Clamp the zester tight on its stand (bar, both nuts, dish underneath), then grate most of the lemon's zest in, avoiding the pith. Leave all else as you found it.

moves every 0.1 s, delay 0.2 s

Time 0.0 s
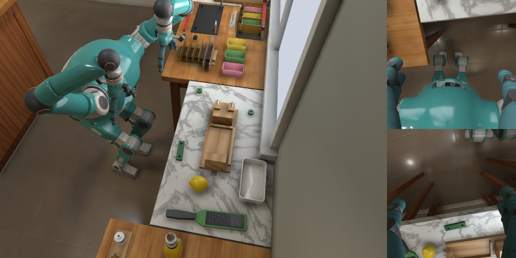C554 R432721434500600500533500594126t500425646i512574647m488574647e367696419 L472720502499600500467500406126t500575645i512426647m488426647e490697566

hold
R500498500 L500498500
R499495500e497493504 L499494500e499496499
R499490500e495486507 L499489500e498490500
R499484501e495480508 L499485501e497484501
R500480501e496477507 L499481501e496481501
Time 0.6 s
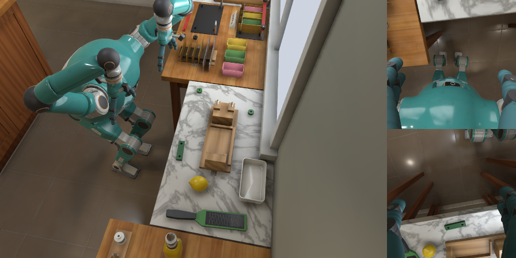C554 R432719434500600500533500594126t500425646i512574647m488574647e367695420 L472718502499600500467500406126t500575645i512426647m488426647e490696566

R500477500e497476506 L500477500e495478501
R500475500e498476505 L500475499500500499500e493477500
R500475500500500499500e499477504 L500475500e494477501
R500479500e498479502 L500478500e496479501
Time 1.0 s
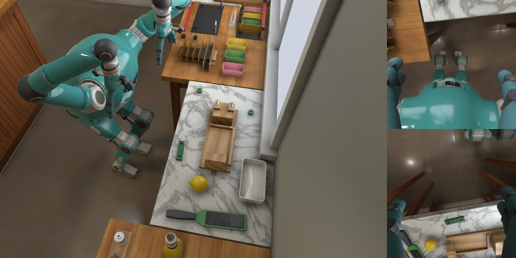C554 R432708434500600500533500594126t500425646i512574647m488574647e365682424 L472708502500600500467500406126t500575645i512426647m488426647e487686566

R500478500e499478502 L500478500e495478502
R500478500e500478503 L500478500e495478501
R499480500e499479502 L500480500e497480501
R499480500e499479502 L500479500e497480501
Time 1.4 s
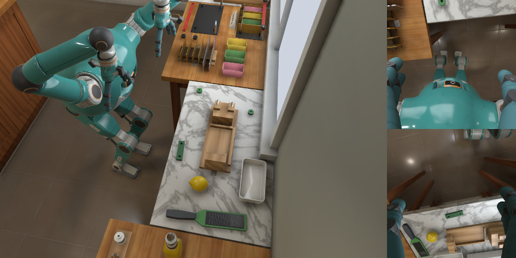C554 R432700434501600500533499594126t500425646i512574647m488574647e365675425 L472699502500600500467500406126t500575645i512426647m488426647e485678566

R500478500e499478502 L499478500e495478502
R500479500e499478502 L499479500e496479501
R500479500e498478503 L500479500e496479501
R500478500e498478503 L500478500e495478502
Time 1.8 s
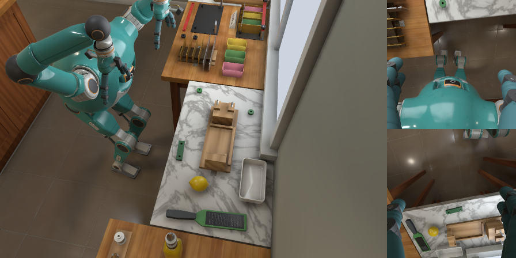C554 R432690434501600500533499594126t500425646i512574647m488574647e364665426 L471690502500600500467500406126t500575645i512426647m488426647e483669567

R499479500e498478503 L499479500e496480501
R499480500499500500500e497478503 L499480500e497480501
R500480500e497477503 L500479500e496479502
R500478500500500499500e497476503 L500478501500500499500e495478502
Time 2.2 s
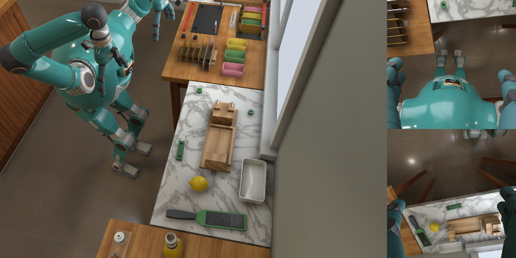C554 R431680434501600500533500594126t500425646i512574647m488574647e364653427 L471679502500600500467500406126t500575645i512426647m488426647e481657567

R499478500e496475503 L499478500e495478502
R499478501e496474504 L499478500e495478501
R500480500e497474504 L500480500e495480501
R501481500e498474504 L501481500e494481501
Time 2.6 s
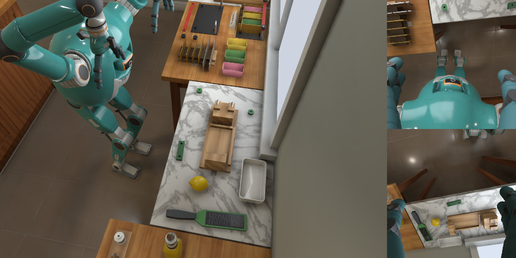C554 R431671434502600500533500594126t500425646i512574647m488574647e363645428 L471671502501600500467500406126t500575645i512426647m488426647e479649568

R501484499e498475503 L501483499e495483501
R502488499500500501500e498475502 L502488499500500501500e495484502
R502494499e501483501 L503495499e497491502
R503500499500500501500 L504500499500500501500e499497501
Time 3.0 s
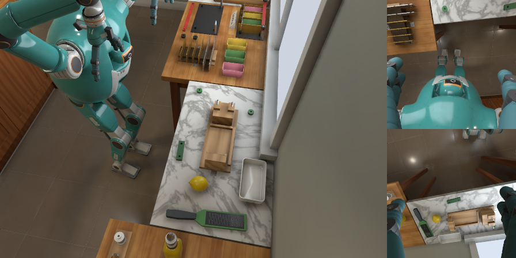C554 R431663434501600500533500594126t500425646i512574647m488574647e361633430 L471663502501600500467500406126t500575645i512426647m488426647e476641568

R503503499 L503504499
hold
L498496501
hold
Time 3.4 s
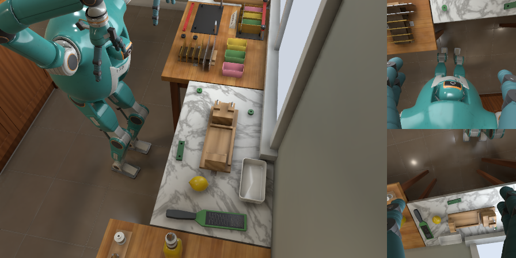C554 R433664434499600500533500594126t500425646i512574647m488574647e363629431 L473663502499600500467500406126t500575645i512426647m488426647e476639568

hold
B502498498
B507494493
B512490487
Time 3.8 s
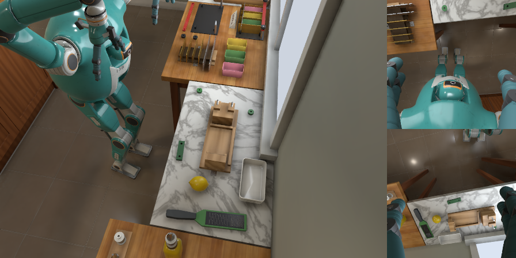C554 R433663434500600500534500594126t500425646i512574647m488574647e362629430 L472663502499600500467500406126t500575645i512426647m488426647e476639568

R500500497501500500500 B516485482
B521480478
B525476473
B529473469
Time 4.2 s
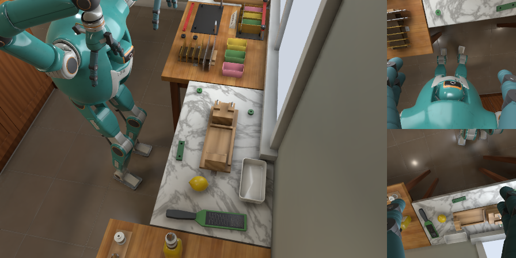C554 R432663425500600500538500593126t500425646i512574647m488574647e362629426 L475663492499600500463500407126t500575645i512426647m488426647e480639560

B532470465
B535467462
B537465459
B539463457
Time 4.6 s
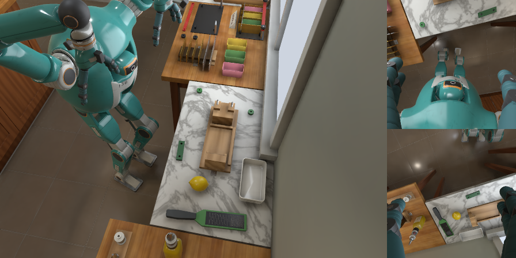C554 R429663405500600501546500589126t500425646i512574647m488574647e359629413 L478663467499600500454500411126t500575645i512426647m488426647e489639536

B540461456
B541460455
B541460454
B540461455
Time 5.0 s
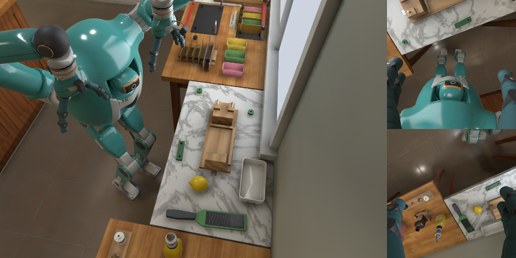C554 R422663379500600501558500582126t500425646i512574647m488574647e354629396 L479663434499600500443500418126t500575645i512426647m488426647e499639501

B539463457
B537465459
B535467462
B532469465
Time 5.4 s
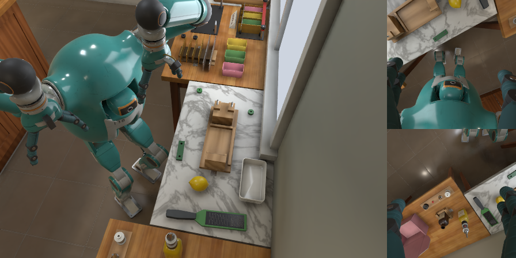C554 R411663353500600501568499573126t500425646i512574647m488574647e346629379 L475663399499600501432500427126t500575645i512426647m488426647e504639464

B529472468
B526476472
B522480477
B517484481
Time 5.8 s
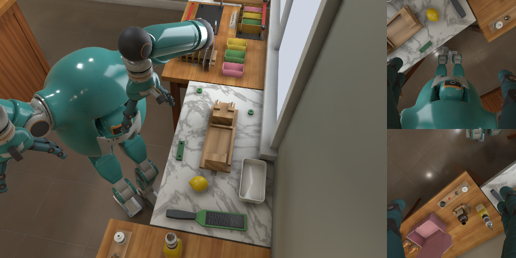C554 R399663332500600501576499565126t500425646i512574647m488574647e337629364 L468663371500600501424500435126t500575645i512426647m488426647e504639427

B512489486
B508494492
hold
hold
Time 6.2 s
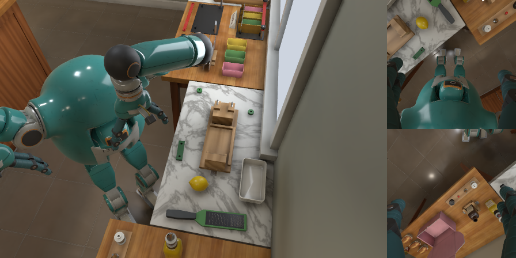C554 R394663324500600501579499562126t500425646i512574647m488574647e333629360 L464663361500600501421500438126t500575645i512426647m488426647e503639415

hold
hold
hold
hold
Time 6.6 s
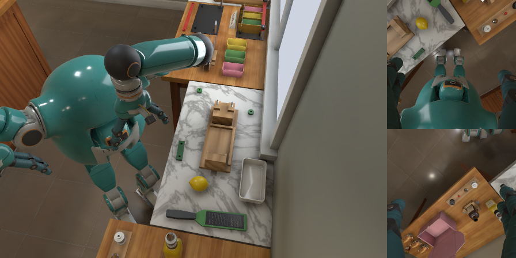C554 R394663325500600501579500562126t500425646i512574647m488574647e333629360 L465662361500600500421500438126t500575645i512426647m488426647e503639415

hold
hold
hold
hold
L509505502500502500500t500495500i500505500m500505500e507500507
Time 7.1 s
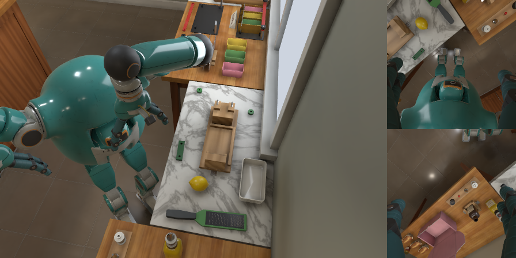C554 R394663325500600501579500562126t500425646i512574647m488574647e333629360 L465662361500600500421500438126t500575645i512426647m488426647e503639415

L520510504500505500500e514500515
L532515506500509500500t500495500i500505500m500505500e518498523
L541519507500511500500t500496500i500504500m500504500e521499528
L546521509500512500500t500496500i500504500m500504500e522501530
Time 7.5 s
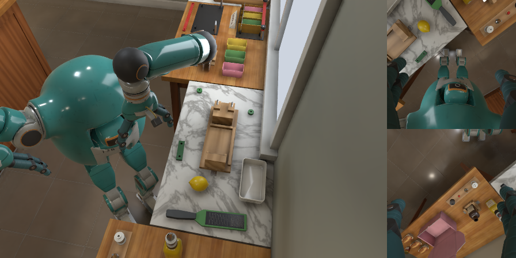C554 R394663325500600501579499562126t500425646i512574647m488574647e333629360 L470665362500600500418500442122t500571646i512431647m488431647e506639418

L547522509500512500500i500503500m500503500e523507527
L547525509500513500500e525515522
L547526508500513500500t500489503i500509502m500509502
L546529508500512500500t500498501i500502501m500502501
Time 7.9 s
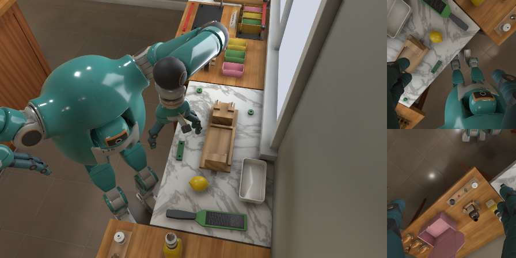C554 R394663325500600501579499562126t500425646i512574647m488574647e333629360 L493676366499600500408500460113t500566646i512436647m488436647e519642433

L543531508500511499500t500490501i500509501m500509501
L541533508500511499500t500502499i500499499m500499499
L539536507500510500500t500494500i500505500m500505500
L536538506500509500500t500507498i500494498m500494498
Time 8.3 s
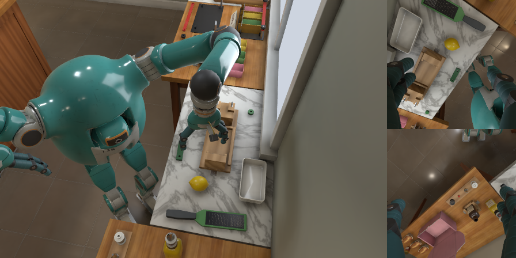C554 R394663325500600501579499562126t500425646i512574647m488574647e333629360 L510688369500600500403500475099t500558647i512442648m488442648e526649438

L535540506500509499500i500494499m500494499e512518514
L533542506500509499500e510516514
L531543506500508500500
L531544506500508500500
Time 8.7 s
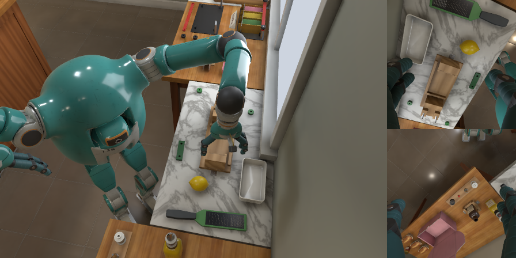C554 R394663325500600501579499562126t500425646i512574647m488574647e333629360 L528707373500600500400500491110t500564646i512437647m488437647e534660447

L531544505499508500500
L531544505499508500500
L531544506500508500500
L531543506500508499500
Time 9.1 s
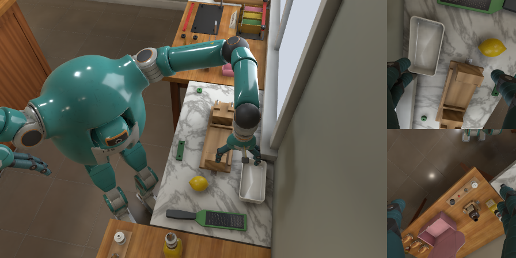C554 R394663325500600501579499562126t500425646i512574647m488574647e333629360 L539725375499600500400499502111t500565645i512436647m488436647e537667450

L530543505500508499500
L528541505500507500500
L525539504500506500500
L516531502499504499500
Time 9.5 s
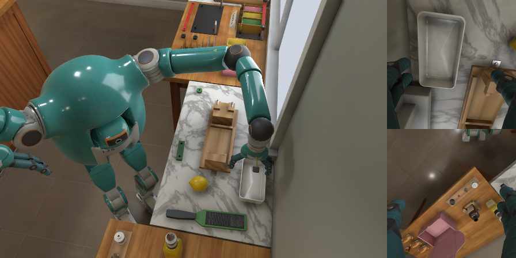C554 R394663325500600501579499562126t500425646i512574647m488574647e333629360 L553744378500600500401500514112t500565645i512436647m488436647e540676451

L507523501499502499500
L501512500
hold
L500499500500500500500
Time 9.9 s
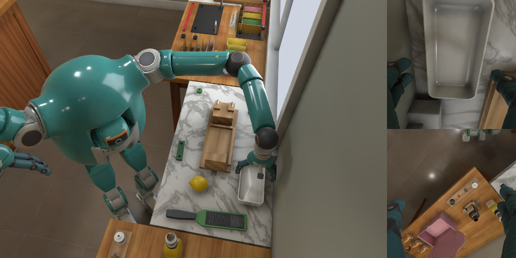C554 R394663325500600501579500562126t500425646i512574647m488574647e333629360 L558756379500600500402500519112t500565645i512436647m488436647e541683450

L500499500
L499499499
L496497493
L492494487
L488495481
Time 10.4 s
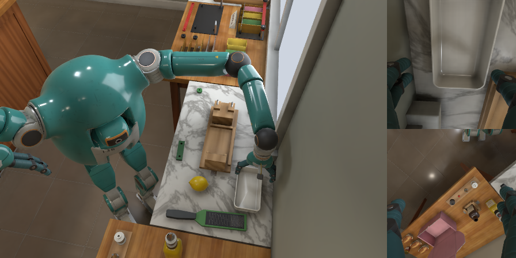C554 R394663325500600501579500562126t500425646i512574647m488574647e333629360 L558756377500600500402500519112t500565645i512436647m488436647e541683449

L486499479500499500500
L490506485
L496511494
L500509499
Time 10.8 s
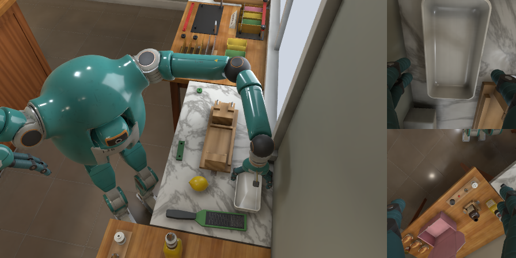C554 R394663325500600501579500562126t500425646i512574647m488574647e333629360 L553755370500600500402500518112t500565645i512436647m488436647e540683444

hold
hold
hold
L500508500
L500515500
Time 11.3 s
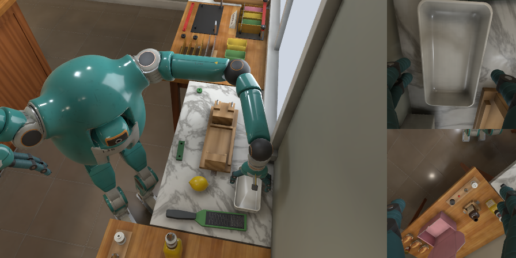C554 R394663325500600501579500562126t500425646i512574647m488574647e333629360 L553758369500600500402500518112t500565645i512436647m488436647e540685442

L500518500
L500515500
L500510501
L500503500
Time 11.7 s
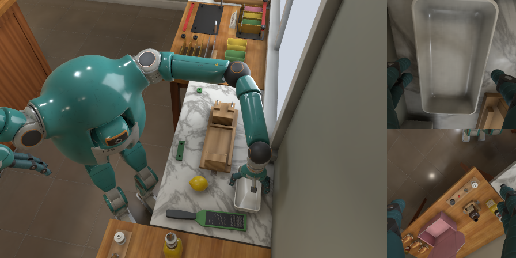C554 R394663325500600501579500562126t500425646i512574647m488574647e333629360 L553764370500600500402500518112t500565645i512436647m488436647e540688442

hold
Lt500494500i500503500m500503500
Lt500486500i500511500m500511500
Li500511500m500511500
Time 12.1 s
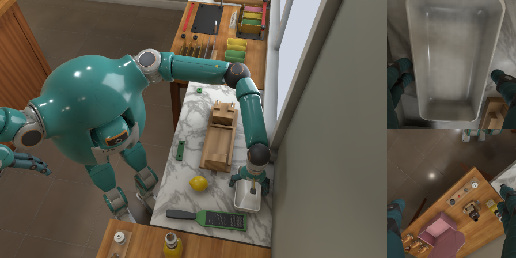C554 R394663325500600501579500562126t500425646i512574647m488574647e333629360 L553765370500600500402500518111t500565645i512436647m488436647e540688442

Li500511500m500511500
Lt500503501i500501500m500501500
Lt500493502i500508501m500508501
Lt500478501i500517501m500517501
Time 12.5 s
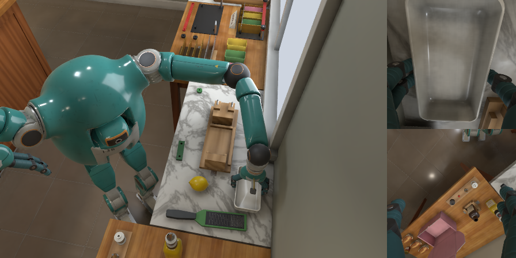C554 R394663325500600501579500562126t500425646i512574647m488574647e333629360 L553765370500600500402500518092t500555646i512446647m488446647e540688442

Lt500470498i500523499m500523499
Lt500472498m500523499
Lt500468495i500528497m500528497
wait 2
Li500526498
L500498500
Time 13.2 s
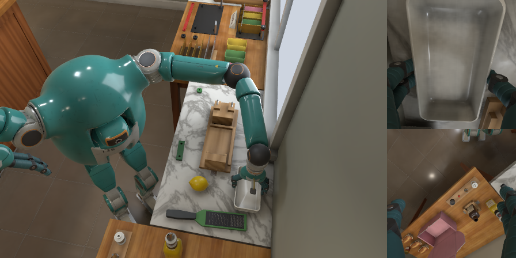C554 R394663325500600501579500562126t500425646i512574647m488574647e333629360 L553765370500600500402500518087t500553646i512449647m488449647e540688442

L500490500
L500480500
L499467501
L498459505
L493459516e500476518
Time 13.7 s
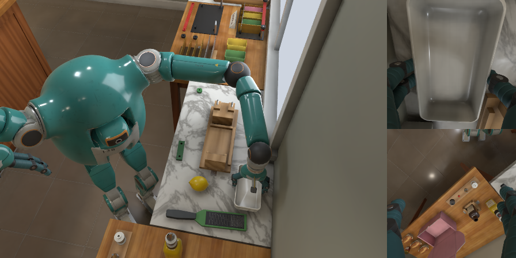C554 R395663325500600501579500562126t500425646i512574647m488574647e333629360 L553761369500600500402500518087t500553645i512449647m488449647e540687442

L487467528
L482478538
L480489544
L480493546
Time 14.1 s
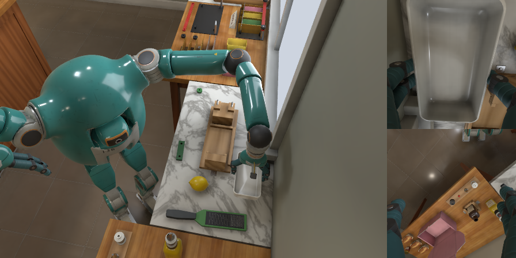C554 R394663325500600501579499562126t500425646i512574647m488574647e333629360 L550745376500600499402500518087t500553645i512449647m488449647e540678450

L479494546
L479495546
L479497546
L479497546
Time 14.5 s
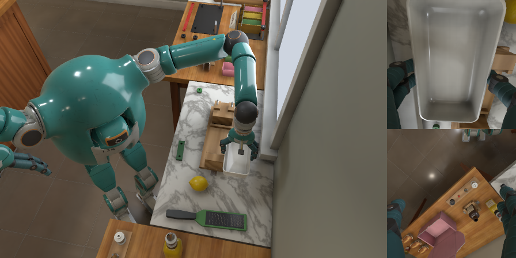C554 R394663325500600501579499562126t500425646i512574647m488574647e333629360 L540741398500600499402500518087t500553645i512449647m488449647e538673476

L479498545
L481501542
L484505535
L490511520
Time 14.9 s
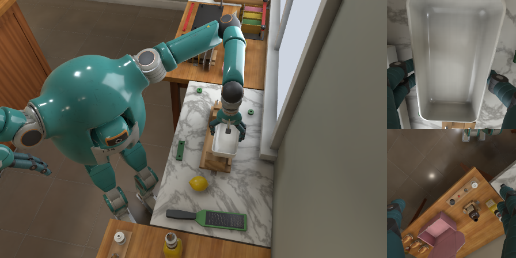C554 R394663325500600501579499562126t500425646i512574647m488574647e333629360 L531740418500600499402500518087t500553645i512449647m488449647e530670495

L497515507
L500511500
hold
hold
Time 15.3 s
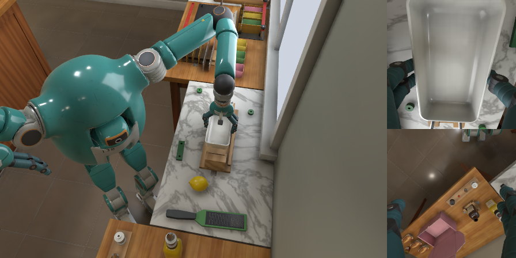C554 R394663325500600501579499562126t500425646i512574647m488574647e333629360 L527745426500600500402500518087t500553645i512449647m488449647e528670499

hold
hold
L501504501503500499500
L501510502506500498500
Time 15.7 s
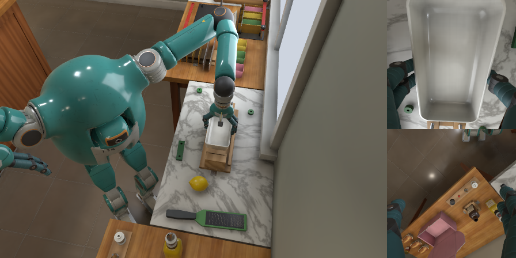C554 R394663325500600501579500562126t500425646i512574647m488574647e333629360 L527745425500600500402500518087t500553645i512449647m488449647e528670499

L501517501507500498500
L500523499506500499500
L500524498504500499500
L500521498502500499500e506504488
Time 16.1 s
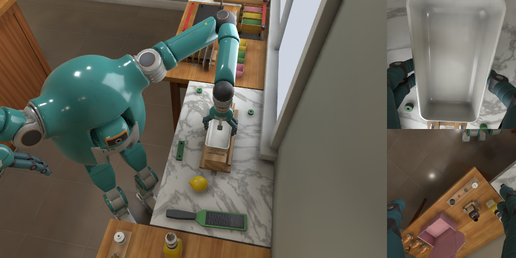C554 R394663325500600501579500562126t500425646i512574647m488574647e333629360 L527749426502600507402500518087t500553645i512449647m488449647e531672495

L500514498
L500506496
L499502492
L499501489
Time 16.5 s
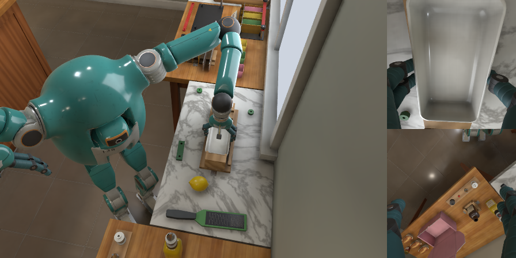C554 R395663325500600501579500562126t500425646i512574647m488574647e333629360 L527759425503599511402501518087t500553645i512449647m488449647e534674489

L499501489499500501500
L499501490498500501500
L500504495494500501500
L501507500491500501500t500476499i500520499m500520499
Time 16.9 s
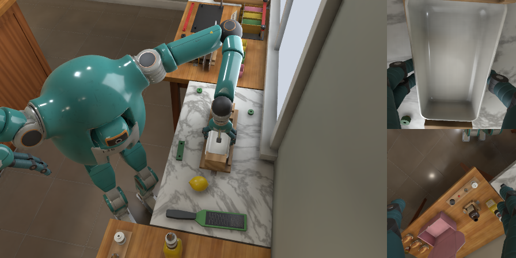C554 R394663325500600501579500562126t500425646i512574647m488574647e333629360 L527759421502599510402500518087t500553645i512449647m488449647e536675486

L501505503493500501500t500492500i500507500m500507500
Lt500501500i500499500m500499500
Lt500502500i500498500m500498500
Lt500503500i500497500m500497500
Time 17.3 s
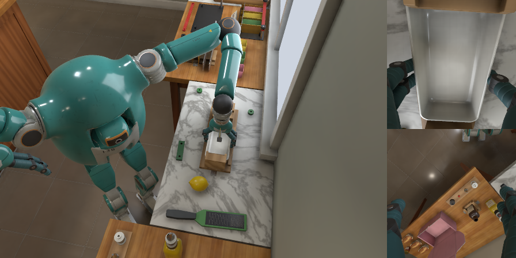C554 R394663325500600501579499562126t500425646i512574647m488574647e333629360 L527761420501600500402501518089t500554645i512448647m488448647e534675490

Lt500503500i500496500m500496500
Lt500507500i500493500m500493500
Lt500505500i500495500m500495500
Lt500502500
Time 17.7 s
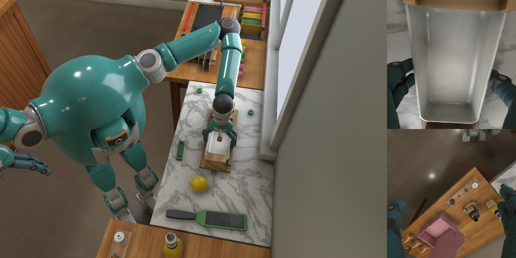C554 R394663325500600501579500562126t500425646i512574647m488574647e333629360 L527762420500600500402500518095t500557645i512445647m488445647e534675490

hold
hold
hold
L500491500
L499480500
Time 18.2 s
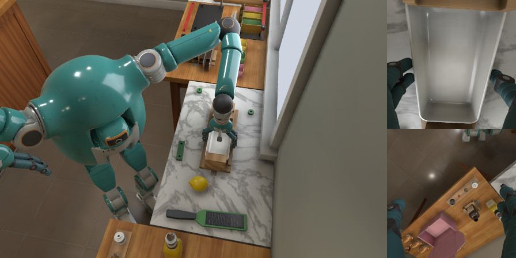C554 R394663325500600501579500562126t500425646i512574647m488574647e333629360 L527761420500600500402501518104t500561645i512440647m488440647e534675490

L498469497500502500500
L496464491500506500500t500494500i500504500m500504500
L491473476500514500500t500486500i500511500m500511500
L485485461500522500500i500512500m500511500
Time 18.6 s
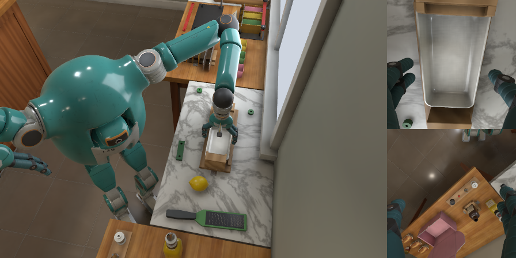C554 R394663325500600501579500562126t500425646i512574647m488574647e333629360 L527752419501600500402501521103t500561645i512440647m488440647e533673492

L483495453501526500500i500511500m500511500e517503450
L482500452501526500500i500512500m500512500e513503446
L482501453500527500500t500497500i500512500m500512500e509506447
L482501453500527500500t500495500i500512500m500512500e505506448
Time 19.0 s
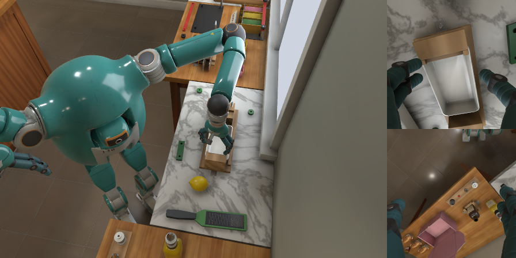C554 R394663325500600501579500562126t500425646i512574647m488574647e333629360 L519746400500600500417500555076t500548645i512455647m488455647e539674471

L482503453500527500500t500492500i500512500m500512500e501506447
L482502452499527500500t500491500i500505500m500505500
L481503452500527500500t500488500i500505500m500505500
L482502453500526500500t500498500
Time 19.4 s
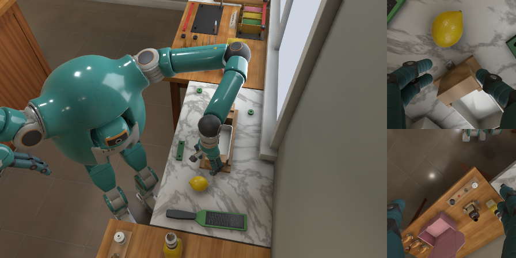C554 R394663325500600501579500562126t500425646i512574647m488574647e333629360 L513747382500600500442500581057t500542645i512467647m488467647e540675454

L482503453500527500500t500490498i500512498m500512498
L482503453499527500500t500495500i500501500m500502500
L482505454499527500500t500489498i500507498m500507498
L483509456500525500500t500500501i500496501m500496501e479509459
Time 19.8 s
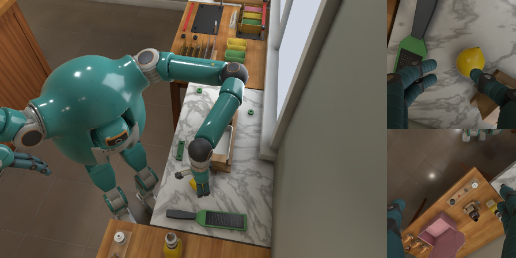C554 R394663325500600501579500562126t500425646i512574647m488574647e333629360 L503748359500600500483500599038t500531644i512475646m488475646e534681427

L488521469500518499500e483511470
L494531482499510499500t500503501
L498530494499504500500i500498500m500498500
L500522499
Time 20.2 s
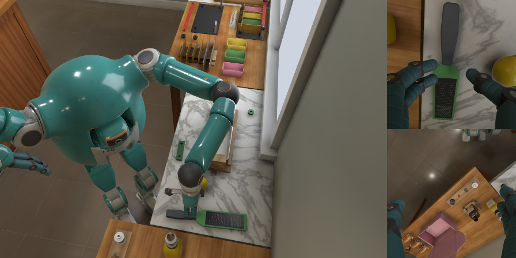C554 R394663325500600501579500562126t500425646i512574647m488574647e333629360 L498755345500600501510499599040t500529645i512472647m488472647e527684414

L500511500
hold
L500500500
hold
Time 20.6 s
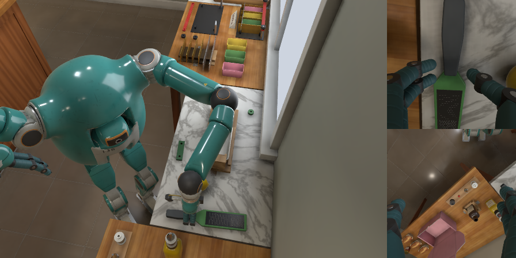C554 R394663325500600501579500562126t500425646i512574647m488574647e333629360 L498763344500600500512500599041t500530645i512471647m488471647e527689412

hold
hold
L500508500
L500516499
L500519499
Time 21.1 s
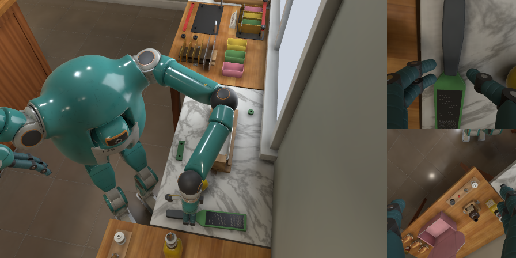C554 R394663325500600501579500562126t500425646i512574647m488574647e333629360 L498763344500600500512500599042t500530645i512471647m488471647e527689413

L501515499
L500509500
hold
hold
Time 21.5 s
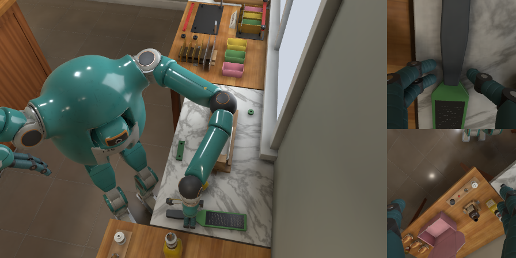C554 R394663325500600501579500562126t500425646i512574647m488574647e333629360 L498770344500600500512500599041t500530645i512471647m488471647e526693412

Lt500496500i500504500m500504500
L500501500t500489500i500512500m500512500
Lt500489500
Lt500488500i500512500m500512500
Lt500494499i500504499m500505499
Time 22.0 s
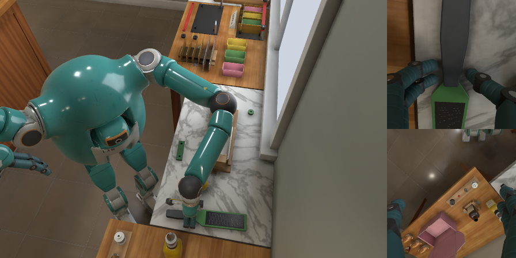C554 R394663325500600501579500562126t500425646i512574647m488574647e333629360 L498770344500600500512500599034t500526645i512475647m488475647e526694412

Lt500485493i500511495m500511495
Lt500475487i500519491m500518491
Lt500473486i500521491m500520491
Lt500473486i500522491m500520491
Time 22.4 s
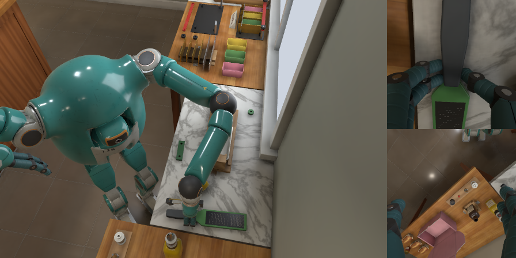C554 R394663325500600501579500562126t500425646i512574647m488574647e333629360 L498770344500600500512500599019t500519645i512482646m488483646e526694412

Lm500520492
hold
Lt500474487
hold
L500499500
L500491500
L500479500500499500500
L501466501500498500500
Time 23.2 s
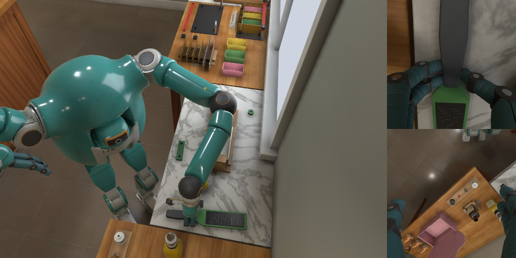C554 R394663325500600501579500562126t500425646i512574647m488574647e333629360 L498770344500600500512500599018t500518644i512482646m488484646e526693412

L502459503500494500500
L506462508500481500500
L510470513500468500500
L513477517500460500500e508481517
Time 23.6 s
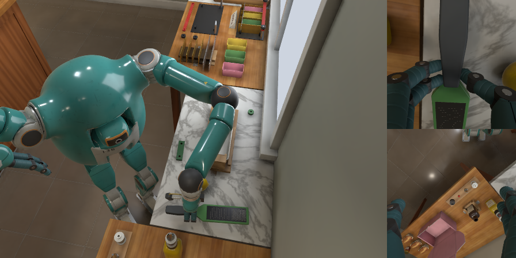C554 R394663325500600501579500562126t500425646i512574647m488574647e333629360 L499755345500600499504501600018t500518644i512482646m488484646e528685415

L514482518500456500500
L514484518500455501500
L515485519500454501500
L515484519500454500500
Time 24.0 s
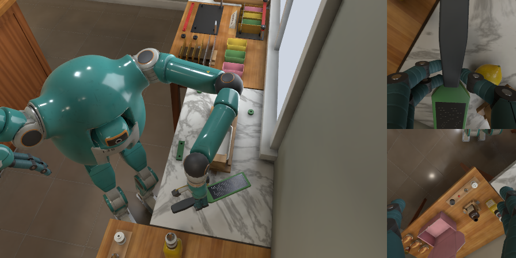C554 R394663325500600501579499562126t500425646i512574647m488574647e333629360 L504746351501600499453501588018t500518644i512482646m488484646e531679421

L515484518500454500500e506486521
L514485518500454500500e505486521
L515486519500455501500e504488521
L515486519500454501500
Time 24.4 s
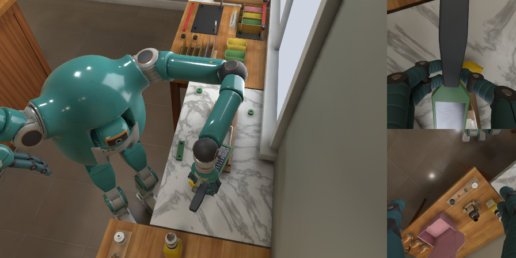C554 R394663325500600501579499562126t500425646i512574647m488574647e333629359 L511739360500600500405500530018t500518644i512482646m488484646e535673433

L515488518500454500500
L514490519501454500500
L515489518501455500500
L515491518500454500500e501490521
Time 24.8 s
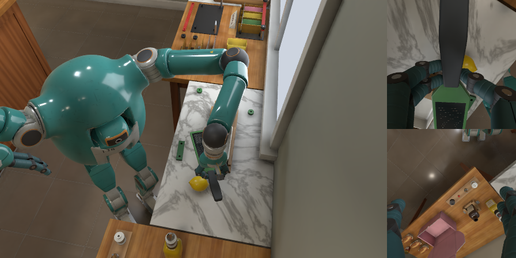C554 R394663325500600501579499562126t500425646i512574647m488574647e333629360 L517733368500600500407500463018t500518644i512482646m488484646e536669442

L514492519500454500500
L514492519500454500500
L515493518500455500500
L515495518500455500500
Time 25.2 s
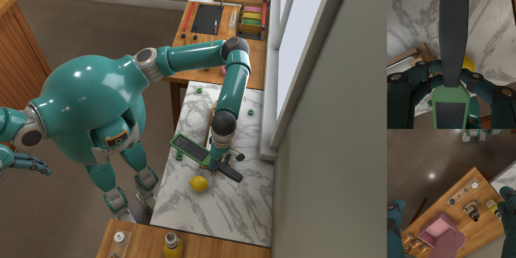C554 R394663325500600501579500562126t500425646i512574647m488574647e333629360 L524729377500600500452500412018t500518644i512482646m488484646e537666452

L514495518500455500500
L515494519500454500500e499495521
L515494519500454500500e498494520
L514495518500455500500e498497519
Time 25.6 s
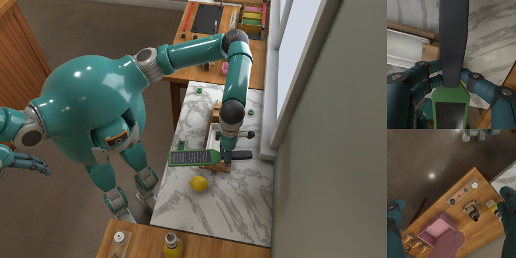C554 R394663325500600501579499562126t500425646i512574647m488574647e333629360 L530727384500600500518500402018t500518644i512482646m488484646e537664460

L514497517500458501500e498499517
L512505514500465501500e499501514
L508513509500474500500
L504517505500486499500
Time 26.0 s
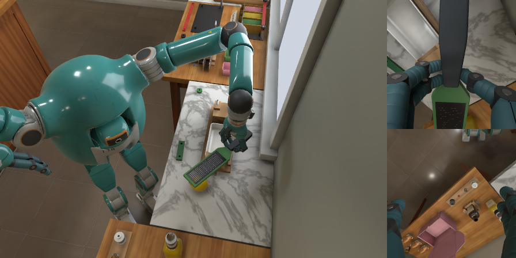C554 R394663325500600501579500562126t500425646i512574647m488574647e333629360 L537725392499600500574501432018t500518644i512482646m488484646e536664468

L501518502
L500511500
hold
hold
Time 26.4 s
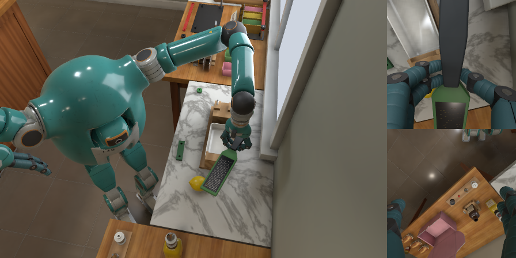C554 R394663325500600501579500562126t500425646i512574647m488574647e333629360 L538732394500600501585500447018t500518644i512482646m488484646e537666469

hold
B499500504
B496499516
L500500500 B492498532
B489497548
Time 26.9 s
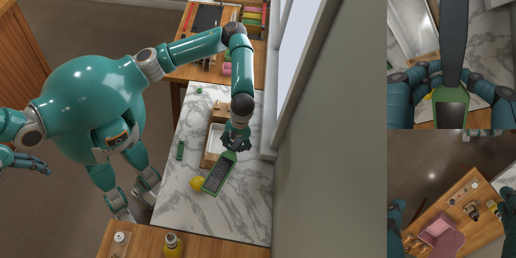C554 R395663325500600501579500562126t500425646i512574647m488574647e334629359 L538733395500600501585500447018t500518644i512482646m488484646e536665469

L499499501499500500500 B486496559
B484495565
B484495567
B485496563
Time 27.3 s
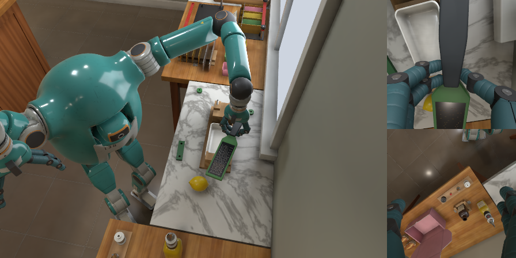C554 R405663327500600501570500572126t500425646i512574647m488574647e340629353 L539733415500600500591500458018t500518644i512482646m488484646e527666489

B487496554
B490497542
B494498527
hold
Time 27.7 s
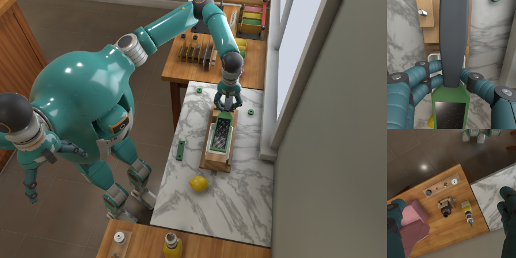C554 R421663333500600501554500584126t500425646i512574647m488574647e353629345 L533733446500600500598500478018t500518644i512482646m488484646e505666518

hold
L501502500 B500500500
L500508500
L500515500
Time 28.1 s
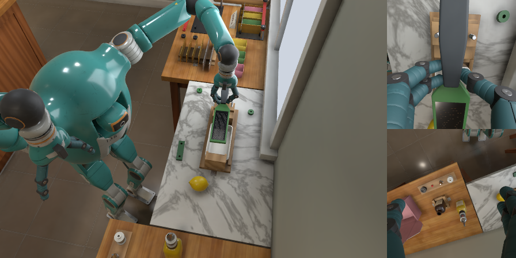C554 R423663334500600501551500586126t500425646i512574647m488574647e354629344 L532733451500600500598500481018t500518644i512482646m488484646e503666520

L500524500
L501529500
L501526500
L500518500
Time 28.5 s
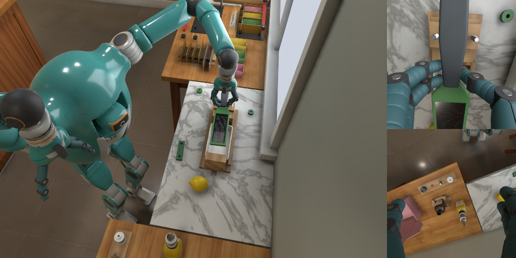C554 R423663334500600501551500586126t500425646i512574647m488574647e354629344 L532741451500600500598500481018t500518644i512482646m488484646e504669520

L500509500
hold
hold
L501504498499501501500
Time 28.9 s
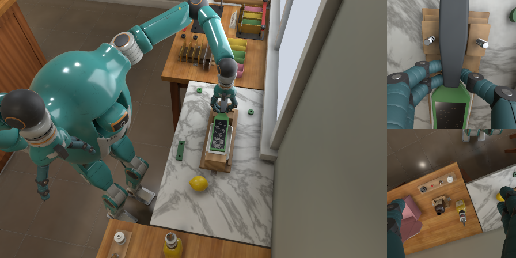C554 R423663334500600501551500586126t500425646i512574647m488574647e354629344 L532748451500600500598500481018t500518644i512482646m488484646e505670519

L501508497498502502500
L501509498
L501507499
L500507500
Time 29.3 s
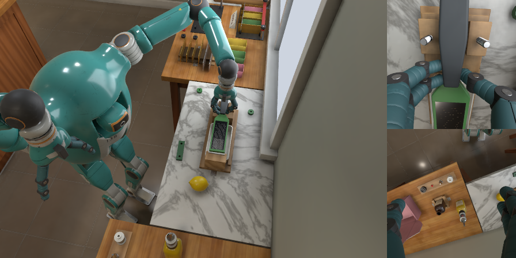C554 R423663334500600501551500586126t500425646i512574647m488574647e354629344 L532750451499600499598501480018t500518644i512482646m488484646e506671519

L499506500
L499505500
L500503500
hold
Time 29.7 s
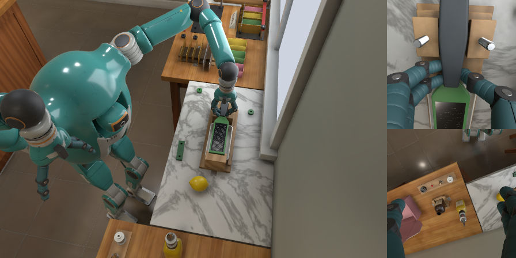C554 R423663334500600501551500586126t500425646i512574647m488574647e354629344 L532753450498600498598501479018t500518644i512482646m488484646e506672518

hold
L500500500
hold
hold
hold
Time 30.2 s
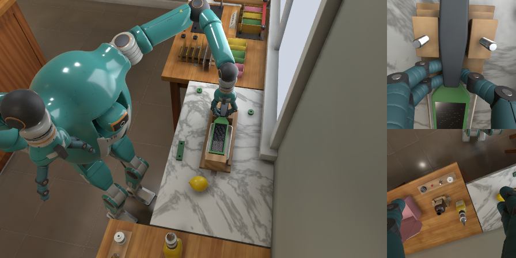C554 R423663334500600501551500586126t500425646i512574647m488574647e354629344 L532753450498600498598501479018t500518644i512482646m488484646e506673518

Lt500478490i500519493m500517493
Lt500490497i500508498m500507498
Lt500501500i500499500m500499500
Lt500502500i500498500m500498500
Lt500502500i500497500m500498500
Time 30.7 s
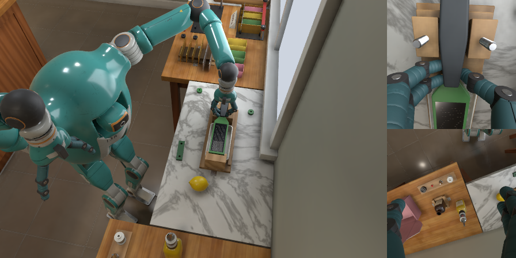C554 R423663334500600501551500586126t500425646i512574647m488574647e354629344 L532753450498600498598501479020t500519645i512481646m488483646e506672518

hold
Li500499500
L500494500
L500485500t500502500i500498500m500498500
L497474498t500506500i500495500m500493500
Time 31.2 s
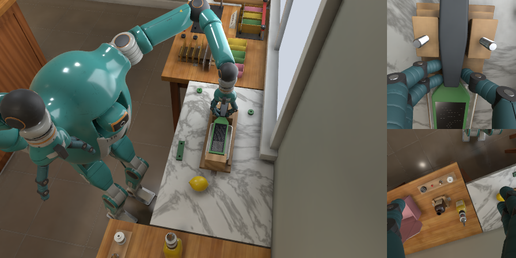C554 R423663334500600501551500586126t500425646i512574647m488574647e354629344 L532752450498600498598501479024t500521645i512479646m488481646e506672518

L492466494i500495500m500493500
L480474485500499500500
L468490476501498500500t500502500m500497500
L461501471501498500500i500499500e507494481
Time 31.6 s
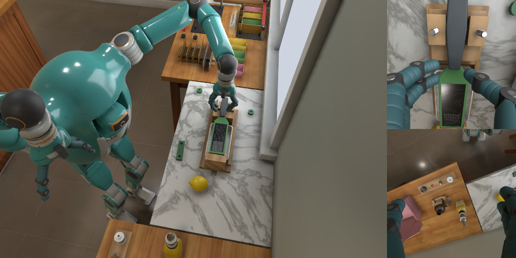C554 R423663334500600501551500586126t500425646i512574647m488574647e354629344 L528740447499600498598501480035t500527645i512475646m488475646e505669518

L461505470500497500500e508495476
L461508470500497500500e509497473
L461510470500498500500e509497468
L461512470500498500500
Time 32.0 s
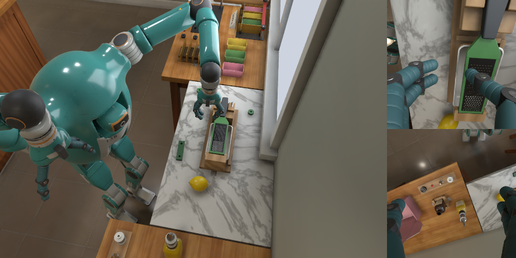C554 R423663334500600501551500586126t500425646i512574647m488574647e354629344 L511742434499600499599501484037t500527645i512474646m488473646e508667508

L462514471500497500500
L462517472500497500500
L464519473500498500500
L473526480500498500500
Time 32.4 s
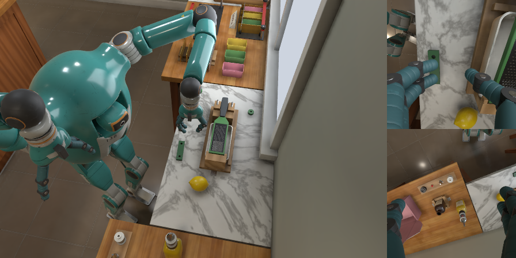C554 R423663334500600501551500586126t500425646i512574647m488574647e354629344 L494748422500600500599500488037t500527645i512474646m488473646e512667492

L486534489e504515474
L495532496
L499523499
L500512499
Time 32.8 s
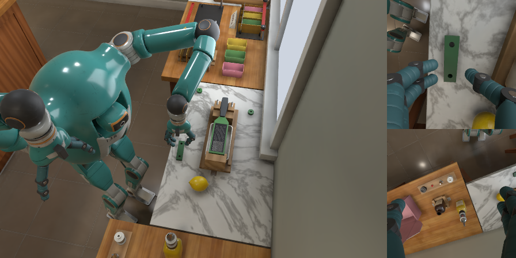C554 R423663334500600501551500586126t500425646i512574647m488574647e354629344 L486759416500600500599500489037t500527645i512474646m488473646e514671481

L500505500
hold
hold
L500506500
L500512499
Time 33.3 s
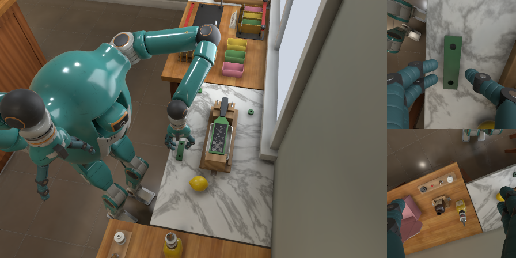C554 R423663334500600501551500586126t500425646i512574647m488574647e354629344 L486764416500600500599500489037t500527645i512474646m488473646e515675479

L499514499
L500513500
L500508500
hold
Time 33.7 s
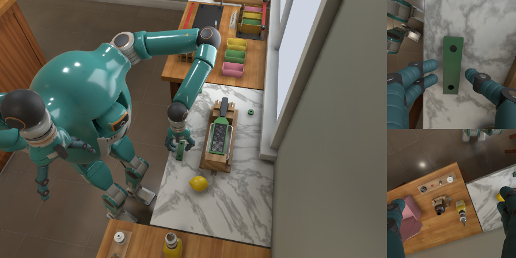C554 R423663334500600501551500586126t500425646i512574647m488574647e354629344 L486768416500600500599500489037t500527645i512474646m488473646e515678478

Lt500497501i500503501m500503501
Lt500489501i500510501m500511501
Li500511500
Lt500492497i500507498m500507498
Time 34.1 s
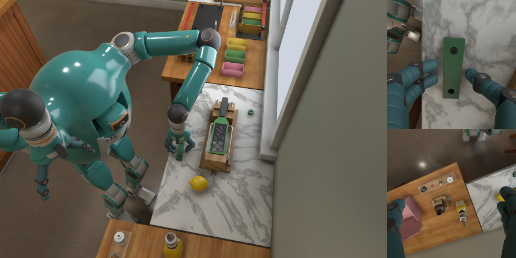C554 R423663334500600501551500586126t500425646i512574647m488574647e354629344 L486770416499600500599501489034t500526645i512475646m488474646e515679477

Lt500482492i500514495m500515495
Lt500473486i500521491m500522491
Lt500473486i500522491m500522491
Lm500522491
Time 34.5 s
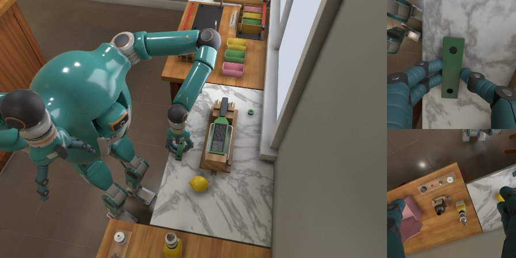C554 R423663334500600501551500586126t500425646i512574647m488574647e354629344 L486770416499600500599501489021t500519645i512481646m488481646e515679477

hold
Li500523491
Lt500474487
L501499500
L501491500
L502481501500498499500
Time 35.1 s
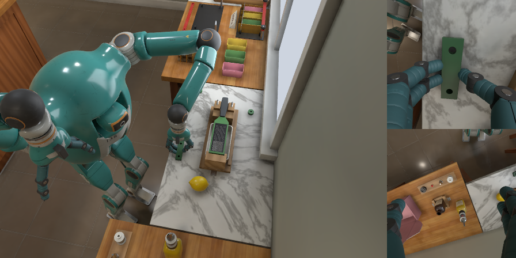C554 R423663334500600501551500586126t500425646i512574647m488574647e354629344 L486770416499600500599501489020t500518644i512481646m488481646e515679477

L507473507500493500500
L515468515500486500500e496479527
L524469523500479500500e494479537
L530474528500474500500e493486543
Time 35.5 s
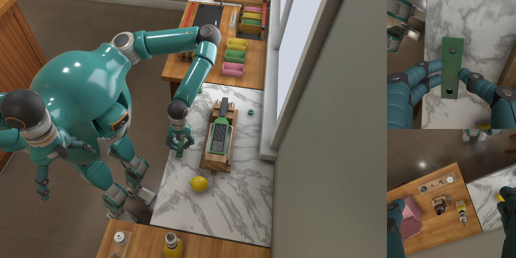C554 R423663334500600501551499586126t500425646i512574647m488574647e354629344 L488761418500600500600500497020t500518644i512481646m488481646e514672484

L532475530500472500500e490487544
L532477531500472501500
L534477531500471500500
L534482532500470500500
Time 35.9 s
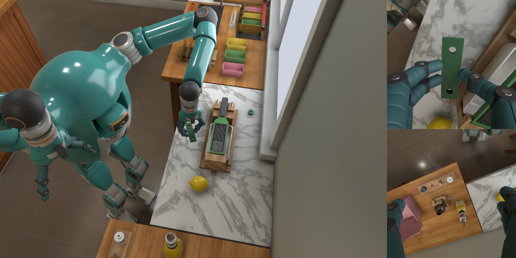C554 R423663334500600501551499586126t500425646i512574647m488574647e354629344 L499751428500600500595500530020t500518644i512481646m488481646e511668498

L536483533500469500500
L535485533500469500500
L536488533500469500500
L536490533500469500500
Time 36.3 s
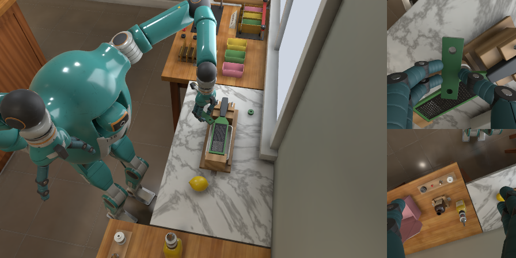C554 R423663334500600501551499586126t500425646i512574647m488574647e354629344 L515742442500600499572501569020t500518644i512481646m488481646e505666515

L534492532500470500500
L530495528500474500500
L518505517500484500500e497501504
L507513506500494500500
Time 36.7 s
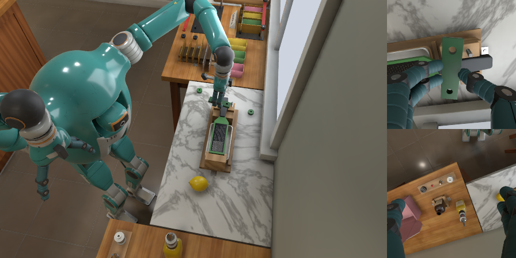C554 R423663334500600501551499586126t500425646i512574647m488574647e354629344 L530737456500600499534501594020t500518644i512481646m488481646e500666525

L501510500
L500503500500500499500
hold
L500500500
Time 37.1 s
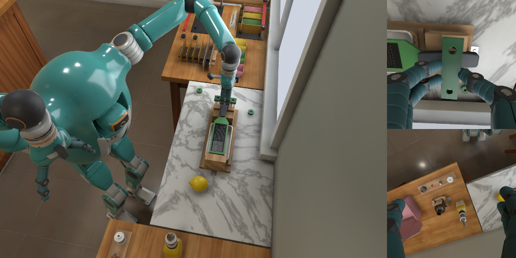C554 R423663334500600501551500586126t500425646i512574647m488574647e354629344 L535740461500600499519501598020t500518644i512481646m488481646e500667526

hold
L500500501
L500501503500499501500
L500503503
L500505502
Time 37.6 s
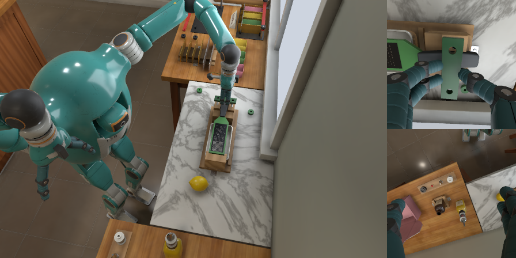C554 R423663334500600501551500586126t500425646i512574647m488574647e354629344 L535740461500600499519501598020t500518644i512481646m488481646e500667527

L500506500t500475488i500523490m500523490
L500506500
L500505500
L500505500
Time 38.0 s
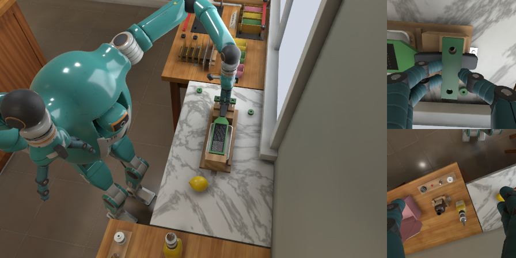C554 R423663334500600501551500586126t500425646i512574647m488574647e354629344 L535742462500600499518501598020t500518644i512481646m488481646e500668527

L500506500
L500506500
L500505499
L500505499
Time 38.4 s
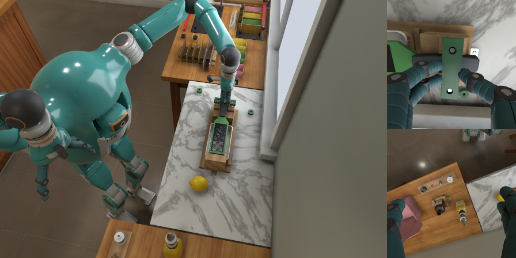C554 R423663334500600501551500586126t500425646i512574647m488574647e354629344 L535745462500600499518501598020t500518644i512481646m488481646e500669526

L500505500
L500505500
L500506500
L500505500
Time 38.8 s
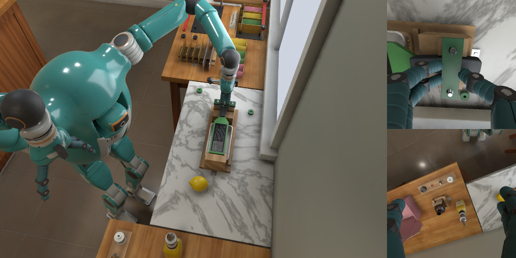C554 R423663334500600501551500586126t500425646i512574647m488574647e354629344 L535747462500600499518501598020t500518644i512481646m488481646e501669526

L500503500
L500500500
hold
hold
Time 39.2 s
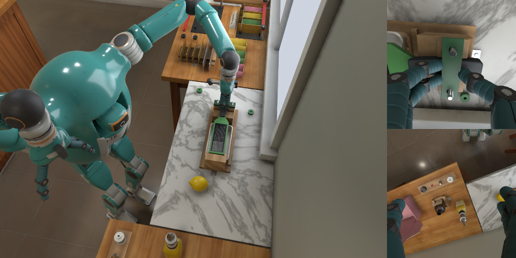C554 R423663334500600501551499586126t500425646i512574647m488574647e354629344 L535748462500600499518501598020t500518644i512481646m488481646e501669526

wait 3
Lt500486495i500513496m500513496
Lt500499500i500501500m500501500
Lt500501500i500499500m500499500
Lt500502500i500498500m500498500
Lt500503500i500497500m500497500
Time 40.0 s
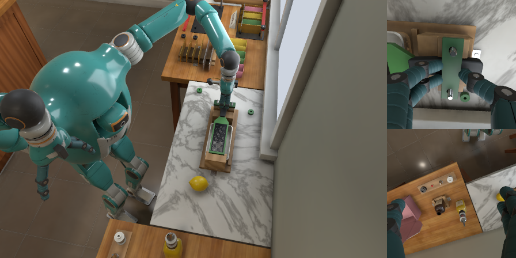C554 R423663334500600501551500586126t500425646i512574647m488574647e354629344 L535748462500600499518501598023t500520645i512479646m488479646e501669526

hold
Lt500502500
Li500498500
Lt500502499m500499499
Li500498499
L500496500t500501500
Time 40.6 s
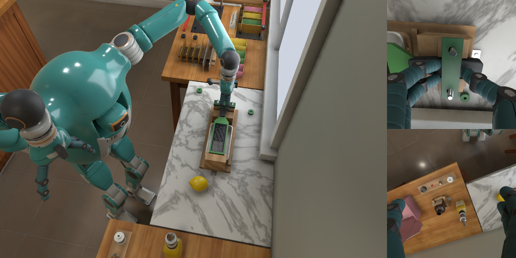C554 R423663334500600501551500586126t500425646i512574647m488574647e354629344 L535748462500600499518501598028t500522645i512477646m488477646e501669526

L500486500t500499500
L498475503500501500500t500502501i500499501m500498501
L495466508500503500500t500503501i500499501
L488469517501506500500i500499501m500498501
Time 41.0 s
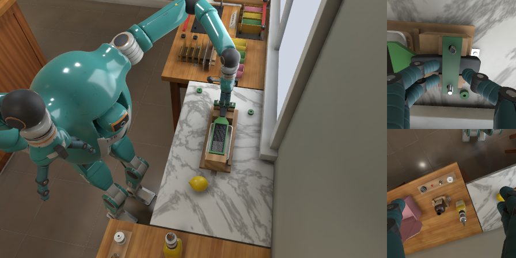C554 R423663334500600501551500586126t500425646i512574647m488574647e354629344 L535742462500600499519501598030t500523644i512475646m488476646e500668527

L479486531501511500500
L473503540500515500500t500501500
L472512544500516500500t500501500
L473516543501516500500
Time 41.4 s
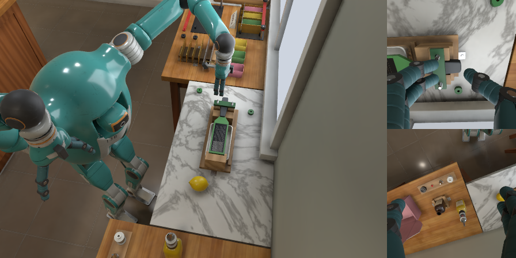C554 R423663334500600501551499586126t500425646i512574647m488574647e354629344 L528735472500600500531500595034t500526645i512474647m488475647e493668535

L473519540501516500500
L474522538501515500500
L475526538501514501500e461511524
L479530532500512501500
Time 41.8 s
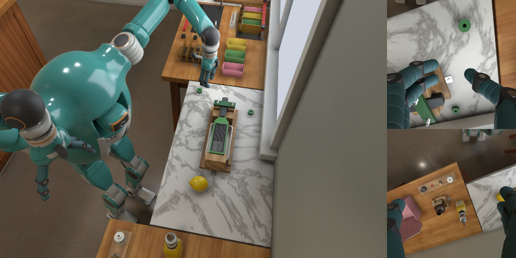C554 R423663334500600501551499586126t500425646i512574647m488574647e354629344 L516742490500600500553500585035t500527645i512474647m488475647e477671550

L487536520500508500500
L494536510501504500500
L498529503
L500519501
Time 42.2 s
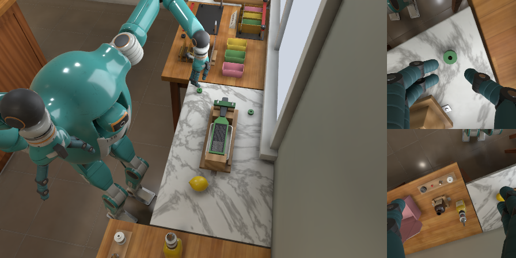C554 R423663334500600501551499586126t500425646i512574647m488574647e354630344 L509758502500600500565500576035t500527645i512474647m488475647e465674557

L500508500
hold
hold
hold
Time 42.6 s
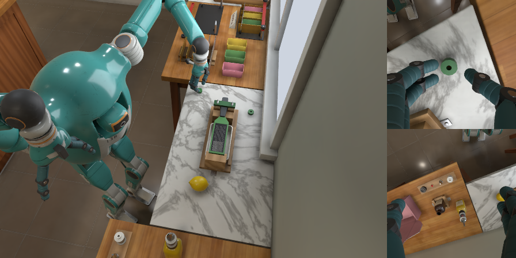C554 R423663334500600501551500586126t500425646i512574647m488574647e354630344 L508763502500600500565500576035t500527645i512474647m488475647e467674556

hold
L501507499
L502514498
L502516499
L501514500
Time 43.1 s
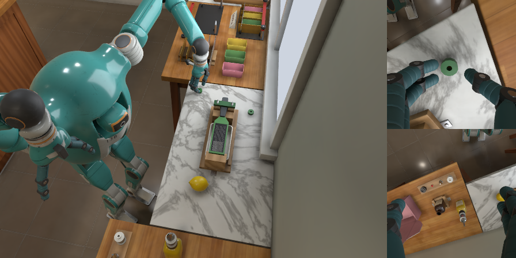C554 R423663334500600501551500586126t500425646i512574647m488574647e354630344 L509765502500600500565500576035t500527645i512474647m488475647e467673556

L500508500
hold
hold
Lt500497500i500504500m500504500
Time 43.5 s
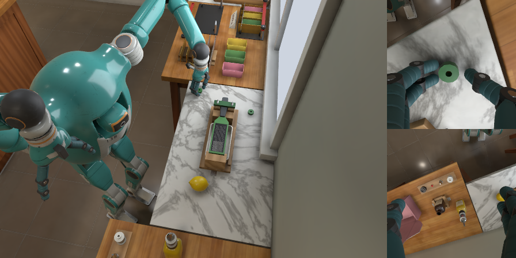C554 R423663334500600501551500586126t500425646i512574647m488574647e354630344 L509769502500600500565500576035t500527645i512475646m488475646e471673554

Lt500489500i500510500m500510500
Lt500494499i500505499m500505499
Lt500484494i500513496m500513496
Lt500476488i500520492m500519492
Lt500483493i500515495m500513495
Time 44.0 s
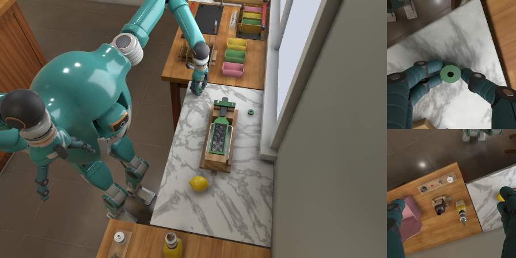C554 R423663334500600501551500586126t500425646i512574647m488574647e354630344 L509769502500600500565500576021t500519645i512481646m488481646e471673554

Lt500486495m500512497
Lt500484494i500515495m500513496
hold
hold
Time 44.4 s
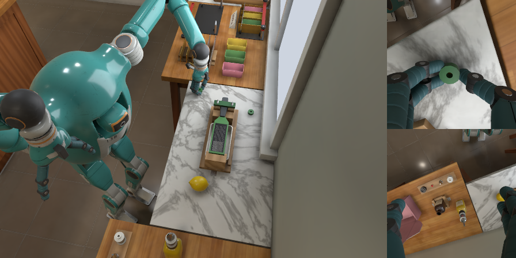C554 R423663334500600501551500586126t500425646i512574647m488574647e354630344 L509770502500600500565500576016t500517644i512482646m488484645e471673554

hold
L500491500
L500480499
L503470492499496500500
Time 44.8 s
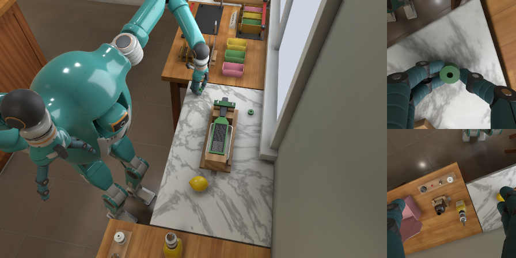C554 R423663334500600501551500586126t500425646i512574647m488574647e354630344 L509769502500600500565500576016t500517644i512483646m488484645e470673554

L508465484499491500500e502503500
L512464475500486500500
L516466469500483500500
L517468465500481501500
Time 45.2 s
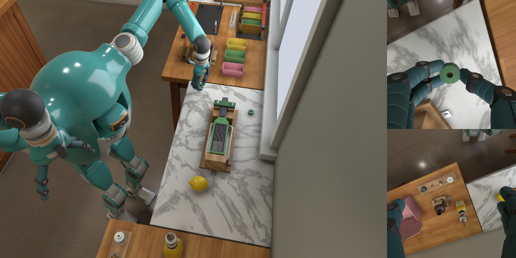C554 R423663334500600501551499586126t500425646i512574647m488574647e354629344 L511756497500600499558500581016t500517644i512483646m488484645e471674554

L518470463500480500500
L519475460500479500500
L520480459500478500500
L520484460500478500500
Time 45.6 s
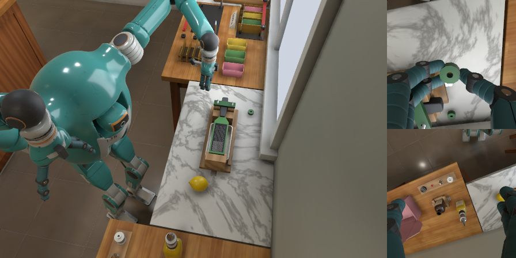C554 R423663334500600501551500586126t500425646i512574647m488574647e354629344 L519742481500600500533500595016t500517644i512483646m488484645e485670544

L518490464499481500500
L511502478499488500500
L505512492
L501510499500499499500
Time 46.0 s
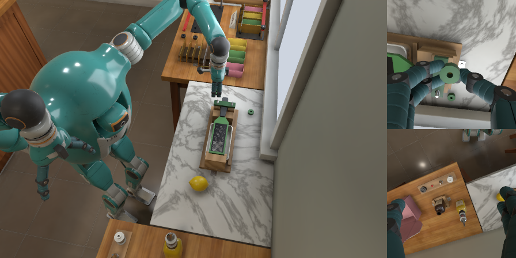C554 R423663334500600501551500586126t500425646i512574647m488574647e354629344 L526737466500600500506500600016t500517644i512483646m488484645e494667533

L500504500
hold
hold
hold
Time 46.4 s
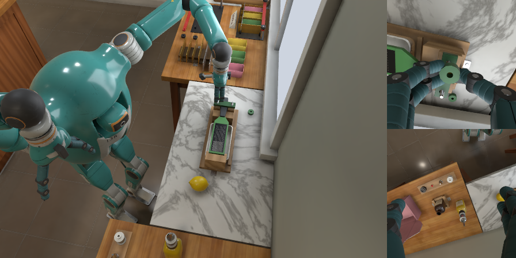C554 R423663334500600501551500586126t500425646i512574647m488574647e354629344 L527740464500600500501500600016t500517644i512483646m488484645e497668531

L499501500
hold
L499503500
L500504500
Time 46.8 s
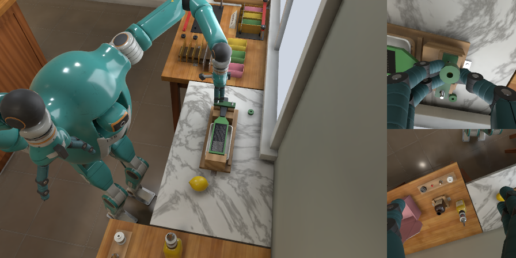C554 R423663334500600501551500586126t500425646i512574647m488574647e354629344 L527740464500600500501500600016t500517644i512483646m488484645e497668531

L500505500
L500505499
L500505500
L500505500t500483492i500515494m500514494
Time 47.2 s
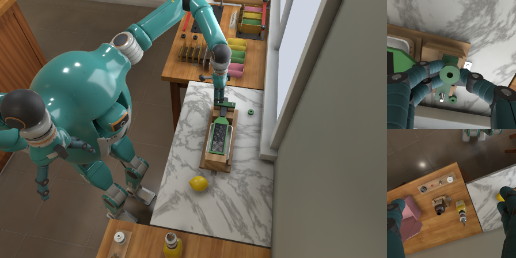C554 R423663334500600501551500586126t500425646i512574647m488574647e354629344 L527742464500600500501500600016t500517644i512483646m488484645e497668531

L500506500t500484493i500514495m500513494
L500506500
L500505500m500513495
L499504500
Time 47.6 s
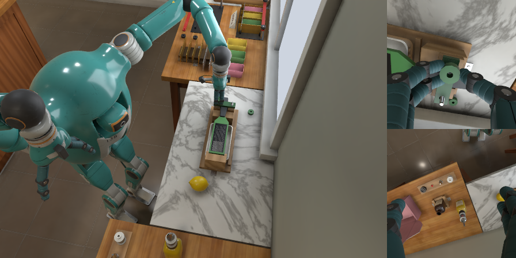C554 R423663334500600501551500586126t500425646i512574647m488574647e354629344 L527745464500600500501500600016t500517644i512483646m488485645e497669531

L500500500t500480491i500517494m500516494
Lt500479490i500518493m500517493
hold
hold
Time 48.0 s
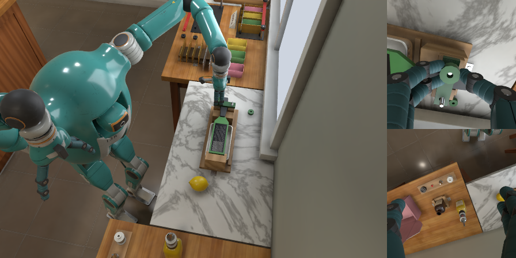C554 R423663334500600501551500586126t500425646i512574647m488574647e354629344 L527745464500600500501500600016t500517644i512483646m488485645e497669531

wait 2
L500501501500516500500m500516493
L501501501500534500500t500484493i500514495m500513495
L501501501501547500500t500483493i500515495
L501501501501553500500t500480491i500517493m500516493
L501501501501556500500t500478489i500520492m500518492
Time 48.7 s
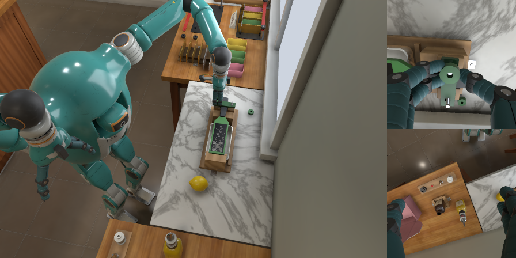C554 R423663334500600501551499586126t500425646i512574647m488574647e354629344 L527745464500600499525500597016t500517644i512483646m488485645e497669531

L501501501501557500500t500476488m500519491e500499499
L501501501501557500500t500477489
L501501501501557499500
L501501501500557499500
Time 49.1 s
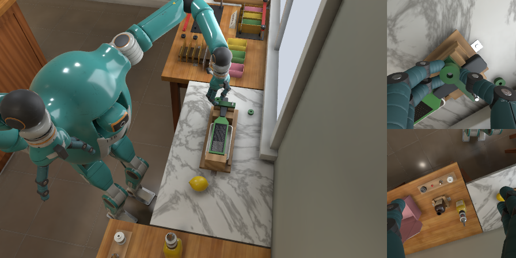C554 R423663334500600501551499586126t500425646i512574647m488574647e354630344 L528745463500600500593500538016t500517644i512483646m488485645e498670530

L501501501500556500500
L501501501501557500500e500498499
L501501501501557499500
L501501501500557499500
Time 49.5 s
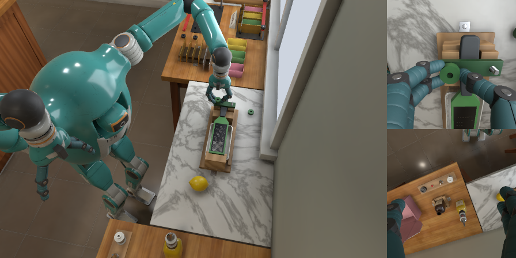C554 R423663334500600501551499586126t500425646i512574647m488574647e354630344 L527745463499600500590500456016t500517644i512483646m488485645e498670530

L501501501500557500500
L501501501501556500500
L501501501500556499500
L501501501500557499500e498498501
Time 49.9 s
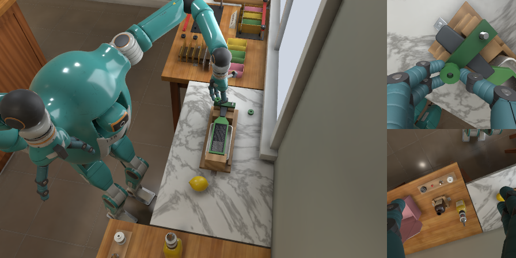C554 R423663334500600501551499586126t500425646i512574647m488574647e354629344 L527745463499600500526500403016t500517644i512483646m488485645e499671530

L501501501500557500500
L501501501501557500500
L501501501500557500500
L501501501500557500500
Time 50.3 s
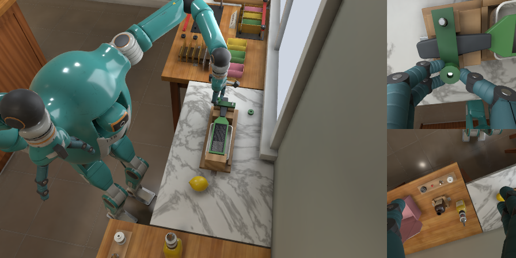C554 R423663334500600501551499586126t500425646i512574647m488574647e354629344 L527745463500600500445500417015t500517644i512483646m488485645e498671531

L501501501500557499500
L501501501500556499500e498498501
L501501501501556500500
L501501501501557500500
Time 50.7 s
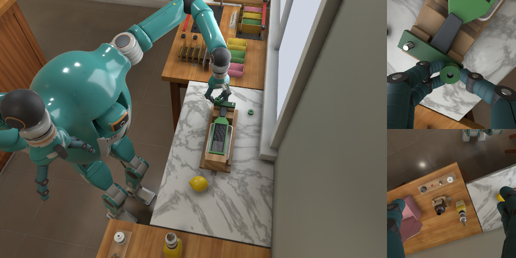C554 R423663334500600501551500586126t500425646i512574647m488574647e354629344 L526745463500600500401500487015t500517644i512483646m488485645e498671531

L501501501500556500500t500484493i500513495m500512495
L501501501500550500500t500495498i500505499m500504499
L501501501501538500500t500501500i500499500m500499500
L501500500501507500500t500502500i500498500m500498500
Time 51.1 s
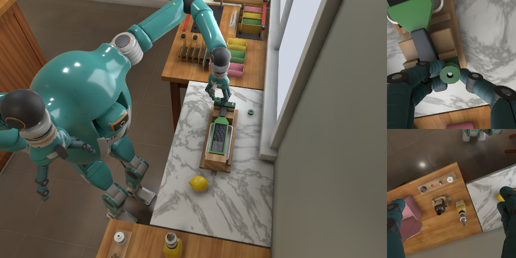C554 R423663334500600501551500586126t500425646i512574647m488574647e354629344 L527745464500600500418500557016t500517644i512483646m488485645e498672532

L500499500500476500500t500503500i500497500m500497500
L500499500499455500500t500504500i500496500m500497500e498496500
L500499500499446500500t500505500i500495500m500495500
L500499499499443500500t500504501m500495501
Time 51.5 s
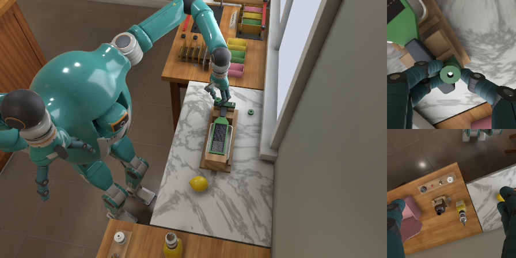C554 R423663334500600501551500586126t500425646i512574647m488574647e354629344 L527745464500600500421500561023t500520644i512479646m488482645e498672532

L500500499500443500500t500503501m500495501
L500500499500443500500
L500500499499443500500e500498498
L500500499499442500500t500501500
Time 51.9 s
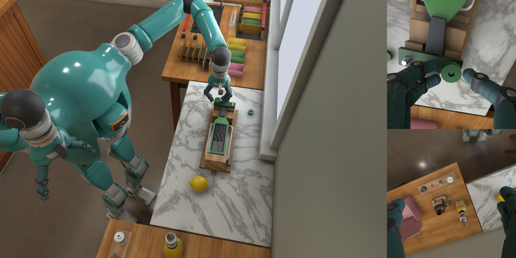C554 R423663334500600501551500586126t500425646i512574647m488574647e354629344 L527745463500600500402500481032t500525645i512475646m488477646e498672531

L500500499499442500500
L501500500500443500500
L501500500500442500500e500497498
L501500500499442500500
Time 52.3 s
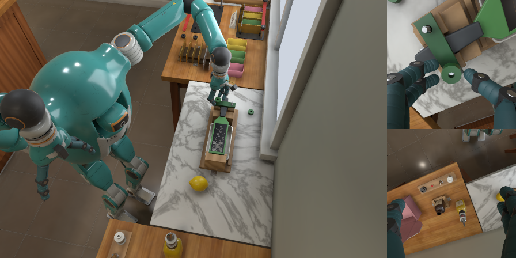C554 R423663334500600501551500586126t500425646i512574647m488574647e354629344 L527745463500600500441500419033t500526645i512475646m488476646e498671531

L501500500499443500500
L500501500500443500500
L500500500500442500500
L501500500499442500500e499497499
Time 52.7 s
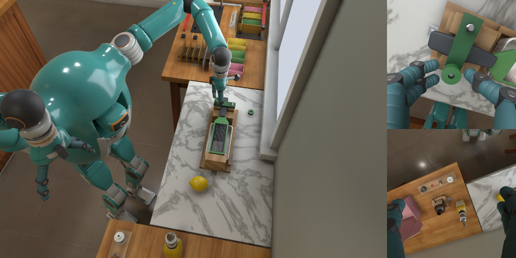C554 R423663334500600501551500586126t500425646i512574647m488574647e354629344 L527745463500600500523500403034t500526645i512475646m488476646e498671531

L501500501499442500500
L500500501499442500500
L500500501500442500500
L500500500500443500500
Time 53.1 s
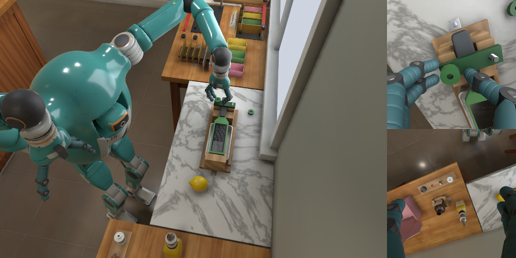C554 R423663334500600501551500586126t500425646i512574647m488574647e354629344 L528745463500600500589500454034t500526645i512475646m488476646e498670531

L500500500499443500500e499497499
L500500501499442500500
L500500501499442500500t500497500i500502500m500502500
L499500501499443501500t500494498i500504499m500504499
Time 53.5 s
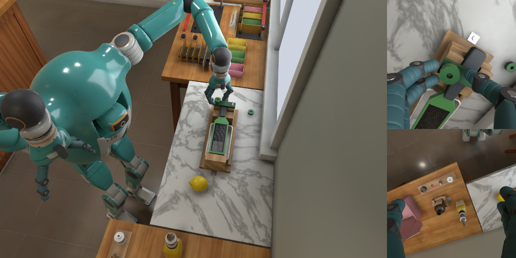C554 R423663334500600501551500586126t500425646i512574647m488574647e354629344 L528745464500600500593500537034t500526645i512475646m488476646e498670531

L499500500499444501500t500497500i500502500m500502500
L500500500500450500500t500496501i500504501m500504501
L500500500500459500500i500503501m500503501e500497498
L499500500500476500500t500496500i500504500m500504500
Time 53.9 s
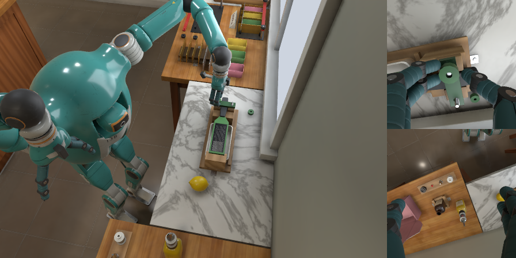C554 R423663334500600501551500586126t500425646i512574647m488574647e354630344 L527745464500600500524500597027t500522645i512478646m488478646e498670531

Lt500498500i500501500m500502500
L500501501500499500500t500491497i500507498m500507498
Lt500483492i500514495m500512495
Lt500483492i500515495m500513495
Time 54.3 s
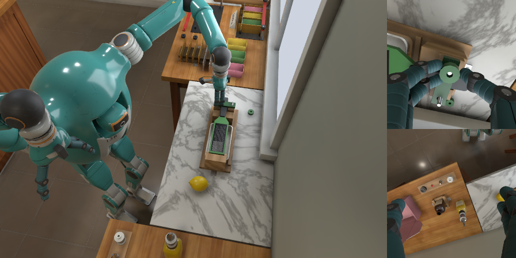C554 R423663334500600501551499586126t500425646i512574647m488574647e354629344 L527745464500600500495500600022t500519646i512479647m488481647e497669531

Lt500484493i500515495m500513495
L500499500500509500500i500515495
L500499500500525500500
L500499499501540500500
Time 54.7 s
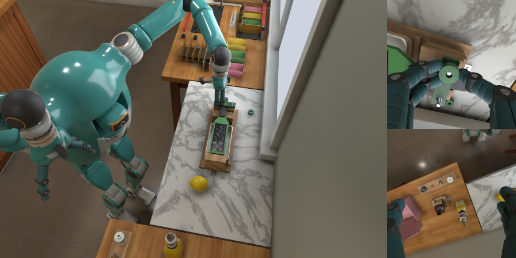C554 R423663334500600501551500586126t500425646i512574647m488574647e354629344 L527745464500600500495500600017t500516644i512481646m488483646e497669531

L500500499501550500500
L500500499500555500500
L500499500500557500500t500482492i500516494m500514495e499497499
L500499500501558500500t500480491i500517494m500515495
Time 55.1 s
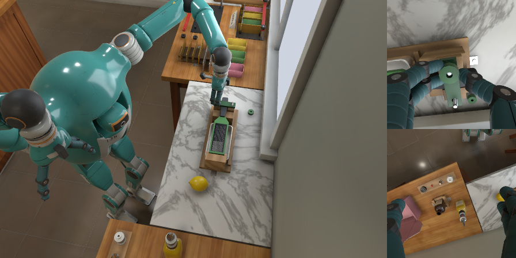C554 R423663334500600501551500586126t500425646i512574647m488574647e354629344 L528745464500600500556500583017t500516644i512482646m488483646e498670531

L499500499501558500500t500478489i500519492m500517493
L499500500501558500500t500478490i500518493
L499499500500558500500t500479490m500516494
L499499500500557500500m500515494
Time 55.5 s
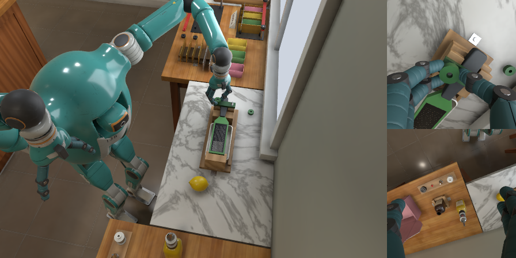C554 R423663334500600501551500586126t500425646i512574647m488574647e354629344 L528745463500600500599500512016t500516644i512482646m488484646e498670530

L499500500501557499500
L499500500501557499500t500480491i500516494e500499499
L499499501501558500500
L499499501500557500500t500482492i500514494m500513495
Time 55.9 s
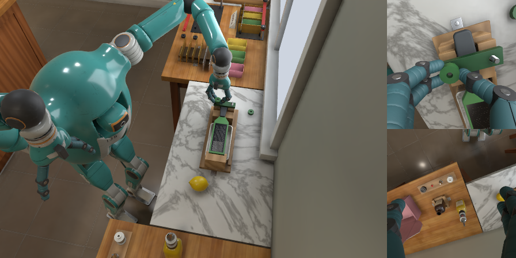C554 R423663334500600501551500586126t500425646i512574647m488574647e354629344 L527745463500600500581500441016t500516645i512482646m488484646e498671530

L499500501500557500500t500480491i500516494m500514495
L499500501500558500500
L499499501501558500500e499498500
L500500501501558500500t500483493i500514495m500512496
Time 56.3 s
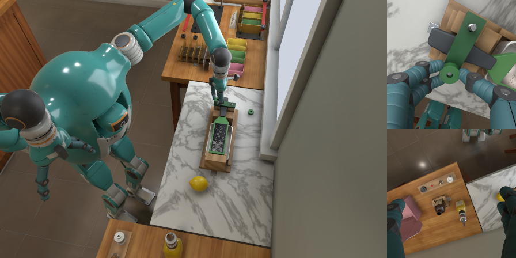C554 R423663334500600501551500586126t500425646i512574647m488574647e354629344 L527745463500600500508500400016t500517645i512482646m488484646e498671531

L500500501500558500500t500486494i500512496m500509497
L500499501500557500500t500487495i500511496
L500500501500557499500t500485494i500512496m500510496
L500500501500558499500t500487495i500511496m500509497e498498500
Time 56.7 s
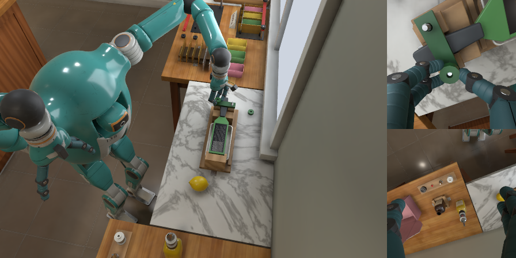C554 R423663334500600501551499586126t500425646i512574647m488574647e354629344 L526745463499600500422500437017t500517645i512482646m488484646e498671531

L500500501501557500500
L500500501501557500500m500508497
L501500501500558500500
L501500501500554500500t500494498i500505499m500504499
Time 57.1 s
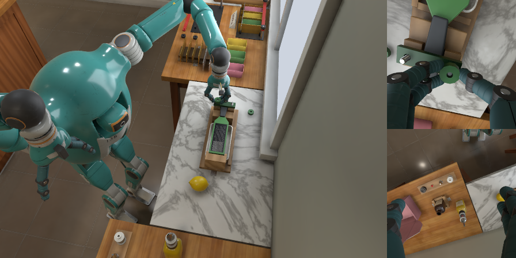C554 R423663334500600501551500586126t500425646i512574647m488574647e354629344 L526745463500600500400500507017t500517645i512482646m488484646e498671531

L500500501501547500500t500499500i500500501m500501500
L500499500t500501500i500499500m500499500
L500499499500491500500t500503500i500498500m500498500
L500500499499464500500t500504500i500497499m500496500e499496499
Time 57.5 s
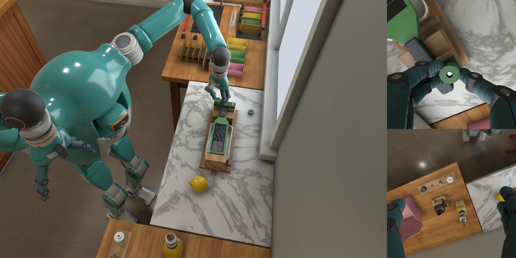C554 R423663334500600501551500586126t500425646i512574647m488574647e354629344 L527745464500600500434500575018t500517645i512481647m488483646e498672532

L500500499499450500500t500506500i500494500m500494500
L500499499499444500500t500506500i500496500
L499501500500443501500t500504500m500496500
L500500499500442500500
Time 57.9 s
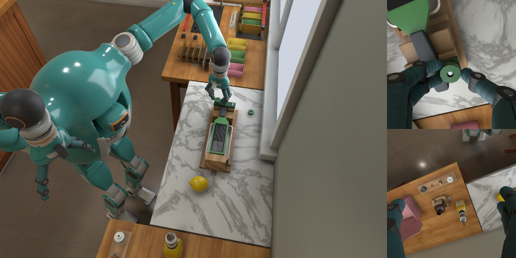C554 R423663334500600501551499586126t500425646i512574647m488574647e354629344 L527745463500600500410501544027t500522645i512477647m488479647e498671531

L500500499500442500500
L500500499499443500500e499497499
L500500500499442500500
L501499500500442500500
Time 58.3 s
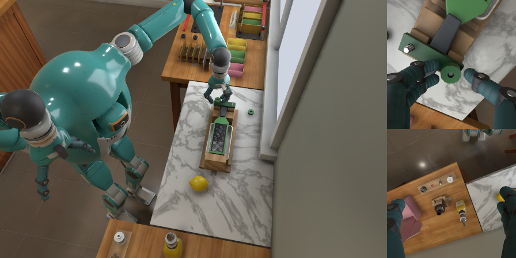C554 R423663334500600501551500586126t500425646i512574647m488574647e354629344 L527745463500600500413500451034t500526645i512475647m488475647e498671531

L501500500500443500500
L501500499499443500500
L501500500499442500500e499497499
L501500500500442500500
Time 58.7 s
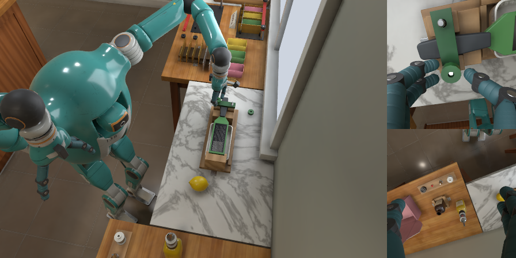C554 R423663334500600501551500586126t500425646i512574647m488574647e354629344 L527745463500600500480500402034t500526645i512475647m488475647e498671531

L500500500500442500500
L500500500500442500500
L501500501500443500500
L501500501499443500500e499498499
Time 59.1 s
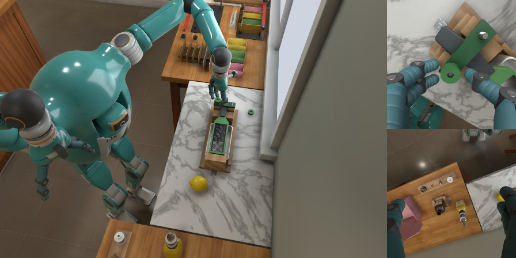C554 R423663334500600501551500586126t500425646i512574647m488574647e354629344 L527745463500600500561500421034t500526645i512475647m488475647e498671531

L500500501499442500500
L500499500500442500500
L500500500500442500500
L500501501499442500500e498496500
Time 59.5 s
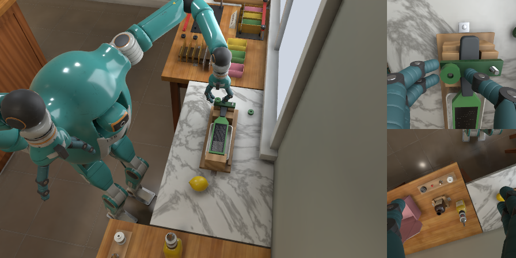C554 R423663334500600501551500586126t500425646i512574647m488574647e354629344 L527745463500600500600500495034t500526645i512475647m488475647e498670531

L499500501499443500500
L499499500499443500500t500498500i500502500m500502500
L499501501500443501500t500491497i500507498m500507498
L500500501500446501500t500495500i500505500m500505500
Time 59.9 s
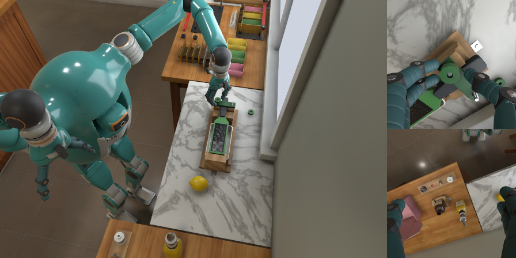C554 R423663334500600501551500586126t500425646i512574647m488574647e354629344 L527745463500600500576500565034t500526645i512475647m488475647e497669531

L500500500500453500500t500496500i500505500m500504500
L500500500500467500500t500498502i500503501m500503501
L500500500500485500500t500497500i500499500m500504500
L500500500500496500500t500496499i500504499m500503499
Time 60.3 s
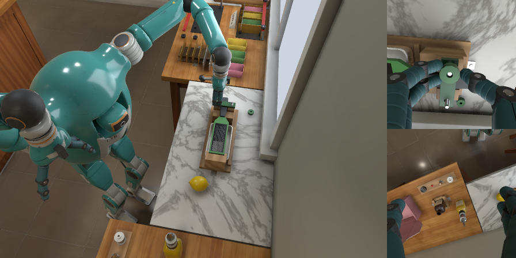C554 R423663334500600501551500586126t500425646i512574647m488574647e354629344 L527745464500600500508500600023t500520645i512480646m488480646e498670531

Lt500488495i500511496m500509497
Lt500482492i500516494m500513495
L500500500500509500500t500484493
L500500500500525500500t500483493i500515495m500513495e499497500
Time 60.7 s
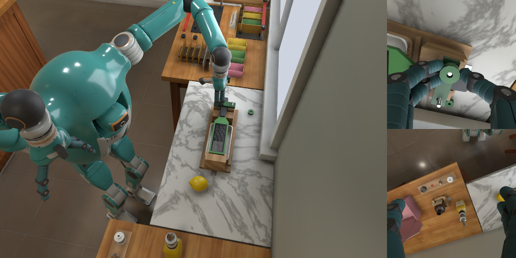C554 R423663334500600501551500586126t500425646i512574647m488574647e354629344 L527745464500600500494500600019t500518645i512482646m488482646e498670531

L500499500500540500500
L500499500500551500500
L500500500500556500500m500512496
L500499500500557500500
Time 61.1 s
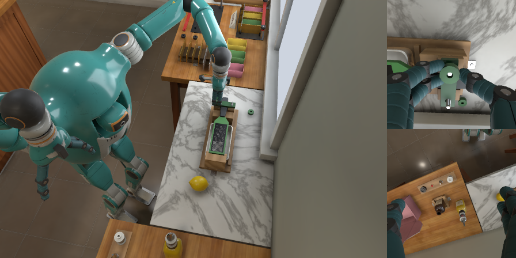C554 R423663334500600501551499586126t500425646i512574647m488574647e354629344 L527745464500600500528500596017t500517645i512482646m488483646e498669531

L500499499501558499500t500481491i500516494m500515495
L500500499501558499500t500479490i500518493m500516494e500498498
L500500499501558500500t500480491i500516494m500515494
L500499499500558500500t500485494i500512496m500510496
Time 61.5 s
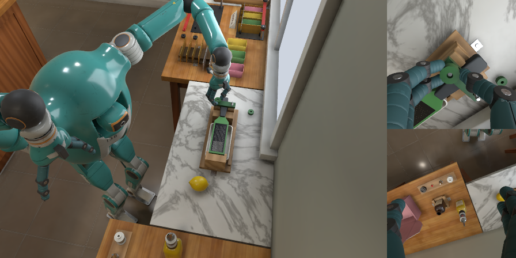C554 R423663334500600501551500586126t500425646i512574647m488574647e354629344 L527745463500600500590500543017t500517645i512483646m488484646e498670531

L499499499500557500500
L499500499500558500500t500486494
L499500499501558500500i500511496m500509497
L499500500501557500500e500499499
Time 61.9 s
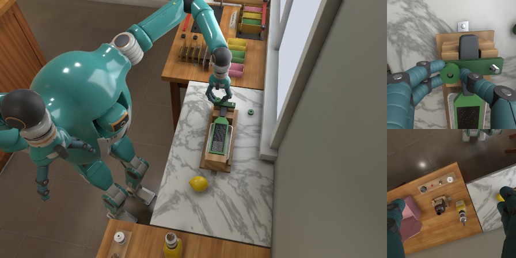C554 R423663334500600501551500586126t500425646i512574647m488574647e354629344 L527745463500600500592500460017t500518645i512483646m488484646e498670531

L499500500500557500500
L498499500500557500500
L498500500500558500500
L498500500500558500500e499499501
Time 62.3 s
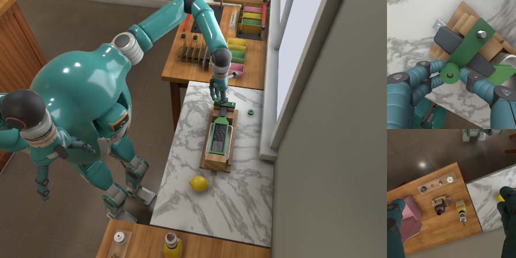C554 R423663334500600501551500586126t500425646i512574647m488574647e354630344 L527745463500600500519500402017t500518645i512483646m488484646e498671530

L498500501500558499500t500483493i500514495m500512496
L498500501501558499500t500481492i500516494m500513495
L499500501501558500500t500480491m500514495
L499500501501558501500t500481491
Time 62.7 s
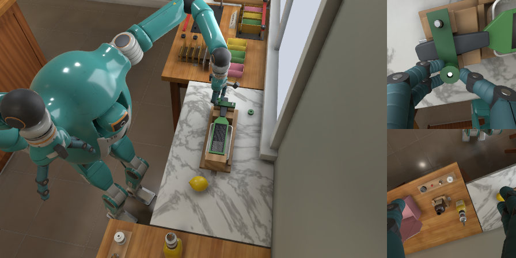C554 R423663334500600501551499586126t500425646i512574647m488574647e354629344 L527745463500600500447500415017t500517645i512483646m488484646e498671531

L499500502500557500500e498498500
L499500502500557500500t500487495i500512496m500510497
L500499502501558500500t500486494m500510496
L500500502501558500500t500484493i500514494m500512495
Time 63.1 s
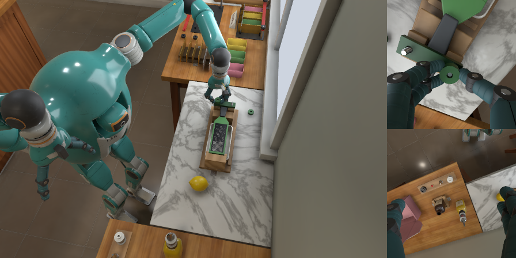C554 R423663334500600501551500586126t500425646i512574647m488574647e354629344 L526745463500600500400500496017t500517644i512483646m488483646e498671531

L500500502501554500500t500492497i500508498m500506498
L500500501500546500500t500499500i500501500m500500501
L500500501500533500500t500502500i500499500m500499500
L500500501500515500500t500503500i500498500m500498500
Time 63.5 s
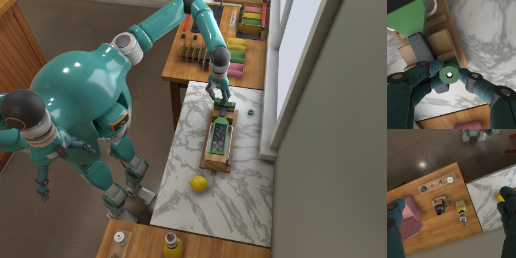C554 R423663334500600501551500586126t500425646i512574647m488574647e354629344 L526745463500600500423500564017t500517645i512482646m488483646e498672532

Lt500504499i500497499m500497499
L500500500t500505500i500495499m500494499
L500500500500500500500t500505501i500495500m500494500
Lt500504501
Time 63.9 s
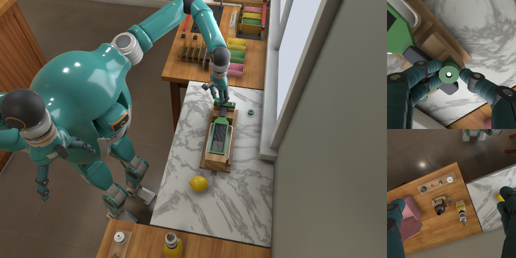C554 R423663334500600501551500586126t500425646i512574647m488574647e354629344 L527745464500600500445500584023t500520645i512479647m488480647e498672532

Li500499500m500498500
L500495500
L500486500t500501500
L500474500
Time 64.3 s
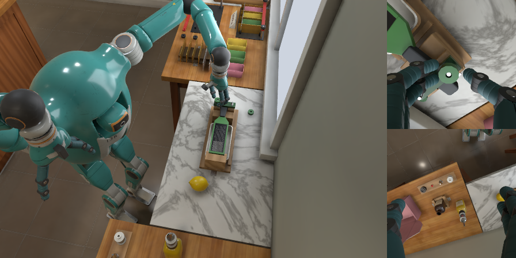C554 R423663334500600501551500586126t500425646i512574647m488574647e354629344 L526745464500600500445500584033t500525645i512475647m488475646e497672532

L501464500500499500500e496489499
L505464500500491500500t500501500i500499500
L512471501500478500500
L519484502500467501500t500501500
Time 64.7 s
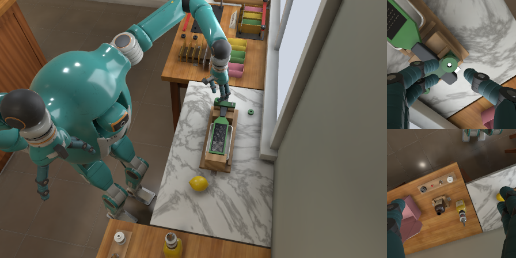C554 R423663334500600501551500586126t500425646i512574647m488574647e354629344 L527733464500600499444501583034t500526645i512475646m488475646e496669532

L525498502500460501500
L527508502500457500500
L526512502500456500500
L526513502500456500500e506501490
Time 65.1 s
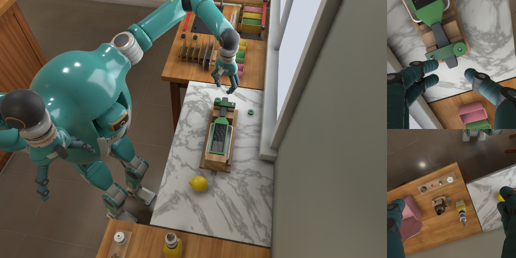C554 R423663334500600501551500586126t500425646i512574647m488574647e354629344 L536728464500600500410500544035t500527645i512474646m488475646e499669529

L526515502500456500500
L527517501500456499500
L526521502500456499500
L526523502500456500500
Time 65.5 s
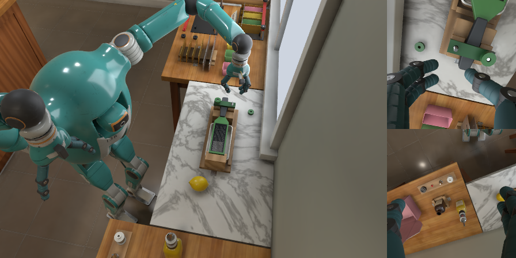C554 R423663334500600501551500586126t500425646i512574647m488574647e354629344 L546733465499600500401499487035t500527645i512474646m488475646e501670525

L527525502499456500500e510506485
L526526502500456499500e510507484
L525525502500457499500
L522528502500464499500
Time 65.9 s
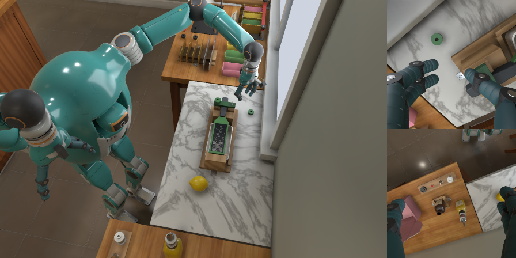C554 R423663334500600501551500586126t500425646i512574647m488574647e354629344 L558743466499600500430499429035t500527645i512474646m488475646e506673519

L516532501500474500500
L509531500500485500500
L503525500500494499500
L500515500
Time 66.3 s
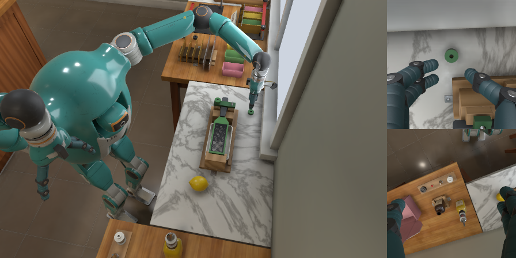C554 R423663334500600501551500586126t500425646i512574647m488574647e354629344 L567757467499600500479500402035t500527645i512474646m488475646e511680512

hold
L500501500500500500500
hold
hold
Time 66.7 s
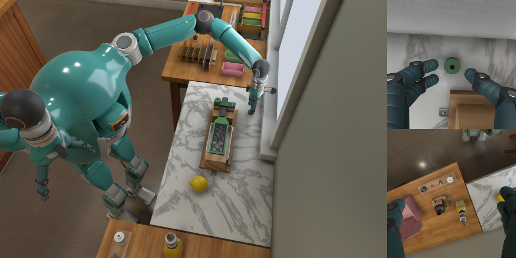C554 R423663334500600501551500586126t500425646i512574647m488574647e354629344 L568763467500600500481500402035t500527645i512474646m488475646e511682511

L499507499
L498514498
L499517498
L500514499
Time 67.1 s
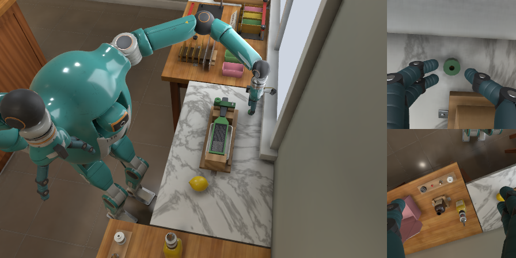C554 R423663334500600501551500586126t500425646i512574647m488574647e354629344 L567766467500600500481500402035t500527645i512474646m488475646e512683511

L500509500
hold
hold
Lt500496500i500504500m500503500
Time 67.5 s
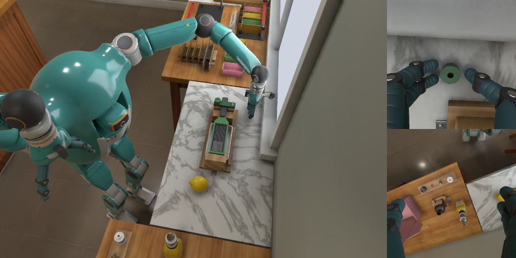C554 R423663334500600501551500586126t500425646i512574647m488574647e354629344 L567770466500600500481500402035t500527645i512474646m488475646e512685510

Lt500489500i500511500m500510500
Lt500493498i500505499m500505499
Lt500482493i500513496m500514496
Lt500474487i500521491m500520492
Lt500474488i500522491m500521492
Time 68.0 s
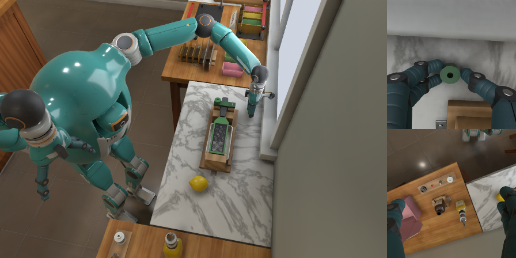C554 R423663334500600501551500586126t500425646i512574647m488574647e354629344 L567770466500600500481500402021t500519645i512480646m488481646e512685510

Li500522491
Lt500477488
Li500522491
Lt500477489
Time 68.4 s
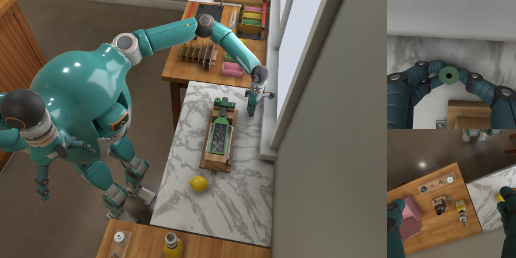C554 R423663334500600501551500586126t500425646i512574647m488574647e354629344 L567770466500600500481500402016t500516643i512482646m488483645e512685510

hold
L500498500
L500490500
L500479500500499500500
L498468500500494500500
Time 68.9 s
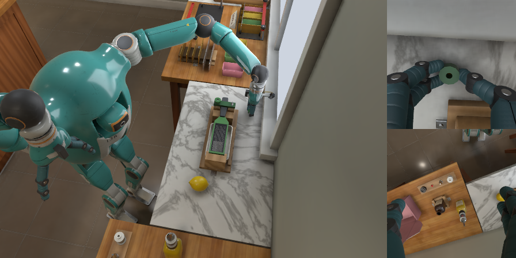C554 R423663334500600501551500586126t500425646i512574647m488574647e354629344 L567768466500600500481500402016t500516644i512482646m488484645e512684511

L496461500500487500500e495480505
L493467498500474500500e494480505
L491476498500462500500
L489483498500456501500
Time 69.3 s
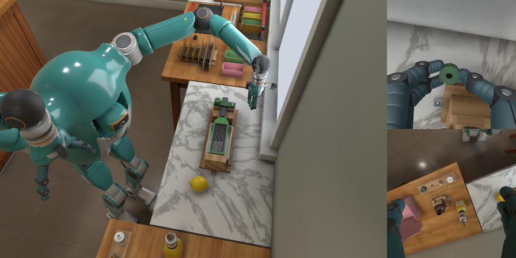C554 R423663334500600501551500586126t500425646i512574647m488574647e354629344 L566754466501600500503500400016t500516644i512482646m488484645e510677513

L489482497499454501500
L488483497499453500500
L489483498500452500500
L489484498500452501500e495488503
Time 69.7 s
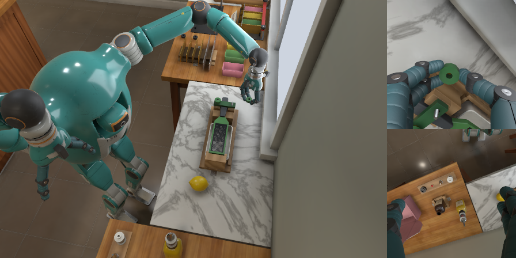C554 R423663334500600501551500586126t500425646i512574647m488574647e354629344 L561746465500600500565499424016t500516644i512482646m488484645e507673516

L489486497500453501500
L488487497500453500500
L488489498500453500500
L489489498500453501500
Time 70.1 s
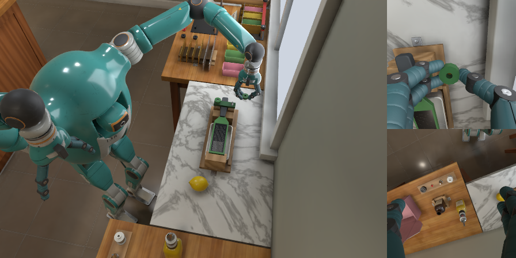C554 R423663334500600501551500586126t500425646i512574647m488574647e354629344 L556740464500600500599500484016t500516644i512482646m488484645e505668518

L489490497500453501500
L489491497500453500500e496493503
L489493498500453500500e495492504
Re500501500 L489493498499453500500e495493503
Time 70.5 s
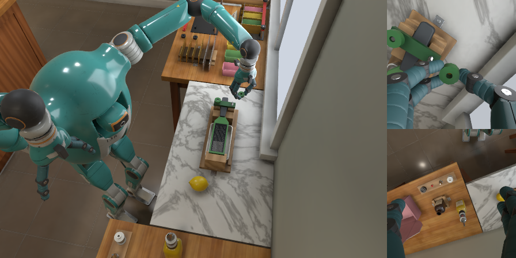C554 R423663334500600501551500586126t500425646i512574647m488574647e354629344 L551735463500600500586500552016t500516644i512482646m488484645e503666520

L489495497500453501500e496495503
L489495497500453501500e496497504
L490493497499455500500e495494504
L491507499500464500500
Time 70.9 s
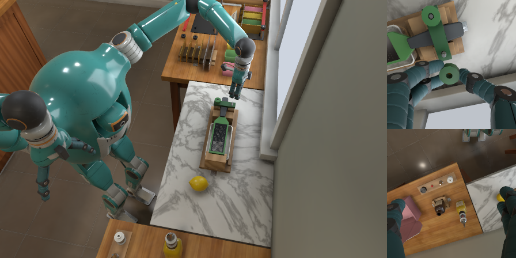C554 R424663334500600501551499586126t500425646i512574647m488574647e354629344 L546732461500600500532500595016t500516644i512482646m488484645e501663521

L494516498500475500500
L497521499500486500500
L499519500
L500512500
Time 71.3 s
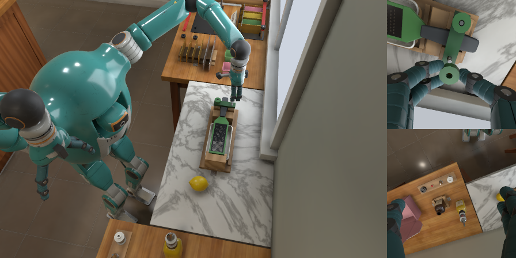C554 R423663334500600501551500586126t500425646i512574647m488574647e354629344 L543738461500600500492500600016t500516644i512482646m488484645e501664522

hold
hold
hold
L500501500
L499502501
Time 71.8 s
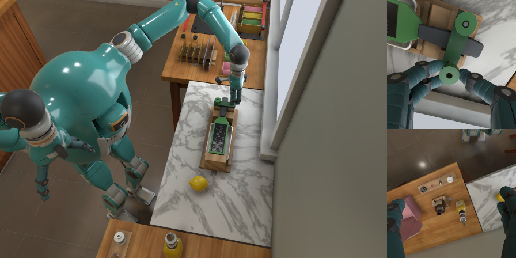C554 R423663334500600501551500586126t500425646i512574647m488574647e354629344 L543741461500600500492500600016t500516644i512482646m488484645e502665521

L498503501
L499503500t500478489m500520491
L500504499
L500505499
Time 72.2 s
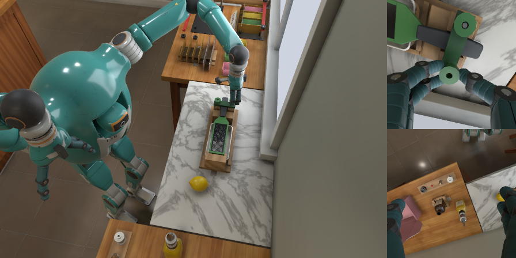C554 R423663334500600501551500586126t500425646i512574647m488574647e354629344 L543741461500600500492500600016t500516644i512482646m488484645e502665522

L500505500
L500504500
L500504500
L500505500
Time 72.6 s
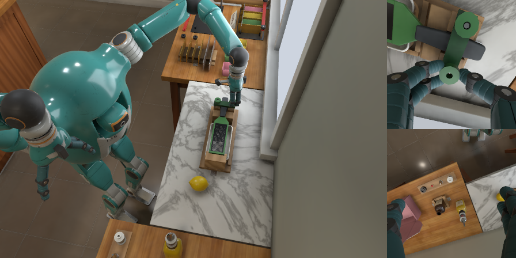C554 R423663334500600501551500586126t500425646i512574647m488574647e354629344 L543744461500600500492500600016t500516644i512482646m488484645e502666521

L500505500
L500505500
L500504501
L500500500
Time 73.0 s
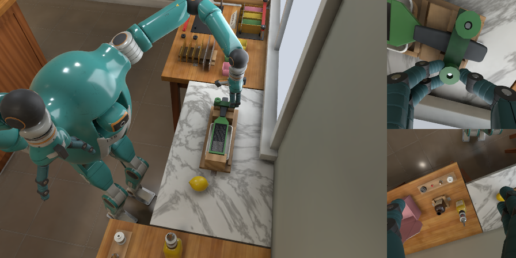C554 R423663334500600501551500586126t500425646i512574647m488574647e354629344 L543745461500600500492500600016t500517644i512483645m488484645e503666521

hold
hold
hold
hold
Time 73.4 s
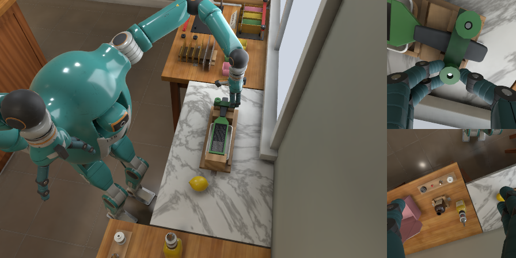C554 R423663334500600501551500586126t500425646i512574647m488574647e354629344 L543745461500600500492500600016t500517644i512483645m488484645e503666521

hold
L501500501500516500500
L501500500500534500500
L501501500501546500500
L501501500501552500500
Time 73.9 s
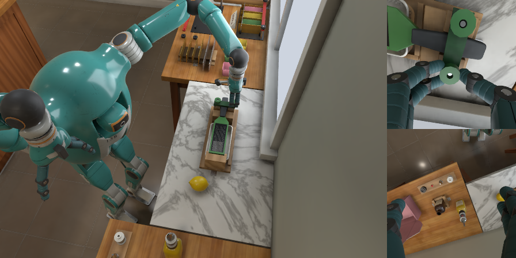C554 R423663334500600501551500586126t500425646i512574647m488574647e354629344 L543745461500600499516501599016t500517644i512483645m488484645e503667521

L501500500501555500500e501501499
L501500500500556499500
L501501500500556499500
L501500499501556500500
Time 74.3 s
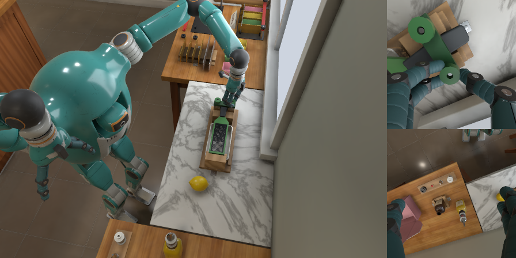C554 R423663334500600501551499586126t500425646i512574647m488574647e354629344 L543745460500600500582500557016t500517644i512483645m488484645e503668521

L501500499501556500500e502500498
L501501499500556500500
L501500500500556499500
L500500500500556499500
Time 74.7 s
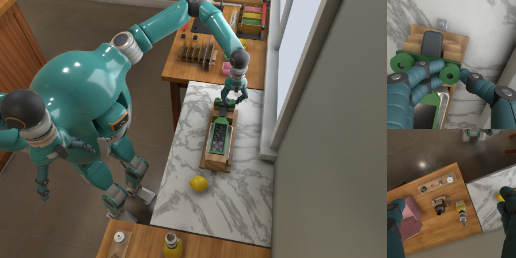C554 R423663334500600501551500586126t500425646i512574647m488574647e354629344 L543745460499600500599501487016t500517644i512483645m488484645e504669521

L500501500500556499500e500500501
L500501500500556500500
L500500500500556500500
L500500500500556500500
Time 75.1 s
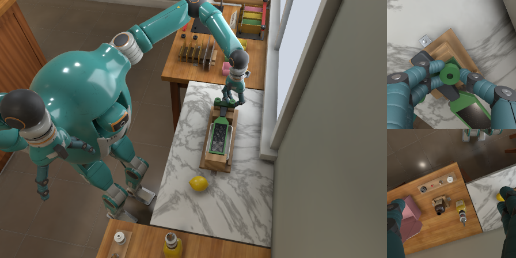C554 R423663334500600501551500586126t500425646i512574647m488574647e354629344 L543745460500600500557500418016t500517644i512483645m488484645e504669521

L500500500500556499500
L500501500500556499500e499499502
L500500501500556500500
L500500501500556500500
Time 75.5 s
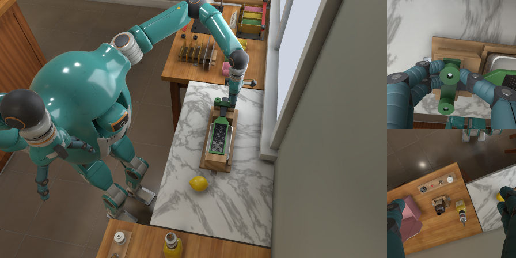C554 R423663334500600501551499586126t500425646i512574647m488574647e354629344 L543745460500600500477500403016t500517644i512483645m488484645e504671522

L500501501500556500500
L500500501500556500500
L500500501500556500500e500500500
L500501501500556500500
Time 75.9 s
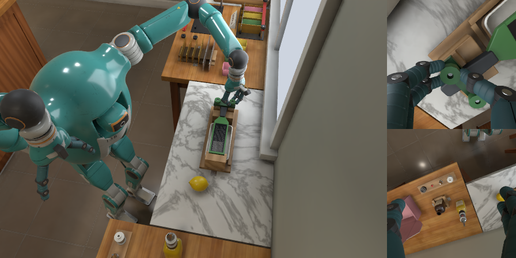C554 R423663334500600501551499586126t500425646i512574647m488574647e354629344 L542745460500600500412500452016t500517644i512483645m488485644e504671523

L501501501501556500500
L501500501501555500500t500482492i500515494m500514494
L501500501500549500500t500494498i500505498m500505498
L501500501500537500500t500501500i500499500m500499500e500499500
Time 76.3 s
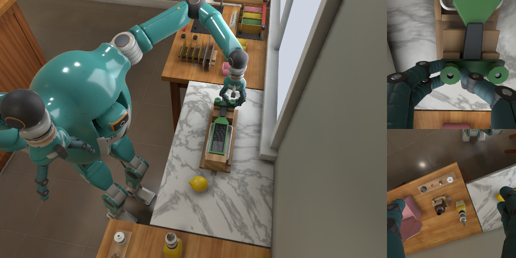C554 R423663334500600501551499586126t500425646i512574647m488574647e354629344 L542745460500600500406500533016t500517644i512483645m488485644e504672523

L500499501500507500500t500502500i500498500m500498500
L500498500500476500500t500503500i500498500m500497500
L500498499500455500500t500503500i500498500m500497500
L500499499500446500500i500498500
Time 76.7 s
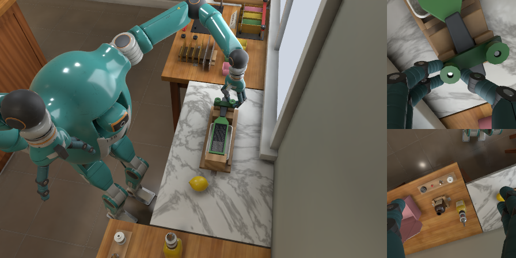C554 R423663334500600501551500586126t500425646i512574647m488574647e354629344 L543745461500600500420500560021t500520644i512480646m488482645e504672523

L500500499499443500500e500496498
L500500499499443500500t500502500i500498500m500497500
L500500499500443500500t500502501i500497501m500496502
L500502499500442500500t500502501
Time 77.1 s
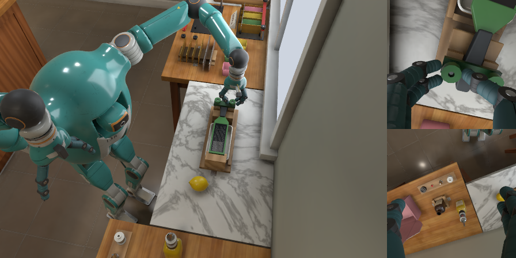C554 R423663334500600501551499586126t500425646i512574647m488574647e354629344 L543744460500600500403500475027t500523644i512478646m488480645e503671523

L501500499500442500500t500502501m500497501e500497499
L500500500499443500500
L500499500499443500500t500501500i500499500
L500500500500442500500e500497499
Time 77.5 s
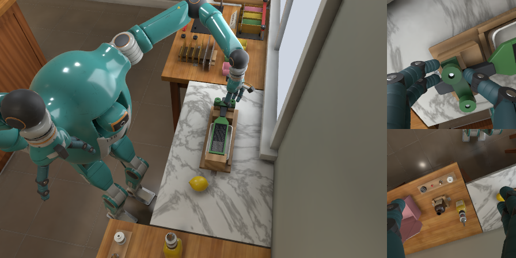C554 R423663334500600501551500586126t500425646i512574647m488574647e354629344 L543745460500600500456500410032t500525645i512476646m488476646e504671522

L501500500500442500500
L501500499499443500500
L501500500499443500500e500496499
L501500500500443500500
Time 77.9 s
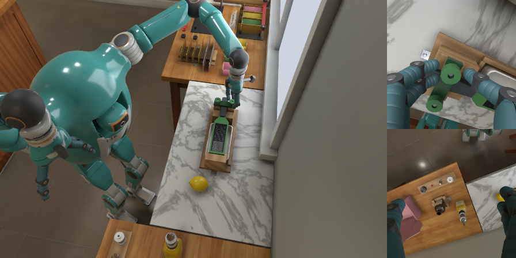C554 R423663334500600501551500586126t500425646i512574647m488574647e354629344 L543745460500600500540500408033t500526645i512475646m488475646e504670522

L500499500500442500500
L500500501500442500500
L500500501499442500500e500497500
L500500501499443500500
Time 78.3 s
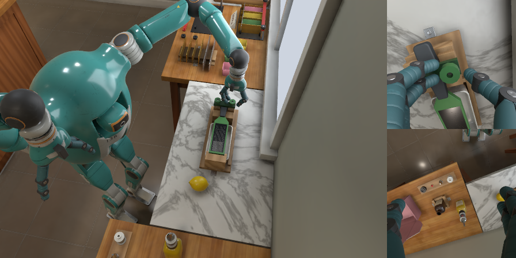C554 R423663334500600501551500586126t500425646i512574647m488574647e354629344 L543745460500600500595500470033t500526645i512475646m488475646e503669522

L500500501500443501500
L500501501500443501500
L500501500500442500500e500495499
L499500501499442500500
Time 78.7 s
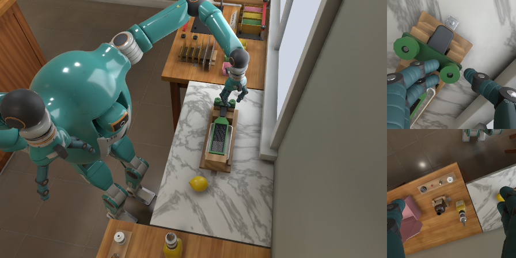C554 R423663334500600501551500586126t500425646i512574647m488574647e354629344 L543745460500600500585500552033t500526645i512475646m488475646e503668521

L499499500499442500500t500494498i500504499m500504499
L499501501500444500500t500497500i500503500m500503500
L500500500500450500500t500496500i500504500m500504500e500496499
L500500500500459500500t500497501i500504501m500503501
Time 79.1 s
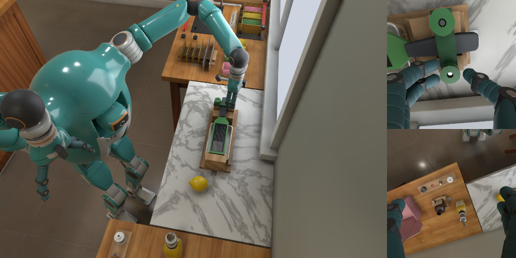C554 R423663334500600501551500586126t500425646i512574647m488574647e354629344 L543745461500600500517500599028t500522644i512477646m488478646e503667521

L500500500500476500500t500496500i500504500m500504500
L499501500500491500500t500496500i500505500m500504500
Lt500496499i500504499m500503499
Lt500485494i500512496m500511496
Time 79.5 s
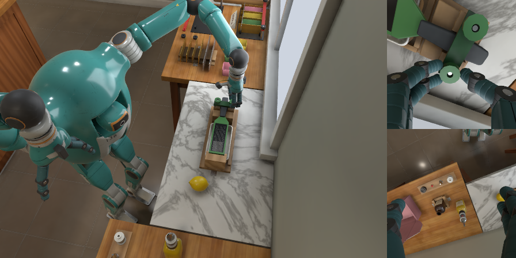C554 R423663334500600501551500586126t500425646i512574647m488574647e354628344 L543745461500600500477500597021t500519645i512481647m488481646e503666521

L500500500500503500500t500475488i500520492m500518493
L500500500500517500500t500475487i500520491m500518492
L500499499500533500500t500480491i500518493m500515494
L500499499500546500500t500484493i500515494m500511496
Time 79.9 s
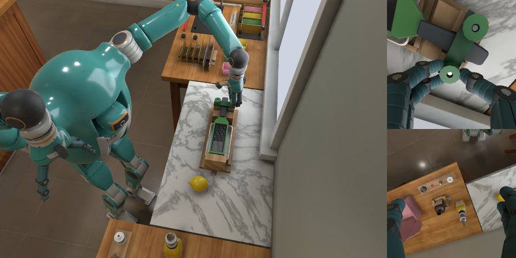C554 R423663334500600501551500586126t500425646i512574647m488574647e354628344 L543745461500600500482500598017t500517645i512482646m488484646e503666521

L500499500500554500500t500483493i500516494m500512496e501500501
L500499500501557500500t500480491i500518493m500514495
L500499499501557500500t500481492i500517494m500513495
L500499499501557500500
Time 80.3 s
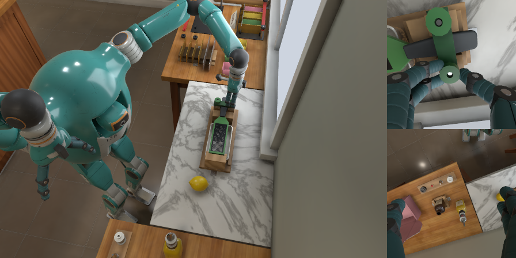C554 R423663334500600501551500586126t500425646i512574647m488574647e354629344 L543745460500600500559500581017t500517645i512482646m488484646e503667521

L500499500500557500500t500479490i500519493m500515494
L500499500500558500500t500484493i500515495m500511496e501500501
L500499500500557500500t500485494i500514495m500510497
L500499500501557499500t500483493i500515494m500511496
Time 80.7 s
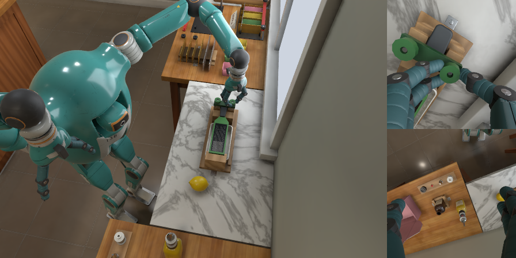C554 R423663334500600501551500586126t500425646i512574647m488574647e354629344 L543745460500600500600500508017t500517645i512482646m488484646e503668521

L500499500500557499500t500484494i500514495
L500499500500558500500m500511496e500500501
L500500500501558500500t500482492i500516494m500512495
L500500500501558499500t500481491i500517493m500513495
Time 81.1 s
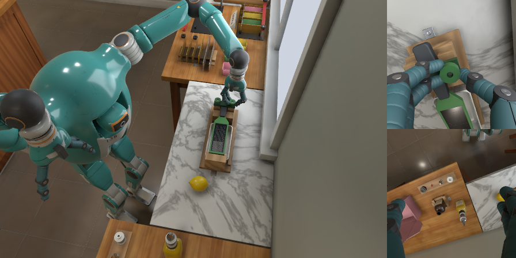C554 R423663334500600501551499586126t500425646i512574647m488574647e354629344 L543745460500600500571500430018t500518645i512482646m488484646e504670522

L500499500500557499500t500480491m500514495
L501499500500557500500t500481491m500513495e499500502
L501499500500558500500
L501499500500558500500
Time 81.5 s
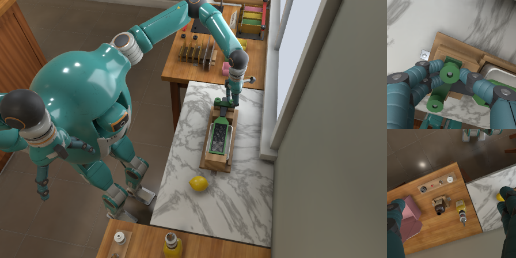C554 R423663334500600501551499586126t500425646i512574647m488574647e354629344 L543745460500600500494500400017t500517645i512482646m488484646e504670522

L501499500500558499500
L501499500500558499500e500499500
L501499500500558500500
L501499500500557500500
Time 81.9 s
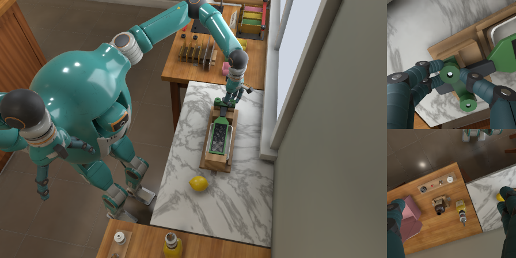C554 R423663334500600501551500586126t500425646i512574647m488574647e354629344 L542745460500600500420500440017t500517645i512482646m488484646e504671522

L501499500500558500500
L501499500500557499500
L501499500500556499500t500485494i500513496m500510497e500499500
L501499500500551500500t500495498i500505499m500503499
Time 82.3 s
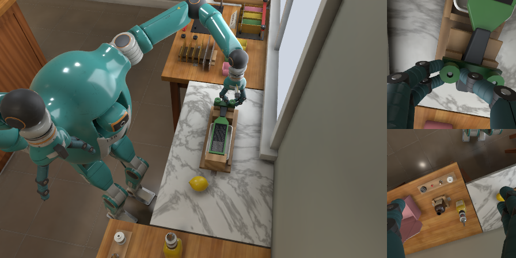C554 R423663334500600501551500586126t500425646i512574647m488574647e354629344 L542745460500600500402500521017t500517645i512482646m488484646e504673523

L501499500500539500500t500501500i500499500m500499500
L501499499500508500500t500502500i500498500m500498500
L500499499500476500500t500503500i500497500m500497500
L500499499500455500500t500503500i500496500m500496500
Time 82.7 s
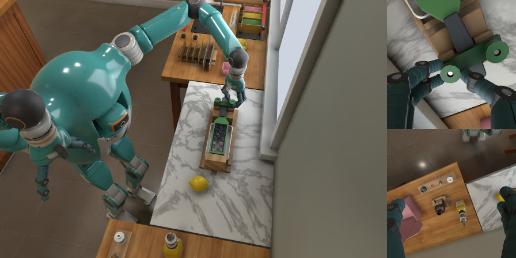C554 R423663334500600501551500586126t500425646i512574647m488574647e354629344 L543745461500600500426500567021t500519645i512481647m488483646e503672523

L499500499500446500500t500505500i500496500m500494500e500496498
L500501499500444500500i500497500
L500500499499443500500i500498500
L500501500499442501500m500498500
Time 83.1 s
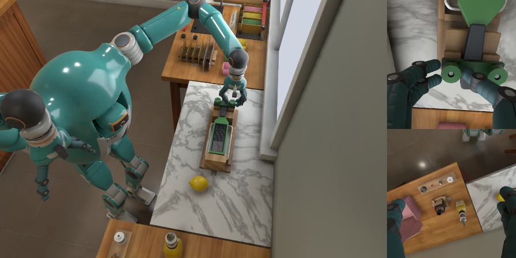C554 R423663334500600501551499586126t500425646i512574647m488574647e354629344 L543745460500600500400500496031t500525645i512476647m488477646e504671523

L500500500499442500500e500497499
L500500499500443500500
L500500499500442500500
L500500500500443500500
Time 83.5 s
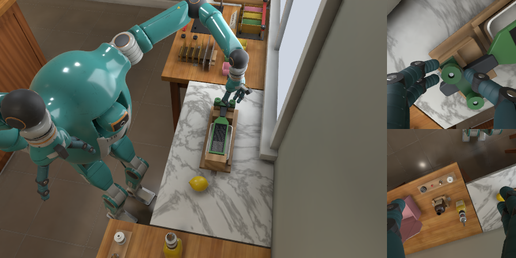C554 R423663334500600501551500586126t500425646i512574647m488574647e354629344 L543745460500600500438500421034t500526645i512475647m488475646e504671522

L501500500500443500500e499495500
L501500500499443500500
L501499500499442500500
L500500500500442500500
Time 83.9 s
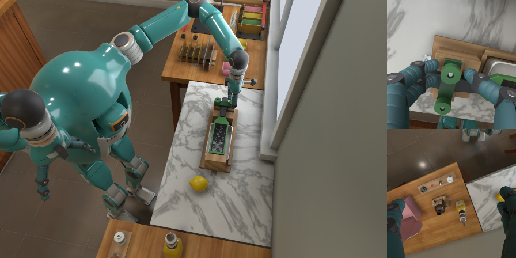C554 R423663334500600501551500586126t500425646i512574647m488574647e354629344 L543745460500600500508500400034t500526645i512475647m488475646e504670522

L500500500500443500500e500496499
L501500500499443500500
L501500501499443500500
L500500501500442501500
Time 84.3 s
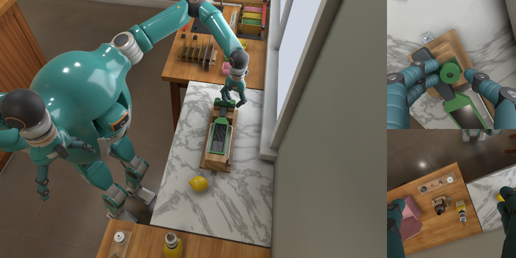C554 R423663334500600501551500586126t500425646i512574647m488574647e354629344 L543745460500600500587500450034t500526645i512475647m488475646e503669521

L500500501500442501500e500496499
L500500501500442500500
L500500500500443500500
L499501500500443500500
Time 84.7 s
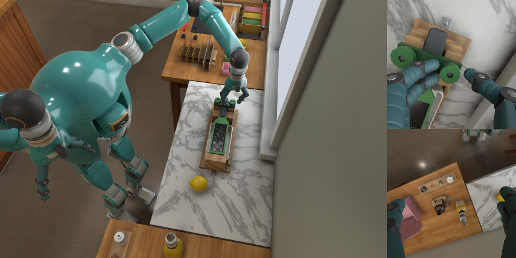C554 R423663334500600501551499586126t500425646i512574647m488574647e354629344 L543745460500600500594500534034t500526645i512475647m488475646e503668521

L499500501499443500500t500498500i500502500m500502500e500495499
L500499501499443500500t500495499i500505499m500503500
L499499500500443500500t500497500i500504500
L499501500500449501500t500495500i500505500m500504500
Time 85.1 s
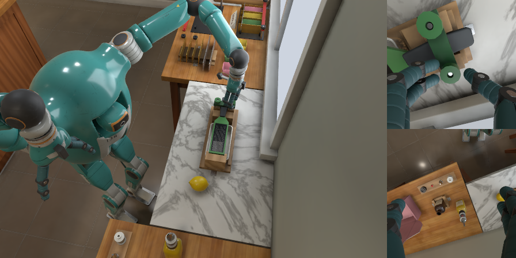C554 R423663334500600501551500586126t500425646i512574647m488574647e354629344 L543745460500600500547500589032t500525645i512476647m488476646e503667521

L500500500500459500500i500505500m500504500
L500500501500476500500t500496500i500505500m500504500
Lt500501500m500504500
Lt500495498i500504498m500503499
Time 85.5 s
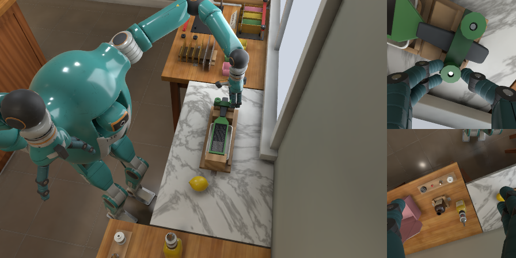C554 R423663334500600501551500586126t500425646i512574647m488574647e354629344 L543745461500600500480500598023t500521645i512482647m488480646e503667521

L500500500500500500500t500484493i500513495m500510496
Lt500474488i500520492m500517493
L500499500500503500500t500472486i500522490m500520492
L500499501500517500500t500475488i500520491m500518493
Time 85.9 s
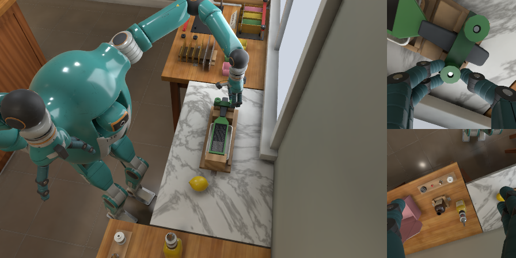C554 R423663334500600501551500586126t500425646i512574647m488574647e354629344 L543745461500600500477500597018t500518644i512483646m488483646e503667521

L500499501500533500500t500482492i500516494m500513495e500498501
L501499501500546499500
L501499501500554499500t500481492m500514495
L501499500501557500500t500483493m500513495
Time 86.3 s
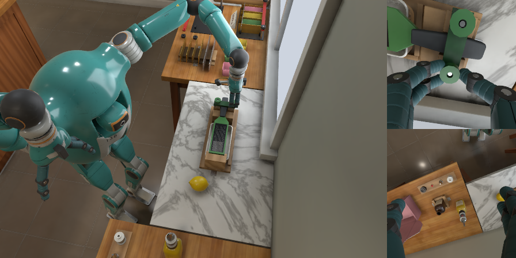C554 R423663334500600501551499586126t500425646i512574647m488574647e354628344 L543745461500600500520500598018t500518644i512483646m488483646e503667521

L501499500501558500500t500481492i500518493m500515495
L501499500501558500500t500478490i500519492m500517493e501500500
L501499500500558500500t500484493i500515494m500513495
L500499500500557500500t500482492i500517493m500515494
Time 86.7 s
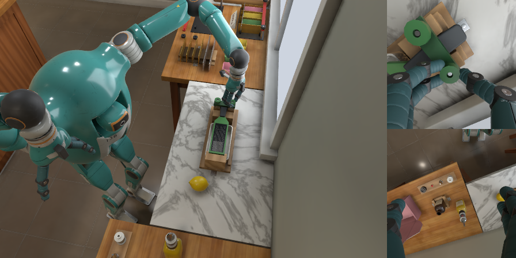C554 R423663334500600501551500586126t500425646i512574647m488574647e354629344 L543745460500600500587500549018t500518645i512483646m488482646e503668521

L500499500500557499500t500480491i500518493m500516494
L500499500500557499500t500478490i500520492m500518493e501500500
L500499500501558499500
L500499500501558499500i500519492
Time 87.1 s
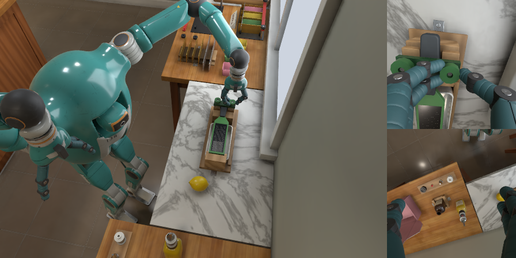C554 R423663334500600501551500586126t500425646i512574647m488574647e354629344 L543745460500600500594500466017t500518645i512483646m488482646e503669522

L500499500500558500500m500517493
L499499500500557500500e500501501
L499499500500558500500
L499499501500558499500
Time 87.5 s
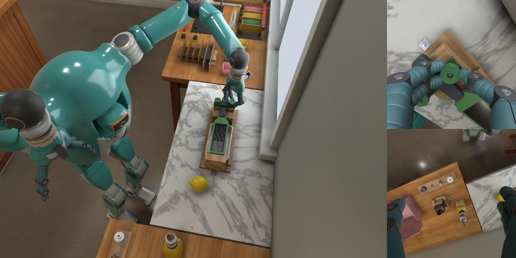C554 R423663334500600501551499586126t500425646i512574647m488574647e354629344 L543745460500600500535500406017t500518645i512484646m488483646e504670522

L499499501500558499500t500479491i500517493m500516494e499499502
L499499501501557500500
L499499501501558500500
L499499501500558500500m500515494
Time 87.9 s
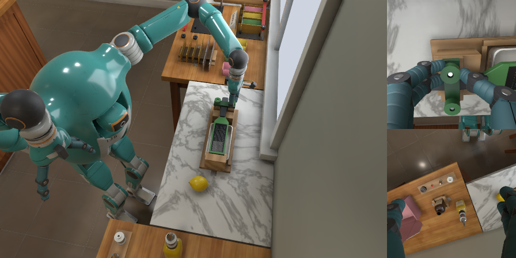C554 R423663334500600501551499586126t500425646i512574647m488574647e354629344 L543745460500600500453500412017t500518645i512484646m488483646e504670522

L500499502500557500500t500480490i500516493
L500499502501557500500t500480491e499500502
L500499502501558500500m500514495
L500499502500558500500
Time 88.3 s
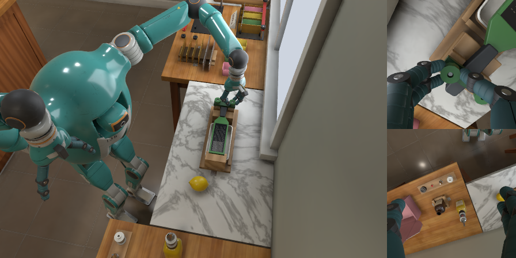C554 R423663334500600501551499586126t500425646i512574647m488574647e354629344 L542745460500600500402500478018t500518645i512484646m488483646e504672523

L500499502500556500500t500484493i500513495m500511496
L500499502500550499500t500495499i500505499m500504499e499500502
L501499502500539500500t500501500i500499500m500499500
L501499501500507500500t500502500i500499500m500498500
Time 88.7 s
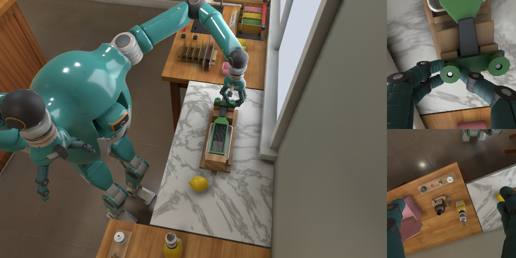C554 R423663334500600501551500586126t500425646i512574647m488574647e354629344 L542745461500600500418500557019t500518645i512483647m488482646e503673524

L500499500500475500500t500503499i500498499m500497499
L500500499500456500500t500504499i500497499m500496499e500495498
L500500499500446500500t500505500i500494499m500496500
L500499499500443500500i500494500m500496501
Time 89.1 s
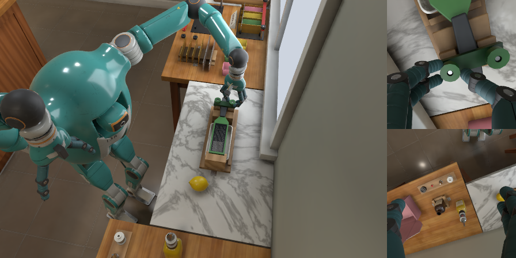C554 R423663334500600501551500586126t500425646i512574647m488574647e354629344 L543745461500600500407500537025t500522645i512480646m488479645e503672523

L499500499500443500500i500496500
L500500499499443500500i500499501
L500500499499442500500e500497499
L501500500500442500500i500501500m500499500
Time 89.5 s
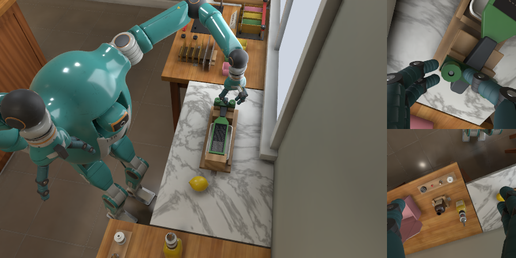C554 R423663334500600501551500586126t500425646i512574647m488574647e354629344 L543745460500600500411500455033t500525645i512474646m488476646e503672523

L501500499500443500500
L500500499499443500500
L500500500499443500500e499495500
L500500501500443500500
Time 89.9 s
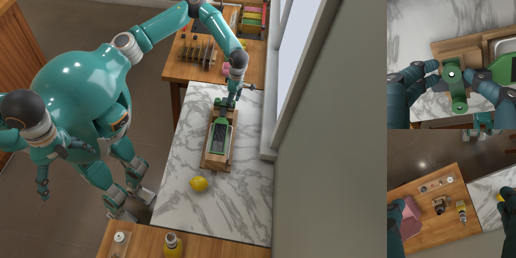C554 R423663334500600501551500586126t500425646i512574647m488574647e354629344 L543745460500600500476500403033t500525645i512475647m488475646e504671522

L501499499500442500500
L501500500499443500500
L501500500499443500500e500496499
L500500501500442500500
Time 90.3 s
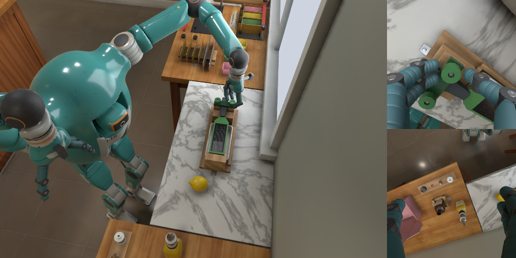C554 R423663334500600501551500586126t500425646i512574647m488574647e354629344 L543745460500600500558500418033t500525645i512475647m488475646e503670522

L500500501500443500500
L500500501499443500500
L500500501499442500500
L500500501500443501500e500496499
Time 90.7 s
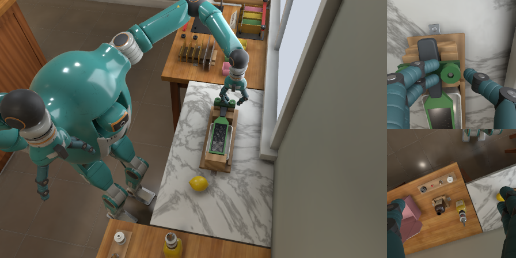C554 R423663334500600501551500586126t500425646i512574647m488574647e354629344 L543745460500600500598500480033t500525645i512475647m488475646e503669522

L500500500500442501500
L500500499500442500500
L499501500500442500500t500498500i500502500m500502500e500496500
L499500501499443500500t500495499i500504499m500504499
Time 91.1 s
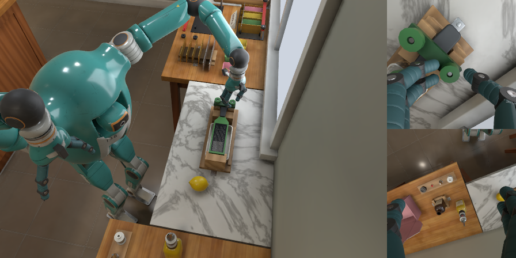C554 R423663334500600501551500586126t500425646i512574647m488574647e354629344 L543745461500600500572500570033t500525645i512475647m488475646e503668521

L500499501499444500500t500498500i500503500m500503500
L499501501500449500500t500491500i500510500m500510500
L499500500500459500500t500497500i500503500m500503500
L500500500500477500500t500486495i500511496m500511496e500497499
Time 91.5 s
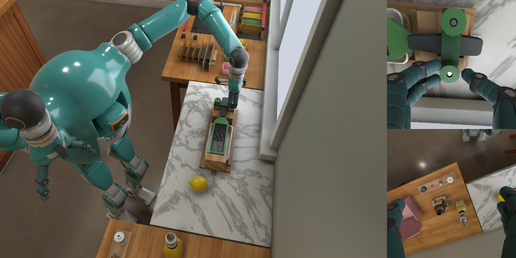C554 R423663334500600501551500586126t500425646i512574647m488574647e354629344 L543745461500600500507500600027t500522645i512478646m488478646e503667521

L500500501500491500500t500478489i500517493m500517493
Lt500475487i500519492m500521491
Lt500475487i500521491m500522491
L501499500500503500500
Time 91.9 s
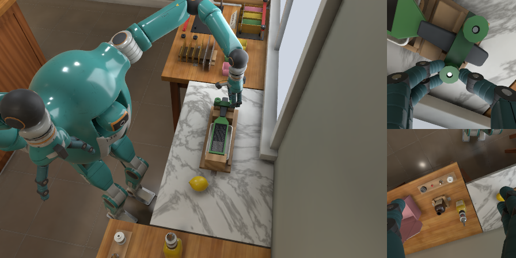C554 R423663334500600501551500586126t500425646i512574647m488574647e354628344 L543745461500600500477500597017t500517644i512483646m488482646e503666521

L501499500500515500500t500476488
L502498500500529500500i500520492
L502498500500540500500
L502498500500547500500
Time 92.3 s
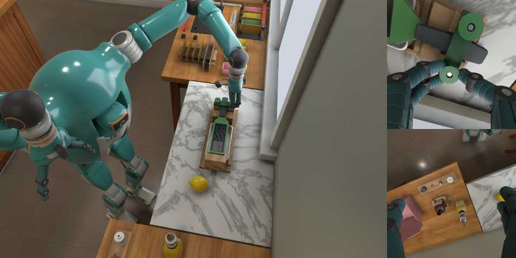C554 R423663334500600501551500586126t500425646i512574647m488574647e354628344 L543745461500600500499500600017t500517644i512483646m488482646e503667521

L502498500501550499500e501499499
L502498499501551499500
L501498499500551500500
L501498499500551500500
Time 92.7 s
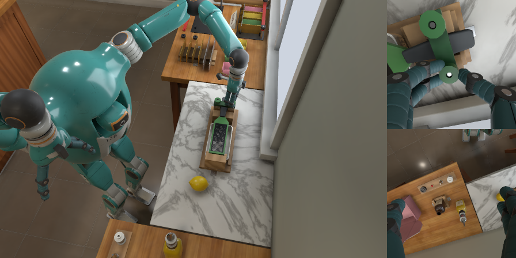C554 R423663334500600501551500586126t500425646i512574647m488574647e354628344 L543745461500600500558500582017t500516644i512483646m488482646e503667521

L501498499500551499500
L501498499500551499500e501499500
L500498499501551500500
L500498499501551500500
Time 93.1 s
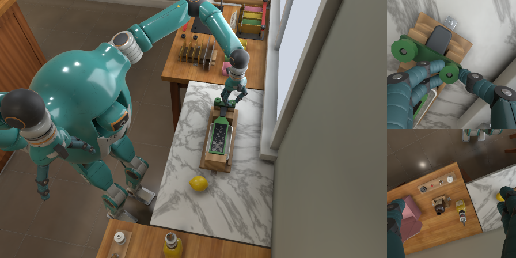C554 R423663334500600501551500586126t500425646i512574647m488574647e354629344 L543745460500600499599500510017t500516644i512483646m488482646e503668522

L500498499500551499500
L500498500500551499500
L500498500500550500500e500499500
L500498500500550500500
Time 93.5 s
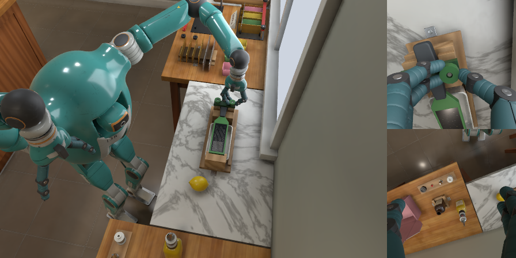C554 R423663334500600501551500586126t500425646i512574647m488574647e354629344 L543745460500600500579500439017t500517644i512484646m488482646e504670522

L499498500500551499500
L499498500500551499500
L499498501501551500500
L499498501501551500500e499499502
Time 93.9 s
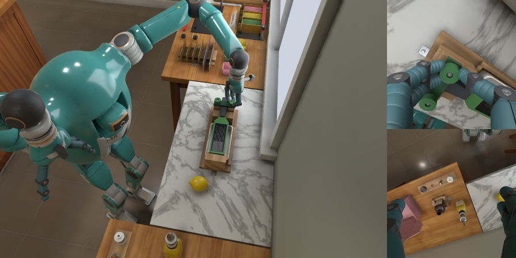C554 R423663334500600501551499586126t500425646i512574647m488574647e354629344 L543745460500600500525500403017t500517644i512484646m488482646e504670522

L499498501500550500500
L499498501500551500500
L500498502500551500500
L500498502500551500500
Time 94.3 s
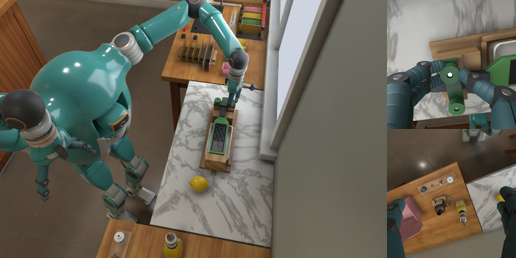C554 R423663334500600501551500586126t500425646i512574647m488574647e354629344 L543745460500600500451500413017t500517644i512484646m488482646e504671522

L500498502500551500500e499500502
L500498502501551500500
L501498502501551499500
L501498502500549500500e499500502
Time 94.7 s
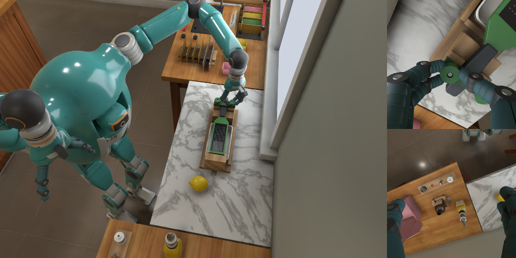C554 R423663334500600501551499586126t500425646i512574647m488574647e354629344 L542745460500600500405500469017t500518644i512483646m488483646e504672523

L500498499500535500500t500474487i500523490m500514493
L500498499500521500500
L500498499500514500500
L500498498500513500500
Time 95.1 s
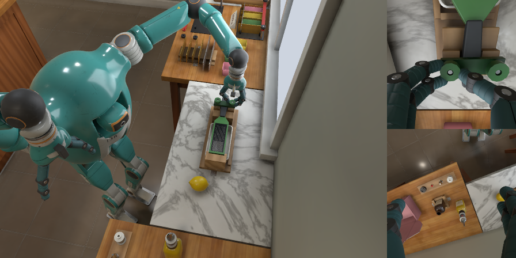C554 R423663334500600501551500586126t500425646i512574647m488574647e354629344 L543745461500600500405500530015t500517644i512481647m488488645e503672524

L500498498500513500500
L500500500500496500500
Lt500475487i500525489m500512494
hold
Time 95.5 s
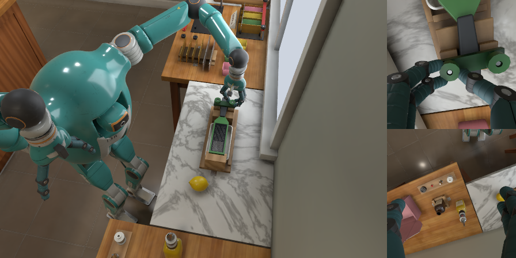C554 R423663334500600501551500586126t500425646i512574647m488574647e354629344 L543745461500600500408500538015t500517644i512481646m488488645e503673524

hold
hold
L500498499500512500500
L500497498500523500500
L500497498500528500500
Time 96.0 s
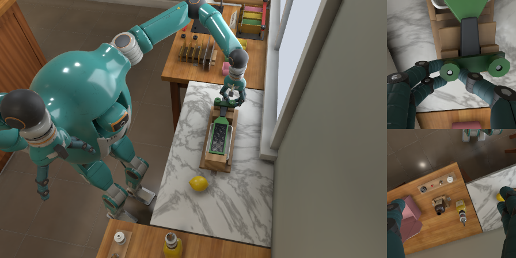C554 R423663334500600501551500586126t500425646i512574647m488574647e354629344 L543745461500600500409500541015t500517644i512481646m488487645e503673524

L500497497500527500500i500526488m500511495
L498497496500517500500t500475487i500528487m500509496
L497497496500507500500i500529487m500507498
hold
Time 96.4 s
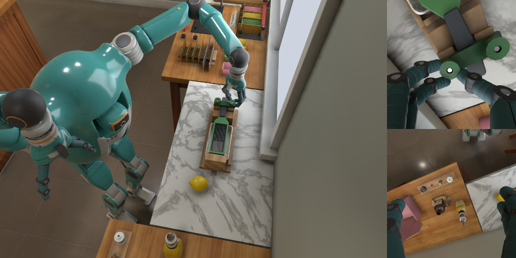C554 R424663334500600501551500586126t500425646i512574647m488574647e354629344 L543745462500600500426500568012t500515643i512480647m488492643e504673524

hold
L499499499500500500500
hold
L499499499
Lt500476488i500530486m500505498
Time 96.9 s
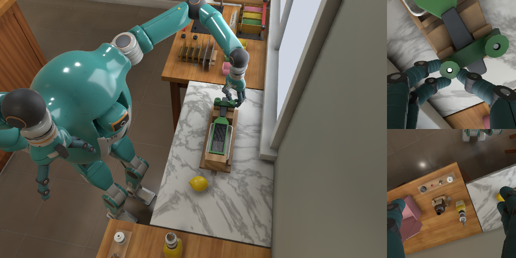C554 R423663334500600501551500586126t500425646i512574647m488574647e354629344 L543745462500600500428500569011t500515643i512480647m488493644e503673524

L500500500500500500500
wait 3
Lt500477489i500528488m500504498
L498498498500500500500t500489495i500515495m500502499
L497497496500499501500t500501500i500501500m500499500
L497497496499498501500t500502500i500499500m500499500
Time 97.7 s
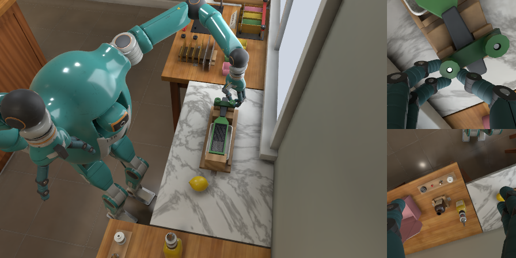C554 R423663334500600501551500586126t500425646i512574647m488574647e354629344 L543745462501600500427500569011t500515644i512480647m488492644e503673524

L497495496499498500500t500502500i500498500m500498500
L497487497500502500500t500503500i500497500m500496500
L497479497t500501500i500499500m500498500
L497478498500491500500t500505500i500497499m500489500
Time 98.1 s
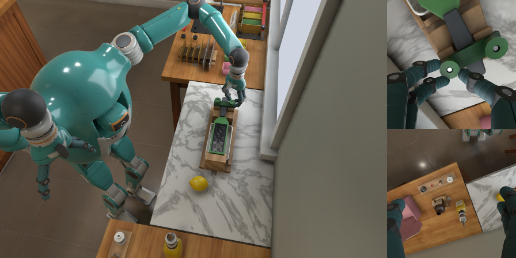C554 R424663334500600501551500586126t500425646i512574647m488574647e354629344 L543744462500600500425500567017t500518644i512477647m488489645e503673524

L497482500500476500500t500505501i500499499m500489501
L496490502500462500500t500505501
L495497502499452500500t500503501m500495501
L494500501499447500500e498497503
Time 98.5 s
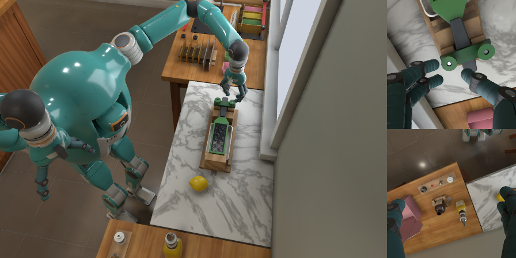C554 R423663334500600501551500586126t500425646i512574647m488574647e354629344 L542736461500600500413500549028t500523645i512475646m488480645e502671524

L493501501500445501500t500501500m500498501e498496502
L493500501500444500500t500501500e497496503
L493501501500444500500e498498503
Re500500500 L494500502499445500500e497497504
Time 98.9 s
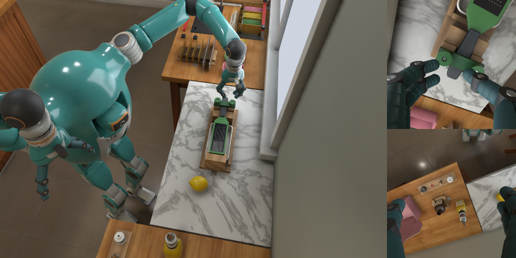C554 R423663334500600501551500586126t500425646i512574647m488574647e354629344 L539735461500600500408500462032t500525645i512475646m488476647e501670526

L494501502499444500500e496498504
L494500501500444500500e497498503
L493500501500445500500e498499502
L494499501499445500500e497498503
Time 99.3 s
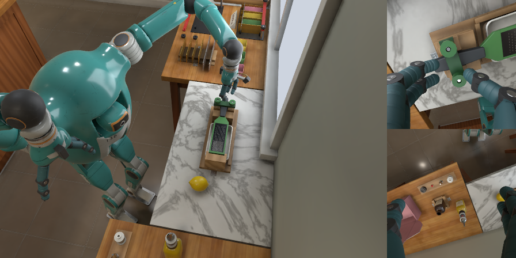C554 R423663334500600501551500586126t500425646i512574647m488574647e354629344 L536736462500600500457500410033t500525645i512475646m488476647e500669527

L493500502499444500500e497498503
L493500501500444500500e498499502
L494501501500444500500e498499502
L494501501499444500500e497497502
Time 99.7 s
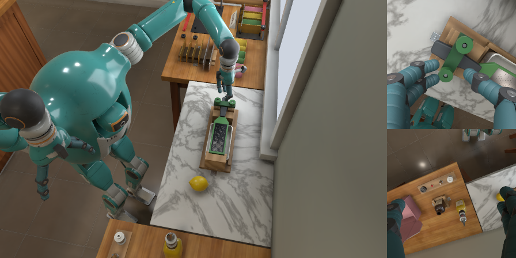C554 R423663334500600501551499586126t500425646i512574647m488574647e354629344 L533735463500600500537500407033t500525645i512475646m488476647e499668529

L494499501499444500500
L493501501500444501500
L493501502500445501500
L494500501500446500500
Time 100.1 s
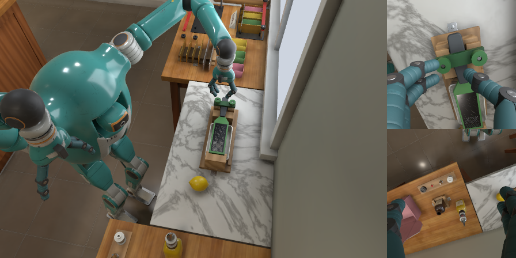C554 R423663334500600501551499586126t500425646i512574647m488574647e354629344 L530736463500600500594500465033t500525645i512475646m488476647e497667530

L494502501500449500500
L496508501499459500500
L497515501499470500500
L498520500500483500500t500495499i500503499m500504499
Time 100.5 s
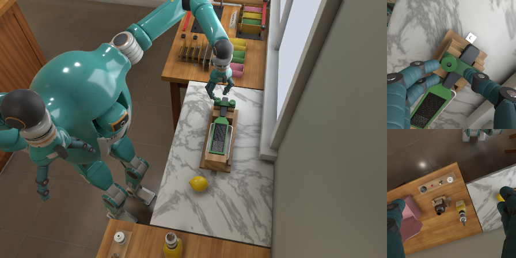C554 R423663334500600501551500586126t500425646i512574647m488574647e354629344 L528737464500600500589500545033t500525645i512475646m488476647e497668531

L500519500t500497500i500503500m500504500e502501498
L500513500500499500500t500490500i500511500m500511500
Lt500497500i500502500m500501500
L500501500t500490497i500507498m500508498
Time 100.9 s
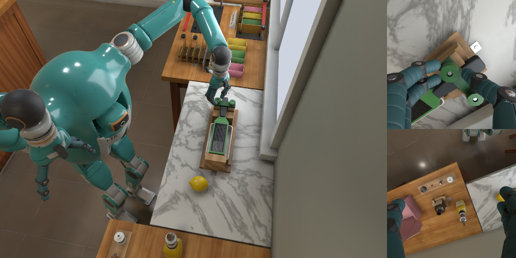C554 R423663334500600501551500586126t500425646i512574647m488574647e354629344 L527745464500600500581500558027t500522645i512478646m488479646e497669531

Lt500482492i500512495m500514494
Lt500477488i500517493m500519492
Lt500478489
L499499500500503500500t500477489i500517494m500520492
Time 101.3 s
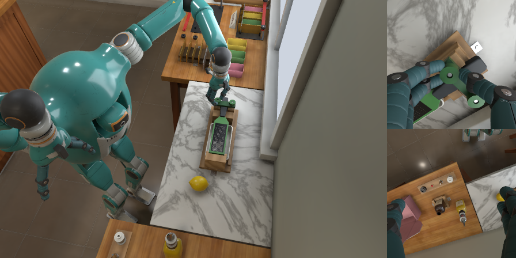C554 R423663334500600501551500586126t500425646i512574647m488574647e354629344 L527745464500600500581500559017t500517644i512483645m488483646e497669531

L500499499500515500500t500475487i500519493m500522491
L500499499500529500500
L500499499500542500500
L500499499501549500500
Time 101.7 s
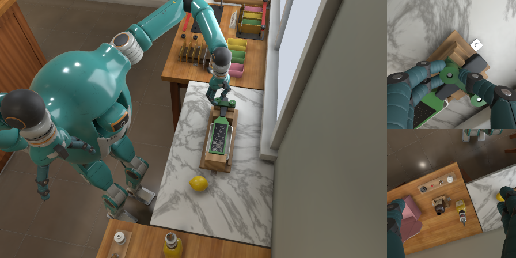C554 R423663334500600501551500586126t500425646i512574647m488574647e354629344 L527745464500600500589500545016t500517644i512484645m488483646e498669530

L500499499501551499500e501499497
L499499499500552499500
L499499499500553500500
L499499499500552500500
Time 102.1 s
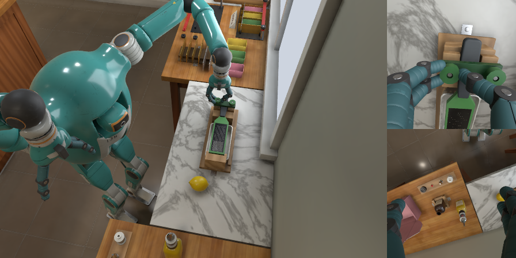C554 R423663334500600501551500586126t500425646i512574647m488574647e354629344 L528745463500600500594500466016t500517644i512484645m488484646e498669530

L499499499500553500500
L498499500501553500500e499497500
L498499500501553499500
L498499500500552500500
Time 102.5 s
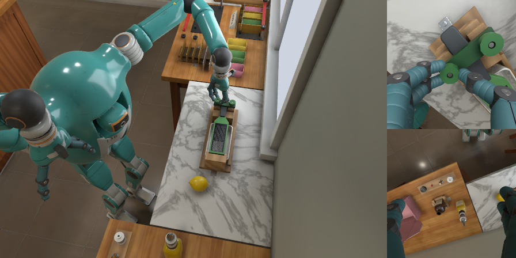C554 R423663334500600501551500586126t500425646i512574647m488574647e354629344 L527745463500600500552500414016t500517644i512484645m488484646e498670530

L498499501500552500500
L498499501500550500500
L499499501500539500500
L499499501500526500500
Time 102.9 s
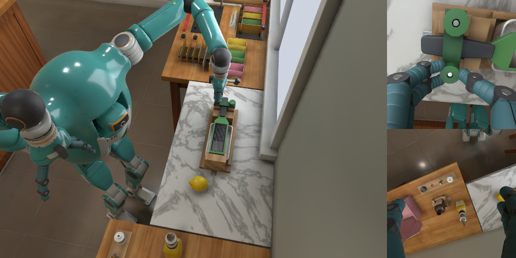C554 R423663334500600501551500586126t500425646i512574647m488574647e354629344 L527745463500600500469500405015t500517644i512484646m488484646e498670530

L499499501500519500500
L499499501500518500500
L500499501500518500500
L500499501501518500500
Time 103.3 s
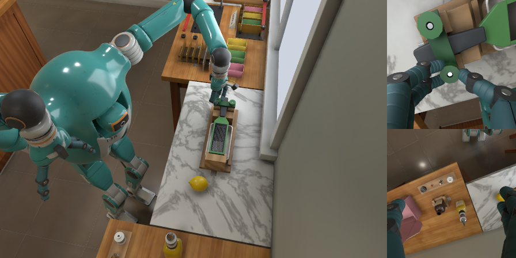C554 R423663334500600501551500586126t500425646i512574647m488574647e354629344 L527745463500600500440500420015t500517644i512484646m488484646e498671531

L500499501501518500500
L500500500500499500500i500520491m500518492
hold
hold
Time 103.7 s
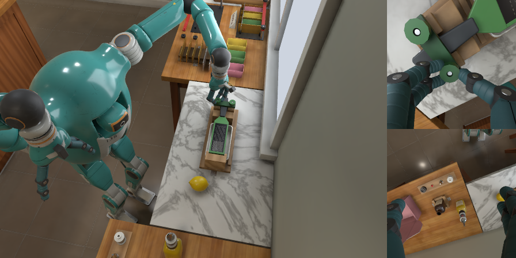C554 R423663334500600501551499586126t500425646i512574647m488574647e354629344 L526745463499600500426500433016t500517644i512483646m488485645e498671531

hold
hold
L500499500500514500500
L500499500500529500500
L500499500500540499500
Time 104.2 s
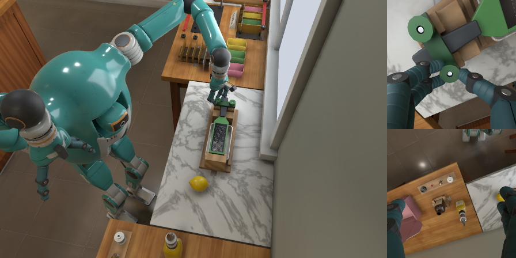C554 R423663334500600501551500586126t500425646i512574647m488574647e354629344 L526745463500600500429500429016t500517644i512483646m488485645e498671531

L501499500500546499500i500523490m500516493
L502498498500543500500t500476488i500525489m500512495
L502498496500536500500e500498499
L501498495499522500500i500528488m500506497e500496498
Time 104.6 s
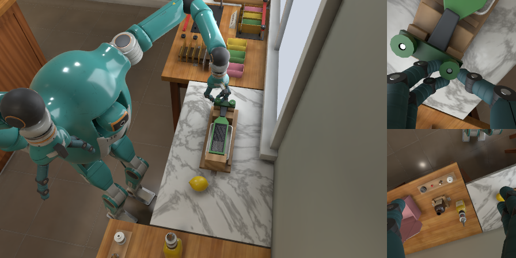C554 R423663335500600501551500586126t500425646i512574647m488574647e354629344 L526745464500600501402500480013t500515643i512479646m488491644e498672532

Lt500476488i500531487m500502500e501498498
L500499492499503500500i500532486m500498502
hold
L500500498500500500500
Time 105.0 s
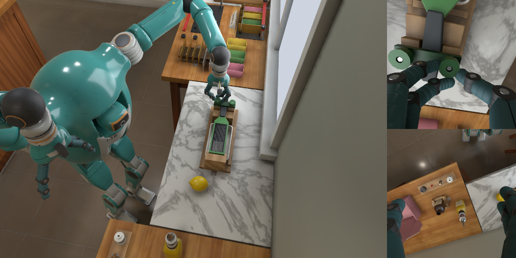C554 R423663335500600500551500586126t500425646i512574647m488574647e354629344 L526745465500600501400500505008t500513643i512478647m488498641e497671532

hold
Lt500479489i500531487m500509495
hold
L500500499500500500500
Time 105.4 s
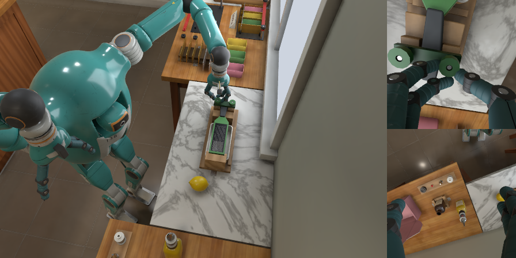C554 R423663334500600501551500586126t500425646i512574647m488574647e354629344 L526745466500600502400500505008t500512643i512478647m488496643e497671532

hold
L500500499
hold
L500500500500500500500i500532486m500502499
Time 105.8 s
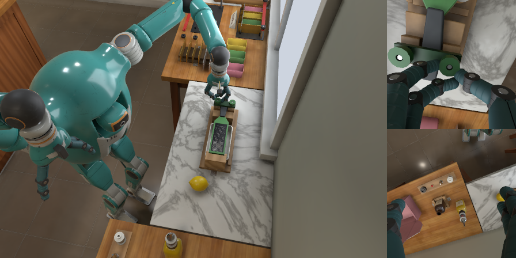C554 R423663334500600501551500586126t500425646i512574647m488574647e354629344 L526745466501600502400501504004t500512643i512479647m488503639e497671532

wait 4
L500499495499500501500t500488495i500518494m500501500
L500498490498499501500t500499500i500502500m500501500
L500498490498498500500t500501500i500499500m500499500
L500497492t500502499i500498499m500497500
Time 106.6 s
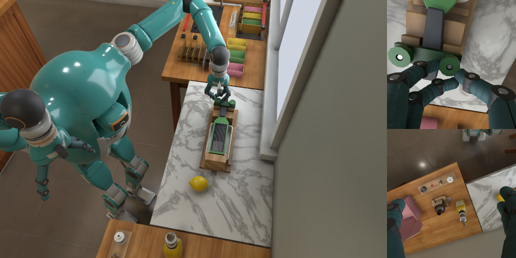C554 R423663334500600501551500586126t500425646i512574647m488574647e354629344 L526745466500600502400500503005t500513644i512478647m488503639e497671532

L500490493499502500500t500502499i500498499m500495500
L500482493499503500500t500497499i500502500m500499501
L498479484500496500500t500506500i500494500m500484504
L494482473500486501500t500517501i500486500m500473506
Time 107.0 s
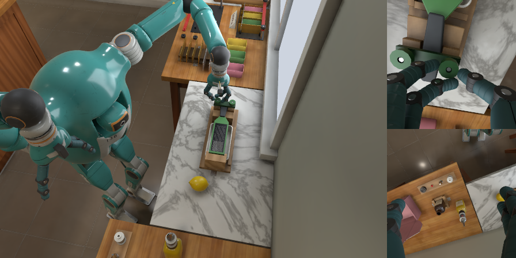C554 R423663334500600501551500586126t500425646i512574647m488574647e354629344 L526742463500600500400500504011t500517644i512476646m488501639e497671532

L492491461500478501500t500526502i500478500m500469506
L491499454500474501500t500522502m500469504
L490503451500473501500t500514501i500491500m500479502e520496457
L490503450500472501500i500499500m500487501
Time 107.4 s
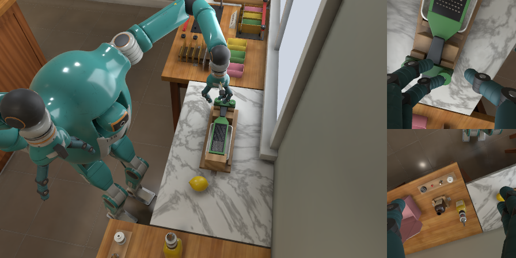C554 R423663334500600501551500586126t500425646i512574647m488574647e354629344 L524736453499600500401499485043t500531645i512464647m488478645e502670524

L490503450500472501500m500494500
L489505451500472502500
L490504451500472501500
L490505451500472501500e506499453
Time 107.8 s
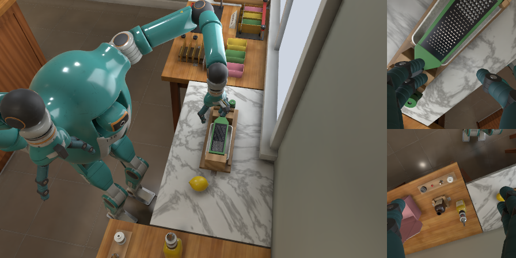C554 R423663334500600501551500586126t500425646i512574647m488574647e354629344 L519738428497600501418498442071t500544646i512456647m488457647e512669499

L490506451500472501500e503500453
L490507452500472501500e500501452
L490507451501472501500
L490508452501472501500
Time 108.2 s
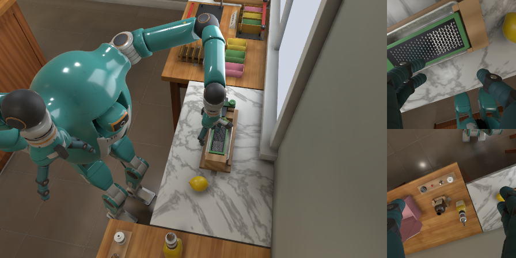C554 R423663334500600501551500586126t500425646i512574647m488574647e354629344 L515740410495600500445498417071t500545646i512456647m488457647e513669484

L490509452501472501500
L490509453500473501500
L492515460500478500500
L494520470500483500500
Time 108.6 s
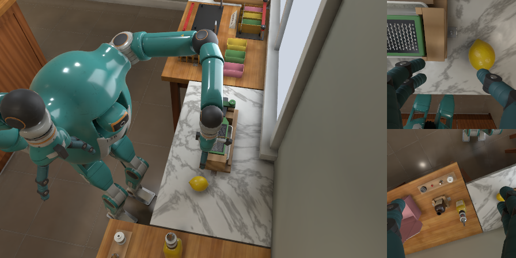C554 R423663334500600501551500586126t500425646i512574647m488574647e354629344 L511744388494600500484499401071t500545646i512456647m488457647e511671462

L497522484500490500500
L499519495500497500500
L500511500
hold
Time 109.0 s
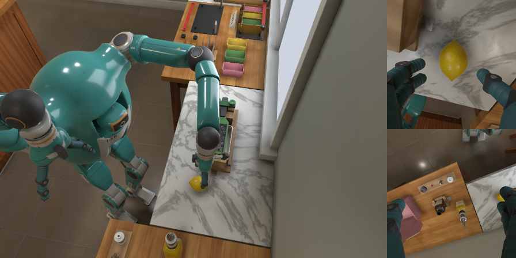C554 R423663334500600501551500586126t500425646i512574647m488574647e354629344 L508751375493600500510500401071t500545646i512456647m488457647e507677449

hold
hold
L498506498
L496513496500501500500
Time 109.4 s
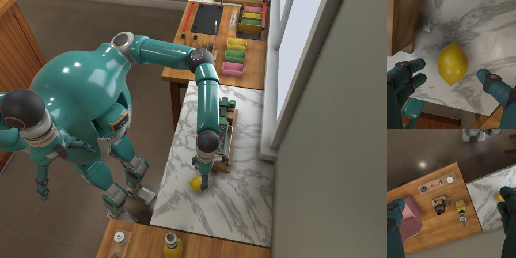C554 R423663334500600501551500586126t500425646i512574647m488574647e354629344 L508754375493600500510500400071t500545646i512456647m488457647e507678448

L497517497
L498517498
L499516500
L500514500
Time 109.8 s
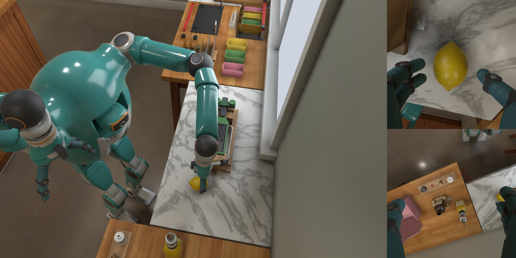C554 R423663334500600501551500586126t500425646i512574647m488574647e354629344 L506761374493600500509500400071t500545646i512456647m488457647e507682446

L500508500
hold
hold
L500500500t500496500i500504500m500504500
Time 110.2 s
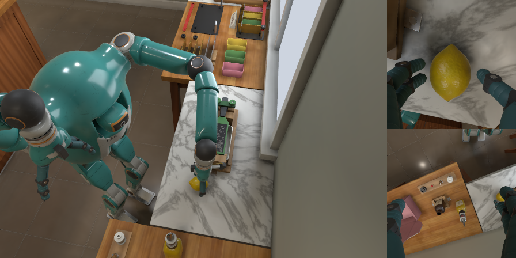C554 R423663334500600501551500586126t500425646i512574647m488574647e354629344 L506764374493600500509500400071t500545646i512456647m488457647e507684446

Lt500488500i500511500m500512500
Li500512500m500512500
Lt500488500i500512500m500512500
Lt500498499i500502499m500502499
Lt500487497i500508498m500509498
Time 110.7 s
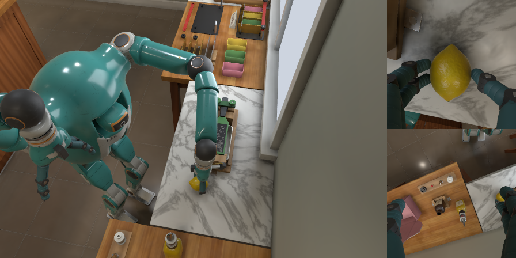C554 R423663334500600501551500586126t500425646i512574647m488574647e354629344 L506765374493600500509500400051t500535646i512467647m488466647e507684446

Lt500475492i500517495m500518495
Lt500470489i500521494m500522494
Lt500472490i500521494m500522494
Lt500471489i500524493m500526493
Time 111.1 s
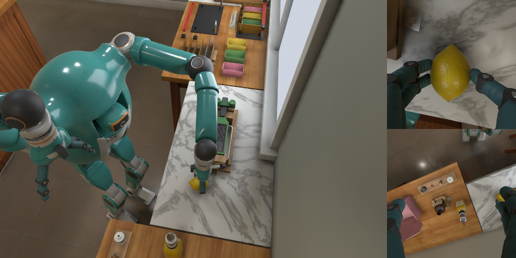C554 R423663334500600501551500586126t500425646i512574647m488574647e354629344 L506765374493600500509500400046t500531645i512468646m488468646e507684446

hold
Li500524494m500525493
hold
L500498500
L500490500
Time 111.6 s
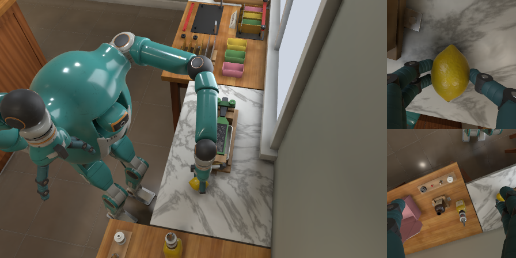C554 R423663334500600501551500586126t500425646i512574647m488574647e354629344 L506765374493600500509500400044t500530645i512469646m488469646e507684446

L500479501
L501468505499500500500
L504461510498500500500e503474517
L509462523496501499500
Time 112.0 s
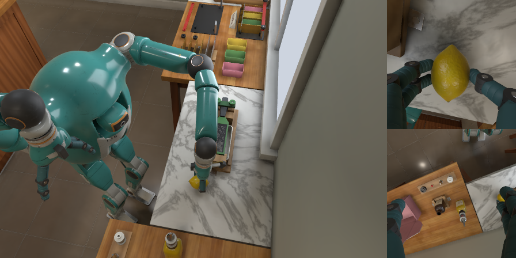C554 R423663334500600501551500586126t500425646i512574647m488574647e354629344 L506760374493600500509500400044t500530645i512469646m488469646e507682447

L513468535495501499500
L516473541494501499500
L518475543494502499500
L518477544493502499500
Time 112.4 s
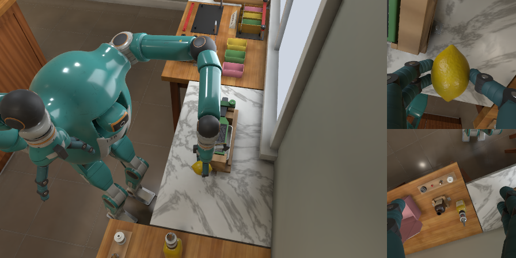C554 R423663334500600501551499586126t500425646i512574647m488574647e354629344 L510745383494600494508495400044t500530645i512469646m488469646e510671460

L517479544493501499500
L518483546494501499500
L519485547494502498500e492496556
L519488548493502498500e488498556
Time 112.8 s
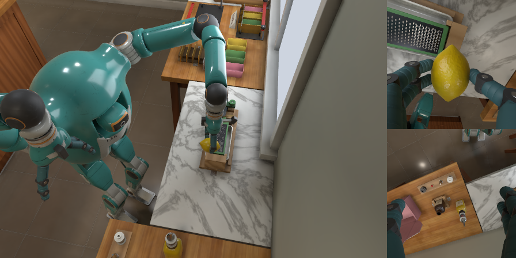C554 R423663334500600501551499586126t500425646i512574647m488574647e354629344 L519734404496598482506483402044t500530645i512469646m488469646e512667492

L518492546493501499500e485500553
L515504539495501499500e487507543
L512512528496501499500e490508531
L507520515498501500500
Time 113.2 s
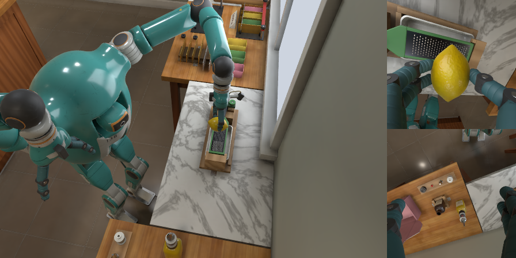C554 R423663334500600501551499586126t500425646i512574647m488574647e354629344 L527730424498596472503472404044t500530645i512469646m488469646e506667514

L502519505
L500510500
hold
hold
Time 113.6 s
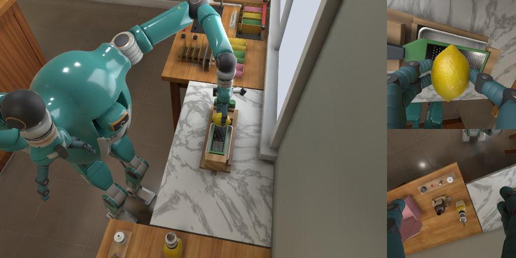C554 R423663334500600501551500586126t500425646i512574647m488574647e354629344 L529736430499595469502469405044t500530645i512469646m488469646e505670518

hold
L498503500499497487500
L496506500498494474500
L494506499498493469500
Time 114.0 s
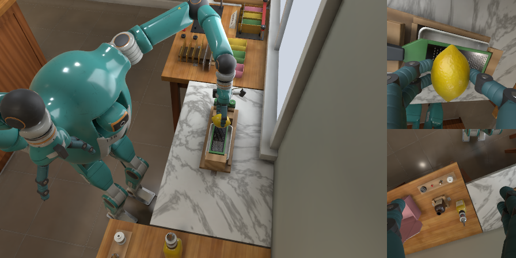C554 R423663334500600501551500586126t500425646i512574647m488574647e354629344 L529738430501595470502470405044t500530645i512469646m488469646e506670518

L495507499499493470500
L497508498500493469500
L498509497500492467500
L498509496500491465500e524522453
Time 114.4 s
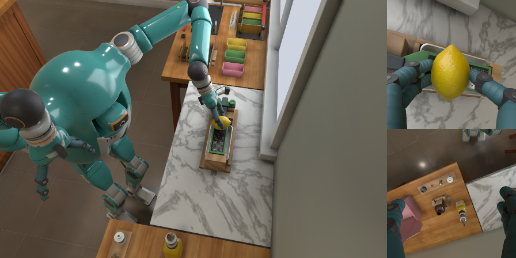C554 R423663334500600501551500586126t500425646i512574647m488574647e354629344 L528742430550582471496469405044t500530645i512469646m488469646e506671518

L498512496501491467500
L498511496502492473500
L499507498501496485500
hold
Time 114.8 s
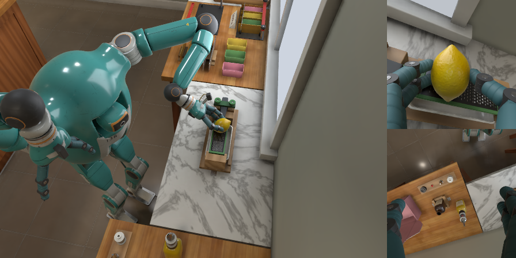C554 R423663334500600501551500586126t500425646i512574647m488574647e354629344 L527745429584550480494473404044t500530645i512469646m488469646e515683497

hold
hold
L502502497501500504500
L501503490500502511500
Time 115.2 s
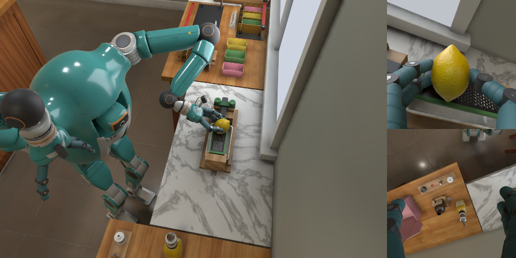C554 R423663334500600501551500586126t500425646i512574647m488574647e354629344 L527745429587546481493473404044t500530645i512469646m488469646e516684494

L500503485499505517500
L500503486499506520500
L500503488499506520500
L500503490499506521500
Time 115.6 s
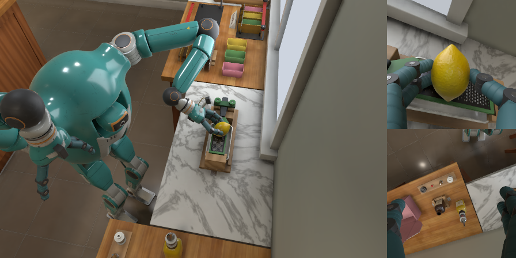C554 R423663334500600501551500586126t500425646i512574647m488574647e354629344 L527745424575562476494470405044t500530645i512469646m488469646e514680499

L500503490499506521500
L500503489500506521500
L499503486500506520500
L498503482500506521500
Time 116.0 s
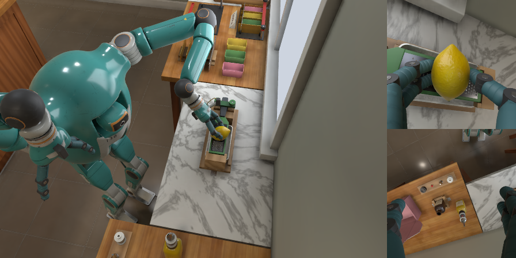C554 R423663334500600501551500586126t500425646i512574647m488574647e354629344 L526745419552580470496468405043t500530645i512470646m488470646e512675506

L500503489500505518500
L504502512500503511500
L507502534
L508501545
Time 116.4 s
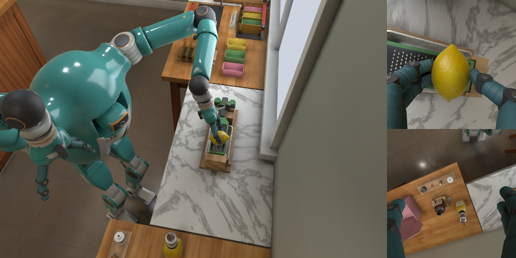C554 R423663334500600501551499586126t500425646i512574647m488574647e354629344 L526745415532589468497467406043t500530644i512470646m488470646e511673506

L507502535500500504500
L503502506500501511500
L500502483501502517500
L499501476502503519500
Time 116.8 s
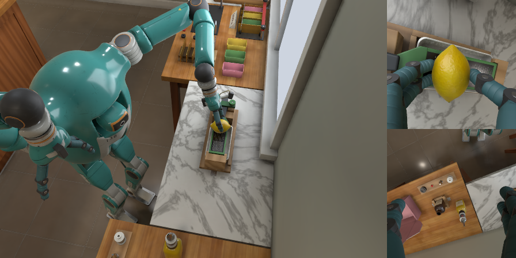C554 R423663335500600501551500586126t500425646i512574647m488574647e354629344 L528745429524591468499467406043t500530644i512470646m488470646e506673520

L499501479502503520500
L499501482501503520500
L500501484500503519500
L500501484501503519500
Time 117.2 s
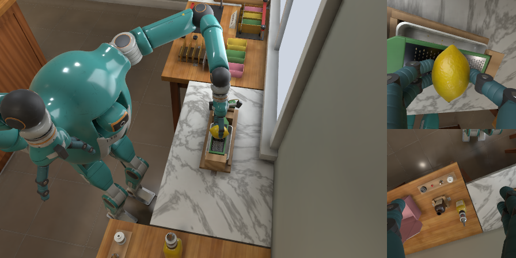C554 R423663334500600501551500586126t500425646i512574647m488574647e354629344 L527745420496596471504471404043t500530644i512470646m488470646e511675509

L500502483501502520500
L499503480501502520500
L499503481501502517500
L499503488500501509500
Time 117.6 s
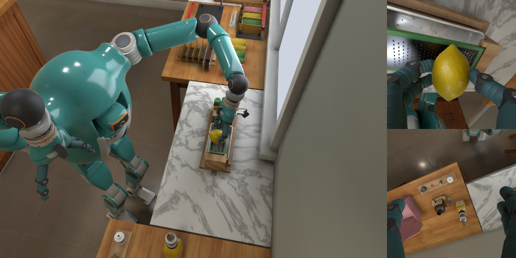C554 R423663334500600501551500586126t500425646i512574647m488574647e354629344 L526745414468591474508475403043t500530644i512470646m488470646e515681497

hold
hold
hold
hold
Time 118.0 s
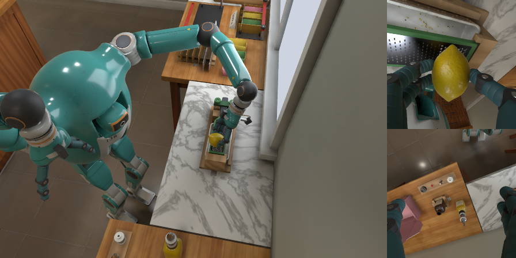C554 R423663334500600501551500586126t500425646i512574647m488574647e354629344 L525745411461589475509477403043t500530644i512470646m488470646e516683493

hold
hold
L500499503502501489500
L499497507505502477500
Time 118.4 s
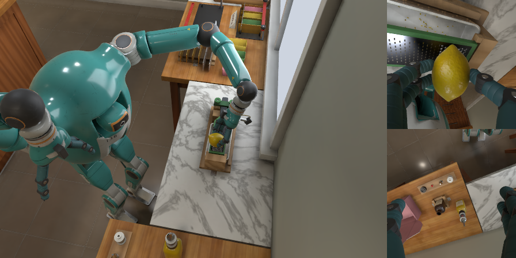C554 R423663334500600501551500586126t500425646i512574647m488574647e354629344 L525745411461589475509477403043t500530644i512470646m488470646e516683493

L500497511507502469500
L501497513509501466500
L500498512511500465500
L500500511512498465500
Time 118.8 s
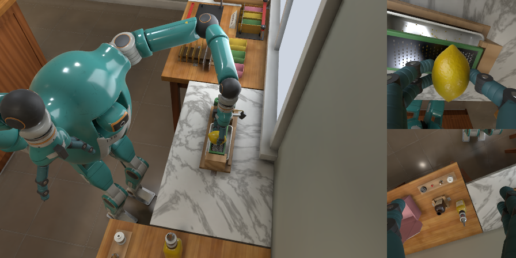C554 R423663334500600501551500586126t500425646i512574647m488574647e354629344 L525745416501599487498487401043t500530644i512470646m488470646e513673497

L500500511513495465500
L500500511513493466500
L500501510514491466500e499496449
L501502510514490467500e497503441
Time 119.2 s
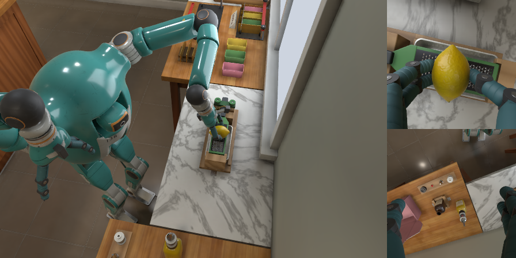C554 R423663334500600501551500586126t500425646i512574647m488574647e354629344 L526745422550586507502507400043t500530644i512470646m488470646e513667486

L501505509513489469500e493507437
L501509508511490473500e488506438
L501506505507493484500e489502460
L500504503503497495500e495501485
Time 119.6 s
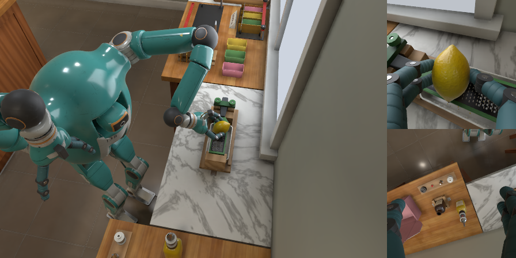C554 R423663334500600501551500586126t500425646i512574647m488574647e354629344 L527745426580552530522520405043t500530644i512470646m488470646e510668461

L501503502
hold
L500503499500500502500
L499503492499501509500
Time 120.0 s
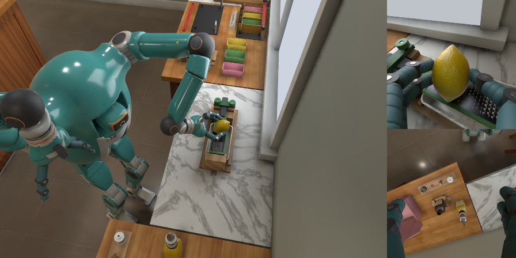C554 R423663334500600501551500586126t500425646i512574647m488574647e354629344 L528746427582547533526521406043t500530644i512470646m488470646e508668457

L499503485499502516500
L499503483499503520500
L499503486499503521500
L499504488499503521500
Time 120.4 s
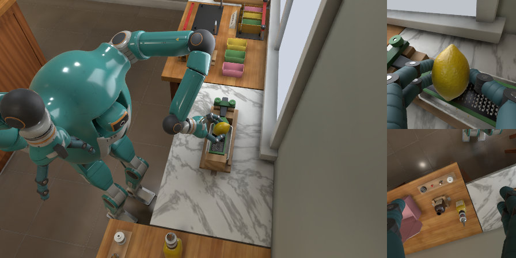C554 R423663334500600501551500586126t500425646i512574647m488574647e354629344 L527745422573560531520525405043t500530644i512470646m488470646e508666460

L499504488499503521500
L498504487499503522500
L498503486499503522500
L497503483499503521500t500473491
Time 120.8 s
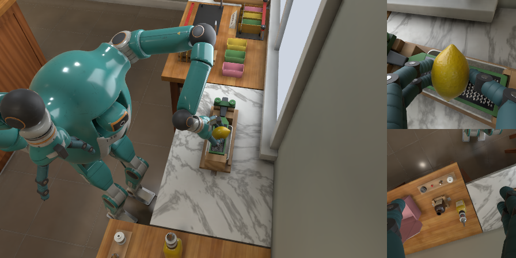C554 R423663334500600501551500586126t500425646i512574647m488574647e354629344 L526745417554579529509529405043t500530644i512470646m488470646e510665466

L498502484499503519500
L502501506499502512500
L506502531
L509502546
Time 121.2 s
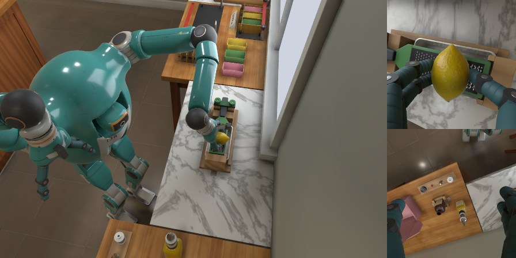C554 R423663334500600501551499586126t500425646i512574647m488574647e354629344 L526746414534590528498530405043t500530644i512470646m488470646e511667468

L509502545500501503500
L504503518501501509500
L499503487501502516500
L497503475501503520500
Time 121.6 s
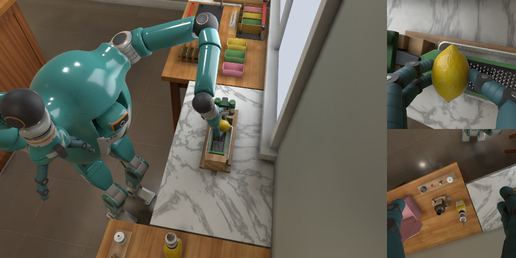C554 R423663335500600501551500586126t500425646i512574647m488574647e354629344 L528745429530592527496530405043t500530644i512470646m488470646e512666483

L498503477501503520500
L498502481501503520500
L498503484501503520500
L498504484501503520500
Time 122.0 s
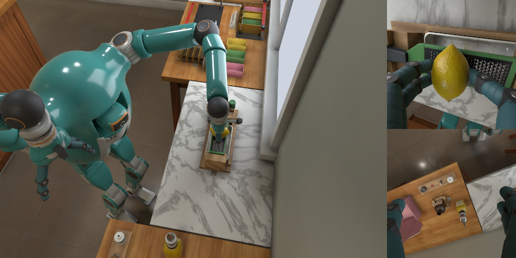C554 R423663334500600501551500586126t500425646i512574647m488574647e354629344 L527745420504595530484530406043t500530644i512470646m488470646e513671474

L499504483501503521500
L498504480501503520500
L497504479501502519500
L497504486500502512500
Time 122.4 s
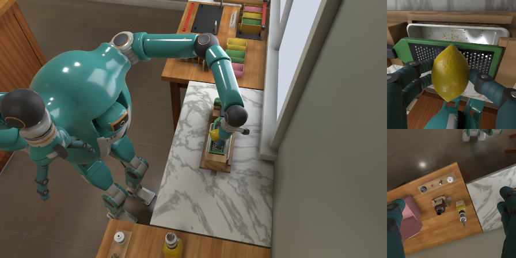C554 R423663334500600501551500586126t500425646i512574647m488574647e354629344 L526745413478592533472527408043t500530644i512470646m488470646e513678463

L499503494
hold
hold
hold
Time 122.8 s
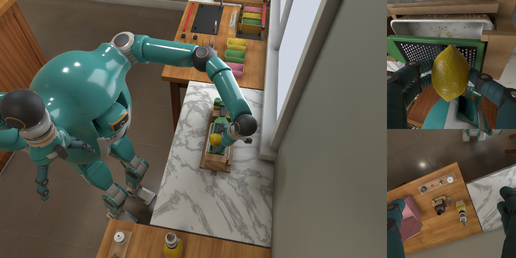C554 R423663334500600501551500586126t500425646i512574647m488574647e354629344 L525746410470589535468525409043t500530644i512470646m488470646e511682456

hold
hold
L500499505501501489500
L499496510505501476500
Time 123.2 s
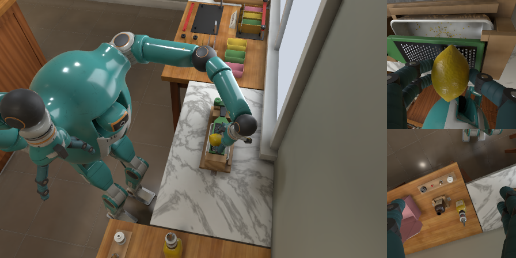C554 R423663334500600501551500586126t500425646i512574647m488574647e354629344 L525746410470589535468525409043t500530644i512470646m488470646e511682456

L499497515508501468500
L500499515509501465500t500479494i500517496m500518495
L500503514510499467500t500493499i500506499m500506499
L500505511510498472500t500501500i500499500m500499500
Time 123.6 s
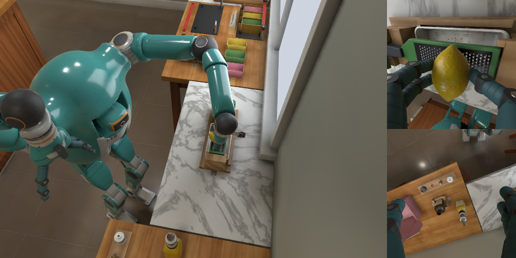C554 R423663334500600501551499586126t500425646i512574647m488574647e354629344 L526745416511589545482546413043t500530645i512470646m488470646e510671461

L501504506506498483500t500501500i500498500m500498500
Lt500502500i500497500m500497500
Lt500503500i500497500m500497500
L500501501498500501500t500507500i500493500m500493500
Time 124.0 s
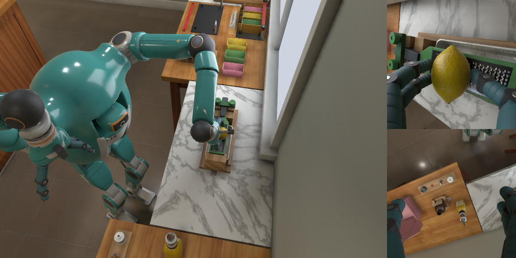C554 R423663334500600501551499586126t500425646i512574647m488574647e354629344 L527746419533578553498557418050t500534645i512467646m488467646e508669457

L499498502489501501500t500509500
L499495503477501500500t500509500i500496500m500496500
L500495506463501500500
L500496509454501501500t500500501
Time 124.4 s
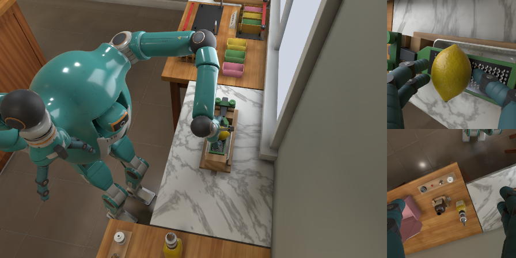C554 R423663334500600501551499586126t500425646i512574647m488574647e354629344 L526745419532584543497547412061t500540645i512461646m488461646e509668461

L500498511451501501500t500498500e495506604
L500500510453501500500t500498500e485515598
L499501508459501500500e479517580
L500502506467500501500
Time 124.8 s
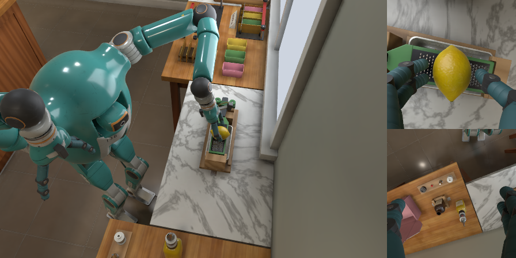C554 R423663334500600501551499586126t500425646i512574647m488574647e354629344 L526744421532591474496474404063t500541645i512461646m488461646e509668508

L500501503481500501500
hold
L500501499499500500500
hold
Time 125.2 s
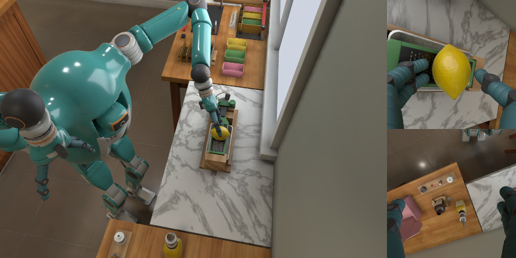C554 R423663334500600501551499586126t500425646i512574647m488574647e354629344 L526744423532579448496446416063t500541645i512461646m488461646e503673524

hold
L502501500501500505500
L503501500501500510500
L503501499501500515500
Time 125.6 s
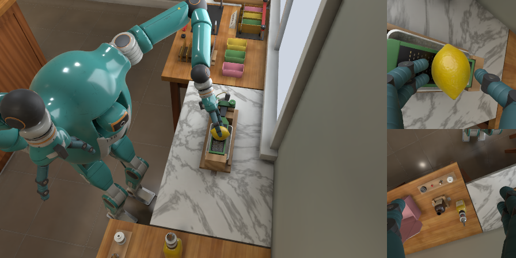C554 R423663334500600501551500586126t500425646i512574647m488574647e354629344 L526744422530580448498446416063t500541645i512461646m488461646e503673524

L504501498501500517500t500497500i500503500m500503500
L504501497500500515500t500493500i500505500m500505500
L502501498500500511500t500497500i500503500m500503500
L501501500500500506500t500491500i500510500m500510500
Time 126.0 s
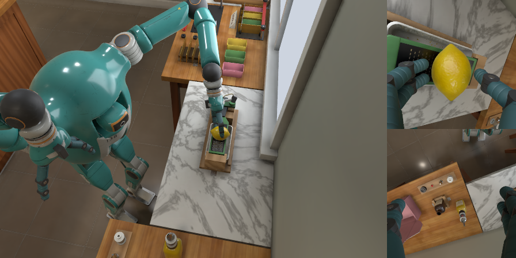C554 R423663334500600501551500586126t500425646i512574647m488574647e354629344 L528745422511585448510447416058t500538645i512463646m488463646e504672522

L500500500t500494500i500504500m500504500
Lt500484497i500511498m500512498
Lt500474491i500519495m500519495
Lt500471489i500522494m500523494
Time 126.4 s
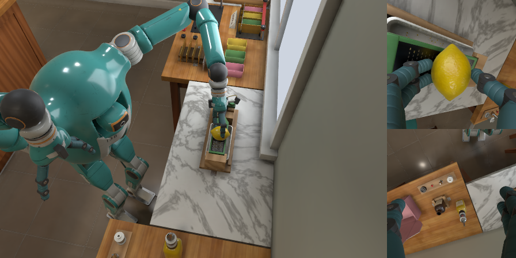C554 R423663334500600501551500586126t500425646i512574647m488574647e354629344 L528745422507585448513448416050t500534646i512467647m488466647e505673521

L500500500501500498500t500470489i500525493m500526493
L499498503504499488500e498490498
L497497506507499477500i500525493
L496497506509497472500
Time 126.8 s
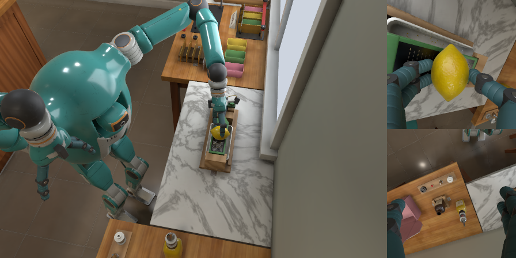C554 R423663334500600501551500586126t500425646i512574647m488574647e354629344 L528745422510586450511449415045t500530644i512468646m488467646e505673521

L497499505510494471500
L499499505510492470500
L499500505511491467500
L498502505513489465500e523510435
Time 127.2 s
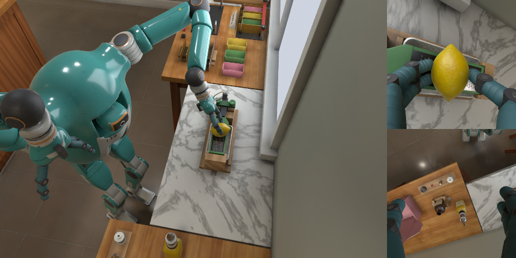C554 R423663334500600501551500586126t500425646i512574647m488574647e354629344 L527745425552578466496462408045t500530644i512468646m488468646e507670514

L497505504512489467500e520515425
L498506503509492473500e511515433
L499505503505495486500
L501503503503498496500
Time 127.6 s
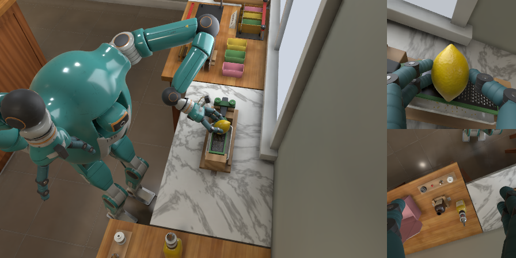C554 R423663334500600501551500586126t500425646i512574647m488574647e354629344 L527745427584553484495478403045t500530644i512468646m488468646e514675493

L502503502
L501503501
L500503497500500504500
L500503489500503511500
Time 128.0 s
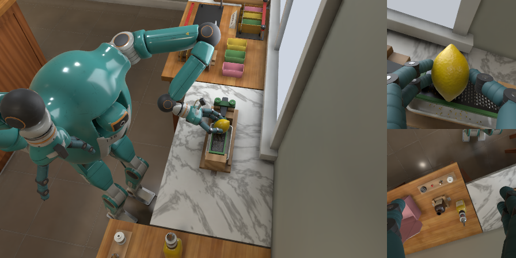C554 R423663334500600501551500586126t500425646i512574647m488574647e354629344 L527745428588546487496481402045t500530644i512469646m488468646e515677484

L500504483500505516500
L500504483499506519500
L500504486499505520500
L499504488499505521500
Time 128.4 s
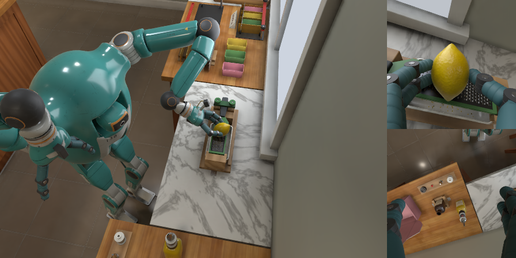C554 R423663334500600501551500586126t500425646i512574647m488574647e354629344 L526745423580558483494480402045t500530644i512468646m488468646e514674487

L499504488500505520500
L499503487500505520500
L499504484500505520500
L498504480500505520500
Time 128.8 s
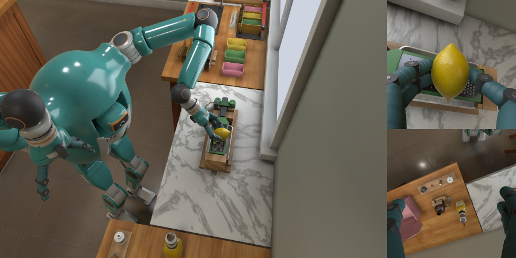C554 R423663334500600501551500586126t500425646i512574647m488574647e354629344 L526745418559578478494477403045t500530644i512468646m488468646e512669495

L499503488500505518500
L504503516
L508503543
L510502556
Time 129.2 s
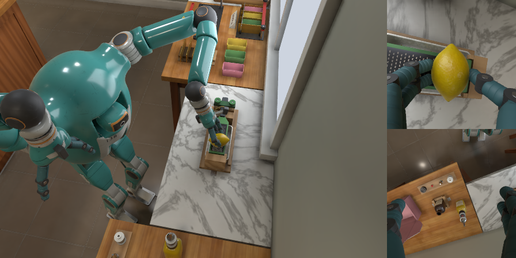C554 R423663334500600501551499586126t500425646i512574647m488574647e354629344 L525745414536590475494476403045t500530644i512469646m488468646e511668500

L508503544500501504500
L503503508501502512500
L500503480502502518500
L498503472502503520500
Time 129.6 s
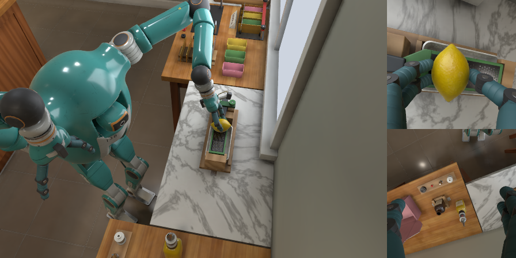C554 R423663335500600500551500586126t500425646i512574647m488574647e354629344 L528745430530592475495475403045t500530644i512469646m488468646e506669516

L498503476501503520500
L499504480501503520500
L499504482501503520500
L499505482502503520500t500473491
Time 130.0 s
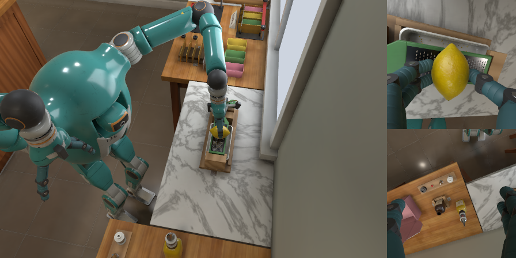C554 R423663334500600501551500586126t500425646i512574647m488574647e354629344 L527745421506597477497477403044t500530644i512469646m488468646e510669507

L499505480502503520500
L498505476502503520500
L498504478501502517500
L498504486500501510500
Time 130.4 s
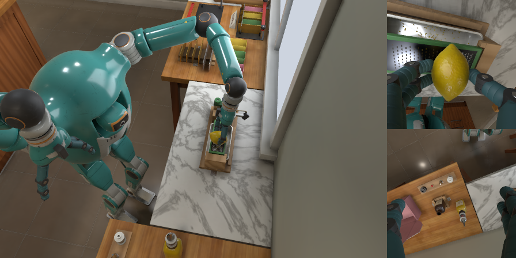C554 R423663334500600501551500586126t500425646i512574647m488574647e354629344 L526745413477595481500480402044t500530644i512469646m488468646e514674496

hold
hold
hold
hold
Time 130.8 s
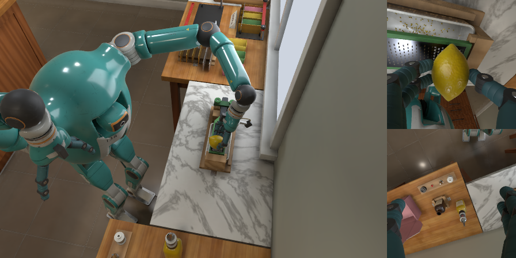C554 R423663334500600501551500586126t500425646i512574647m488574647e354629344 L525745409466592482500481402044t500530644i512469646m488468646e515678487

hold
hold
L499499504503502489500
L498495509506503476500
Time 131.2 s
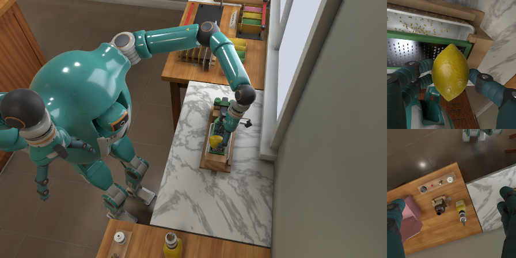C554 R423663334500600501551500586126t500425646i512574647m488574647e354629344 L525745409466592482500481402044t500530644i512469646m488468646e515678487

L498495512509503469500
L499497513511502466500
L499500512514500465500
L499501512515498465500
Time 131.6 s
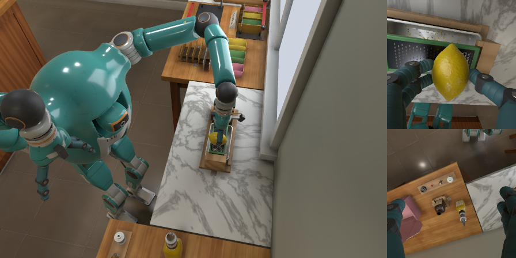C554 R423663334500600501551500586126t500425646i512574647m488574647e354629344 L525744413500600494491494401044t500531644i512469646m488469646e513670489

L500501511516495465500
L500502512516493466500e492491450
L500502512516491466500e489499440
L501503511516489467500e488510437
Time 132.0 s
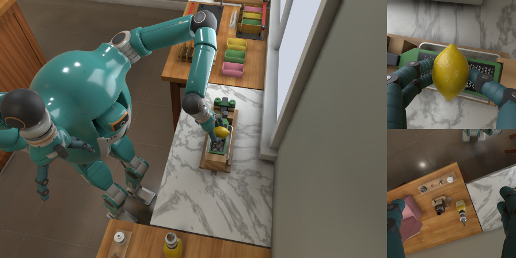C554 R423663334500600501551500586126t500425646i512574647m488574647e354629344 L526744420554581520502523403044t500531644i512469646m488469646e509660473

L501508510515488470500e484517436
L501512510513488474500e481520442
L501506506507493484500e487513466
hold
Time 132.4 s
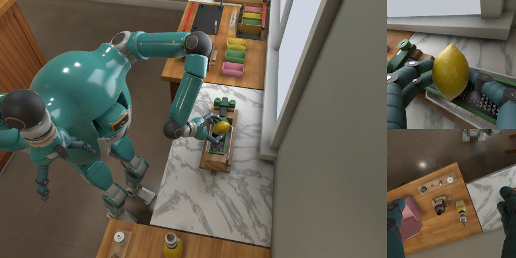C554 R423663334500600501551500586126t500425646i512574647m488574647e354629344 L527746425577547543527536411044t500531644i512469646m488469646e505664453

L501504502500499500500
L501503501
hold
L500503499500500503500
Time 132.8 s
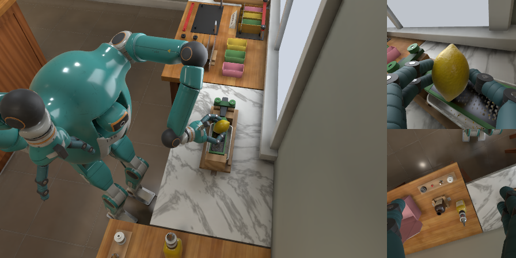C554 R423663334500600501551500586126t500425646i512574647m488574647e354629344 L527746426579537548535536414044t500530644i512469646m488469646e501667444

L499503492500501509500
L498503484499502516500
L498503483498503520500
L499503485498503521500
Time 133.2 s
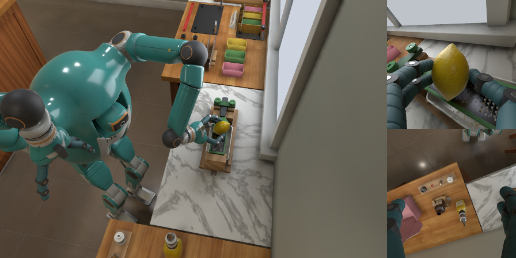C554 R423663334500600501551500586126t500425646i512574647m488574647e354629344 L527746423576545547530540414044t500530644i512469646m488468646e502666445

L499503488499503522500
L499504488499503522500
L498504487499503522500
L498503485499503522500
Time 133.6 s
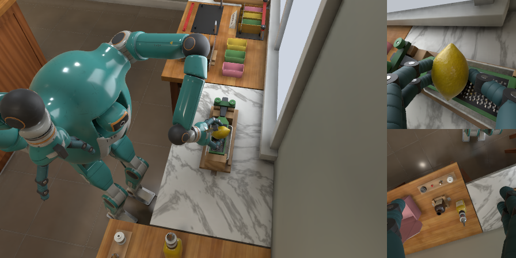C554 R423663334500600501551500586126t500425646i512574647m488574647e354629344 L526746418561565545515546413044t500529644i512469646m488468646e504664451

L497503481499503521500
L498503483499503519500
L502502507499502513500
L507502535
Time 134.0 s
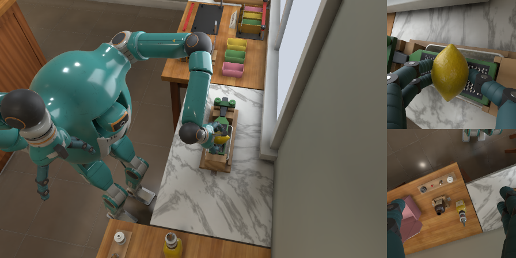C554 R423663334500600501551500586126t500425646i512574647m488574647e354629344 L525746411542579544498549413044t500529644i512469646m488468646e505665453

L510503551
L509503548499501503500
L504503520500502510500
L499503488500502517500
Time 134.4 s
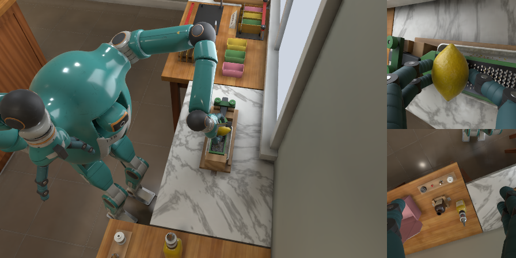C554 R423663334500600501551499586126t500425646i512574647m488574647e354629344 L528746428539582543495548413044t500529644i512469646m488468646e510663469

L497503475500502520500t500475492i500525493m500525492
L497503476500503520500
L498503480500503521500
L499503483500503521500
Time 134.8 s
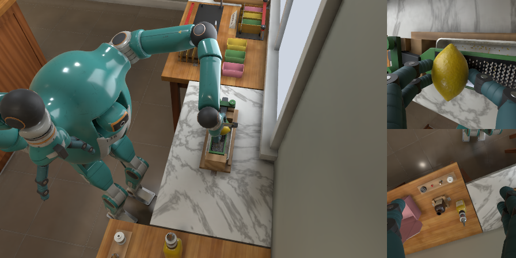C554 R423663334500600501551499586126t500425646i512574647m488574647e354629344 L527746421519588544480547414044t500529644i512469646m488468646e510667466

L499503484500503520500
L498504483501503520500
L498505479501503521500
L498505478500503519500
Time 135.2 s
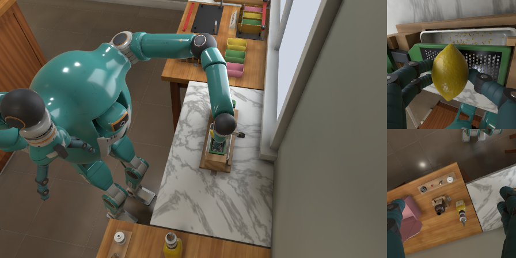C554 R423663334500600501551500586126t500425646i512574647m488574647e354629344 L526745416498589546467543416044t500529644i512469646m488468646e510671460

L498504485499502512500
L499504494
L500504498498501502500
L500504499
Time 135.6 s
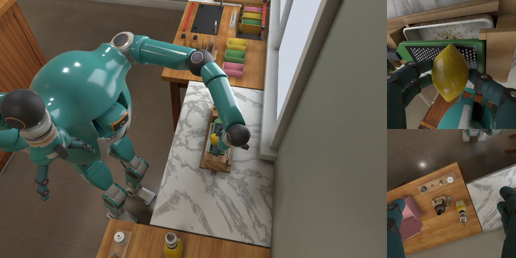C554 R423663334500600501551500586126t500425646i512574647m488574647e354629344 L525745409481585549456537418044t500529644i512469646m488468646e507680448

hold
hold
hold
hold
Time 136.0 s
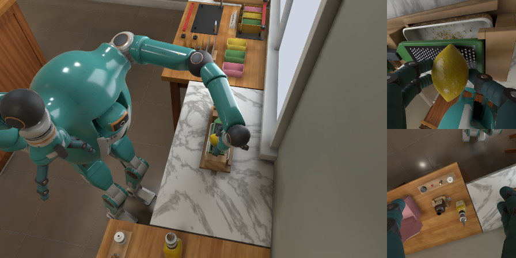C554 R423663334500600501551500586126t500425646i512574647m488574647e354629344 L525745409481585549455537419044t500529644i512469646m488468646e507680448

L499499505498499489500
L499496511498499476500
L500496516499498468500
L500498516500497465500t500479494i500518495m500518495
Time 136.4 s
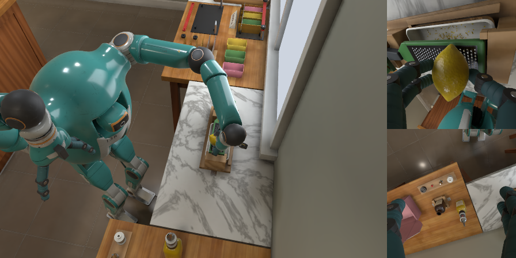C554 R423663334500600501551499586126t500425646i512574647m488574647e354629344 L525745411496587549463544418044t500530645i512470646m488469646e509674453

L500504515502497467500t500493499i500506499m500506499
L500507512502497472500t500501500i500499500m500499500
L500505507501497483500t500501500i500498500m500498500
Lt500502499i500497500m500497500
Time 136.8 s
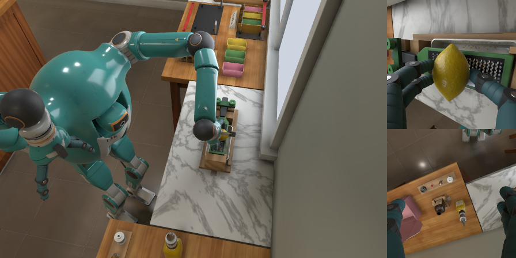C554 R423663334500600501551499586126t500425646i512574647m488574647e354629344 L526746418536578551491557418047t500532645i512469646m488468646e507666456

Lt500503499i500496500m500496500
L500501500498500501500t500508500i500493500m500493500
L500498501489500501500t500509500
L500494503476500501500t500510501i500496500m500497501
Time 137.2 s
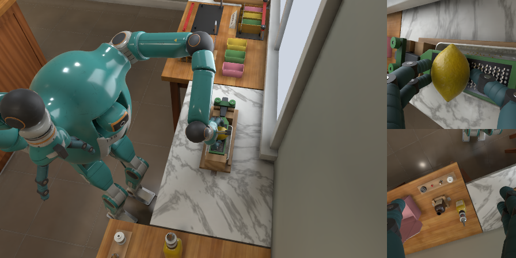C554 R423663334500600501551500586126t500425646i512574647m488574647e354629344 L526746418539577551495557418054t500534644i512464646m488463646e507666456

L501494508463499502500t500506501i500499500e510484576
L501496510454500503500t500500501
L500499511452500504500t500498500
L500501511453500504500t500497500
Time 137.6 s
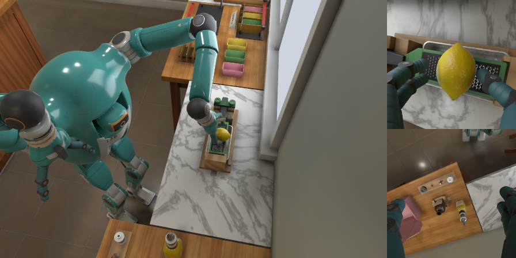C554 R423663334500600501551499586126t500425646i512574647m488574647e354629344 L526744419537592515495519402066t500544645i512461646m488460647e510661474

L501502508458500503500
L501502506467500502500
L501502504481500501500
hold
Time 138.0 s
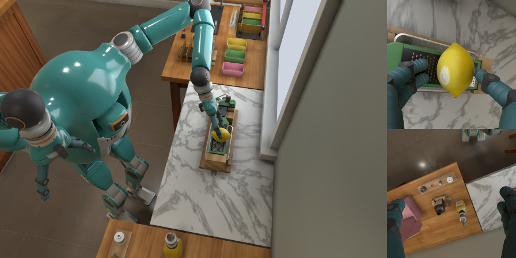C554 R423663334500600501551499586126t500425646i512574647m488574647e354629344 L526744422533584456496455411063t500541646i512461646m488460647e506668515

hold
L500501499
L500501499500500501500
L502501497501500504500
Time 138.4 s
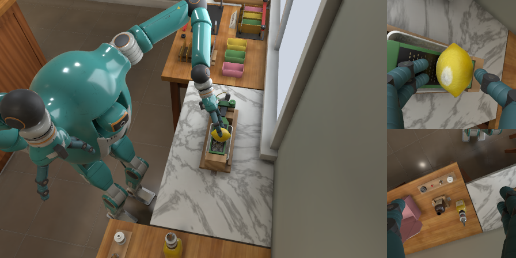C554 R423663334500600501551499586126t500425646i512574647m488574647e354629344 L526744422532579447496445416063t500541646i512461646m488460647e503671523

L504502495501501508500t500497500i500503500m500503500
L504502494501501509500t500493499i500505500m500505499e503494492
L504502494500500508500t500485498i500511499m500511499
Lt500476494i500519497m500518497
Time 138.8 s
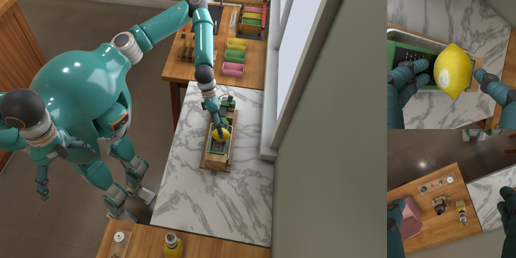C554 R423663334500600501551500586126t500425646i512574647m488574647e354629344 L527745421524582448501446416058t500538645i512463646m488463647e504670521

Lt500471490i500524494m500524494
Li500520495m500524494
L500500500501500499500t500471490i500522494m500526493
L499499504504498490500i500522494
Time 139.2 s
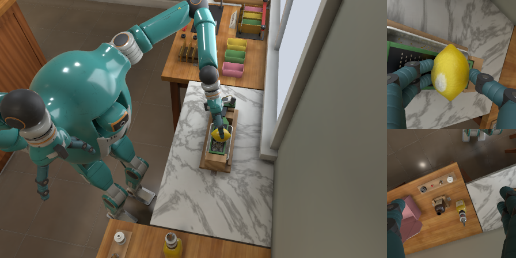C554 R423663334500600501551500586126t500425646i512574647m488574647e354629344 L528745420521582448503446416044t500530644i512470646m488468646e505670520

L498498507508496480500
L497498509511493473500
L497499508512490470500
L497500508512489469500e519508454
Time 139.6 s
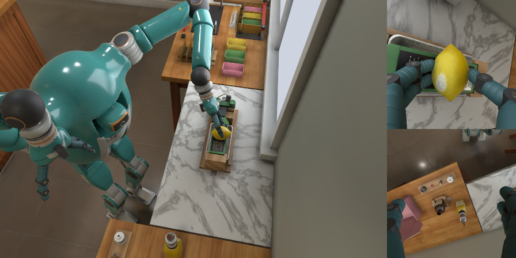C554 R423663334500600501551500586126t500425646i512574647m488574647e354629344 L528745422539581456496453412041t500529644i512472646m488469646e505669519

L498500508513489469500e520510443
L498504507512489472500e517517437
L498508506510490476500e511518438
L498507505507494485500e506511461
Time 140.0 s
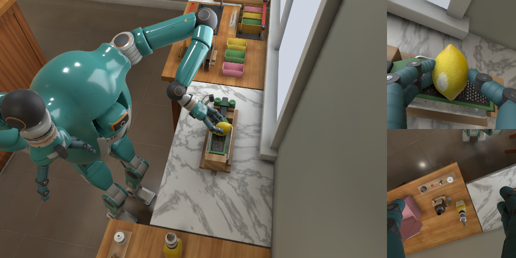C554 R423663334500600501551500586126t500425646i512574647m488574647e354629344 L527745426577560478493473404041t500529644i512472646m488469646e512673501

Le502505484
hold
hold
L501505501501501502500
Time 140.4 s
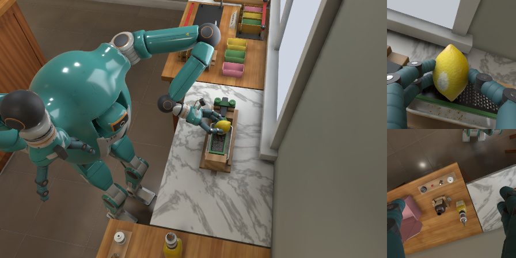C554 R423663334500600501551500586126t500425646i512574647m488574647e354629344 L527745427588545487496481402041t500529644i512472646m488470646e515677484

L499504493501505508500
L498504485500510514500
L499505483499510517500
L499505486499508519500
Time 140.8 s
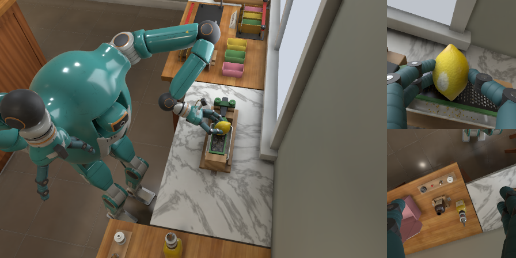C554 R423663334500600501551500586126t500425646i512574647m488574647e354629344 L526745424583553481491480403041t500529644i512472646m488470646e515674488

L499505488499507521500
L499505489499507521500
L499505487500507521500
L498505485500506522500
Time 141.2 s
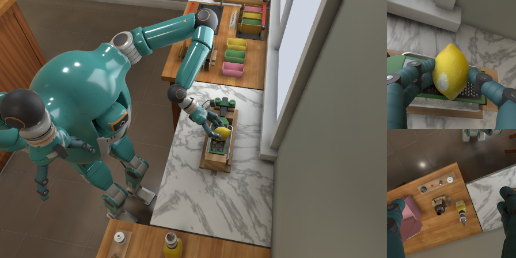C554 R423663334500600501551499586126t500425646i512574647m488574647e354629344 L526745419564572473487475404041t500529644i512472646m488470646e512669498

L497505481500506522500
L497505482500506520500
L502504507500504513500
L507503536
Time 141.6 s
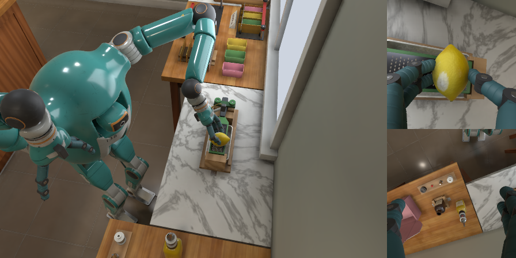C554 R423663334500600501551500586126t500425646i512574647m488574647e354629344 L525745413541586469488472405041t500529644i512472646m488470646e511667500

L510504554
L509504551500500502500
L504504520501501509500
L499504487502503516500
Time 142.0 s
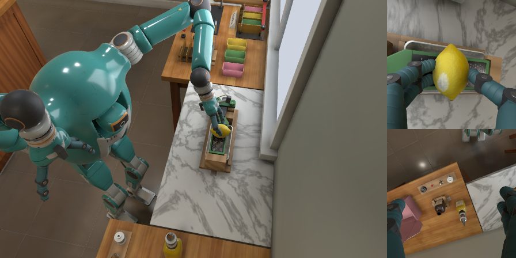C554 R423663334500600501551499586126t500425646i512574647m488574647e354629344 L528745427534588468488470405041t500529644i512473646m488470646e507668514

L497504473502503520500
L498505474502503521500
L498505479502503521500
L498504481501503520500
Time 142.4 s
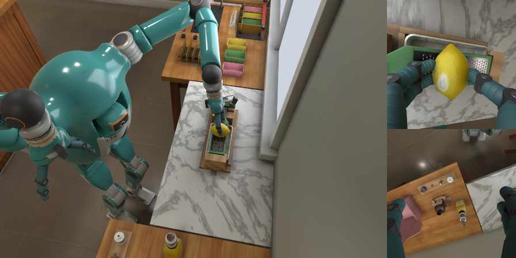C554 R423663334500600501551499586126t500425646i512574647m488574647e354629344 L527744422510595470492470405041t500529644i512472646m488470646e508668511

L499504482501503520500
L499504481501503520500
L498504477502503520500
L497505476502503519500
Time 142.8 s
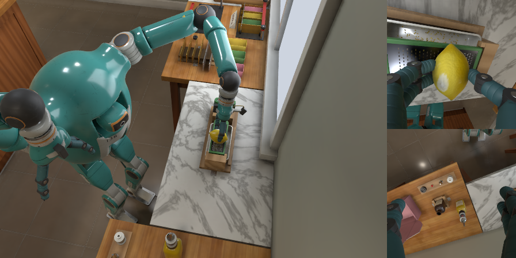C554 R423663334500600501551500586126t500425646i512574647m488574647e354629344 L526744415482594472497471404041t500529644i512472646m488470646e512673500

L498505483501502512500
L499505493
hold
hold
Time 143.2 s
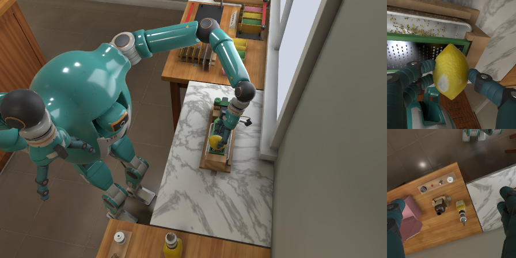C554 R423663334500600501551500586126t500425646i512574647m488574647e354629344 L525744409465591476499474403041t500529644i512472645m488470646e515677490

hold
hold
hold
hold
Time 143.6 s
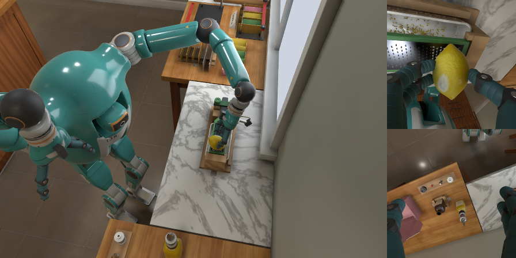C554 R423663334500600501551500586126t500425646i512574647m488574647e354629344 L525744409465591476499474403041t500529644i512472645m488470646e515677490

L499501503502502489500
L499497508507504477500
L499497512511504469500
L499498513513502466500
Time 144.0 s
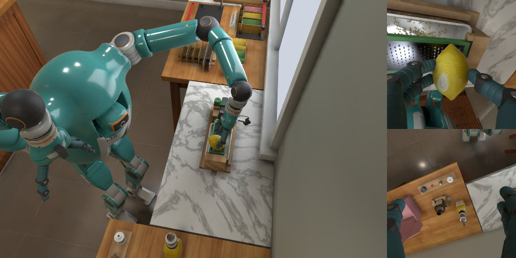C554 R423663334500600501551500586126t500425646i512574647m488574647e354629344 L525744411480596482492480402041t500529644i512473645m488470646e514672492

L499500513515500465500
L499500512516498465500
L500500511517496465500e491480457
L500501512518493466500e490487445
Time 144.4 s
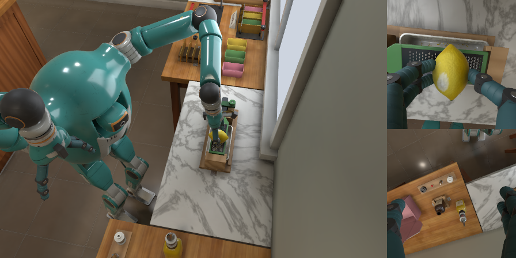C554 R423663334500600501551500586126t500425646i512574647m488574647e354629344 L525744418531595504487508401041t500529644i512472646m488470646e510660485

L500502512518490466500e489498436
L501505512518488467500e488511432
L502506510517487469500
L501509509514488473500
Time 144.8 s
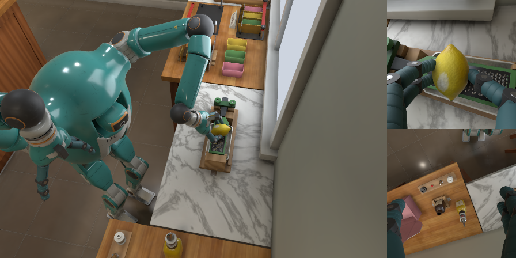C554 R423663334500600501551500586126t500425646i512574647m488574647e354629344 L527744424570564533511536407041t500529644i512472646m488470646e505659460

L500508505508493484500
L500504502
hold
hold
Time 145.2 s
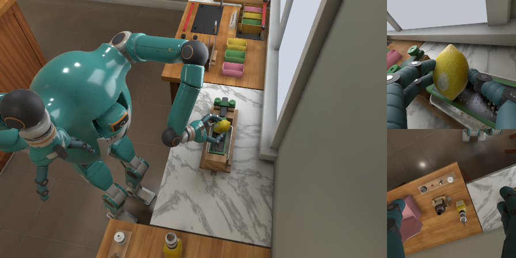C554 R423663334500600501551500586126t500425646i512574647m488574647e354629344 L527745426579538548531542415041t500529644i512472646m488470646e502667445

L500502499500500502500
L499503491500501509500
L498503484499502517500
L498503483499502520500
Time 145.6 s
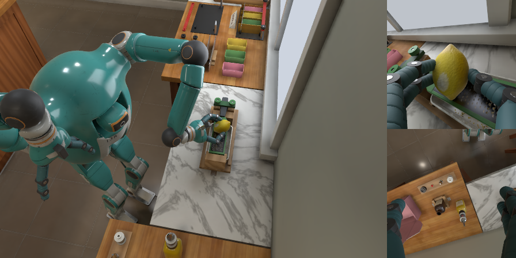C554 R423663334500600501551500586126t500425646i512574647m488574647e354629344 L527746426578540548530543415041t500529644i512472646m488469646e502667445

L498503485499503521500m500525492
L499504487499503521500
L499503488498503521500
L498503487498503521500
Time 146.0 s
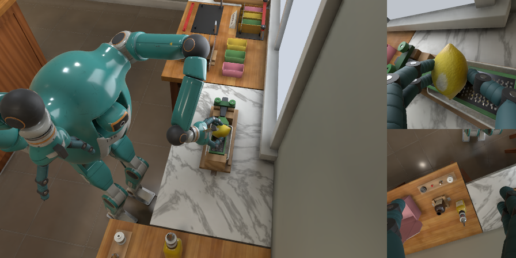C554 R423663334500600501551500586126t500425646i512574647m488574647e354629344 L526745419565561546513550414041t500528644i512471646m488468646e504664450

L498503485499503521500
L498503481499503521500
L498503482499503520500
L502503507499503513500
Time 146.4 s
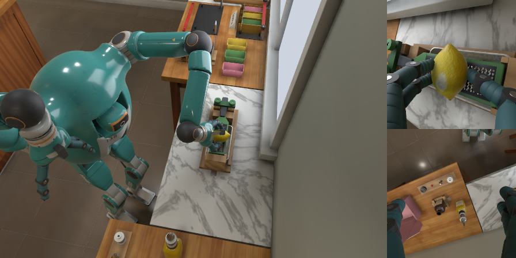C554 R423663334500600501551500586126t500425646i512574647m488574647e354629344 L525745413546577544496551414041t500528644i512471646m488468646e506665453

L507503536t500475491m500527491
L510503553
L510503550499500503500
L505503520500501510500
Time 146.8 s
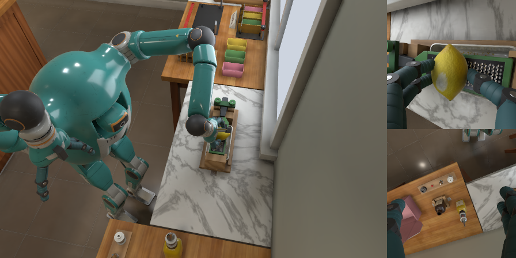C554 R423663334500600501551499586126t500425646i512574647m488574647e354629344 L527745423539582542489550414041t500528644i512471646m488469646e509663466

L499503488501502516500
L497503474501503519500
L497503475501503521500
L498504481500503521500
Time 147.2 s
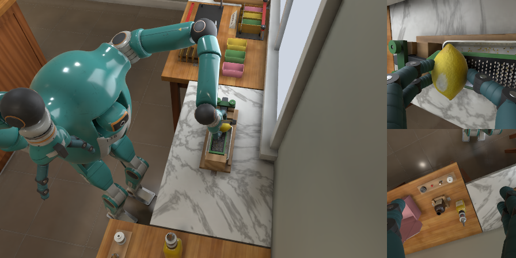C554 R423663334500600501551500586126t500425646i512574647m488574647e354629344 L528745424524587544478549415041t500528644i512471646m488468646e510665468

L499504483500503521500
L499504483501503521500
L498504482501503521500
L498504479501503520500
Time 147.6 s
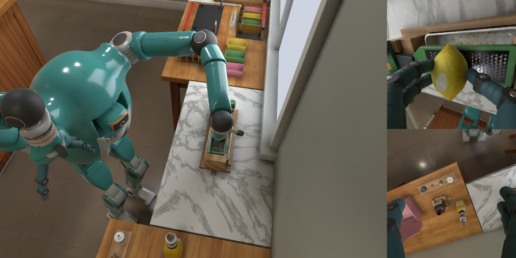C554 R423663334500600501551500586126t500425646i512574647m488574647e354629344 L527745418503589545464543417041t500528644i512471646m488468646e511670463

L498504477500503519500
L498505484500502512500
L499505494499501505500
hold
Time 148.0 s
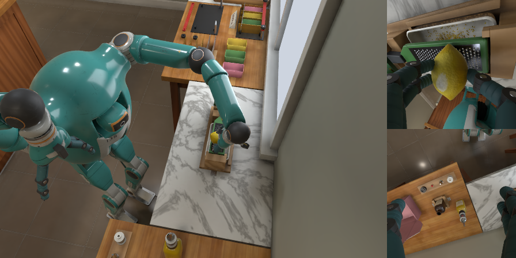C554 R423663334500600501551500586126t500425646i512574647m488574647e354629344 L526744409480585549450535420041t500528644i512471646m488468646e507680448

hold
hold
hold
hold
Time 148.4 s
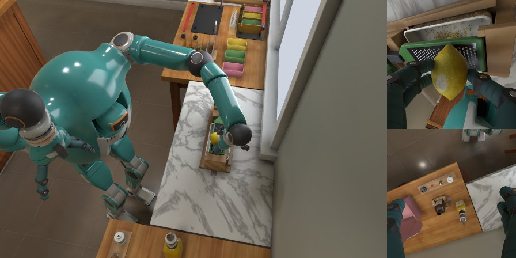C554 R423663334500600501551500586126t500425646i512574647m488574647e354629344 L525744409480585549450534420041t500528644i512471646m488468646e507680448

hold
L498502504498502490500e501480512
L496499510499503478500e501464521
L498499516500501471500e499463521
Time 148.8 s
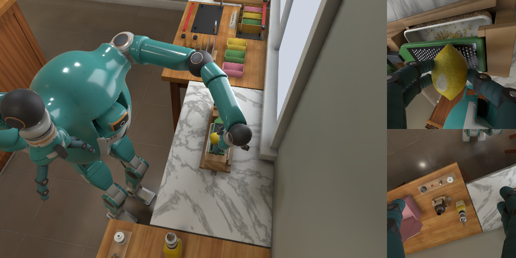C554 R423663334500600501551499586126t500425646i512574647m488574647e354629344 L525744409486586549451537421041t500528644i512471646m488469646e507677449

L499501517501499468500t500479493i500517496m500521494
L500502516501497468500t500492498i500506499m500508499
L500505513501496471500t500501500i500499500m500499500
L501504507501497482500t500501500i500498500m500498500
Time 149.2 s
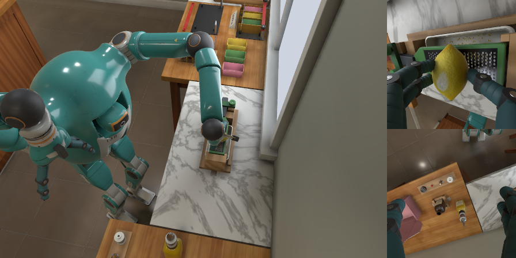C554 R423663334500600501551499586126t500425646i512574647m488574647e354629344 L526745417526582550473556422042t500529645i512471646m488469646e506664455

L501503503501499494500t500502500i500497500m500497500
L501502501t500503500i500497500m500497500
L500501501499500501500t500510500i500492500m500493500
L500498501489499500500t500511500i500491500m500492500
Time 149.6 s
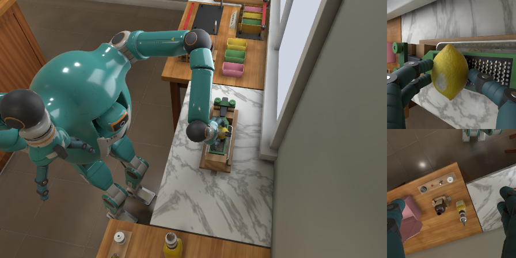C554 R423663334500600501551499586126t500425646i512574647m488574647e354629344 L526745419538577552485560422048t500531645i512468646m488465646e505662454

L500495502476498500500t500507500i500493500m500495500
L500496507463497501500i500498500m500501500
L501498510453496502500m500502500
L501499511449495503500e501507604
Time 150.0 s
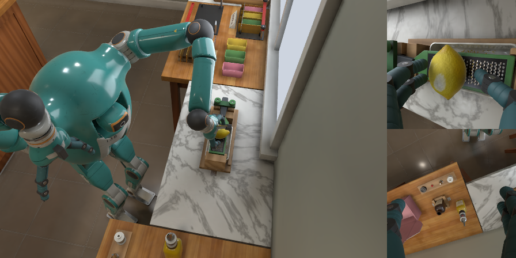C554 R423663334500600501551499586126t500425646i512574647m488574647e354629344 L526744419537587533486540409065t500541645i512460646m488458646e507659463

L500500510451496503500e491518600
L500502508457497503500e485525583
L501503506465497503500
L500503504479498502500
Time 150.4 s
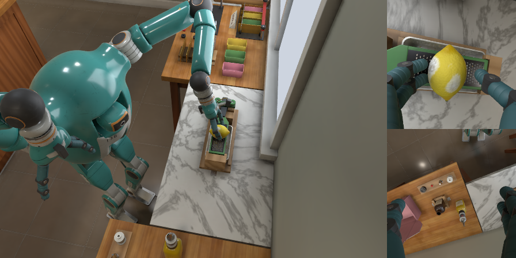C554 R423663334500600501551499586126t500425646i512574647m488574647e354629344 L526744422533589468493469405064t500541645i512460646m488460646e507661505

L500500501492500501500
hold
hold
hold
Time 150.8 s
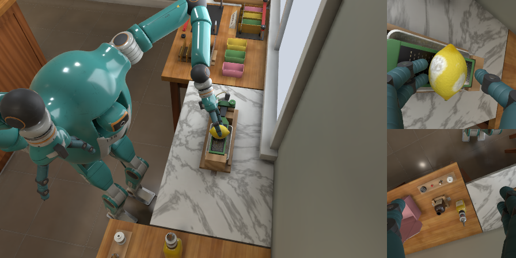C554 R423663334500600501551499586126t500425646i512574647m488574647e354629344 L526744423532578447496445417064t500541645i512460646m488460646e503668523

hold
L501502501500502499500t500497500i500502500m500502500
L501503502500504498500t500489499i500508499m500508499
Lt500493500i500507500m500507500
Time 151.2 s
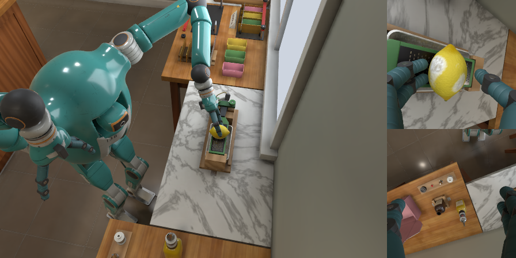C554 R423663334500600501551500586126t500425646i512574647m488574647e354629344 L526744423531578446494445417063t500541645i512460646m488461646e503669523

Lt500493501i500508501m500507501
Lt500491499i500507500m500508500
Lt500480495i500515497m500516497
Lt500472490i500520494m500522494
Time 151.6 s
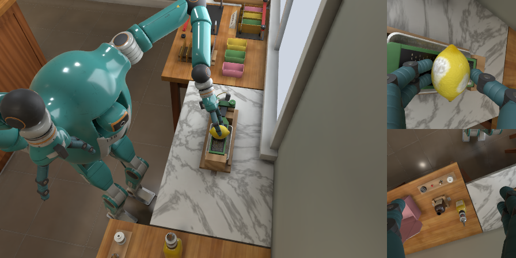C554 R423663334500600501551500586126t500425646i512574647m488574647e354629344 L526745423531578446492445417048t500532645i512468647m488467647e502669523

L500500500502499499500
L499499501510496491500t500471489i500523493m500526492
L498497501518492483500i500523494
L498497501524489477500e520488442
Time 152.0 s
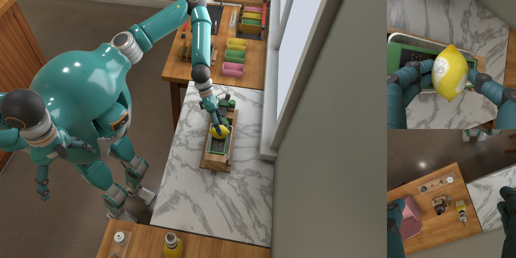C554 R423663334500600501551500586126t500425646i512574647m488574647e354629344 L526745423533579449492448415042t500529644i512470646m488469646e503669523

L499498501526488475500m500525493
L500499502527486474500
L500502503527485474500e508503407
L500505501524483476500
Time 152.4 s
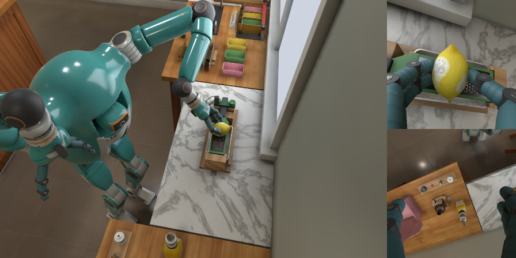C554 R423663334500600501551500586126t500425646i512574647m488574647e354629344 L526744425565574484495484401041t500529644i512471646m488469646e510665501

L499508501520483480500e490511417
L499507501512489488500e489505448
hold
hold
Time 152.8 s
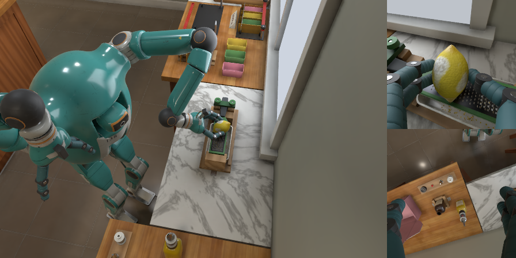C554 R423663334500600501551499586126t500425646i512574647m488574647e354629344 L527745426585547523518515403041t500529644i512471646m488470646e509668460

hold
L500504501501500502500
L499504493501503508500
L499503485500507515500
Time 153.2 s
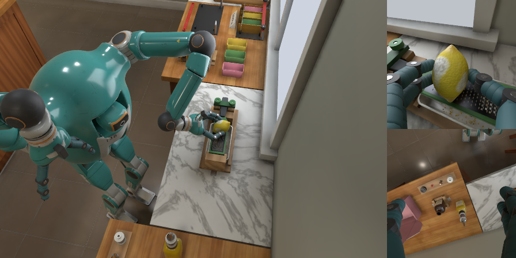C554 R423663334500600501551500586126t500425646i512574647m488574647e354629344 L527745426585547524519516403041t500529644i512471646m488470646e509668459

L499503483499507520500
L499503486499505521500
L499503487499503521500
L499503488499503520500
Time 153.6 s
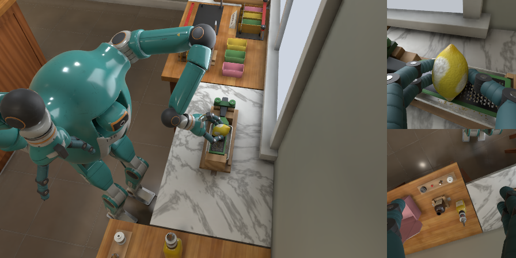C554 R423663334500600501551500586126t500425646i512574647m488574647e354629344 L526745420573566518507519402041t500529644i512471646m488469646e509664466

L499504487499503521500
L499504485500504521500
L498503481500504520500
L498502483499503519500
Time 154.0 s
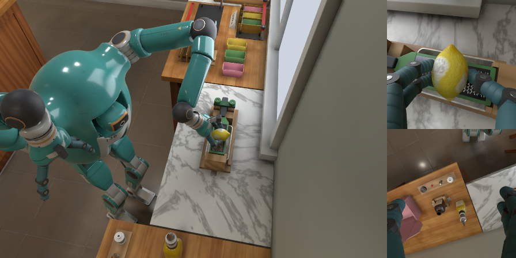C554 R423663334500600501551500586126t500425646i512574647m488574647e354629344 L525745415552584516498520402041t500528644i512471646m488469646e510663471

L503502508499502512500
L508502537499501505500
L511503554
L510503551500500502500
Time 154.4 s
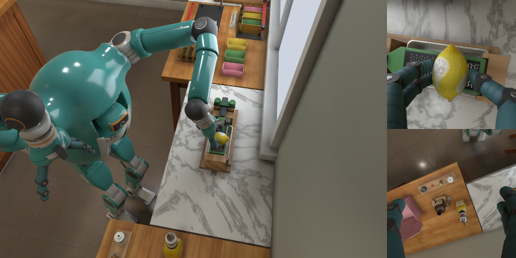C554 R423663334500600501551499586126t500425646i512574647m488574647e354629344 L526745417538591515492519402041t500529644i512471646m488469646e511664479

L504504520501501509500
L499504488501502516500
L498504474501503520500
L498504475501503520500
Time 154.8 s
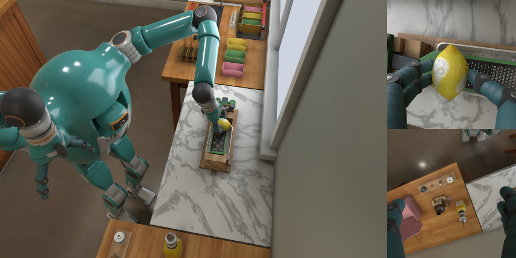C554 R423663335500600501551500586126t500425646i512574647m488574647e354629344 L528745429530594515490519402041t500528644i512471646m488469646e511664491

L498504480501503520500
L499504483501503521500
L499504483501503520500
L499504482501503520500
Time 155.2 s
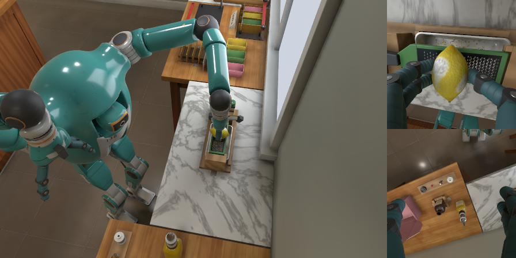C554 R423663334500600501551500586126t500425646i512574647m488574647e354629344 L527745419503598517481517403041t500528644i512471646m488469646e513668482

L498505479501503520500
L498505478501503518500
L498505484500502512500
hold
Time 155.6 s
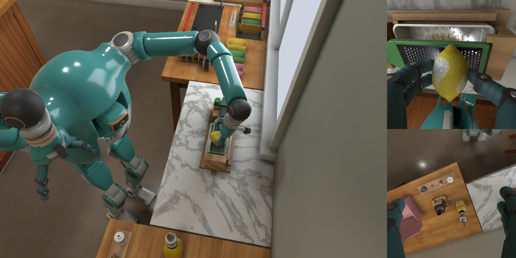C554 R423663334500600501551500586126t500425646i512574647m488574647e354629344 L526745410473594521472513405041t500529644i512471646m488469646e513677467

L500505498499500501500
hold
hold
hold
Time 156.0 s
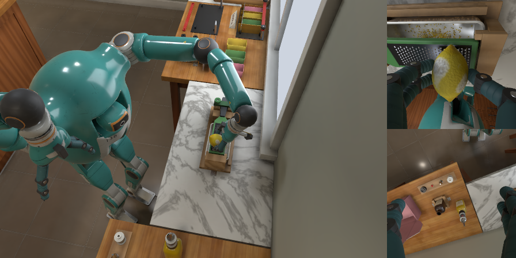C554 R423663334500600501551500586126t500425646i512574647m488574647e354629344 L525745409470593522471513405041t500528644i512471646m488469646e513679464

hold
hold
L499500504502503491500
L498496508505505480500
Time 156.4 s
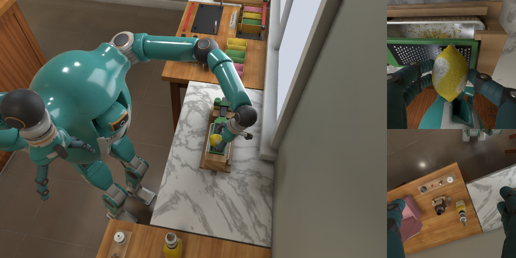C554 R423663334500600501551500586126t500425646i512574647m488574647e354629344 L525745409470593522471513405041t500528644i512471646m488469646e513679464

L498496511507505474500
L499498511509504473500
L499501511511502473500
L500503511513500472500t500479493i500516496m500519495
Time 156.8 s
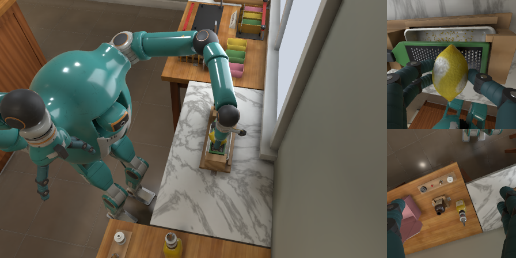C554 R423663334500600501551500586126t500425646i512574647m488574647e354629344 L525744413505594533472534410041t500529644i512471646m488469646e511670466

L500505510513499474500t500493498i500506499m500507499
L500507508511499478500t500501500i500499500m500499500
L500504505506499487500t500502500i500498500m500498500
Lt500502500i500497500m500497500
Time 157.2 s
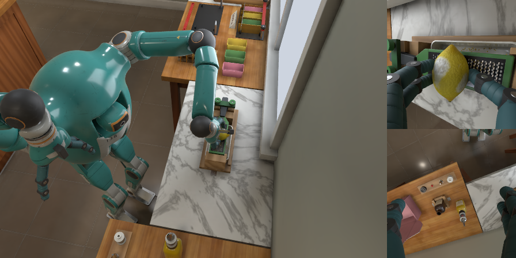C554 R423663334500600501551500586126t500425646i512574647m488574647e354629344 L526745418538578549490557418044t500531644i512470646m488468646e508667457

L500502501t500503500i500496500m500497500
L500501500498500501500t500508500i500492500m500492500
L499498501488500501500t500509501m500494500
L499495504476499502500t500506501m500497500
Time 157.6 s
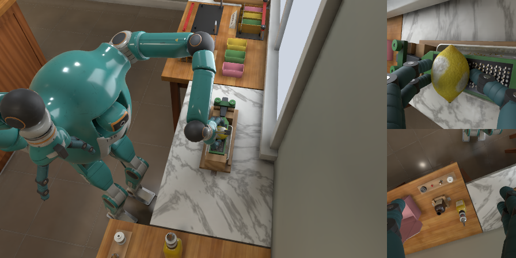C554 R423663334500600501551500586126t500425646i512574647m488574647e354629344 L526746419541576550492557418053t500535645i512465646m488464647e507667457

L501495508463498503500
L502497510454498504500e506495596
L501499510451499504500
L500500509452499504500
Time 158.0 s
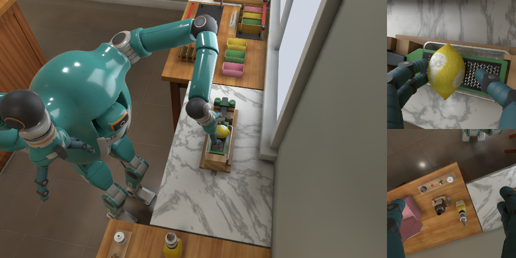C554 R423663334500600501551499586126t500425646i512574647m488574647e354629344 L526744420538591516493520402063t500541645i512461646m488460647e511663475

L501501508459500504500
L502502507467500503500
L501502504481500502500
hold
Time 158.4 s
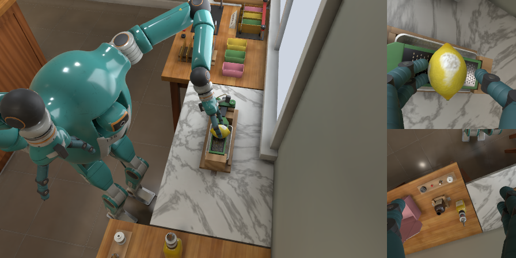C554 R423663334500600501551499586126t500425646i512574647m488574647e354629344 L526744422532582452496451413063t500541646i512461646m488460647e504671521

hold
L501501499500500500500
hold
hold
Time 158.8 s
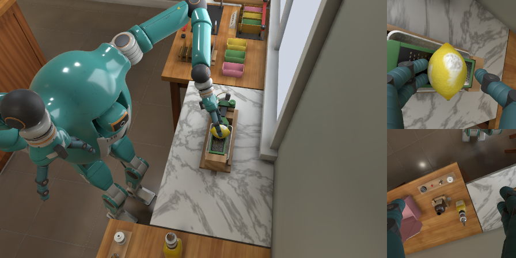C554 R423663334500600501551499586126t500425646i512574647m488574647e354629344 L526744422532579447496446416063t500541645i512461646m488460647e503672524

L501501501500499503500
L502501501500497507500t500497500i500503500m500503500
L503501501501497508500t500493500i500505500m500505500
L502501501501498507500t500484498i500512499m500512499
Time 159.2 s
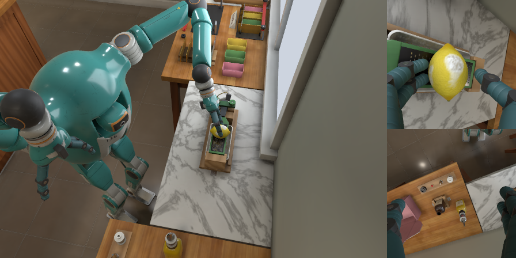C554 R423663334500600501551500586126t500425646i512574647m488574647e354629344 L527745423529580448501445416062t500541646i512461646m488461647e503672524

L501501501500499504500t500475494i500519497m500519497
Lt500500501i500505500m500505500
Lt500493499i500505499m500507499
Lt500481495i500513497m500515497
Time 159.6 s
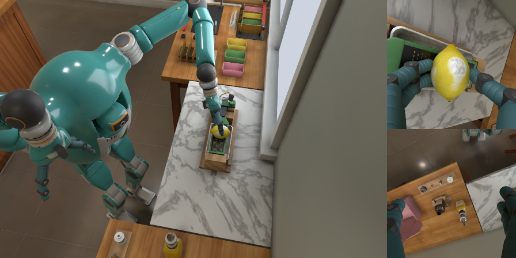C554 R423663334500600501551500586126t500425646i512574647m488574647e354629344 L527745423525582449506446416046t500531645i512469646m488468646e503672523

Lt500469488i500521494m500522494
L499500500501499499500
L498499502507498491500t500470489i500523494m500525493e504496491
L498498503513498481500t500472490
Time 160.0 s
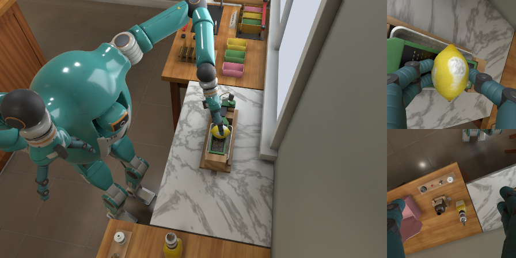C554 R423663334500600501551500586126t500425646i512574647m488574647e354629344 L527745423525582449506446416042t500528644i512469646m488468646e503672523

L498498504517495474500i500524494
L498498504519491471500e520498452
L498499503519490470500e521501436
L499501502519490470500
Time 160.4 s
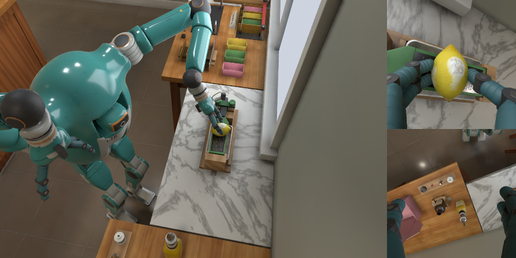C554 R423663334500600501551500586126t500425646i512574647m488574647e354629344 L527745425551580468497464407042t500528644i512470646m488469646e507671516

L498506503518490472500e513513425
L498509503515492477500e504510429
L499506502509495486500e499503454
hold
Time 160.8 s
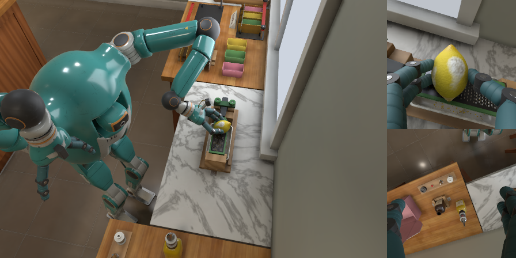C554 R423663334500600500551500586126t500425646i512574647m488574647e354629344 L527745427585552497502493400042t500528645i512470646m488469646e514674480

L501504502501499500500
hold
L501504500501500502500t500473490i500522493m500523493
L500504493500502509500
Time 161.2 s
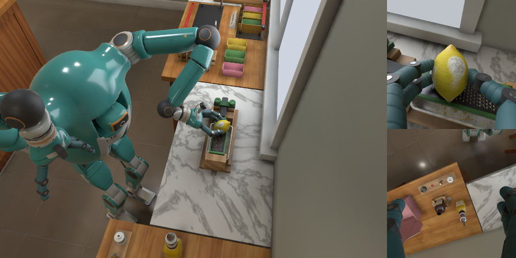C554 R423663334500600501551500586126t500425646i512574647m488574647e354629344 L527745427588548500503495400042t500528645i512470646m488469646e514674475

L499503486500505516500
L500504485499505520500
L500504487499504521500
L499504489500504521500
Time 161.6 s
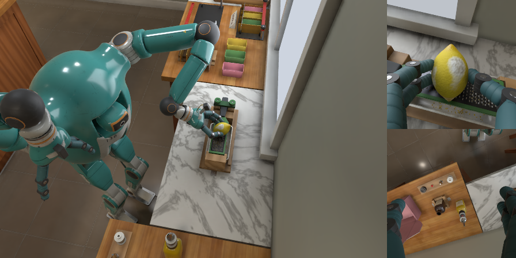C554 R423663334500600501551500586126t500425646i512574647m488574647e354629344 L527745423578562496499495400042t500528645i512470646m488469646e513670481

L499504489500504521500
L499504488499504520500
L499503486499504520500t500472489i500523493m500525493
L498503483500504521500
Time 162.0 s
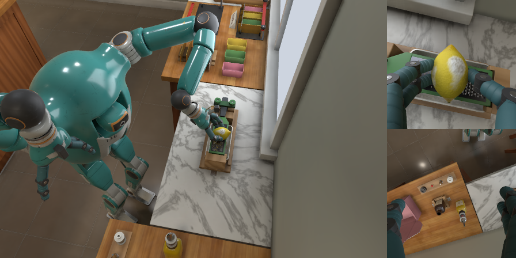C554 R423663334500600501551500586126t500425646i512574647m488574647e354629344 L526745418557582493496494400042t500528645i512470646m488469646e513667488

L498504483500504520500
L502504506499503513500
L506504533
L509504550
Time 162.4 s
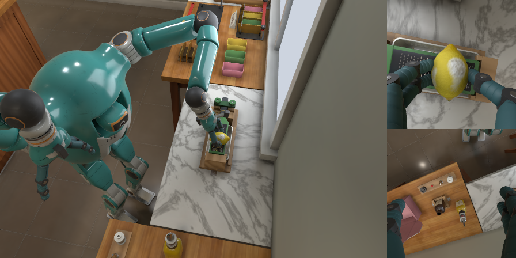C554 R423663334500600501551500586126t500425646i512574647m488574647e354629344 L526745413537592492493494400042t500528645i512470646m488469646e513667488

L509504548500500503500
L504505519501501509500
L499504488502502516500
L498504475502503520500
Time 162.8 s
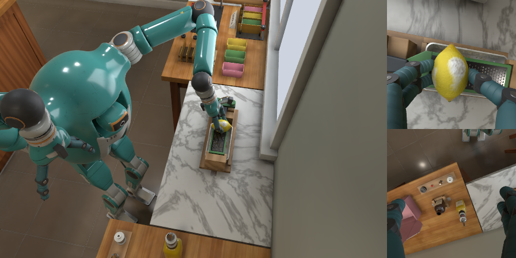C554 R423663334500600501551499586126t500425646i512574647m488574647e354629344 L529745430533594490493492401042t500529645i512470646m488469646e510668506

L498504477501503521500
L498504481500503521500
L498505483501503521500
L499505484501503520500
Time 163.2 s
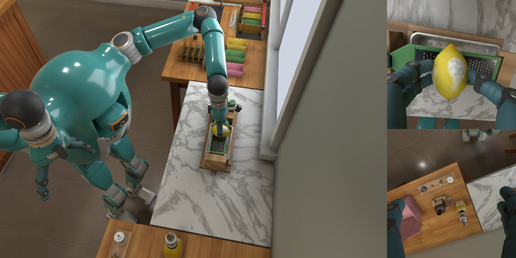C554 R423663334500600501551500586126t500425646i512574647m488574647e354629344 L527745421503600493491493401041t500528644i512470646m488469646e512670497

L499505482501503520500
L499505480501502520500
L498505478501502519500
L498506485500502512500
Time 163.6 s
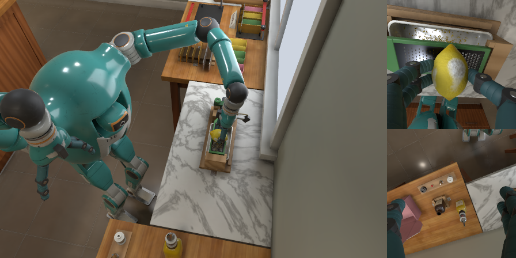C554 R423663334500600501551500586126t500425646i512574647m488574647e354629344 L527745414475597497489494401041t500528644i512470645m488469646e515676485

L498506493499501505500
L499506498
hold
hold
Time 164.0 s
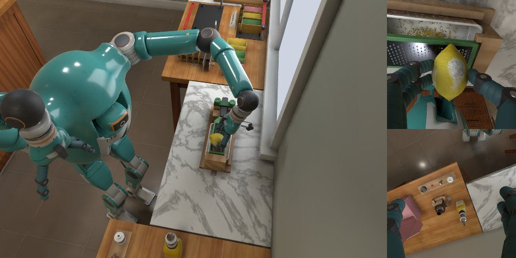C554 R423663334500600501551500586126t500425646i512574647m488574647e354629344 L526745410465594499488494401041t500528644i512471645m488469646e515679479

hold
hold
hold
L499501504501501489500
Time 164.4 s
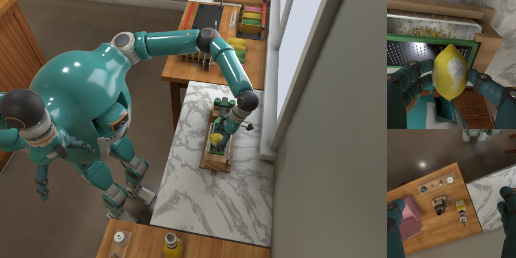C554 R423663334500600501551500586126t500425646i512574647m488574647e354629344 L526745410465594498488494401041t500528644i512471645m488469646e515679479

L498497508504501477500
L498497512506501470500
L498498512508500467500
L498499512510499465500
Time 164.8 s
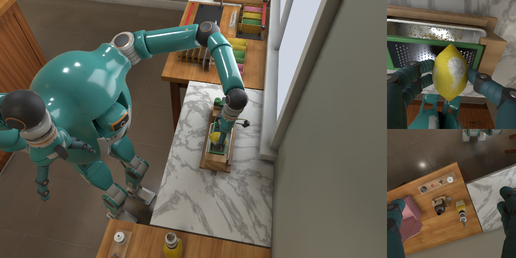C554 R423663334500600501551500586126t500425646i512574647m488574647e354629344 L526744413487599503486501401041t500528644i512471646m488469646e515675482

L498501511511497465500
L499501511511495466500
L500502511512494466500
L500502511512492466500e491499452
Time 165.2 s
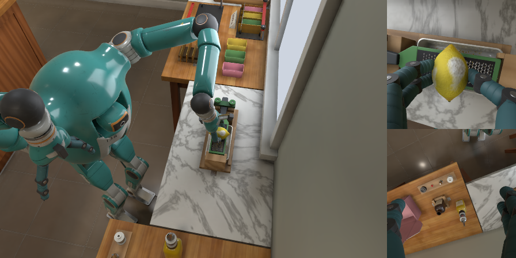C554 R423663334500600501551500586126t500425646i512574647m488574647e354629344 L526744419537591519494522403041t500528644i512471646m488469646e512665480

L500504510512490467500e488506445
L500508509511490469500e483509441
L500512508510491474500e480513444
L501507505506494485500e487510467
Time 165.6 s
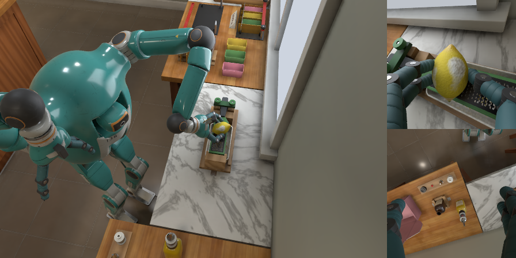C554 R423663334500600501551500586126t500425646i512574647m488574647e354629344 L527745425574553542524537410041t500528644i512471646m488469646e506665453

L500502502502497495500e495504488
hold
hold
L500502499500500502500
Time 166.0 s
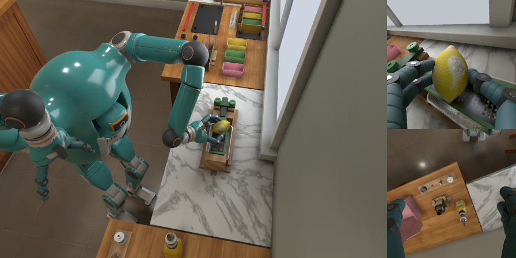C554 R423663334500600501551500586126t500425646i512574647m488574647e354629344 L527746426578539548535537414041t500528644i512471646m488469646e502668445

L499502493500501508500
L499502487499502515500
L499502487499503519500t500473490
L499502489499503520500
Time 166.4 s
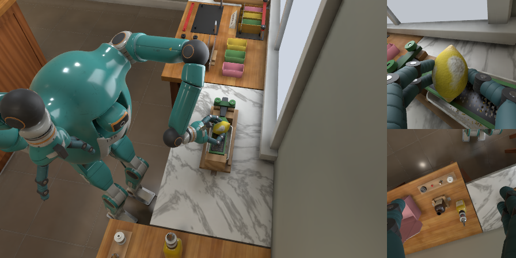C554 R423663334500600501551500586126t500425646i512574647m488574647e354629344 L527746424575545548531540414041t500528644i512471646m488469646e503667446

L499503490499503521500
L500503491499503521500
L499503490499504520500t500475491i500522494
L499503488499504520500
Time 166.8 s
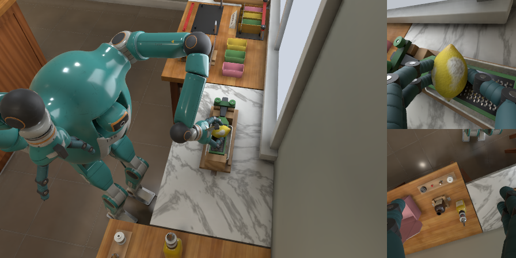C554 R423663334500600501551499586126t500425646i512574647m488574647e354629344 L527746420559567545514547413041t500527644i512470646m488469647e505664454

L498503485500503521500
L498503486500503520500
L501503502499502512500
L504503520
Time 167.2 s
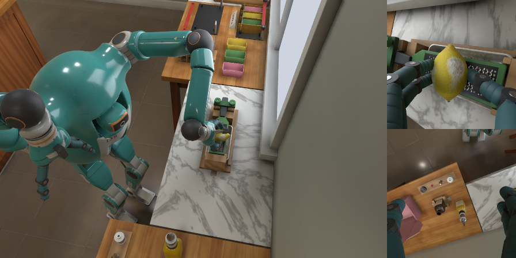C554 R423663334500600501551500586126t500425646i512574647m488574647e354629344 L526746415543579544499549413041t500527644i512470646m488469647e507665456

L506503532t500476492i500521495m500524493
L506503531500500503500
L503503510501501509500
L499503489501502516500
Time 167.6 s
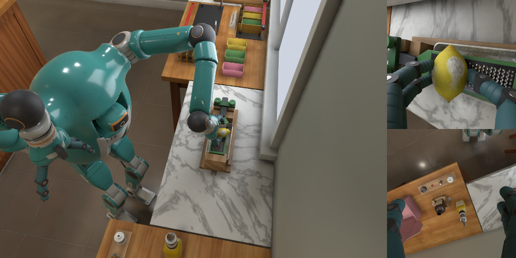C554 R423663334500600501551499586126t500425646i512574647m488574647e354629344 L528746424537583542494547412041t500528644i512470646m488469647e509664467

L498503481501503520500
L498503482501503520500t500477492
L499503485501503520500i500520495m500523493
L499503487501503520500
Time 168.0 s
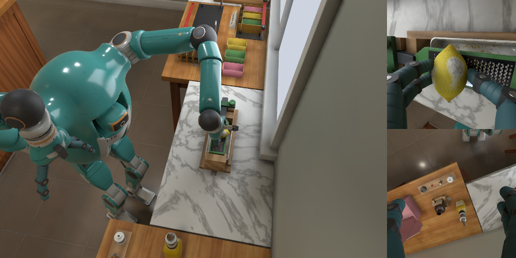C554 R423663334500600501551499586126t500425646i512574647m488574647e354629344 L527746419519588543481547414041t500527645i512470646m488469647e510666465

L499504487501503520500
L498505486501503520500
L498505484502503521500
L498505483501503520500
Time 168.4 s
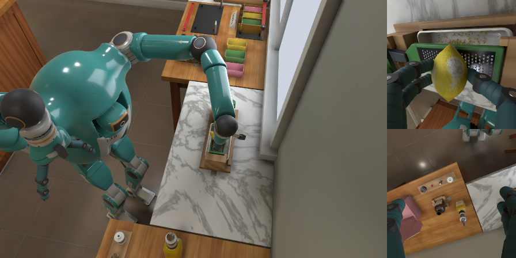C554 R423663334500600501551500586126t500425646i512574647m488574647e354629344 L526745413493589546464541416041t500527645i512470646m488468646e510674456

L498505488500502512500
hold
hold
L500505499499501501500
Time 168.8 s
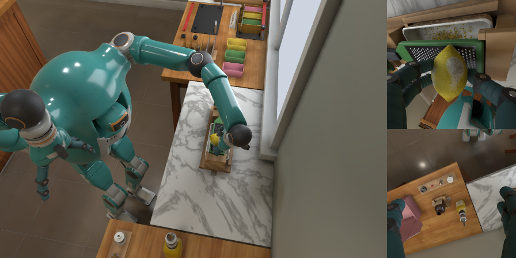C554 R423663334500600501551500586126t500425646i512574647m488574647e354629344 L525745409479585548456536418041t500527645i512470646m488468646e507681448

hold
hold
hold
hold
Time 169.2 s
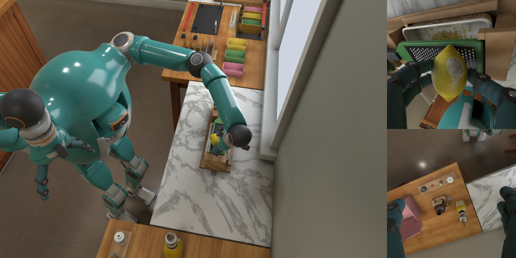C554 R423663334500600501551500586126t500425646i512574647m488574647e354629344 L525745409480585549455536418041t500527645i512470646m488468646e507681447

hold
hold
L499500505499500489500
L498496511499500476500
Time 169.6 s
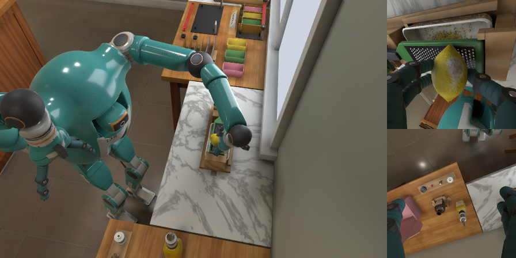C554 R423663334500600501551500586126t500425646i512574647m488574647e354629344 L525745409480585549455536418041t500527645i512470646m488468646e507681447

L499496517500499468500
L500498517501497465500t500482494i500515496m500518495
L500503515502497466500t500494499i500505499m500506499
L500507512502497471500t500501500i500499500m500499500
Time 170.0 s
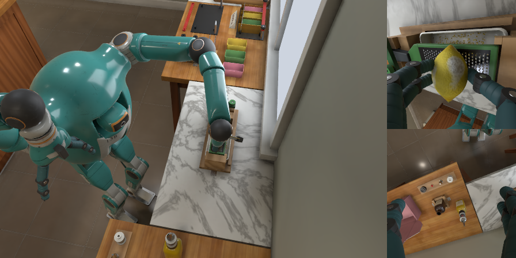C554 R423663334500600501551499586126t500425646i512574647m488574647e354629344 L526744414511586549472550418041t500528645i512470646m488469646e509672455

L500505507501498483500t500501500i500498500m500498500
L500502502t500502499i500497500m500497500
Lt500503500i500496500m500496500
L500501501499499501500t500510500i500491500m500492500
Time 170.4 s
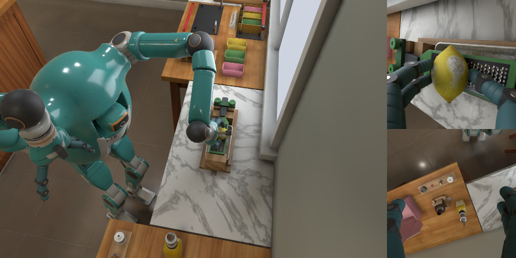C554 R423663334500600501551499586126t500425646i512574647m488574647e354629344 L526746418538577551493558419047t500531645i512468646m488466647e507666455

L499497501489499501500m500492500
L499493503476500501500i500496500m500497500
L501494508463500502500m500501500e510485576
L501497511454499503500e506493597
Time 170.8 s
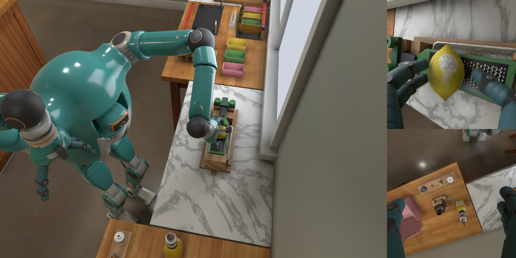C554 R423663334500600501551499586126t500425646i512574647m488574647e354629344 L526745418537585538494543410063t500540645i512460646m488458647e509663465

L500499511451499503500
L500502511453500503500
L501501508459500503500
L500502506467500502500
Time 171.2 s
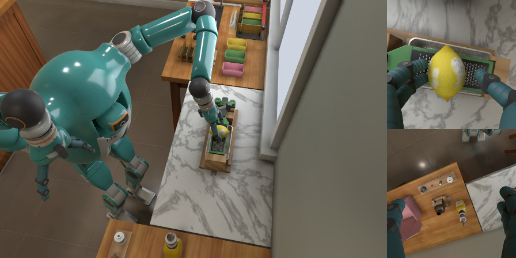C554 R423663334500600501551499586126t500425646i512574647m488574647e354629344 L526744421534592482495483402064t500541645i512460646m488460647e510663497

L500502503481500501500
L500501501
L501500499499500500500
hold
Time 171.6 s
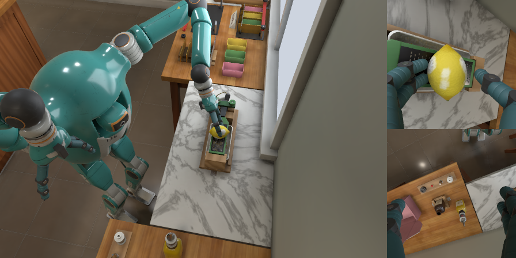C554 R423663334500600501551499586126t500425646i512574647m488574647e354629344 L526744422532579447496446416064t500541645i512460646m488460647e503671523

hold
hold
L500502501500497502500t500499500
L500503501500494503500t500493500i500505500m500505500
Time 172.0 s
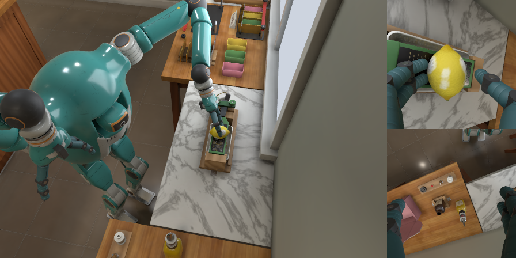C554 R423663334500600501551500586126t500425646i512574647m488574647e354629344 L526744422532579447496445416064t500541645i512460646m488460647e503671523

L500502501500495502500t500497500i500503500m500503500
L500501500t500490500i500511500m500510500
Lt500493499i500506499m500506499
Lt500482496i500513498m500514497
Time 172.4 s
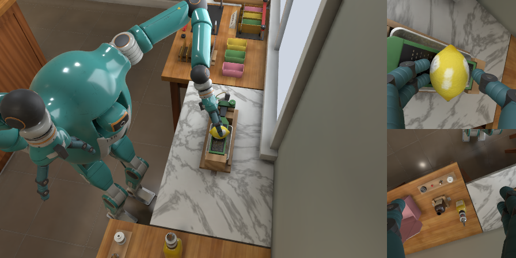C554 R423663334500600501551500586126t500425646i512574647m488574647e354629344 L526745423533580449503445416056t500537645i512463646m488463647e504672523

Lt500474491i500519495m500521494
L500500500501500499500t500473491i500520495m500522494
L499498502508498492500t500472490i500523494m500525493
L499497503516495483500i500524493m500526493e512492471
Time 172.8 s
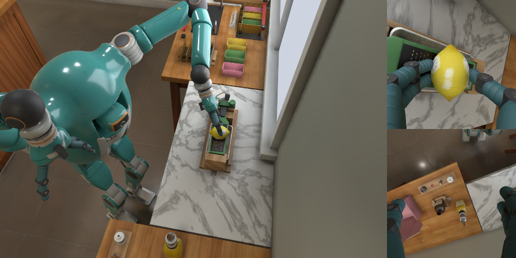C554 R423663334500600501551500586126t500425646i512574647m488574647e354629344 L526745423533580450502446416044t500529644i512469646m488468646e504672522

L499497503520493477500
L499498502522492474500
L499500503523490474500
L499501504522490474500e513504425
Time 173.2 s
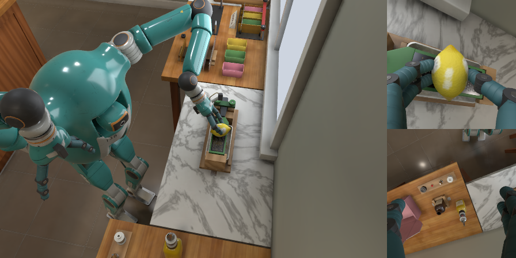C554 R423663334500600501551500586126t500425646i512574647m488574647e354629344 L526744425561576476497471404042t500529644i512470646m488469646e510670505

L499506504519490476500e506507425
L500509503516491479500e499507430
L500507502510495487500e497505456
Le498503483
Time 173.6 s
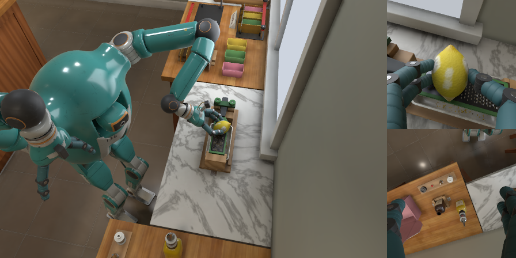C554 R423663334500600501551500586126t500425646i512574647m488574647e354629344 L527745427585552504506499400042t500529644i512470646m488469646e513672475

L502505503501499500500
hold
L501504501501500502500
L500503496501503509500
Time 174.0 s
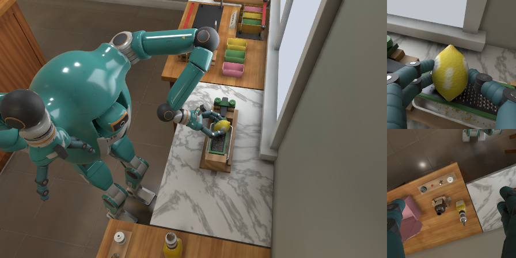C554 R423663334500600501551500586126t500425646i512574647m488574647e354629344 L527745427588548507507501400042t500529644i512470646m488469646e513672470

L500503491500505516500
L500503490499506520500
L500503491499505521500
L500504492500504521500
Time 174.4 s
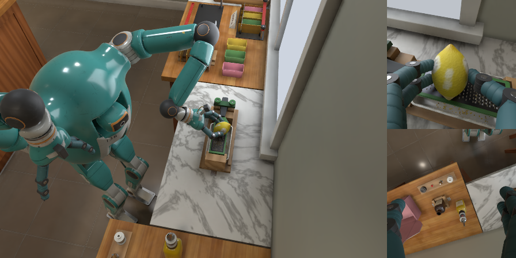C554 R423663334500600501551500586126t500425646i512574647m488574647e354629344 L527745424578563503502502400042t500529644i512470646m488469646e513668478

L499504493500503522500
L499503492500503522500
L499503491500504522500
L499503488500504521500
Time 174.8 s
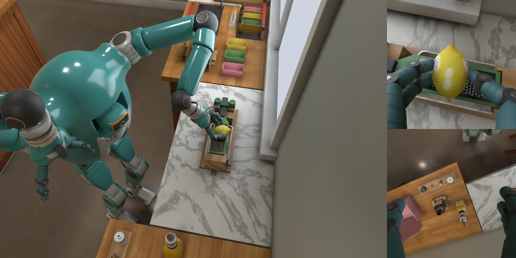C554 R423663334500600501551499586126t500425646i512574647m488574647e354629344 L527745421559580500498502400042t500529644i512470646m488469646e512666485

L499503488500503519500
L500503499500502513500
L503503513
L504503522
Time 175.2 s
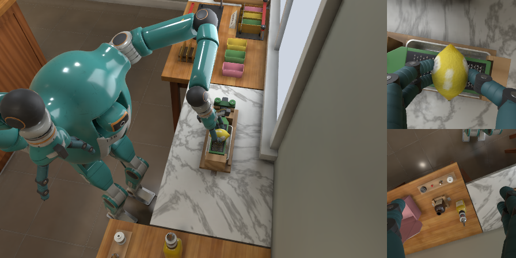C554 R423663334500600501551500586126t500425646i512574647m488574647e354629344 L526745417536593499493502400042t500529644i512471646m488469646e512665488

L504503522499500502500
L502504507500501509500
L500504490501502516500
L499504483502503520500
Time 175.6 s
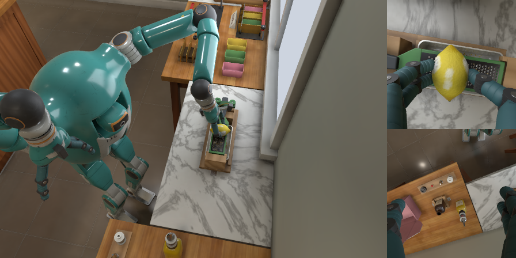C554 R423663334500600501551500586126t500425646i512574647m488574647e354629344 L527745424530596498492501400042t500529644i512471646m488469646e511666496

L499504484501503520500
L499504487501503520500
L500504489501503520500
L500505489501503520500
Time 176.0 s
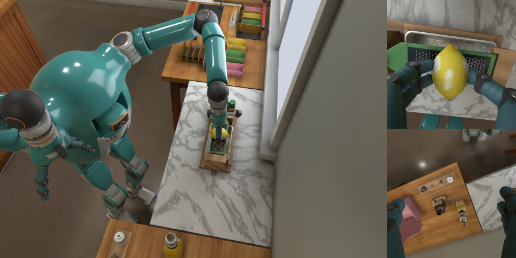C554 R423663334500600501551500586126t500425646i512574647m488574647e354629344 L527744418506600500489501401042t500529644i512471645m488469646e513668491

L500505488501503520500
L499505486502503520500
L499505485502503519500
L499505489501502512500
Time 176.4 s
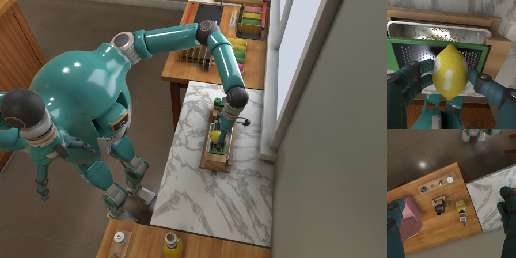C554 R423663334500600501551500586126t500425646i512574647m488574647e354629344 L526745413474596504484500401042t500529644i512471645m488469646e515676480

hold
hold
hold
hold
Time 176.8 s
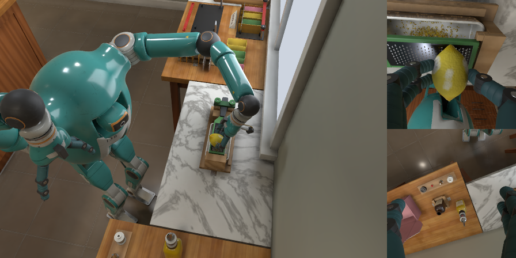C554 R423663334500600501551500586126t500425646i512574647m488574647e354629344 L526745410464593506482499402041t500529644i512471645m488469646e515679474

hold
hold
hold
hold
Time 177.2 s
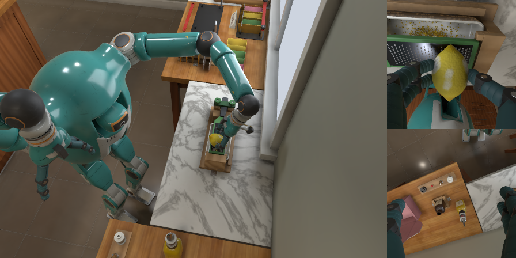C554 R423663334500600501551500586126t500425646i512574647m488574647e354629344 L525745410464593506482499402041t500529644i512471645m488469646e515679474

L500492500
L499482498
L495473489499499497500
L488474479499499494500
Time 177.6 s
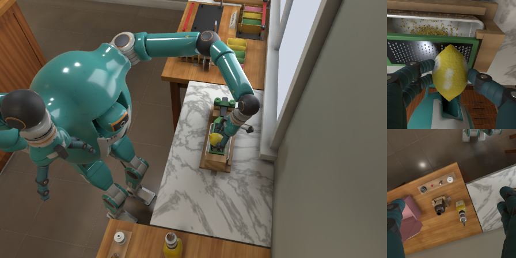C554 R423663334500600501551500586126t500425646i512574647m488574647e354629344 L525742410464593506482499402042t500529644i512471646m488469646e515679474

L480487466498499491500
L476504457498498488500
L475516455499498487500
L475521455498498488500
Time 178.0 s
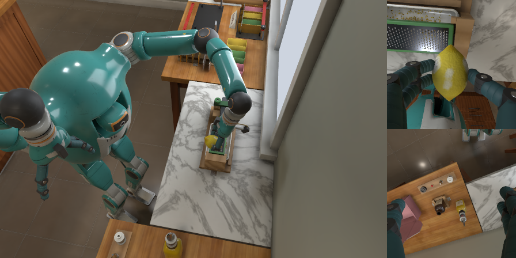C554 R423663334500600501551500586126t500425646i512574647m488574647e354629344 L519735399474596503484499401042t500529644i512471646m488469646e513673470

L476525458498498488500e488501464
L478528461498498489500e486503464
L484535471499498492500
L491540483499499495500
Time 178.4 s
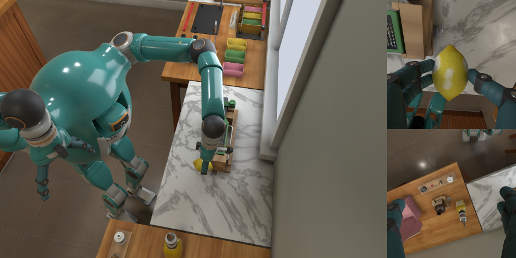C554 R423663334500600501551500586126t500425646i512574647m488574647e354629344 L509745380493600501486500401042t500529644i512471646m488469646e509673455

L496535493
L499525498
L500516500
L500510500
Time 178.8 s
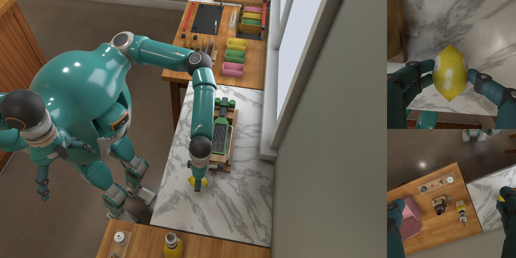C554 R423663334500600501551500586126t500425646i512574647m488574647e354629344 L505760373499600500487500401042t500529644i512471646m488469646e506679445

L501506501
L501504501
hold
L500501500
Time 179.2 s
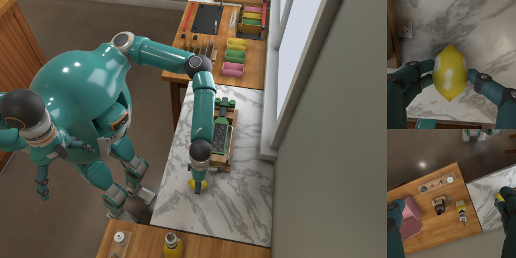C554 R423663334500600501551500586126t500425646i512574647m488574647e354629344 L505764373499600500487500401042t500529644i512471646m488469646e506682445

hold
hold
L500500500
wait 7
Lt500481494i500515496m500518495
Lt500494499i500505499m500505499
Lt500501500i500499500m500499500
Lt500502500i500498500m500498500
Lt500502500i500497500m500497500
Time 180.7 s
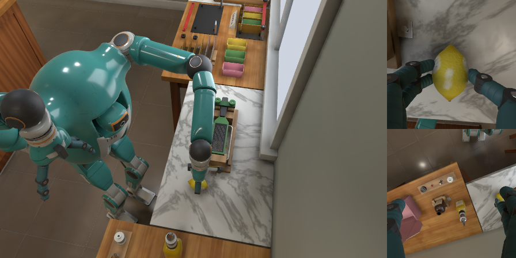C554 R423663334500600501551500586126t500425646i512574647m488574647e354629344 L505764373499600500487500401043t500530644i512470646m488469646e506682445

Lt500504500i500496500m500496500
Lt500508500i500492500m500493500
Lt500508501i500493501
Lt500505501i500496501m500497500
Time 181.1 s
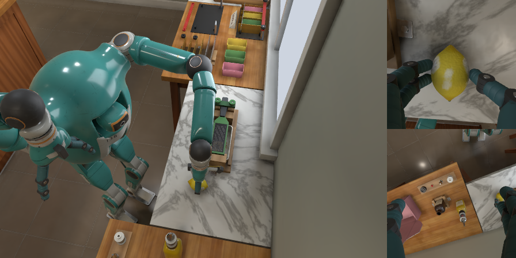C554 R423663334500600501551500586126t500425646i512574647m488574647e354629344 L505764373499600500487500401052t500534644i512466646m488464646e506682445

hold
L500498500t500505500i500496500m500496500
L500492500t500509500i500492500m500492500
L500483500
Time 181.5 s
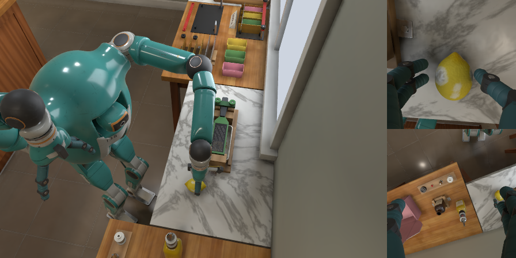C554 R423663334500600501551500586126t500425646i512574647m488574647e354629344 L505764373499600500487500401063t500540645i512460647m488460646e506682445

L499472501
L497463503
L494459509
L491459516i500499500
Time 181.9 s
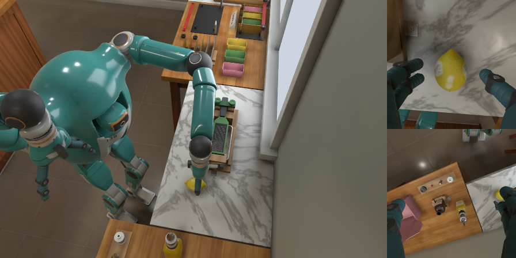C554 R423663334500600501551500586126t500425646i512574647m488574647e354629344 L505755373499600500487500401079t500549645i512453647m488453646e506676447

L487462522
L484465526
L484470525
L487474522
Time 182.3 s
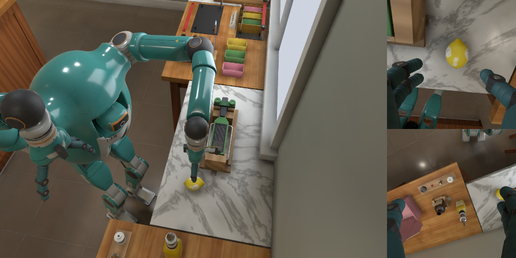C554 R423663334500600501551499586126t500425646i512574647m488574647e354629344 L501737381499600500487499401080t500549645i512452647m488452646e507665457

L490480516
L493487511e497487509
L496494505e498493504
L499498501
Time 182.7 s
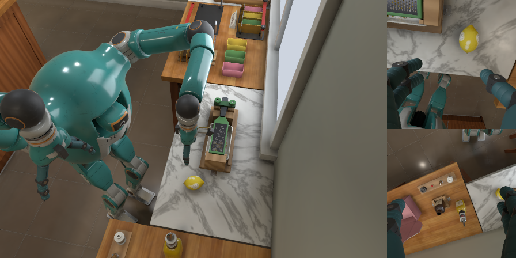C554 R423663334500600501551499586126t500425646i512574647m488574647e354629344 L496728389499600500488499401080t500549645i512452647m488452646e507660463

hold
hold
hold
hold
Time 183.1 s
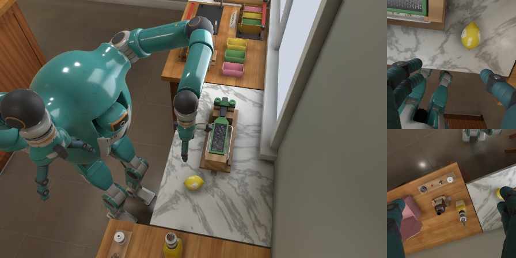C554 R423663334500600501551499586126t500425646i512574647m488574647e354629344 L495726390499600500488500401080t500549645i512452647m488452646e506658464

hold
hold
hold
hold
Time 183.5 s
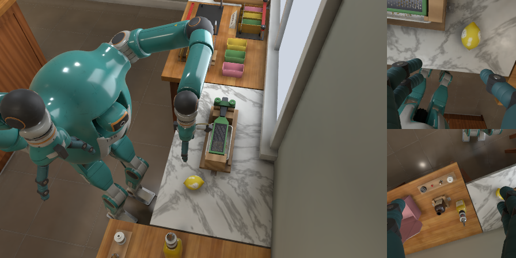C554 R423663334500600501551500586126t500425646i512574647m488574647e354629344 L495726390499600500488500401080t500549645i512452647m488452646e506658464

hold
hold
hold
hold
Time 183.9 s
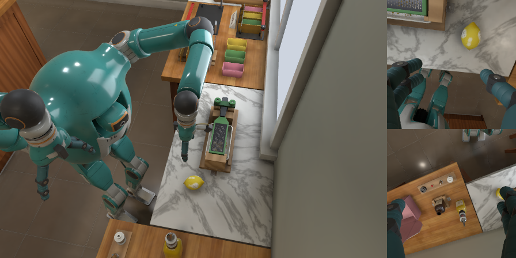C554 R423663334500600501551500586126t500425646i512574647m488574647e354629344 L495726390499600500488500401080t500549645i512452647m488452646e506658464

done
